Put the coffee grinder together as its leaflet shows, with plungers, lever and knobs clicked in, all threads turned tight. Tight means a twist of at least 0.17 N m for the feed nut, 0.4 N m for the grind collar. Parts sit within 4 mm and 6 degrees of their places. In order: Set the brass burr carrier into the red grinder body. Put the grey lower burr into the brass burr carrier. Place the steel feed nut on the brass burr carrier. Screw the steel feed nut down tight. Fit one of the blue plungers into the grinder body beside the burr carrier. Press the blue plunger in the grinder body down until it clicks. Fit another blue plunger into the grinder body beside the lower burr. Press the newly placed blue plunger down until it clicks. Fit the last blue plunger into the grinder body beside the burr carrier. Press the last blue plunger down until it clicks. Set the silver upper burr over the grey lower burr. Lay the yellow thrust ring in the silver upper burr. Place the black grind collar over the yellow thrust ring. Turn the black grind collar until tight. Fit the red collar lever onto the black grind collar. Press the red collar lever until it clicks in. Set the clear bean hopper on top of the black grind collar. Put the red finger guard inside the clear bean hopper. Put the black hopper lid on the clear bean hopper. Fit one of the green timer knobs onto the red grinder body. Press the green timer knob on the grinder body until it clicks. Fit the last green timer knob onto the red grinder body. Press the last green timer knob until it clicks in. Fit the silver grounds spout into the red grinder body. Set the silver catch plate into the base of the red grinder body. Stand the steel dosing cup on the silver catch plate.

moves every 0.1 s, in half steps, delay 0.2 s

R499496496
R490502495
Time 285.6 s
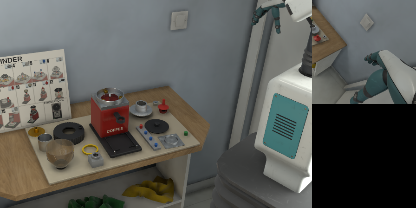C531 R622651668500600500428500569096t515488623i521606624m504606625r487607622l472604602e667647591

R473512491499498498500
R451526484497494495500
R434536476496492493500
R423546469497492495500
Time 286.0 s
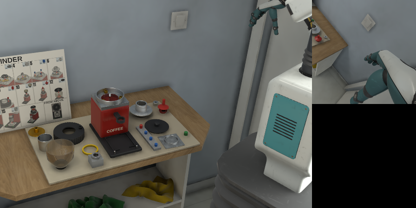C531 R619653667501600499427501568096t515488623i521606624m504606625r487607622l472604602e665649592

R418554463498492497500
R423556455498490497500
R425556451499490498500
R427556450500492500500
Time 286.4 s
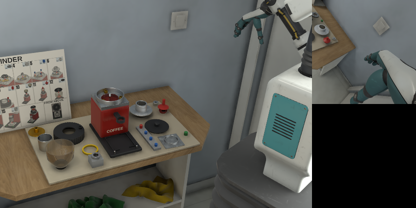C531 R603664660504600497423505564096t515488623i521606624m504606625r487607622l472604602e656659593

R427558447501492502500
R428558444501490502500
R430558443501490502500
R431558442502492503500
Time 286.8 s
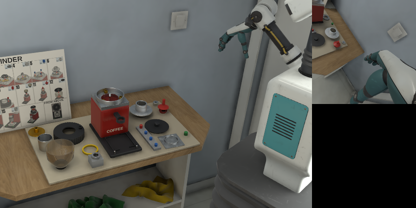C531 R588677650505600497419505558096t515488623i521606624m504606625r487607622l472604602e650670590

R433558441502492503500
R438556442501490504500
R441554446501492504500
R451544453502494503500
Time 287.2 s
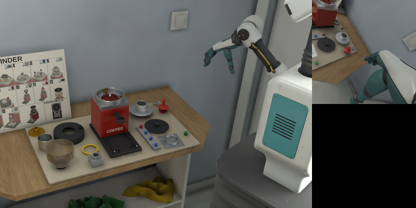C531 R573689639503600499415503553096t515488623i521606624m504606625r487607622l472604602e641684583

R464530464502494503500
R481516479
R492504491
R498498497
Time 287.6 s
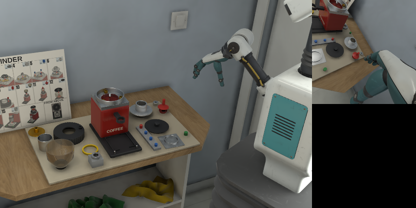C531 R564698630500600500413500549096t515488623i521606624m504606625r487607622l472604602e631695574

hold
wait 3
R499494496
R499492496
R499494496
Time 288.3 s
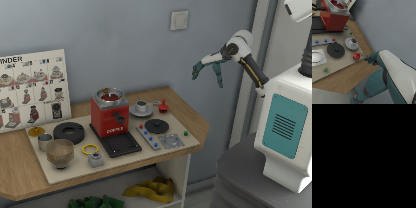C531 R564699630500600500413500549096t515488623i521606624m504606625r487607622l472604602e630696573

hold
hold
B501500501
B506502505
B513506511
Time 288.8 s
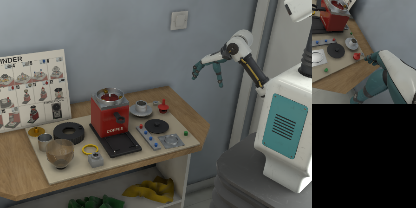C531 R564698630500600500413500549096t515488623i521606624m504606625r487607622l472604602e630696573

B521509518
B528512524
B535515530
B540518534
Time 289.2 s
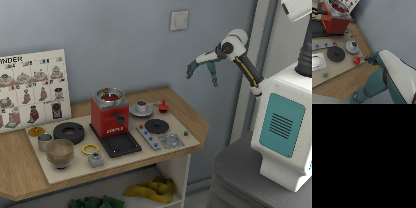C531 R555698630500600500411500546096t515488623i521606624m504606625r487607622l472604602e622696576

B543519537
B545520539
B547521541
B546521541
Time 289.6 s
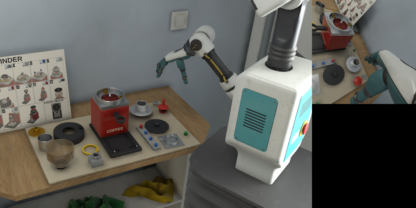C531 R523698631500600500407500537096t515488623i521606624m504606625r487607622l472604602e596696583

B545521539
B542519536
B538517533
B532514528
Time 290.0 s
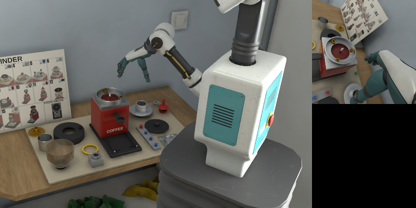C531 R485699628500600500403500526096t515488623i521606624m504606625r487607622l472604602e564696589

B526511523
B519508516
B512505510
hold
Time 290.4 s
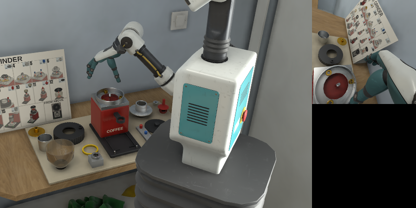C531 R458699622500600500402500518096t515488623i521606624m504606625r487607622l472604602e541696591

hold
hold
hold
hold
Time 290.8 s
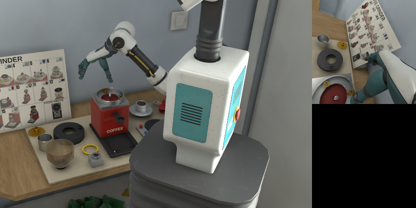C531 R453698621500600500401500516096t515488623i521606624m504606625r487607622l472604602e536696591

hold
R498496497
hold
hold
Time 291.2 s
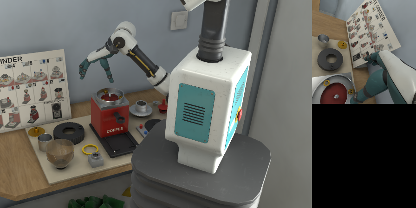C531 R453699621500600500401500516096t515488623i521606624m504606625r487607622l472604602e535696590

hold
Rm500497500
Ri498500500m500480498r500487501l500497502
Ri496500500m500453483r500460494l502476507
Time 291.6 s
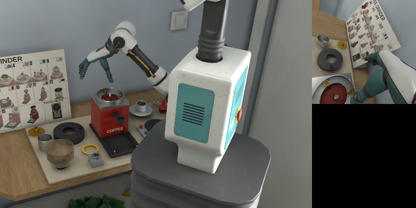C531 R453698621500600500401500516096t515488623i521606624m504606625r487607622l472604602e535696590

Ri495500500m502444459r502439468l506444494
Rm502460454r503448451l507439465
Ri498500500m502484466r502475452l504461454
Rr501495473l502489464
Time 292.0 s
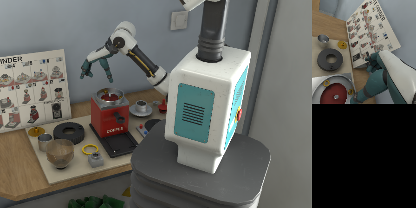C531 R453698621500600500401500516080t515488623i517606624m504560608r487565614l474577609e535696590

Rl500500488
Rt500502501i499498501l501501494
R488502496498502501500t500512501i500489501r500500499
R470510491496508501500i500488501
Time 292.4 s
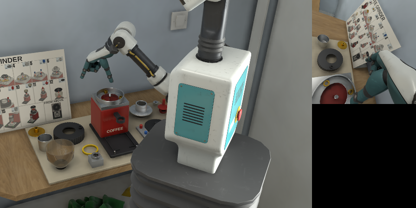C531 R453698621500600500401500516072t515488623i516605624m506544575r490540567l478538563e535696590

R447520484494512502500t500513501i500488500
R426530479492514503500i500488500
R414540475492516503500t500505498i500487500
R410548472492516503500t500509499i500487500
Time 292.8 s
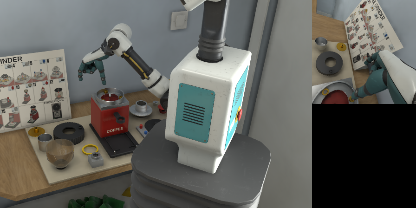C531 R447701619499600497402500521053t515501626i515592625m506544574r490540566l479539560e528698585

R415554472494516502500t500511500i500488500
R418558470495516503500t500512500i500495500
R420560469495516503500t500511500i500495500
R420562469493516504500t499500500
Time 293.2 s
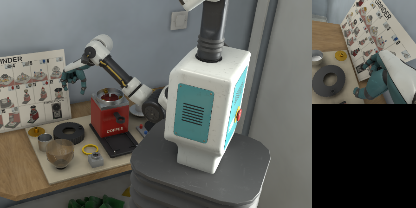C531 R429711614497600491405500531035t515510624i515577625m506544574r490540566l479539560e512698572

R423564469494516506500t501515497i502480495m500500498r500500498l500500499
R423566469496516505500t500503500i500499500m500499500r500500501l500500501
R428566470495516503500t500501500i499501500r500500501l500500501
R435566473495516503500t499497501i498510502m500500501r500500501l500500501
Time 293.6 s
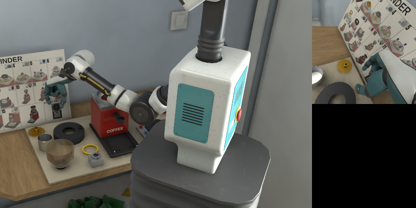C531 R412725608494599486409500541023t515519624i516569625m506544574r490540566l479539559e502694563

R451558480496516505500i499504501
R468544487498512504500
R484524494499508503500
hold
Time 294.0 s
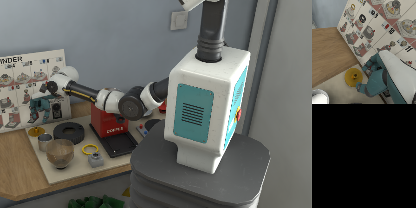C531 R398738603491598483414500551021t515521624i515571625m506543574r490540566l478539560e493687559

hold
hold
hold
hold
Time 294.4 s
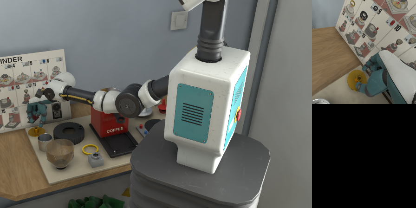C531 R396742602489598483416500554021t515522624i515572626m506544574r490540566l478539560e491685559

R502498499
hold
R502496499
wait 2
R502512499
R502526499
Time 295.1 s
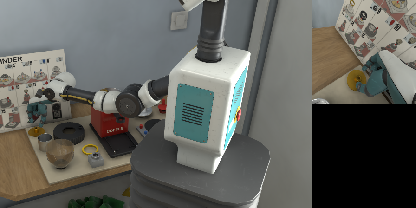C531 R396742602489598483416500554021t515522624i515572626m506544574r490540566l478539560e491685559

R502534499
R501528497
R502518496
hold
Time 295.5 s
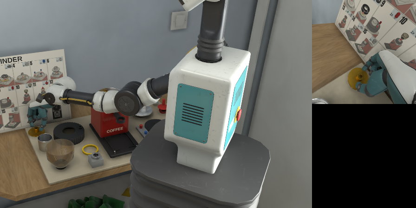C531 R396748603489598483416500554021t515522624i515572626m506544574r490540566l478539560e490684560

hold
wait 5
Rt500505500i500494500
R502496496
Rt500505500i500494500
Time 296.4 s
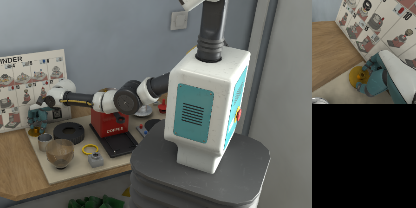C531 R396750603489598483416500554021t515522624i515572626m506544574r490540566l478539560e489683560

Rt500504500i500494500
R501494497t500504500i500494500
Ri500493499
Rt500504500i501493499
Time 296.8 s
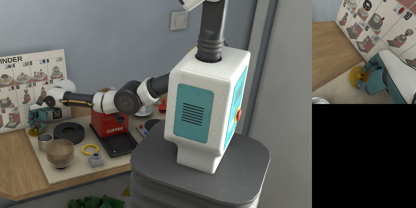C531 R396750602489598483416500554012t515527624i515565626m506544574r490540566l478539560e490683560

Rt500504500i500499499
Rt500502499i500496499
Rt501508497i502490497m500500498r500500498l501500498
Rt502514495i503484494m500500497r500500497l501500497
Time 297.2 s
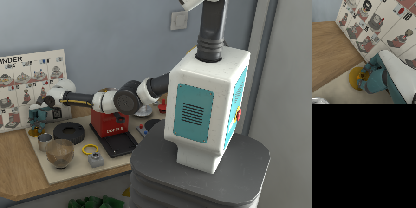C531 R396750602489598483416500554007t515530625i515561626m506544574r490540566l478539560e489683560

Rt502516495i503483494m500500497
R503486498t502516495m500500497r500500497l501500497
R505470497500498500500m500500497r500500497
R514452500500492500500m500500497l501500497
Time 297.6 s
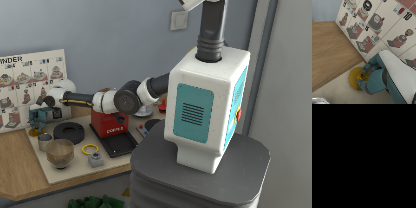C531 R396750602489598483416500554005t515531624i516559625m506544572r490540564l479539558e490683560

R531434504498484501500m500500497r500500497
R549422506498478501500
R562416507497474499500m500500497r500501497l500500498
R571416511499472498500
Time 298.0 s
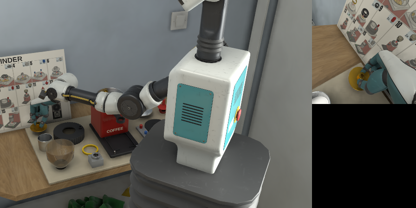C531 R399742603490598482413500549005t515531624i516559625m506544568r490540561l479539555e494688560

R577418512499472498500t502516495m500500497r500501498l500501498
R579422511497472499500
R581420511497472499500
R583424510497472499500m500501498r499501499l500501499
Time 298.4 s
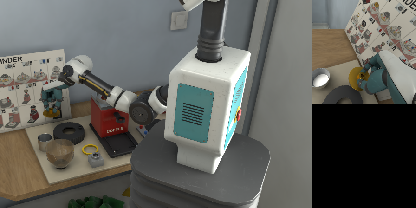C531 R413725605493598480405500532005t515531624i516559625m506544565r490541558l479539553e504695564

R584428512499472498500
R587432513499472498500
R591436512499472498500r500502499l500501499
R596446511499470498500
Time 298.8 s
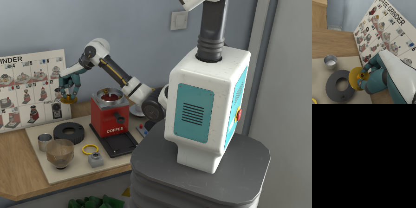C531 R430711607497598478401500513006t515531624i516559625m506545563r490541557l479541551e515697576

R601460513500468500500
R600478511500468500500
R596496509500468500500
R577508505498472501500
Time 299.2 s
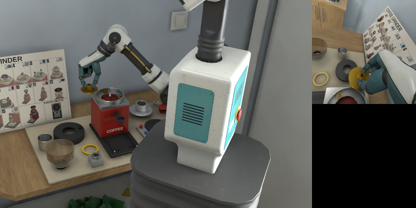C531 R450700610502598479400501492006t515531624i516559625m506545563r490543556l478542551e534693593

R552516502498478501500
R527514501498486501500
R509506499
hold
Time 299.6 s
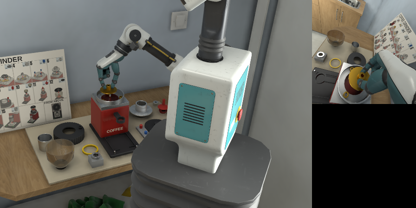C531 R466702612506598481404500472006t515531624i516559625m506545563r490543556l478542550e555684604

hold
Rt503516495
hold
hold
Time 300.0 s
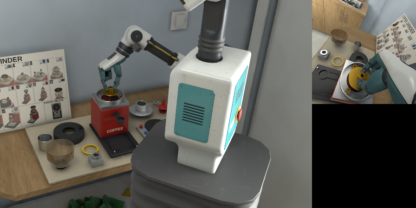C531 R467703612506598480405500470006t515531624i516559625m506545563r490543556l478542550e557683605

R500496500
hold
R499496498
hold
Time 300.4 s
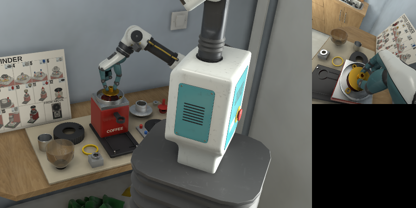C531 R467703612506598480405500470006t515531624i516559625m506545563r490543556l478542550e557683605

hold
hold
R498500497
R495504496
R496508498
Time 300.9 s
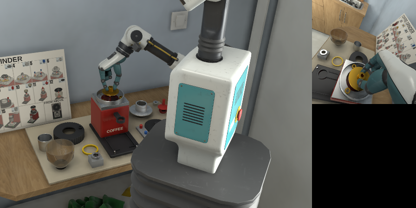C531 R467703612506598480405500470006t515531624i516559625m506545563r490543556l478542550e557683605

R499508498
R501508497
R501506497
R501506497
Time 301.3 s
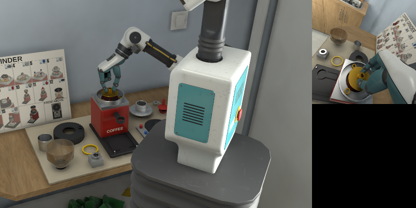C531 R466705612506598480405500470006t515531624i516559625m506545563r490543556l478542550e556685604

R501508497
R501508497
R501508497
R501506497
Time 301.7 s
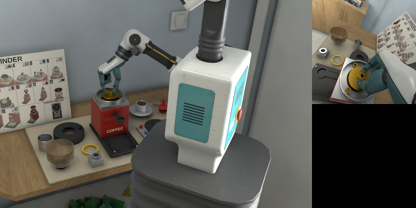C531 R467708612506598480405500470006t515531624i516559625m506545563r490543556l478542550e556686603

R501508497
R501508497t504517495
R501508497
R499506498
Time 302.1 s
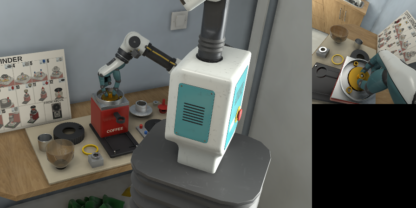C531 R467710612506598480405500470006t515531624i516559625m506545563r490543556l478542550e556687602

R499506498
R501508497
R501508497
hold
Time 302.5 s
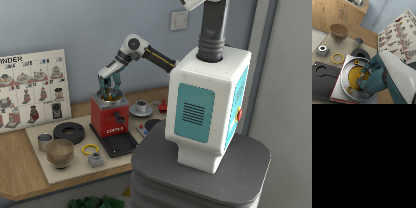C531 R466712612506598480405500470006t517531624i516559625m506545563r490543556l478542550e556688601

R501496497t501516495
hold
hold
hold
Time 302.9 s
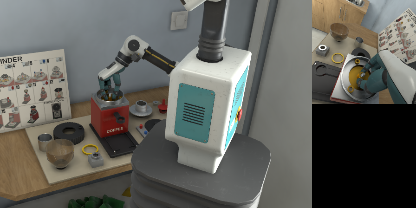C531 R467713612506598480405500470006t517531624i516559625m506545563r490543556l478542550e556688601

hold
hold
R498496497t501514496i502487495
Rt500506498i500494498
Rt500499500i500501500
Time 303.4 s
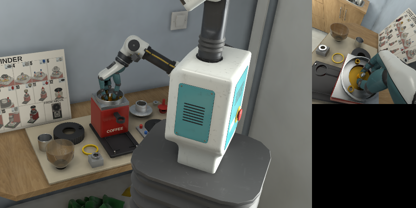C531 R467713612506598480405500470006t517531624i516559625m506545563r490543556l478542550e556688601

Rt500497500i500503500
Rt501496500i500505500
R501494497t500494500i500508500m500499504r500498504l500499503
R501482497t499496500i499507500r500499503
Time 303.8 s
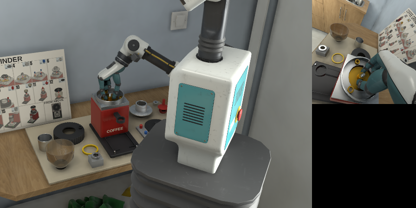C531 R466713612506598480405500470010t516528624i516561625m506545563r490543556l478542550e556689601

R502470499t499499500m500499508r500498507l501498506
R499466498t499501500m500499507r500500504l500499503
R501468497m500498504r500500504
R501478497i500499500m500500503r500500502l500500502
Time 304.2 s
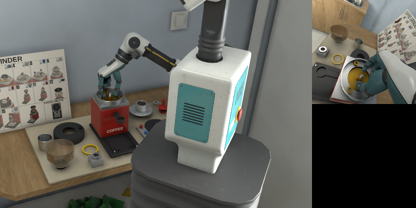C531 R467710612506598480405500470017t516524624i515569625m507544569r490541561l478540555e556687602

Rm500500502r500500502
Rr500500502
Rm500501502r500500502l501500502
R497494499t500493500i500507500r500499501
R494484509503496501500t500481500i500519500r500499501
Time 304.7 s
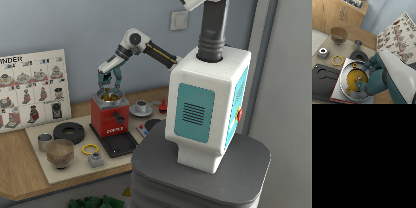C531 R467707612506598480405500470015t515525624i515568625m507543573r490541564l478539558e556685603

R488474522504492502500t500480500i500519500
R479476545508488505500t500486500
R471488565510484505500
R468518571510482505500
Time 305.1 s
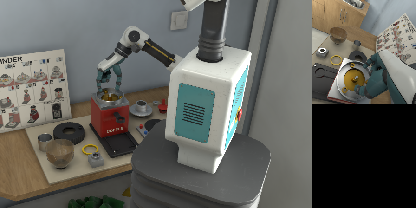C531 R465704615506598482406499467038t515511624i515584626m507544574r490540566l479539559e553685604

R471552565510480505500
R480578549510482505500
R489590534510484505500
R495598522510484505500
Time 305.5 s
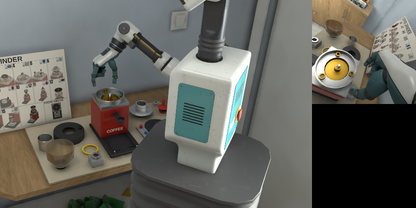C531 R459708629504599489410498456046t515505624i515588625m507544574r490540566l479539559e538684603

R498598516509484503500
R499596510509486503500
R501586504509488503500
R501566502507492503500
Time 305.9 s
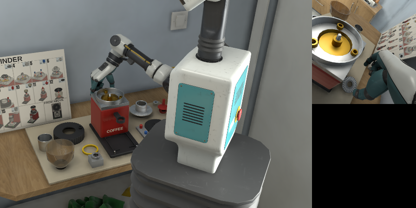C531 R457728635502600495416499445046t515505624i515588625m507544574r490540566l479539559e531687598

R502542499506494501500
R502518499
R501504497
R502496499501500502500
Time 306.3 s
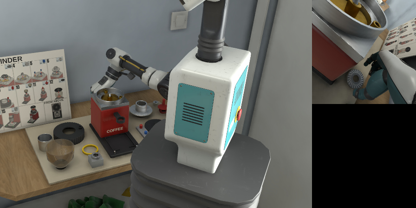C531 R457743637500600499420500440046t515505624i515588625m507544574r490540566l479539559e527688595

hold
hold
R501496497
hold
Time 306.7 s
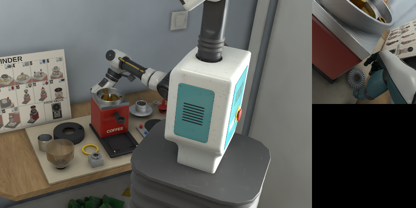C531 R457745637500600500421500439046t515505624i515588625m507544574r490540566l479539559e527688595

R501504497
R502516496
R502526496
R503528498
R501520497
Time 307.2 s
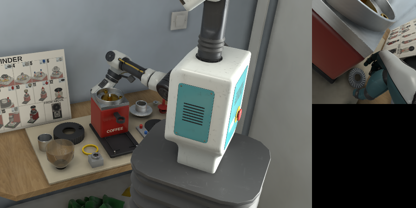C531 R457746637500600500421500439046t515505624i515588625m507544574r490540566l479539559e526688595

hold
hold
hold
Ri500501500
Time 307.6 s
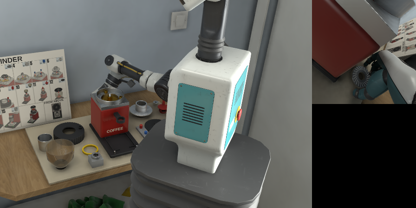C531 R457751637500600500421500439046t515505624i515588625m507544574r490540566l479539559e524688594

Rt500506500i500495500
R502498496
R502500496i500495500
Rt500504500i500495500
R502500499t500505500i500495500
hold
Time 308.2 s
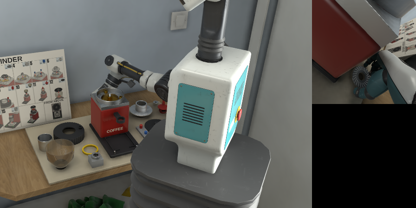C531 R457751637500600500421500439042t515508624i515586625m507544574r490540566l479539559e524688594

Ri500494500
Rt500504500
hold
Rt500502500i501497500
Rt500507500i501493500m500500498r500500499l500500499
Rt500512499i501488499m500500497r500500497l500500497
Rt500513499i501486499m500500497
R503498498t500513499i501487499m500500497r500500497
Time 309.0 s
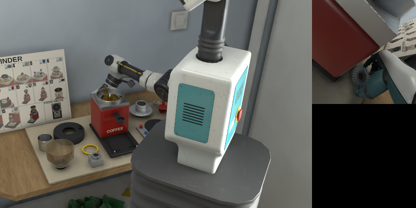C531 R457751637500600500421500439038t515511624i515583625m507544574r490540566l479539559e524688594

R503482498i501487499m500500497r500500497l501501498
R502462499i501487499m500500497l501501498
R499432503500502500500t501513499m500500497r500500497l501501498
R499410506500506500500m500500497r500500497l500500498
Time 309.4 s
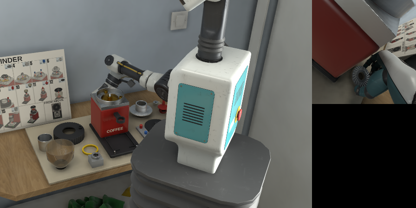C531 R457750637500600500421500439034t515513624i515580625m507544570r490540562l479540556e525688594

R499392506498508501500
R499386503498506501500m500500497r500501497l500500498
R503382501498506501500
R506382494498508501500
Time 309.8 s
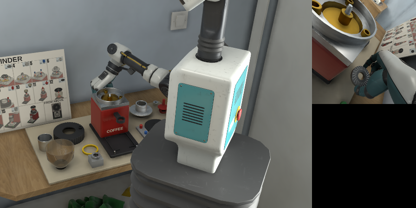C531 R457734638500600500419499442034t515513625i515580625m507544566r490540559l479540553e529687598

R510388479499508498500m500501498r499501499l500501499
R516398459499508498500
R526424433500508500500
R533452412500508500500r500501499
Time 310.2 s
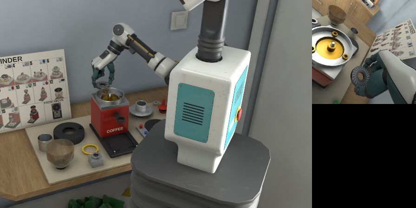C531 R458711637499600499416499446034t515513625i515580625m507544564r490541557l479541552e534683603

R536486402499508498500
R534510406499508498500
R524528434500506500500
R512530464
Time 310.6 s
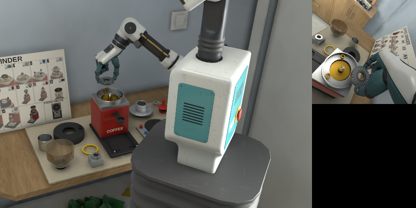C531 R464700621500600500413500451034t515513625i515580625m507545563r490542556l478541551e549683605

R503520486
R499506496
hold
hold
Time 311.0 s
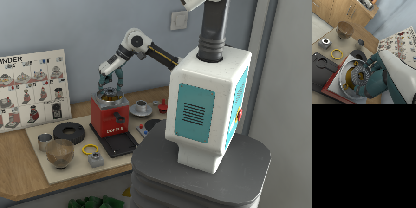C531 R467706612500600500411500454034t515513625i515580625m507545563r490542556l478541551e558686603

hold
R499500498
R499506498
R498508497
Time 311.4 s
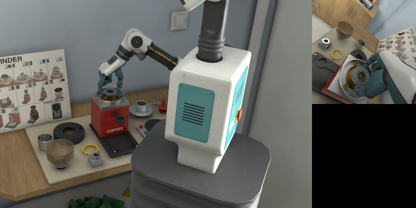C531 R467706612500600500411500454034t515513625i515580625m507545563r490542556l478541551e558686603

R501508497
R501508497
R501508497
R501508497
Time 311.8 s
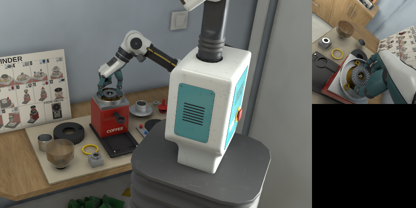C531 R467708612500600500411500454034t515513625i515580625m507545563r490542556l478541551e558687602

R501508497
hold
hold
hold
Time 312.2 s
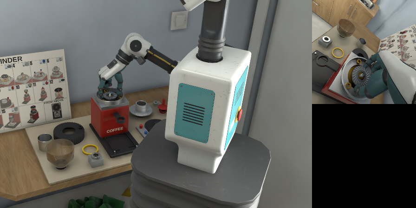C531 R467711612500600500411500454034t515513625i515580625m507545563r490542556l478541551e558688601

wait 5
Rt500509499i501491499
Rt500503500i500497500
Rt500499500i500501500
R499494498t500497500i500504500
Rt500495500i500505500m500500501r500500501
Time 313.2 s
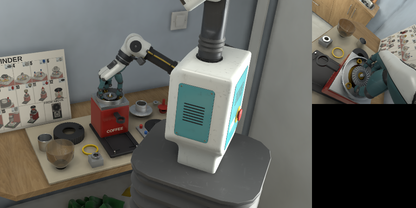C531 R467711612500600500411500454035t515512625i515581625m507545563r490542556l478541551e558689600

R501494497m500499505r500498503l500499504
R501484497m500498507r500498506l500499503
R501472497m500498508r500499504l501498506
R499466498m500500506r500500503l501499504
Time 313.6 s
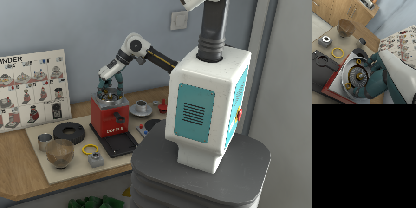C531 R467710612500600500411500454042t515508625i515585626m507544566r490541558l478541553e558688601

R499468498r500500502l500500503
R499478498m500501502r500500502l500500502
R501490497r500500502
Rr500500502
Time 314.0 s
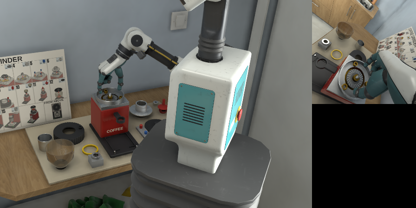C531 R467704612500600500411500454042t515507625i515585626m507544573r490541562l478540558e557686603

Rr500500502l501500501
Rr500500502
R496496498
R492496498 B498500499
R489498498 B496499499
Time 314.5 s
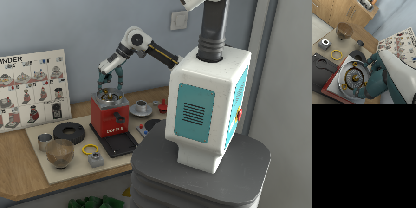C531 R467704612500600500411500454042t515507625i515585626m507544574r490540565l479539559e557685603

R486498497 B494499498
R483496499 B492499497
R480496499 B491499497
R475494498500498500500 B490498497
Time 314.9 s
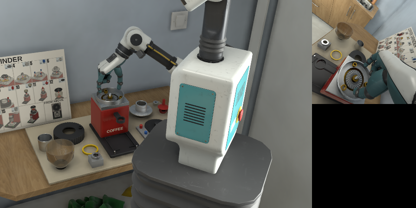C531 R466704612500600500411500454042t515507625i515585626m507544574r490540566l479539559e556687601

R471496500 B489498496
R467498500502498499500 B487498496
R467498500503498501500 B486498496
R466496499501498502500 B485498495
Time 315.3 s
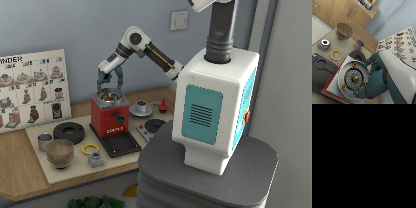C531 R467704612500600499411500454042t515507625i515585626m507544574r490540566l479539559e551691597

R464494500 B485498494
R460496500500498500500 B484498495
R458496501 B484498495
R457496500502496499500 B484497495
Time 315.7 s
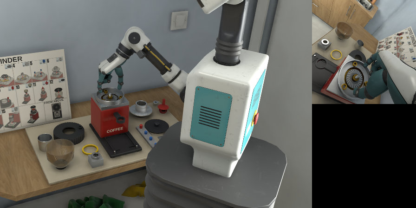C531 R467704612500600500411500454042t515507625i515585626m507544574r490540566l479539559e548692591

R460496500 B484497494
R460496500501498502500 B483498494
R461496499501498502500 B483498494
R463494498 B484498495
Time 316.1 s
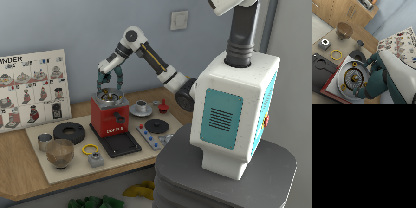C531 R466704613501600500411500454042t515507625i515585626m507544574r490540566l479539559e543691585

R461496499500498500500 B485498495
R462498501 B486498495
R466498499 B487497496
R471496500503498501500 B488498496
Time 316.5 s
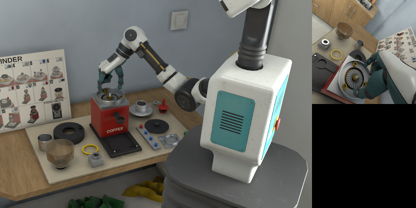C531 R467704612500600500411500454042t515507625i515585626m507544574r490540566l479539559e542688580

R474496500 B489498496
R476496499 B490499497
R479496497 B491499498
R483496499500500500500 B493499498
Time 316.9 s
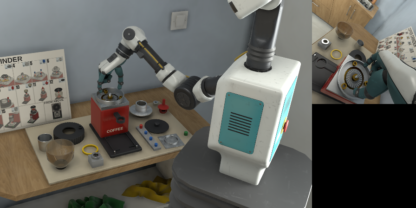C531 R467704613500600500411500454042t515507625i515585626m507544574r490540566l479539559e542684577

R487496499 B495499498
R492496498500498500500 B497499498
R494496499 B498500499
hold
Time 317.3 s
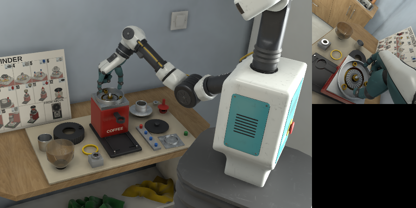C531 R467704612500600500411500455042t515507625i515585626m507544574r490540566l479539559e542681576

hold
hold
hold
hold
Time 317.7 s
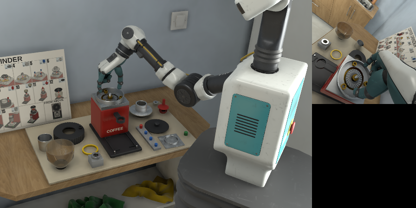C531 R467704613500600500411500454042t515507625i515585626m507544574r490540566l479539559e541681575

Ri501501500m499500501
Rt500496500i502506500m499500510
Rt500489500i505513500m498507530
Rt500484499i506514500m499535547
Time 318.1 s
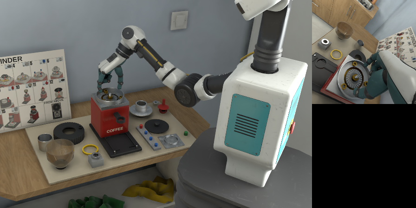C531 R467704613500600500411500454043t515507625i515586626m506544574r490540566l479539559e542681575

Rt500485498i507514498m500555539
Rt500490498m501553521
Rm502533504
Ri501502500m501514500
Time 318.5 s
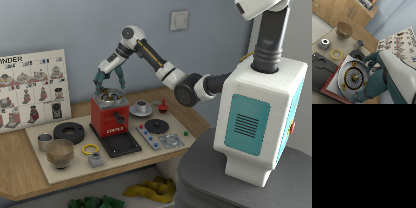C531 R467704613500600500411500454087t515491624i522603625m505584624r490540566l479539559e542681575

hold
hold
R506492506500506500500t500509502i500493502m500495500
R512486518500514500500t500518502i500488501m500488500
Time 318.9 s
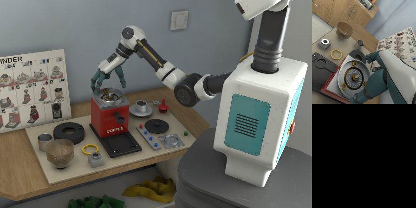C531 R467704613500600500411500454096t515487623i524607624m506606625r490540566l479539559e542681575

R525484539498522501500i500487501m500488500
R536486555499528503500t500512500i500489500m500488500
R549494571499534503500t500510500i500489500m500488500
R556504578500536500500t500512500i500489500m500488500
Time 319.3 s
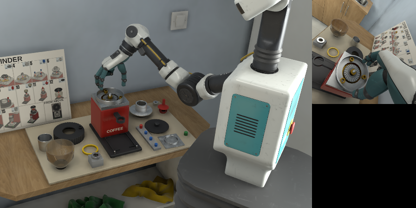C531 R470702619500600499407500464075t515504625i524593626m506595625r490540566l479539559e544681578

R559518579500534500500t500513500i500490500m500488500
R559530576500534500500t500510500i500489500m500488500
R559540572500532500500t500500499i500499500m500499500
R559546569502532499500t500505499i500496499m500496499r500500499l500500499
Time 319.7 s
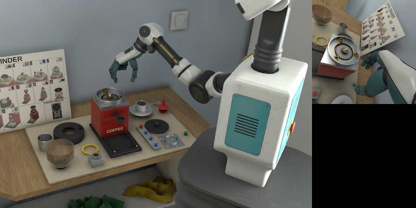C531 R481705635499600499401499489048t515517625i524580626m506580625r490540566l479539559e555682585

R560552566502532499500t500500499m500498500r500499500l500499500
R559552564502530499500t500505499i500494499m500495499r500500499l500500499
R559554562502530499500t500501500i500496500m500497500r500500501l500500501
R557558558502532499500t500502500i500499500m500499500l500501500
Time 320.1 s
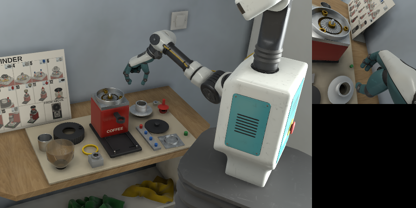C531 R494716650499600499401500512039t515521624i524575625m506575625r490540565l479539559e567683589

R558564555502532499500t500499501i500499501m500499501l500500501
R557564551502532499500t500502500i500499500m500499500r500500499l500500499
R554568543502532499500t500498500i500501500m501500500r499500500l500499500
R547564532503530501500t500499500i499500500r499500500
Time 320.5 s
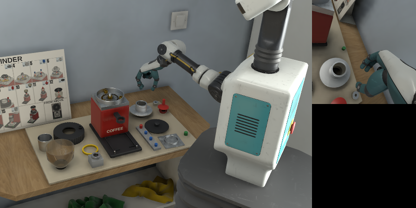C531 R506729663500600499406500534036t515522624i524573625m506573625r490540566l479539560e573684591

R534552519503524501500i500500501r500500501
R522534507500516500500i500499500
R510516501500510500500m499500500
hold
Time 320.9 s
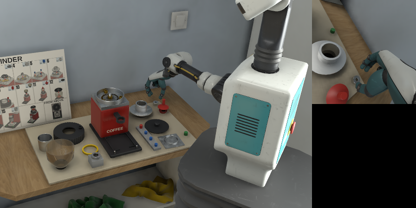C531 R514742669500600500414500551037t515521624i523573626m507573625r490540566l478539560e577686590

hold
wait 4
R502494496
hold
hold
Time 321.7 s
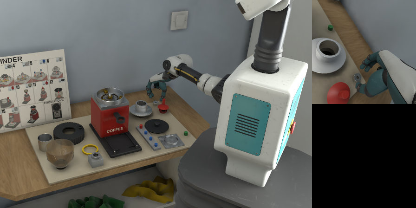C531 R515743670500600500416500554036t515521624i524572625m506573625r490540566l478539560e577687589

hold
R501510497
R499524498
R499532498
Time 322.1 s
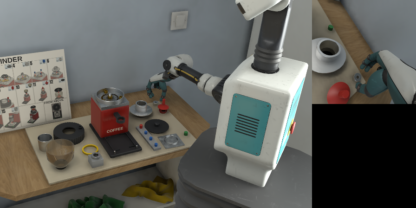C531 R515743670500600500416500554036t515521624i524572625m506573625r490540566l478539560e577687589

R501528497
R502516496
hold
hold
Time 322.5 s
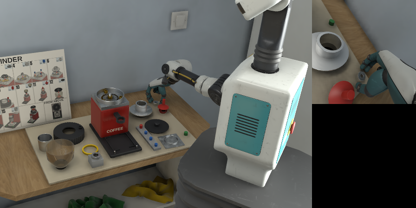C531 R515750670500600499416500554036t515521624i524572625m506573625r490540566l478539560e574686589

hold
Rt500504500i500496500m500495500
hold
Rt500504500i500496500
Rt500504500i500496500m500495500
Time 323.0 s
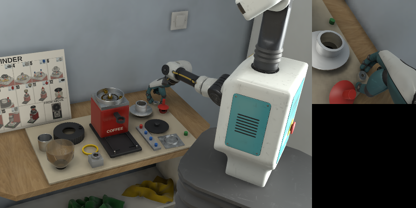C531 R515751670500600500416500554033t515523624i524570625m506571625r490540566l478539560e573687589

Ri500496500m500495500
Rt500503500i500496500
Rt500504500i500496500m500495500
Ri500496500m500495500
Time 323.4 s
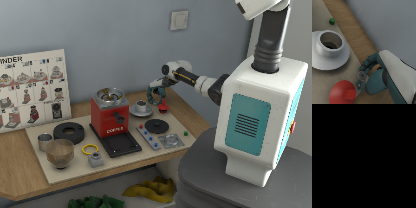C531 R515751670500600500416500554023t515527624i524565625m506564625r490540566l478539560e573687589

Rt500499500i500495500
Rt500504499i500499499m500499499r500500499
Rt500510497i499498499m500498498r500500497l501501498
Rt501517495i499496498m500496497
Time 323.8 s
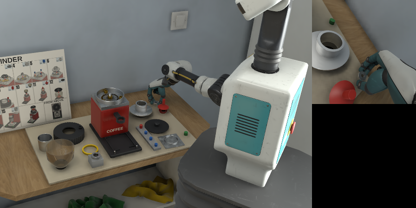C531 R515751670500600500416500554019t515527625i524561626m506561626r490540566l478539560e573687589

R501492497t501515496r500500497l501501497
R499478496500498500500t501513497i499493498m500494498r500500497
R495460492502494499500m500493498r500500497l501500498
R484440482502484499500r500500497l500500498
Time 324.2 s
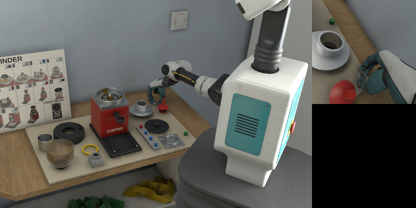C531 R515750670500600500416500554017t515530624i524563625m506562625r490540563l479540557e573687589

R469426470500476500500r500500497l500500498
R454416456498468501500
R447416444498466501500m500494497r500501497l500501498
R444418436500466500500
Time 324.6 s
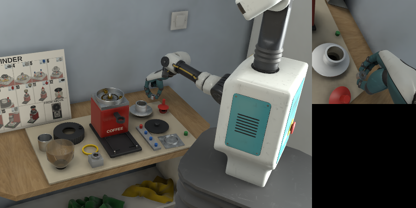C531 R510738666500600500410500543017t515530624i524562625m506561625r490540560l479540554e576686589

R444422432499466498500
R444426432497466499500r500501499l500501498
R442428430498466501500
R443432427498468501500
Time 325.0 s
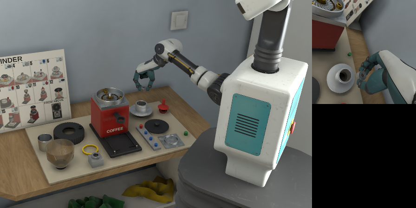C531 R499722653501600500402501519017t515530624i524562625m506561625r490541557l479541553e573686589

R444434425498468501500r499501499
R443436423498468501500
R440442420498466501500
R440454415501464502500
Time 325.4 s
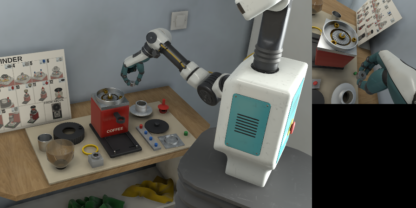C531 R486709638500600499400500496017t515530624i524562625m506561625r490542556l478542551e563684587

R440466412501464502500
R446486418500464500500t501511497i499494498m500496498r500501499
R452500426500466500500t501508498i499495499m500497499
R467512445500474500500
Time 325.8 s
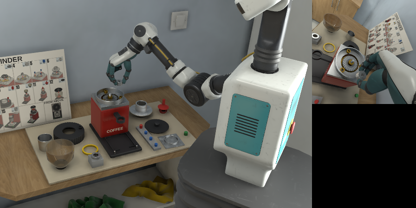C531 R474701621499600500405499470017t515530624i524562625m506561625r490542556l478542551e550683581

R481514464500482500500
R494506483
R498500494
hold
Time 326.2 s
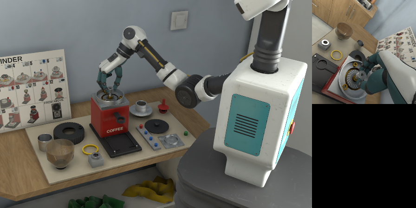C531 R467704611500600500411500454017t516530624i524563626m507561625r490543556l478542551e543682575

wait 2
R502498499
R501502502
R501504502
R502504499
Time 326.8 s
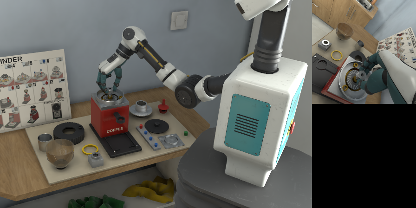C531 R467704612500600500411500454017t516530624i524563626m507561625r490543556l478542551e542682575

R501506497
R502506496
R501506494
R501506497
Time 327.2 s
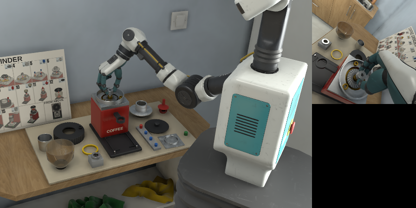C531 R467706612500600500411500454017t516530624i524563626m507561625r490543556l478542551e543682575

hold
hold
hold
hold
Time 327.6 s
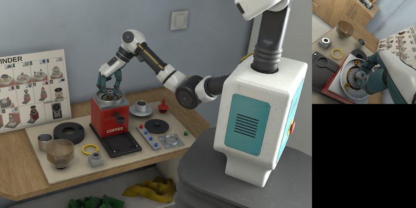C531 R467708612500600500411500454017t516530624i524563626m507561625r490543556l478542551e543683575

hold
hold
R501498497
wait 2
R502498496500516500500t501510497i499494498
R502498496500536500500
R501498494502568499500
R501498494502594499500t502512497m499496499
R501498494500608500500t502513497i499493498m499495499
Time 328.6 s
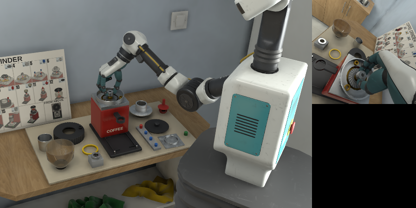C531 R467708612500600499406500465017t515530624i523562625m507561625r490543556l478542551e544685573

R501498494500612500500m499495498
R501498494502612499500m500495498
R499498496502610499500
R499498496502610499500
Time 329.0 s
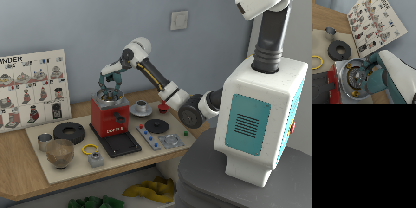C531 R467708612500600499407500536017t515530624i524562625m506561625r490543556l478542551e545695560

R499498496502612499500
R499498496502612499500
R499498496502612499500
R499496496502610499500
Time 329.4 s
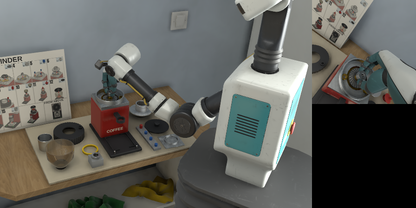C531 R468708612500600499460500592017t515530624i524562625m506561625r490543556l478542551e536693547

R499496496499604498500
R499496496499590498500
R501496497500576500500t504513496
R499496498500568500500
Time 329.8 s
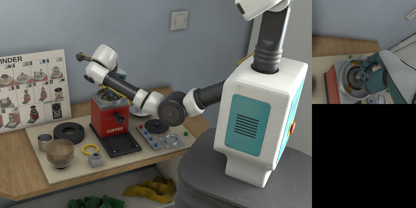C531 R467708612500600500535500594016t514530624i524562625m506561625r490543556l478542551e525681547

R501496497500554500500
R501496497500528500500
hold
R501496497500502500500
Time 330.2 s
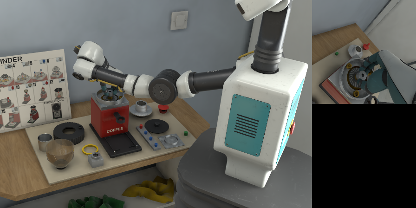C531 R467708611500600500575500567016t515530624i524562625m506561625r490543556l478542551e517665552

hold
hold
R502496499499488498500t502507498i499496499m500497499
R502496499500474500500t500501500i500499500m500499500
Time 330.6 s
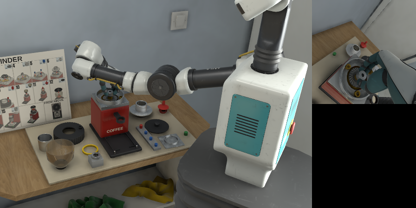C531 R467708611500600500577500563016t515530624i524563625m506561625r490543556l478542551e516663553

R501496497500452500500t500498500i500502500m500502500
R501496497500432500500t499496500i500504500m500505500
R501496497500416500500
R501496497500404500500t500498500
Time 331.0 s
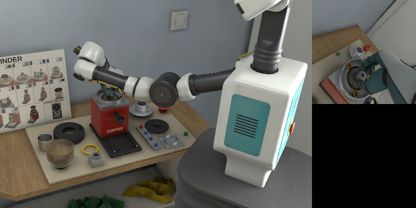C531 R467708612500600500564500576019t515529624i524564626m506562625r490543556l478542551e519671551

R502496496500400500500i500501500m500502500r500499501l500499501
R503496498500396500500i500501500m500502500r500499502
R502496499501394502500r500498506l501498505
R500496500501394502500r500499504l501499504
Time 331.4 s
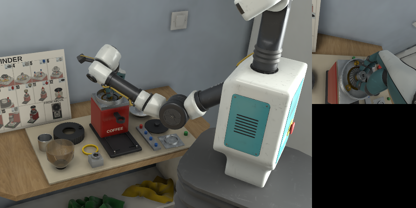C531 R467708612500600499505501600026t515526624i523567626m506566625r490543556l478541551e529687545

R501498497500394500500
R501496497500396500500r500498503l501499503
R501496497500396500500r500498504
R501496497500396500500l501499503
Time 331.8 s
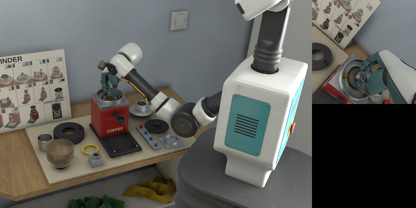C531 R467708612500600500434500575027t515526624i523568626m506568625r490541561l478540555e539695550

R501496497500394500500r500500502l500500502
R501496497498396501500
R501496497497394499500r500501501
R501496497497394499500r500501501
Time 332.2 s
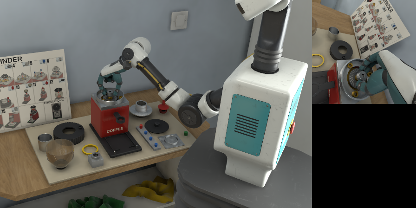C531 R467708612500600501401500511027t515526624i523568626m506568625r490539565l479538558e546693564

R501494497498404501500l500500501
R502494496498422501500
R503494498500436500500
R503496498500442500500
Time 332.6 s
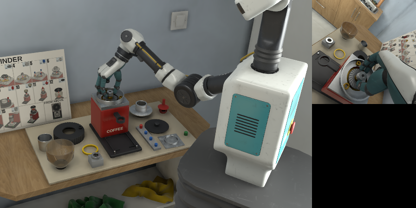C531 R467708612500600500419500442027t515526624i523568626m506568625r490540566l479539559e540679576

R502494496500460500500
hold
hold
hold
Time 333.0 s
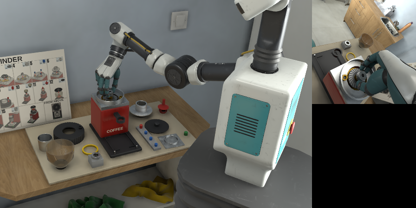C531 R467708612500600499448499414027t515526624i523568626m506568625r490540566l478539560e532664578

hold
Rt500503500i500496500m500497500
R502498496500504500500t500504500i500495500m500495500
R502496496500512500500t500504500i500494500
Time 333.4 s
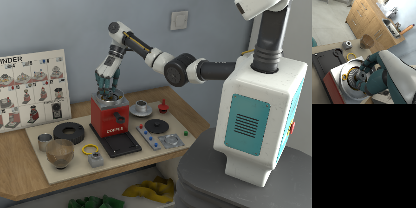C531 R467708612500600499449500414027t515526624i523568626m506568625r490540566l478539560e531663578

R502496496501524502500t499500500i500499500m501500500
R501496497501544502500t500505499i500498499m500499499r500500499l500501499
R502498496500562500500t501510497i499496498m500497498r500500497l501500497
R502498496500576500500t501509498l501501497
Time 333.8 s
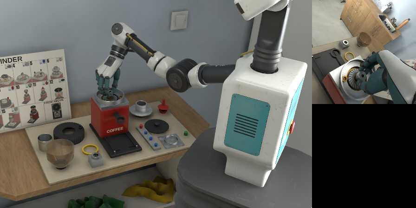C531 R467708612500600500439500421021t515528624i524563626m506564625r490540566l478539560e534668578

R502496496500588500500t503509498i499496499r500500497
R501496494500598500500t503510497i499494498m500497499r500500497l501501497
R499496496500604500500t504512497i499493498m500496499
R499496496500606500500t504513496i499492498m500495498r500500497l500500498
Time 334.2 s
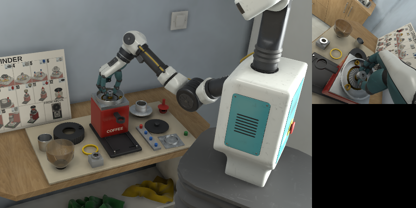C531 R467708612500600500406500467017t513530624i523563625m506562624r490540563l479540557e544684574

R499496496500606500500r500500497l500500498
R499496496502606499500t504515496i499491498m500493498l500500498
R499496496502604499500r500501497l500501498
R499496496501606497500l500501498
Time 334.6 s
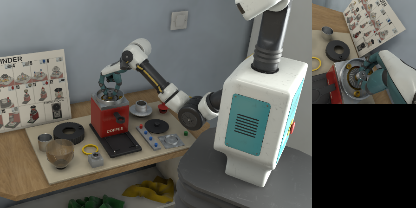C531 R467708612499600499409500540016t514531624i524563625m506562624r490540559l479540554e545695561

R499498496501606497500
R499498496501604497500
R499498496501606497500i498491497r499502499l500501499
R499498496501604497500
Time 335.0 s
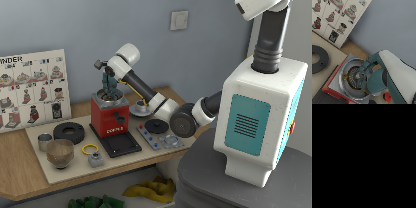C531 R468708612499600499461500592016t514531624i524562626m507561625r490541557l478541551e537694547

R499498496501604497500
R499496496501600497500
R501496497501586497500
R501496497499572498500
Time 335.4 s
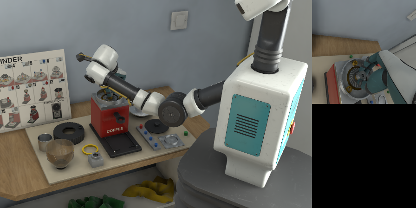C531 R467708612499600500534500594016t514531624i523562625m507561624r490543556l478542551e526683546

R501496497500564500500
R501496497500542500500
hold
Rt505515495m499494497
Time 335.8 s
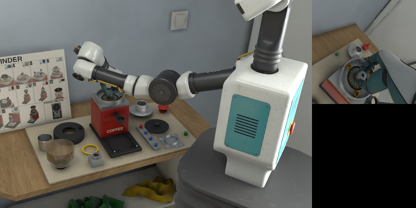C531 R467708612500600501575500566016t514531624i523562625m507561624r490543556l478542551e518667552

hold
Rt504512497i499493498m500495498
R501496497499490498500t501505499i500497499m500498499
R502496496500478500500t499499500i500501500m501501500
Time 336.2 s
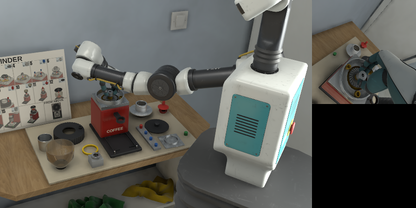C531 R467708612500600500577500564016t514531624i523562625m506561624r490543556l478542551e516663553

R501496497500454500500t499497500i500503500m500503500
R501496497500432500500t499496500i500504500m500504500
R502498496500418500500
R502498496500406500500t500499500m500502500
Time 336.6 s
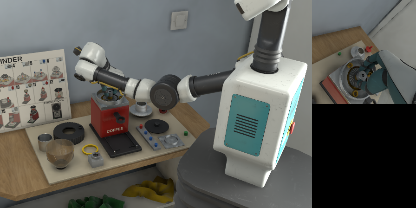C531 R467708612500600500560500580021t514528624i523565625m506563624r490543556l478542551e519670551

R502496496500398500500r500500501l500500501
R502494499500396500500t501500500i500501500m500502501r500500503l500498504
R502496499503396501500r500499503l500499503
R502496499503396501500r500498507l500499504
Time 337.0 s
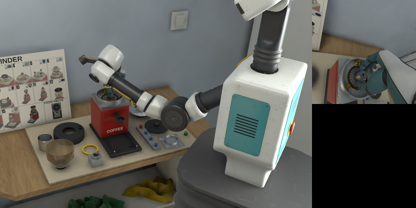C531 R467708611500600499497501600025t513526624i524567625m506566624r490543556l478542551e529687545

R501498497500396500500m500501500r500499504
R501496497500394500500t501500500r500500504l501498504
R499496498500394500500r500500502
R501496497500396500500r500500502l501499503
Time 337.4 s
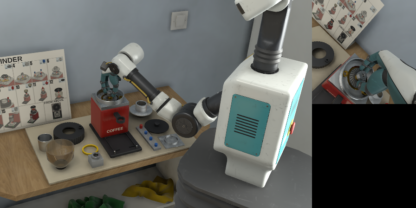C531 R467708612500600500429500570026t514526624i524568625m506568625r490541563l478540556e539695549

R501494497498396501500r500500502
R501496497497396499500r500500502
R501496497497396499500r500499501
R502496499500396500500
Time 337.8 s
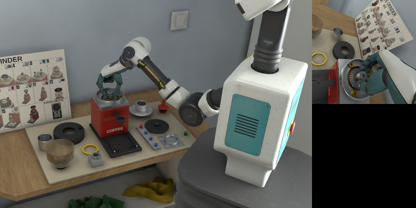C531 R467708612500600501400500503027t515526624i524568625m506568625r490541565l479539559e546693564

R503494498498402501500
R502494496498420501500
R501494497500434500500
R501496497500442500500
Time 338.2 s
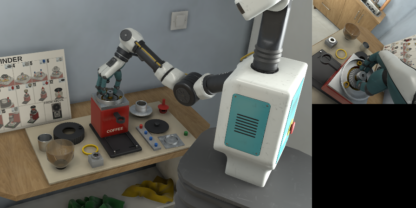C531 R467708612500600500422500437027t515526624i524568625m506568625r490540566l479539559e541680576

R502494496500458500500
hold
hold
hold
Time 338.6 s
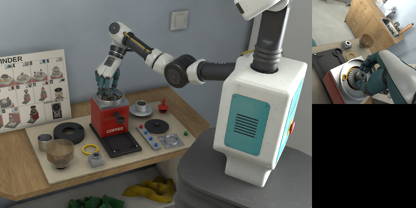C531 R467708612500600499449499414027t515526624i524568625m506568625r490540566l479539559e532664578

hold
R502496496500502500500t500501500i500497500m500498500
R502496496500506500500t500504500i500495500m500495500
R502496496500512500500i500495500
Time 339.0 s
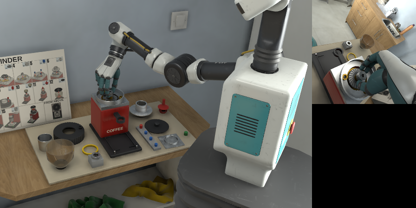C531 R467708612500600500449500414027t515526624i524568625m506568625r490540566l479539559e531664578

R502498496500522500500t500504500i500495500m500495500
R501498497500542500500t500502499i500498499m500500499
R501498497502562499500t501509498i499496499m500497499r500500498l500500499
R502496496502576499500t502515495i499493497m500495497r500500497l501500497
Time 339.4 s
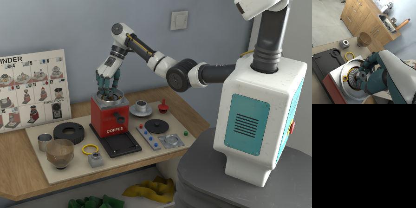C531 R467708612500600500439500421019t515529624i524563626m506563625r490540566l479539559e534668578

R502496496500588500500t503516496m500494498
R502496496500598500500t504516495i499491497m500493497r500500497l501501497
R501496494501604502500r500500497l501501498
R499496496501606502500l500500498
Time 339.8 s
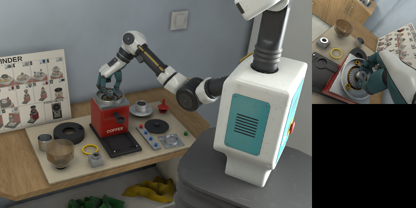C531 R467708612500600500406500467016t513531624i524563625m506562624r490540563l479539557e543684574

R499496496500606500500t505515496r500500497l500500498
R499496496500606500500l500500498
R499496496502604499500
R499496496501606497500r500501498l500501498
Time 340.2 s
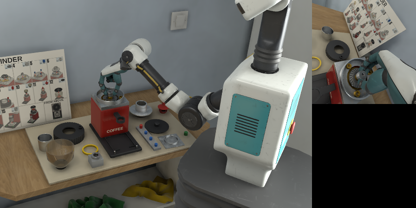C531 R468708612499600499409500540016t514531624i524562625m507562624r490540560l479540554e545695561

R499496496501606497500
R499496496501604497500
R499496496501604497500r500501499l500501499
R499496496501606497500
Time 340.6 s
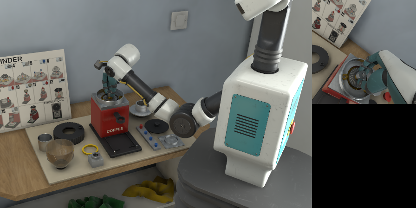C531 R468708612499600499461500592016t514531624i524563625m507562624r490541558l478541552e537694547

R499496496501606497500
R499496496501600497500t505515495m499494498r500501499
R501496497502586499500
R501496497501572497500
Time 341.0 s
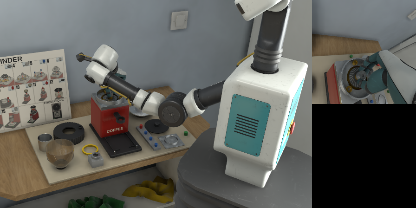C531 R468708612499600499534501594016t514531624i524563625m507561624r490541557l478541551e526683546

R501496497499562498500
R501496497499540498500
hold
R503496498500504500500
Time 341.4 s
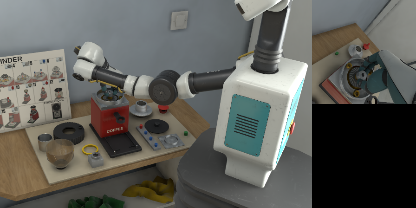C531 R467708611500600500575500566016t515531624i524563625m506561624r490542556l478542551e518667552

hold
R502496499499500498500
hold
hold
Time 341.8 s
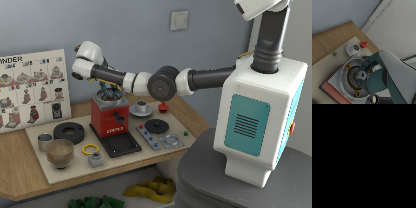C531 R467708611500600500577500563016t515531624i524563625m506561624r490542556l478542551e517664553

R501496497500488500500t503512497i498492498m500496499r500501499
R501496497500474500500t501505499i499497499m500498499r500501500
R501496497500450500500t500499500i500501500m500501500r500499500
R501496497500430500500t500497500i501503500m500503500r500499500
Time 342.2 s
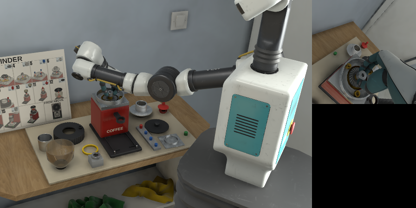C531 R467708611500600500574500568016t516531624i524563625m506561624r490543556l478542551e517664553

R501496497500416500500t500497500i501503500m500504500
R501498497500408500500i500502500
R501498497500400500500
R503496498503394501500i500501500m500502500r500500503l500499501
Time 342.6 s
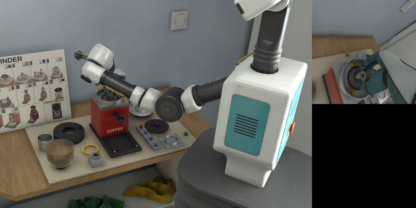C531 R467708612500600499531501595023t515527624i525566625m506564624r490542556l478542551e524680547

R503494498503394501500t500499500i500501500m500502501r500499504l501498505
R502496499500396500500m500502501r500499508l500499504
R499496498500396500500i499501500l500499503
R501496497500394500500l500500502
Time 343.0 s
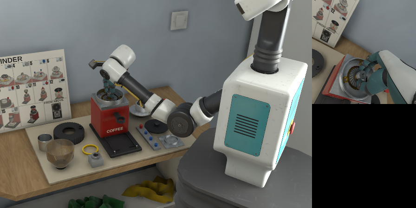C531 R468708612500600500459500591025t515527624i524567625m506566625r491541559l478540554e535693546

R501496497500396500500r500500502
R501496497500394500500m501501500r500500502l501500502
R501496497498396501500
R501496497498396501500l500500502
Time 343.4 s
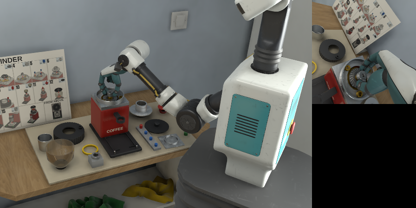C531 R467708612501600501408500538026t515526624i523568625m506567625r490541565l478540556e544696557

R501496497497394499500l500500502
R501496497497396499500
R501494497498404501500
R502494496500422500500
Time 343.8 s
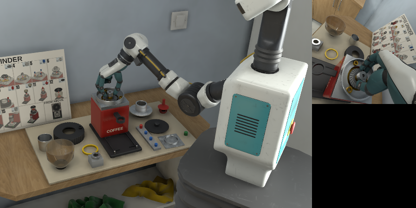C531 R467709612500600500407500464027t515526624i523568625m507568625r490541566l479540559e545687571

R502494496500434500500
R502496496500442500500
R502494496500462500500
R502496496500484500500
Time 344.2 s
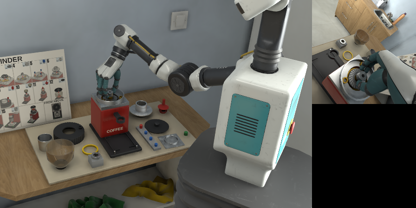C531 R467708612500600500439500421027t515526624i523568625m507568625r490541566l479540559e535672577

hold
hold
hold
R502496496
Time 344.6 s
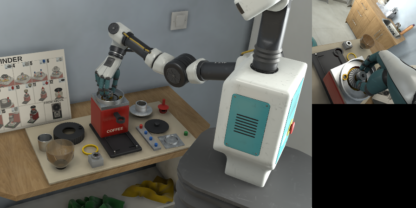C531 R467708612500600499449499414027t515526624i523568625m507568625r490541566l479540559e531663578

Rt500504500i500495500m500495500
R502496496500502500500
R502496496500506500500i500495500m500495500
R502496496500514500500t500501500i500499500m499500500
R502496496500528500500t500506499i500498499m499498499r500500499l500500499
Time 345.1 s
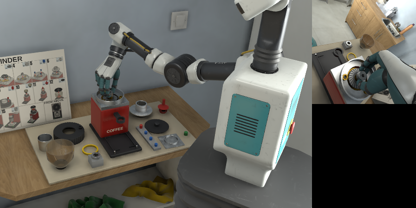C531 R467708612500600499448500414021t515528624i524564625m507564625r490541566l479540559e531664578

R502496496502550499500t501513496i499495498m499495497r500500497l500500497
R502496496502566499500t502516495i499493498m500493497l501500497
R502496496501580502500m500495498r500500497
R499496496501592502500t504515496i499492498m500493498r499500497l501501498
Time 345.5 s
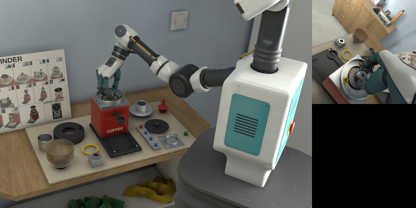C531 R467708612501600500428500431017t514530624i524563625m506562624r491541564l478540557e536673577

R501496494500602500500l500500498
R499496496500604500500r500500497l500500498
R499498496500604500500i498491497r500500497l500500498
R501498494500604500500
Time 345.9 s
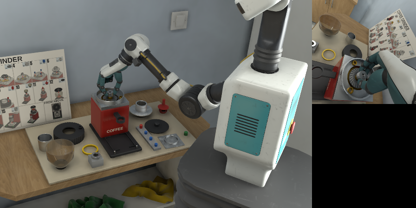C531 R467708612500600500400500491016t514531624i524563625m506562625r490540561l479540555e546689570

R501498494500606500500r500501497l500501498
R501498494501606497500
R499498496501606497500
R499498496501606497500t504515495r500501499l500501499
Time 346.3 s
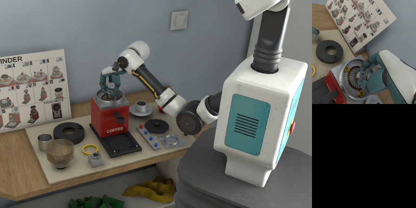C531 R467708612499600499421499561016t514531624i523563625m506561625r490541558l479541552e544696555

R501498494501604497500
R501498494501604497500
R499496496501606497500r499501499
R499496496501606497500
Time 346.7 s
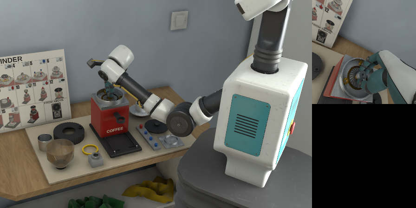C531 R468709612499600499484500599016t515531624i523563625m506561625r490542557l478542551e534692545

R499496496501598497500
R502496496500580500500
R501496497500568500500
R502496496500556500500t503514496m500495498
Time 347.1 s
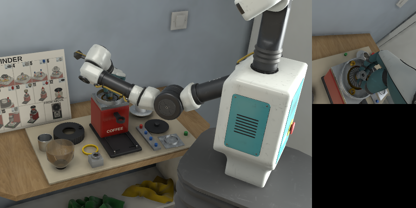C531 R467709611500600500553500585016t515531624i523563625m506561625r490543556l478542551e523678548

R502496496500534500500t502510497i499493498m500497498
hold
Rm500497499
hold
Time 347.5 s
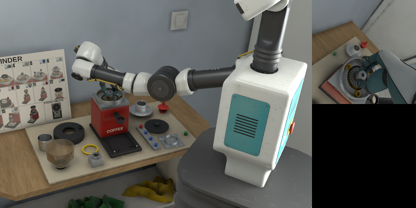C531 R467709611500600500577500564016t516531624i523563625m506561624r490543556l478542551e517664553

hold
R502496496500488500500t502509498i499494499
R501496497500474500500t501504499i500497499m500499499
R501496497500452500500t500499500i500501500m500501500
R501496497500432500500t499497500i500502500m500503500
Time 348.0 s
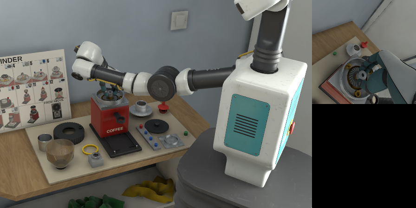C531 R467709611500600500575500566017t516531624i523563625m506561625r490543556l478542551e517665552

R501498497500418500500t499497500i500503500m500503500
R501498497500406500500
R502496499500400500500m500501500
R502496499501396502500
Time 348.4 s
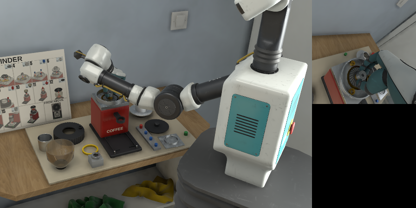C531 R467709611500600499539500592022t516528624i524566626m506564625r490543556l478542551e524680547

R502496499501394502500m500502500r500499502l500499502
R502496499503396501500t500499500r500500503l501498503
R499496498502394499500m500502500r500500503
R499496498500394500500r500500504l501498503
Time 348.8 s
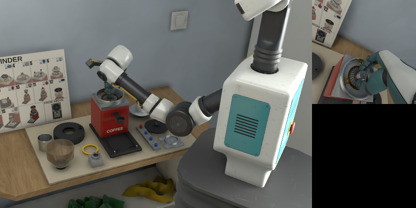C531 R467709612500600499467501595024t516527624i524567625m506565625r490542556l478542551e535693546

R501496497500396500500r500500504l501498503
R502496496500394500500
R501496497498396501500r500500502l500500502
R501496497497394499500r500500502l500500502
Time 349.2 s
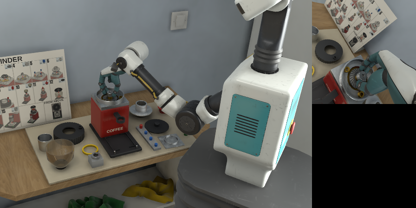C531 R467709612500600501411500546026t515526624i524567625m506567625r490542561l479539556e544696557

R501496497497396499500m500501501
R501494497498396501500
R502494499498404501500r500499501l500501501
R503494498500422500500
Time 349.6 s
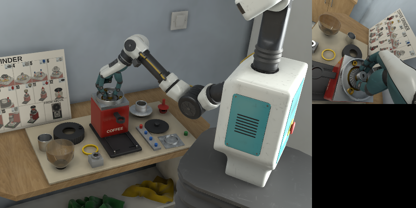C531 R467709612500600500404500473026t515526624i524567625m506568625r490542564l479538558e545688571

R502496496500436500500r500499501
R502496496500444500500r500499501
R502494496500462500500
R502494496500482500500
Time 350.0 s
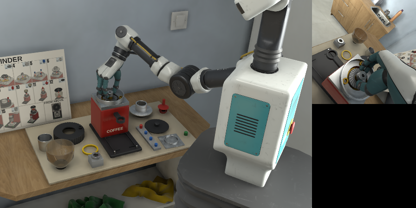C531 R467709612500600500435500424027t516526624i524567625m506568626r490541565l478539559e536672577

hold
hold
R502496496502500499500
hold
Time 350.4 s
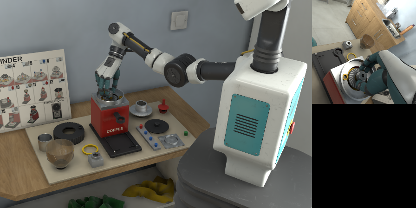C531 R467709612500600499449499414027t516526624i524567625m506568626r490540566l478539559e531664578

Rt499504501i500495500m500494500
R502496496500504500500
R502496496500508500500t500504500i500495500m500494499
R502498496500514500500i500499500m500499499
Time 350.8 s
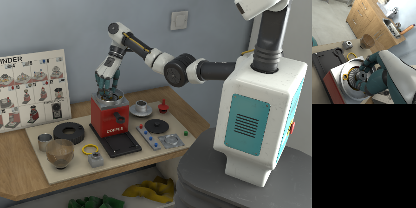C531 R467709612500600500450500414025t515527624i524567626m506567626r490540566l478539559e531663578

R501498497500524500500t501508497i499497499m500497498r500500499l501500499
R502498496500546500500t501515496i499494498m500495498r500500497l501500497
R502496496501566502500t502516495i499493497m500494497
R502496496501580502500t502511497i499495498m500497499r500500497
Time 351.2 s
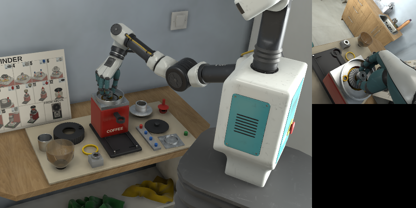C531 R467709612500600500441500419019t515529624i524563626m506563625r490540566l478539559e534668578

R501496497500592500500t503512496i499494498m500496498r500500497l501501498
R499496496500600500500l501501498
R499496496500602500500t503514496i498492498m500495498r500500497l500501498
R499496496500604500500r500501497l500500498
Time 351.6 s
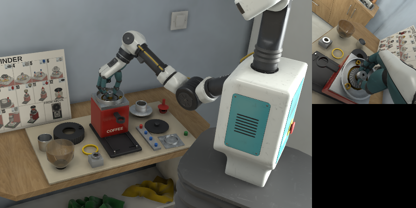C531 R467709612500600500407500462017t514531624i524563625m506562624r490540562l479539556e544685573

R499496496500606500500t503515496i498491498m500494498l500500498
R501496497502606499500i499491497r500501497l500501498
R502496496502606499500
R502496496501604497500
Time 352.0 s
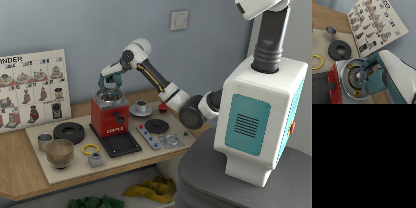C531 R467709612499600499406500535016t514531624i523562625m506562624r490541559l479540553e545695560

R499496496501604497500r500501499l500501499
R499496496501606497500
R499496496501606497500
R501496497501606497500
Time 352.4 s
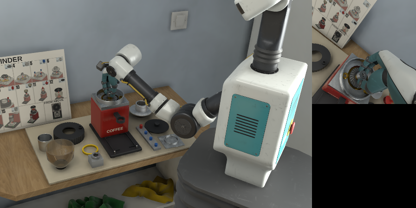C531 R467709612499600499455500589016t514531624i524562625m506562625r490541557l478541552e537694547

R502496496501606497500
R502496496502598499500
R502496496500582500500
R502496496500570500500
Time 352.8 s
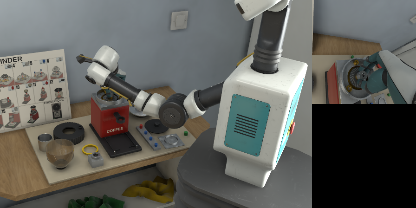C531 R467709612500600500529500596016t514531624i525562625m506562624r490542556l478542551e526683546

R502496496500558500500t504515495r499501499
R502496496500536500500
hold
hold
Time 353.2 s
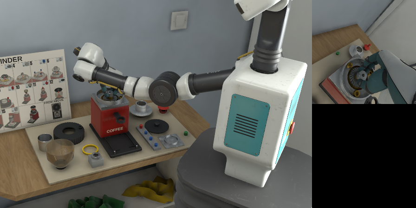C531 R467709611500600500573500568016t515531624i525562625m506562624r490542556l478542551e517666552

hold
Rt502512497m500496499
R502496496500498500500t501507498i498495498m500498499
R502496496500488500500t500502500i500499500m500499500
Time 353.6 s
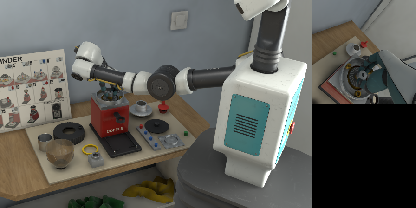C531 R467709611500600500577500564016t516531624i525563625m506561624r489543556l478542551e516663553

R502496496500474500500t500499500i500501500m500501500
R501496497500450500500t500497500i500503500m500503500
R501496497501430502500i500503500m500504500
R501496497501416502500
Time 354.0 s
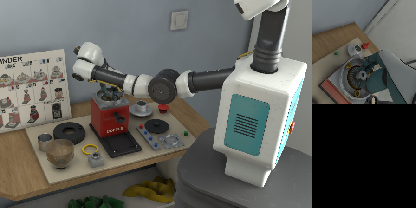C531 R467709611500600500571500570018t517529624i525564625m506562625r489543556l478542551e518667552

R502498499500404500500i500502500m500502500r500500501
R502496499500396500500t499499500m500502500r500499502l500500503
R502496499500394500500r500498506l501498505
R501496497503396501500r500499504l501498506
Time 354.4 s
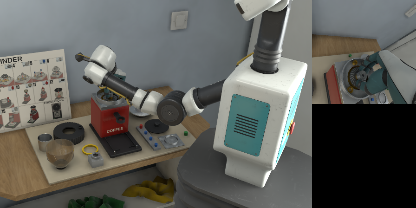C531 R467709611500600499521501598024t516527624i525567625m506566625r489543556l478542551e527684546

R501496497503396501500i499500500r501497504l500499503
R501496497500396500500r501498503l500500502
R500496500500394500500t500499500r500499503l500500502
R501496497500394500500r500500502
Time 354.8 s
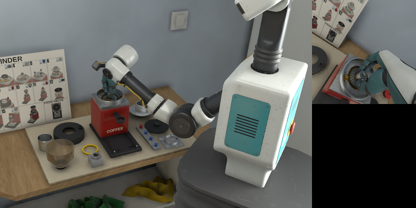C531 R467709612500600500449500586026t515527624i524567625m506567625r490541561l478540557e538695547

R501496497500396500500r500500502
R501494497498396501500r500501502
R501496497497396499500l501499501
R501496497497394499500
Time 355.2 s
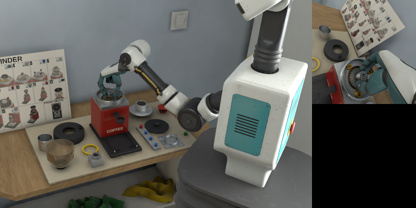C531 R467709612500600501404500527027t515526624i523567625m506567625r490539564l478540558e545695561

R501496497498394501500
R503494498498404501500
R503494498500424500500
R502494496500440500500
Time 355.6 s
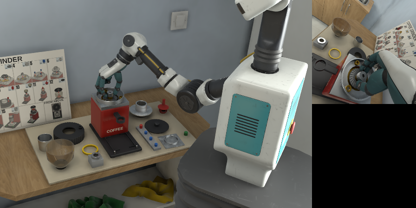C531 R467709612500600500411500454027t515526624i523567625m506567625r490540566l479539559e543683574

R502496496500444500500
R502496496500462500500
hold
hold
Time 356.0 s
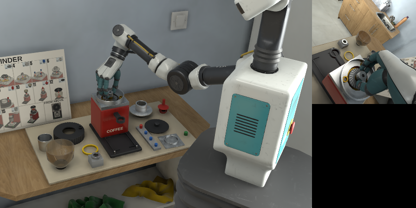C531 R467709612500600500443500418027t515526624i523567625m506567625r490540566l479539559e533668578

hold
hold
Rt500503500i500497500m500497500
R501496497500504500500t500504500i500496500m500496500
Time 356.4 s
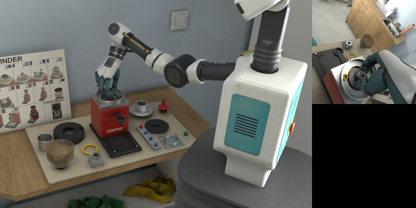C531 R467709612500600500449500414027t515526624i523567625m506567625r490540566l479539559e532664578

R502496496500512500500t500504500i500496500
R502496496500524500500t499499500i500496500m500496500
R502496496500544500500t500503499i500499500m499500500
R502496496500562500500t500508498i500498499m500498499r500500498l500500498
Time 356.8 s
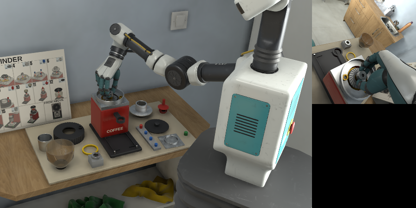C531 R467709612500600500444500417021t515528624i523564625m506564625r490540566l479539559e532666578

R502498496500576500500m500499499r500500497
R501498497500588500500i499497499m500497499l501500497
R499496496500600500500t502507499i499496499r500500497
R499496496500604500500t502509498i499495499m500496499r500500497l501501498
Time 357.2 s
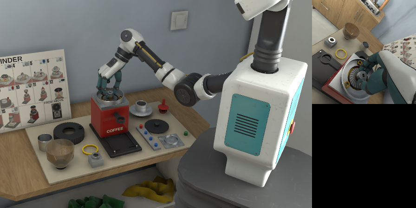C531 R467709612500600500413500451018t514530624i524563625m506563625r490540564l479539558e541680576

R501498497500606500500t503510497i499494498m500495498l500500498
R501498497500604500500t503512497i499494498r500500497l500500498
R501498497502606499500t503514496i499493498m500494498l500500498
R501496497501606497500t503515496i499492498r500501497l500501498
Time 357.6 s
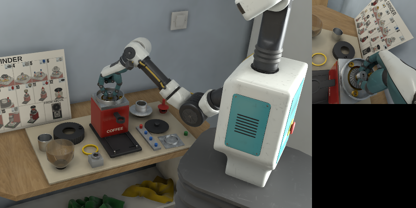C531 R467709612499600500403500522017t514531624i524563625m506562624r490540561l479540555e547694564

R501496497501604497500l500501498
R501498497501606497500t502514496m500493497r500501498l500501498
R499498496502606499500
R499498496501604497500i498492497r499501499l500501499
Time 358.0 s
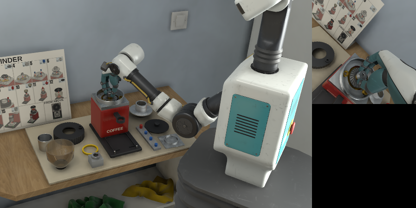C531 R467709612499600499445500583016t515531624i524563625m506562625r491541558l479541553e540696549

R502498496501604497500
R502498496499604498500
R502496496500602500500t502514496r500501499
R502496496500586500500
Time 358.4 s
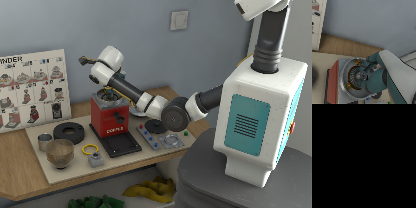C531 R467709612500600500516500599016t515531624i524563625m506562624r490541557l478542551e529687545

R502496496500570500500
R502496496500562500500
R502496496500540500500
R502496496500516500500
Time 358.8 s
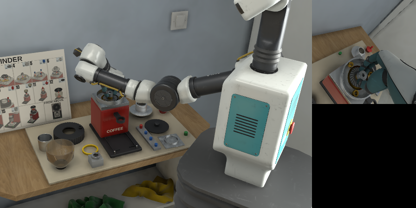C531 R467709612500600500568500573016t515531624i524563625m506562624r490542556l478542551e519671550

hold
hold
R502496496500488500500t501511497i499493498m499495498
R502496496500474500500t500504499i499497499m500498499
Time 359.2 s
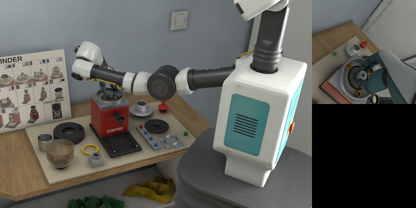C531 R467709612500600500577500564016t516531624i524563625m506562624r490542556l478542551e516663553

R502496496500452500500t500499500i500501500m500501500
R502496496500432500500t499497500i500503500m501503500
R501498497500416500500t499497500i500503500m500503500
R501498497501406502500
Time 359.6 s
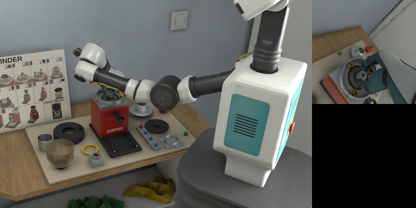C531 R467709611500600499559500581019t516530624i524564625m506563624r490542556l478542551e519671550

R502498499501398502500m500501500
R502496499502396499500t500499500m500502500r500500503l500499501
R500494500502396499500i500501500r500499504l501497503
R502496499501396502500r500499503l500498505
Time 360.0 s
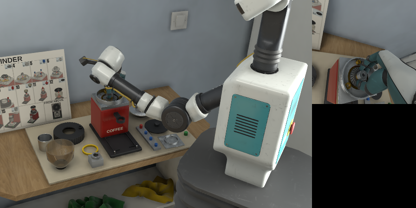C531 R467709611500600499495501600024t516527624i524567625m506566624r490542556l478542551e530688545

R501496497501394502500t500499500r500499506l500499503
R501496497500394500500m500501501l500500502
R501496497500396500500r500499505l501500502
R501498497500396500500r500500502
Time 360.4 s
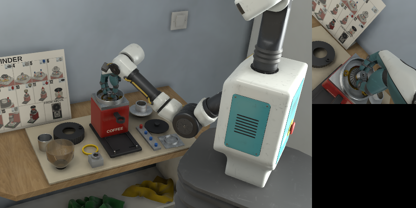C531 R467709612500600500428500569026t516527624i524567625m506567624r490541562l478539556e540696550

R501496497500394500500r500500502
R501496497497396499500r500500501l500500502
R501496497497396499500
R501496497497396499500l500500502
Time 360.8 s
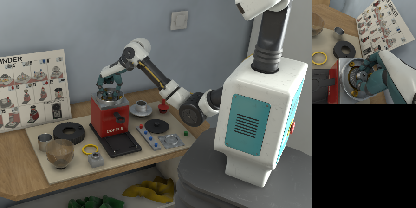C531 R467709612500600501400500501026t515526624i524567625m506568625r490540566l479539557e546693564

R502494499498402501500
R502492496498420501500
R502494496500436500500
R502496496500444500500
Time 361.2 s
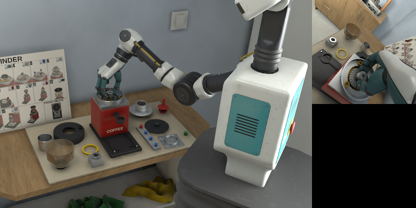C531 R467709612500600500423500436027t515526624i524567625m506568625r490540566l479539559e540679576

R502496496500460500500
hold
R502496496
hold
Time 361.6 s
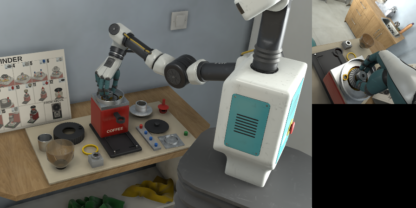C531 R467709611500600499449499414027t516526624i524567625m506568625r490540566l479539560e532664578

hold
hold
Rt499504500i500496500m500495500
R502496496500504500500
R502496496500512500500i500496500m500495500
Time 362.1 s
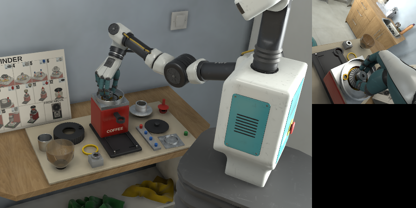C531 R467709612500600499449500414027t515526624i524567625m506568625r490540566l479539560e531664578

R502496496501522502500t501500500m500499500
R501496497501542502500t501505499i499499500m500498499r500500499
R502498496500562500500t501512497i499497499m500495498r500500497l500500498
R502498496500576500500t501516495i499494498m500493497l501500497
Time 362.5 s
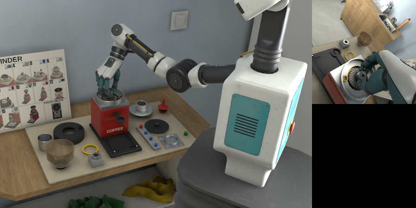C531 R467709612500600500439500421021t515528624i524563625m506563626r490540566l479539560e534668578

R502498496500590500500t502514496r500500497
R499496496500600500500t504514496i499493498m499494497r500500497l501501497
R499496496500604500500r500500497
R499496496500604500500t504515496i498492498m499492497r500500497l500500498
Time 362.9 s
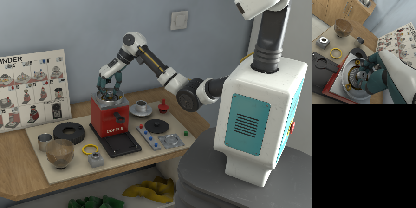C531 R467709612500600500405500468016t513531624i524563625m507562625r490540563l479539557e544685574

R499496496500604500500m500493498r500500497l500500498
R499496496502604499500
R499498496501604497500i499491497r500501497l500501498
R499498496501604497500
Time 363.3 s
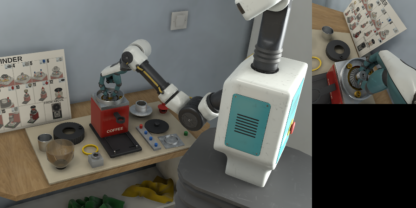C531 R467709612499600499409500541016t514531624i523563625m506561625r490540559l479540554e546695560

R499498496501606497500
R499498496501606497500r499501499l500501499
R499498496501606497500
R499498496501604497500
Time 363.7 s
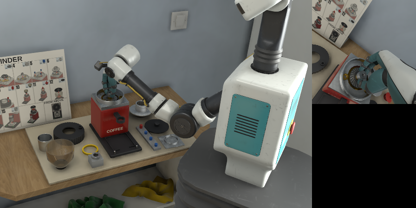C531 R467709612499600499461501592016t514531624i524563625m506561625r490541557l479541552e537694547

R499498496501604497500t504515495r500502499
R499496496501600497500
R499496496501586497500
R499496496501570497500
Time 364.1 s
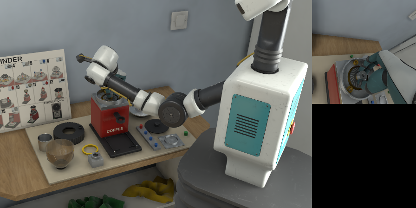C531 R467709612499600500534501594016t514531624i524562625m506561625r490543556l478542552e527684546

R499496496499562498500
R502496496499542498500
R502496496
Rt505513497i498492498m500494498l500500499
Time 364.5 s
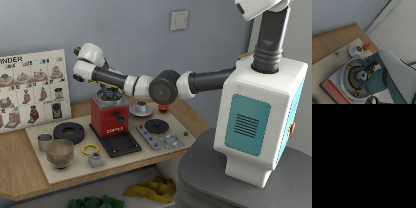C531 R467709612500600500575500567016t514531624i524563625m506561625r490543556l478542551e518667552

R502496496500500500500t504511497i499493498m500496498
Rt504513497m500495498
Rt503512497
R501496497t503509498i499494498m500497499
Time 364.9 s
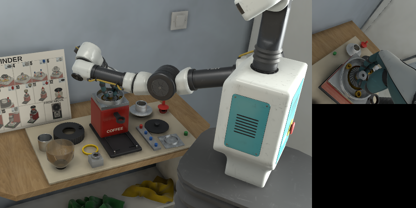C531 R467709611500600500577500564016t515531624i524563625m506561625r490543556l478542551e516663553

R501496497500490500500t501504499i499498499m500499499
R501496497500478500500t500499500i500501500m500501500
R501498497500458500500t500497500i500503500m500503500
R501498497500436500500t500496500i500503500m500504500
R501498497500420500500
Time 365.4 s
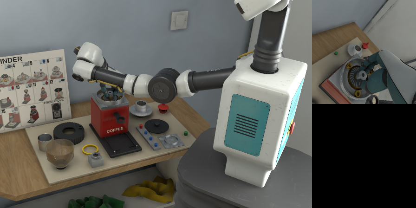C531 R467709611500600500572500569018t515530624i524564625m506562625r490543556l478542551e518666552

R502496496500408500500t500499500
R503496498500400500500m500502500r500499502l500500502
R503496498501396502500r500498506l500499503
R502494499501396502500t500499500i500501500r500499504l501498506
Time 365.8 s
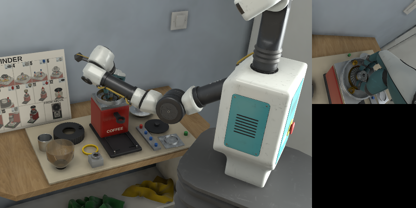C531 R467709611500600499526501596025t515526624i524567625m506565625r490543556l478542551e526683546

R502496499502394499500m500501500r500498506l501499504
R499496498502394499500r500499505
R499496498500396500500l500500502
R501496497498396501500
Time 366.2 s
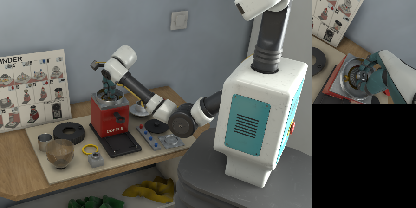C531 R467709612500600500453500588026t515526624i524568625m506567625r490542561l478540556e537694547

R502496496498394501500r500500501l500500502
R501496497500394500500r500500501
R501496497500396500500
R501496497498394501500
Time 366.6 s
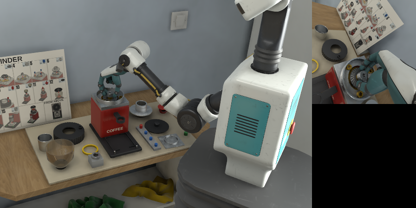C531 R467709612500600500406500533027t515526624i524568625m506568625r490541565l478540558e545695560

R501496497497394499500l501499501
R502494499497402499500
R502494496498418501500
R502494496500434500500
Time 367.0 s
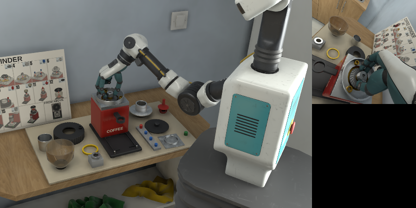C531 R467710612500600501409500459027t515526624i524568625m506568625r490541566l478540559e544685573

R502496496500442500500
R502494496500456500500
R502496496500478500500
R502496496
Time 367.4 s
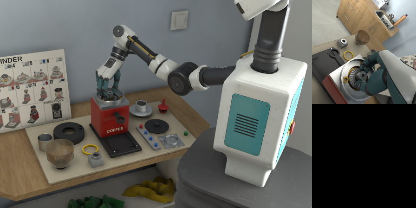C531 R467709612500600500441500419027t515526624i524568625m506568625r490541566l479539559e534669578

hold
hold
hold
Rt500504500i500496500m500496500
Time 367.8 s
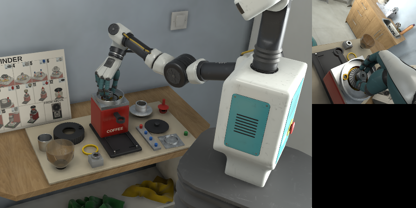C531 R467709612500600499449499414027t515526624i524568625m506568625r490541566l479539559e531664578

R501496497500504500500
R502496496500512500500t500504500i500496500
R502496496500522500500t500499500i500496500m500496500
R502496496500544500500t500504499i499499500m500499500
R502496496502562499500t501510498i499497499m500497499r500500497l500500498
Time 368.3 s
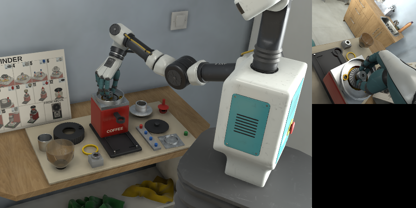C531 R467709612500600499444500417021t515528624i524564625m506564625r490541566l479539559e532665578

R502498496502576499500t501515496i499495498m500496498
R501498497501590502500t502516495i499493497m500495497r500500497l501500497
R499498496501600502500t503514496i499493498r500500497
R499496496500604500500t503515496i498491498m500493498r500500497l501501498
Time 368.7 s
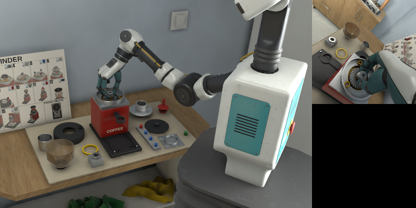C531 R467709612501600500413501451017t514531624i524563625m506562624r490540564l479539558e541680575

R499496496500606500500r500500497l500500498
R499496496500604500500r500500497l500500498
R499498496500604500500l500500498
R501498497502606499500r500501497l500501498
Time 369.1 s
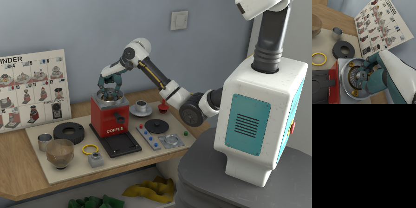C531 R467709612500600500403500523016t514531624i524563625m506562625r490540560l479540555e546694564

R501498497501606497500
R501498497501604497500
R499498496501606497500t504515495r499501499l500501499
R499498496501604497500
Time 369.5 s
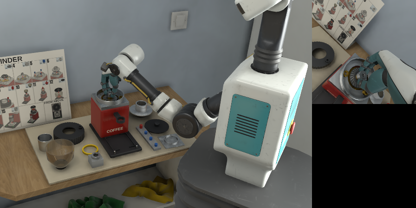C531 R467709612499600499445500583016t514531624i523563625m506562625r490541557l479540553e540696549

R499498496501604497500
R499498496501606497500r500501499l500501499
R499498496501602497500
R501496497500584500500
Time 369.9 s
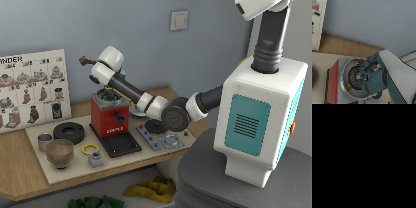C531 R467709612500600500516500599016t515531624i523563625m506561625r490542557l478541552e529687545

R501496497500568500500
R501496497500560500500
R502496496499542498500
hold
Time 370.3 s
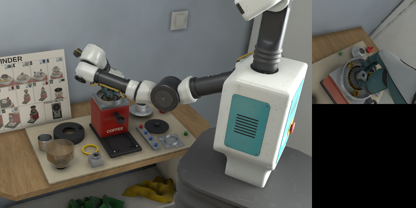C531 R467709612500600501568500574016t515531624i523563625m506561625r490542556l478542551e520672550

R502496496498504501500t503511497i499493497m499496498
Rt502510498i499494498
hold
hold
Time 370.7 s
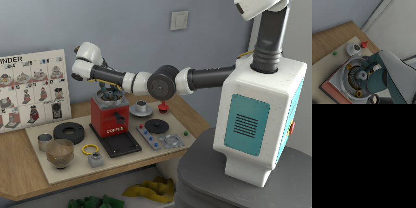C531 R467709612500600500577500564016t515531624i524563625m506561625r490542556l478542551e516663553

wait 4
R502496496500490500500t501506499i499496499m500498500
R502496496500474500500t500501500i500499500m500499500
R502498496500450500500t500498500i500502500m500502500
R502498496502432499500t499496500i500504500m500504500
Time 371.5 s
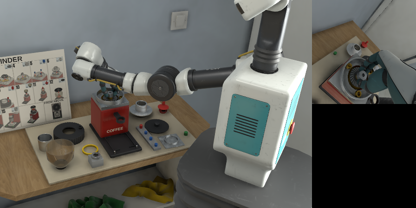C531 R467709612500600500575500566017t515530624i524563625m505561624r490542556l478542551e517665553

R502496496502416499500i500504500m500504500
R501496497500404500500m500503500
R502498499500396500500t500498500i500501500m500502500r500499502l500499502
R502498499501390502500m501502500r500499504
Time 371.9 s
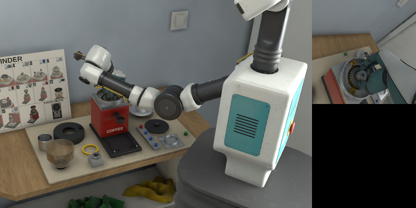C531 R467709611500600500539500592024t515527625i524567625m505565625r490543556l478542551e524680547

R502496499501388502500t500499500r500497505l501498505
R502494499500390500500r500499506l501499503
R501496497500388500500m500501501r500500504l501498504
R499496498501388502500r500501503l501498503
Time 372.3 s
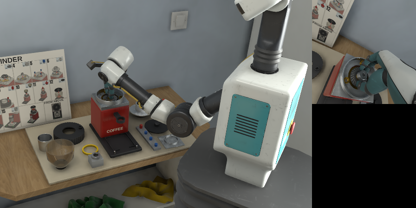C531 R468710612500600500464500593027t515525625i524568625m506567625r490541560l478541554e536693546

R501496497500390500500m500501500r500500502
R501496497500390500500r500500502l500500502
R501496497498390501500
R501496497497388499500r500500501
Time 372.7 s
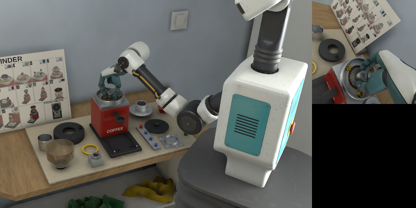C531 R467710612500600500408500539028t515525625i524568625m506568626r490541564l479538558e545696558

R501494497498406501500
R501494497498448501500
R502494496498482501500
hold
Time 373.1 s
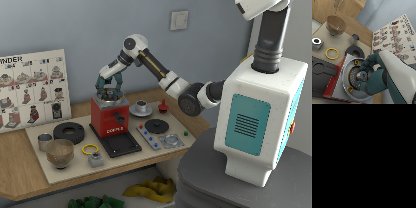C531 R467710612500600501406500466028t515525625i524568625m506568625r490540566l479539559e545686572

hold
R502498499499504498500t500510500i500490500m500491500
R501498497499506498500t500505499i500498500m500499500
R501498497500508500500t501515496i499493498m500494498r500500498l500501499
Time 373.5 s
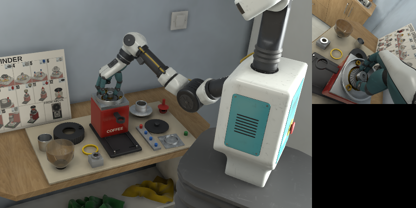C531 R467709611499600500409499458028t515525625i524568625m506568625r490540566l479539559e544685574

R499498496500512500500t502524491i498490496m499491496r500500497l501500497
R499496496502522499500t504531487i498486495m499487494l501501497
R498494497503532501500t503529488r500500497
R498494497501544502500t503530487i498486495m500487494r500500497l501500498
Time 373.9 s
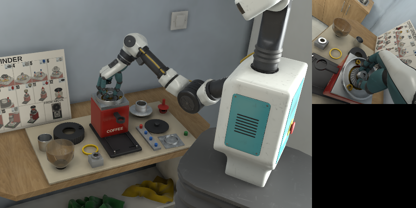C531 R468710612500600499407500464017t515531624i523563625m506564624r490540564l479539558e545686573

R498494497500552500500l500500498
R499494498500556500500r500500497l500500498
R499494498501558502500t506530487l500500498
R500494500503560501500
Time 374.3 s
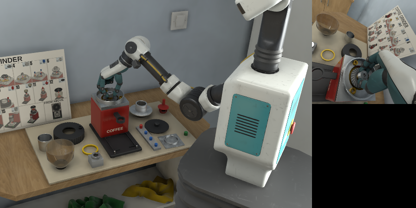C531 R468710611500600500400500491015t513532624i524561624m506563624r490540561l479540555e547691568

R500494500502560499500i498489496m499485494r500501498l500501498
R500494500502558499500
R501494502500556500500t510529487r500501498
R501494502501544502500
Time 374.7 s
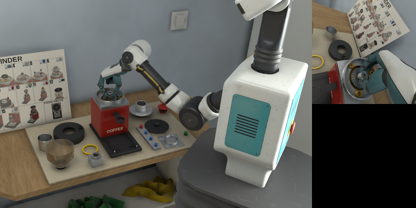C531 R467710611500600500405500532015t511532623i524559624m507565624r490540559l479540553e546696560

R501494502503532501500t512529488m499484493r499501499l500501499
R500494500502522499500
R500494500502520499500
R500494500502520499500i497488495r500501499
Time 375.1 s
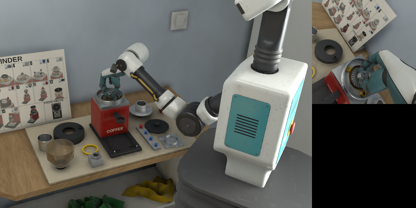C531 R467710611499600500420500559014t512533623i525560624m506564625r490541557l478541552e543697553

R502494499500522500500
R502494499500536500500
R502494499500550500500t511529487
R502494499502558499500
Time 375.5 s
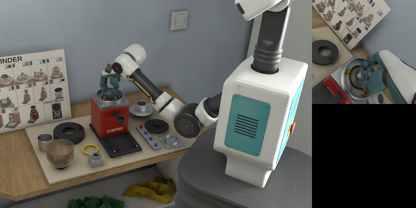C531 R467710611500600500429500570014t512533623i525560624m506564625r490542556l478542551e541696551

R503494501502556499500
R503494501502544499500
R502496499500500500500
R503496498t513529487
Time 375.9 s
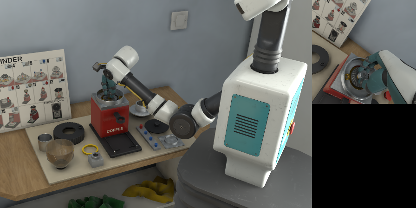C531 R467710611500600500459500591013t512533623i525560624m506564625r490543556l478542551e536694546

hold
hold
hold
Rt512527488i496487495
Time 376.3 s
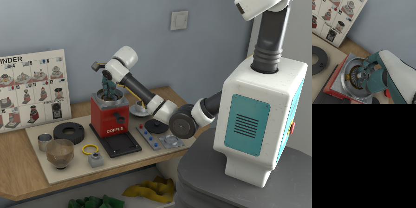C531 R467710611499600500458500591014t513533623i525560624m506564625r490543556l478542551e536694546

Rt506514496i498494498m500493497
R502494499t500499500i500501500m500500501
Rt500498500i500502500m500502500
Rt500496500i500504500m500504500
Rt501494500i499506500m500506499r500499502l500499502
R502494496t502493500i499506500m500505500r500499504l500499503
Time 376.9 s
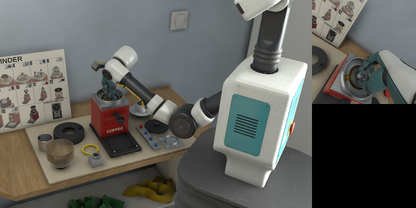C531 R467710611500600500458500591018t513531624i526562625m506565625r490543556l478542551e536694546

R501482497t502496501i498505501m500501501r500497505l501497504
R499470496i499501501r500499506l501499505
R499464496r500500504
R501468497i500499500r500501503l500500503
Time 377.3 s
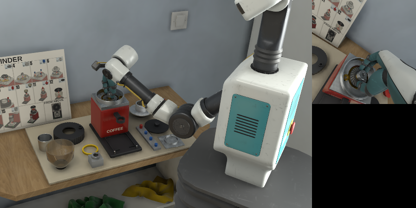C531 R468708611500600500459500591030t515524624i524569625m506570625r490541560l478540554e536694546

R501478497r500500502
Rr500500502l500500502
hold
Rr500500501
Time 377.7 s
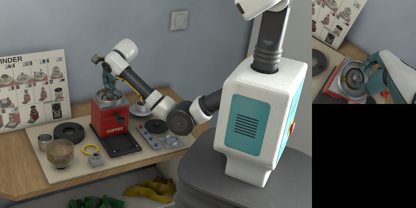C531 R467703611500600500459500591029t515524625i524569625m506569626r490541564l478539558e534692547

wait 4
R499496498
hold
R501496497
hold
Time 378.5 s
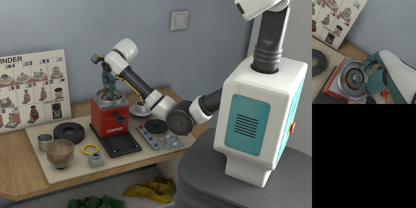C531 R467703611500600500459500591029t515524625i524569625m506569626r490541566l478540559e534692547

Rt500499500i500502500m500499499
Rt500492501i499511502m500491494
Rt500479502i496524502m499478477
Rt500469499i494531499m500477462
Rt500471497i492525496m499487460
Ri494514496m501496473
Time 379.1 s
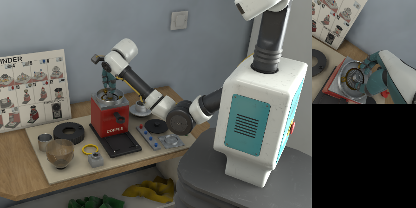C531 R467703611500600500459500591038t515517626i523580628m506558618r490541566l478540559e534692547

hold
Rm501499495
hold
hold
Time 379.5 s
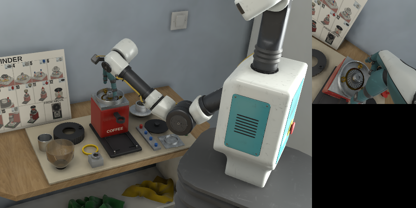C531 R467703611500600500459500591070t515488623i515603625m506544577r490541566l478540559e534692547

R512490492501494502500t500511501i500488501
R525484486501486502500
R549482476504476502500t500515501i500488500
R568486465504468502500t500512500i500490499
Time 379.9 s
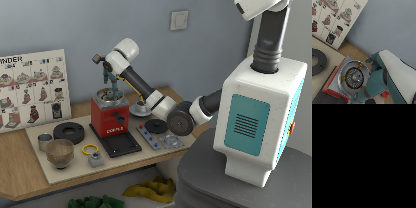C531 R468702611499600500456500590062t515493624i515597626m506544575r490541566l478540559e534692546

R583502455502462503500t500513500i500488500
R589516449501460502500t500513500i500487500
R590536448502460499500t500512500i500487500
R584552450501460497500t500510500i500488500
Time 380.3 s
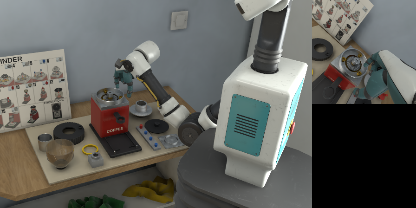C531 R483702603497600502436497577039t515509624i515582625m506544575r490541566l478540559e545701544

R577568457499462498500t500509500i500489500
R570578461499464498500t500509500i500496500
R565586467498464497500t500499500i500499500
R559588469498462497500t501507498i501490498m500500498r500500499l501500499
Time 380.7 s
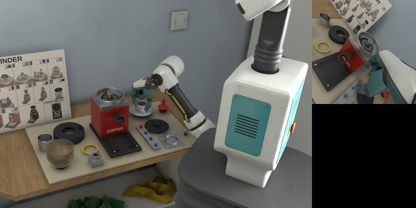C531 R500714594497600502418497557019t515522624i515568625m506544575r490541566l478540559e567712540

R553588475498464497500t500504500i500498500m500500499r500500501l501500500
R545584478499466498500t501511498i501491498m500500499r500500499l500500499
R531568485499474498500t500501501i499504501m500500501r500500501l500500501
R520548490499482498500t501507498i501492498m500500499r500500499l500500499
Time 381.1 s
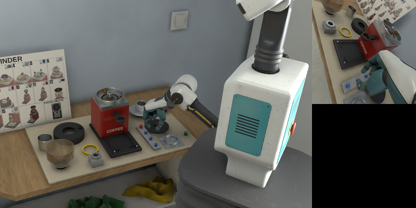C531 R512732589500600501406499533011t515528624i516563625m507544573r490541566l479540559e594714542

R507524496500490500500t499497501i499505501m500500501r500500501l500500501
hold
hold
hold
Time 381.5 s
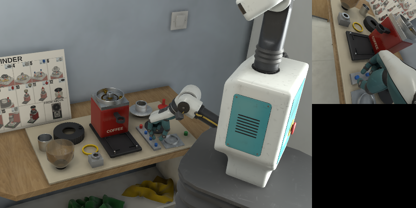C531 R516741587500600500402500522006t516531623i516561624m507544574r490540566l479539559e605713543

Rt500499500
hold
R497498499
R496498501
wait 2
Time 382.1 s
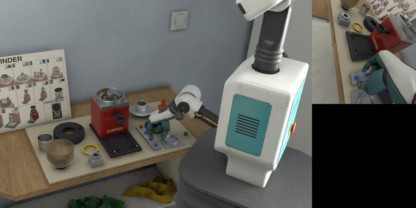C531 R515741587500600500402500522012t515528624i515566625m507544574r490541566l478539560e605713544

hold
R502512499
R502524499
R499532498
R499528498
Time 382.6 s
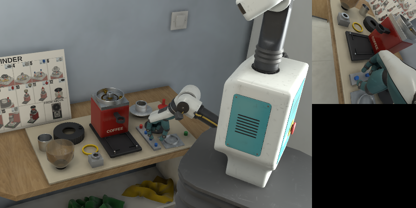C531 R515742587500600500402500522012t515528624i515566625m507544574r490541566l478539560e605713544

R499516498
R499504498
hold
hold
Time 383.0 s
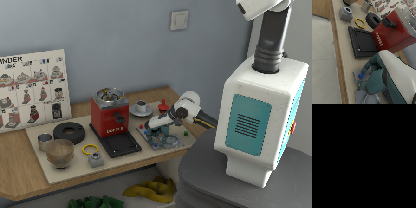C531 R515748587500600500402500522012t515528624i515566625m507544574r490541566l478539560e605713542

Rt500505500i500496500
R497498499
Ri500496500
Rt500504500i500496500
Rt500504500i500496500
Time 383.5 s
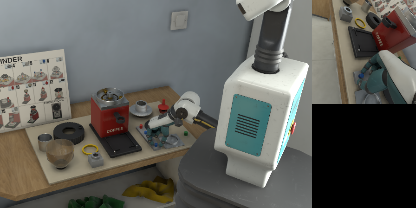C531 R515748587500600500402500522007t515531624i515563625m507544574r490541566l478539560e605713542

Ri501495500
Ri500497500
Rt501503499i501496499m500500499r500500499l501500499
Rt501507498i501493498m500500497r500500497l501500497
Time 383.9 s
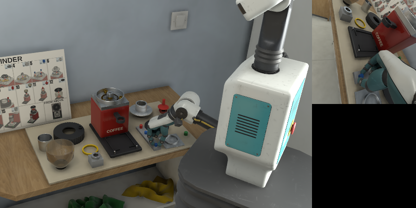C531 R515748587500600500402500522002t515534625i516559626m507544574r490541566l478539560e605713542

hold
Rt500508498i501492498m500500497r500500497
Rm500500497r500500497l500500498
Rm500500497l500500498
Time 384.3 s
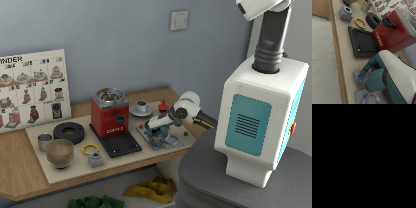C531 R515748587500600500402500522001t515535624i516558626m507544572r490540564l479540557e605713542

Rm500500497r500500497l500500498
Rm500500497r500500497l500501498
hold
Rm500500497r500501498l500501498
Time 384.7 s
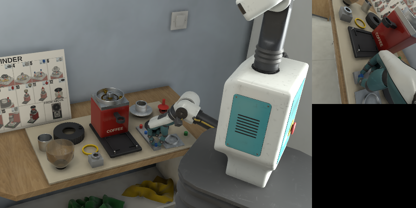C531 R515748587500600500402500522001t515535624i516558626m507544568r490540560l479540555e605713542

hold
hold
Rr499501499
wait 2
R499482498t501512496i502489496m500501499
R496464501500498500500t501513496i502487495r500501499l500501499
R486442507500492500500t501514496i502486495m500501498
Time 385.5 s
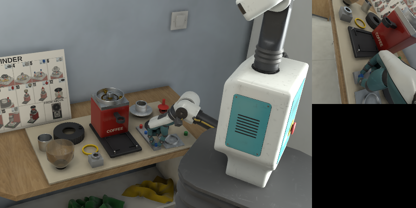C531 R515748587500600500402500522001t515535624i516558626m507544565r490542557l478541553e605713542

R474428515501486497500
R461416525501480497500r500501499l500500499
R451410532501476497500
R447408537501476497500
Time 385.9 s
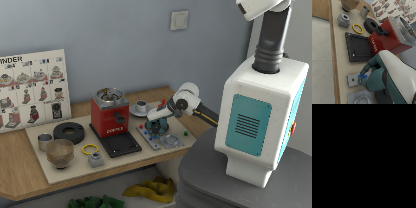C531 R513738589500600501401500517001t515536624i516558626m507545563r490543557l478542552e602712548

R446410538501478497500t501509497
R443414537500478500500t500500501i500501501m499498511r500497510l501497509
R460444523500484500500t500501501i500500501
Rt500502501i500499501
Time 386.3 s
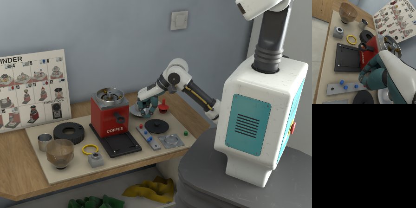C531 R503720597502600501400502500000t515541623i517552624m507545563r490543556l478542551e587707564

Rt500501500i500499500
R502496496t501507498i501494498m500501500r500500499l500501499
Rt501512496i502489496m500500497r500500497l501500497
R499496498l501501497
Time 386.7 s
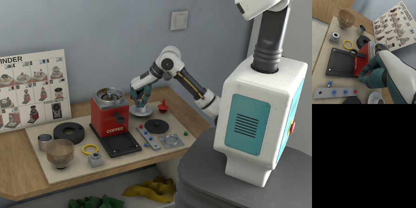C531 R498713600502600501400502493000t515541625i516553626m506543574r490540566l478539560e580704569

R499500496502502499500t501508497i501493497
R502508489505508497500t501499499i500500499m501500500r500500501l501500500
R507518481508514495500t501489500i499510500m500500502r500500502l500500502
R510530475512522492500t500485500i498514500
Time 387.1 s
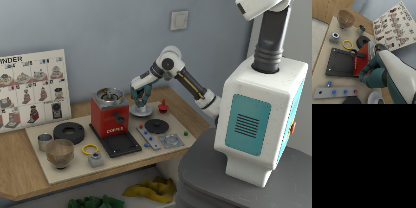C531 R498713600502600502400502494000t514542624i517552625m506543571r490540563l479540557e579704569

R513536472513528491500m500500502r500500502l500500502
R515540469515530490500m500500502
R513536472515528490500t500498500
R510528479513522491500
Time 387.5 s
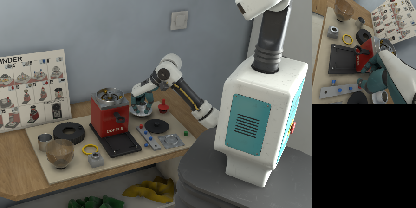C531 R500719596508599508401507508009t515530624i515564625m506543573r490540565l479539559e576710554

R506518487508514495500
R503506493
hold
hold
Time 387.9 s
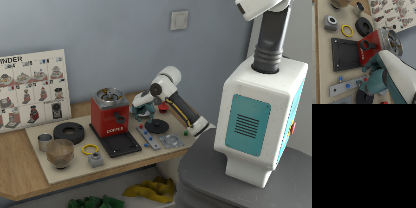C531 R502726592515598514404511525013t515527624i515566625m506543575r490540566l479539559e572713538

hold
hold
hold
R499496496
hold
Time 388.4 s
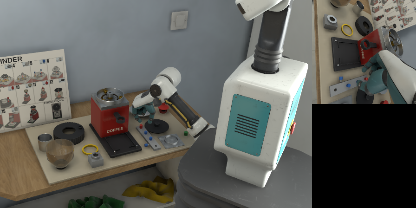C531 R502726592515598515404511525013t515527624i515567625m506543575r490540566l479539559e571713537

R501496497
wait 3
R503496501 B500501501
R509496506502502499500 B500503503
R516498513 B500505506
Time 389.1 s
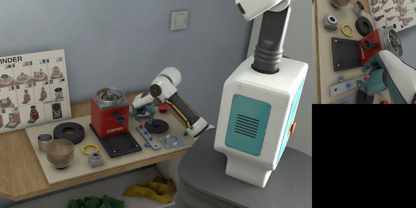C531 R502726592515598515404511525013t515527624i515567625m506543575r490540566l479539559e571713537

R522498519500504500500 B501508509
R526496526500506500500 B501510511
R530496531500506500500 B501512513
R535498535500506500500 B501513515
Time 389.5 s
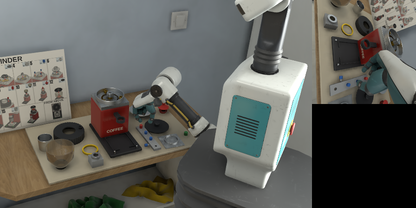C531 R503726592515598515404511525013t515527624i515567625m506543575r490540566l479539559e573713539

R541498538500506500500 B501515516
R542496539500506500500 B501515517
R542496539500506500500 B501516517
R541496540500506500500 B501515517
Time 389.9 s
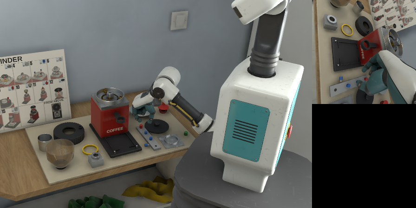C531 R502726592515598515404511526013t515527624i515567625m506543575r490540566l479539559e579712546

R540498539500506500500 B501515516
R536498536500506500500 B501514515
R534498533500506500500 B500513514
R527496527501506502500 B500511512
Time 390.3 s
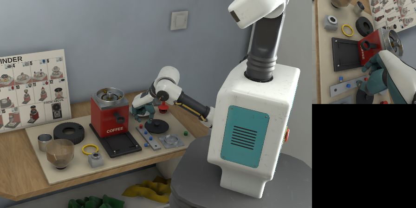C531 R502726592515598515404511525013t515527624i515567625m506543575r490540566l479539559e588705556

R524496522 B501509510
R517498515500502500500 B501506507
R509498511 B500504505
R503500505500502500500
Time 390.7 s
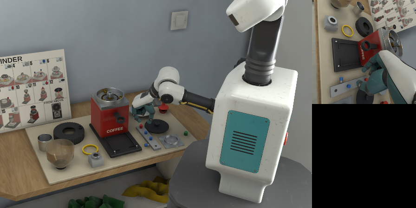C531 R502725591515598515404511525013t515527624i515567625m506543575r490540566l479539559e594695564

hold
hold
hold
R498496497
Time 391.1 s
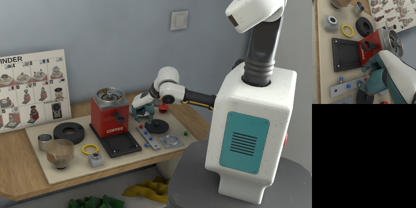C531 R502726592515598515404511525013t515527624i515567625m506543575r490540566l479539559e596691567

hold
hold
hold
R501502497502506499500
R503506498505512497500
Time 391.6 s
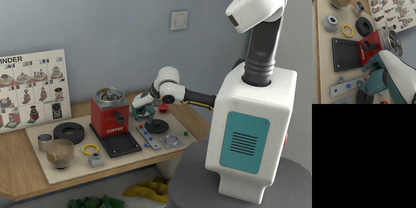C531 R502726592515598515404511525013t515527624i515567625m506543575r490540566l479539559e595692566

R505510497509520496500
R507514496513526494500
R508518495514530493500
R508520495515532490500
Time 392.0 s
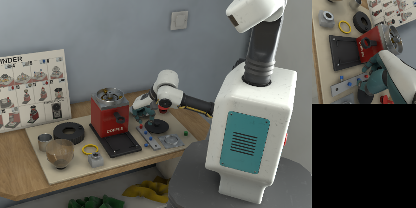C531 R503728592518597517407511536013t515527624i515567625m506543575r490540566l479539559e593697561

R510520493515532490500
R508518495515532490500
R508518495515532490500
R506518494515532490500
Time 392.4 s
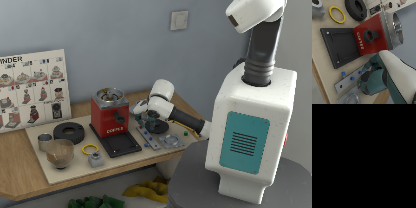C531 R506732591529593521419512557013t515527624i515567625m506543575r490540566l479539559e583709543

R505518492517532489500
R505518492517530489500
R502516492516530487500
R498518494516530487500
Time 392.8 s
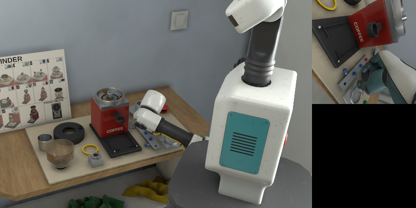C531 R507736590541588523435510575013t515527624i515567625m506543575r490540566l479539559e573714530

R494518494516530487500
R491518494516530487500
R485518495516528487500
R481516496514524488500
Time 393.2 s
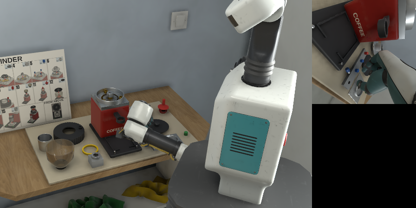C531 R508740589553582522454506588013t515527624i515567625m506543575r490540566l479539559e564715522

R482512498511518491500
R489508498507514493500
R494502499
R499498498502502499500
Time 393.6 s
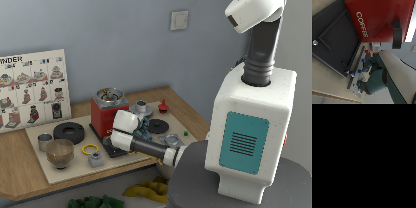C531 R504744588563575520469501595013t515527624i515567625m506543575r490540566l479539559e554713521

hold
hold
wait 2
R502508499
R503518501
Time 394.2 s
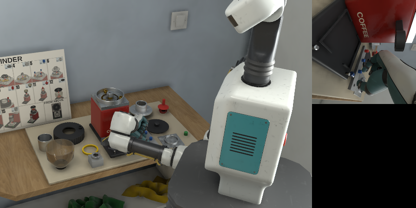C531 R504744588564574519471500596013t515527624i515567625m506543575r490540566l479539559e551712521

R503524501
R502522499
R501520497
R501518497
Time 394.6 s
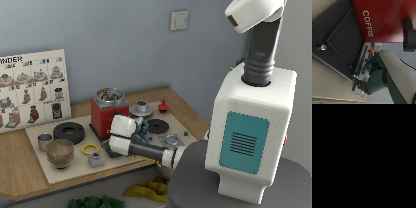C531 R504748589564574519471500596013t515527624i515567625m506543575r490540566l479539559e552712521

hold
hold
Rt500501500
Rt501506499i501496499m500500498r500500499l500500499
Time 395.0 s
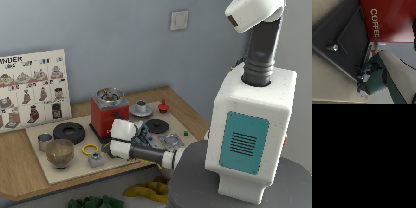C531 R504751589564574519471500596012t515527624i515566625m506543575r490540566l479539559e552713521

Rt501508499i501494499m500500497r500500497l500500497
Ri501494499m500500497
R500498500t500502500i500498500m500500497r500500497
Rt500498500m500500497r500500497l501501498
Rt500495501i499504501m500500497r500501498l500501498
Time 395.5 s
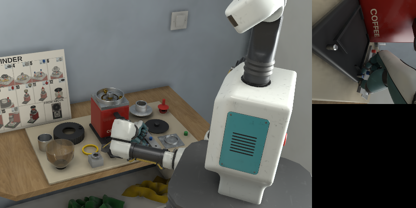C531 R504751589564574519471500596003t515534623i516561624m506543572r490540563l479539557e552713521

Rm500500499r500501500l500501500
Rm500500502r500500502l500500501
Rl500499502
Rt500504500i500497500
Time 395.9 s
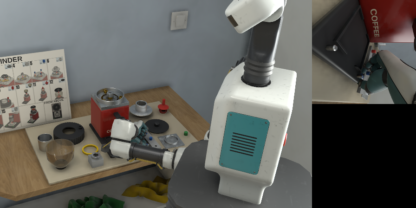C531 R504751589564574519471500596007t515531624i515563625m506544569r490541561l478540556e552712521

Rm500500499r500501499l501500500
Rl501500499
Rt501503499i501496499m500500498r500501498l500501498
Rt501503499i501495499
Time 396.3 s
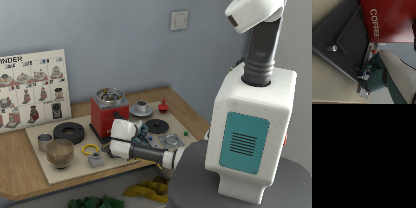C531 R504751589564574519471500596004t515534624i515563625m507543570r490541563l479540557e552712521

Rt501504499i501494499m500501498r500500498l500501498
Rm500500498r500500498
Rt500504499i501494498m500500497r500501497l500500498
Rt500505499i501493498m500500497l500501498
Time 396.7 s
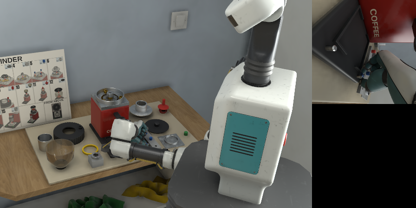C531 R504751589564574520471500596001t515536623i516561625m507544568r490541560l478541555e552712521

Rr500501498l500501498
Ri501493498m500501498r499501498l500501498
Rt501505498m500501498
Ri501492498
R501490497
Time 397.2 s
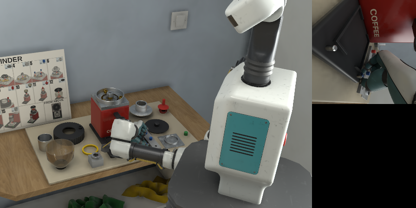C531 R504751589564574520471500596000t515537623i516560625m507544565r490542557l478542552e552712521

R502476496r500500499
R503466498501502504500t500505499i501495498
R505466497500504512500t500503500i500498499m500500501r500500501l501499501
R508468497500506519500t500502500m500499503r500499502l501499502
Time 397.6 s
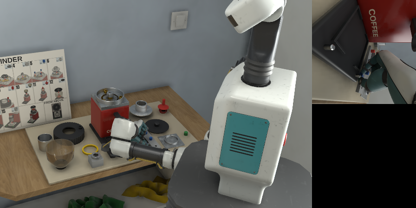C531 R504750589564574519471500596000t515536623i516559625m507545563r489543556l478542551e552713521

R511470498501508528500r500499503
R512472497503510534500m500499503l501499502
R515476497501512535500
R513480498501512535500
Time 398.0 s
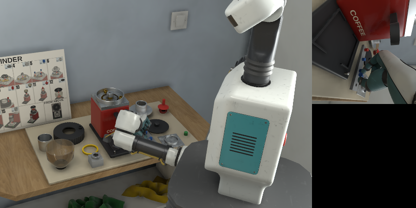C531 R505744588554582517475496597001t515536624i516560625m507544565r490542558l478541553e556714521

R514484500501512535500
R513488498501512535500
R513490498502512537500m500500501r500500501l500500501
R515492497502512537500
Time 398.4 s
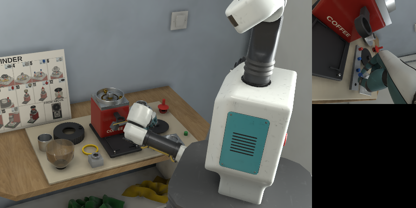C531 R508741588533593515485490598000t515536624i516560625m507544567r490542559l479540554e565715522

R517494496502512537500
R514496496502510537500i500498500
R513498494501510535500t500503499
R516498495500512536500
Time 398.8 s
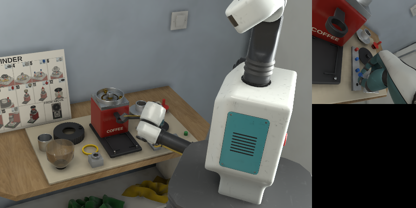C531 R510740588508599514497486599000t515536624i516560625m507543568r490542560l478540555e577715522

R516498495501512538500i501497499
R516500495502512537500t501503499
R513500494501512535500
R513502494500512536500
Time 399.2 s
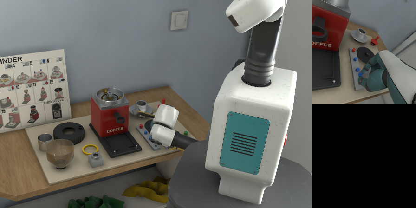C531 R512739587483597515509486599000t515537624i516560625m507543568r490542560l478540555e590714523

R513504494500510536500
R513506494501510538500
R512508497501512538500
R512512497500512536500
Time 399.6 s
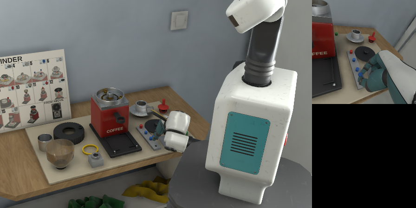C531 R514740587460590518520489597000t516537624i516560625m507544568r490542560l478540555e602710522

R509514496499510534500
R507514496498508530500
R505512497500508522500
R502508499499504513500
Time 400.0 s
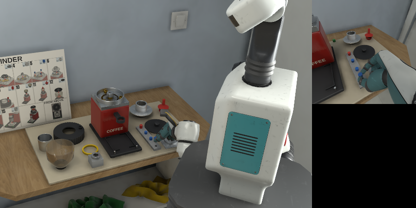C531 R516742586440577522530496595000t516537624i516560625m507544568r490542560l478540555e611706521

R499502498499502506500
hold
hold
hold
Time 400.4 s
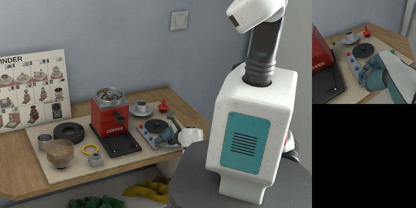C531 R517744586432570524533500594000t516537624i516560625m507544568r490542560l478540555e614705521

hold
R497498499
R494498499
hold
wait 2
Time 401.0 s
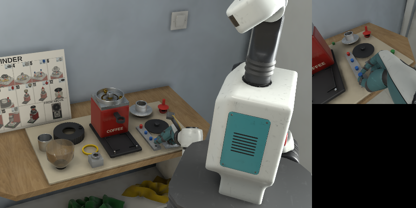C531 R516744586432569524533500594000t516537624i516560625m507544568r490542560l478540555e614705521

R500504500
R502510499
R502512499
R502512499
hold
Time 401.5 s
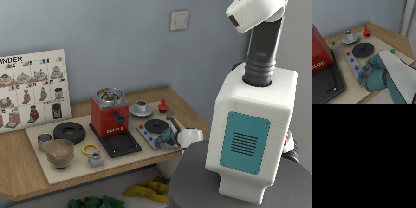C531 R517745586432570524533500594000t516537624i516560625m507544568r490542560l478540555e614705521

hold
R497498499
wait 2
R497498499
R497500499
R497502499
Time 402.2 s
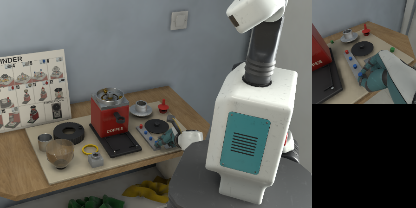C531 R517747586432570524533500594000t516537624i516560625m507544568r490542560l478540555e614705520

R497502499
R497502499
R497504499
R499504498
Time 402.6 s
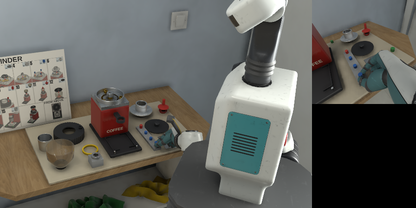C531 R517748586432569524533500594000t516537624i516560625m507544568r490542560l478540555e614705521

R499504498
hold
hold
hold
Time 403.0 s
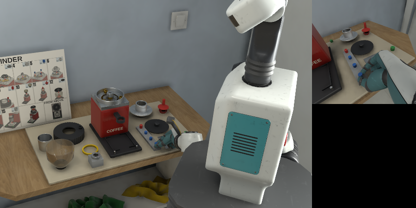C531 R517749586432570524533500594000t516537624i516560625m507544568r490542560l478540555e613705520

Rt500501500i500499500
Rt499500500i499500500
Rt500498500i500502500
Rt500496500i500504500
Rt500496500i500505500
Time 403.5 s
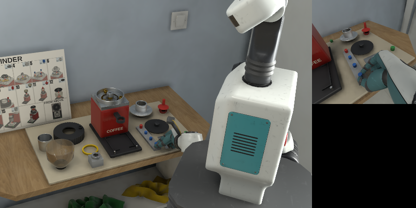C531 R517749586432569524533500594000t516537624i516560625m507544568r490542560l478540555e613705520

Rt500496500
hold
Rt500498500i500502500
Rt500499500
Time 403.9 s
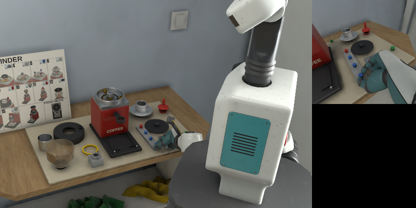C531 R517749586432570524533500594006t516532624i516564625m507544568r490542560l478540555e613705520

Ri500502500
R497492499
R497478499
R497466499t499499500i499499500m500500502r500500502l500500501
R499464498t499498500m500500504l500499502
R497472499t499497501m500500502l501499503
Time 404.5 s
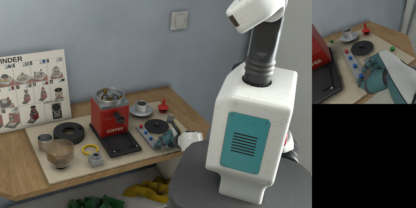C531 R517747586432569524533500594009t516531624i516566625m507544568r490542560l478540555e614705521

Rm499500502r500500502
Ri500500501m499500502r500500502
Rr500500502l500500502
Rm500500502
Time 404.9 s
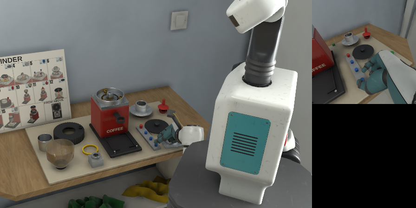C531 R517742586432570524533500594011t515529624i515565625m507543571r490541563l479539558e615704522

R496496498501496497500m500500502r500499501
R496492498502492492500i500500499r500499501
R497488499503486486500
R497488502504478481500r500499501
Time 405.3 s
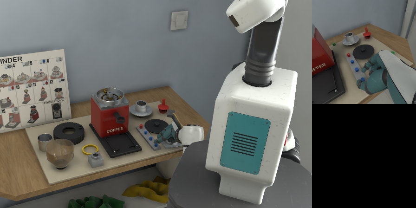C531 R517742586433570523532500595011t515528625i515566626m506543574r490541565l478539559e615704522

R494488502505474475500r500500501
R494490502504472473500
R491490501504472473500
R491492501504470473500
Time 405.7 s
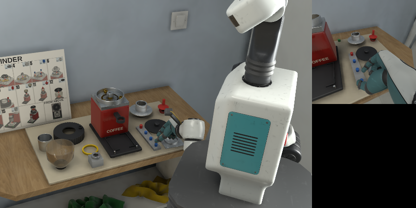C531 R517740586441579515516493598011t515528625i516566625m506543574r490540566l478539560e617702527

R491492501504470473500
R493494500506470472500
R493496500506472472500
R491496501504472473500
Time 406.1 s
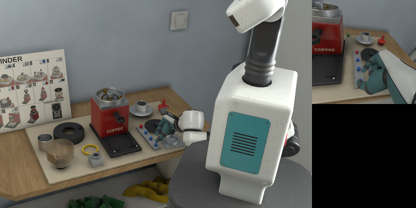C531 R516740587455589506493490599011t515528625i516566625m506543574r490540566l478539560e617699536

R491496501504470473500
R491498501504470473500
R493500500502470475500
R493498500502470475500
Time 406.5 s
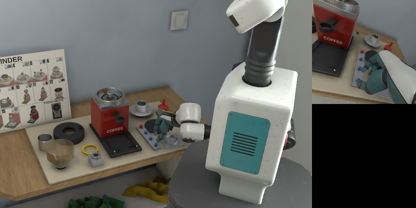C531 R516740587472596501470490595011t515528625i516566625m506543574r490540566l478539560e615698542

R493500500502470475500
R493502500504472476500
R494504499503476479500
R494504499502482484500
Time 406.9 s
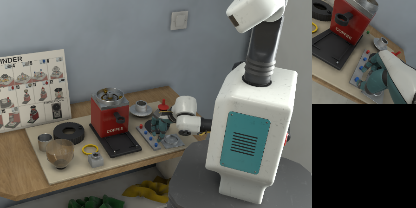C531 R515740587490599499449496586011t515528625i516566625m506543574r490540566l478539560e612697548

R496502498501488490500
hold
hold
hold
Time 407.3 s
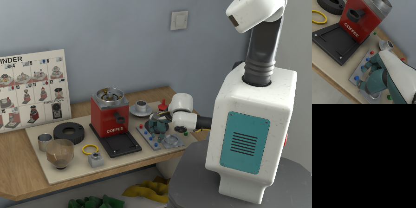C531 R515741587500600500439500579011t515528625i516566625m506543574r490540566l478539560e609698549

R499512498
R500526500
R500532500
R499528498
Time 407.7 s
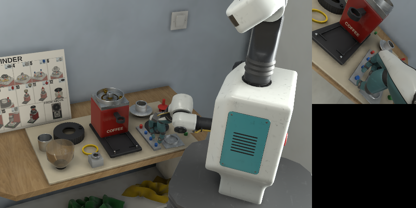C531 R515743587500600499439501579011t515528625i516566625m506543574r490540566l478539560e609699549

R499518498
hold
hold
hold
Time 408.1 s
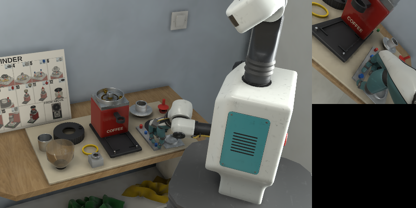C531 R515748587500600499439500579011t515528625i516566625m506543574r490540566l478539560e608701545

Rt500505500i500497501
hold
Rt500505500i500496500
Rt499505500i500493500
Rt499505500i500493500
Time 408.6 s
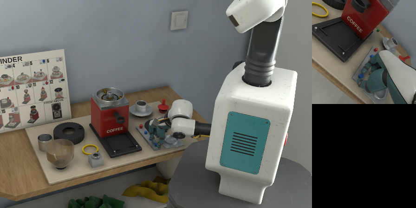C531 R515748587500600500439500579006t515532625i516564626m506543574r490540566l478539560e608701545

Rt500505500i501494500
Rt501502499
Rt501506498i501492497m500500498r500500498l501500499
Rt501508497i501491496m500500497r500500497l501500497
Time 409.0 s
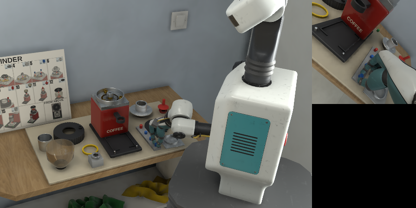C531 R515748587500600500439500579001t515535625i516559627m506543574r490540566l478539560e608701545

Rt501510497i501490497m500500497
Rm500500497r500500497
Ri501491498m500500497r500500497l500500498
Rm500500497l500500498
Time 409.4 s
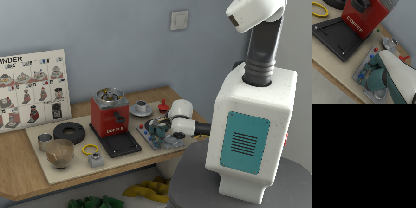C531 R515748587500600500439500579000t515535625i516558626m506543571r490540563l479539557e608701545

Rm500500497r500500497l500501498
Rm500500497l501501498
hold
Rm500501498r500501498l500501498
R496488498t502514496i502488496m500501498
R496472498502498499500t502515495i503486495m500501498r500501498
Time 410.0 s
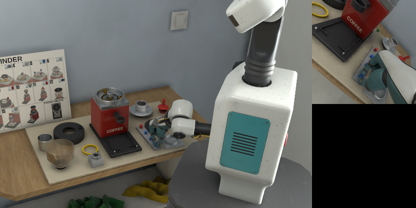C531 R515748587500600500439500579001t515535625i516557626m506544567r490540559l479540554e608701545

R488452500501490497500t502515495m500500498r500501498l500501499
R476440506501480494500m500500498l500501499
R461430513501470494500r499501499
R450422516500464493500
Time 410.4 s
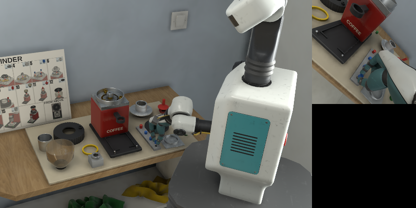C531 R515743588501600500437500577000t515536624i517557626m506545564r490541557l478541552e608699548

R444418520502462492500
R439416520500460493500
R439416523501460494500
R441418527499460496500
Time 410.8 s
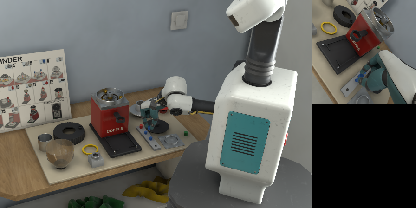C531 R506728591506600502420503560000t515536624i517558626m506545563r490542556l478542551e602690565

R440424529499460498500
R441428534499460498500
R440436537497462499500t504514495r500501499l500500499
R441444538497462502500
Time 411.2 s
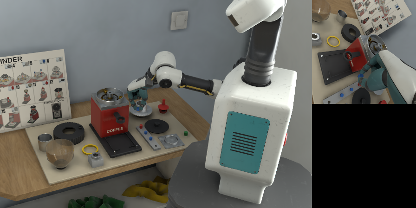C531 R494712597508600504406507535000t515536624i517558626m506545563r490542556l478542551e590683576

R441456541498460504500
R442466543498460504500
R442476543498460504500
R445482543498460504500
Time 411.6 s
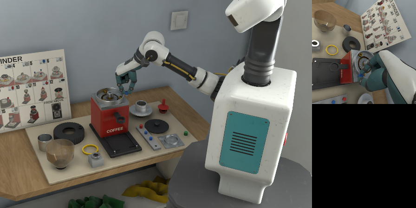C531 R482701606507600504400506507000t516536624i517558626m506545563r490543556l478542551e571683578

R445490541498460504500
R450496537498460504500
R456504531498462504500
R466514525498466504500
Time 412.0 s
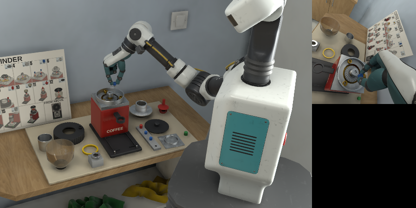C531 R470698615503600502402504478000t516536624i517558626m506545563r490543556l478542551e549678577

R480526513498474504500
R493536504
R501532497501496502500
R502516496
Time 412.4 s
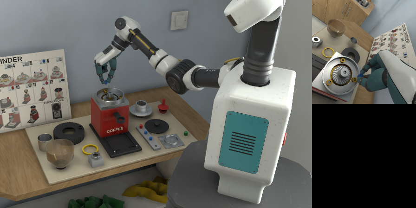C531 R462701621501600500411500455000t516536624i517558626m506545563r490543556l478542551e532667575

hold
hold
hold
hold
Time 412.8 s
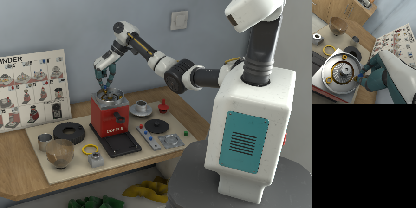C531 R461706621500600500411500454000t516536624i517558626m506545563r490543556l478542551e532668575

R505496497
R507494496
R507494496
Rt504514496i501485494
hold
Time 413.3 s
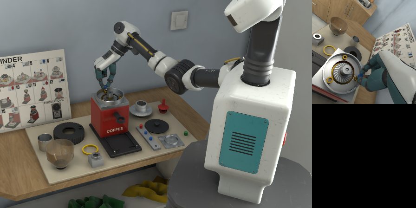C531 R462705621500600500411500454000t516536624i517558626m506545563r490543556l478542551e532668575

hold
R502496496i502487495
R503500498
R503502498
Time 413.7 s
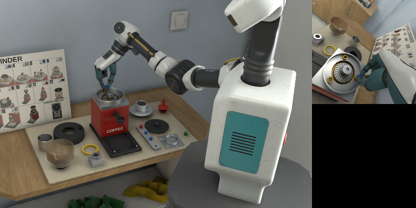C531 R462705621500600500411500454001t518535625i516557626m506545563r490543556l478542551e533668575

R502502499t500514495i502486495
R501502497t499512496i501488496
R502502496t499508498i501492498
R502502496t499507498i501493498m500500501r500500501l501499501
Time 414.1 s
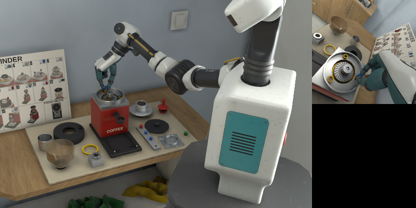C531 R462707621500600500411500454000t518536625i516557626m506545563r490543556l478542551e532668575

R502506496t499508498i501492498m500500502r500500502l501499502
R502508496t499510497i501490497
R501496497t500512496i502488496m501500500r500501500l501500500
R501490497t500508497i501492497m500500499r500500499l500501499
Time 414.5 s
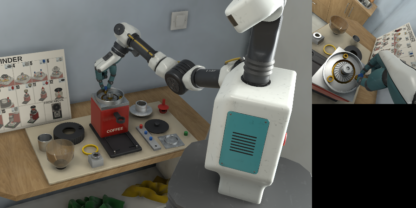C531 R462707621500600500411500454001t517536625i516558626m506545564r490543557l478541552e532668575

Rt499503499
Rt499504499m499500500r500499500l500500501
Rt500506498i501494498l501500501
hold
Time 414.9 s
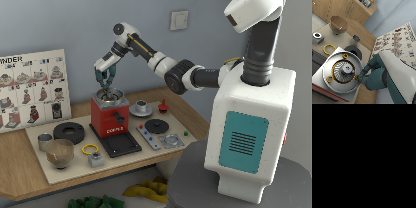C531 R462707621500600500411500454000t516541623i517551624m507545564r490543557l478542551e532668575

R502494496i501493497m500500499r500501499l500500499
R502480496503500501500t500503499i501496498m500500501r500500501l500499501
R504466495505498504500t500496500i500504500m500501504r500499502
R504466495513496508500t499489501i498511501m500497507r500499505l500499504
R505476492521492515500i498511501m500499508r500499504l500499503
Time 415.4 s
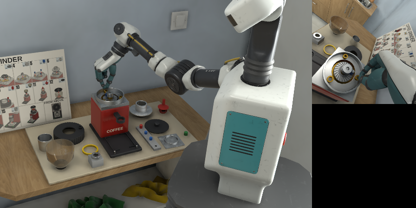C531 R462706621500600500411500454000t516541623i517552624m506545564r490543557l478541552e532668575

R504484488526490519500
R506488487529488522500m500500502r500500502l501498503
R505492485530488524500m500500502r500500502l501499503
R506494487531488522500r500500502
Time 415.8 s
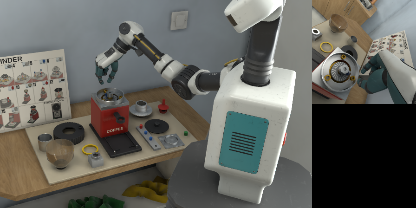C531 R462701621490599514414499449007t515531624i515562625m506544573r490541562l478540556e540675576

R506498487531488522500r500500502l500500502
R507500486531488522500r500500502
R508502483530490524500
R510504482530490524500r500499501
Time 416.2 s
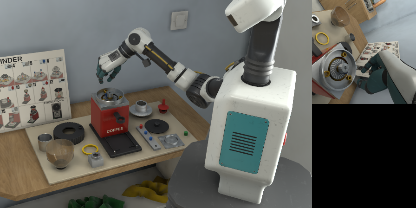C531 R462700620473590534419497442008t515530624i515563625m506544574r490541564l479539559e554682576

R511510481530490521500r500499501
R513516480529490519500
R513516480524490518500
R511512483516492513500
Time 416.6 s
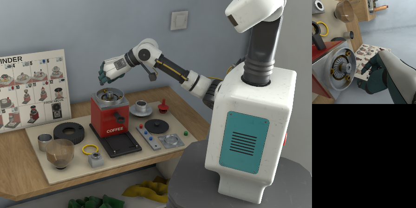C531 R463701617457576549424498435008t515530624i515564625m506544574r490540566l478539559e568686576

R508506490509496506500
hold
R499498498
hold
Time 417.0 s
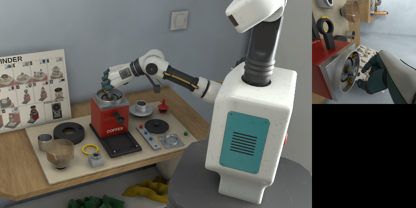C531 R465704614447564556427500431008t515530624i515564625m506544574r490540566l478539559e578687575

hold
R501504497
R499514498
R499518498
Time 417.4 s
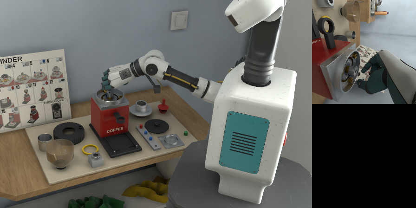C531 R465704614447564556427500431008t515530624i515564625m506544574r490540566l478539559e578687575

R499516498
R501516497
R501514497
R501508497
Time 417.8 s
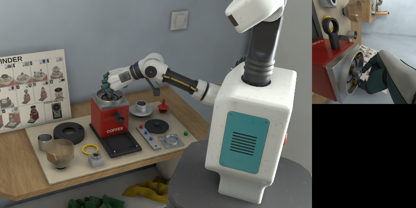C531 R465708615447564556427500431008t515530624i515564625m506544574r490540566l478539559e577689573

hold
hold
hold
hold
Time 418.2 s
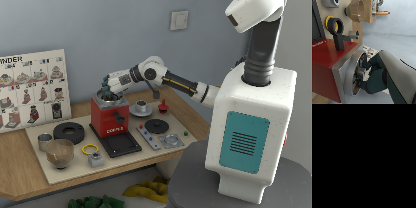C531 R465710614447564556427500431008t515530624i515564625m506544574r490540566l478539559e577690572

hold
R499496498
R497498499
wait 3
R502494496t500505500i500496500
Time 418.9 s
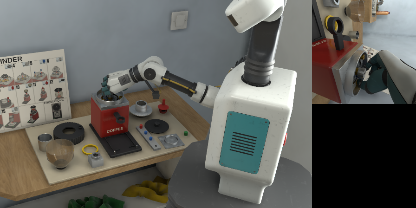C531 R464710615447564556427500431008t515530624i515564625m506544574r490540566l478539559e577690572

R502492496
R502494496i500495500
Rt500504500i500495500
Rt500504500i500495500
Rt500504500i500495500
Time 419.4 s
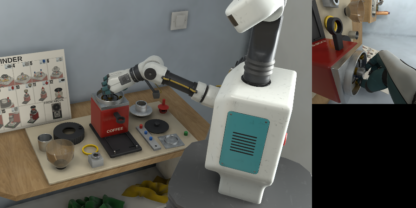C531 R465710615447564556427500431002t515534624i516560626m506544574r490540566l478539559e577690572

Rt501500500i500497499
Rt501504498i501493497m500500498r500500499l501501499
Rt501505498i501492497m500500497r500500497l501501497
Rt501507498m500500497
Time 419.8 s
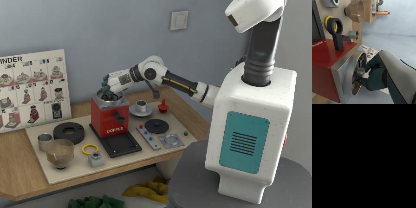C531 R465710614447564556427500431000t515536625i516558627m506544574r490540566l478539559e577690572

Rm500500497r500500497
Rm500500497r500500497l500500498
Rt501505499m500500497l500500498
hold
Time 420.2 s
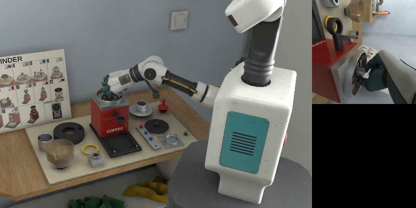C531 R465710614447564556427500431000t515537624i516556626m506544571r490540563l479540557e577690572

Rm500500497r500501498l500501498
hold
hold
R499492498
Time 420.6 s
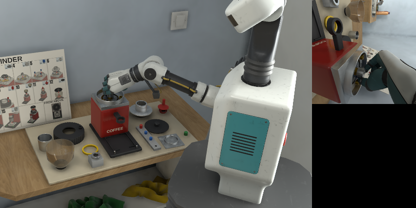C531 R465710614447564556427500431000t515537624i516556626m506544567r490540560l479540554e577690572

R500488500
R500480500
R499474498
R499470498i501495499r500501500
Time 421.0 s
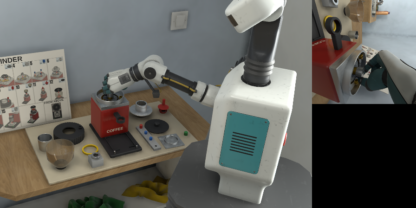C531 R465709615447564556427500431000t515537624i516556626m506544567r490541559l479541553e577689573

R499470498i501496499m500500501l500500501
R499470498
R499472498t501504499r500500501
R501480497
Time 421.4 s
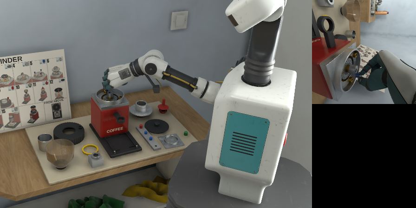C531 R464704615447564556427500431000t515537624i516556626m506544567r490542559l478541554e577687575

hold
hold
hold
R501494494496506501500
R503490491491512504500
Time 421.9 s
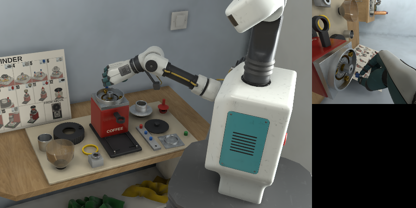C531 R464701615447564556427500431000t515537624i516556626m506544567r490542560l478541554e577686576

R509486485484520505500
R515482483480524506500
R517482479477528505500
R518486476476530506500
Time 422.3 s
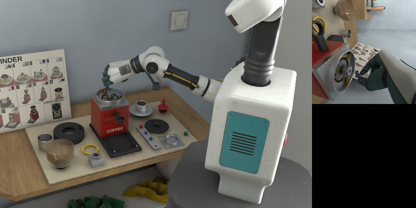C531 R465700614451567556422494437000t515537624i516556626m506544567r490542560l478541554e579686576

R521490474474530508500
R523494473474530508500
R526498474476530506500
R526502474474530508500
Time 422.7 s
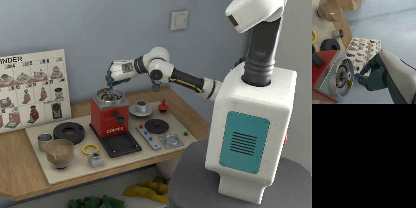C531 R470698609458574552412481457000t515537624i516556626m506544567r490542560l478541554e584686575

R526504474474530508500
R526508474474530508500
R526514474474528508500
R527518475474528508500
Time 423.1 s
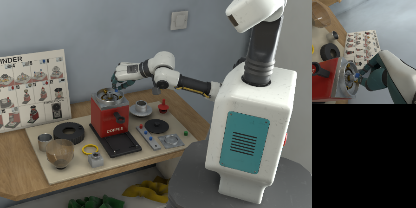C531 R475699604465582546406470481000t515537624i516556626m506544567r490542560l478541554e591685574

R528520477474530508500
R528524477474530508500
R529528479475528509500
R527530480475528509500
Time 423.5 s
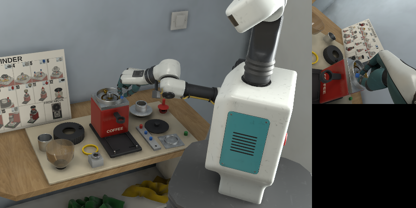C531 R482703599469588537407464507000t515537624i516556626m506544567r490542560l478541554e597686572

R528532481475528509500
R527534483474530508500
R528538484474530508500
R528540484473528510500
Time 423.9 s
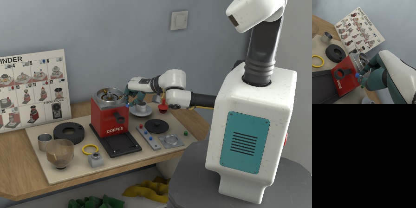C531 R488709595469591527414461533000t515537624i516556626m506544567r490542560l478541554e603688567

R529540486475528509500
R529540486475528509500
R529540486473528510500
R526542485473528510500
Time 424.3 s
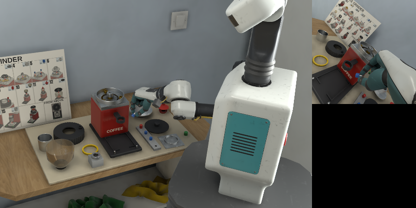C531 R494718591467593516426465557000t515537624i516556626m506544567r490542560l478541554e608691561

R526542485475528509500
R526542488475528509500
R526542488475528509500
R524544489475530509500
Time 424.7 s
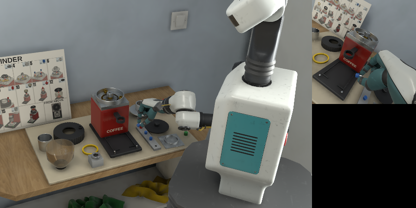C531 R500727588462593505442472576000t515537624i516556626m506544567r490542560l478541554e612694553

R524544489475530509500
R522542490475528509500
R518540491475526509500
R516540492477524508500
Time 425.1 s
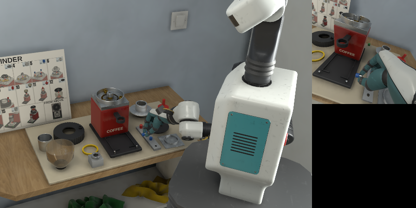C531 R506737586456590497461484591000t515537624i516556626m506544567r490542560l478541554e615697545

R512536492483520506500
R507532496489514505500
R501530497
R499528498497502499500
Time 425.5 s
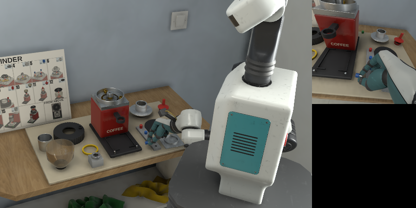C531 R509745584449586491478498598000t515537624i516556626m506544567r490542560l478541554e616699540

R497516499t501505499i500496499m500500501
hold
hold
hold
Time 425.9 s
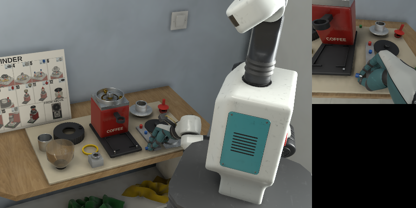C531 R510751584448585490482501598000t515537624i516556626m506544568r490542560l478541554e614701536

hold
hold
R497498499
hold
hold
R497498499
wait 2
R497500499
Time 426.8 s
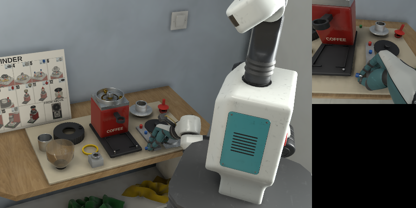C531 R509751584448585490481500598000t515537625i516556626m506544568r490542560l478541554e614701536

R497502499
hold
hold
Rt500502499i500497499
Rt499500500i500499500
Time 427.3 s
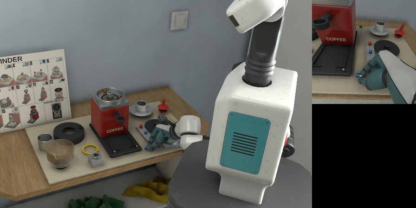C531 R509751584448585490481500598000t516538625i516557626m506544568r490542560l478541554e614701536

Rt500498500i500502500
Rt500495500i500505500
Rt500489500i499511499m500500502r500500501l500500501
Rt500488500i499512499r500499503l500499503
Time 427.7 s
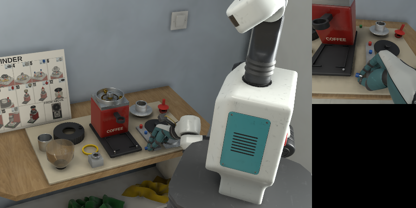C531 R509751584448585490481500598000t516537625i516557626m506544568r490542560l478541554e614701536

Rt499489500i499511499m500500502r500498503l501498503
Rt499492500m500500502r500499503l501499503
Rt499495500i499504500m500500502l500500502
R499500498t499502500i499503501m500500503r500500503l500500502
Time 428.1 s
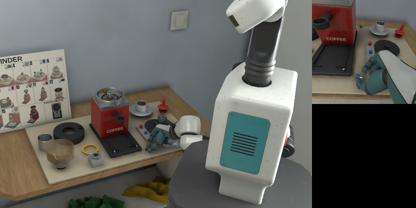C531 R509751584448585490481500598015t516526624i516567624m506544570r491540563l479539557e614701536

R499498498501500497500t500509499i500498500m500500501r499500500l501500500
R499494498503500493500i500497500m500500498r500500498l501500497
R497490499502500489500m500500497l501500497
R496486498501500487500t500503500m500500497r500500497
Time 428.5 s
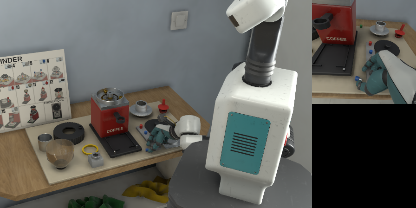C531 R509751584449586490481500598013t515528624i516568625m506544573r490540565l479539559e613701536

R494484499501500487500t500502500i500498500m500500497r500500497l500500498
R494484499503500486500m500500497
R493484497503500483500t499495501i499500501m500500505r500500504l500500504
R493482497504500481500m500500503r500500504l500499503
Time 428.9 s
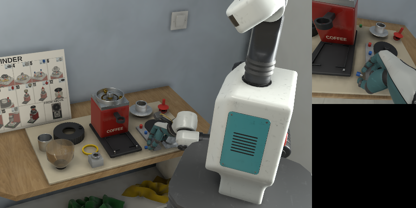C531 R509749584457590491481501598006t516533623i516565625m507544569r490540561l479539555e611703536

R493482497505500478500r500500503
R493480497505500478500m499500502r500500502l500500501
R493480497504500481500
R496484498503500483500
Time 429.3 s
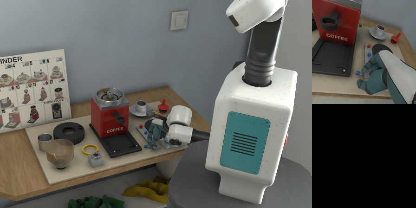C531 R509746584470595494481500598011t515529624i515566626m507544571r490540565l479538558e605706534

R497490499502500489500m500500502
Rm500500501
hold
hold
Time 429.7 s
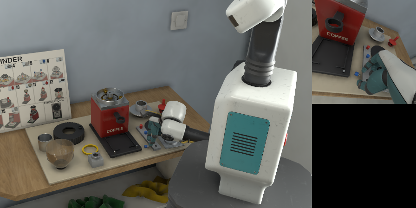C531 R509744584480598496482500598011t515528624i515566626m506543574r490540566l479539559e598709532

R497494499503500493500
R494492499505500485500
R492492498506500477500
R490492499506498470500
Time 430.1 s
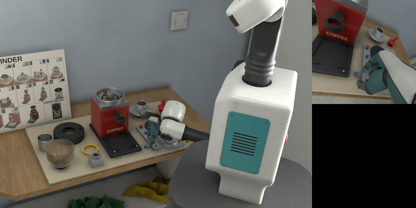C531 R509743585483598497482500598011t515528624i515566626m506543574r490540566l479539559e597710532

R491492501508498464500
R492494503508498461500
R493496500508498461500
R493498500509498463500
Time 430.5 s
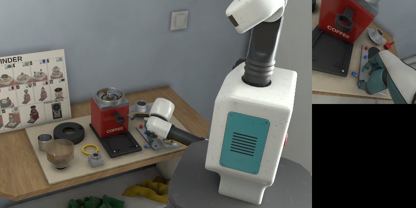C531 R508742585505600502481499598011t515528624i515566626m506543574r490540566l479539559e583714527

R493500500509498463500
R492500498508498461500
R490502499508498461500
R487506499508498464500
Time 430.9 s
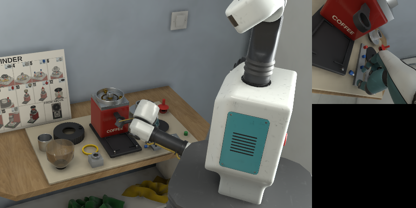C531 R508742586532595508479499598011t515528624i515566626m506543574r490540566l479539559e569715523

R484510498509498466500
R481512500507498467500
R481512500504498473500
R487510502502498482500
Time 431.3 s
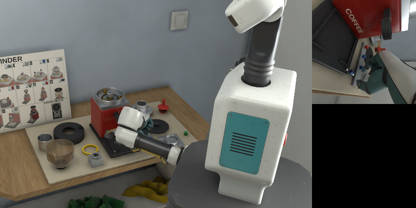C531 R506744586555582513477500597011t515528624i515566626m506543574r490540566l479539559e557714520

R493504500502500492500
hold
hold
hold
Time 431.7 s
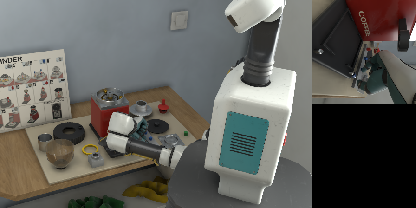C531 R504745587564575515477501597011t515528624i515566626m506543574r490540566l479539559e550712521

R501498497
hold
R502498496
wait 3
R502510499
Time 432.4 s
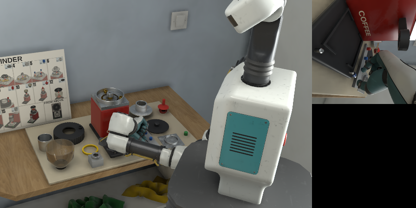C531 R504745586564576515477501597011t515528624i515566626m506543574r490540566l479539559e550712520

R502522499
R502526499
R501522497
R501512497
hold
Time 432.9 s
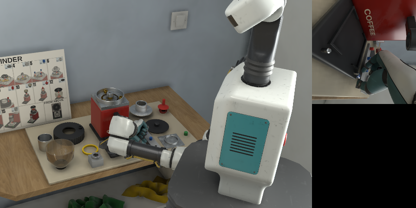C531 R504749586564575515477501597011t515528624i515566626m506543574r490540566l479539559e550712520

hold
hold
hold
R500496500
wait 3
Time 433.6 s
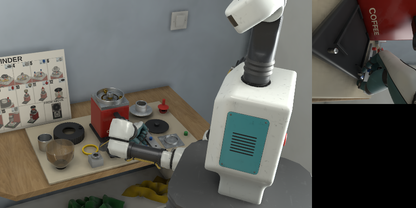C531 R504751586564576515477501597011t515528624i515566626m506543574r490540566l479539559e550712520

Rt500505500i501494500
R501498497
Rt500505500i501494500
Rt500505500i501493500
Rt500504500i501493500
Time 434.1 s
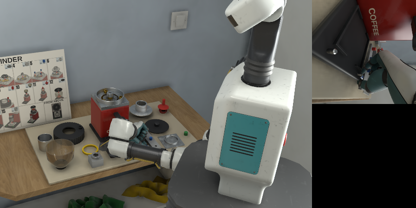C531 R504751587564576515477500597006t515532624i515562626m506543574r490540566l479539559e550712520

Rt500504500i501491499
Rt500501500
Rt500505498i501491497m500500499r500501499
Rt501508497i502490496m500500497r500500497l500501498
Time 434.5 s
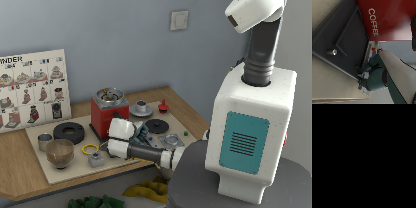C531 R504751587564576515477500597001t515535625i516559627m506543574r490540566l479539559e550712520

Rt501509497i502490497l501500497
Rm500500497r500500497l501500497
Rt501508498m500500497r500500497l501500498
Rm500500497l500500498
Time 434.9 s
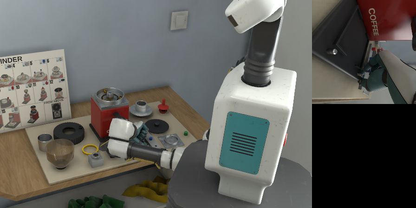C531 R504751587564575515477500597000t515536624i516558626m506543572r491540563l479539557e550712520

Rm500500497r500500497l500501498
hold
Rm500500497r499501498l500501499
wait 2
R501496497
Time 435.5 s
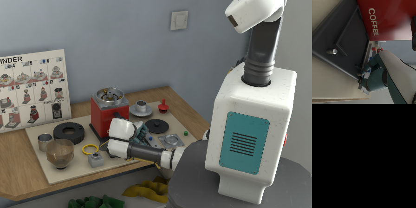C531 R504751587564575515477500597000t515536624i516558627m506544567r490540559l479540554e550712520

R501492497t501507498i501491497m500501500r500502499
R501484497t501506499i501492498r500501500
R502478499i501493498m500500501
R502474499m500500502r500500501l500500501
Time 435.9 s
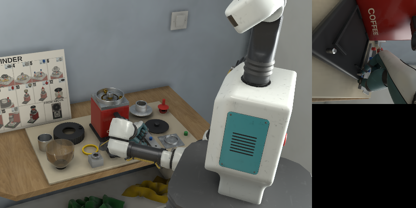C531 R504750586564575514477501597000t515535625i516557626m506544566r490541559l479540554e550712520

R502476499r500500501
R499482498
hold
hold
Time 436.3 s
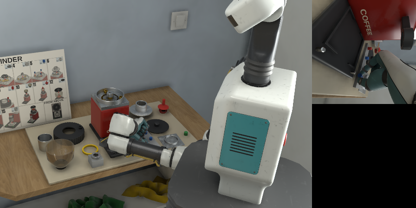C531 R504746586564576515477501597001t515535625i516557627m506544567r490541560l478540554e551712520

hold
R506492498502502506500
R509484499503504515500
R514478500502506525500
R517474501502508532500
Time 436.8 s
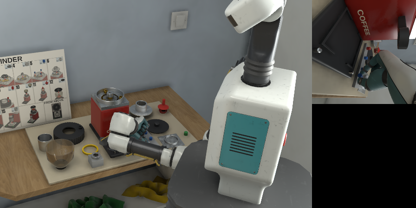C531 R505745586562577514478499598001t515535625i516557627m506544568r490541560l478540555e551712520

R518476502504512536500
R518480502502512537500
R518484502502512537500
R517486503504510538500
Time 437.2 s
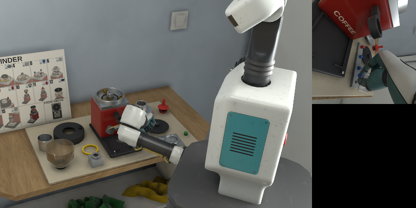C531 R507742587543589513485493599001t515535625i516557627m506544568r490541560l478540555e559714521

R516490502504510538500
R516492499504510538500
R515494497502512537500
R515494497502512537500
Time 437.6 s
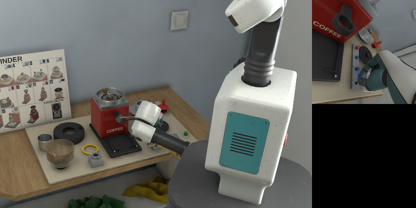C531 R510740588518598512495488599001t515535625i516557627m506544568r490541560l478540555e570715522

R515496497504510538500
R515498497504510538500
R515498497504510538500
R514500496504510538500
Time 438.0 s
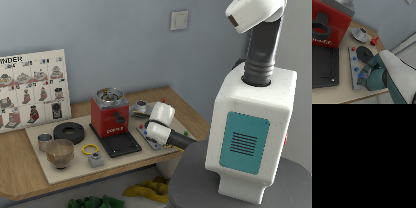C531 R512739588491599514507487599001t515535625i516557627m506544568r490541560l478540555e584714523

R514502496502512539500
R514502496502512539500
R514504496502510539500
R512506497501510538500
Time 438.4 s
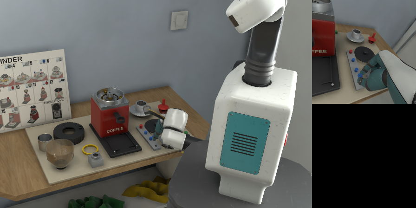C531 R514740587466592517518488598001t515535625i516557627m506544568r490541560l478540555e598711523

R512508497501510538500
R511510498501510538500
R508514497500510536500
R506516498500508529500
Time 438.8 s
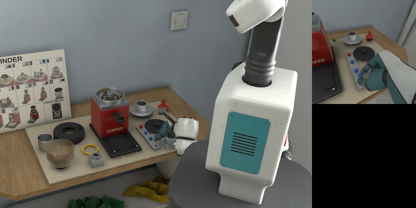C531 R516741587443579522528494596001t515535625i516557627m506544568r490541560l478540555e610707523

R503520498500504519500
R501524497499502510500
R499516498499502506500
hold
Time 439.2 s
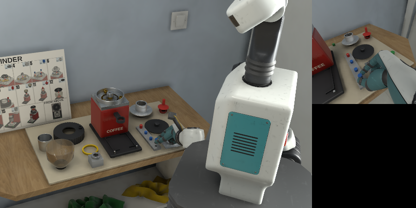C531 R517745587431568524533499595001t515535625i516557627m506544568r490541560l478540555e615704523

R497498499
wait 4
R496500498
hold
hold
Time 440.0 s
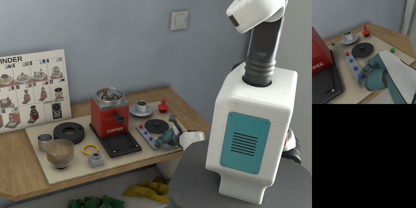C531 R517746587430567525533500594001t515535625i516557627m506544568r490541560l478540555e615704522

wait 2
R498500501
R498502501
R497504499
hold
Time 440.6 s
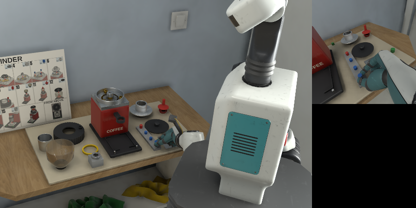C531 R517747587430567525533500594001t515535625i516557627m506544568r490541560l478540555e615704522

R496502498
hold
R499502498
R499504498
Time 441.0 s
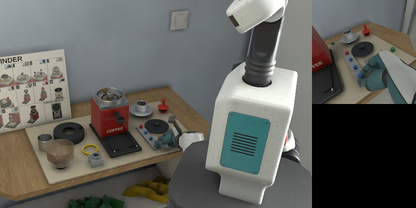C531 R517748587430567525533500594001t515535625i516557627m506544568r490541560l478540555e615704522

R497504499
R497502499
hold
hold
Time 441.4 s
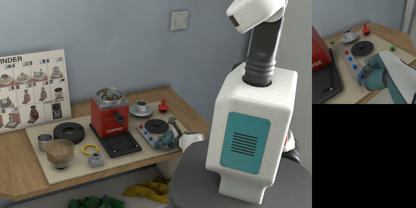C531 R517749587430567525533500594001t516535625i516557627m506544568r490541560l478540555e615704521

hold
Rt499503499i500497499
Rt499500500i500500501
Rt500498500i500502500
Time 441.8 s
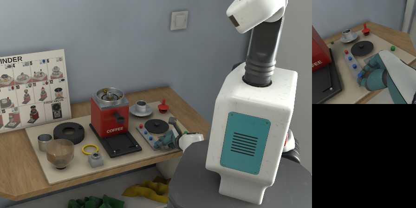C531 R517749587430567524533500594001t516535625i516557627m506544568r490541560l478540555e615704521

Rt500496500i500504500
Rt500490500i499511499m500500502r500500502l500500501
Rt499490499i499511498r500499503l500500502
Ri498510498m500500502r500499504
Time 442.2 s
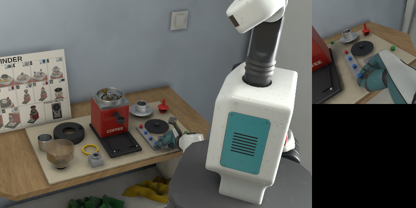C531 R517749587430567525533500594004t517532625i516559626m506544568r490541560l478540555e615704521

Rt498495498i499506498m500500502r500499503l500500502
Rt498500499i499499500m500500502r500500502
Rt499504500i500497501m500500502r500500502l500500502
R497490499i500496501m500500502
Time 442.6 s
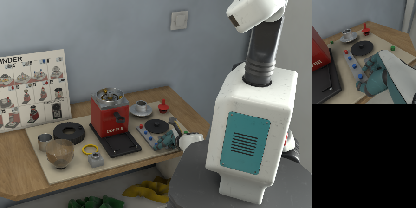C531 R517749587430567525533500594019t515523624i515570624m506544570r490540564l478540557e615704521

R497476499m500500502
R497468499m500500502l501499501
R499464498t500501500
R499472498
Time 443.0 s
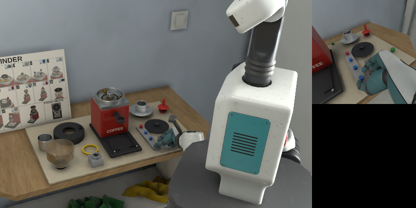C531 R517746587430567524533500594013t515527624i515567625m506544573r490540566l478540559e615704522

Rm500500501
hold
hold
R496496498501494494500
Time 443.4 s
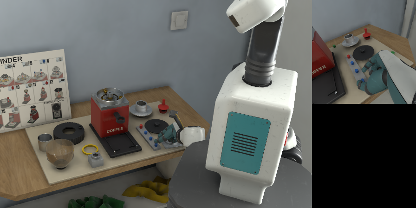C531 R517742587430567524533500594013t515528624i515567625m506544574r490540566l479539559e616703523

R494492499502490489500
R496490501503484483500
R496488501504480481500
R494490499504476476500
R493490500502474475500
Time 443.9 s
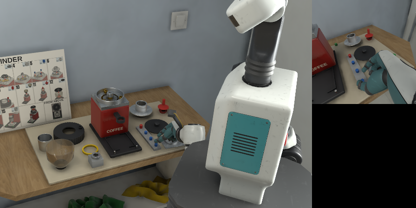C531 R517741587433571521527497596013t515528624i515567625m506544574r490540566l479539559e617702525

R491492501504474473500
R491492501505474475500
R492494498505474475500
R493494500505472475500
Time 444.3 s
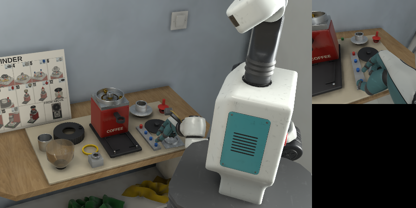C531 R517740587444582511508492599013t515528624i515567625m506544574r490540566l479539559e618700532

R493496500504472473500
R493496500502474475500
R492496498504474476500
R490498499505474475500
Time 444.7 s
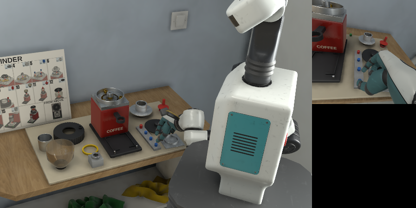C531 R516740587458590505487489598013t515528624i515567625m506544574r490540566l479539559e618698539

R491498501504474473500
R493498500502472475500
R493498500504472476500
R494500499504474476500
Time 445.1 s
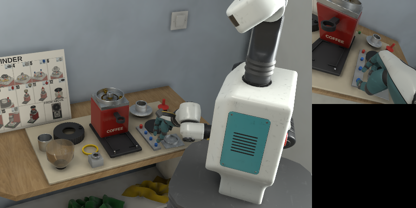C531 R516740587474597501467491594013t515528624i515566625m506544574r490540566l479539559e615697544

R494500499504474476500
R493502500503476479500
R494502499502482484500
R496502498501488487500
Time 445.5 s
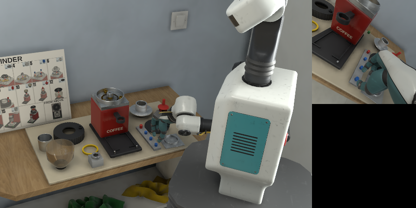C531 R515741587491600499448496585013t515528624i515566625m506544574r490540566l479539559e611697548

R497500499500492493500
R497498499
hold
hold
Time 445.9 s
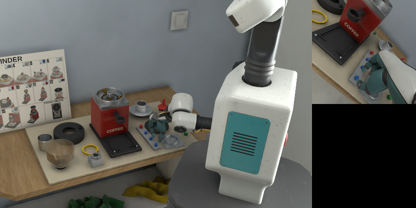C531 R515741587501600500439501579013t515528624i515566625m506544574r490540566l479539559e608698549

R499512496
R499526496
R499532498
R497528499
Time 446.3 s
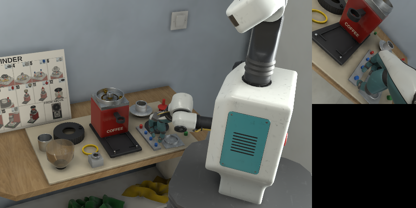C531 R515742587501600500439501579013t515528624i515567625m506544574r490540566l479539559e608698549

R499516498
R499504498
hold
hold
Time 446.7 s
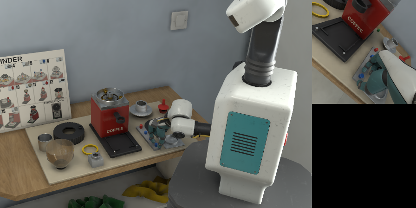C531 R515748587501600499439501579013t515528624i515567625m506544574r490540566l479539559e607701544

Rt500504500i500496500
R497498499
Rt500504500i500496500
Rt500503500i500496500
Rt500503500i500496500
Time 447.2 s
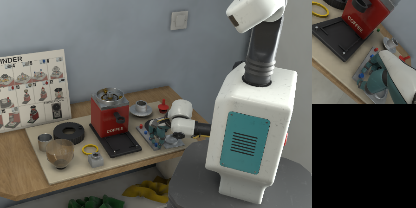C531 R515748587501600500439501579009t515530624i515564625m506544574r490540566l479539559e607701544

Rt500503500i501495500
Rt500503500i501495500
Rt500504500i501495500
R499498498t500502499i500497499
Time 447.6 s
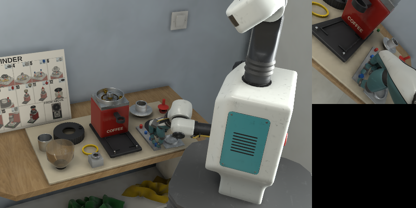C531 R515748587500600500439501579003t515534624i516560625m506544574r490540566l479539559e607701544

Rt501506498i501494498m500500497r500500497l500500498
hold
Rt501508498i501493498m500500497r500500497l501500497
Rm500500497r500500497
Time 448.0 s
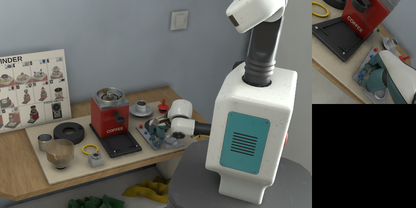C531 R515748587500600500439501579002t515534624i516558626m506544574r490540565l479539559e607701545

Rm500500497r500500497l501501498
Rm500500497r500500497l500500498
hold
Rm500500497r500501498l500500498
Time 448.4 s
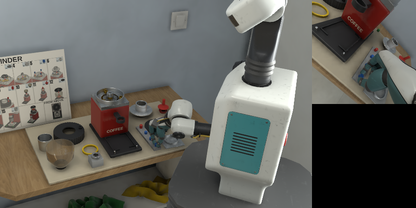C531 R515748587500600500439501579001t515535624i516558626m506544570r490540561l479540556e607701544

R497488499
R497472499
R489452502501492497500
R476440506501480494500i501492498m500500499r499501499l500501500
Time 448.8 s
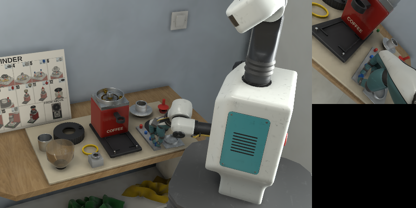C531 R515747588500600500439501579001t515535624i516558626m507544566r490541559l479540553e607701545

R462430511501468494500
R450422516500464493500
R445418519502462492500
R440418522500460493500
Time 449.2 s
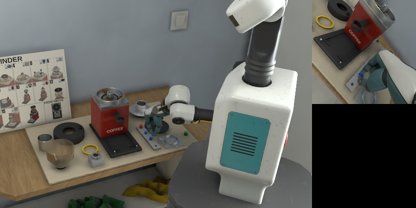C531 R510735589504600501427502568001t515535624i516558626m507544565r490542558l478541553e606695556

R439418523499460496500
R439418528499460496500
R442424528501460497500
R441428531499460498500
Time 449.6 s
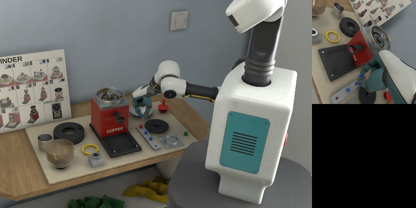C531 R498718595508600503411506545001t515535624i516558626m507544565r490542558l478541553e596685572

R442436535497462499500
R442444540497460502500
R442456543498460504500
R442466543498460504500
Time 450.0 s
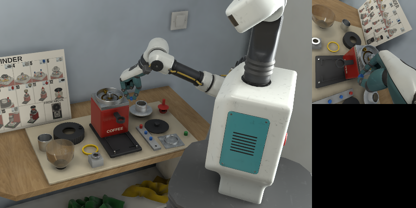C531 R487704602508600504402508518001t515535624i516558626m507544565r490542558l478541553e581683578

R442474543498460504500
R442482543498460504500
R445490541498462504500
R450496537496460505500
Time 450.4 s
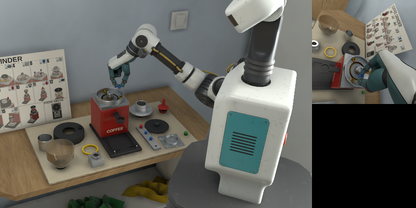C531 R474698612505600503401505488001t515535624i516558626m507544565r490542558l478541553e560682578

R459506532498462504500
R466514525498466504500
R478526514499474503500
R491534504499486503500
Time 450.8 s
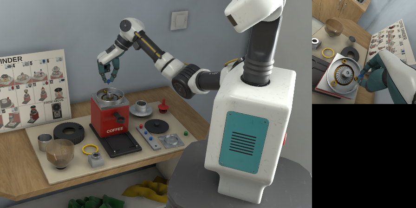C531 R464699620502600501408502462001t515535624i516558626m507544565r490542558l478541553e539673576

R501532497501496502500
R505516497
hold
hold
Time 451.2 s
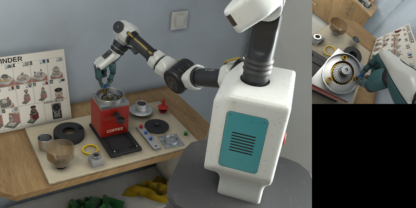C531 R461705621500600500412500453001t515535624i516558626m507544565r490542558l478541553e532667575

hold
Rt500506498
hold
R504494495
R506494494
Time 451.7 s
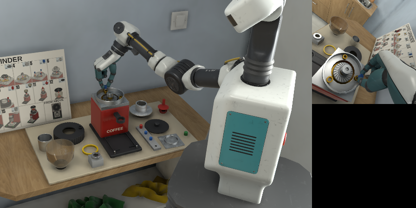C531 R462706621500600500411500454001t515535624i516558626m507544565r490542558l478541553e532668575

hold
R502494496
hold
hold
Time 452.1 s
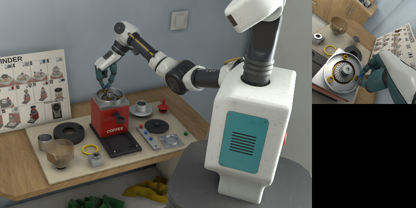C531 R462705621500600500411500454001t515534624i516557626m507544565r490542558l478541553e533669575

R502500496
R501504497
hold
hold
hold
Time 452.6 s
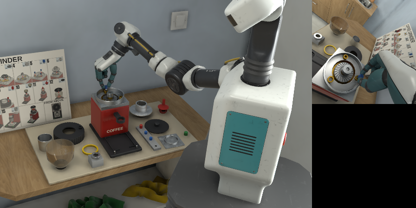C531 R462706621500600500411500454001t515534624i516557626m507544565r490542558l478541553e533669575

hold
hold
hold
R504496495
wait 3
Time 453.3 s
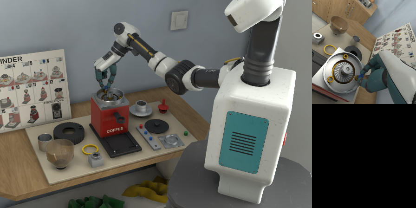C531 R462706621500600500411500454001t515534624i516557626m507544565r490542558l478541553e533669575

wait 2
R502498496
hold
R502498496
R501498497
hold
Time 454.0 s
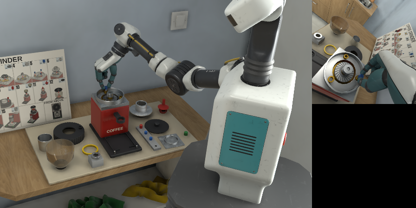C531 R462707621500600500411500454001t515534624i516557626m507544565r490542558l478541553e533669575

R502498496
R502500496
R502500496
R502502496
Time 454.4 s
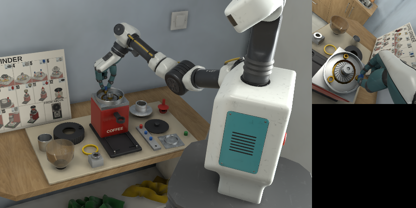C531 R462707621500600500411500454001t515534624i516557626m507544565r490542558l478541553e533669575

R502502496t501506499
R502502496
hold
hold
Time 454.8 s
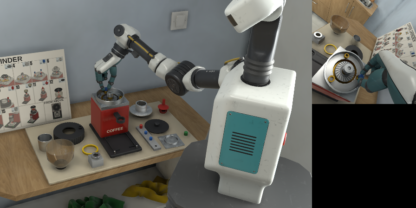C531 R462708621500600500411500454001t515534624i516557626m507544565r490542558l478541553e533669575

Rt502510497i502491496
R502502496t503518494i503484493m500500501
R502508496t504526489i505476488m500501500l500500499
R502510496m500500499r500501499
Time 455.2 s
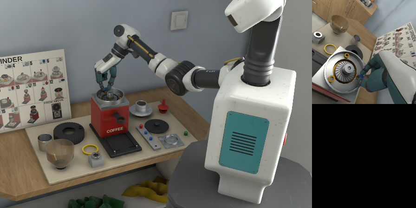C531 R462708621500600500411500454001t515534625i516557626m507544565r490542558l478541553e533669575

R502514496t503526490m500500498r500501498l500501498
R502518496t503525490m500500498
R502522496
R502526496
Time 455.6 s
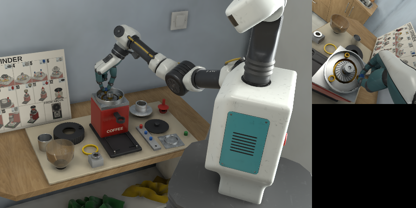C531 R462709621500600501411500454000t515535624i516556625m507545565r490542557l478541552e532669574

R502530496
R501526497
R502532496
R501536497
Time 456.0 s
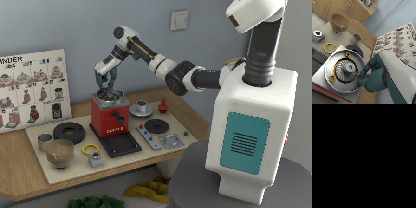C531 R462710621499600501411500454000t515535624i516555624m507545563r490543556l478542551e532669574

R496500501500500500500
hold
hold
R501502497
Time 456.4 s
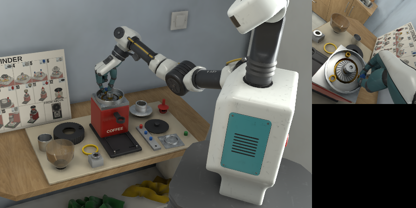C531 R462710621499600501411500454001t515534624i516555624m507545563r490543556l478542551e532669574

R501502497500500500500
Rt500527489m500500499
R499500498
R499496498
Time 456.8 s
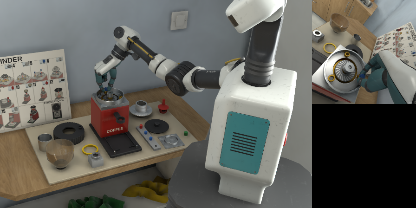C531 R462710621499600501411500454001t516534624i516555624m507545563r490543556l478542551e532669574

R499494498
R499494498
hold
hold
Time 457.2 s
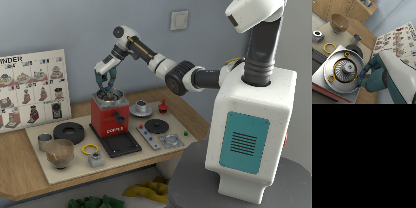C531 R462710621499600501411500454001t516534624i516555624m507545563r490543556l478542551e532669574

R501492497t500517495i502486495
Rt500503499i500498499
Rt500498500i500502500
Rt500496500i500504500
hold
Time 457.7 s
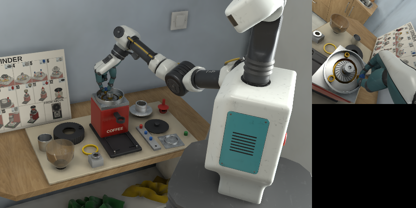C531 R462710621499600501411500454002t516533625i516556625m507545563r490543556l478542551e532669574

R501492497
R502486499
R502480499i499501500
R503476498
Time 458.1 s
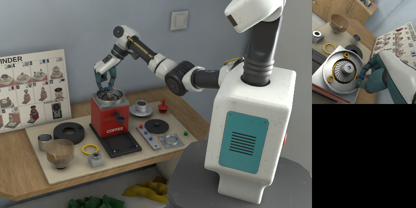C531 R461709621499600501411500454006t517530625i516558625m507545562r490543556l478542551e532669574

R502478496i499501500
R502484496m500500501r500500501l500500501
Ri500502500m500499505r500499502l501498503
Rt499501500i500502501m500497506r500498506l501497504
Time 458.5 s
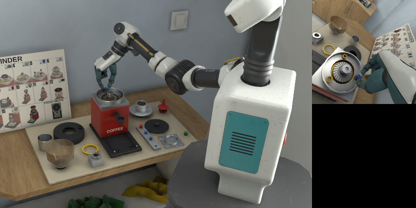C531 R461706622499600501411500454007t516530625i516559625m507545562r490543556l478542551e532668575

Ri500502501m500499507r500499504l500499504
Rt499507500i500497501m499500508r500499507l501499506
Ri500495500
Rt500506500i501494500
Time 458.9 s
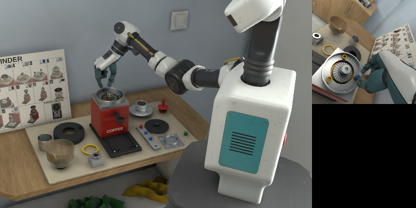C531 R461705622499600501411500454007t515530625i516562626m507543569r490541561l478540556e532668575

Rt500506500i501493500l500500501
Rt500506500i501494500
Rt500506499i501494499
Rt500508497i501490497m500500499
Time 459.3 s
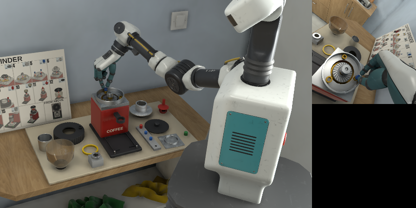C531 R461706622499600501411500454000t515538625i516555626m506543574r490540566l479539560e532668575

R504498495t502517493i503482493m500500497r500500498l501500498
R506500494t501509496i502489496r500500497
R506504494t501505499i501495499m500500497l501500497
R504506495t501504499i501496499m501500497r500500497l501500497
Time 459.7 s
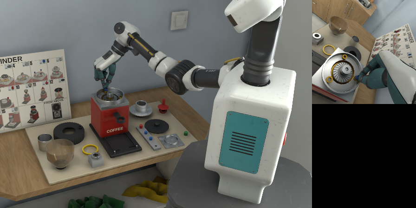C531 R462706621499600501411500454000t515541624i517551625m506543572r490540565l479539559e533668575

R502508496m501500497r500500497
R502512496t501513495i502487495r500501498l500501498
R502518496t503524489i505476488m500501498r500501498
R502522496t504528486i506472485m500500497r500501498l500501498
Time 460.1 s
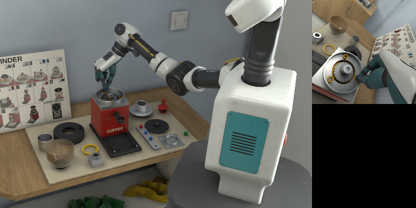C531 R462706621499600501411499454000t515541624i517551626m507543569r490540561l479539555e533669575

R501526497t504528487i505472485r500501497l500501498
R501530497m500500497
R501534497r500501498l500501498
R501538497m500501498r500501498
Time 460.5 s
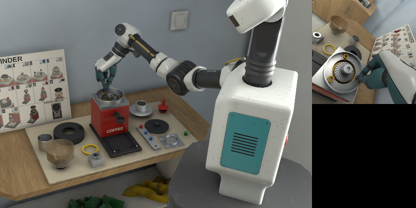C531 R462707621498600501411499454000t514542624i517550625m507544566r490541558l479541553e533669575

R501542497m500501498
R501548497
R494502502499500498500r499501499l500500499
hold
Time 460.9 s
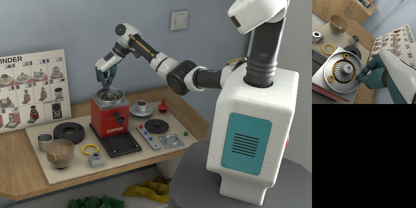C531 R462707621497600502411499454000t514542624i517550625m507545563r490542556l478541552e533669575

R494504502500500500500
hold
hold
R502502496
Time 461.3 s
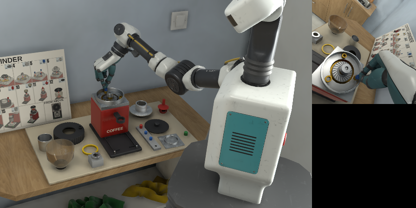C531 R461707622498600501411499454000t512542624i518549625m507545563r490543556l478541551e532669575

R502490496
R502468496
R502460496
R502470496
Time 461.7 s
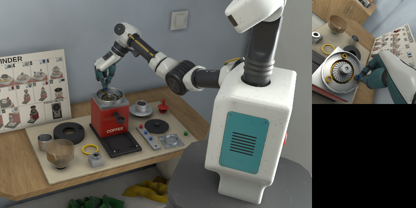C531 R461706622498600501411499454000t512543624i518549625m507545563r490543556l478541551e533669575

hold
hold
hold
R508496505500506500500t506524489i504477488m500500501r500500501l500500501
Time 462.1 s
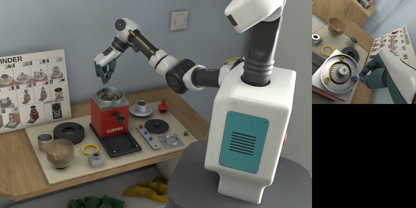C531 R461702622498600502411499454000t512543624i518549625m507545563r490543556l478541551e533668576

R519494514501514502500t504508496i501493496m500499505r500499502l501499503
R535496525503522501500t503491499i499511500m500499509r500498505l501498507
R551500534503528501500t502484500i498517500m499501508r500498508l501499504
R564506539503534498500t501485501m499500506
R572514537503536498500i499510501m500499503r500499505l500500502
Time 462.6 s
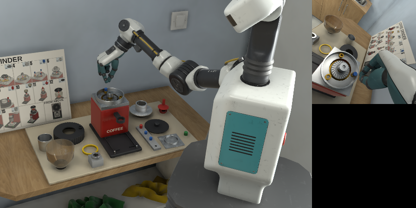C531 R465702625498600503408499462000t514541623i517552625m507544568r490542558l478540554e538670577

R574522526503536498500m500499502r500500502
R574532511502536499500t500499500r500500502
R570542490501536497500i499501500l500500502
R566552469501538497500t500501500
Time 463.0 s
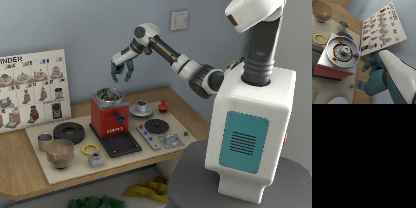C531 R479705633500600505401501486013t514527624i516567626m506543574r490540565l478540557e557675582

R557556448501536497500l501500501
R552560433499534496500
R546560424498530497500
R541560421497530499500l500499500
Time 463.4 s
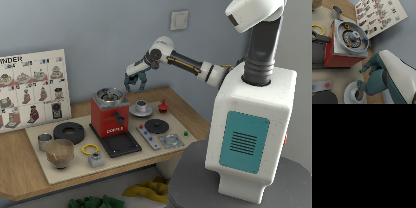C531 R492716628503600506401503513014t515527624i515568626m506544574r490541566l478540559e583675583

R541558421497530502500
R541558421495528503500
R540558426496528505500
R537552435497528507500
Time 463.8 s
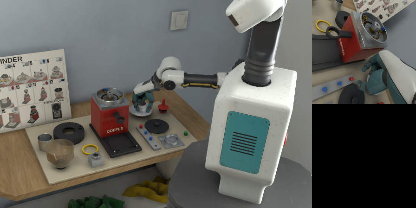C531 R501728612505600504406504534013t515527624i515568626m506544574r490541566l478539559e599673580

R529540450497522507500
R520526468498516504500
R507512486
R501504494500504500500
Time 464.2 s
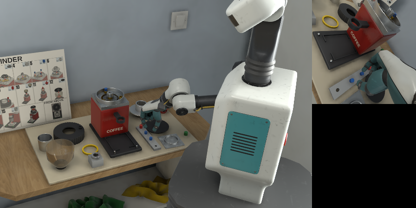C531 R509739599501600501414500550013t515527624i515568626m506544574r490541566l478539559e608680571

hold
hold
hold
hold
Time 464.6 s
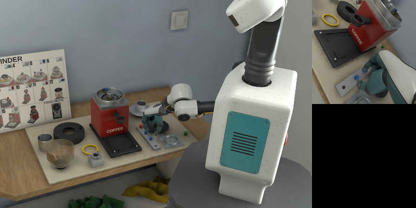C531 R510741597500600500416500554013t515527624i515568626m506544574r490541566l478539559e610683568

R497498499
R496500501
hold
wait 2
R499512498
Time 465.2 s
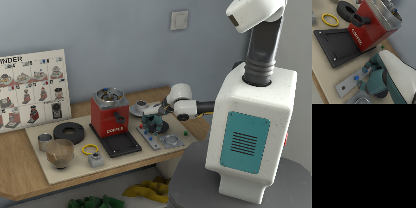C531 R510741597500600500416500554013t515527624i515568626m506544574r490541566l478539559e609684567

R499526498
R499532498
R499526498
R499516498
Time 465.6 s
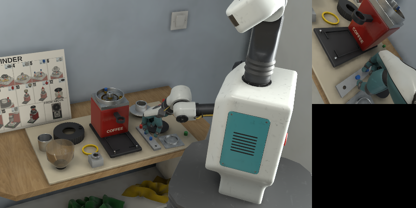C531 R510744597500600500416500554013t515527624i515568626m506544574r490541566l478539559e608687565

hold
hold
Ri500499500
Rt500504500i500496500
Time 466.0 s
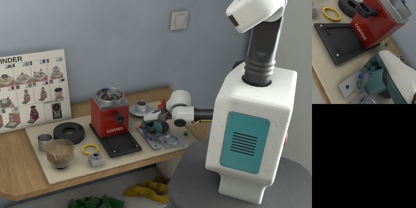C531 R510748597500600500416500554013t515527624i515567626m506544574r490541566l478539559e607691561

hold
Ri500496500
Rt500503500i500496500
Rt500503500i500496500
Ri501495500
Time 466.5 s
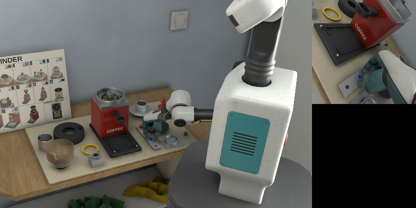C531 R510748597500600500416500554008t515531624i515564626m506544574r490541566l478539559e607691561

Rt500503500i501495500
Rt500503500i501495500
Rt500503500i501494500
Rt500501500i500496499r500500499
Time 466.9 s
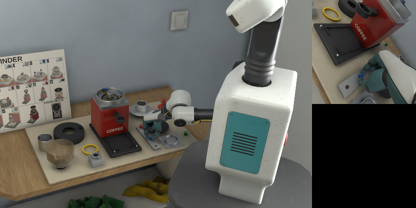C531 R510748597500600500416500554003t515534624i516560626m506544574r490541566l478539559e607691561

Rt501505498i501492497m500500497r500500497l501501498
Rt501506498
Rt501509498i502491498m500500497r500500497l501501497
Ri501491498m500500497r500500497
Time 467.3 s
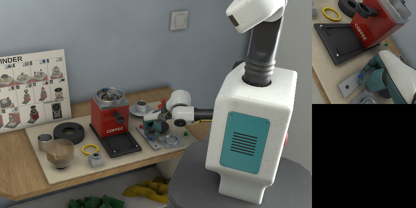C531 R510748597500600500416500554001t515534624i516558626m506544573r490541565l479539558e607691561

Rt500508498m500500497l500500498
Ri501491497m500500497r500500497l500500498
hold
Rt501507498m500500497r500501497l500501498
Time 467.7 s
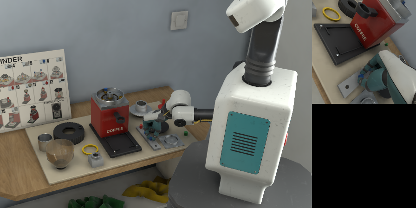C531 R510748597500600500416500554001t515535624i516557626m506544569r490540561l479540555e607691561

hold
R499496498
R499482498
R495464496
R483442492502498499500
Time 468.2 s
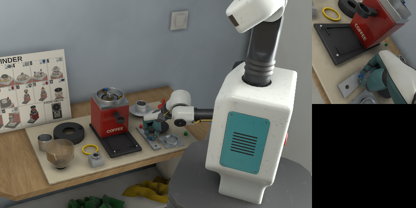C531 R510748597500600500416500554001t515535624i516557626m506544566r490541559l478541553e607690561

R468428487503500498500
R454416485503500498500
R446410480
R440406482
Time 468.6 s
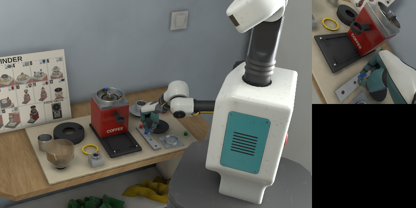C531 R506736596501600502416500554001t515534624i516557626m506544566r490541559l478541553e607686566

R436406487501500502500
R432410494
R426414500
R422424508498498501500
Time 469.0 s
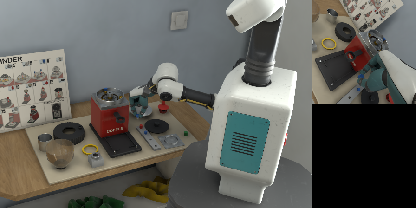C531 R494717593500600502416499554001t515534624i516557626m506544566r490541559l478541553e593692567

R416432517
R410446527498500501500
R406462532
R415486531
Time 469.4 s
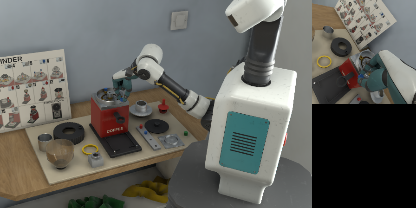C531 R477702596499600501415499553001t515534624i516557626m506544566r490541559l478541553e565699562

R433508525500500500500
R464526514
R492532505
R504522499
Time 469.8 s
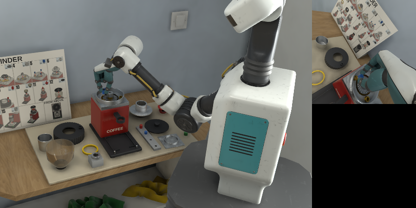C531 R461701602500600499415500553001t515534624i516557626m506544566r490541559l478541553e542695557

hold
R501498497
hold
hold
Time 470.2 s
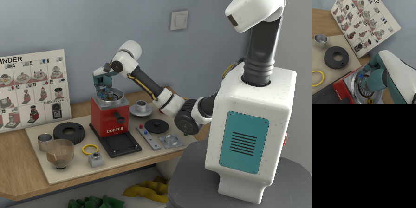C531 R461705603500600500415500553001t515534624i516557626m506544566r490541559l478541553e542696556

hold
R503494498
R505494497
hold
hold
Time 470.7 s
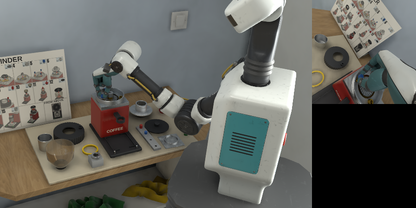C531 R461706603500600500415500553001t515534624i516557626m506544566r490541559l478541553e542696556

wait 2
R503498501
R503500501
R504502499
R503502498
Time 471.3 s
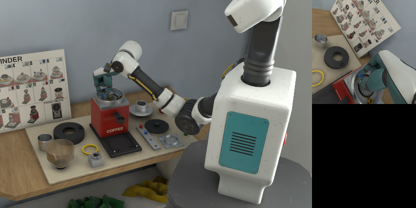C531 R461706603500600500415500553001t515534624i516557626m506544566r490541559l478541553e542696556

hold
R501496497
hold
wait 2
R501498497
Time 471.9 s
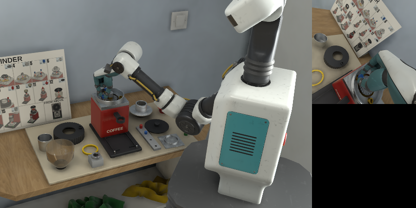C531 R461706603500600500415500553001t515534624i516557626m506544566r490541559l478541553e543696556

hold
R501500497
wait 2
R502500496
R502502496
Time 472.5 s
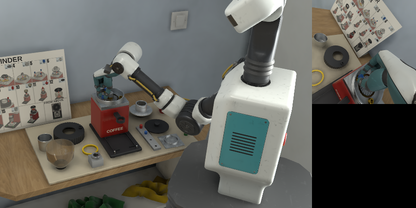C531 R461707603499600500415500553001t515534624i516557626m506544566r490541559l478541553e543697556

R501504497
R502504499
hold
R501498497
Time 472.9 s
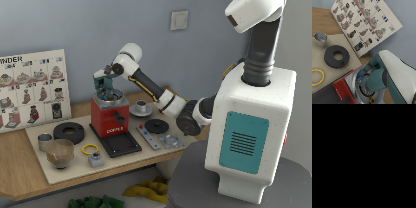C531 R461708603500600500415500553001t515534624i516557626m506544566r490541559l478541553e543697555

hold
Rt501508498i501493498r500501499
hold
Rt501504499i501496499
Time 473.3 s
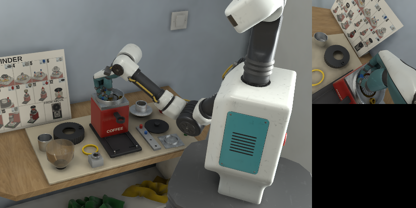C531 R461708603500600500415500553001t515534625i516557626m506544566r490541559l478541553e544697555

R501496497t500499500i500499500r500499501
Rt500498500i500502500
Rt500496500i499504500
Rt500495500i499507499m500500502r500500502l500500501
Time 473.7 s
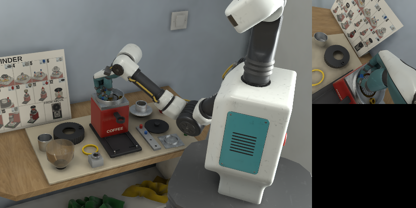C531 R461708603500600500415500553002t515534625i516558626m506544566r490542558l478541553e543697555

Rm500499505r500499504l500499504
R502488496t500500499i500503499r500499504
R503480498t500502500m500500505r500499505l500500503
R502478499i500499500m500500502r500500502l500500502
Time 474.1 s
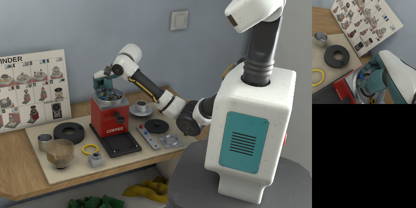C531 R461708603500600500415500553009t515529625i515563626m506544568r490541561l478540554e543697555

Rm500500502r500500502
R501494497m500500502r500500501
Rl501500501
Rr500500501
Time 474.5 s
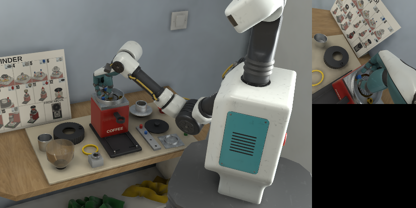C531 R461706603499600500415499553008t515531625i515563625m506543572r490540565l478540558e543696556

Rt500506500i500495500l501499501
hold
Rt500506500i501495500
Rt500506500i501494500
Rt500505500i501495500
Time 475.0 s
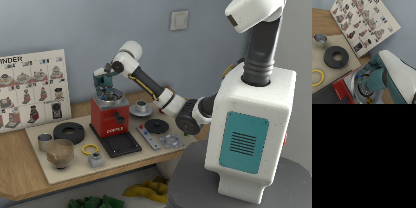C531 R461706603500600500415500553002t515535625i516560626m506543574r490540566l479539559e543696556

Rt500505500i501494500
Rt500504499i500496499
Rt501513495i502487495m500500498r500501498l500500499
R501500497t502523490i504478490m500500497r500500497l500500497
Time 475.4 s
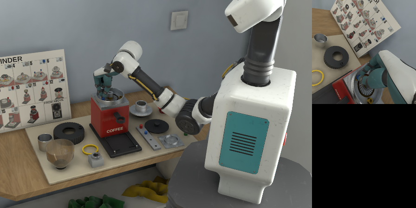C531 R461706603500600500415500553000t515540625i517554626m506543574r490540566l479539559e543696556

R501504497t502515494i503486494m500500497r500500497l501500497
R501508497t501506498i501495498m500500497r500500497l501501497
R501510497t501508498i501493498m500500497r500500497l501501498
R502514496t501509497i500491497m500500497l500500498
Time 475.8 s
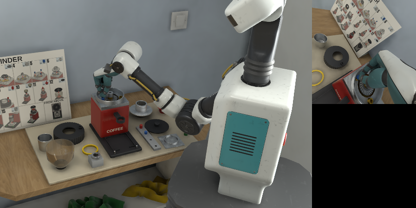C531 R461706603499600500415499553000t514543624i517552625m506543571r490540563l479539557e543696556

R502518496t502510496i501490496r500501498l500501499
R502522499t502511496i502488495
R502526499t502512496i502487495
R502530499t502514496i502486495
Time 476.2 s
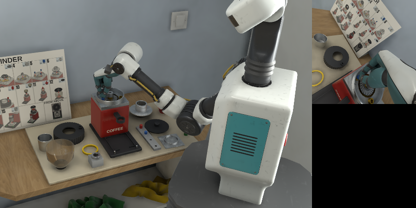C531 R461707603499600501415498553000t514543624i517552626m506543568r490540561l479540555e543697556

R502534499t503515495i503485494
R500540500t503516494i503484493m500501499
R500544500t503516493i503483492l500500499
R494502502500500500500t502518493i500482492r499501499
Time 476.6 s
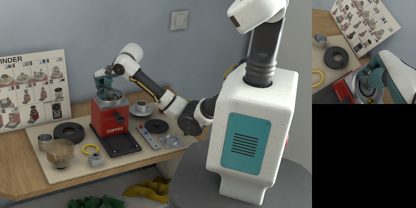C531 R461707603498600501415497553000t514543624i517552626m506543568r491541560l479541554e544697556

Rt503519492i502481491m500500499
Rt504520492
Rt503524490i502481491m500500499r500501499l500500499
Rt503525489i504481490m500500499
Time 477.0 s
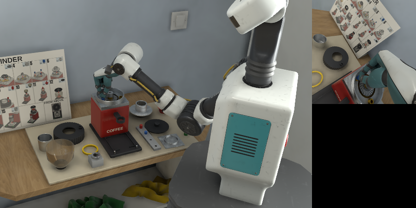C531 R461707604497600501415497553000t514541625i518550625m506544567r490542559l479541554e544697556

Rt504526489i504479490r500501498
R500500500t504526488i504478489m500500499
R500482500t504527487i504477488m500500499l500501499
R498462501t505528487i505476487m500501498r500500499
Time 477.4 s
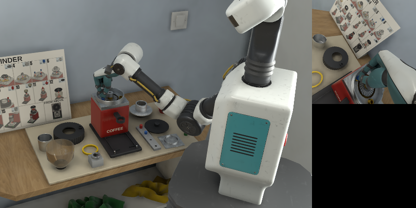C531 R461707603497600501415497553000t514541625i517550625m506544565r490542558l478541553e544697556

R497462499t505528486i505475486r500500499
R502480496l500500499
Rt507528487i505475486
Rr500501499
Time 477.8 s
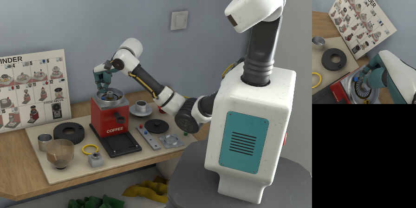C531 R461702604498600502416497553000t511543624i517550625m506545564r490543557l478542552e542695557

hold
R511494498500506500500t506519492i503483491m500499502r500500501l501500501
R523490499500514500500t505500498i500501498m500498506r500498504l501498503
R545488499502524499500t504485500i499515500m500500508r500498506l500499505
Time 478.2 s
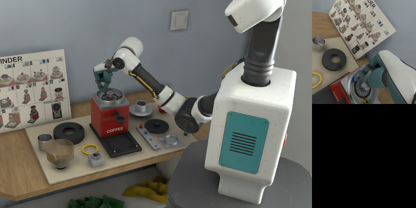C531 R461701604497600502416497553000t511544624i517550625m506545563r490543556l478542551e542695557

R566488502503530501500t502483500i498516501m500500506r500499504l501498507
R583496503502534499500t501486501m500501504
R590506506502538499500i499506501r500500502l501499503
R591524508502540499500m500500502l500500502
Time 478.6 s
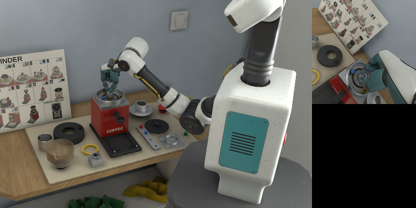C531 R469700604498600503425496566004t514533623i516561625m506544571r490541561l478540556e549697558

R585540506501538497500r500500502l500500501
R577560505498538497500r500500502
R564578503499538498500t500501500m500499501
R554592503497536499500
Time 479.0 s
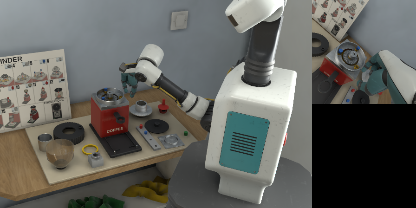C531 R488705606499600504445496584014t514527624i515567626m507544573r490541563l479539560e567699562

R545598499497534499500r500499501
R536596500497532499500
R528594499497530499500r500499501
R521576499498524501500
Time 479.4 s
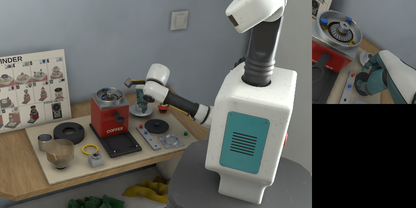C531 R500723607500600502469498595013t514528624i515567626m507543574r490541565l479539560e579703556

R512554497498516501500
R506526498
R501508497500502500500
hold
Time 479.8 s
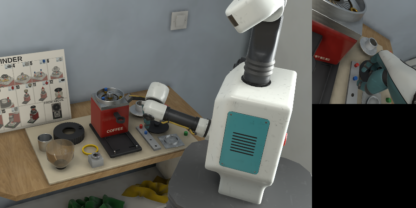C531 R505740607500600500486500599013t514528624i515567626m507543574r490540566l479539560e581707549

R499496498
hold
hold
R497496499
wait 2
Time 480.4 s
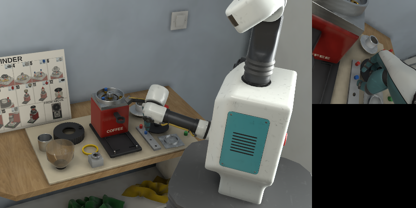C531 R505741607500600500487500599013t514528624i515567626m507543574r490540566l479539560e580707548

hold
R499510498
R500526500
R500532500
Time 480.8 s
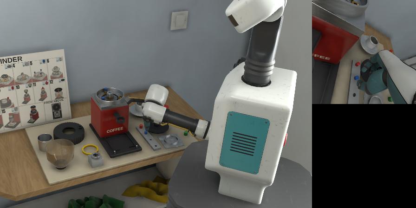C531 R505741607500600500487500599013t514528624i515567626m507543574r490540566l479539560e580707548

R501530497
R499516496
R501504497
hold
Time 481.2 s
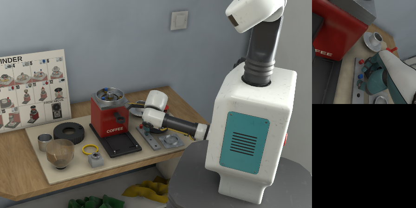C531 R505748607500600500487500599013t514528624i515567626m507543574r490540566l479539560e580708546

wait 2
Rt501504500i500495500
hold
R500498500i500495500
Rt500503500i500495500
R499498498t500503500i501495500
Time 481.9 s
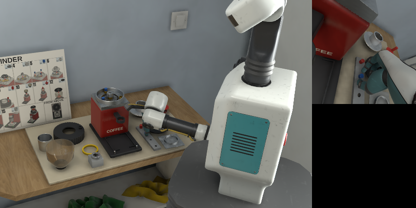C531 R505748607500600500487500599008t515530624i515564626m507543574r490540566l479539560e580708546

Ri501494500
Rt500503500i501494500
Rt499500500i500498499
Rt500505499i501494498m500500498r500500499l500500499
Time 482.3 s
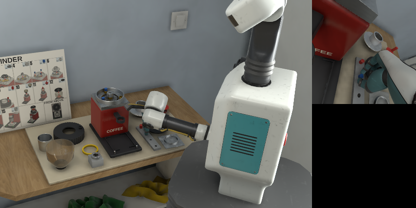C531 R505748607500600500487500599003t515533624i516559626m507543574r490540566l479539560e580708546

Rt501506498i501493497m500500497r500500497l501500497
Rt501507498i501492498m500500497
Rm500500497r500500497
Rm500500497r500500497l500500497
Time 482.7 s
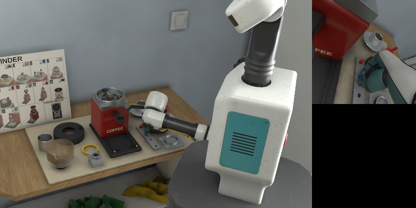C531 R505748607500600500487500599002t515534624i516557626m507543573r490540565l479539559e580708546

Rm500500497
Rm500500497r500500497
Rm500500497r500501498l500501498
hold
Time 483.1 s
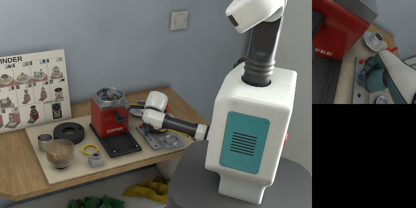C531 R505748607500600500487500599001t515534624i516557626m507544569r490540561l479539555e580708546

R499496498
R499482498m500501499r499501499l500501499
R499466498
R494444502502502499500
R486430504503504501500
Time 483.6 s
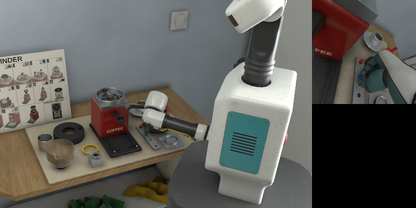C531 R505747607500600500487500599002t515534624i516557626m507544566r490541559l479540553e580708546

R476414506503506501500
R471406510504506499500
R465400513506506501500
R463400512506506501500
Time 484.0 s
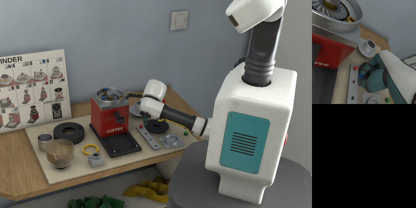C531 R502734609500600501490499599002t515534624i516557626m507545566r490541558l478541553e576707550

R457402511504506499500
R453408509503508501500
R441416505501510502500
R431430500498510501500
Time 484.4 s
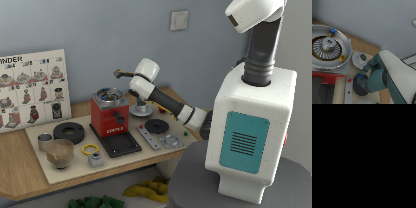C531 R495714612499600505494495600002t515534624i516557626m507545566r490541558l478541553e561704554

R433460493493510500500
R449492491489512498500
R472518494
R492528495
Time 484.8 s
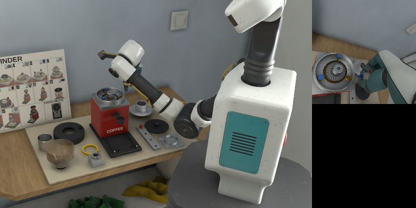C531 R481700612499600503501497600002t515534624i516557626m507545566r490541558l478541553e539697552

R503520498
hold
hold
hold
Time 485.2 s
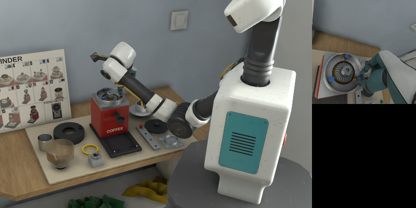C531 R478705612500600500505500600002t515534624i516557626m507545566r490541558l478541553e536696550

hold
hold
hold
R502496496
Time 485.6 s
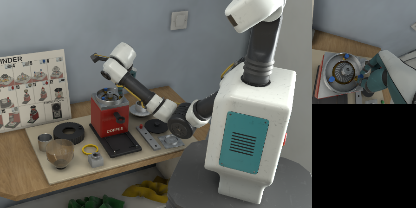C531 R478705612500600500505500600002t515534624i516557626m507545566r490541558l478541553e536696550

R502496496
R502496496
hold
hold
R502498499
R503502498
R503504498
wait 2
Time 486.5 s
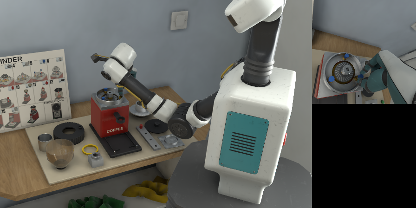C531 R478706612500600500505500600002t515534624i516557626m507545566r490541558l478541553e536697550

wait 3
R501498497
hold
R501500497
hold
R501500497
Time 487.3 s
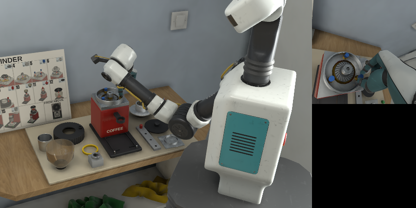C531 R478707612500600500505500600002t515534624i516557626m507545566r490541558l478541553e537697550

R501500497
R501502497
R501504497
hold
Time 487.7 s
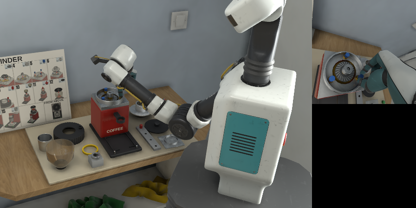C531 R478707612500600500505500600002t515534624i516557626m507545566r490541558l478541553e537697550

R502500496
hold
hold
hold
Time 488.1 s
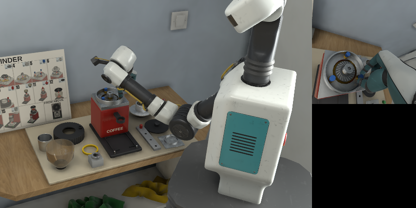C531 R478708612500600500505500600002t515534624i516557626m507545566r490541558l478541553e537698549

R502496499t500503499i500496499
R502494499t501500500i500499500
Rt500498500i500502500
Rt500496500i500504500
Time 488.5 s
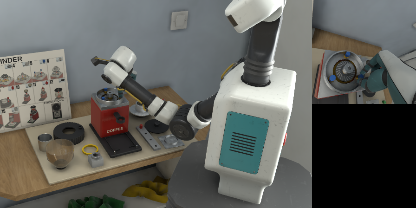C531 R478708612500600500505500600002t515534624i516557626m507545565r490541558l478541553e537698549

Rt500496500i500504500
R501494497i499504500
R501486497t500499500i499504499m500500502r500500502l500499501
R502478496
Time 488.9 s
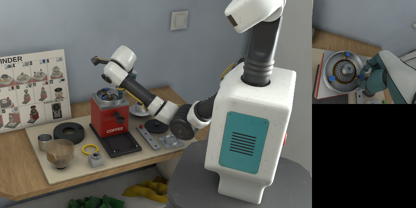C531 R478708612500600500505500600007t515530624i516560626m507545566r490541558l478541553e537697549

Rt500502500m500501503l500500502
R501490497i500501500m500500502r500500502l500500502
Ri500499500m500500502
Ri500499500m499500502r500500502l500500502
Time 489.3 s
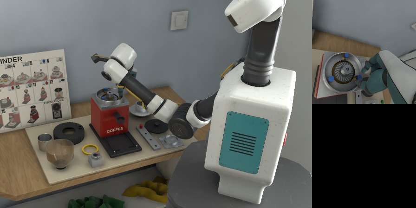C531 R478706612500600500505500600010t515529624i515564625m507545568r490541560l478540554e537697550

Rt499504500i500495500m499499505r500499505l501499505
Rl501499504
Rt500504500i501495500
Rt500504500i501495500
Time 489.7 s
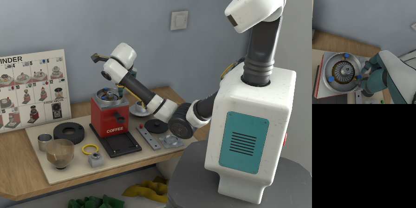C531 R478706612500600500505500600005t515532624i515561626m506544572r490541564l478539558e536697550

Rt500504500i500495500m500500501
Rt500504500i500495500
Rt500504500i500495500
Rt500504500i501496500
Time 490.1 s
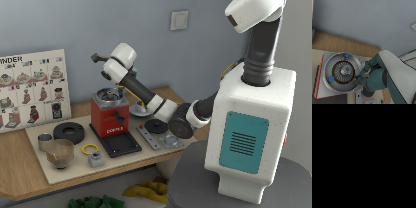C531 R478706612500600500505500600000t515537624i516556626m506544574r490540566l478539559e536697550

Rt500504500
Rt500504499i501494498
R502500496t501513495i502485494m500500498r500500498l501500498
R502504496t501506498i501493498m500500497r500500497
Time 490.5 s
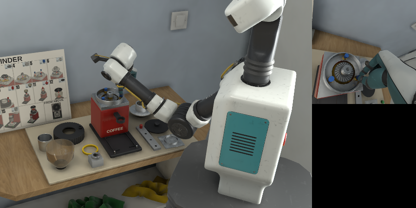C531 R478706612500600500505500600000t515540625i517553626m506544574r490540566l478539559e536697550

R501506497t501505499m500500497l501500497
R502508499t501508497i502491497m500500497r500500497
R501512497t502519492i503480491m500500497r500500497l500500498
R501516497t503525489i504475488m500500497l500500498
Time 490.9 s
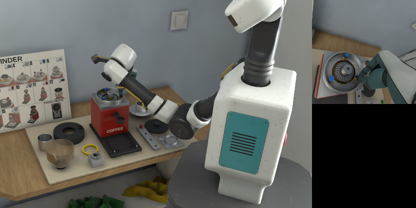C531 R478706612500600500505500600000t515540625i517551625m506544572r490540563l479539557e537697550

R501520497t504528487i505472485m500500497r500500497l500501498
R502526499m500500497l501501498
R502530499m501500497r500501497l501501498
R503534498t505528487m501500497l500501498
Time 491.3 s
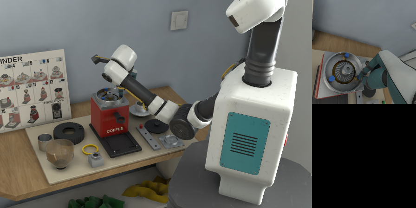C531 R478707612499600501505499600000t514541624i517549625m506544568r490540560l479540554e537697550

R502538499m500500497r500501498
R502542499m500501498r500501498l500501498
R497500502500500500500m500501498
Rr500501499l500501499
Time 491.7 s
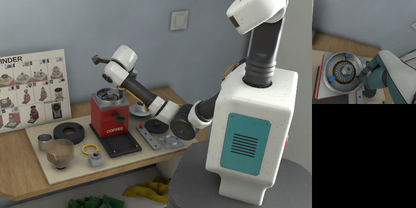C531 R478707612498600501505499600000t513541624i517549625m507544564r490541558l478541552e537697550

Rr500501499
Rr499502499
hold
hold
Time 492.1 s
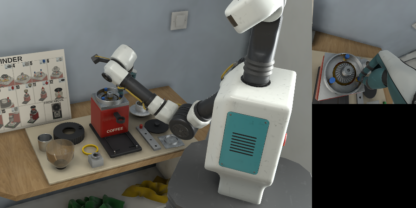C531 R477707612498600501505499600000t511541624i517548624m507545563r490542556l478542551e537697550

R502480499
R502460499
R502462499t504507499i500497499m500500501r500499501l501499501
Rm500499504r500498504l501498503
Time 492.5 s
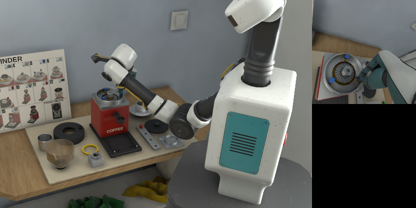C531 R478705612498600501505499600000t511541624i517548625m507545563r489543556l478542551e537697550

Rt504509498i501494498m500499506r500498505l501498504
Rt504515495i502487495
R501496497m500500502r500500501
Rt503511496i501491497
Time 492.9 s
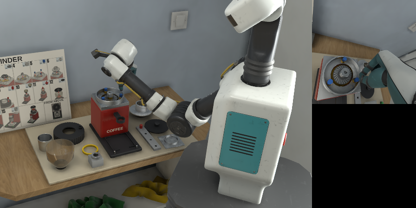C531 R478702612498600501505499600000t513541625i517550625m507544567r490541560l479540554e535696551

Rt503502499i500501500m500500502r500500502l500500501
Rt502501499i500502500m500500503r500499503l500500503
Rm500500504r500499504l500499503
Rt502502499m500500503l501499503
Rt502503499i500501500m500500502r500500502
R501488497t502504499
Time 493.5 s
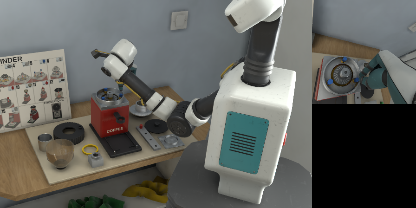C531 R477702612498600501505499600000t513539625i517550625m507544571r490540563l478540557e535696551

R501478497i500501500
R501480497
hold
hold
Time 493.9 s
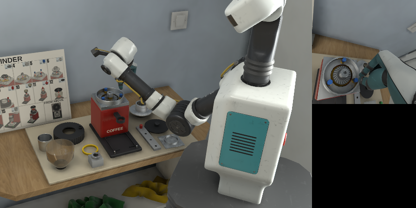C531 R477699612498600501505499600000t513539625i517549625m507544573r490540565l479539559e535695551

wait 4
Ri500502500
Rt501503499
hold
hold
hold
Rt501504499i500501500
Rr500500499l500501499
hold
Ri500502500m500500499
hold
Ri500503501
Rt501496501i499512503m499499505
Rt501480503i500525504m498505526
Rt501459501i503547500m498529546r500500501l500500501
Rt502458498i504544497m501554545
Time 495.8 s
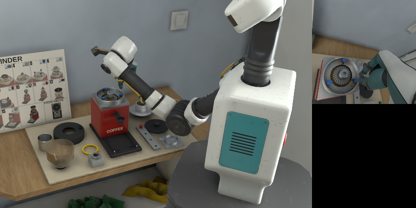C531 R477699612498600501505499600000t513538625i517555627m506543575r490540564l479540558e534695551

Rt501466495i505533495m502551527r500500502
Rt501482496m500537508
Ri503510497m500518500l501499501
hold
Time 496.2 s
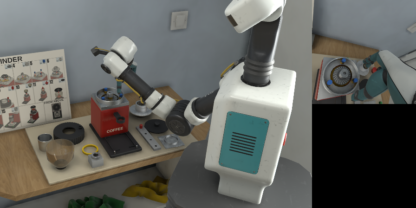C531 R477699612498600501505499600089t515492624i522599626m506594625r490540566l478540559e534695551

hold
R515502509499496498500t500504501i500499500m500497500
R529510526499492498500t500518502i500488501m500487501
R546524549499490498500m500487500
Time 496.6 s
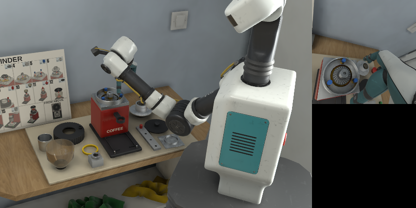C531 R477699612498600501505499600096t515487623i524604625m506606625r490540566l479539560e534695551

R556536564499488498500t500514501m500488500
R554548572499490498500t500504500i500493499m500489500
R545558573499490498500t500505500i500493499m500495500
R537568571500492500500i500497500m500495500
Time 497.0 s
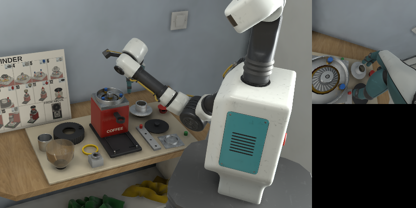C531 R487706624500600500497500600072t515505625i524592626m506592625r490540566l479539560e547695560

R533572569502492499500t500501500m500499500
R530574564503492501500t500507499i500497500m500495499r500500499l500501499
R528572558501492502500t500501500i500497500m500499500l500501500
R522558541501494502500t500510500i500495500m500494500l500500499
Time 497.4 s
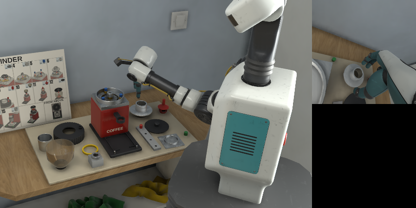C531 R495721639501600499491501600064t515508625i524588626m506586625r490540566l479539560e559693568

R515542526t500497500i501500500m500501500l500500501
R507520510503498501500i500501500
R500504500r500500501
hold
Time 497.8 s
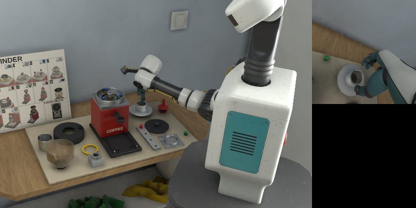C531 R499733647500600499487501599055t515513625i524584626m506583625r490540566l479539560e562692569

hold
R502514499
R502532499l500500499
R501540497
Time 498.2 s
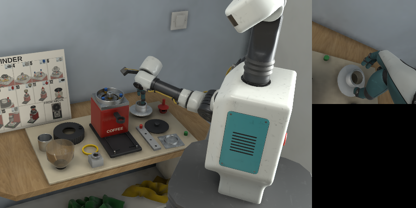C531 R499733648500600500487500599061t515509624i524585626m506585625r490540566l479539560e562692569

R501534497
R501520497
hold
hold
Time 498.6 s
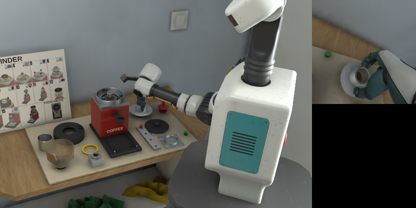C531 R499741648500600500487500599061t515509624i524585626m506585625r490540566l478539559e561694567

hold
Rt500506500i500496500m500495500
hold
Ri500496500
Rt500504500i500495500m500495500
Rt500504500i500495500
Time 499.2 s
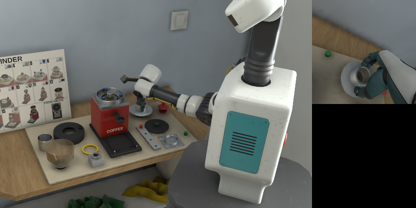C531 R499742648500600500487500599054t515512624i524582626m506581625r490540566l478539559e561694566

Rt500504500i500495500m500496500
Rt500504500i500495500m500501500
Rt500502500i500498500m500499500r500500499
Rt500510499i500495499m500495499r500500498l501500498
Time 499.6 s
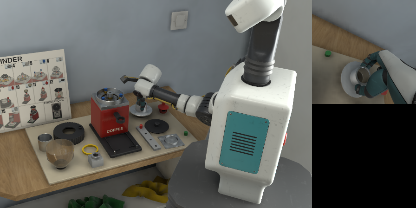C531 R499742648500600500487500599046t515516624i524577626m506577625r490540566l478539559e561694566

Rt501518497i499492498m500491498r500500497
Rt501520496i499490498m500491498r500500497l501500497
Rt502521496i499489498m500490498r500500497
R501486497r500500497l501500498
R501472497r500500497l501500498
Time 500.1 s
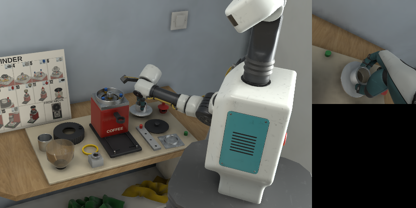C531 R499742648500600500487500599043t515518624i524576625m506576625r490540563l479539557e561694566

R497448495500498500500r500500497l500500498
R492424488
R484406479502496499500r500501497l500500498
R480396473501494497500
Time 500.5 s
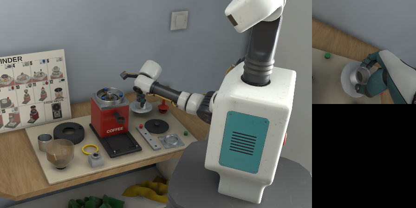C531 R498735647501600500486500599042t515518624i524576625m506576625r490540560l479540554e562693568

R475392469501494497500
R473392465500494500500r500501498l500501499
R468400459500494500500
R465404454500492500500
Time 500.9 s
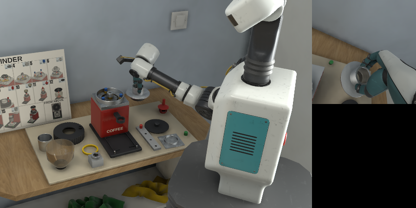C531 R494715642502600501483500598042t515518624i524576625m506576625r490541558l479540553e560690570

R458412446500492500500m500490497r499501499l500501499
R451422439500492500500
R442438430498492501500
R436452424498492501500
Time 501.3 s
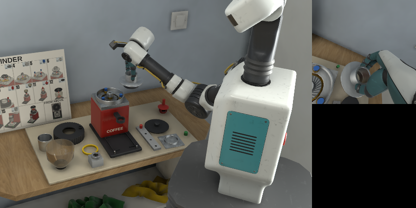C531 R486697632502600501478499597042t516518624i524575625m506576625r490542556l478541551e551688570

R435474423499492503500
R439496425499492503500
R455516441498494501500
R478528469
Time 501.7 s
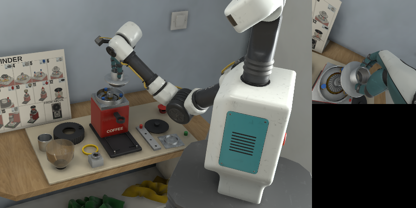C531 R472690617500600500472500596042t516518624i524575625m506576625r490542556l478541551e535688560

R495526492
R502512499
hold
hold
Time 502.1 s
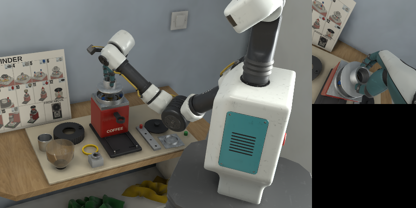C531 R467695612500600500470500595042t516518625i524575625m506576625r490542556l478541551e531691553

hold
hold
hold
R503498498502500499500
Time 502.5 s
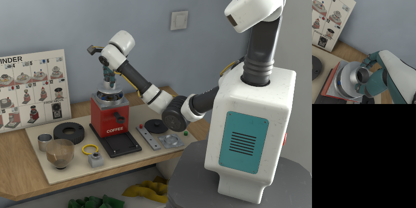C531 R467695612500600500470500595042t516518625i524575625m506576625r490542556l478541551e531691552

R503502498
R502506496
R502504496
R502506496
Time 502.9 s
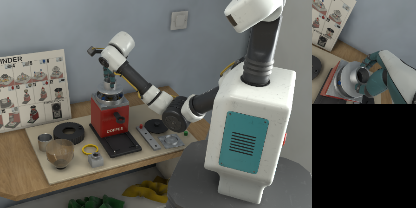C531 R467697612501600500470500595042t516518625i524575625m506575625r490542556l478541551e531692552

R501506497
R501506497
R501504497
R502504496
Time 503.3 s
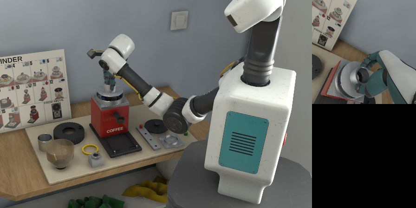C531 R467699612501600500470500595042t516518625i524575625m506576625r490542556l478541551e532693552

R502504496
R501504497
R501504497
hold
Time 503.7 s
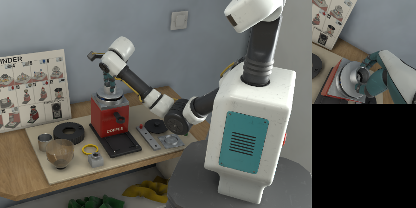C531 R467701612501600500470500595042t516518625i524575625m506575625r490542556l478541551e533694551

hold
Rt501516497i498492499m500493498r500501500
Rt500505500i499497500m500497500
Rt500499500i500501500m500501500r500499500
Rt500497500i501503500m500503500r500499500
Rt500495500i500505500m500505500
R503494498t500493500i500507500m500507500r500500503l500500503
R502482499t500496500i499504500m500504500r500499504l500499503
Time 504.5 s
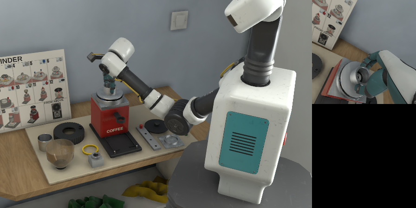C531 R467702612501600500470500595047t516516625i524578625m506578625r490541556l478541551e533694551

R501468497r500499507l501498506
R501460497l500499503
R502462496i500499500r500500503l500500503
R502476496r500500502l500500502
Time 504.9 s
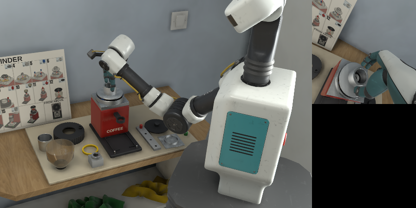C531 R467698612501600500470500595057t515511625i524583625m506583625r490540562l478540556e532693552

R501488497r500500502
Rr500500502
Rr500500502l501500501
hold
Rt499498500i499504500m500495498
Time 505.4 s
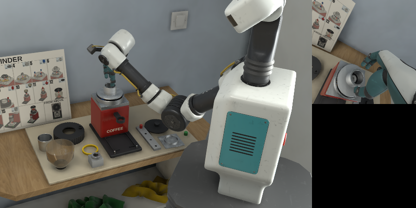C531 R467694612501600500470500595057t515511625i524582625m506583625r490540565l478540558e530691552

Rt500491501i497511501m499482489
Rt500483500i494519500m499468472
Rt500480498i493519498m500467460
Rm501480462
Rt500492498m500493480
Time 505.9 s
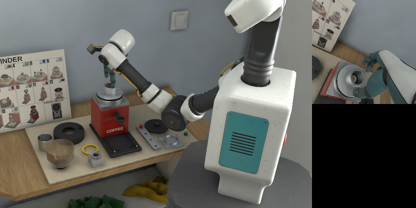C531 R467694612501600500470500595062t515502625i521594627m505564613r490540566l479540559e530691552

Rm501498493
Rm500500496
R501496497502498499500t500511502i499495502
R495500492503492498500t500516502i499489502m500500497
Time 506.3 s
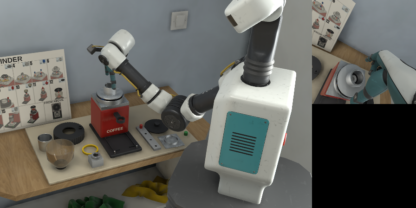C531 R467694612501600500470500595072t515488623i516605624m506544578r490540566l479540559e530691552

R485506484503486498500t500514501i500489501
R471512471505478497500t500503500i500495500
R461520459507470493500t500502500i500497500
R454530444509466492500t500503500
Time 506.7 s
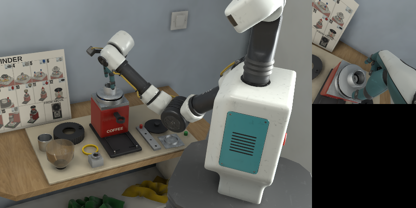C531 R466695611502600502465499594053t515502625i515595626m506544574r490540566l479540559e530692551

R456538436509464492500t500511500i500491501m500500498r500500498l500500499
R460548431507464493500t500501500i500498500m501500500r500500499l500499501
R466560429507462493500t500508500i500490500m500500498r500500498l500500499
R474572431505462492500t500495499i500502499m500500501r500500501l500500501
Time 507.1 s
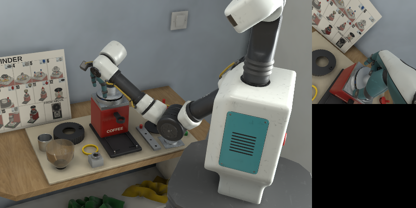C531 R457702601506599508444497583047t515506625i515591626m506543574r490540566l479540559e527695541

R482582433505464492500
R489588440504464495500t500494500
R497594444504464495500
R505596456502466496500
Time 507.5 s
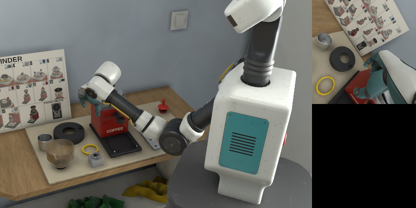C531 R451717587509599515424498565045t515506624i515588625m506543574r490540566l478539559e529701529

R510590467502472496500
R512572478501478497500
R507548486499484498500
R503522493500492500500
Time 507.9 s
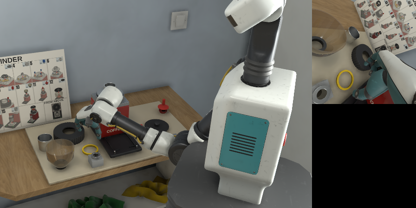C531 R451737578509598519411499545049t515503625i515590625m506544574r490540566l478539560e537707522

R502506496
hold
hold
R502510499
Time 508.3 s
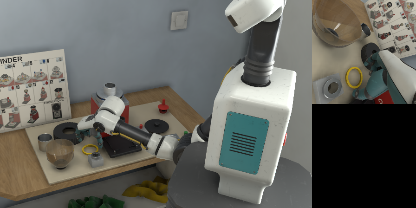C531 R452744577508598520408500538048t515503625i515590625m506544574r490540566l478539560e540708522

R500526500
R502534499
R502530499
R502516499
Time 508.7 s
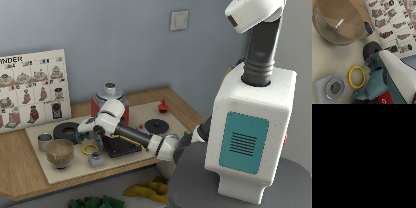C531 R452748577508598519408500538048t515503625i515590625m506544574r490540566l478539560e540708522

R502504499
hold
hold
Rt500503500i500494500
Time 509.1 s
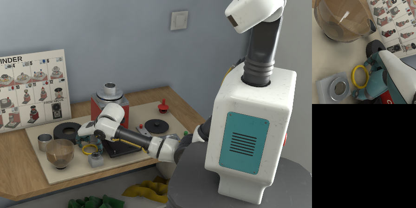C531 R452751577508598519408500538049t515503625i515590625m506544574r490540566l478539560e540708522

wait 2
Rt500504500i500494500
Ri500494500
Rt500499500i500494500
Ri500494500
hold
Ri500495500
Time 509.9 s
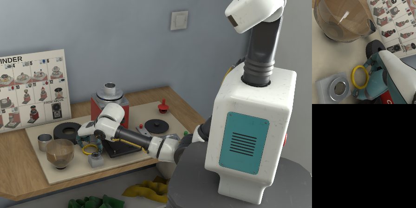C531 R452751577508598520408500538044t515504625i514583625m506544574r490540566l478539560e540708522

Ri501495500
Ri501495500
Ri501495500
hold
Ri500495500
Ri500499500
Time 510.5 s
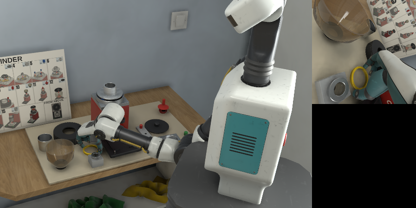C531 R452751577508598520408499538043t515503625i515579625m506544574r490540566l478539560e540708522

Rt500505500i501495500m500500499r500500499l501500499
Rt500508500i501492499m500500497r500500497l501500497
hold
Rt500507500i501491499m500500497r500500497
Rm500500497r500500497l500500498
Rm500500497l500500498
Rm500500497r500500497l500500498
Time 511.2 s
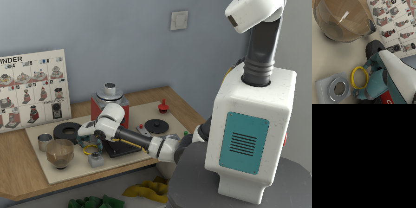C531 R452751577508598520408500538040t515505624i515577625m506544571r490540563l479539557e540708522

Rt501507500m500500497r500501497l501501498
hold
Rm500501497l500501498
hold
Rr499501499l500501499
hold
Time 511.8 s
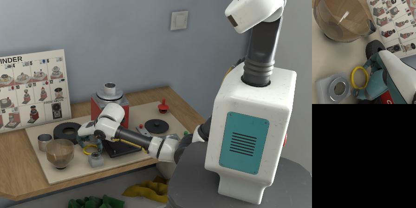C531 R452751577508598520408500538040t515506624i515577625m506544565r490541558l479541553e540708522

hold
R502484496
R502464499
R498436501500502500500
R498416504500504500500
R497400507500506500500
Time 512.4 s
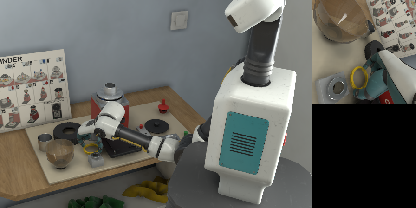C531 R452748577508598519408500538041t515505624i515577625m506545564r490542558l478541552e540708522

R498392511
R499390517502506499500
R501390521502506499500
R506392527500506500500
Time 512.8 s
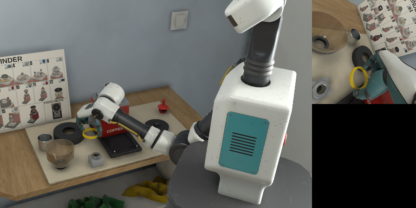C531 R451729579509598519409500541041t515505624i515577625m506545564r490542558l478541552e536706524

R513396535500506500500
R522404545502506499500
R529410555502506499500
R537424567500508500500
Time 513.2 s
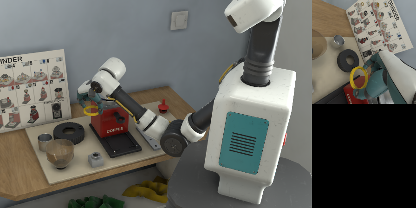C531 R453708585509598519411500545041t515505624i515577625m506545564r490542558l478541552e529700531

R542438575500508500500
R546468578500508500500
R544494574500508500500
R533514555498506501500
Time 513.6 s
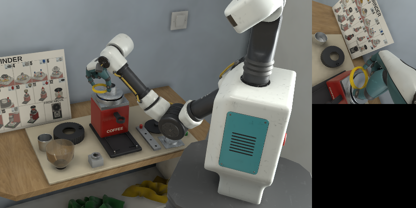C531 R460692599511598519413500550041t515505624i515577625m506545564r490542558l478541552e529694547

R521520532498504501500
R510514512
hold
hold
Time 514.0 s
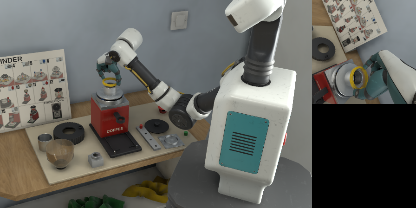C531 R467694611511598517416500554041t515505624i515577625m506545564r490542558l478541552e537692557

hold
hold
R499498498
R496502501
R496504501
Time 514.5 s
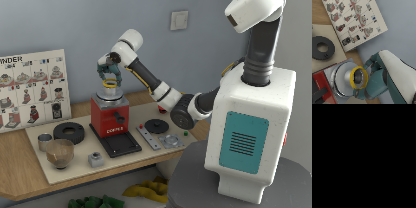C531 R467695612511598518416500554041t515505624i515577625m506545564r490542558l478541552e538692558

R497506499
R499508498
R501508497
R501506497
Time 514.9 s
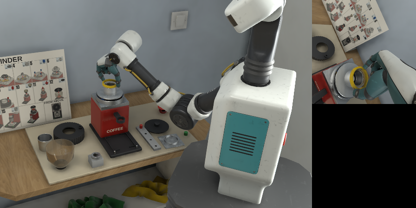C531 R466697612511598518416500554041t515505624i515577625m506545564r490542558l478541552e538693557

R501508497
R501508497
R501508497
R502506496
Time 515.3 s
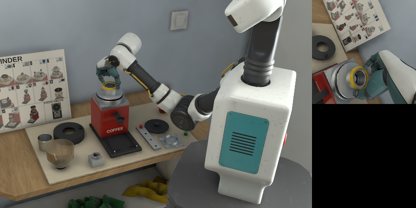C531 R466699612511598518416500554041t515505624i515577625m506545564r490542558l478541552e539693557

R502508496
R501508497
R501508497
R501506497
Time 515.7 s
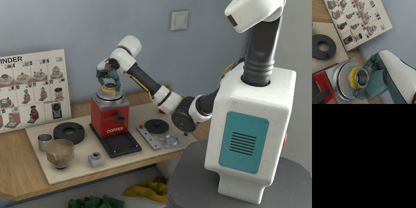C531 R466701612511598518416500554041t515505624i515577625m506545564r490542558l478541552e540694556

R501508497
R501508497
R502508496
hold
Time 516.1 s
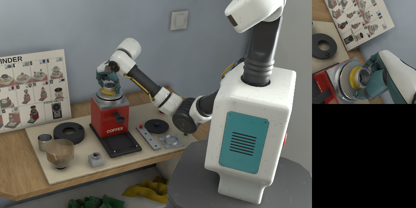C531 R466704612511598518416500554041t515505624i515577625m506545564r490542558l478541552e540695556

hold
hold
Rt500504500i500496500
R502496499t501500500i500500501
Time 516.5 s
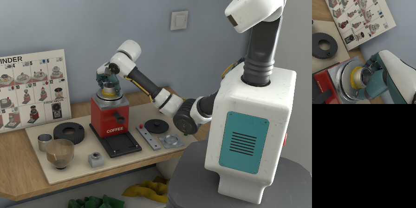C531 R466705612511598518416500554041t515505624i515577625m506545564r490542558l478541552e541696555

Rt500498500i500502500
Rt500496500i500504500
R501496497t499495500i500511499m500499502r500500502l500499502
R501494497t500497500i501512499m500499505r500499504l500498504
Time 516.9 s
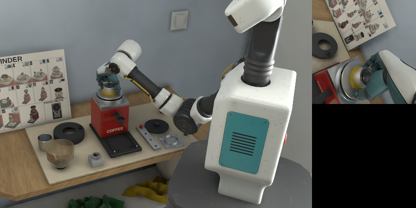C531 R466705612511598518416500554043t516504624i515578626m506545564r490542558l478541552e541695556

R501484497t500502500i501509500m500499507l500499503
R502472496t500505500i500502500m500500506r500500504l500500503
R502460496i500499500m500500505r500501503l500500503
R501454497i500498500r500500502l500500502
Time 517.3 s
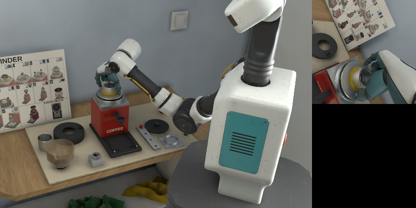C531 R466704612511598518416500554051t515501624i515591625m506543570r490541562l478540556e540695556

R501456497r500500502
R501468497l501500501
R502480499
Rr500499501
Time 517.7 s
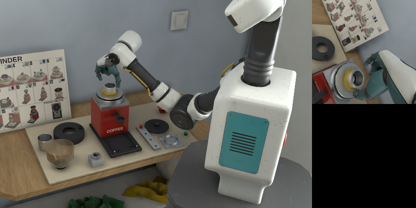C531 R466696612511598518416500554046t515505624i515589625m506543574r490541564l478540558e538693557

Rl500499501
Rr500499501
hold
Rt500495500i500507499m500501505r500500501
Rt500482498i502521494m499512524r500502514l501499504
Rt499469491i504533487m497546540r497525542l499507530
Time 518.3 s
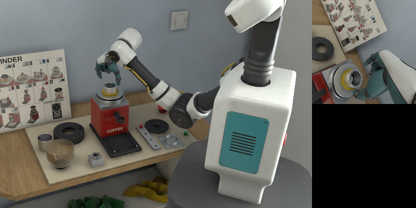C531 R466694613511598518416500554046t515505624i515589625m506543574r490540566l478539560e537692558

Rt499467485i505533484m498577530r496566545l495541545
Rt498476485i504522487m499575509r497587522l489579525
Rt499488489r500567498l491575499
Rt501495494r502531490l497548479
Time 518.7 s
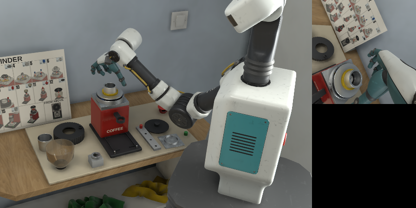C531 R466694613511598518416500554096t514472614i519624612m504600616r486580615l475558601e537692558

Rr501510494
R499498496t501504504i500495505m500496504r500497503l502501499
R492510488498500501500r500496504l502497503
R481524482497502502500i500494505r500496504
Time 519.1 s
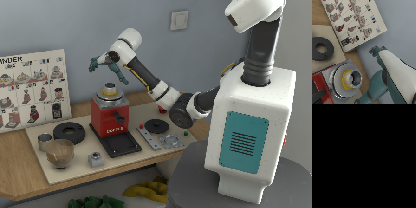C531 R466694613511598518416500554096t515464606i521630607m504630608r487629605l469623586e537692558

R465538468494504502500t500503503i500497502m501500500r500498502
R450546456492504503500t500503501i500496502m500499500
R438554449492504505500t500501501i500499501m500498502
R434556450492502505500t500500499i500498501m500499500
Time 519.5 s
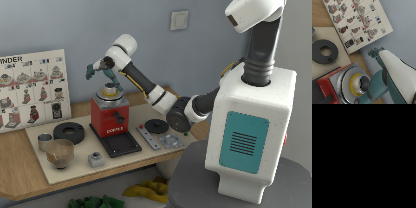C531 R461701608511598514417501555096t515469612i521624613m504626612r487625610l471619590e534693554

R433558456493502504500t500503501i500498501m500499500
R433562463493500504500t500500501i500501500m500499501
R433568477493500507500t500500501i501500500m500500501
R434572490493498507500t500502502i500498501m500499501
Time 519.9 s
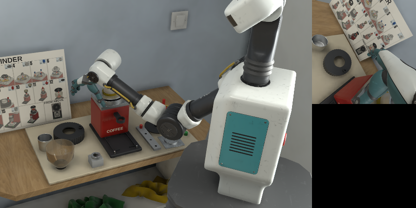C531 R446714599508599508418502557096t515471612i521621614m504624612r487624610l471619590e527694543

R442572499494496509500t500503502i500497501m500498501
R452568503494496509500t500499500i500502499m500499501
R467554505495496508500t500498499
R481536503497498507500m500501500
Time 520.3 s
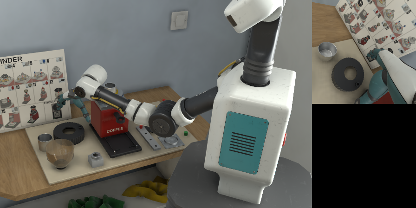C531 R433730597503600502416501555096t515473614i521620615m504623614r487624610l471619590e520689540

R492516503
R500504500
R502496499
R502496499500500500500
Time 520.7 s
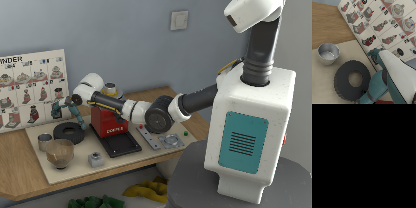C531 R428737598500600500416500554096t515470613i521623613m504623614r487624610l471619590e516686541

hold
hold
R502510499
R502526499
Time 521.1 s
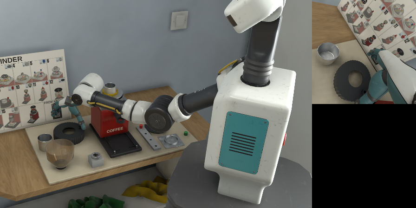C531 R428737598500600500416500554096t515470613i521623613m504623614r487624610l471619590e516685541

R503538498
R502540496
R502538496
R501530497
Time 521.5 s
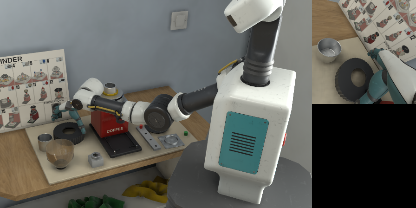C531 R429743598500600500416500554096t515470613i521623613m504623614r487624610l471619590e516685541

R501516497
hold
hold
hold
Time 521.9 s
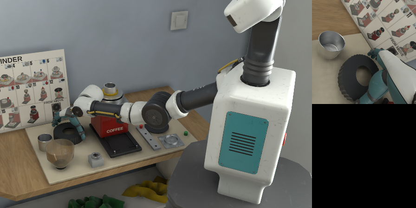C531 R428749598500600500416500554096t515470613i521623613m504623614r487624610l471619590e514682542

Rt500505503i500494504m500495504r500495504l501498503
hold
Ri500494504m500495504r500495504l501496504
Ri500495503m500494503r500495504l500495505
Ri500496503m500494503r500495504l500495504
Rt500501501i500496503m500495503r500494504l500495504
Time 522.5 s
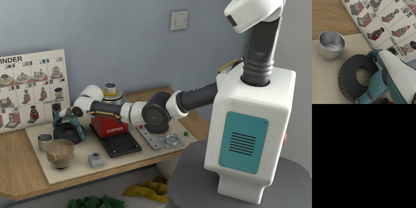C531 R428749598500600500416500554096t515475616i521617617m504619618r487619614l472616593e514682542

R503496498t500503502i500496503m500496503r500493504l500495503
Rt500504502i500499500m500496503r500493503l500495504
Rt500505503m500495503r500493503l500495504
Rt500501500m500495502r500494501l500495503
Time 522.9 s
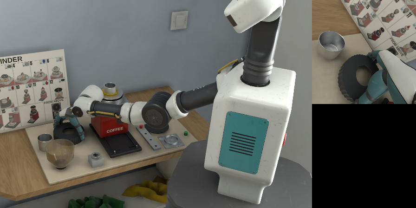C531 R428749598500600500416500554096t515477617i521614620m504613622r487613619l472610598e514682542

Rt500503501i500496502m500498500r500498501l500497502
Rt500511503i500492504m500496500
Rt500520505i500488504m500494500
Rt500521505i500487504m500493501
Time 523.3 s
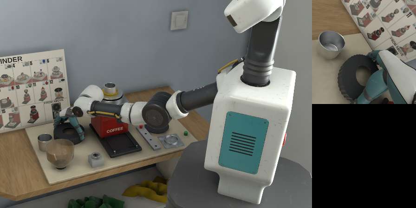C531 R429749598500600500416500554096t515479618i521613620m504610623r487606621l472604602e514682542

Rt499518504m500491501r500496501
Rt499516503i499485505m500489502
R501488497t498515503
R502472496
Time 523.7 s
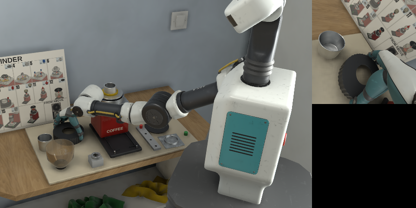C531 R429749598500600500416500554096t516484620i521614620m504612623r487607622l472604602e514682542

R502446499
R504422502502500499500
R506404506502498496500
R509392506t497515503r501496501
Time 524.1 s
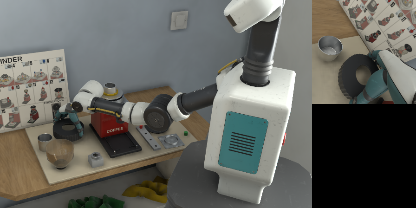C531 R429742598500600500416500554096t516484621i521613620m504612623r487606622l472604602e515684541

R513386508501500497500
R517388508501500497500
R523388509501500497500t496515503
R531390511501500497500
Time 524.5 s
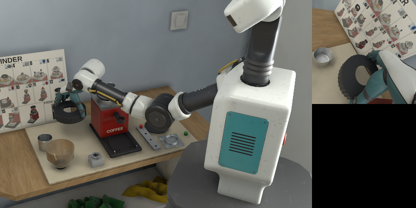C531 R431721600503600501416502554096t516484621i521613620m504611623r487606622l472604602e516685543

R542396513
R554402517
R569418522
R586436525
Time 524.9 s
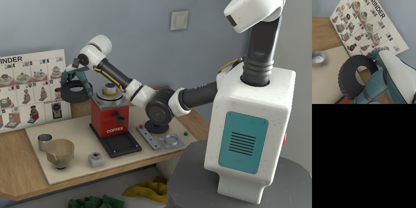C531 R438700603504600502416502554096t515483621i521613620m504611623r487606622l472604602e517682547

R597464528499502503500
R603486530498504504500t497514502m501489502r502495501
R590510525498502504500
R563530516498500504500
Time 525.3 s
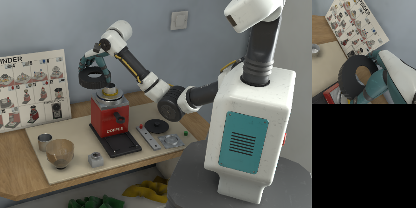C531 R456689609502600502416501554096t515483621i521613620m504611623r487606622l472604602e527685557

R532544505
R512544500
R501530497
R501514497t497512502m500488502
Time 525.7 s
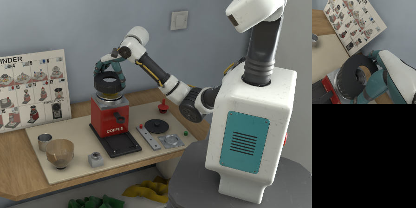C531 R467696612500600500416500554096t515484621i522613620m504612623r488607622l472604602e546690566

hold
hold
hold
hold
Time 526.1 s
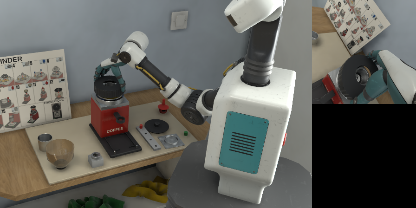C531 R467700612500600500416500555096t515484620i522613620m504611623r488606622l472604602e548692565

R502500496
R502504496
R503506498
R503504498t497511502r501494502
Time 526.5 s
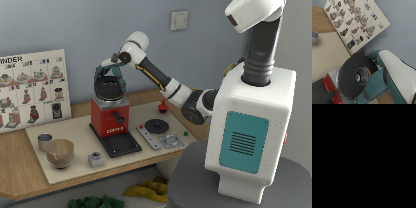C531 R467700612500600500416500555096t515484620i522613620m504611623r488606622l472604602e548692565

R502506496
R501506497
R501506497
R501504497
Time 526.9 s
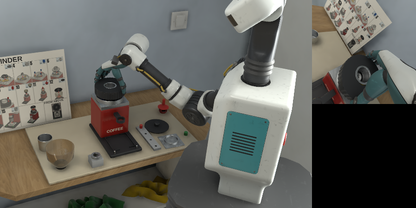C531 R468703612500600500416500555096t515483620i521613620m504611623r488606622l472604602e549692564

R502506496
R502506496
R501506497
R501502497
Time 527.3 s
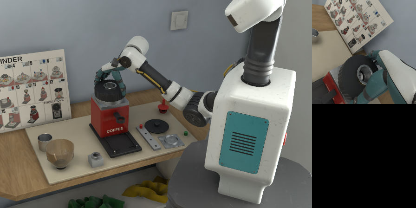C531 R468705612500600500416500554096t515483620i521613620m504611623r488606622l472604602e549693564

hold
Rt498512502i498486504m501488502r501495501
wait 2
R501498497500512500500
R501498497500526500500
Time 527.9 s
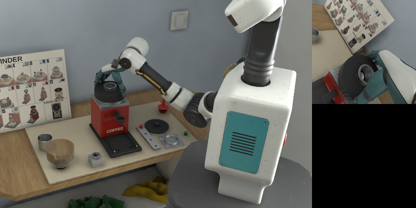C531 R467706612500600500416500554096t515483620i521612620m504611623r488606622l472604602e550694563

R501498497500544500500
R501498497500562500500
R501500497500580500500
R501500497502584499500
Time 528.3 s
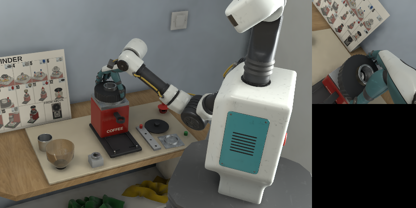C531 R467706612500600500427500568096t515483620i521612620m505611623r488606622l472604602e547695560

R501500497502558499500
hold
hold
hold
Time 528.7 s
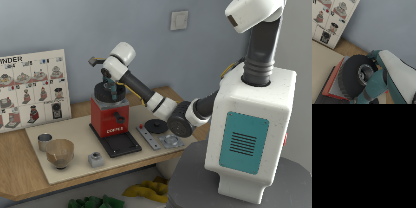C531 R467706612500600500469500595096t514483620i521612620m505611623r487606622l472604602e535696550

R501498497t499506502i499493503m500494502r500497501
R501498497499500498500t499500500i499500500m499500500r499500500
Rt500498499i500502499m500502499r500502499l500502499
Rt499496498i500504497m500504497r500505497l500504497
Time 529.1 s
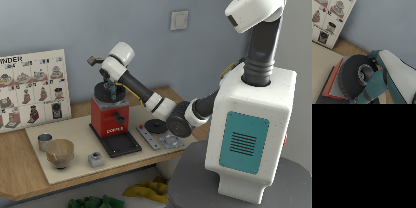C531 R467706612500600500471500596096t515483620i521612620m505611623r487606622l472604602e535695550

Rt499493495i500509493m500510492r501511493l500510492
R501494497t502490494i500509493
R501482497t501494495i500504497r500511493
R501470497t501498498i500500501m500501499l500505496
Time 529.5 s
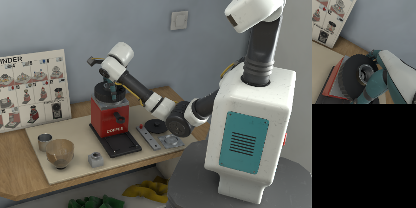C531 R467706612501600500471500596096t514478618i521617617m504616620r487611619l472607601e534695550

R502458499i500498502l500504496
R503452498l499505496
R501454497l499505496
R501464497
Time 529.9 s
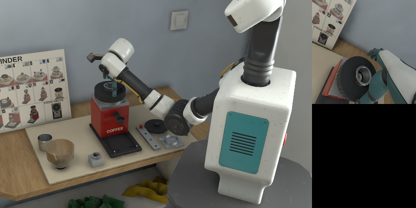C531 R467701612501600500471500596096t515472614i521621614m504622615r487622612l473613596e533694551

R501480497
hold
hold
hold
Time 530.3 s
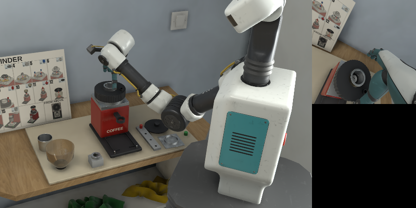C531 R467695612500600500471500596096t515473614i521621615m504621616r487622612l472617593e530691552

Rt516510505i501504498m500502500
R502496496t547538505i502510493m500509499r499504498l499502498
Rt563569491i504513491m500522494r498509496l495504496
Rt549592470i504516487m500527488r496518490l492503497
Rt506594457i503511491m500519490r496518488l490504495
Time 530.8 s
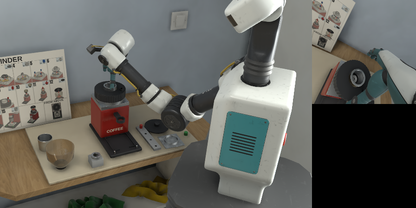C531 R467695612501600500471500596096t533483619i522625612m504624615r487623612l472617593e530691552

Rt480567466i502508492
Rt474535484i501504496m500503497r499503497
Rt484509499i497492508m500494505r500498502
Rt491490509i491462526m499456522r500479514l499495504
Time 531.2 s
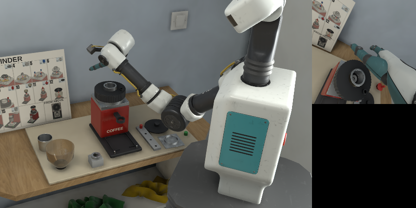C531 R467695612501600500471500596040t575590579i526641600m504651604r483643600l463619590e530691552

Rt488474513i491429529m500410507r504428516l504460516
Rt479461509i495419516m502404470r507403481l513427497
Rt468455497i499446503m503438450r507423455l515429469
Ri500474497m502479462r504467452l506458458
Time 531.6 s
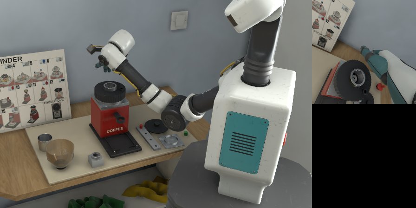C531 R467695612501600500471500596001t555591585i518607623m503606625r484617616l462610598e530691552

Rt484482495i499494499l504490470
Rt493493498i500497499m500499496r500500492l504500488
R501494497t498498498r500500497
R501482490504494502500t498498499i501496499l501500498
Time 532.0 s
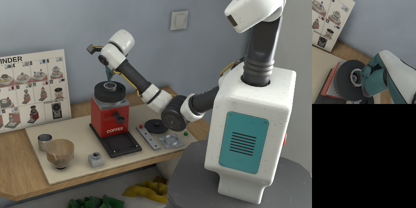C531 R467695612501600500471500596000t524547582i516554626m506544576r490540569l476538565e530691552

R500472481505486504500t499499499i500499500
R499470469508476505500
R498476461510470505500i499500500
R498490456512466507500i500499500
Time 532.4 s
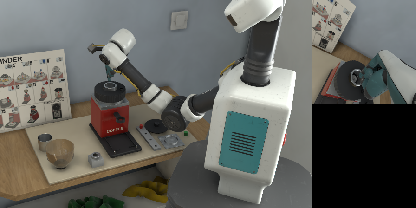C531 R467692610499600502467498594000t521544581i517548625m506543574r490540566l478539560e531692552

R499502458510464508500
R500514464510464508500
R500522471512468507500i500501500
R501530483508478505500
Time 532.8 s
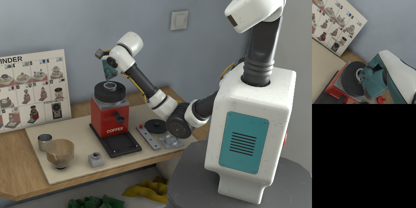C531 R466690602494599508446489583000t521544580i517547624m506543574r490540566l478539560e536697549

R502530492504486502500
R502516496i500499500
R501504497i500498500
Ri500499500
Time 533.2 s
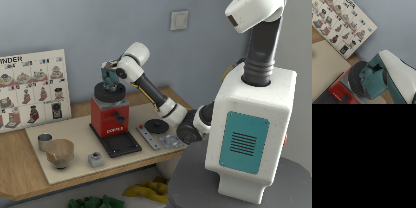C531 R466696599489599513433483572000t521544580i517548624m506543574r490540566l478539560e544702548

Ri500501500
R501498497
R498508501
R496520505
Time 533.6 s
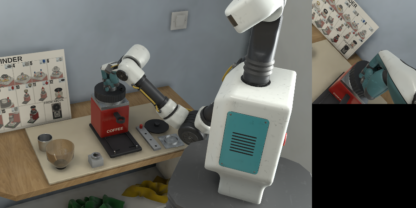C531 R466697599488599513432483571000t521544580i517547624m506543574r490540566l478539560e545702548

R496522505i500502501
R497518502
R488512503
R473512510i499503501
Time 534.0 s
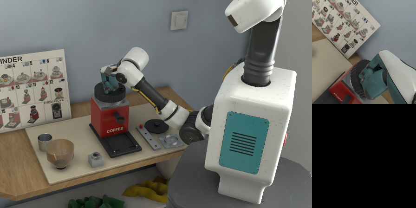C531 R465701600489599512432483571000t521544580i518546624m506543574r490540566l478539560e546703547

R458510527i499504501
R453510545i499505502
R465510563i499505502
R487510571
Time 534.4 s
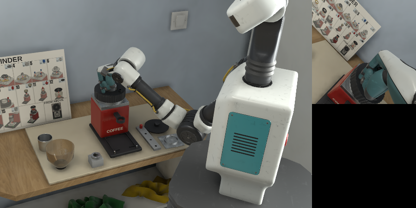C531 R461701603488598513432482571000t521544580i518543623m506543574r490540566l478539560e542701548

R513510568i499506502
R536510562i498508503
R557510547i498508502
R569510529
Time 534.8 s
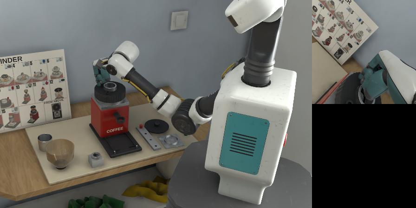C531 R457701616488598513432482571000t521544580i518544623m506543574r490540566l478539560e540695556

R574508504i499506502
R572508482i499507502
R563508457i499505501
R547508441
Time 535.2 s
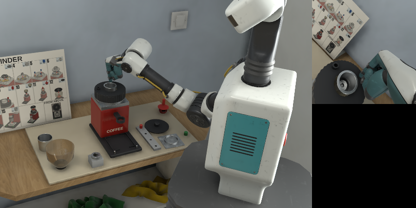C531 R469701623487598513432482571000t521544580i517550625m506543574r490540566l478539560e555694565

R524508427i500496499
R502508422i500495499
R475508425i500497499
R456508436i500496499
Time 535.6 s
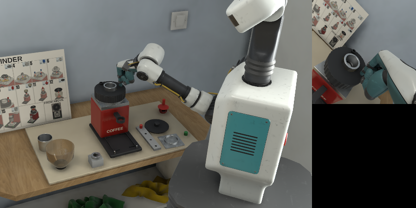C531 R479701614487598514432481571000t521544580i516555626m506543574r490540566l478539560e569696565

R438508457i501495499
R429508475
R428510499i501495498
R432510520
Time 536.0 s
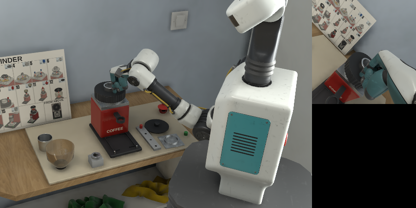C531 R472701602487598514433481571000t521544580i517551626m506543574r490540566l478539560e555703551

R444510542i500498499
R457508554
R479508564
R504506569
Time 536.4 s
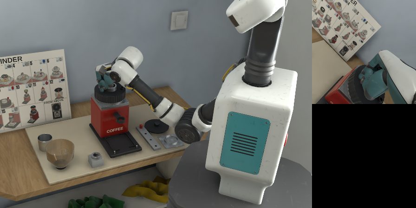C531 R459702606488598513432482571000t521544580i518542622m506543574r490540566l478539560e541700549

R533508565i498508504
R554508553i498508504
R570510531i498508503
R575510509
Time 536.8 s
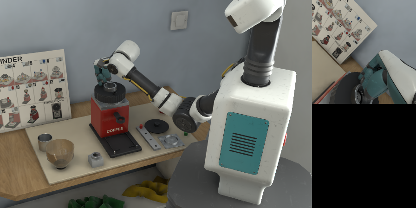C531 R458702619488598513432482571000t521544580i518542622m506543574r490540566l478539560e542694558

R573510484i499504501
R564508463i499505501
R548508442
R530508428
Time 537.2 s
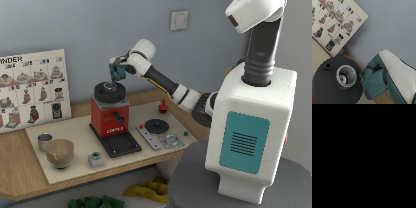C531 R472702623487598513432482571000t521544580i517549625m506543574r490540566l478539560e559694566

R504508421
R481508424i500501500
R457508435i500501500
R441508453
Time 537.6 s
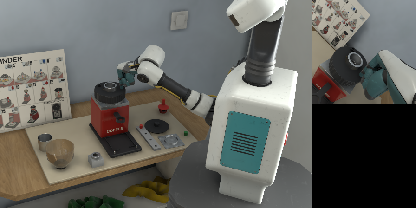C531 R479702610487598514432481571000t521544580i517550625m506543574r490540566l478539560e568698563

R430508474i500501500
R426508493
R432508516
R439508535
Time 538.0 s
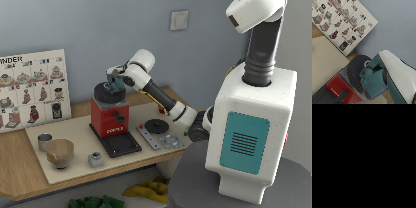C531 R469702601488598514433482572000t521544580i517549625m506543574r490540566l478539560e551704549

R456508553i499502501
R475508564i499503501
R502508568i499506502
R527508566i499506502
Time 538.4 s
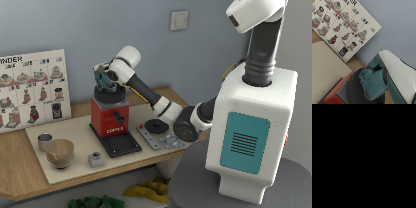C531 R457702608488598513432483571000t521544580i518544623m506543574r490540566l478539560e539698550

R549510554
R565510537i499505502
R574510511i499505502
R576508489i499503501
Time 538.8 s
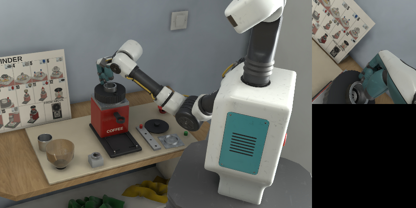C531 R461702621488598513432482571000t521544580i518545623m506543574r490540566l478539560e545694560

R568508465i499504501
R553508446i500501500
R531508430i500497499
R509508422i501492498
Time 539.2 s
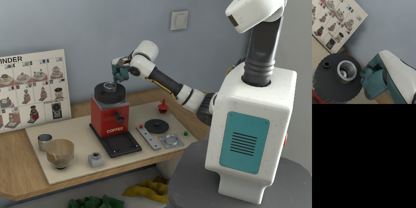C531 R475702621487598514432481571000t521544580i516554626m506543574r490540566l478539560e563694567

R484508424i502490497
R462508431i501490497
R443508449i501492498
R434508464i501491497
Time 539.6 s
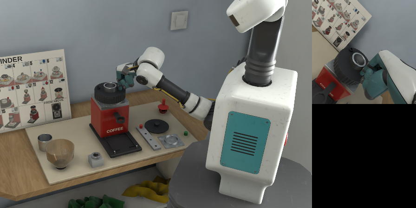C531 R478702608487598514433481571000t521544580i516555626m506543574r490540566l478539560e566700560

R441508483i501495498
R453508495i501496499
R475508498i500498499
R490508495i500499500
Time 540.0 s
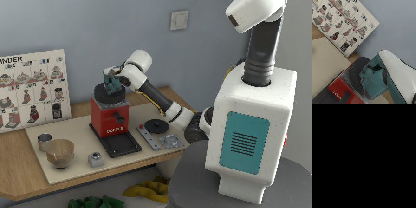C531 R467702601488598514432482571000t521544580i517548625m506543574r490540566l478539560e549704548

Ri501496499
Ri501495498
R498496497500500500500i500498499
R498496497499494498500
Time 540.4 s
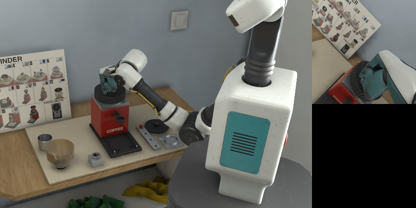C531 R464702601488598513432482571000t521544580i517547624m506543574r490540566l478539560e545703547

R497492495497488495500i500497499
R499482496496482493500i500502501
R502474499496480493500
R504472507497478495500i499503501
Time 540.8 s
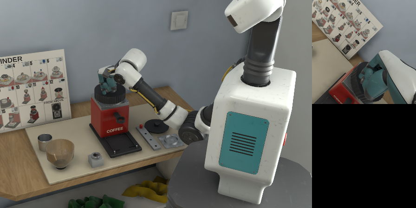C531 R463702601489599512429484569000t521544580i518545623m506543574r490540566l478539560e545702548

R507474514496476493500
R508476523495472492500
R511476531493468490500i500501500
R512478533493468490500
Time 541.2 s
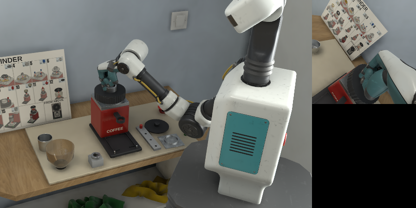C531 R464698602492599507419490557000t521544580i517547624m506543574r490540566l478539560e546698556

R510476529495470492500
R509482521495478496500
R506486513496486498500i500502501
R504490507499492498500
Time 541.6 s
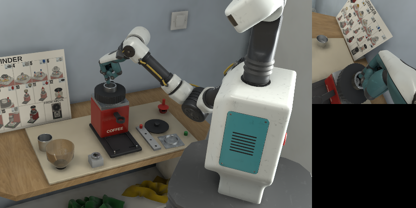C531 R466694609499600502407498538000t521544580i518546624m506543574r490540566l478539560e548689568

hold
hold
hold
Rt499500503i499505502m500500501
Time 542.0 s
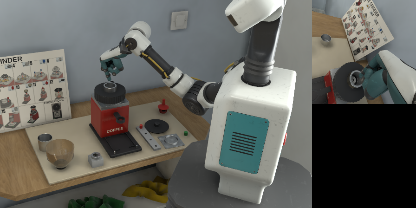C531 R467692611500600500405500531000t521544580i518548625m506543574r490540566l478539560e549686571

Rt497495521i497526504m500504512r500500506l500500501
Rt496474540i499555499m498527535r498509529l500499515
Rt496443536i503571486m498565538r496547548l497521541
Rt496427508i506560479m498579521r494576537l491562540
Rt497444490i505531483m500558502r496579510l489584510
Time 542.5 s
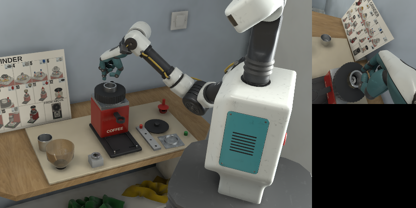C531 R467692611500600500405500531021t518532611i515582629m505555599r490542584l478537568e549686571

Rt498470484i502513489m501528493r502550491l493564487
Rt500490491m500511495r503521490l500528482
Rm500506497r503507495l502510490
Rt501499498r501503498
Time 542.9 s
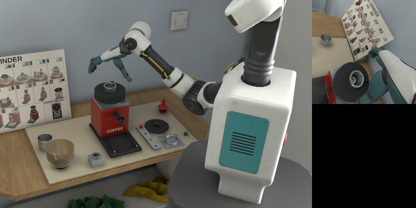C531 R467692611500600500405500531096t514466609i521628608m504626611r486626608l467618591e549686571

R502508496t500504504i500495504m500495504r500496504l502499502
R502526496r500496504l501498503
R501544497m500494504r500495504
R501550497t500504503i500497503m500497502r500497503l501498502
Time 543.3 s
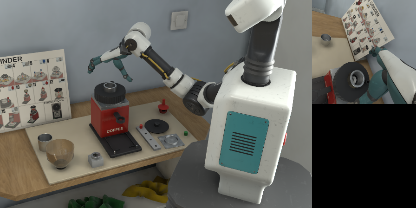C531 R467694611500600500405500531096t515466608i521627609m504628611r488628607l470623586e549686571

R501552497t500502501i501500500m500499500l501498502
R501544497t501500500i500498502m500499501
R501530497t500501500
R502512496t500508504i500495502m500498501
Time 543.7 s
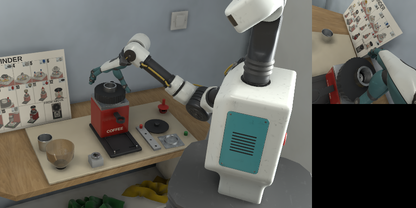C531 R467705611500600500405500531096t515470612i521624612m504624613r488624611l471620589e552690568

Rt500501501i501500500m500501500
Rt500505503i500497501m500499500
Rt500500501i500500501r500495504l501496504
Rt500502501l501495505
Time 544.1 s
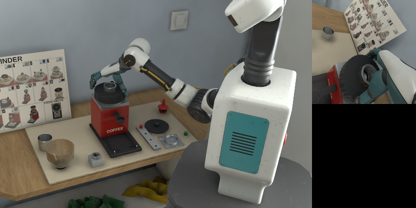C531 R467708611500600500405500531096t515473614i521621613m504623614r488624611l471620589e553691567

Rt500502501i500499501m500499501r500495503
R499496498500502500500t500504502i500497501m500498501
Rt500502502i500498501m500499501
R501496497500504500500t500500501i499500500
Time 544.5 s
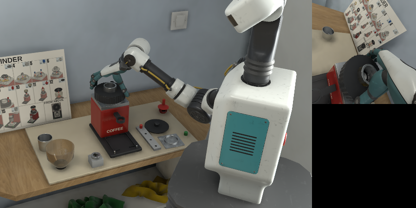C531 R467708611500600500405500531096t515474615i521620615m504622614r488619615l472615594e553691567

R501496497500506500500t500501500i500500501m500500501r500499501l500499501
R501496497500510500500t500503501i500498502m500498502r500497502l500498502
R501496497500516500500t500505501i500497502m500497502l500497502
R501496497500520500500t500498500i500498502m500497503r500496503l500496503
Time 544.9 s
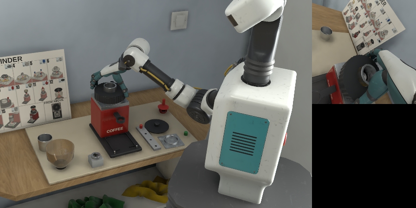C531 R467708611500600500406500535096t515476616i521619615m504621615r488618615l472614595e553692567

R501496497500522500500t500498500i500490507m500489508r500495503l500495503
R501496497502522499500t501498499m500489507r500495503l500495504
R501498497502522499500t500506503i500496502m500499500r500497501l500498502
R502500496500522500500t500509504i500498500m500503497r500499501
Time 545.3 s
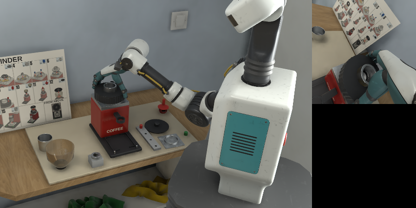C531 R467708611500600500412500548096t515476616i521614620m504614622r488613618l472609599e551693565

R506500498499522498500i499498499
R506502498499522498500t501506502
R503502501502522499500t501506502i499492502m500498501r500497501l500498502
R500500500502522499500t500507502i499491503m500496502r500497502l500497502
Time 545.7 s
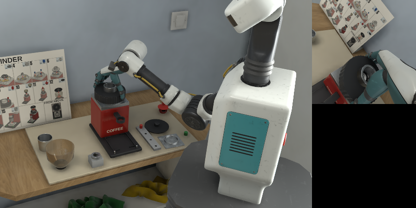C531 R467707611500600500421500561096t515481619i522614620m504614620r488611620l472608600e549695561

R500498500500522500500
R501498497500522500500t499509503i498491503
R502498499500522500500t499509503i498490504m500497501
R500498500500522500500t500510503i498489504m500496501r500498500
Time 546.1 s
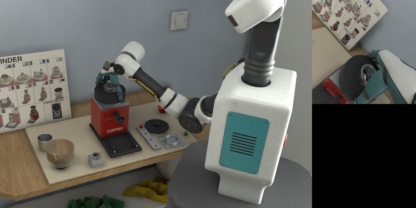C531 R467708611500600500431500573096t515482619i522612620m504613621r488608621l472605602e545696558

R500500500502522499500t500511503i499488504r500497500
R502500499502522499500
R500500500500522500500t498513503i499486504m500495501r500497501
R500500500501522502500
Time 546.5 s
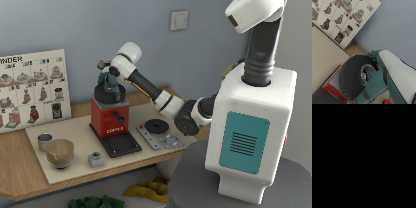C531 R467708611501600500443500582096t516483620i522613620m504612621r488608621l472605602e542696555

R502500499503522501500t498515503i498485504
R502500499502522499500
R500500500502522499500t498516503i498483505m501494501
R502500499501524502500t498517504m501493502r500496501
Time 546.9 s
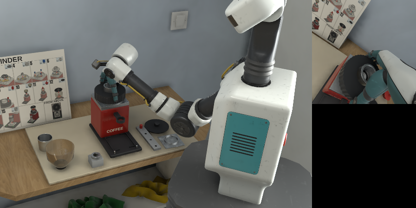C531 R467708611500600500457500590096t515483620i522612620m504612621r488608621l472605602e538696552

R503500501501522502500t499518504i498482506
R503500501502522499500
R503500501502524499500t501520504i498480505m500492501
R503500501502524499500t501521504r500495501
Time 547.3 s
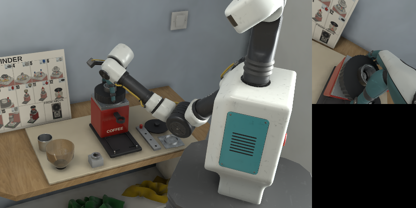C531 R467708611500600499471501596096t514483620i523612621m505612622r488608621l472605602e535696550

R504500499502524499500t502522504i497479505m499492501
R504500499500520500500
R504500499500516500500
R504500499502512499500t504521504r500494502
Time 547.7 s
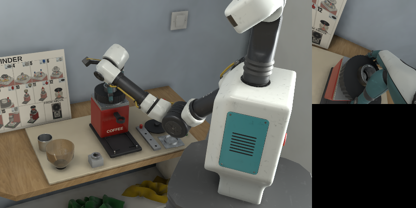C531 R466708612500600500486500599096t513483620i523611621m505612622r488608621l472605602e531694548

R504500499502512499500
R504500499503512501500
R504500499503510501500t505520504i496478505
R501496497500498500500
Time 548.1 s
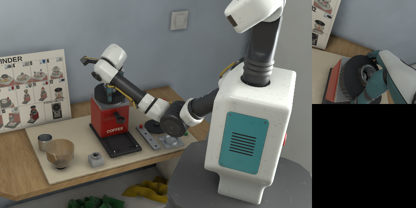C531 R466707612500600499492501600096t513483620i523612621m504612622r488608621l472605602e529694548

hold
hold
hold
hold
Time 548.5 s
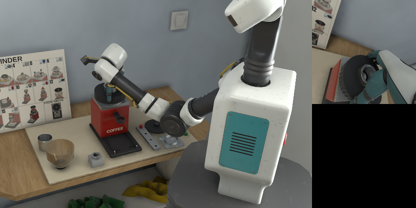C531 R467707612500600499491501600096t515483621i522612620m504612622r487607622l472605602e529693548

Rt502514503i498484504m500494501r501496501
R502496499t501504501i499495501m500498500r500499500
Rt500499499i500501499m500501499r500501499l500501499
R502494499t500496498i500503498m500503498r500503498l500503497
Rt500495497i500505497m500505497r500506496l500507495
R501492497t503490493i499510493m500509493r501511493l500511492
R502482496t500492494i499506496m500506496r501511493l500510492
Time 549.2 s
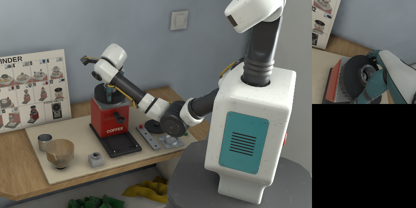C531 R466707612500600499492501600096t515480619i522614619m504615620r487610620l472607600e529693548

R502470496t497496496
R501456497t498500500i500499501
R501450497t500501501
R501452497
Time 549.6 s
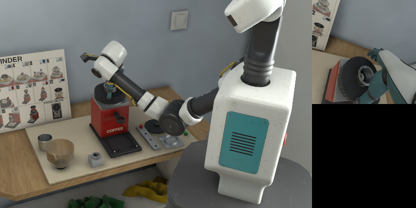C531 R467704612500600500492501600096t514471613i521621614m503622615r488621613l472618592e528693548

R501462497
R502478496
hold
hold
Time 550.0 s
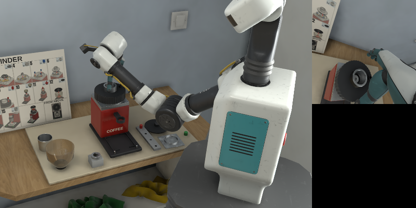C531 R466696612500600500492500600096t515472614i521620615m503622615r488622612l472618591e525689549

hold
Rt500501500m501499501
Rt500503502i498496503m500488503r499492503l500499501
Rt501508506i496491507m500445494r499459504l500483511
Rt500512508i494487508m501430473r501426480l505442510
Rt500512507i496488506m503441460r503431455l507425484
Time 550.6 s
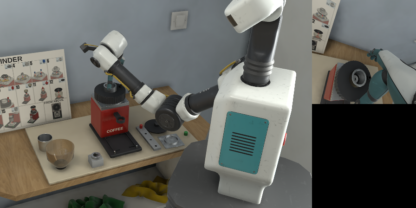C531 R466695611500600500492500600096t515474615i520619616m504614618r487617614l472617592e525689549

Rl506442457
Rm501492485r501490471l503476460
Rm500498493r501499490l500498481
Rm500499495r500500495l501500497
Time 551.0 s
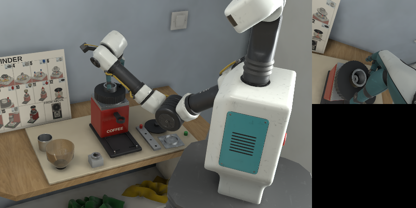C531 R466695611500600500492501600073t515487623i515606624m506545580r490541574l478539572e525689549

R502496499l501500498
R504494499t500511502i500490502l501500497
R518486502500496500500t500517502i500483502r500500499
R538482506503490501500i500484501
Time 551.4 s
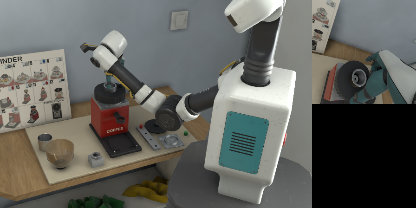C531 R467695612500600499492501600072t515488623i515606624m506543575r490540567l479539562e525689549

R565494515503484501500t500511500i500488500
R587512520502482499500t500510500i500489500
R591540519502480499500t500511500i500488500
R578564514502480499500t500511500i500488500
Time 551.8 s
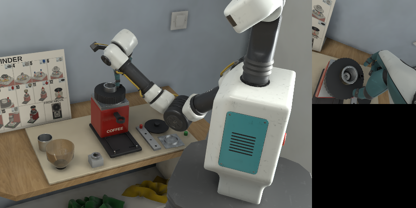C531 R476694614500600501484499599044t515506625i515586625m506543575r490540566l479539560e533692554

R561586506501480497500t500509500i500488500
R547596503499482498500t500508500i500490500
R538604499499482498500t500509500i500495500
R532602498498484501500t500502499i500496499
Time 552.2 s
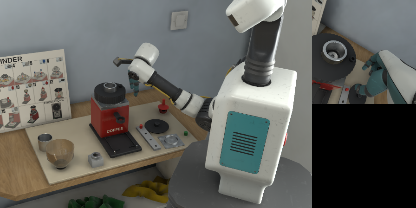C531 R491709617502600502470499595024t515518625i516571626m506543574r490540566l479539560e560697563

R528602499498484501500t501511497i501487497m500500498r500500498l500500498
R523594499499484503500t500504499i500496499m500501500r500500499l500500499
R516574499499488503500t501514497i501489497m500500498r500500498l500500498
R511550498498492501500t499499501i499506501m500500501r500500501l500500501
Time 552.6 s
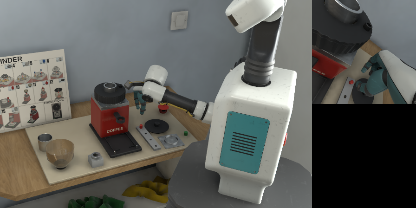C531 R498731617501600501459500591010t516527623i516561624m506543573r490540565l479539559e578699562

R505524497t500504499i500497499m500500499r500500501l501500500
Rt499494502i499508502m500500501l500500501
Rl500500501
Rm500500501
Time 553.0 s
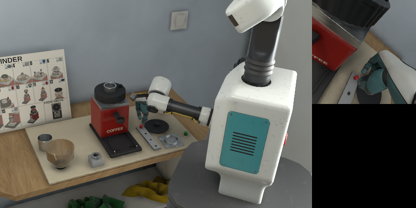C531 R500741617500600500454501589005t516532623i516560624m506544573r490540565l479539559e583700559

hold
hold
R497496499
hold
R497498499
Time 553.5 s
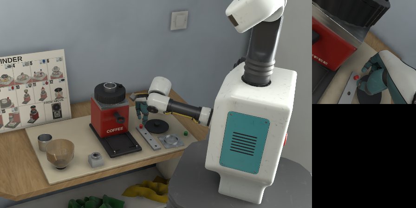C531 R500741617500600500454500589012t515527624i515566625m506544574r490540566l478539560e583700559

hold
hold
hold
R502510496
R502524496
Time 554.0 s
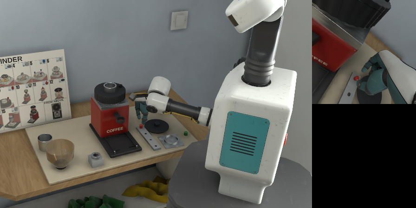C531 R499741618500600500454500589012t515527624i515566625m506544574r490540566l478539560e583701559

R502532496
R501528497
R499516498
hold
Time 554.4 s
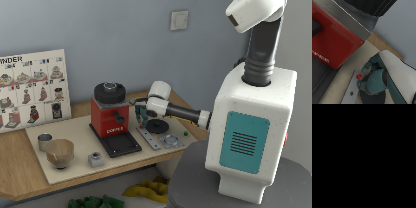C531 R500746617500600500454501589012t515527624i515566625m506544574r490540566l478539560e582702557

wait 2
Rt500506500i500496500
R501498497
Rt500506500i500496500
Rt500505500i500496500
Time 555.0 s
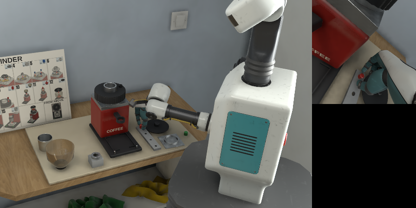C531 R500748617500600500454500589011t515528625i515565625m506544574r490540566l478539560e582703556

Rt500505500i500496500
Rt500505500i500496500
Rt500502499i500498499
Rt501506498i501494498m500500498r500500498l501500498
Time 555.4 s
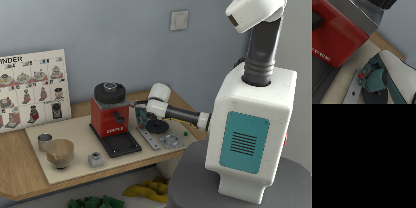C531 R500748617500600500454500589002t515535625i515561625m506544574r490540566l478539560e582703556

Rm500500497r500500497
Rt501507498i501493498l501500497
Rm500500497r500500497l501500497
Rm500500497r500500497
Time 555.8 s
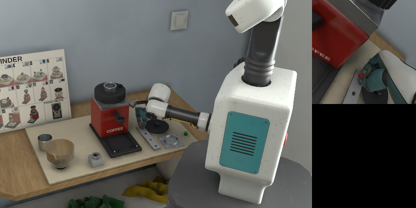C531 R500748617500600500454500589001t515536624i516560625m506544572r490540563l479539558e582703556

Rm500500497l500500498
hold
Rm500500497r500501498l500501498
R499488498
R499472498
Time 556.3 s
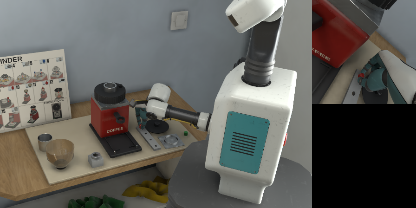C531 R500748617500600500454500589001t515536624i516560625m507544568r490540561l479539555e582703556

R497452499500496500500
R492434503502490499500m500500499r499501499l500501499
R486416504501484497500
R480402506501480497500
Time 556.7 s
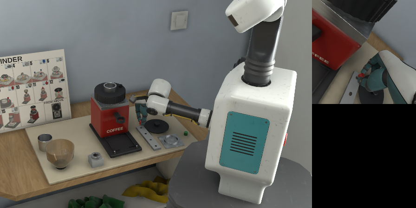C531 R499742617500600500453500588001t515536624i516560625m507544566r490541559l479540553e583701558

R477396508501478497500
R474394508501478497500
R473394506499478498500
R469394504499476498500
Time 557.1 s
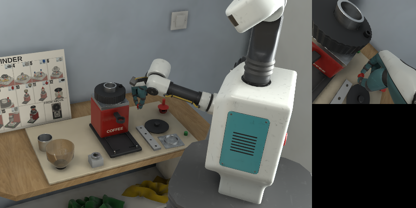C531 R495722619502600501441501581001t515536624i516560625m507544566r490541558l478541553e582693568

R462396501500474500500
R455404496500472500500
R443420489499472503500
R434446483498472504500
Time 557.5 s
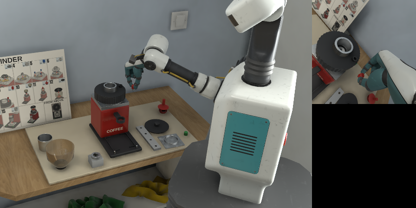C531 R488701620503600501427501569001t515536624i516560625m507544566r490541558l478541553e576685577

R447480484498476504500
R472512490
R495522496
R503512498
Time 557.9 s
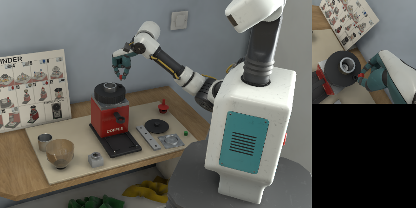C531 R477693618501600500416501554001t515536624i516560625m507544566r490541558l478541553e560685575

R503500498501500502500
hold
hold
hold
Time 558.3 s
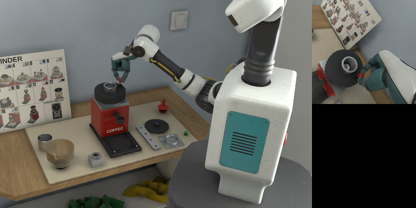C531 R477696618500600500416500554001t515536624i516560625m507544566r490541558l478541553e560686574

R502500499
R502502499
R502502499
R501500497
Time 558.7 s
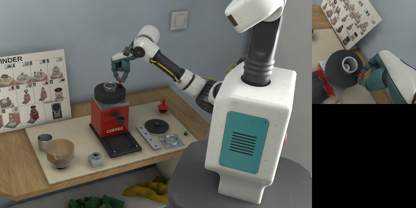C531 R477696618500600500416500554001t515536624i516560625m507544566r490541558l478541553e561686574

hold
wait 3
R502496496
hold
R502496496
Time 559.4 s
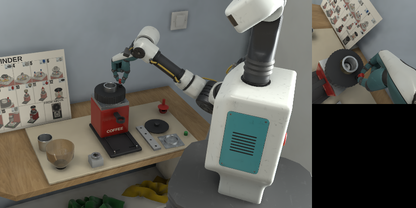C531 R477697618500600500416500554001t515536624i516560625m507544566r490541558l478541553e561686574

R502496496
hold
hold
hold
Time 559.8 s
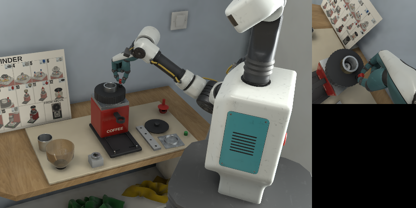C531 R477697618500600500416500554001t515536624i516560625m507544566r490541558l478541553e562686574

R502496499
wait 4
R499498498
hold
R501498497
R501498497
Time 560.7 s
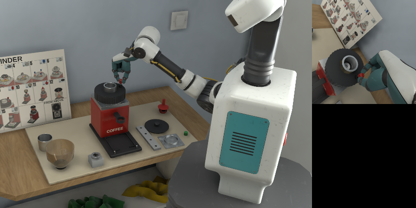C531 R477697618500600500416500554001t515536624i516560625m507544566r490541558l478541553e562686574

R501500497
R501500497
R501500497
R501502497
R501504497
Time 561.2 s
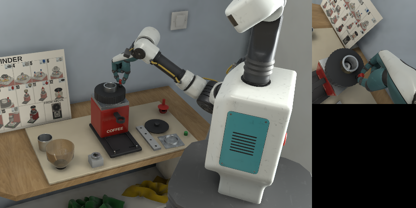C531 R477698618500600500416500554001t515536624i516560625m507544566r490541558l478541553e562687574

R501504497
hold
hold
R501496497t500505499i501496499
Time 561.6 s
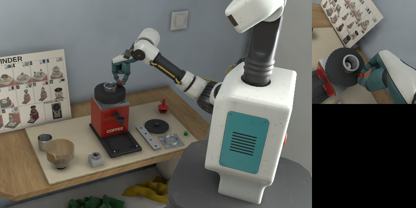C531 R477699618500600500416500554001t515536624i516560625m507544566r490541558l478541553e562687574

Rt500502500i500498500
Rt500499500i500501500
Rt500497500i499503500
R501496497t500496500i499504500
R501494497i500503500
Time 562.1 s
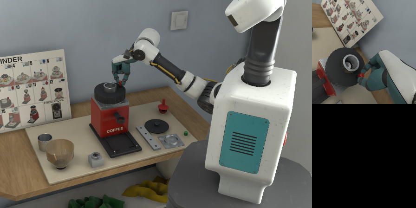C531 R477699618500600500416500554002t515535625i516560626m507544566r490541558l478541553e562687574

R501482497t500496500i500501500m500500502r500500502l500500502
R501472497m500498504r500500504
R501478497m500498504l501497503
Rm500498504r500500504l501498503
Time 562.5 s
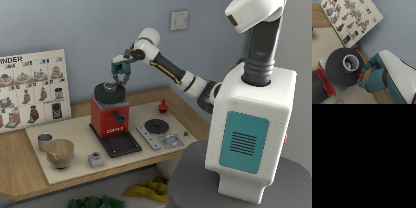C531 R477698618500600500416500554008t515531625i515564625m507544566r490541559l478541553e562687574

Ri500501500m500500502r500500502l500500503
Rm500500502r500500502l500500503
Rt500506500i500495500m499502504r500499503
Ri500495500l501499502
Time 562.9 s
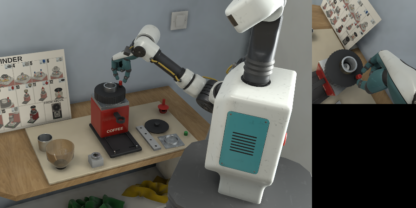C531 R477696618500600500416500554008t515529625i515564625m507542571r490541563l478539557e561686575

Rt500506500i500494500
Rt500506500i501494500
Rt500505500i501494500
Rt500506500i501494500
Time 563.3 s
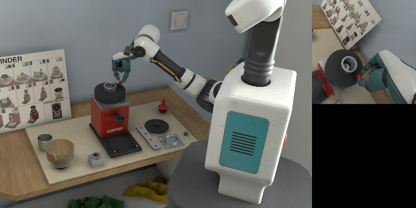C531 R477696618500600500416500554002t515535625i516560626m506543574r490540566l479539560e561686575

Ri500495500
Rt500509497i501491497m500500499r500500499l500500499
R499498498t502519492i503481492m501500497r500500497l500500498
R497502499t503527488i505474487l501500497
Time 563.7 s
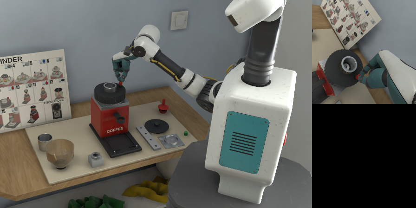C531 R477696618500600500416500554000t515540625i516554626m506544575r490540566l479539560e561686575

R499506498t500503499i499501500m500500497r500500497
R501510497t504531486i503474485r500501499l500501499
R502514499t504526490i503478489m500500497r500501497l500501498
R502518499t503520494i503482493m500500497
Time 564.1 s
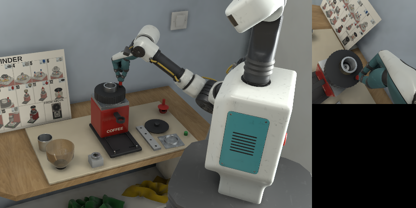C531 R477696618500600500416499554000t514541624i518550625m507544571r490540563l479539557e561686574

R502524499t504513496i502488495m500500497l500501498
R500528500t503506499i500496499m500500499
R500532500t503501500i499500500m500500502r500500502l500500502
R500536500t503505498i500496498m500500503
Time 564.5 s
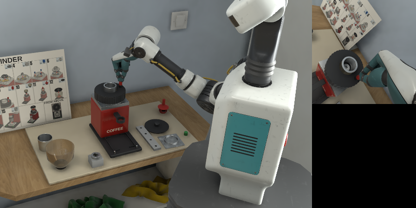C531 R477696618499600501416498554000t512543625i517550625m506544568r490541561l479540555e561686574

R501540502i501494498m500500503r500500503
R501546502t503507497i501491497
R495502503500500500500t504512496i503487495r500500499
R497500502498500497500t504513496i503486495m500500498l501500499
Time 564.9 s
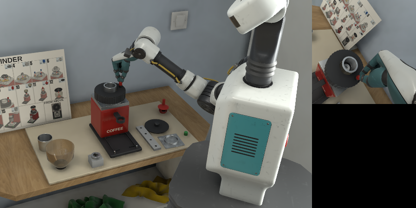C531 R477696618498600502416497554000t512543624i516552626m506544570r490541563l478540557e561687574

Rt504514495i503485494r500500498l501500498
Rt502514497i500489496r500501498
R501506494t502511497i499492497r500500499
Ri498492497
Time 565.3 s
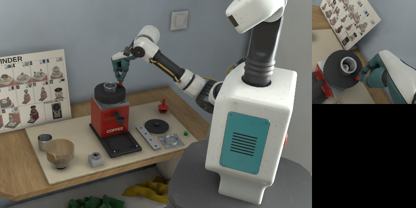C531 R476696619499600501416499554000t514542625i520550625m506544569r490541562l479540556e561686575

Rm500500501r500500501l500500501
R502490499499500498500t503511497i500489496
R503468498t503513496i501488495m500501500
R501462497t503505498i500496498m500500501
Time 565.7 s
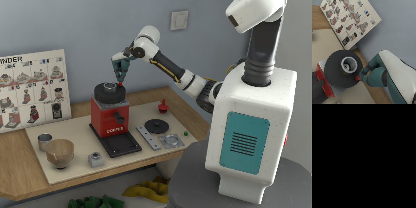C531 R477696618499600501416499554000t512543625i518551626m506544569r490541561l479540555e561686574

R499474496500500500500i501495499r500500501l500500501
Rt504511496i502489496
Rt504516494i503484494m500500499r500500499l501500500
Rt504517493i503483493m500500498l501500498
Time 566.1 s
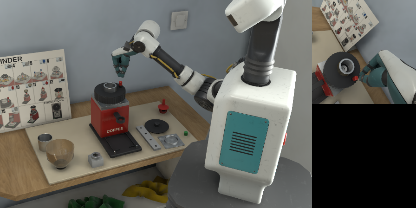C531 R477691619500600500416500554000t512542625i517552626m506544570r490541562l479540556e559684576

R502490499t504516494m500500497r500500497
R502480499
R501478497t505508497i502493497m500500497r500500497l500500498
Rt504503499i501498500m500500497r500501498
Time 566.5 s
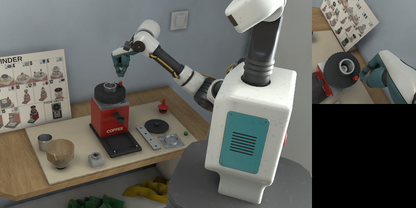C531 R477691618500600500416500554000t511543624i517550625m506544569r490541561l479540555e559684576

Rm500500499r499501499l500501499
Rt503504498i501497499m500500501r499501501l500500501
Rt502504498m500500502r500500501
Rt502500500i500502501m500500503r500500501
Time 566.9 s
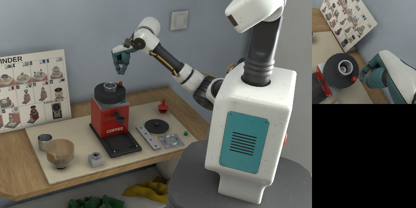C531 R477689618500600500416500554000t512542624i518552626m506544566r490542559l479541554e558683576

Rt501484503i498526503m499503516r500498506l501500502
Rt501451499i499556497m498525540r499505531l502497515
Rt501431488i503570484m498566544r497542554l498516544
Rt499442484i505555478m499581524r493581541l493558545
Rt499465484i504527485r495581515l490584515
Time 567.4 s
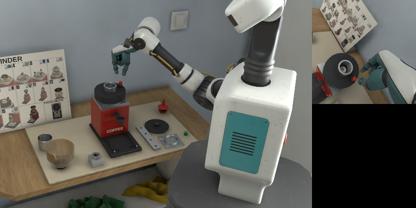C531 R477689619500600500416500554021t513526627i517576629m505547585r491539569l479539558e558683576

Rt501484488i502507494r501547495l491569489
Ri501502497m500510495r503520491l498531483
Rm500504498r503509495l500509491
Rt501501500i500499499m500501500r501504498l501503497
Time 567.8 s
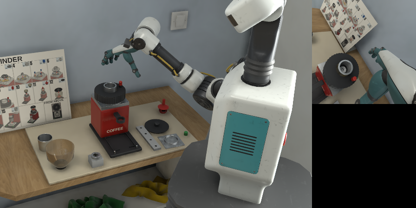C531 R477689619500600500416500554096t513466610i521629610m504626610r484622609l470614594e558683576

R495502489500496500500t501509508i499487510m500489510r501489509l502492508
R486514478500488500500t500513510i499488510r500488510l502492508
R470526458500480500500i500488509m500489509r500488509l502490510
R456536436500474500500t500509505r500495504
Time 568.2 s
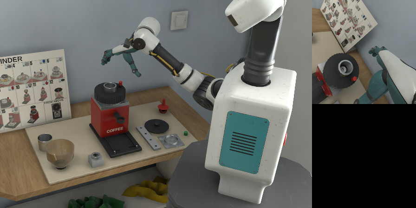C531 R476689618500600500415500553096t515465608i521626610m504628610r487627608l470622588e558684576

R444540422500470500500t500505503i500494504m500495504r500495503l500496504
R440542415500470500500t500504502m500495503
R439542411500470500500t500503502
R440538412500470500500t500500501i500497501
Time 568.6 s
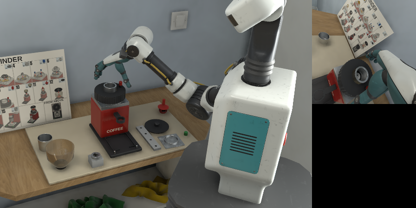C531 R468696607500600500407500538096t515478617i521614619m504616620r487615617l472612597e551690568

R439538411498470501500t500506501i500493502m500495501
R440536412498472501500t500500499i500500499m499500500
R442538411500472500500t500501500m500501500l500502499
R441536410500472500500t500498500
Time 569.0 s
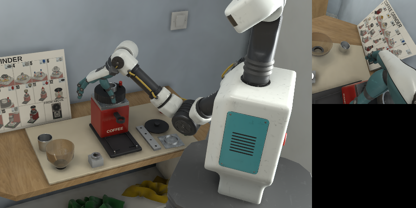C531 R455705589500600500401500517096t515481620i521609622m504612622r487613618l472609599e538696552

R441538410501472502500i500502500
R441540410501472502500
R443540413500470500500
R446540418500468500500
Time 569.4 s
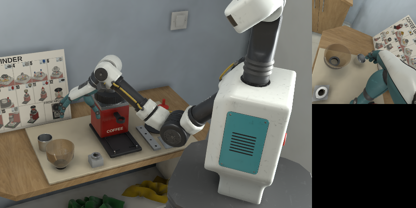C531 R442714571500600499400500496096t515482620i521612620m504613622r487613618l472610598e528698537

R458536432501472502500
R472526454501480502500
R485514474499488503500
R495504489
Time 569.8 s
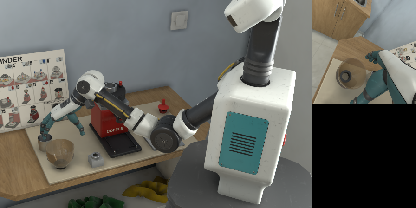C531 R431723554501600500403501475096t515482620i521612621m504613622r487613618l472610598e521695527

R502498496500500500500
hold
R501496497500500500500
R501508497
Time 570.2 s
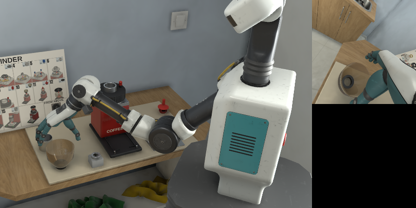C531 R429726551500600500405500470096t515482620i521612621m504613622r487613618l472610598e520695525

R503526501
R503538501
R503540501
R502528499
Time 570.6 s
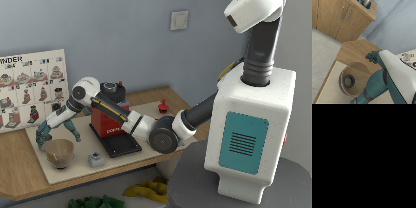C531 R429728551500600500405500470096t515482620i521612621m504613622r487613618l472610598e520695525

R503512498
hold
hold
R501496497t500501501i500498501m500499501
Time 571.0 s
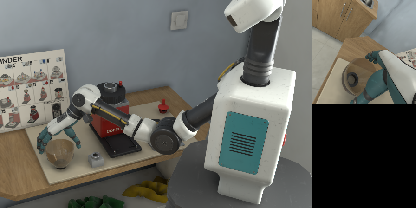C531 R429735552500600500405500470096t515482620i521612621m504613622r487613618l472610598e521696526

Rt500505503i500494503m500495503r500496503l500496503
hold
Rt500506502i500494502m500494502r500495503l500494504
Rt500506502i500496502m500494501r500494502l500494504
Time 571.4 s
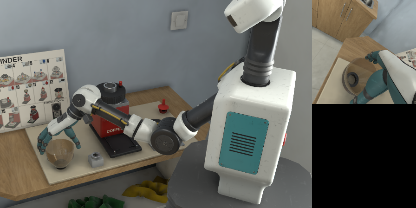C531 R429735552500600500405500470096t515484621i521609623m504610624r487612619l472609599e521696525

Rm500495500r500493501
Rt500499500i500503499m500494500
Rt500498499m500495500r500495500l500497502
Rm500494500r500495500l500497502
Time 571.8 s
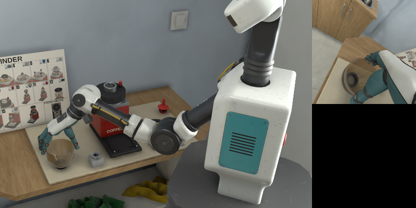C531 R429734552500600500405500470096t515488623i521606624m504603625r488604622l472602604e521696525

Rt500504501i500499500m500499500r500497500
Rt500511503i500496501
Rt500515504i500494502m500499500
Ri500495502m500496501
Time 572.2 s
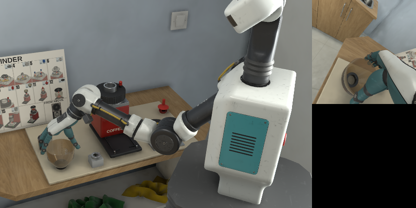C531 R429734552500600500405500470096t515486622i521607623m504601625r488599622l472598606e521696525

R502488499m500494501
R503472501t500510503
R508448512500502500500i500494502
R517428527498504501500t500510503i500493502m500491500r500496500l500499501
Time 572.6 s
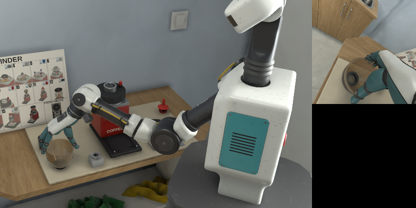C531 R429733552500600500405500470096t515491623i521605624m504602625r488599622l472597606e521696526

R526416543498504501500t500507502m500495500l500498501
R533412555498504501500t500506501i500496501r500496500
R528428546500504500500t500494498i500498499m500495500r500495500l500497501
R516466521r500495500l500496502
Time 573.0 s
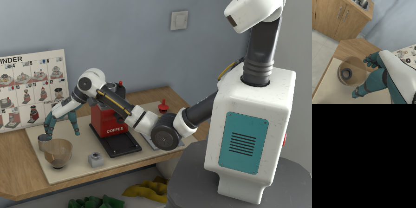C531 R433719559500600499404499472078t515503627i521598626m504593626r488596622l472596607e521695530

Rt500494498m500495500r500495500
Rt500500499i500497500m500495500r500495500l500491502
R501496497t500503500i500496500m500495500r500495500
Rt500503500i500496500m500495500r500495500
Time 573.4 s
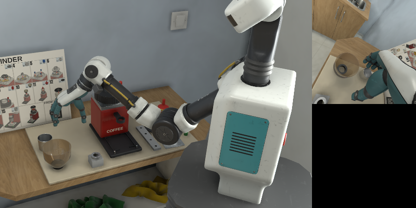C531 R436713563500600499404499474080t515497625i521596625m504588626r488590622l472592608e522694536

Rt500504500i500496500m500495500r500495500l500496500
Ri500496500m500495500r500495500l500497500
Rt500503500i500496500m500495500r500495500l500497500
Rt500503500i500496500m500495500r500495500l500497500
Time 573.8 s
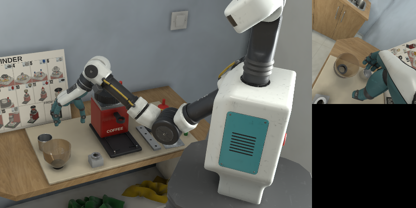C531 R436712563500600499404499474069t515502625i521590626m504582626r488584622l472583610e522693536

Rt500503500i500496500m500495500r500495500l500497500
Rt500503500i500496500m500494500r500495500l500497500
Rt500504500i500496500m500494500r500495500l500497500
Rt500504500i500496500m500494500r500495500l500497500
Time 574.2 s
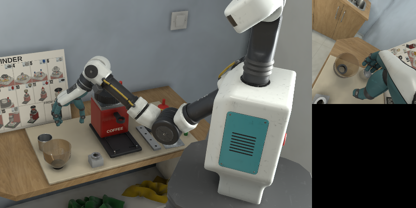C531 R436712563500600499404499474060t515505625i521585626m504575626r488578622l472579610e522693536

Rt500504500i500495500m500494500r500495500l500497500
Rt500504500i500495500m500494500r500495500l500496500
Rt500505500i500495500m500494500r500495500
Rt500505500i500495500m500494500r500495500l500496500
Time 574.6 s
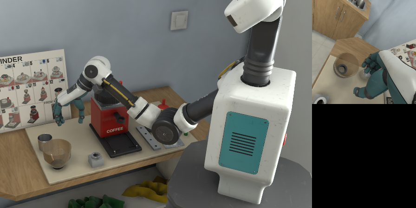C531 R436712563500600499404499474050t515509625i521580626m504568626r488571622l472575610e522693536

Rt500506500i500494500m500494500r500495500l500495500
Rt500506500i500494500m500494500r500495500l500495500
Rt500507500i500494500m500494500r500495500l501494500
Rt500507500i500494500m500494500r500495500l501494500
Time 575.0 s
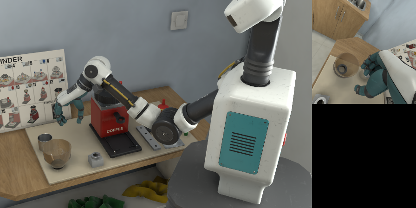C531 R436712563500600499404499474036t515516625i521573626m504561626r488565622l472570610e522694536

Rt500507500i500494500m500494500r500495500l500494500
Rt500507500i500494500m500494500r500495500l500494500
Rt500507500i500494500r500495500l500494500
Rt500507500i500494500r500495500l500494500
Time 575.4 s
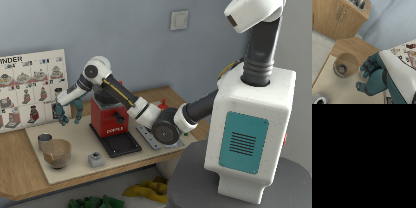C531 R436712563500600499404499474021t515524625i521566626m504553626r488559622l472563610e522694536

Rt500507499i500494499r500495500l500494500
Rt500507500i500494500r500496500l500495499
Rt500506500i500494500
Rt500505500i500495500m500500499
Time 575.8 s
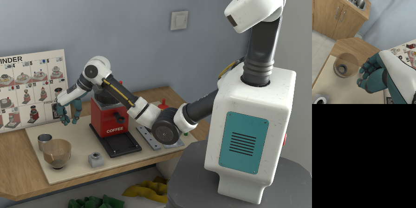C531 R436712563500600499404499474007t515532624i521559625m504550626r488553622l472555610e522694536

R498498494t499496500i500506500m500513500r500509499l500510500
R489510483t499482500i500520500m500523501r500522500l500522501
R478526469500498500500t500471500i500530500m500533500r500535500l500526502
R464542452502496499500t500464500i500537500m500532501r500539500l500532498
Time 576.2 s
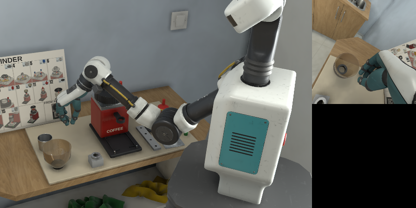C531 R436713563500600499404499474007t515534625i521557626m504556625r488556621l472558609e522693536

R459550445503496501500t500464496i500537496m500538497r500538497l500532492
R463544450503496501500t500472494i500528494r500521497l500523491
R475530466i500515495m500519496r500516496l501513493
R489512483501498502500m500508497r500507498
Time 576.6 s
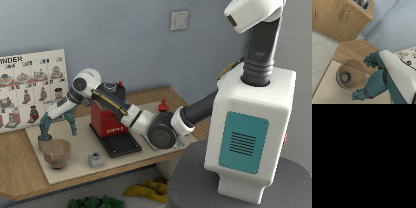C531 R428722554500600500404500471093t515493624i521602625m504600626r488603621l472598606e519693529

hold
Rl500504497
R501496497l499504497
R501498497
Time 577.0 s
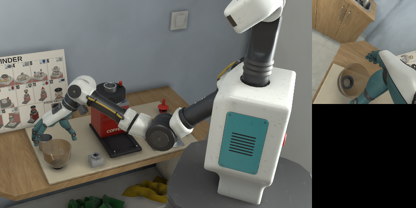C531 R426726551500600500405500470096t515482620i521611621m504612622r488612618l473604603e517692525

R504508499l499504497
R508520502
R506530501l499504497
R502530499
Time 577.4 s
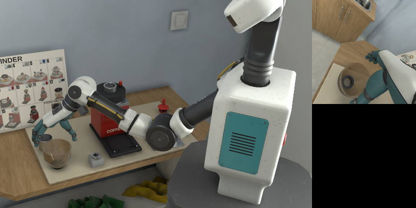C531 R426727551500600500405500470096t515482619i521611621m504612622r488612618l473605602e517692525

R502530496l499504497
R502522496l499504497
R502512496
Rl499504497
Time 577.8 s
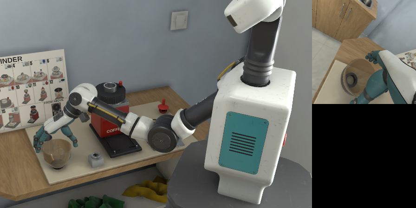C531 R426734551500600500405500470096t515482619i521611621m504612622r488612618l473605601e519694526

Rl499504497
hold
Rt500504503i500495503m500495503r500496503l499495503
hold
Rt500505503i500494503m500495503r500495503l500495503
Rt500507502i500494502m500495501r500494501l500495503
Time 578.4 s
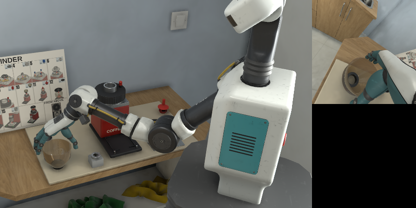C531 R426735551500600500405500470096t515482620i521611621m504612622r488612619l472605602e519694525

Rt500506502i500499500m500495500r500493500l500495502
Rt500501500m500495500r500495500l500496502
Rt500499500i500502500m500494501r500495500
Rm500494501r500494500l500491502
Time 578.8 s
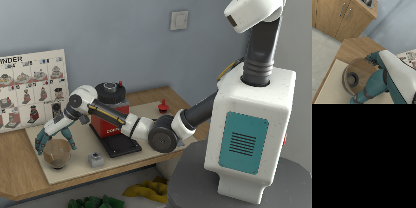C531 R426735551500600500405500470096t515488623i521606624m504604625r488604622l472596606e519694525

Rm500495500l500497501
Rt500505502i500498501m500499500r500501500l500506497
Rt500512503i500495501m500499500
Rt500519504i500492502m500497500
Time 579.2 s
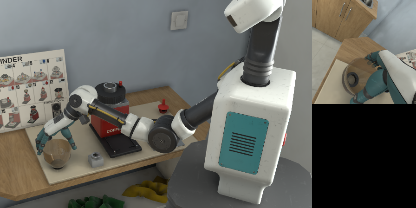C531 R426735551500600500405500470096t515486622i521608623m504600625r488597621l472589609e519694525

Rt500517504
Rt501518504i500492503m500491500r500497500l500499501
Rt500514503i500491504m500489501
Ri499489504
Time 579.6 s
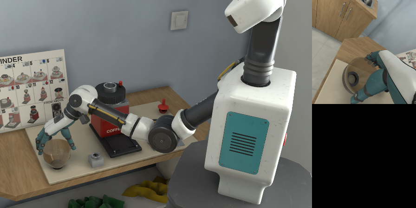C531 R427735551500600500405500470096t515492624i521606624m504602625r488600622l472599605e519694525

R502498499m500491500
hold
hold
hold
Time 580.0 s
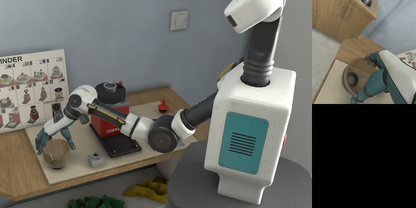C531 R426735551500600500405500470096t515489623i521606624m504600626r488597621l472597606e519694525

hold
R501492497
R501484497
R501480497
R501480497i500492502m501493500
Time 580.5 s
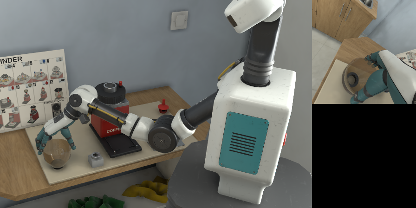C531 R426735551500600500405500470096t515489623i521606624m504600625r488597621l472597606e519694526

R501484497
R501490497
hold
hold
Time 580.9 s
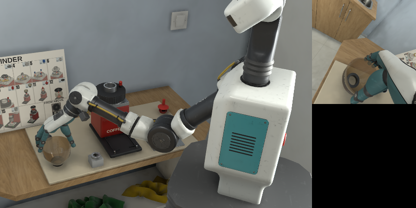C531 R426732551500600500405500470096t515490624i521605624m504600625r488597621l472597606e519694526

R503480501
R505460504
R513438520500502500500
R525428534499504498500
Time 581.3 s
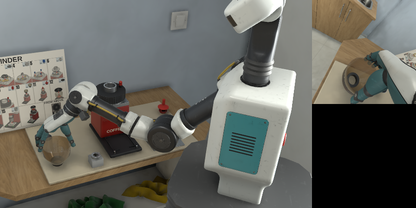C531 R426731551500600500405500470096t515490624i521605624m504601625r488597621l472597606e519694526

R533418550500506500500
R538416559498506501500
R543416565i498493502m501491500
R545418566499504498500
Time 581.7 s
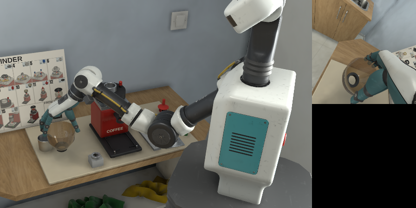C531 R431717558500600500404500472096t515490624i521605624m504601625r488597621l472597606e519693531

R545420566500506500500
R545422566500506500500
R546424568500506500500
R549424568500506500500
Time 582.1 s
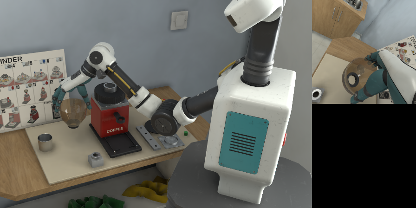C531 R439701572499600499403499476096t515490624i520605624m504601625r488597622l472597606e522689545

R550428570500506500500
R553432573
R554438575502506499500t499515503m501491501
R556448575502508499500
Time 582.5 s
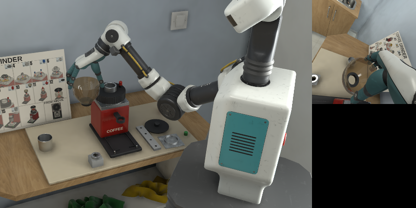C531 R450686587499600499402499480096t515490624i520605624m504601625r488597622l472597606e528683560

R559466576502508499500
R557486573502506499500
R540510550500504500500
R522522526500502500500
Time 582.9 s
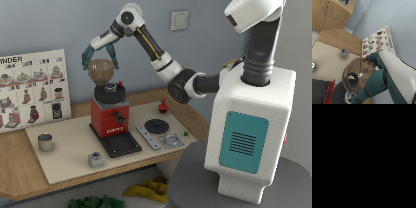C531 R461676604500600500401500485096t514491624i520605624m504601626r488597622l472597606e537675574

R509518506
hold
R501496497
hold
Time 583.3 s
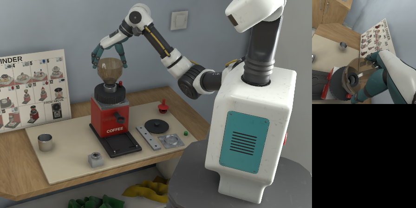C531 R467679612500600500401500487096t514491624i520605624m504601626r488597622l472597606e544674578

hold
R503500498
R502504496
R502506496
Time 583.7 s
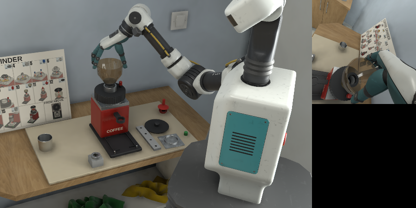C531 R467679612500600500401500487096t514491624i520605624m504601626r488597622l472597606e544674578

R501508497
R501508497
R501506497t499513503i500492503
R502506496
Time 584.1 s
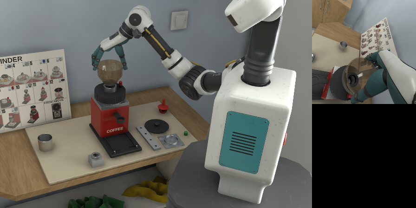C531 R467682612500600500401500487096t514491624i520605624m504601626r488597622l472597606e545675578

R502506496
hold
hold
Rt500507502i500496501m501496500
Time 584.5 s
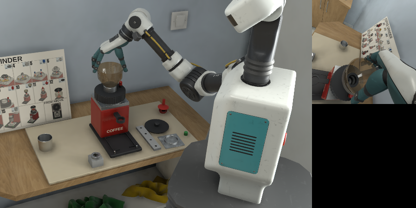C531 R467684612500600500401500487096t513489623i521606624m504600626r488597622l472597606e546676578

Rt501500500i500499500m500499500
Rt500498499i500502499m500502500r500502500l500502499
Rt500496498i500505497m500504500r500505500l500504498
Rt500494497i500507496m500509498r500512499l500510494
R501492497t501495498i500505497r500512498
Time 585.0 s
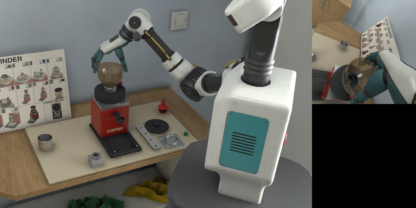C531 R467684612500600500401500487096t514488623i521606624m504601626r488597622l472598606e546676578

R501480497t501498499i500501500
R501466497i500498501m500502499
R502460496
R502462496
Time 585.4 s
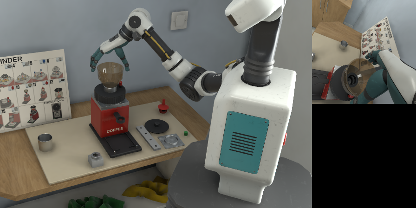C531 R467683612500600500401500487096t514483621i521612621m504610624r488610620l473605602e546675578

R502476496l499503498
R501488497
hold
hold
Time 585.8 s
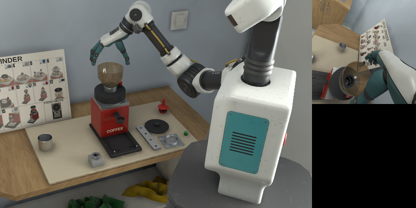C531 R467676612500600500401500487096t515483621i521609622m504610623r488611620l473605602e543673579

Rl499503498
Rt500501501i499500501m500493500r500499500
Rt500502501i497498501m500469497r500480501l499498501
Rt500504502i495497502m501445478r500448490l503463506
Ri495496502m502444456r502434461l507436486
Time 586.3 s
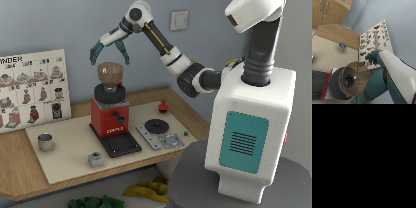C531 R467676612500600500401500487096t515483621i521610622m504609623r488611620l472607601e543673578

Rm502466460r502453450l507440459
Rm501488476r502480461l505470454
Rr501497484l501494474
Rm500499494
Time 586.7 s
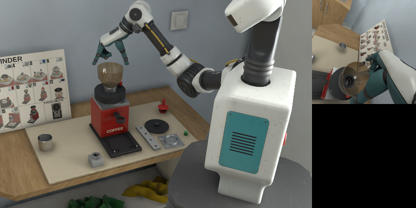C531 R467676612500600500401500487074t515487623i516606624m506546585r489543586l478544589e543673578

Rr500500498l500500498
Rr500500498
R508492505500502500500t501517502i500488501r500501496l500501497
R520484516500506500500
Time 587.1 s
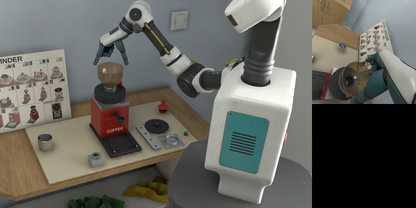C531 R467676612500600500401500487071t515487623i515604624m506544575r490540570l479538563e543673578

R538480533498508501500t500515501i500487500
R554484550498510501500t500511500i500490500
R568498563498512501500t500511500i500488500
R574518569498512501500t500513500i500488500
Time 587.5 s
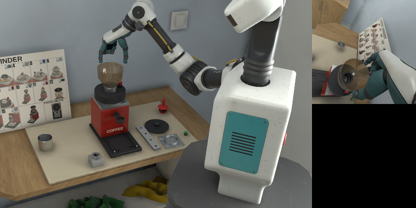C531 R471674615500600500401500490049t516503625i515591625m506544574r490541566l479539560e547671581

R571538566499510498500t500511500i500489500
R565550560499510498500t500509500i500488500
R563562552499510498500t500509500i500495500
R562568548499510498500t500502500i500494500
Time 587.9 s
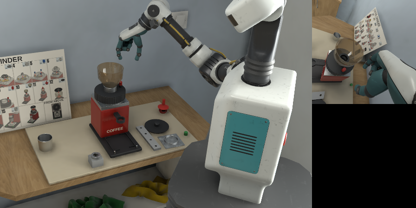C531 R485678630500600498400500498028t515517625i515577625m506544574r490541566l479539560e564665588

R560572544499508498500t500504500
R559574543501508497500t500502499i500495499
R560576540501510497500t501509498i501491498m500500498r500500498l500500498
R560580537501510497500t500501500i499500500m500500501r500499500l501500500
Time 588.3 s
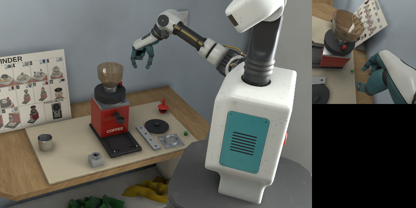C531 R498693640501600497400502505018t515523625i515569626m506544574r490541566l479539560e579661590

R560580533502510499500m500500501
R559580528503512501500i499504501m500500501r500500501l500500501
R557580525504512502500
R554578520504512502500
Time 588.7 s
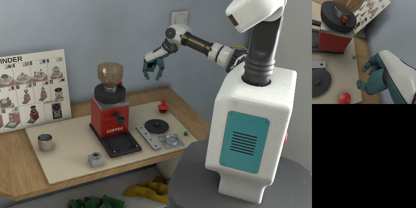C531 R510710649503600497401503511013t516527624i515567625m506543574r490540566l479539559e586660590

R542568513504510502500
R530550509504508502500
R517528503
R508510497
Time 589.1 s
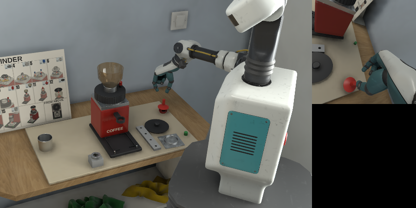C531 R521727654501600499402501520015t515526625i515568625m506544574r490540566l478539560e591662588

hold
hold
hold
hold
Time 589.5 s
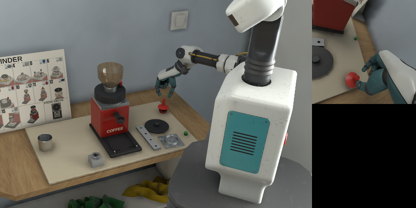C531 R523731655500600500402500522015t515526625i515568625m506544574r490540566l478539560e591663587

R501510497
R502526499
R501534497
R501528497
R499514496
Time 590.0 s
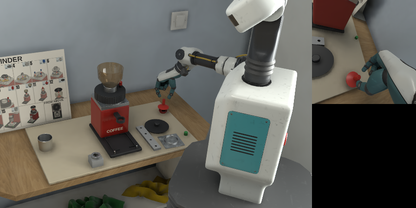C531 R523734655500600500402500522015t515526625i515568625m506544574r490540566l478539560e589666587

hold
R499496496
hold
Rt500507500i500495500
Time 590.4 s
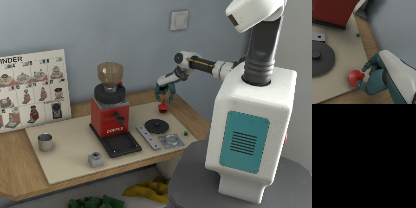C531 R523738655500600500402500521015t515526625i515568625m506544574r490540566l478539560e587669585

hold
Ri500495500
Rt500505500i501494500
Rt500505500i501494500
Rt500505500i501494500
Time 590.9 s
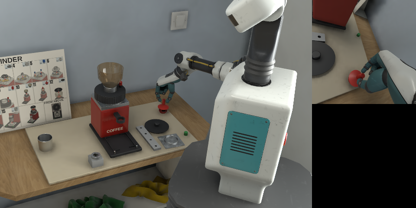C531 R523738655500600500402500521007t515532625i515563626m506543574r490540566l478539560e587669585

Rt500501499i500498499
Rt500505498i500494498m500500499r500500499l501500499
Rt500509497i501492497m500500497r500500497l501500497
hold
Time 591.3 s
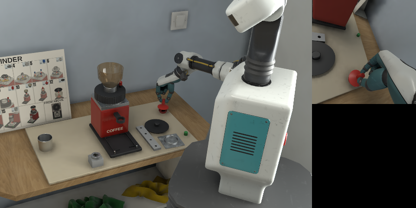C531 R523738655500600500402500521002t515534625i516559626m506543574r490540566l478539560e587669585

Rm500500497r500500497
Rm500500497r500500497l501500497
Rm500500497r500500497
Rt501508498m500500497r500500497
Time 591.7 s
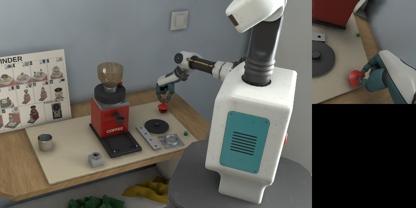C531 R523738655500600500402500521001t515535624i516559625m506544571r490540563l479539557e587669585

Rm500500497r500500497l500500498
R501492497
R499478496m500500497r500501498l500501498
R497460495
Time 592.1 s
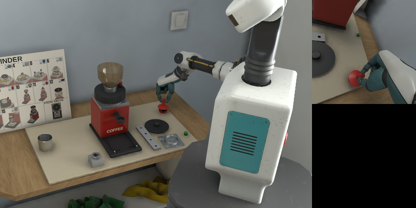C531 R523738655500600500402500521001t515535624i516559625m506544567r490540559l479539554e587669585

R486438493498498497500
R473422489497498495500m500501498r499501499l500501499
R460408483497498495500
R456404476497498495500
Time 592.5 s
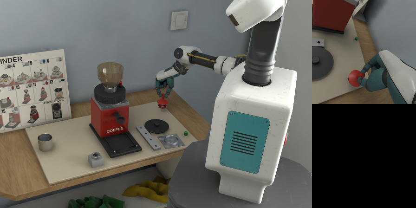C531 R521730655502600499402502521001t515535625i516559625m506544565r491541558l479540552e589666587

R451400472497498495500r500502499
R450402471498498497500
R449404466
R450406463
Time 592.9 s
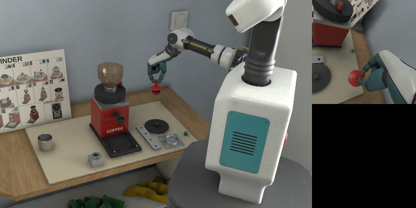C531 R511710650505600497402506519001t515535625i516559625m506545564r490542557l479541552e588660589

R450406461
R449406459
R450408456
R451410453501500502500
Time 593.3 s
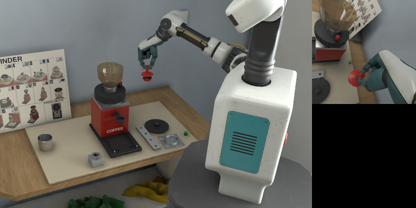C531 R501691643505600497402506519001t515535625i516559625m506545564r490543557l479541552e582659590

R451414451
R449416447502500503500
R444422443502500503500
R441430438502502503500
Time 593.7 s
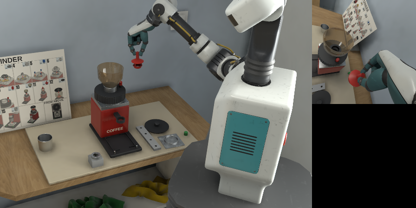C531 R490673634504600498402505519001t515535625i516559625m506545564r490543557l479541552e569662590

R434448431502502503500
R430468426502502503500
R434494431
R445516441501502502500
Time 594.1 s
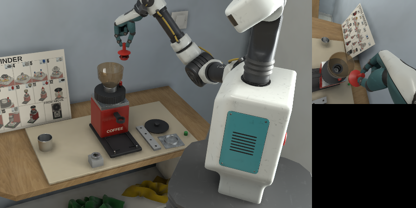C531 R477661622501600499402502520001t515535625i516559625m506545564r490543557l479541552e550665585

R469540463
R490556485
R503564498
R504564499
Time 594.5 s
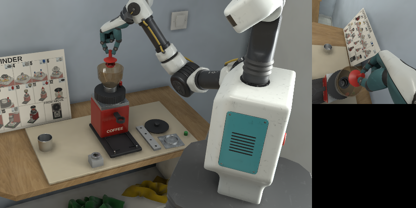C531 R467666612501600500402501522001t515535625i516559625m506545564r490543557l479541552e538671577

R501552497
R499542496
R499522496
hold
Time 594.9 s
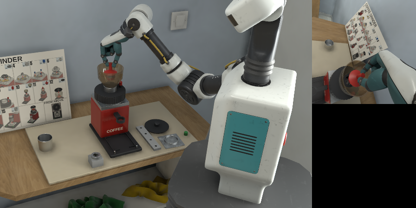C531 R467679612500600500402501521001t515535625i516559625m506545564r490543557l479541552e544678575

hold
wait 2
R501498497
R501502497
R501506497
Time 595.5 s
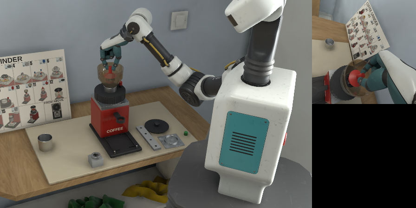C531 R467681612500600500402500521001t515535625i516559625m506545564r490543557l479541552e546679575

R502506499
R502506499
R501506497
R502506496
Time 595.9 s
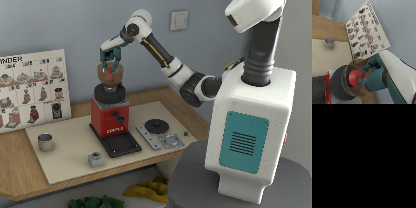C531 R467683612501600500402501521001t515535625i516559625m506545564r490543557l479541552e546680575

R502506496
R502506496t502508498
R501506497
R501504497
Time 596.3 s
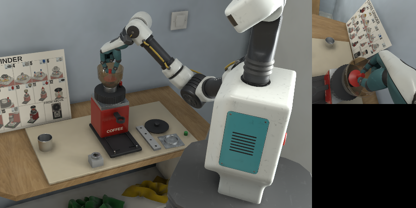C531 R467685612500600500402501521001t515535625i516559625m506545564r490543557l479541552e547681575

hold
hold
Rt500504499i500496499
R501496497t500499500i500499500
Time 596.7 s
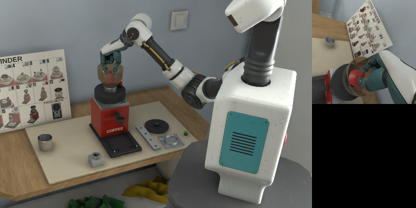C531 R467686612500600500402500521001t516535625i516559625m506545564r490543557l479541552e548681574

Rt500498500i500502500
Rt500496500i500504500
Rt500494500i500506500m500500502r500499502l500499502
Ri499505500m500498504r500498503l500499503
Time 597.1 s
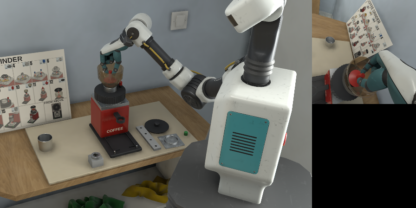C531 R467686612500600500402501521004t516533625i516560626m506545564r490543557l479541552e548681574

R502486496t499497500i499502500m500497505r500497504
R502478496m500499506r500499506l501499505
R501474497
R501476497m500501504r500500504l500499504
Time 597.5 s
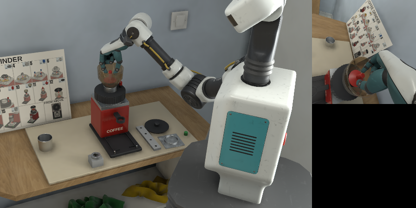C531 R467685612500600500402500521011t515528625i515565626m507543568r490540560l478540554e547681574

R501484497t500501500l500500502
Rm500500502r500500502
Rm500500502
hold
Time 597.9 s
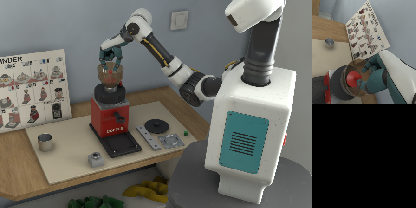C531 R467682612500600500402501521010t515529625i515565626m507543573r490540566l479539559e546679575

R503492498503502501500t500495500i500505500
R509480503503506501500t500493500i500507500
R518466510503512501500
R540458524502522499500
R558460538503530498500
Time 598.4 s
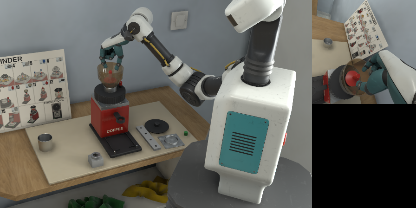C531 R468680613500600501403500524017t515524625i515570626m507543574r490540566l479539559e546679575

R572492544503532498500
R576528539505532497500
R569562529504530495500
R557580518501526494500
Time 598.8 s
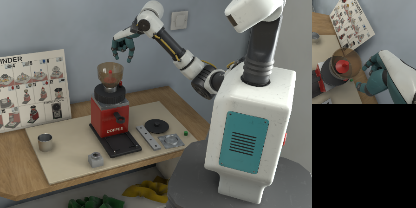C531 R480676621502600503410501544020t515522625i515572626m507543574r490540566l479539559e556675581

R549590509501524494500
R543592503502522496500
R542594499501518497500
R544596498499518498500
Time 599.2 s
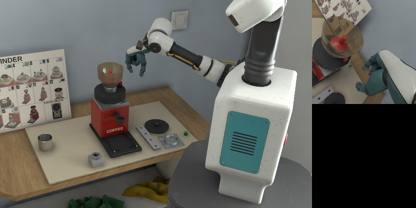C531 R492693625506600504420503560020t515522625i515572626m507543574r490540566l479539559e578673585

R546594497500518500500
R546594494501516502500
R549592492499514503500
R552592492498514504500
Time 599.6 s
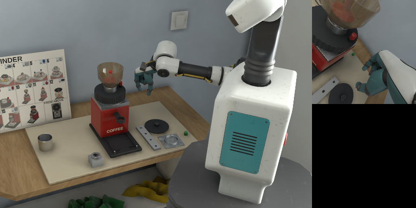C531 R502714625507600503429503570020t515522625i515572626m507543574r490540566l479539559e592672583

R549586492497514507500
R545580492498514508500
R534562494499510506500
R524544496499506506500
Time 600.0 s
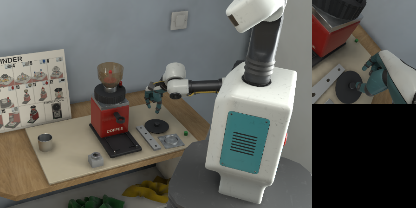C531 R512733624504600501436502577020t515522625i515572626m507543574r490540566l479539559e602672580

R509520496
R503504498500502500500
hold
hold
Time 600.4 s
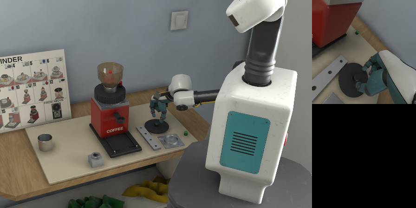C531 R516741623500600500439500579020t515522625i515572626m507543574r490540566l479539559e606676576

hold
hold
R499498498
R497498499
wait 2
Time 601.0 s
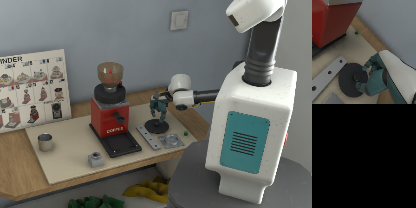C531 R516741623501600500439501579020t515522625i515572626m507543574r490540566l479539559e606676575

hold
R501512497
R501528497
R501534497
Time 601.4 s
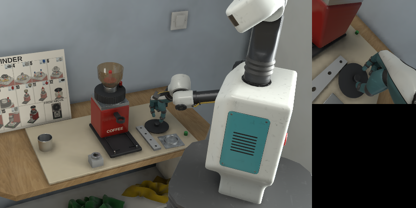C531 R516741623501600500439501579020t515522625i515572626m507543574r490540566l479539559e605676575

R499528498
R499516498
hold
R499498498
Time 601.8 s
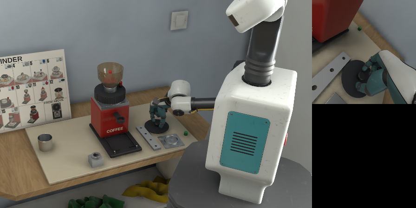C531 R516748623501600500439501579020t515522625i515572626m507543574r490540566l479539559e603684570

hold
Rt500507500i500494500
hold
R502498499t500507500i500494500
Rt500506500i500493500
Rt500500499i501494500
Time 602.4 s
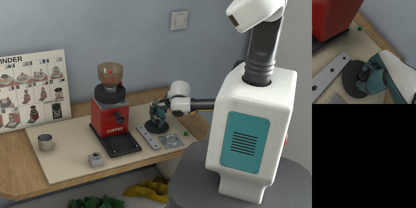C531 R516748623501600500439500579014t515527625i515568626m507543574r490540566l479539559e603685569

Ri501493499
Rt500504499i500496499
Rt501509499i501492498m500500499r500500499l500500499
Rt501514497i501490497m500500497r500500497l500500497
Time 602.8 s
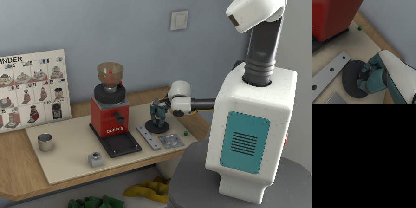C531 R516748623500600500439500579010t515528624i515563626m507543574r490540566l479539559e603685570

R499498498t501514496i502489496l501500497
Ri502488496m500500497r500500497
Rt501512497m500500497r500500497l501501498
Rm500500497l501501498
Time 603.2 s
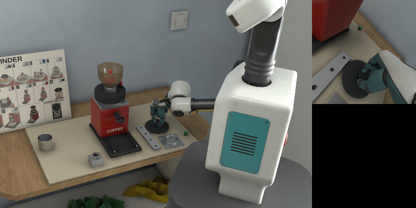C531 R516748623501600500439501579007t515531625i515562626m507543572r490540564l479539557e603685570

Rm500500497r500500497l500500498
Rm500500497r500500497l500500498
hold
Rm500500497r500501497l500501498
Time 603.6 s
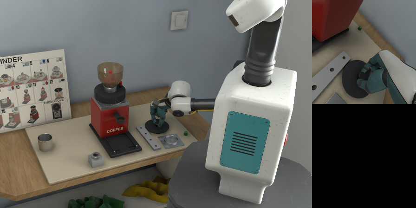C531 R516748623501600500439501579007t515531625i515562625m507544568r490540561l479540554e603685570

R499496498
R497482499
R494462499m500501498r499501499l500501499
R484436501501498494500
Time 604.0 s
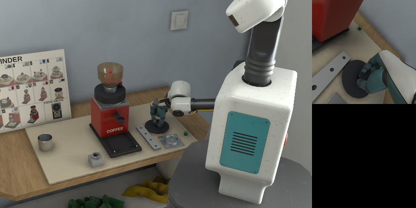C531 R516748623501600500439501579007t515531625i515562625m507544565r490541557l479541552e603685570

R473420503501496490500
R464406507501496490500r500501499
R461398506501496490500
R459392507501496490500
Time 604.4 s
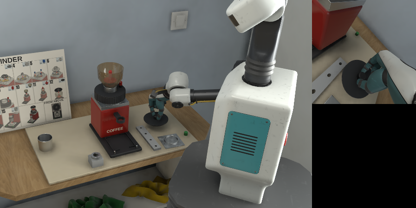C531 R514737624504600500438502579008t515531625i515562625m507545563r490542557l478542551e602677576

R461392506499494491500
R463394505498494494500
R464392504499494496500
R468390502499492498500
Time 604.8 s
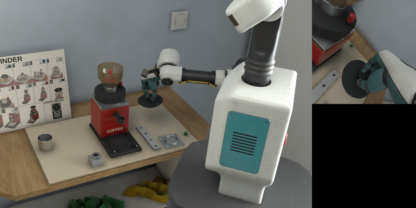C531 R506716626511599500436506577008t515531625i515562625m507545563r490542556l478542551e594672582

R471390500500492500500
R472390497499490503500
R467394493499488506500
R457400485500488507500
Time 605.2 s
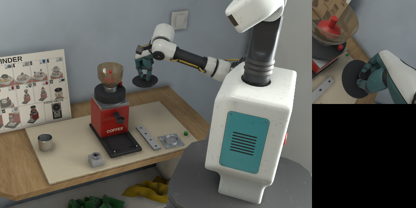C531 R499694627512599501432508573008t515531625i515562625m507545563r490542556l478542551e584670586

R445410474498486508500
R427436462498484508500
R414464453499482510500
R411492448498482508500
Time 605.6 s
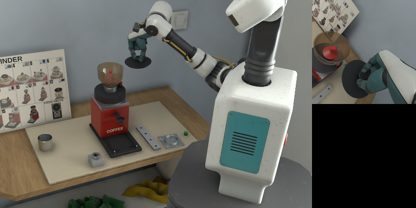C531 R491674624507600500426505567008t515531625i515562625m507545563r490542556l478542551e565672585

R419510453499484506500
R440520463501488504500
R462518475502492503500
R484510487
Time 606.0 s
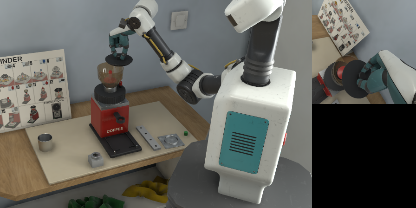C531 R473671615502600499418502557008t515531625i515562625m507545563r490542556l478542551e541678574

Rt500513496i502489497r500501500
hold
hold
hold
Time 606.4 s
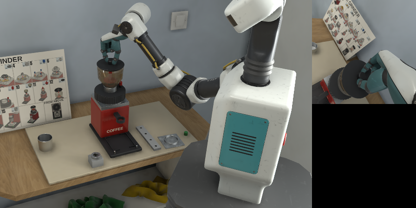C531 R467674612500600500416500554008t515531625i516562625m507545563r490543556l478542551e537680570

hold
hold
R504494495
hold
hold
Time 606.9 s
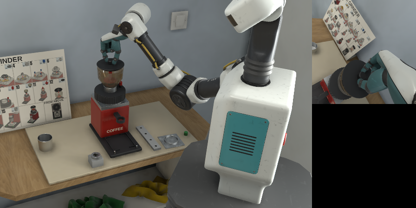C531 R467674612500600500416500554007t514532624i516563626m507545563r490543556l478542551e537680570

Rt502511497
hold
R501498497
R499504498
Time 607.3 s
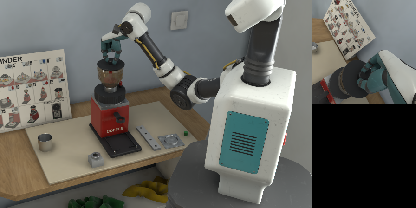C531 R468674612500600500416500554007t514531624i516563626m507545563r490543556l478542551e538680570

R499508498
R501508497
R501506497
R501506497
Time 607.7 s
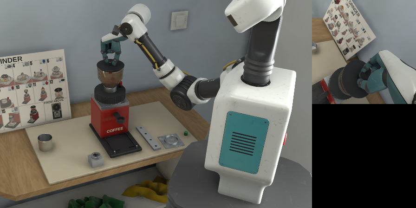C531 R467675612500600500416500554007t515531624i516563626m507545563r490543556l478542551e538681570

R501506497
hold
hold
R502496496t502509498i501491498
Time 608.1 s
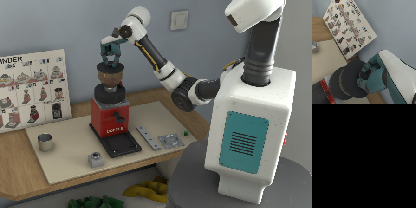C531 R467678612500600500416500554007t515531624i516563626m507545563r490543556l478542551e539682569

Rt500503499i500497499
Rt500499500i500501500
Rt500497500i500503500
Rt500495500i500505500
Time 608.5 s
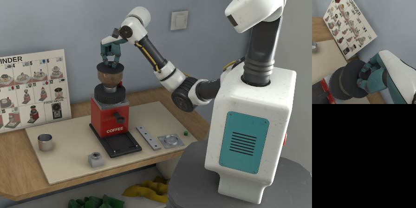C531 R467677612500600500416500554008t515531624i516563626m507545563r490543556l478542551e539682569

R501494497t500493500i500507500m500499505r500498503l500499501
R501484497t500496500i499506499m500500506r500499503l501498505
R501472497i499503500m499500506r500498507l500499504
R501466497i499499500m499500506r500500504l500499503
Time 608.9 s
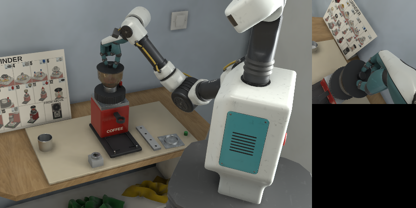C531 R467677612500600500416500554015t515526624i516568626m507544564r490543557l478541551e539682569

R502470496m499499505r500500504l500500502
R502480496i500498500r500500502
Rm500500502r500500502l500500502
Rr500500502
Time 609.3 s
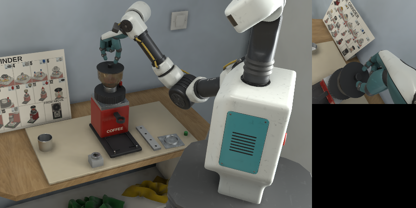C531 R467672612500600500416500554018t515524624i515570626m506543572r490541563l478540556e536679570

Rr500500502l500500502
hold
Rt500496501i500505501m500500505
Rt500486502i500517502m499503521r500499500
Rt500473501i503527501m498525543
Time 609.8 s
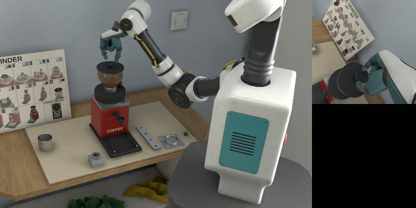C531 R467672612500600500416500554018t515524624i515570626m506543574r490541566l478540559e536679570

Rt500469498i507528498m498550546l501499501
Rt500477496i506520496m499558529
Ri506510498m502538508
Rm502520500
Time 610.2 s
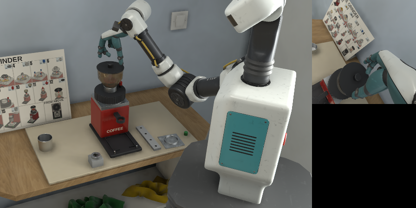C531 R467672612500600500416500554077t515495625i519599626m504576623r490540566l479539559e536679570

hold
Rm501504500
Rt500502501i500499501m501500500
R507494500500504500500t500518502i500488501m500488500
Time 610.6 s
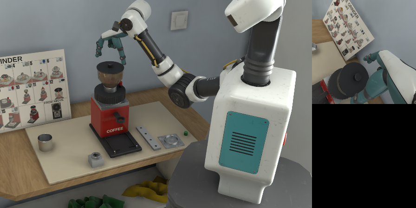C531 R467672612500600500416500554096t515488623i524604625m506606626r490540566l479539560e536679570

R519492504503510501500t500517502
R541494511506520498500i500489500m500489500
R564500518509530499500t500508499i500491499m500489499
R581512519508536497500t500510499i500491499m500489499
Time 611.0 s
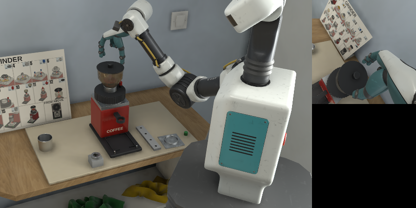C531 R470671613500600501418499558076t515503625i523592626m506596626r490540566l479539560e537679571

R589530516508538495500t500512500i500490500m500488500
R590550510509536492500t500512500i500488500m500488500
R585564502508534490500t500510500i500488500m500488500
R582574497505532490500t500509500i500488500m500488500
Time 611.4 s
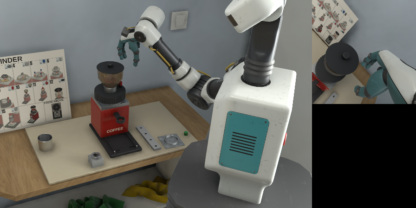C531 R487676617504600507436497577052t515515624i523581625m506582625r490540566l479539560e553682575

R577580493503530491500t500499500i500499500m500499500
R574584492503530491500t501504499i500497499m500498499r500500499l500500499
R573586491503530491500t500504500i500497500m500496500r500500501l500501500
R570586490502528492500t500504500m500496500
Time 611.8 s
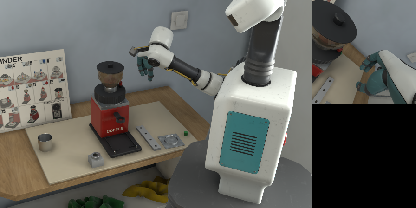C531 R504692617513599509455498589035t515522624i523571625m506572625r490540566l479539560e577683578

R570584490502526492500t500503500m500496500r500500501
R570584490501524494500t500503500m500499500r500500499
R572586489499524496500t501507498i500497499m500497499r500500497l500500498
R573586491499526496500t500502500i500498500m500499500r500500499l500499500
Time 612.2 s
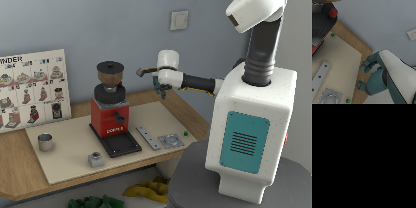C531 R520711615520598507473498596026t515526624i523567625m506568625r490540567l479540560e594680577

R573584491499526498500t500498500i500501500r500500501
R571584492498524501500
R568582494498522501500
R556570494498520501500
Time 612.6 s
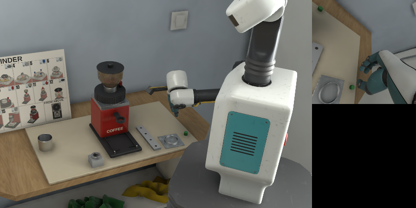C531 R535729614522597503491499600023t515528624i523566625m506567625r490540566l479539559e606677575

R540550495498516501500
R522528497498508501500
R506510498
R499500498
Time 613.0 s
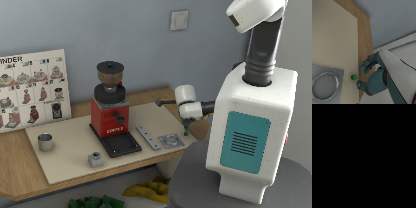C531 R546743613521598499504500600025t515527624i523567625m506567625r490540566l479539560e612678570

hold
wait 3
R494498499
hold
hold
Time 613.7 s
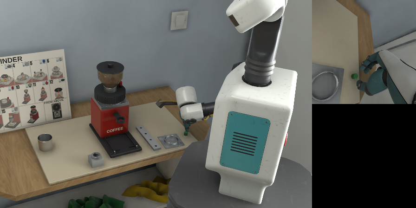C531 R547743613521598499504500600025t515527624i523567625m506567625r490540566l479539560e613678570

R497500499
R498512501
R498526501
R499532498
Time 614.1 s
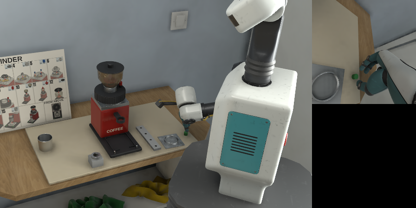C531 R546744613521598499504500600025t515527624i523567625m506567625r490540566l479539560e612679569

R499530498
R499518498
hold
hold
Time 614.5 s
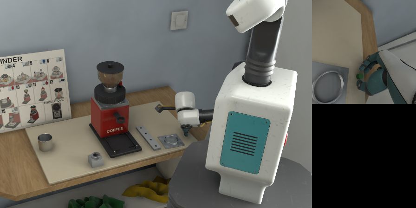C531 R546750613521598499504501600025t515527624i523567625m506567625r490540566l479539560e611687562

Rt500504500i501496500m500496500
hold
Rm500496500
Rt500503500i500495500m500496500
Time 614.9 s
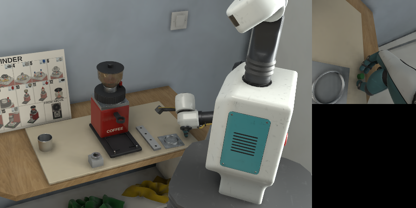C531 R546750613521598499504500600024t515527624i523567625m506566625r490540566l479539560e611688562

Rt500503501i500494500m500496501
Rm500496501
R499502496t500504500i500492499m500495500
Rt500506500i500491499m500494500
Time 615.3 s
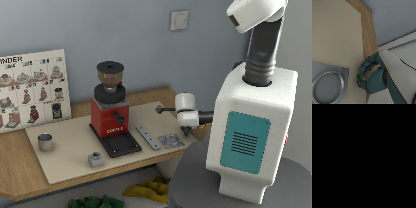C531 R546750614521598500504500600016t515532624i524565626m506561625r490540566l479539560e611688562

Rt500501500i500491499m500499500
Ri499491499m500500499
Ri499490499
Rt500504499i499492498m500497499
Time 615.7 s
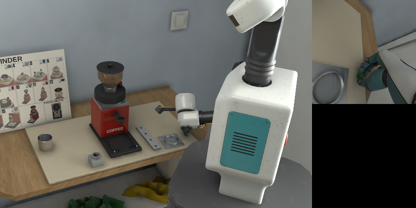C531 R546750614521598500504499600010t516534625i525561627m506557627r490540566l479539560e611688562

Rt500509498i499493497m500495499r500500499l500500499
Rt501513496i498492496m500494498r500500497l501500498
Rt501515495i498491496m500494497l501500497
Rt501513496r500500497
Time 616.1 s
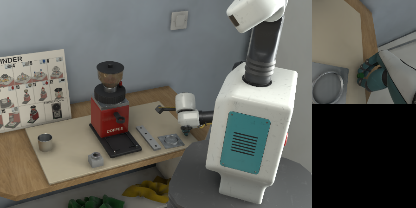C531 R546750614521598500504499600009t515534625i525559627m506557626r490540566l479539560e611688562

Rr500500497l501501497
Rr500500497
Rr500500497l500500498
Rr500500497l500500498
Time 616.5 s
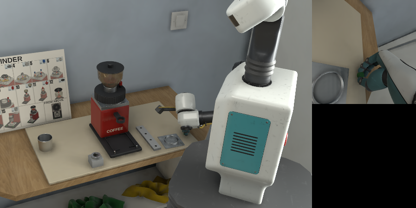C531 R546750614521598500504499600007t515536624i525560626m507556625r490540562l479539556e611688562

hold
Rr500501497l500501498
R498500497
R498496497
R498492497r499501499l500501499
R498486497
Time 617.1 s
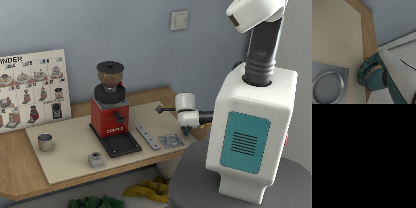C531 R546750614521598500504500600007t515536625i525559626m507556625r491541557l479540552e611688562

R498482497
R499480498t502513496r500501499l500501499
R499486498
hold
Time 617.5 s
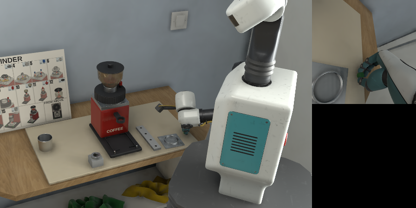C531 R546748613521598499504500600007t515535625i525559626m507556625r490541557l478541552e611685564

hold
R496484498500498500500
R491470494500494500500
R481472486501484497500
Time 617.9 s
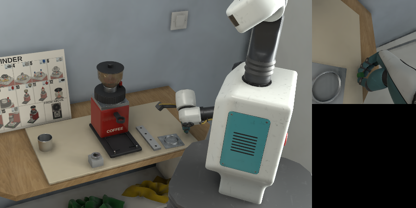C531 R546747613521598499504500600007t515536625i525559626m507556625r490542556l478542551e612683566

R472484475501472497500
R461488466502466499500
R455488460502462499500
R449488459502460499500
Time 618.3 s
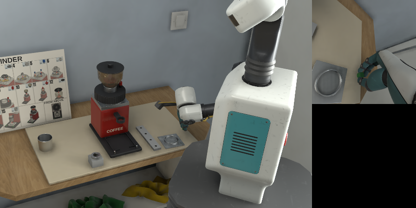C531 R543742611522598501493500600007t515536625i525559626m507556625r490542556l478542551e613681567

R447490456500460500500
R445490452500460500500
R444490451500460500500
R441490450500462500500
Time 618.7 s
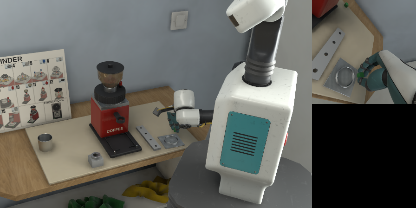C531 R533740603521597508465499594007t515536625i525559626m507556625r490542556l478542551e611690559

R440490448500460500500
R440490448500460500500
R440492448500460500500
R440492448501460502500
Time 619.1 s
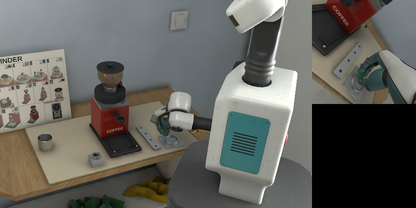C531 R522739593518597514440500580007t515536625i525559626m507556625r490542556l478542551e605702546

R441494450501462502500
R439494451500462500500
R439494454500460500500
R440496456500460500500
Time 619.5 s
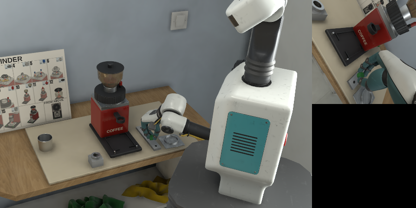C531 R509737583513597519420499560007t515536625i525559626m507556625r490542556l478542551e595710533

R439498458500460500500
R438498464500460500500t503513496i497490497m499495498r500501500
R439500468500460500500
R440502477500460500500
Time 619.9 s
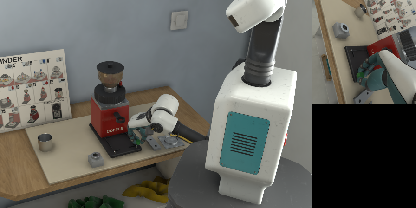C531 R496737574507597522406499535007t515536625i525559626m507556625r490542556l478542551e584714525

R442506485497462499500t502512496i498491497m500497499
R447508496497462499500t502513496i498490497
R454512503496466498500m500496499
R468516506497474499500
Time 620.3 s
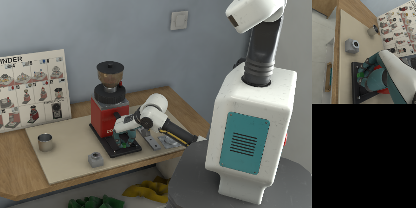C531 R484738569501597523400500507007t516535625i524559626m506556625r490543556l478542551e574715525

R482516505497484499500
R493510500498492501500
Rt501510497i498492497m500497499
hold
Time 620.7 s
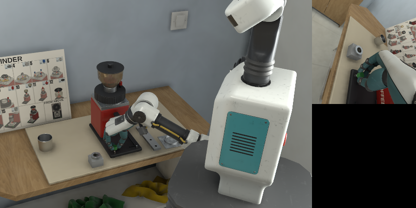C531 R476742570498598521401501488007t516535625i524559627m506556626r490543556l478542551e569713531

hold
hold
hold
R502498499
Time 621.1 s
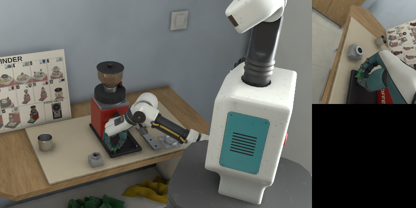C531 R476742570497598521401500487007t516535625i524559626m506556626r490543556l478542551e569713531

hold
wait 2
R501500497
R499504498
R500506500
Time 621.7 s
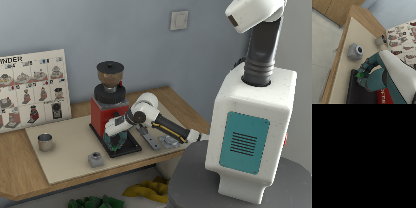C531 R476742570497598521401500487007t516535625i524559626m506556626r490543556l478542551e570713532

R500504500
R501504497
R501504497
R501506497
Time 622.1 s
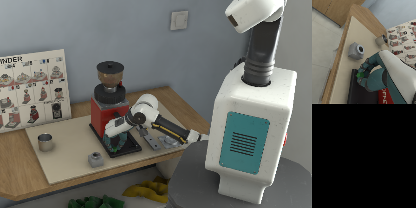C531 R476744571497598521401500487007t516535625i524559626m506556626r490543556l478542551e570713532

R499508498
R499506498
hold
hold
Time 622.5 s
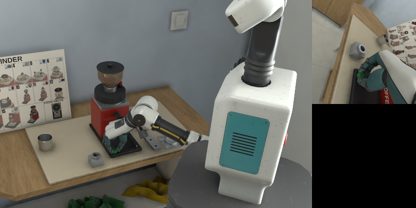C531 R476746570497598521401500487007t516535625i524559626m506556626r490543556l478542551e570714531

Rt500505499i499496499m500498499
Rt500499500i500499500m500499500
Rt500498500i500502500m500502500
Rt500496500i500504500m500505500
Rt500494499i499507499m500509499r500499502l500499501
R501494497t500495499i499505499r500497503l501497503
R499476496500498500500t500498499i500502499m500504499r500498506l500499504
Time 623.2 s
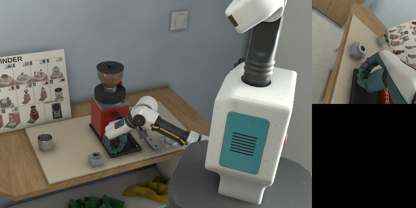C531 R476746570497598521401500487012t515533625i524561626m506558626r490543556l478542551e570714531

R497458495499494498500t500501500i500499500r500499504l500499503
R493448493493486497500m500499500r500500503l500499506
R492448491490476495500r500500502
R495462496484470494500r500500502
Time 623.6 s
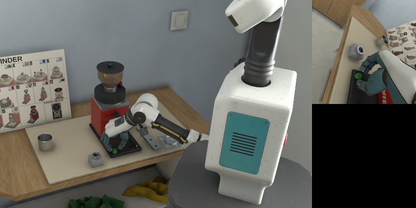C531 R476742570497598520401500485021t515529624i524565625m506565625r490540561l478540554e569713532

R500484500481468493500r500500502
R503510505481468493500r500500502
R504526507482472495500r500500502
R503532505486482497500r500500502
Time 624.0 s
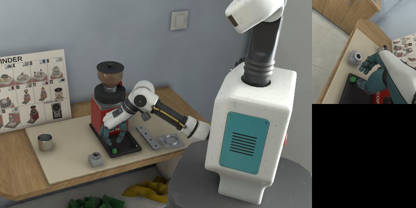C531 R475735569498599510406502466019t515530624i523564626m506564625r490540564l478539559e567709544

R503532501493490500500
R502520499
R501506497500500500500
hold
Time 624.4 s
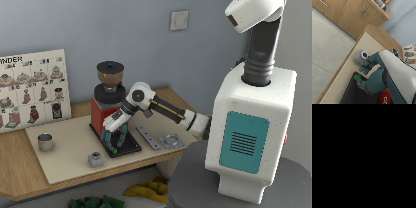C531 R476741570500600500412500452019t515530624i523564626m506564625r490540566l478539559e566706550

hold
Rt500504500i500494500m500495500
hold
Rt499504500i500493499m500495500
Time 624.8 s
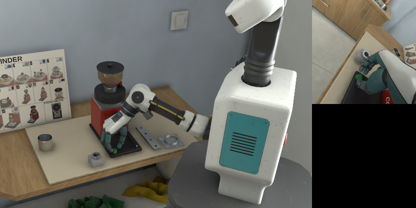C531 R476743570500600500412500452019t515530624i523564626m506564625r490540566l478539559e566706550

Rt499504500i500493499m500495500
Rt500504500i500494500m500495500
Rt500504500m500495500
Rt500504500i500496500m500495500
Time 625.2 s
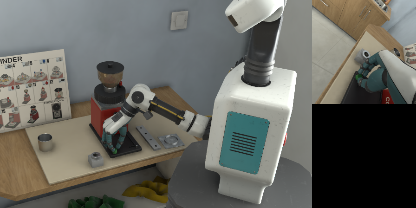C531 R476743570500600500412500452006t515535624i524555625m506557625r490540566l478539559e566706550

Rt500504500m500496500
Rt500505500
Rt500501500
R500498500t501508497i499495498m500496498r500500499l501501499
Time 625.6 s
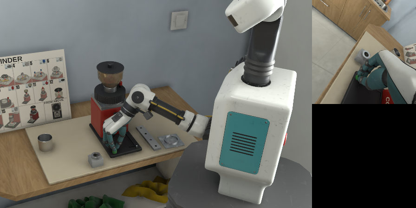C531 R476743570500600500412500452000t515539624i524551626m506551625r490540566l478539559e566706550

R500504500t502517493i498491496m499491495r500500497l501501498
R502508499t503526487i496487494m498487492l501501497
R502510499t502520492i497489496m499490495r500500497
R502516499t502514494i497492497m499494497r500500497l500500498
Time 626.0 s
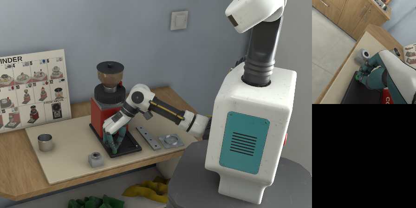C531 R476743570500600500412500452000t515542624i524550625m506549624r490540564l479540558e566706550

R501520502l500500498
R502524499t500514494r500500497l500500498
R502526499t501515494i497490496m499493497r500501498l500501498
R500532500t501516493m499493496
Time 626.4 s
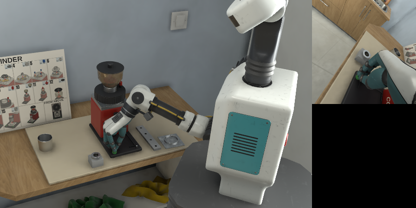C531 R476743570499600500412500452000t516544623i524550626m507548624r490540561l479540555e566706550

R500536500t501517493i497489495m499492496r499501499l500501499
R496500501500500500500t501518492i497488495r499501498
R498500501499500498500t501519492l500500499
Rt501520491i496487495m497491495
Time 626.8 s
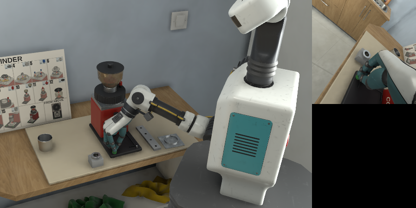C531 R476743570499600501412500452000t516544623i524550626m507548624r490541559l479541553e565706549

Rt501522490r500501499l500500499
Ri495487494r500501499
Rt502523489m499491494l500501499
R501498497i495487494r500501499
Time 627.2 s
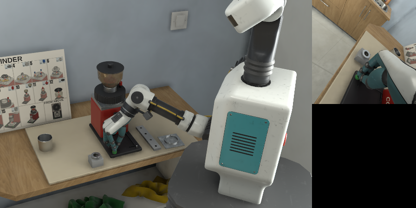C531 R476743570500600500412500452000t516545623i524550626m505546624r490542557l478541552e566706550

R501480497t502518492i495493497m500493496
R502460496t501514494i495495497m499496497l501500500
R501462497t500511495m499497498r500499501l501499501
Rt500517492i495490495m498495496
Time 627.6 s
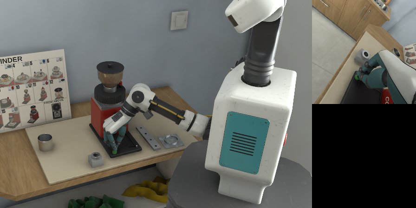C531 R476741570500600500412500452000t517546623i526550626m507546623r490543557l478542552e566706550

Rt502522489i495486494m499491495
Rr500501499l500500499
Rt502515493i498488495m500494497r500501498l500501498
R503496498t502506497i502492497m501499500 B501499501
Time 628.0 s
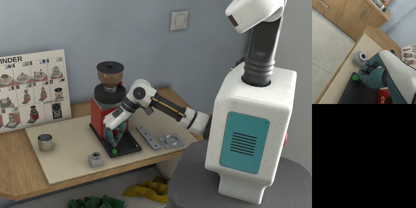C531 R476738570500600500412500452000t515548622i522552626m505546623r490542558l478541552e566705552

R509496496500502500500t500497500i503497499m501503502r500501498l500501498 B502497505
R517498496499504498500t499497500m500503502r499500500l501500500 B503494509
R523498495499506498500t499497500i500499500r500499502l501499502 B505492512
R527498494500506500500r500499503l501499503 B507490514
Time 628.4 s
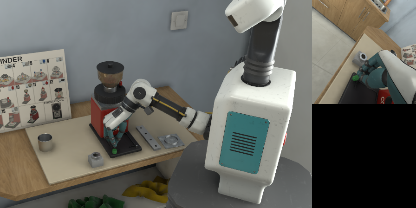C531 R476738570500600500412500452000t516546622i525551626m505547624r490543555l478542550e567705553

R531498492500506500500m500503501r500499503l500499503 B507489516
R532498491500508500500r500499502l500499502 B508488518
R535498491500508500500r500499502 B508488519
R534498490500508500500l501500501 B508488519
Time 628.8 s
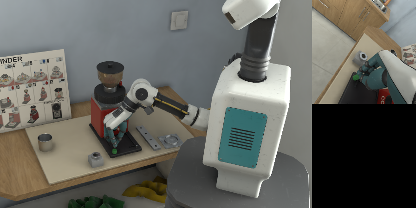C531 R476738570500600500412500452000t516545622i525551626m505548624r490542559l478541553e570705559

R532498491500506500500t499498500 B508488518
R529496490502506499500m499502502 B507489516
R523498492500506500500 B506491514
R519498492500504500500m499503501 B505493511
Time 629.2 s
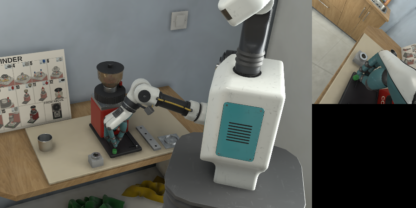C531 R476738570500600500412500452000t516545622i525551626m505548624r490541560l479540554e573703568

R514496493500502500500m500501500 B503495507
B501497504
R503498498
Ri499499499
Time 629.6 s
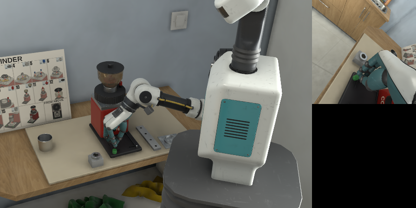C531 R476738570500600500412500452000t515543622i525551626m504550625r490541560l479540554e574701574

hold
Rt501500500
hold
Rm501499500
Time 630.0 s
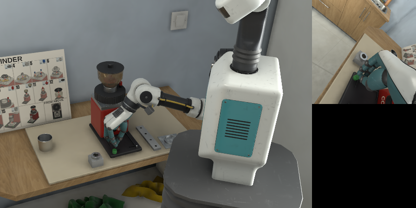C531 R477738570500600500412500452000t515543622i524551625m504550625r490541560l479540554e575701575

Ri499498500
hold
Rt500501500
Rm500499499
R496494498t500501500m500500499
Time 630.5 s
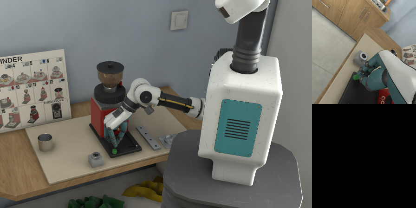C531 R477738570500600500412500452000t515543622i524551626m505549625r490541560l479540554e575701575

R486480500502502496500t500496501i500504500m500505500r500500502l500500502
R470462505506504494500t500488502i502513502m500512501r500500503
R451442513508506490500t500483502i501514500m500516501r500500504l500500503
R435430518510508489500t500486501i500513500r500500502
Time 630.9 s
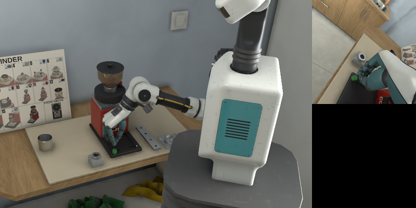C531 R475735571502600501412502453000t515542622i524552626m505552625r490541561l479540555e573701574

R425424528510510489500i499507499m501507500r500500502l500500502
R419426536507510488500
R421432547505508490500l500499501
R423438557503508491500t500501500i499500499r500499501
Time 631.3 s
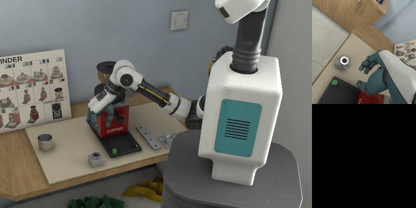C531 R461722576509599507410511458025t515526624i524567626m506566626r490541564l478540558e551704570

R429444570501508494500t500501501
R438452581499510496500l501499501
R451462594496510498500
R464472602494510499500
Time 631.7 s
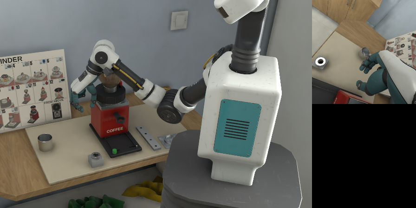C531 R446710589516598507408517464025t515526624i523567625m506567626r490540566l478539559e527695570

R483484609492510503500
R506494611493512504500
R529508610493512507500
R547518601494512509500
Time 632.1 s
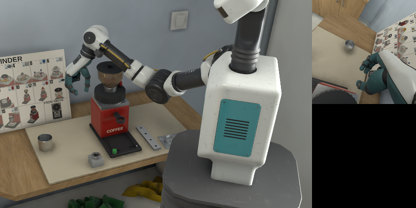C531 R440706611517598500406517470025t515527625i523567625m506567626r490540566l479539560e516680578

R560528592494514509500
R567538581495514508500
R569550572498516508500
R569562562501516509500
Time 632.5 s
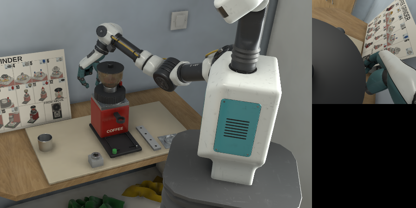C531 R449711632512599493403510478025t515527625i523567625m506567626r490540566l479539560e523673589

R566574550504518509500
R560582540508520509500
R550588529510522508500
R541584519510520505500
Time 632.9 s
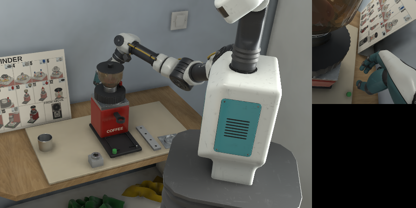C531 R462725644505600493401505490025t515527625i523567625m506567626r490540566l479539560e537675595

R530568509508516505500
R519544504508510505500
R510522501504506502500
hold
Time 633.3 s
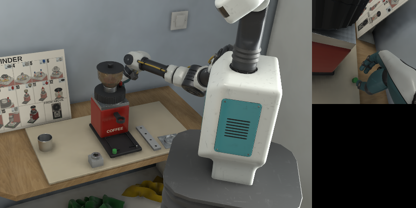C531 R470742649501600499400501503025t515527625i523567625m506567626r490540566l479539560e548681594

hold
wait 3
R502494496
hold
R502494496
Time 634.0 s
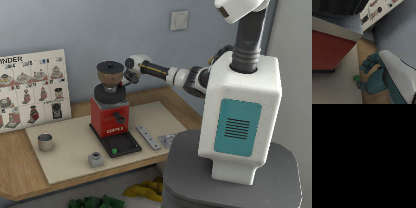C531 R470744649500600500400500505025t515527625i523567625m506567626r490540566l479539560e550682594

hold
hold
R501498497
R501510497
R502522499
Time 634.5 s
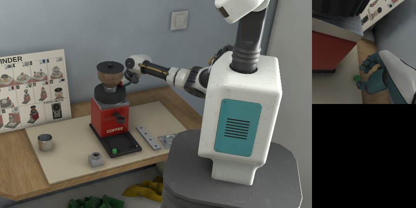C531 R471743649500600500400500505025t515527625i523567625m506567626r490540566l479539560e550682594

R502530499
R501526497
R499516496
hold
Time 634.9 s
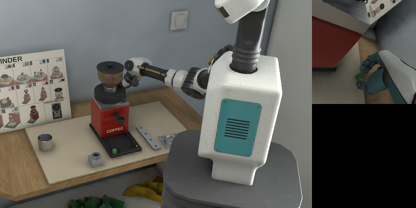C531 R471748649500600500400500505025t515527625i523567625m506567626r490540566l479539560e547683593

hold
hold
Rt500506500i500496501m500494500
hold
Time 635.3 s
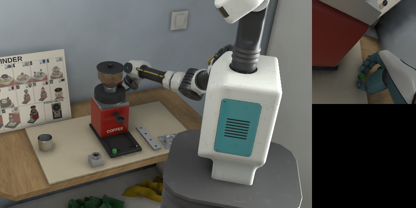C531 R470751649500600500400500505025t515527625i523567625m506567626r490540566l479539560e546684592

Rt500506500i500495500m500494500
Rt500506499i500493499m500494499
Rt500505500i500493500m500494500
Rt499505500m500494500
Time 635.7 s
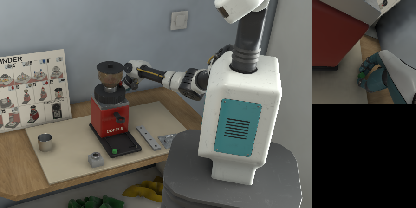C531 R470751649500600500400500505014t516533625i523563626m506561626r490540566l479539560e546684592

Rt500503499i500499499m500499499
Rt500508497i499498498m500498498r500500499l500501499
Rt501512495i499497497m500496496r500500497l500500497
Rt501512496i499495498l501500497
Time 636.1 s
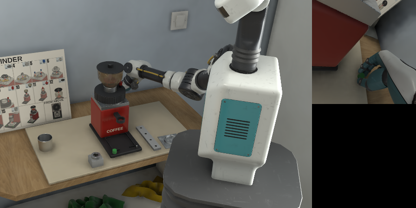C531 R470750649500600500400500505010t515534625i524559626m506558626r490540566l479539560e546684592

Ri499494498m500494497r500500497l501500497
Rr500500497l501501497
Rm499494498
Rr500500497l500500498
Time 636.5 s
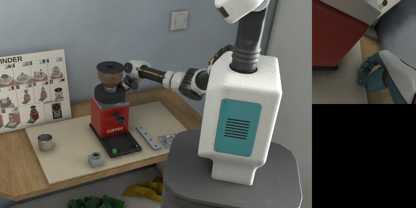C531 R470751649500600500400500505008t516536624i524559625m507558625r490540562l479539556e546684592

Rr500500497l500500498
hold
hold
R505480497503502501500r500501498l500501498
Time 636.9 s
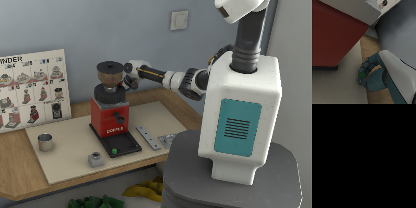C531 R470751649500600500400500505008t516536624i523559625m506558625r490540559l479540553e546684592

R511466495502506499500
R527464490503516498500
R541472478503526498500r499501499l500501499
R555478464505532497500
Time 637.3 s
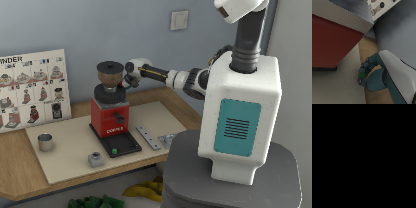C531 R472747649501600501400501508008t516536624i523559625m506558625r491541557l479541551e550684593

R561482455505536497500
R563488442505536497500r500502499
R560492435504536495500
R557494422502536496500
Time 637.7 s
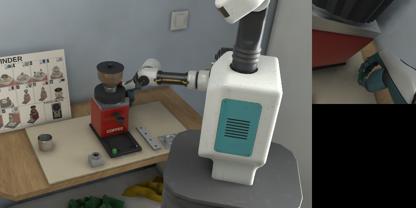C531 R483743642504600505405502531007t516536624i523559625m506557625r490541556l478542551e572680596

R553496413503536498500
R548496405504532499500
R544494399504530502500
R538492397501528504500
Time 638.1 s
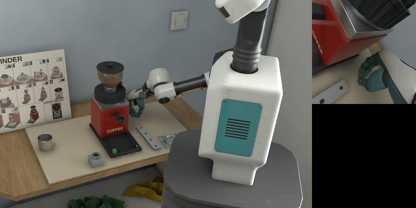C531 R495742626507600507415503553007t516536624i523559625m506557625r490543556l478542551e588670598

R529492395499526506500
R514490398497524507500
R500490402494520506500
R488492408493516504500
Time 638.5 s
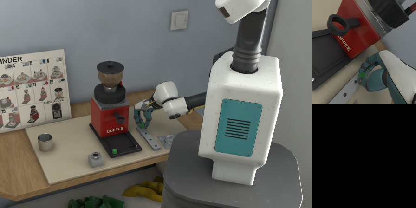C531 R502741605505600506427499569007t516536624i523559625m506557625r490543556l478542551e597678589

R478496414493514504500
R471502423493514504500
R477510443494510502500
R484516465497506499500
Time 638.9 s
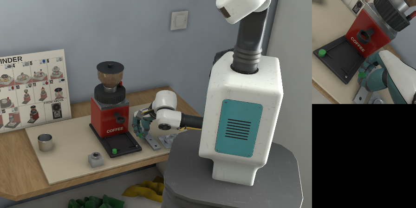C531 R500740586501600502436499577007t516536624i523559625m506557625r490543556l478542551e595703558

hold
R497502495
hold
hold
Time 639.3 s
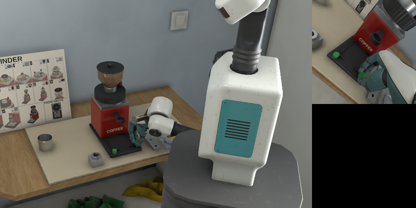C531 R497742580500600500439500579007t516536624i523559625m506557625r490543556l478542551e587711540

hold
hold
R497500499
R496500501
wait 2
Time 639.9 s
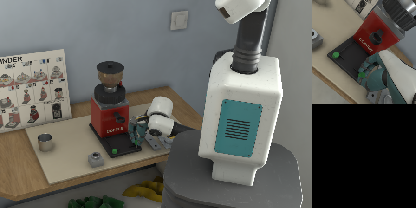C531 R497742580500600500439500579007t516536624i523559625m506557625r490543556l478542551e587711540

hold
R499500498
R501504497
R501506497
R501504497
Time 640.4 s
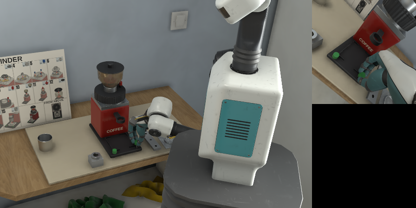C531 R496743580500600500439500579007t516536624i523559625m506557625r490543556l478542551e587711540

R499504498
hold
R499502498
R499502498
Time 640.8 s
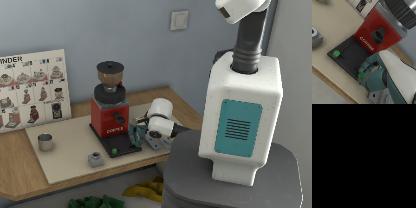C531 R497744580500600500439500579007t516536624i523559625m506557625r490543556l478542551e588711540

R499506498
R499508498
R499508498t499510497m500496499
hold
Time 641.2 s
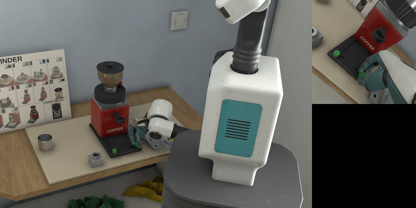C531 R497745580500600500439500579007t516536624i523559625m506557625r490543556l478542551e588711540

hold
Rt501509497
R499498498t501504499i500498500m500498499
Rt500499500i500501500m500501500
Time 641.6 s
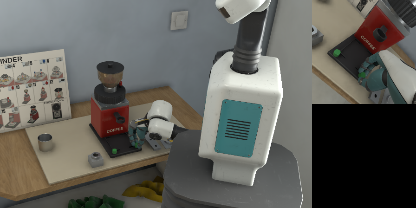C531 R497746580500600500439500579007t514536624i523559625m506558626r490543556l478542551e588711539

Rt500497500i500503500m500503500
Rt500496500i500505500m500504500
hold
R499492498
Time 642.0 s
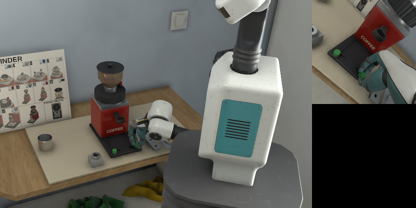C531 R497746580500600500439500579011t514534624i524559624m506560626r490543556l478542551e588711540

R499484498i500504501
R497480499t500499500m500501500r500499501l500500501
R497482499t501499500i500499500r500499502l500499501
R498488497i500499500r500498506l500498505
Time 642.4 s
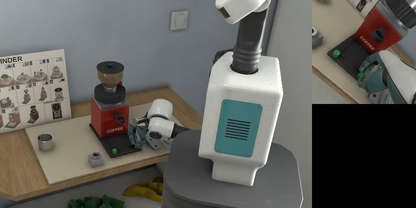C531 R497744580500600500439500579017t514532624i524564625m506563626r490543556l478542551e588711540

R498494497t501499500r500499504l500499503
Ri500501500r500499507l501499506
hold
Rt500504500i500496500m501494499r500499505l501499505
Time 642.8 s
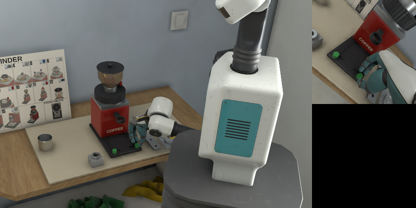C531 R497742580500600500439500579018t515530624i524563625m506563626r490541561l478540555e588711540

Ri500496500
Rr500500501l500500501
Rt500504500i500496500m500495500
Ri500496500
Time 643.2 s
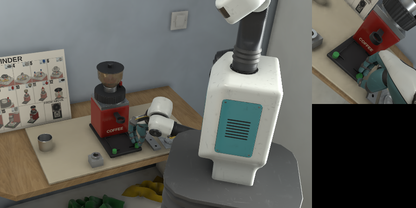C531 R497742580500600500439500579011t515533624i524560625m507558625r490540566l479539560e588711540

Rt500504500i500496500m500496500
Rt500504500i500496500m500495500
Rt500504500i500496500
Rt500504500i500496500
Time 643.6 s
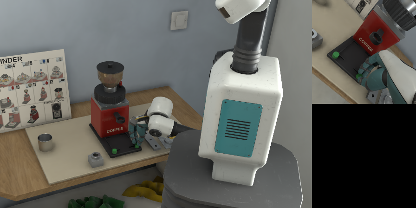C531 R497742580500600500439500579003t515537624i524556625m507554625r490540566l479539559e588711540

Rt500504500i500496500
Rt500506498i499497499m499496498
R498498501t501516494i498493497m499492496r500500497l500500498
R498500504t502518492i498492496m499491495l501500497
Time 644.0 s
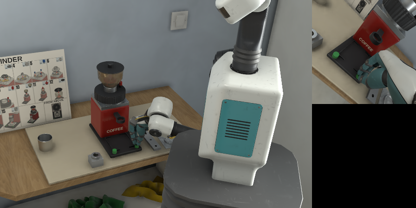C531 R497742580500600500439500579000t515541625i524552626m507551625r490540566l479539559e588711540

R497504502t501508497i499496499m500496498r500500497l501501497
R497508499t500502500i500499500m500499500r500500497l501501497
R499512498t500506498i499498499m499497499r500500497
R499516498t501511496i499496498m499495498l500500498
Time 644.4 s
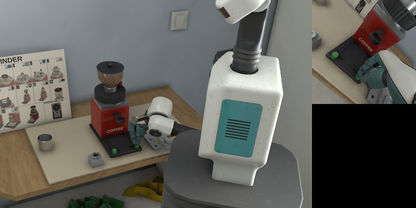C531 R497743581500600500439500579000t515543624i523550625m507549625r490540563l479540556e588711541

R501520497t501513495r500501498
R501524497t502514495i499496499m500494498
R501530497t502515494i499496498m500493497
R502532496t502516493i499495498
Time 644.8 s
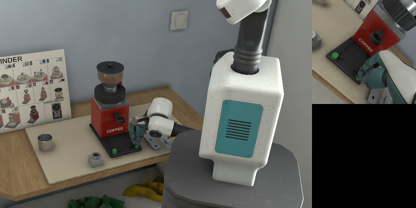C531 R496743581499600501439499579000t515541624i523549624m506548624r490541560l479540554e588711541

R502536496t502518493m499494497
R502542496t502520492i499495498m498494497l500501499
R497500499500500500500t502521492m498494497r499501499
Rt503522491i498495498m499493496
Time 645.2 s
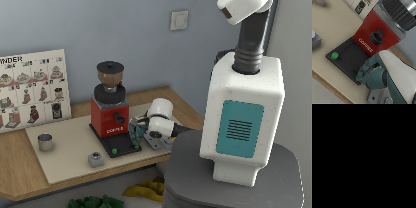C531 R496744581498600502439498579000t515540624i523547623m507546624r490541559l479540554e588711541

Rt503522491i498493497
Rt503524490i498493497r500501499l500500499
Rt503525489m500492495
R494500499t503526488i498492496m499492495r500501498
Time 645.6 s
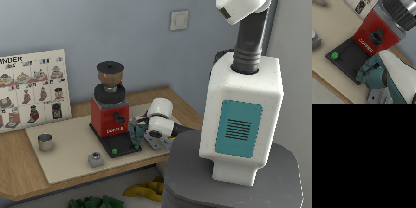C531 R496743581499600501439498579000t515540624i523548624m506545624r490542559l478541553e588711541

R494494499t503526488i497492496m500491495
R494472499t504527487i497492496m500492495l500501499
R494456499t504528487
R497468499i497489495m499493494r500500499
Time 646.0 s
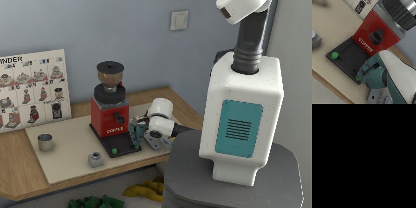C531 R496743581499600501439498579000t515542624i523548624m506545623r490543557l478541552e588711541

R499488498
Rt501520491i497491496m498495496
Rt501522489i497489495m498494496
Rt502525487i496487494m499492495
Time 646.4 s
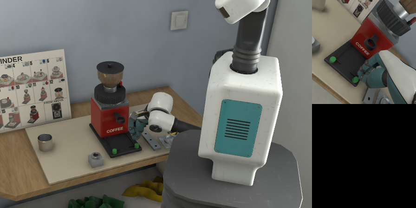C531 R496738581498600501439498579000t517545623i524550625m507546623r490543556l478542551e587711543

R502496499t503524488m500492495
R513492498t502518492i496490496m501494497r500501498l500501499
R523486499t501508496i499494498m501499500l500501498
R528486499t499500499i501497499m499503502r500501498
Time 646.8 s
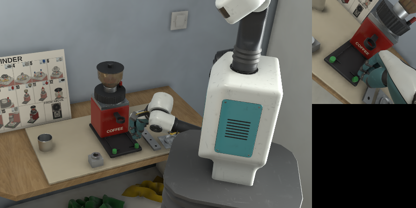C531 R496737581498600501439498579000t515547622i523551625m505545622r490543556l478542551e587711543

R525488498t498497499i501498499m499504502r500500501l501499500
Rr500499503l501498503
Rr500498504l501498504
R498498497t499499500m500503502r500498504
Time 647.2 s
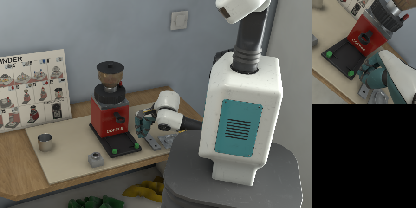C531 R502735581498600502439498579000t516545622i525552626m505546623r490543555l478542550e594707547

Rl501499502
R499498498m499504502 B500501499
Rr500500501 B502505495
Rl500500501 B505513488
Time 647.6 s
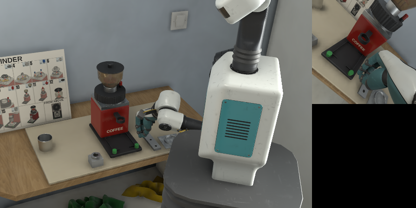C531 R502735581498600501439498579000t516544622i525552625m505547624r490541560l479540554e595707547

B509521479
B513530471
B516537464
B519544458
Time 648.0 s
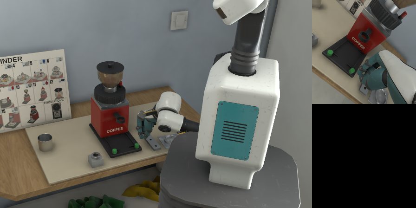C531 R503735579498600501443498582000t516544622i525552625m504549625r490541560l478540555e594707541

B522550452
Ri499498500m501500500 B525554447
B527558442
B528560440
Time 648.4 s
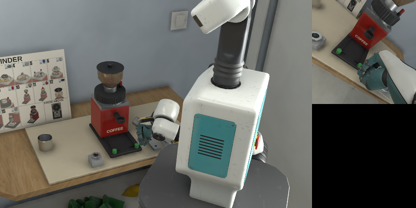C531 R503735567498600502454498589000t515544622i525552625m504550625r490541560l478540555e589707520

Rt500501500 B529563437
B530564436
B530565436
B529563438
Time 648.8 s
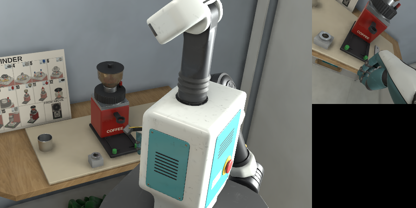C531 R502735553499600502471498596000t515543622i524551626m505550625r490541560l478540555e578707492

B528561440
B526558443
B524554446
Ri499498499 B522550450
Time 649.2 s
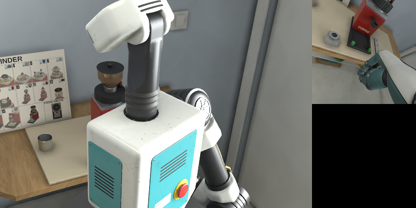C531 R496735538499600502489498599000t515543622i524551626m505550625r490541560l478540555e561707465

B520544457
B517537464
Rm500499500 B513530471
B509522478
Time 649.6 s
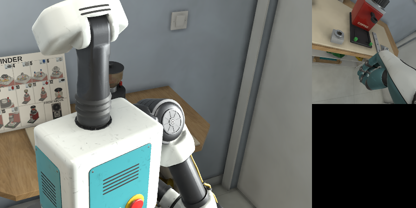C531 R491735528500600502503498600000t515543622i524551625m505550625r490541560l478540555e545707446

B505514486
B502506494
hold
hold
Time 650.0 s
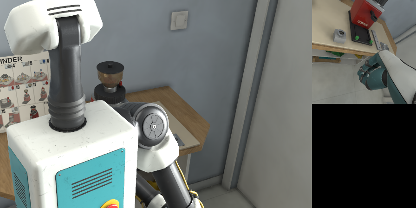C531 R489735524500600502509498600000t515543622i524551625m505549625r490541560l478540555e536707437

hold
hold
hold
Rt499500500i500501500
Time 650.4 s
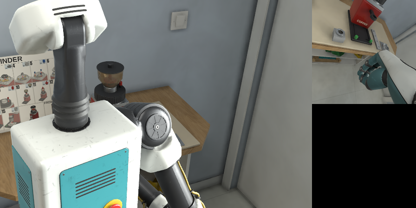C531 R490735525500600502509498600000t515543622i524551625m505549625r490541560l478540555e535707437

Rt499492502i502513503m499495494
Rt499470505i499533504m499489477r500500502l501500501
Rt498458503i496542501m500491460r500499503l500500502
Rt499456499i493537497m501500458r500498504l500500503
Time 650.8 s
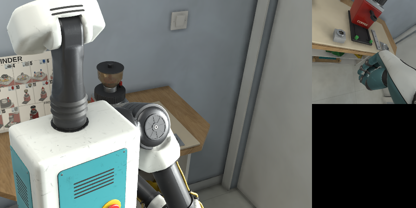C531 R489735524500600502509498600000t515540623i525558627m504547622r490541560l478540555e535707437

R497498499t501469496i495524495
Rt501482496i494513496r500500502
Rm500502497l500500501
Rt500498499m500500499r500501501
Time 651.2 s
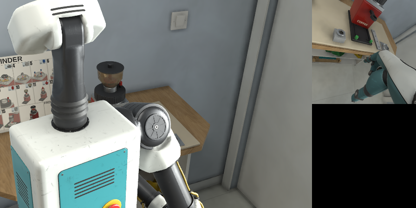C531 R489735524500600502509498600066t515492624i519602625m506543576r490539565l478540558e535707437

R491498508500498500500t500511501i499489501l501499502
R478498521500494500500t500517502
R461498542500492500500t500516501i500487501
R442498564500488500500t500513500i500488500
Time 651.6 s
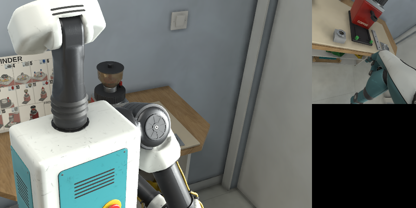C531 R489735526500600502508498600063t515493624i515599625m506543575r490540566l479539559e535707437

R427498581499486498500t500512500i500487500
R421498587499486498500t500506500i500488500
R422498585500486500500t500505500i500495500
R424498581500486500500t500503500i500496500
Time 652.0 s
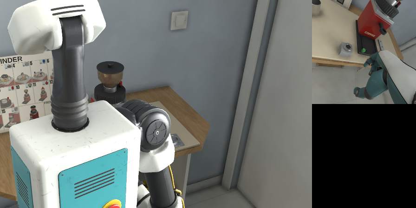C531 R477735540500600501499499600037t515511624i515583625m506543575r490540566l479539560e521713448

R433500570500488500500
R450502552500490500500t500501500
R469502530500492500500t501509499i501489499m501500498r500500499l500500498
R486498512t500503500i500496500m501500500r499500500l500500499
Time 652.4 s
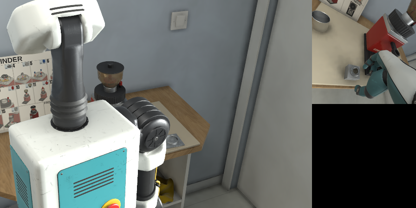C531 R462736556500600500490500599031t515514624i515578625m506543575r490540566l479539560e502714463

Rt500500501i500502500l499500500
R501498497500500500500t499496500m500500501r500500501l500500501
Rt500498500
hold
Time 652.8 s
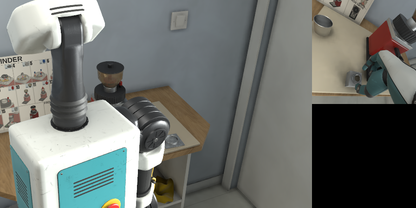C531 R459736559500600500487500599027t515517625i515575625m507543574r490540566l478539559e498713467

R499496498
hold
R501496497
hold
R501496497
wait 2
R499510498
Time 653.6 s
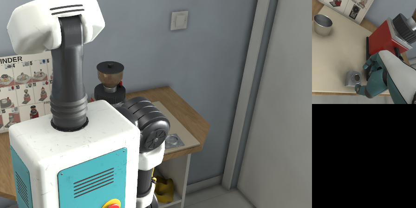C531 R460736558500600500487500599029t515516624i515578625m506543574r490540566l479539560e498713467

R499524498
R501532497
R499528498
R499518498
hold
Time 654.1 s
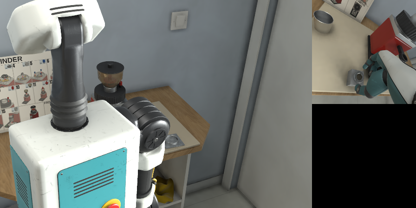C531 R460741558500600500487500599029t515516624i515578625m506543574r490540566l479539560e499713466

hold
hold
Rt500506500i500495500
R498498497
Rt500506500
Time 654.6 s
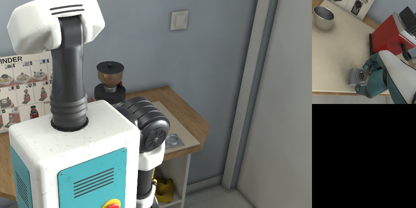C531 R460743558500600500487500599029t515516624i515578625m506543574r490540566l479539560e499713465

Rt500505500i500496500
Rt500504500i500496500
Rt500504500i500496500
Rt500504500i500496500
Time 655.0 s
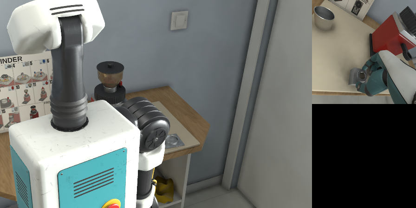C531 R460744558500600500487500599019t515523624i515572625m506543574r490540566l479539560e499713465

Rt500504500i500495500
Rt499500500i500498500
Rt500504499i500496499m500500499r500500499
Rt501508498i501492498m500500497r500500497l500500497
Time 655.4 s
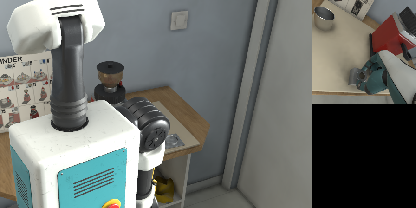C531 R460743558500600500487500599015t515526625i515569626m506543574r490540566l479539560e499713465

Rt501510498i501491498l501500497
Rt501510498i501490498m500500497r500500497
Rm500500497r500500497l501501497
Rm500500497
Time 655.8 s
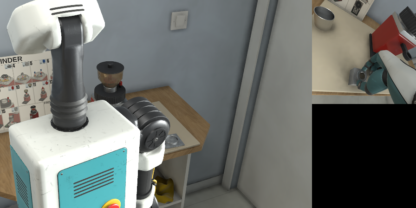C531 R460743558500600500487500599013t515527624i515569625m507543572r490540563l479539557e499713465

Rm500500497r500500497
Rm500500497r500500497l500500498
hold
Rm500500497r500501497l500500498
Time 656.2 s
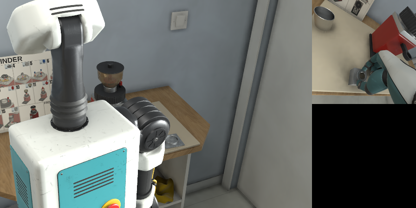C531 R460743558500600500487500599013t515528624i515568625m507543568r490540560l479540555e499713465

R499488498
R499472498
R500454500m500501498r499501499l500501499
R501446502500502500500
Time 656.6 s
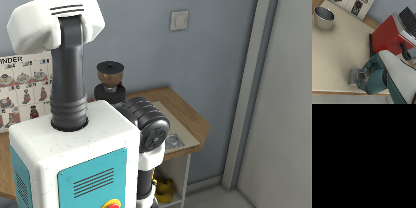C531 R460742558500600500487500599013t515527624i515568625m507543565r490541557l479540552e499713465

R507438510500508500500
R517426527500518500500m500501499r500501499l500501499
R528416544500526500500
R538414554500530500500
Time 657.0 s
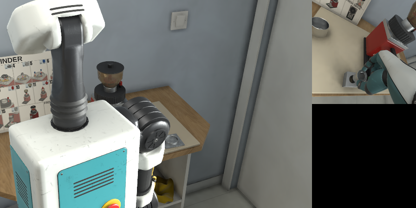C531 R461731560500600500491500600014t515527624i515568625m507544563r490542557l478541552e498712468

R543414563502532499500
R548418566501532497500
R550432570499534498500
R549456571500534500500
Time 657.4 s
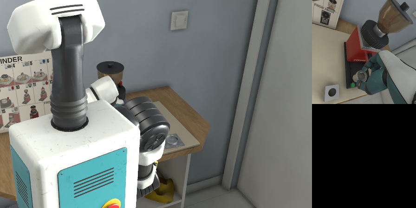C531 R469714572500600500513500599014t515527624i515568625m507545563r490542556l478542551e499706483

R539486560500530500500
R525512541502522499500
R511520521502514499500
R503512505
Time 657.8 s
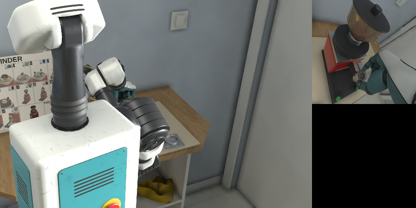C531 R479708586500600499535501594014t515527624i515568625m507545563r490542556l478542551e499697497

hold
hold
hold
R501498497
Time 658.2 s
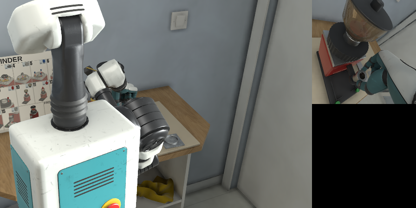C531 R479711588500600500538500592014t515527624i515568625m507545563r490542556l478542551e498696498

R498502497
R498506497
R499506496
R501506497
R501506497
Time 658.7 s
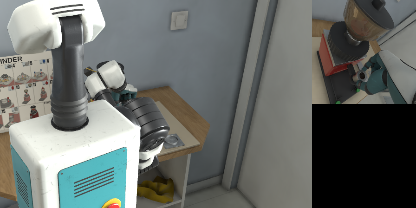C531 R479712588501600500538500592014t515527624i515568625m507545563r490542556l478542551e498697497

R498508497
R498508497
R499506498
R501506497
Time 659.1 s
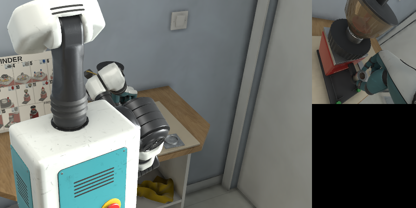C531 R479714588501600500538500592014t515527624i515568625m507545563r490542556l478542551e498697496

R501506497
R499506496
R498506497
R498508497
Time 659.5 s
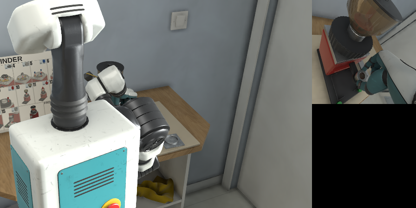C531 R479716588500600500538500592014t515527624i515568625m507545563r490542556l478542551e499698496

R501508497
R501506497
R501504497
hold
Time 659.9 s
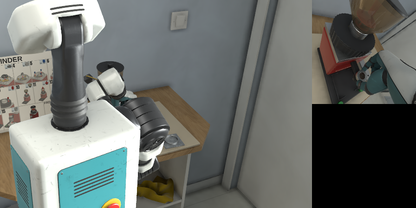C531 R479719588501600500538500592014t515527624i515568625m507545563r490542556l478542551e499699495

hold
Rt500507498i501493498
R499496498t500502500i500498500
Rt500499500i500501500
Rt500497500i500503500
Rt500495500i500505500
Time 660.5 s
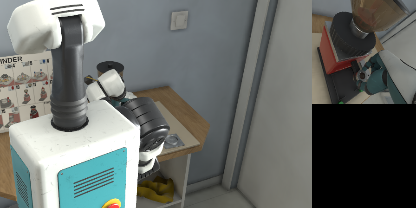C531 R479719588501600500538500592015t515527624i515568625m507545563r490542556l478542551e499699495

R499494496t500491500i500508500m500499505r500500503l500498504
R499484496t500494500i500504500m500498507r500499504l500499503
R501474497m500499508r500498507l501498506
R499478498m500500506r500500504l501500503
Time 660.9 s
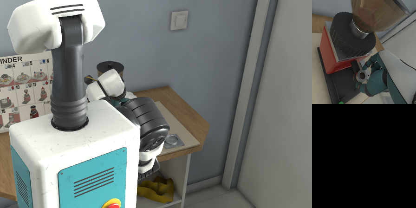C531 R479719588500600500538500592025t515520625i515575626m507544565r490542557l478541553e499699495

Rm500500505r500500504l500500503
Rr500500502l500500502
Rr500500502
R503496498t500494500i500505500r500500502
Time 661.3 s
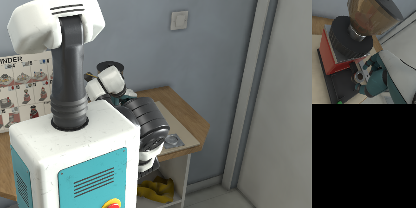C531 R479716588501600500538500592026t515518624i515576625m507543573r490541563l478540557e499698496

R518502495502498506500t500487500i500512500l501500501
R538508492502496511500r500499501
R563518497503492515500r500499501
R580528505503490519500l500499501
R588536514503490522500
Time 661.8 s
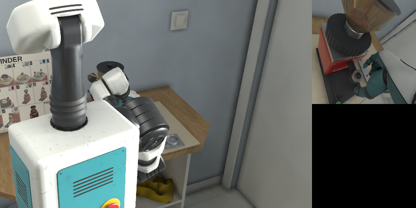C531 R483718587497600501537501593041t515508625i515585626m507543574r490541565l479540559e505698495

R591540522504490524500
R590542528504490524500
R591544529506492524500
R591544529506494524500
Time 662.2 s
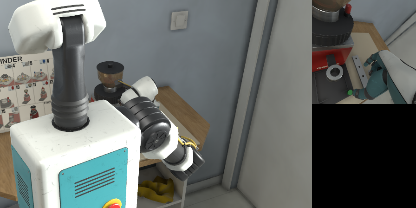C531 R500725590482598502530504595045t515505624i515587625m507543574r490540566l479539560e533691492

R590544525509494525500
R586544522511494524500
R580544517513498523500
R559534509512500518500
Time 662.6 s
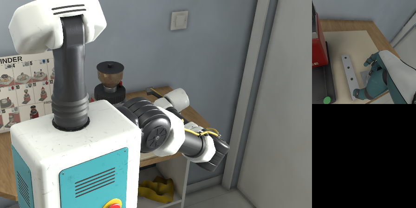C531 R518735597465594504523505597045t515505624i515587625m507543574r490540566l479539560e547681491

R535524503509500513500
R514510500504500507500
hold
hold
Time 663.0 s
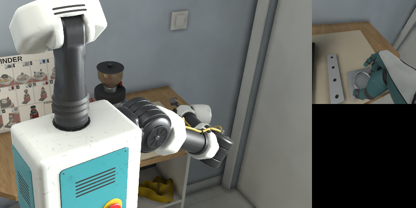C531 R531743600452587510521500598045t515505624i515587625m507543574r490540566l479539560e548679492

R498496497
hold
R498504497
R497518495
R497528495
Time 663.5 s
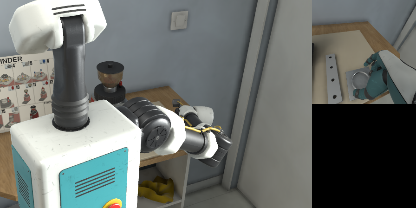C531 R532744600451587511522500598045t515505624i515587625m507543574r490540566l479539560e548679492

R498530497
R496522498
R498508497
Rt500501500
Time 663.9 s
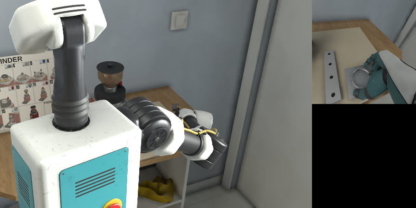C531 R532749600451587511522500598045t515505624i515587625m507543574r490540566l479539560e544682493

Rt500502500
hold
Rt499505500i500495500
hold
R498498497
Rt499505500i500495500
Ri500495500
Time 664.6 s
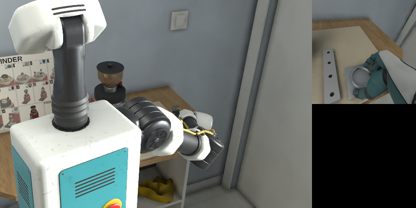C531 R532750600451587511522500598042t516507624i515585625m507543574r490540566l479539560e542682494

Rt499504500i500495500
Rt499504500i500495500
Rt499504500i499500500
Rt499504500
Rt499503500i500496500
Rt499504500i500493500m500500497r500500497l501501498
Rl501500497
Rt499505500m500500497r500500497
Rm500500497r500500497l500500497
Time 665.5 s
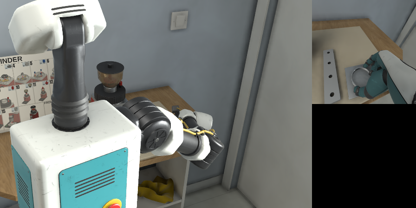C531 R532750600451587511522500598036t516511625i515581626m507543574r490540566l479539559e542682494

hold
Rt500506499i501493499m500500497r500501498
Rr500501498l500501499
hold
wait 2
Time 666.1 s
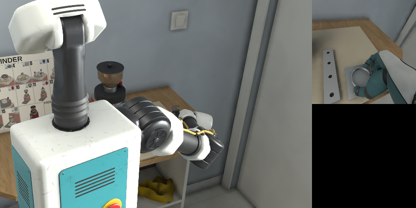C531 R532750600451587511522500598035t516512624i516580625m507543568r490541560l479540555e542682494

R497492495
R497486495
R498478497
R498478497
R498482497
hold
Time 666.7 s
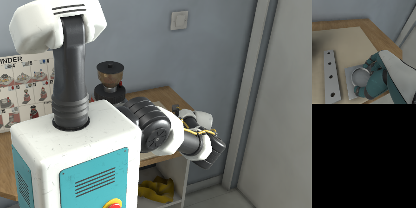C531 R532749600451587511522500598035t516512624i515579625m507543568r490541560l479540554e544682493

hold
hold
hold
hold
R497494495
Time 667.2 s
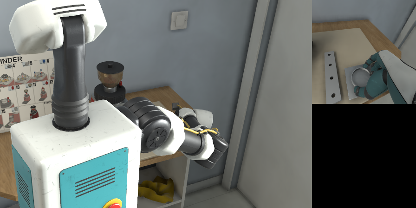C531 R532747600452587511522500598035t516512624i515579625m507543568r490541560l479540554e545681493

hold
hold
hold
R491480497
R480468499500498500500
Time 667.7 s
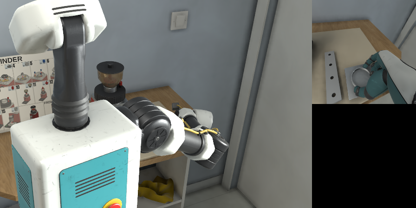C531 R531747600452587511522500598035t516512624i515579625m507543568r490541560l479540554e545681493

R451468498500494500500
R422480498500492500500
R398484502500492500500
R390484500500492500500
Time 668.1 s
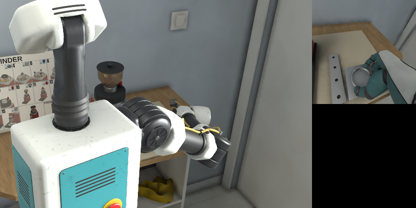C531 R527743600451587510520500598035t516512624i515579625m507543568r490541560l479540554e547680492

R396486491500494500500
R406490477500496500500
R416494466
R423496459501498502500
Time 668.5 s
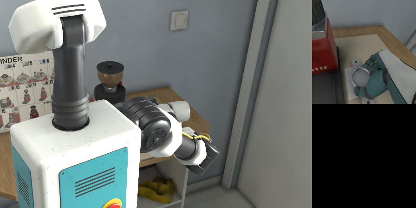C531 R506741600451587507515500599035t516512624i515579625m507543568r490541560l479540554e539687492

R433498463
R440496467
R448496472
R455500475
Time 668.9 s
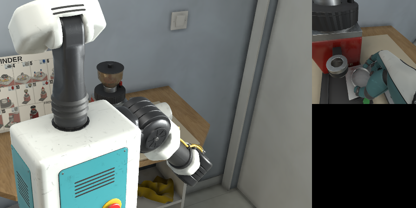C531 R490740593450587507513500599035t516512624i515579625m507543568r490541560l479540554e534694487

R470512484t502506500m500501499r499501499l500500499
R485520491
R495514496
hold
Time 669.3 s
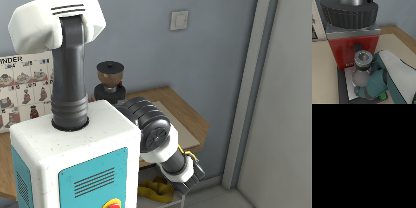C531 R481742588450587507513500599035t516512624i515579625m507544567r490541560l479540554e529699484

R501496497
hold
R501498497t499506500
R502500499
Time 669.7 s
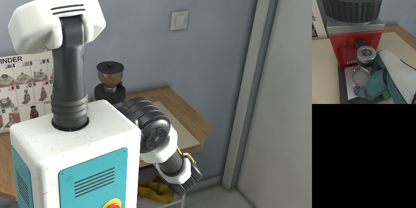C531 R480744588450586507513500599035t517511624i515579625m507544567r490542559l478540554e528700483

R502502499
R502504499
R502504499
R502504499500498500500
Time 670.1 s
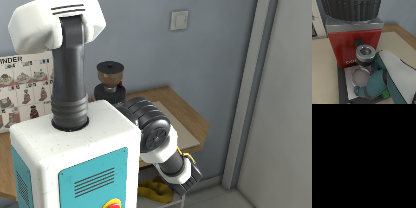C531 R481745588450586507513500599035t516511624i515579625m507544567r490542559l478540554e528700483

R499504498
hold
hold
hold
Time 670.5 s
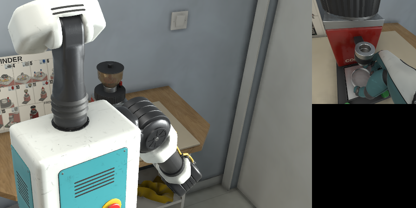C531 R481746588450586506512500599035t516511624i515579625m507544567r490542559l478540554e528700484

Rt500503500i500497500
R499496498t500499500i499500500
Rt500498500i500502500
Rt500496500i500504500
Rt500495500i501507500m500500502r500500502l500500501
R501494497t499497500i500506500m500499505r500499504l500499504
R501482494r500499505l501499504
R505468492m500500505r500499504l501499504
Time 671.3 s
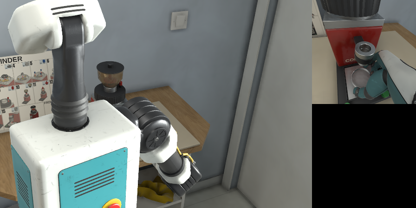C531 R481746588450586506512500599041t516508624i515583625m507544567r490542559l478540554e528700484

R506458491
R508454490t500501500r500500502
R510446493l500500501
R515436497
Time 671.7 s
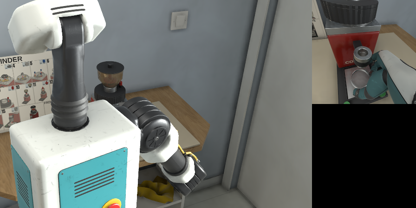C531 R482741587450586506512500599044t515506624i515587625m507544573r490540565l479539559e532698483

R516426499m500500501
R518424498
R513438498
R511456498
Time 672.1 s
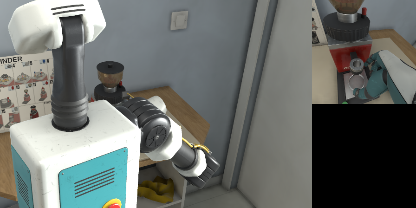C531 R485729587450587506513500599044t515507624i515587625m507544574r490540566l478539559e541691485

R504476499
hold
R497496499
hold
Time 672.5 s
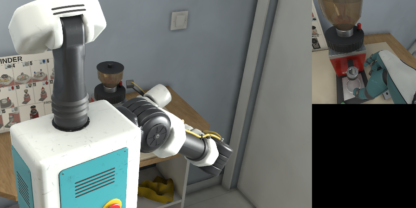C531 R488720586450586506512500599044t515507624i515587625m507544574r490540566l478539560e548683488

hold
hold
hold
R500498500
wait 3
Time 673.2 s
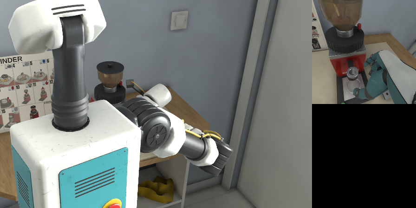C531 R488720587450586506512500599044t515507624i515587625m507544574r490540566l478539560e548683488

R489482490502502499500t500497500i500502500
R475468483504502499500
R451460470507500500500t500498500
R429462458507500503500
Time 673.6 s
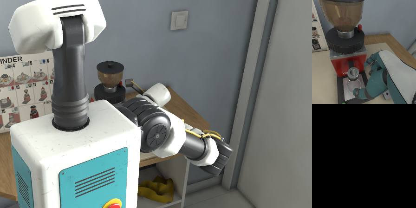C531 R486718586450587507513499599045t515506624i515588625m507544574r490540566l478539560e548683488

R412474453505498504500
R401492455503498505500
R396510465502496506500
R394520476501496504500
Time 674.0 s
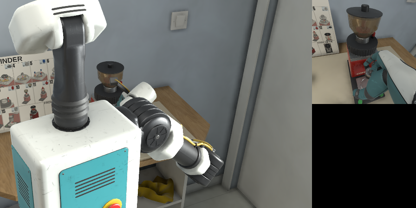C531 R472712578449585511512495599047t515505624i515589625m507544574r490540566l478539560e542690485

R394528488499496506500
R394532495499496506500
R396536501498496504500
R398538505498496504500
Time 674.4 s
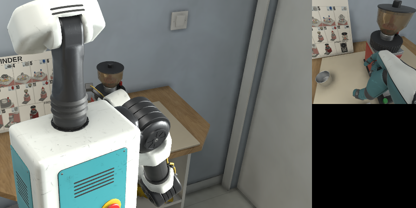C531 R450717574445583509510496599047t515505624i515589625m507544574r490540566l478539560e514706479

R399540506498496504500
R401540505498496504500
R406542506
R415542505498496501500
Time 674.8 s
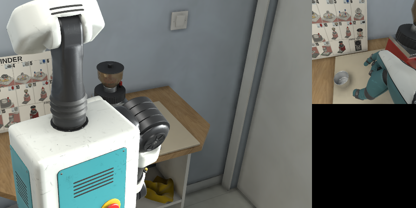C531 R428726575443582506507498600047t515505624i515589625m507544574r490540566l478539560e490709477

R436534504
R459522503498498501500
R480512499
hold
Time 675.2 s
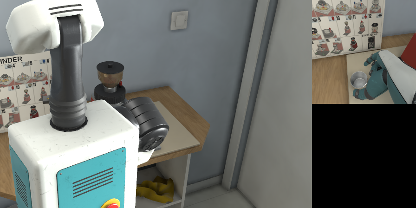C531 R412734577442581503505500600047t515505624i515589625m507544574r490540566l478539560e475705478

hold
hold
R500514500
R500530500
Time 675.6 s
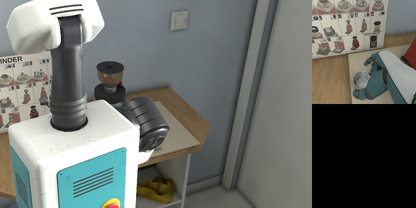C531 R411735577442581502504500600047t515505624i515589625m507544574r490540566l478539560e473704478

R500538500
R501534497
R501520497
hold
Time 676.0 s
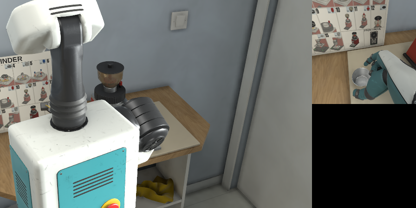C531 R411742577442581502504500600047t515505624i515589625m507544574r490540566l478539560e473704479

hold
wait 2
Rt500504500i500495500
hold
Rt500504500i500495500
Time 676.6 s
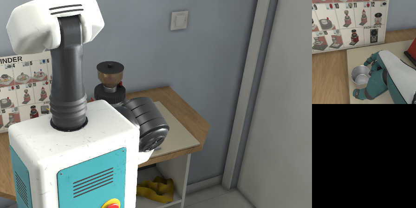C531 R411744577442581502504500600047t515505624i515589625m507544574r490540566l478539560e473704479

Rt500504500i500495500
Rt500504500i500495500
Rt500504500i500495500
Rt500504500i500495500
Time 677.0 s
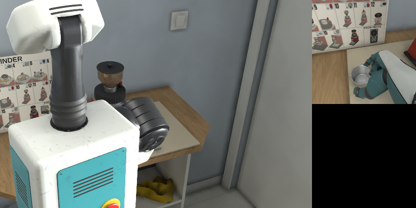C531 R411744577442581502504500600038t515510624i515582625m507544574r490540566l478539560e473704479

Rt500503500i500495500
Rt500504500i500495500
Rt500501500i500498500
Rt500505499i500495499m500500498r500500498l501500498
Rm500500497r500500497
Rt500507499i500494499l501500497
Rm500500497r500500497
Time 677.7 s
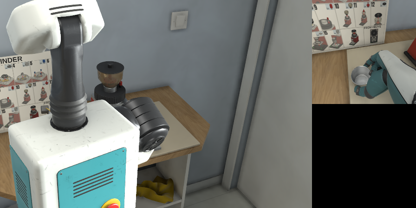C531 R411744577442581502504500600032t515513624i515577625m507544574r490540565l478539559e473704479

Rm500500497r500500497l501500497
Rm500500497
hold
Ri501494500m500500497r500501498l500501499
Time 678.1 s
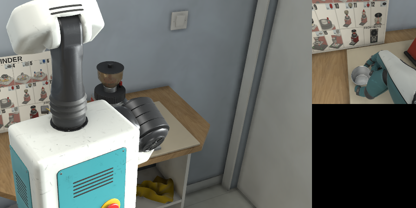C531 R411744577442581502504500600032t515513624i515576625m507544570r490540561l479539555e473704479

hold
R501494497
R502480496
R511464495501502502500
R538454489501504502500
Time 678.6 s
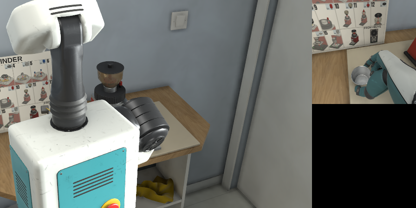C531 R411744577442581502504500600032t515514624i515576626m507544566r490541559l479540554e473704479

R569456481501506502500
R591460479501506502500
R603468476501506502500
R610476474501508502500
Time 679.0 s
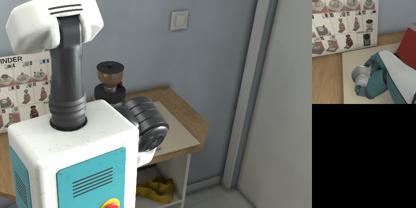C531 R421735575441580505508500600032t515514624i515576626m507544566r490541559l479540554e480707476

R610480474501508502500
R610484474503506501500
R610486474502506499500
R608488472500506500500
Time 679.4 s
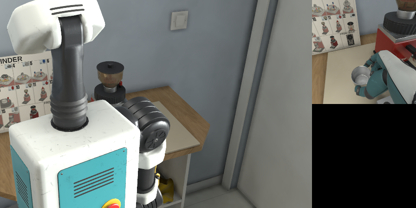C531 R444731570440580509513499599032t515514624i515576626m507544566r490541559l479540554e502711471

R610490474500506500500
R608498475499506498500
R607504478498506497500
R594516487496506498500
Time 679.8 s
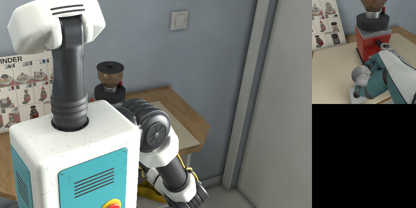C531 R467729565441580512518498598032t514514624i515576626m507544566r490541559l479540554e532705468

R575522501497504499500
R538518537
R503506567499502498500
R480498580
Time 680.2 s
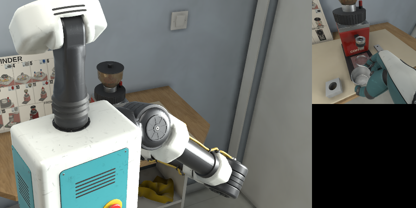C531 R486733563443581513521500598032t514514624i515576626m507544566r490541559l479540554e556687469

R478498576
R482498564
R486496552
R489502538
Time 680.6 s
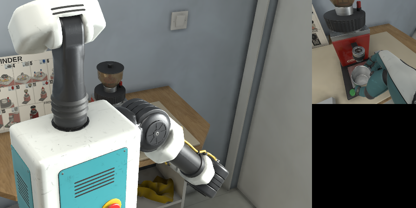C531 R483734580443581512522500598032t514514624i515576626m507544566r490541559l479540554e545693476

R493508529
R495506515
hold
hold
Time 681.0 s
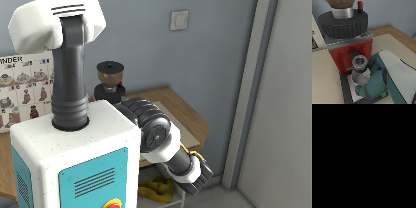C531 R481736587443581512522500598032t514514624i515576626m507544566r490541559l479540554e535697482

Rt502506500l500501500
R499496498
R497500499
R497504499
R499508498
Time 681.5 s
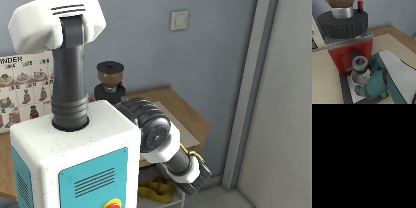C531 R481736588443581513522500598032t515514624i515576626m507544566r490541559l478541554e534697482

R499508498
R499508498
R499506498
R499502498
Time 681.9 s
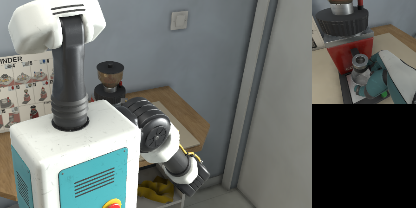C531 R481738588443581513522500598032t516514624i515576626m507544566r490541559l478541554e533698482

R499498498t500506500r500501500
hold
hold
Rt499503500i500497500
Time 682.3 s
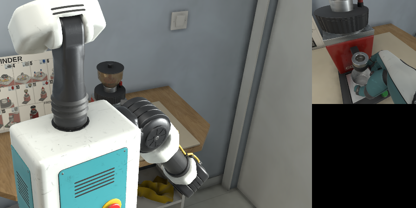C531 R481739588443581513522500598032t516513624i515576626m507544566r490541559l478541554e533698482

R499496498t500500499i500501500r500499500
Rt500498500i500502500
Rt500496500i500504500
Rt500491500i500511500m500500502r500500501l500499501
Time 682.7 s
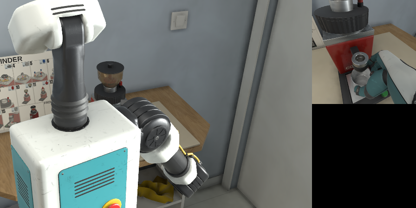C531 R481739588443581513522500598033t515512624i515577626m507544566r490542559l478541554e533698482

R501496497t500494500i500510500m500499505r500500503
R513496494t500497500i500506500m500500506r500500504l500500503
R528496491m500500505
R541498490t500501500l500500503
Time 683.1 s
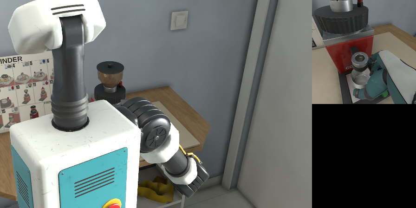C531 R481739588443581513522500598045t515505624i515587626m507543569r490541561l478540555e533698482

R547498491m500500502r500500502
R556498502
R565496512
R578490521r500499501l501500501
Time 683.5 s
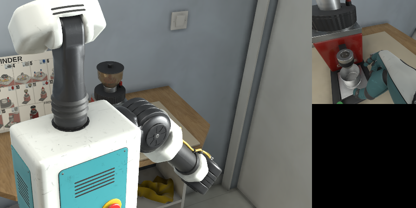C531 R490739586443581513522500598044t515506624i515587626m507544574r490541564l478540558e541694481

R578478521r500499501
R555450514
R526428507l500499501
R506430501
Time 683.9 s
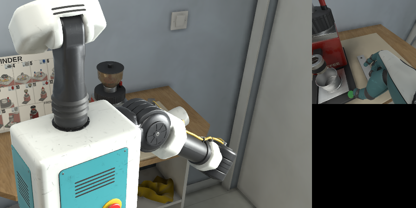C531 R506737591443581513522500598044t515506624i515587626m507544574r490540566l479540559e551684483

R498448497
R498472497
hold
hold
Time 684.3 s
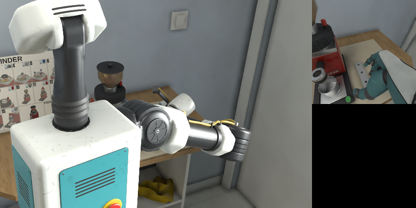C531 R508725591443581513522500598044t515506624i515587626m507544574r490540566l479539560e559670486

hold
hold
hold
hold
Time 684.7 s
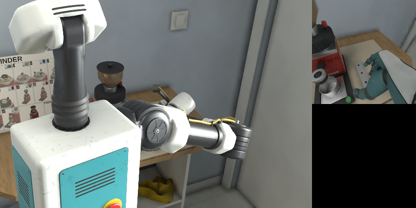C531 R508724591443581513522500598044t515506624i515587626m507544574r490540566l479539560e560669487

hold
hold
hold
hold
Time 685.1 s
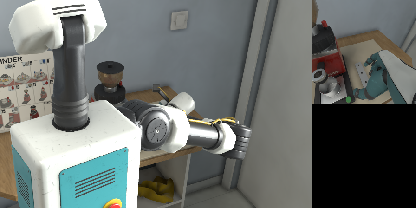C531 R508724591443581513522500598044t515506624i515587626m507544574r490540566l479539560e560669487

done
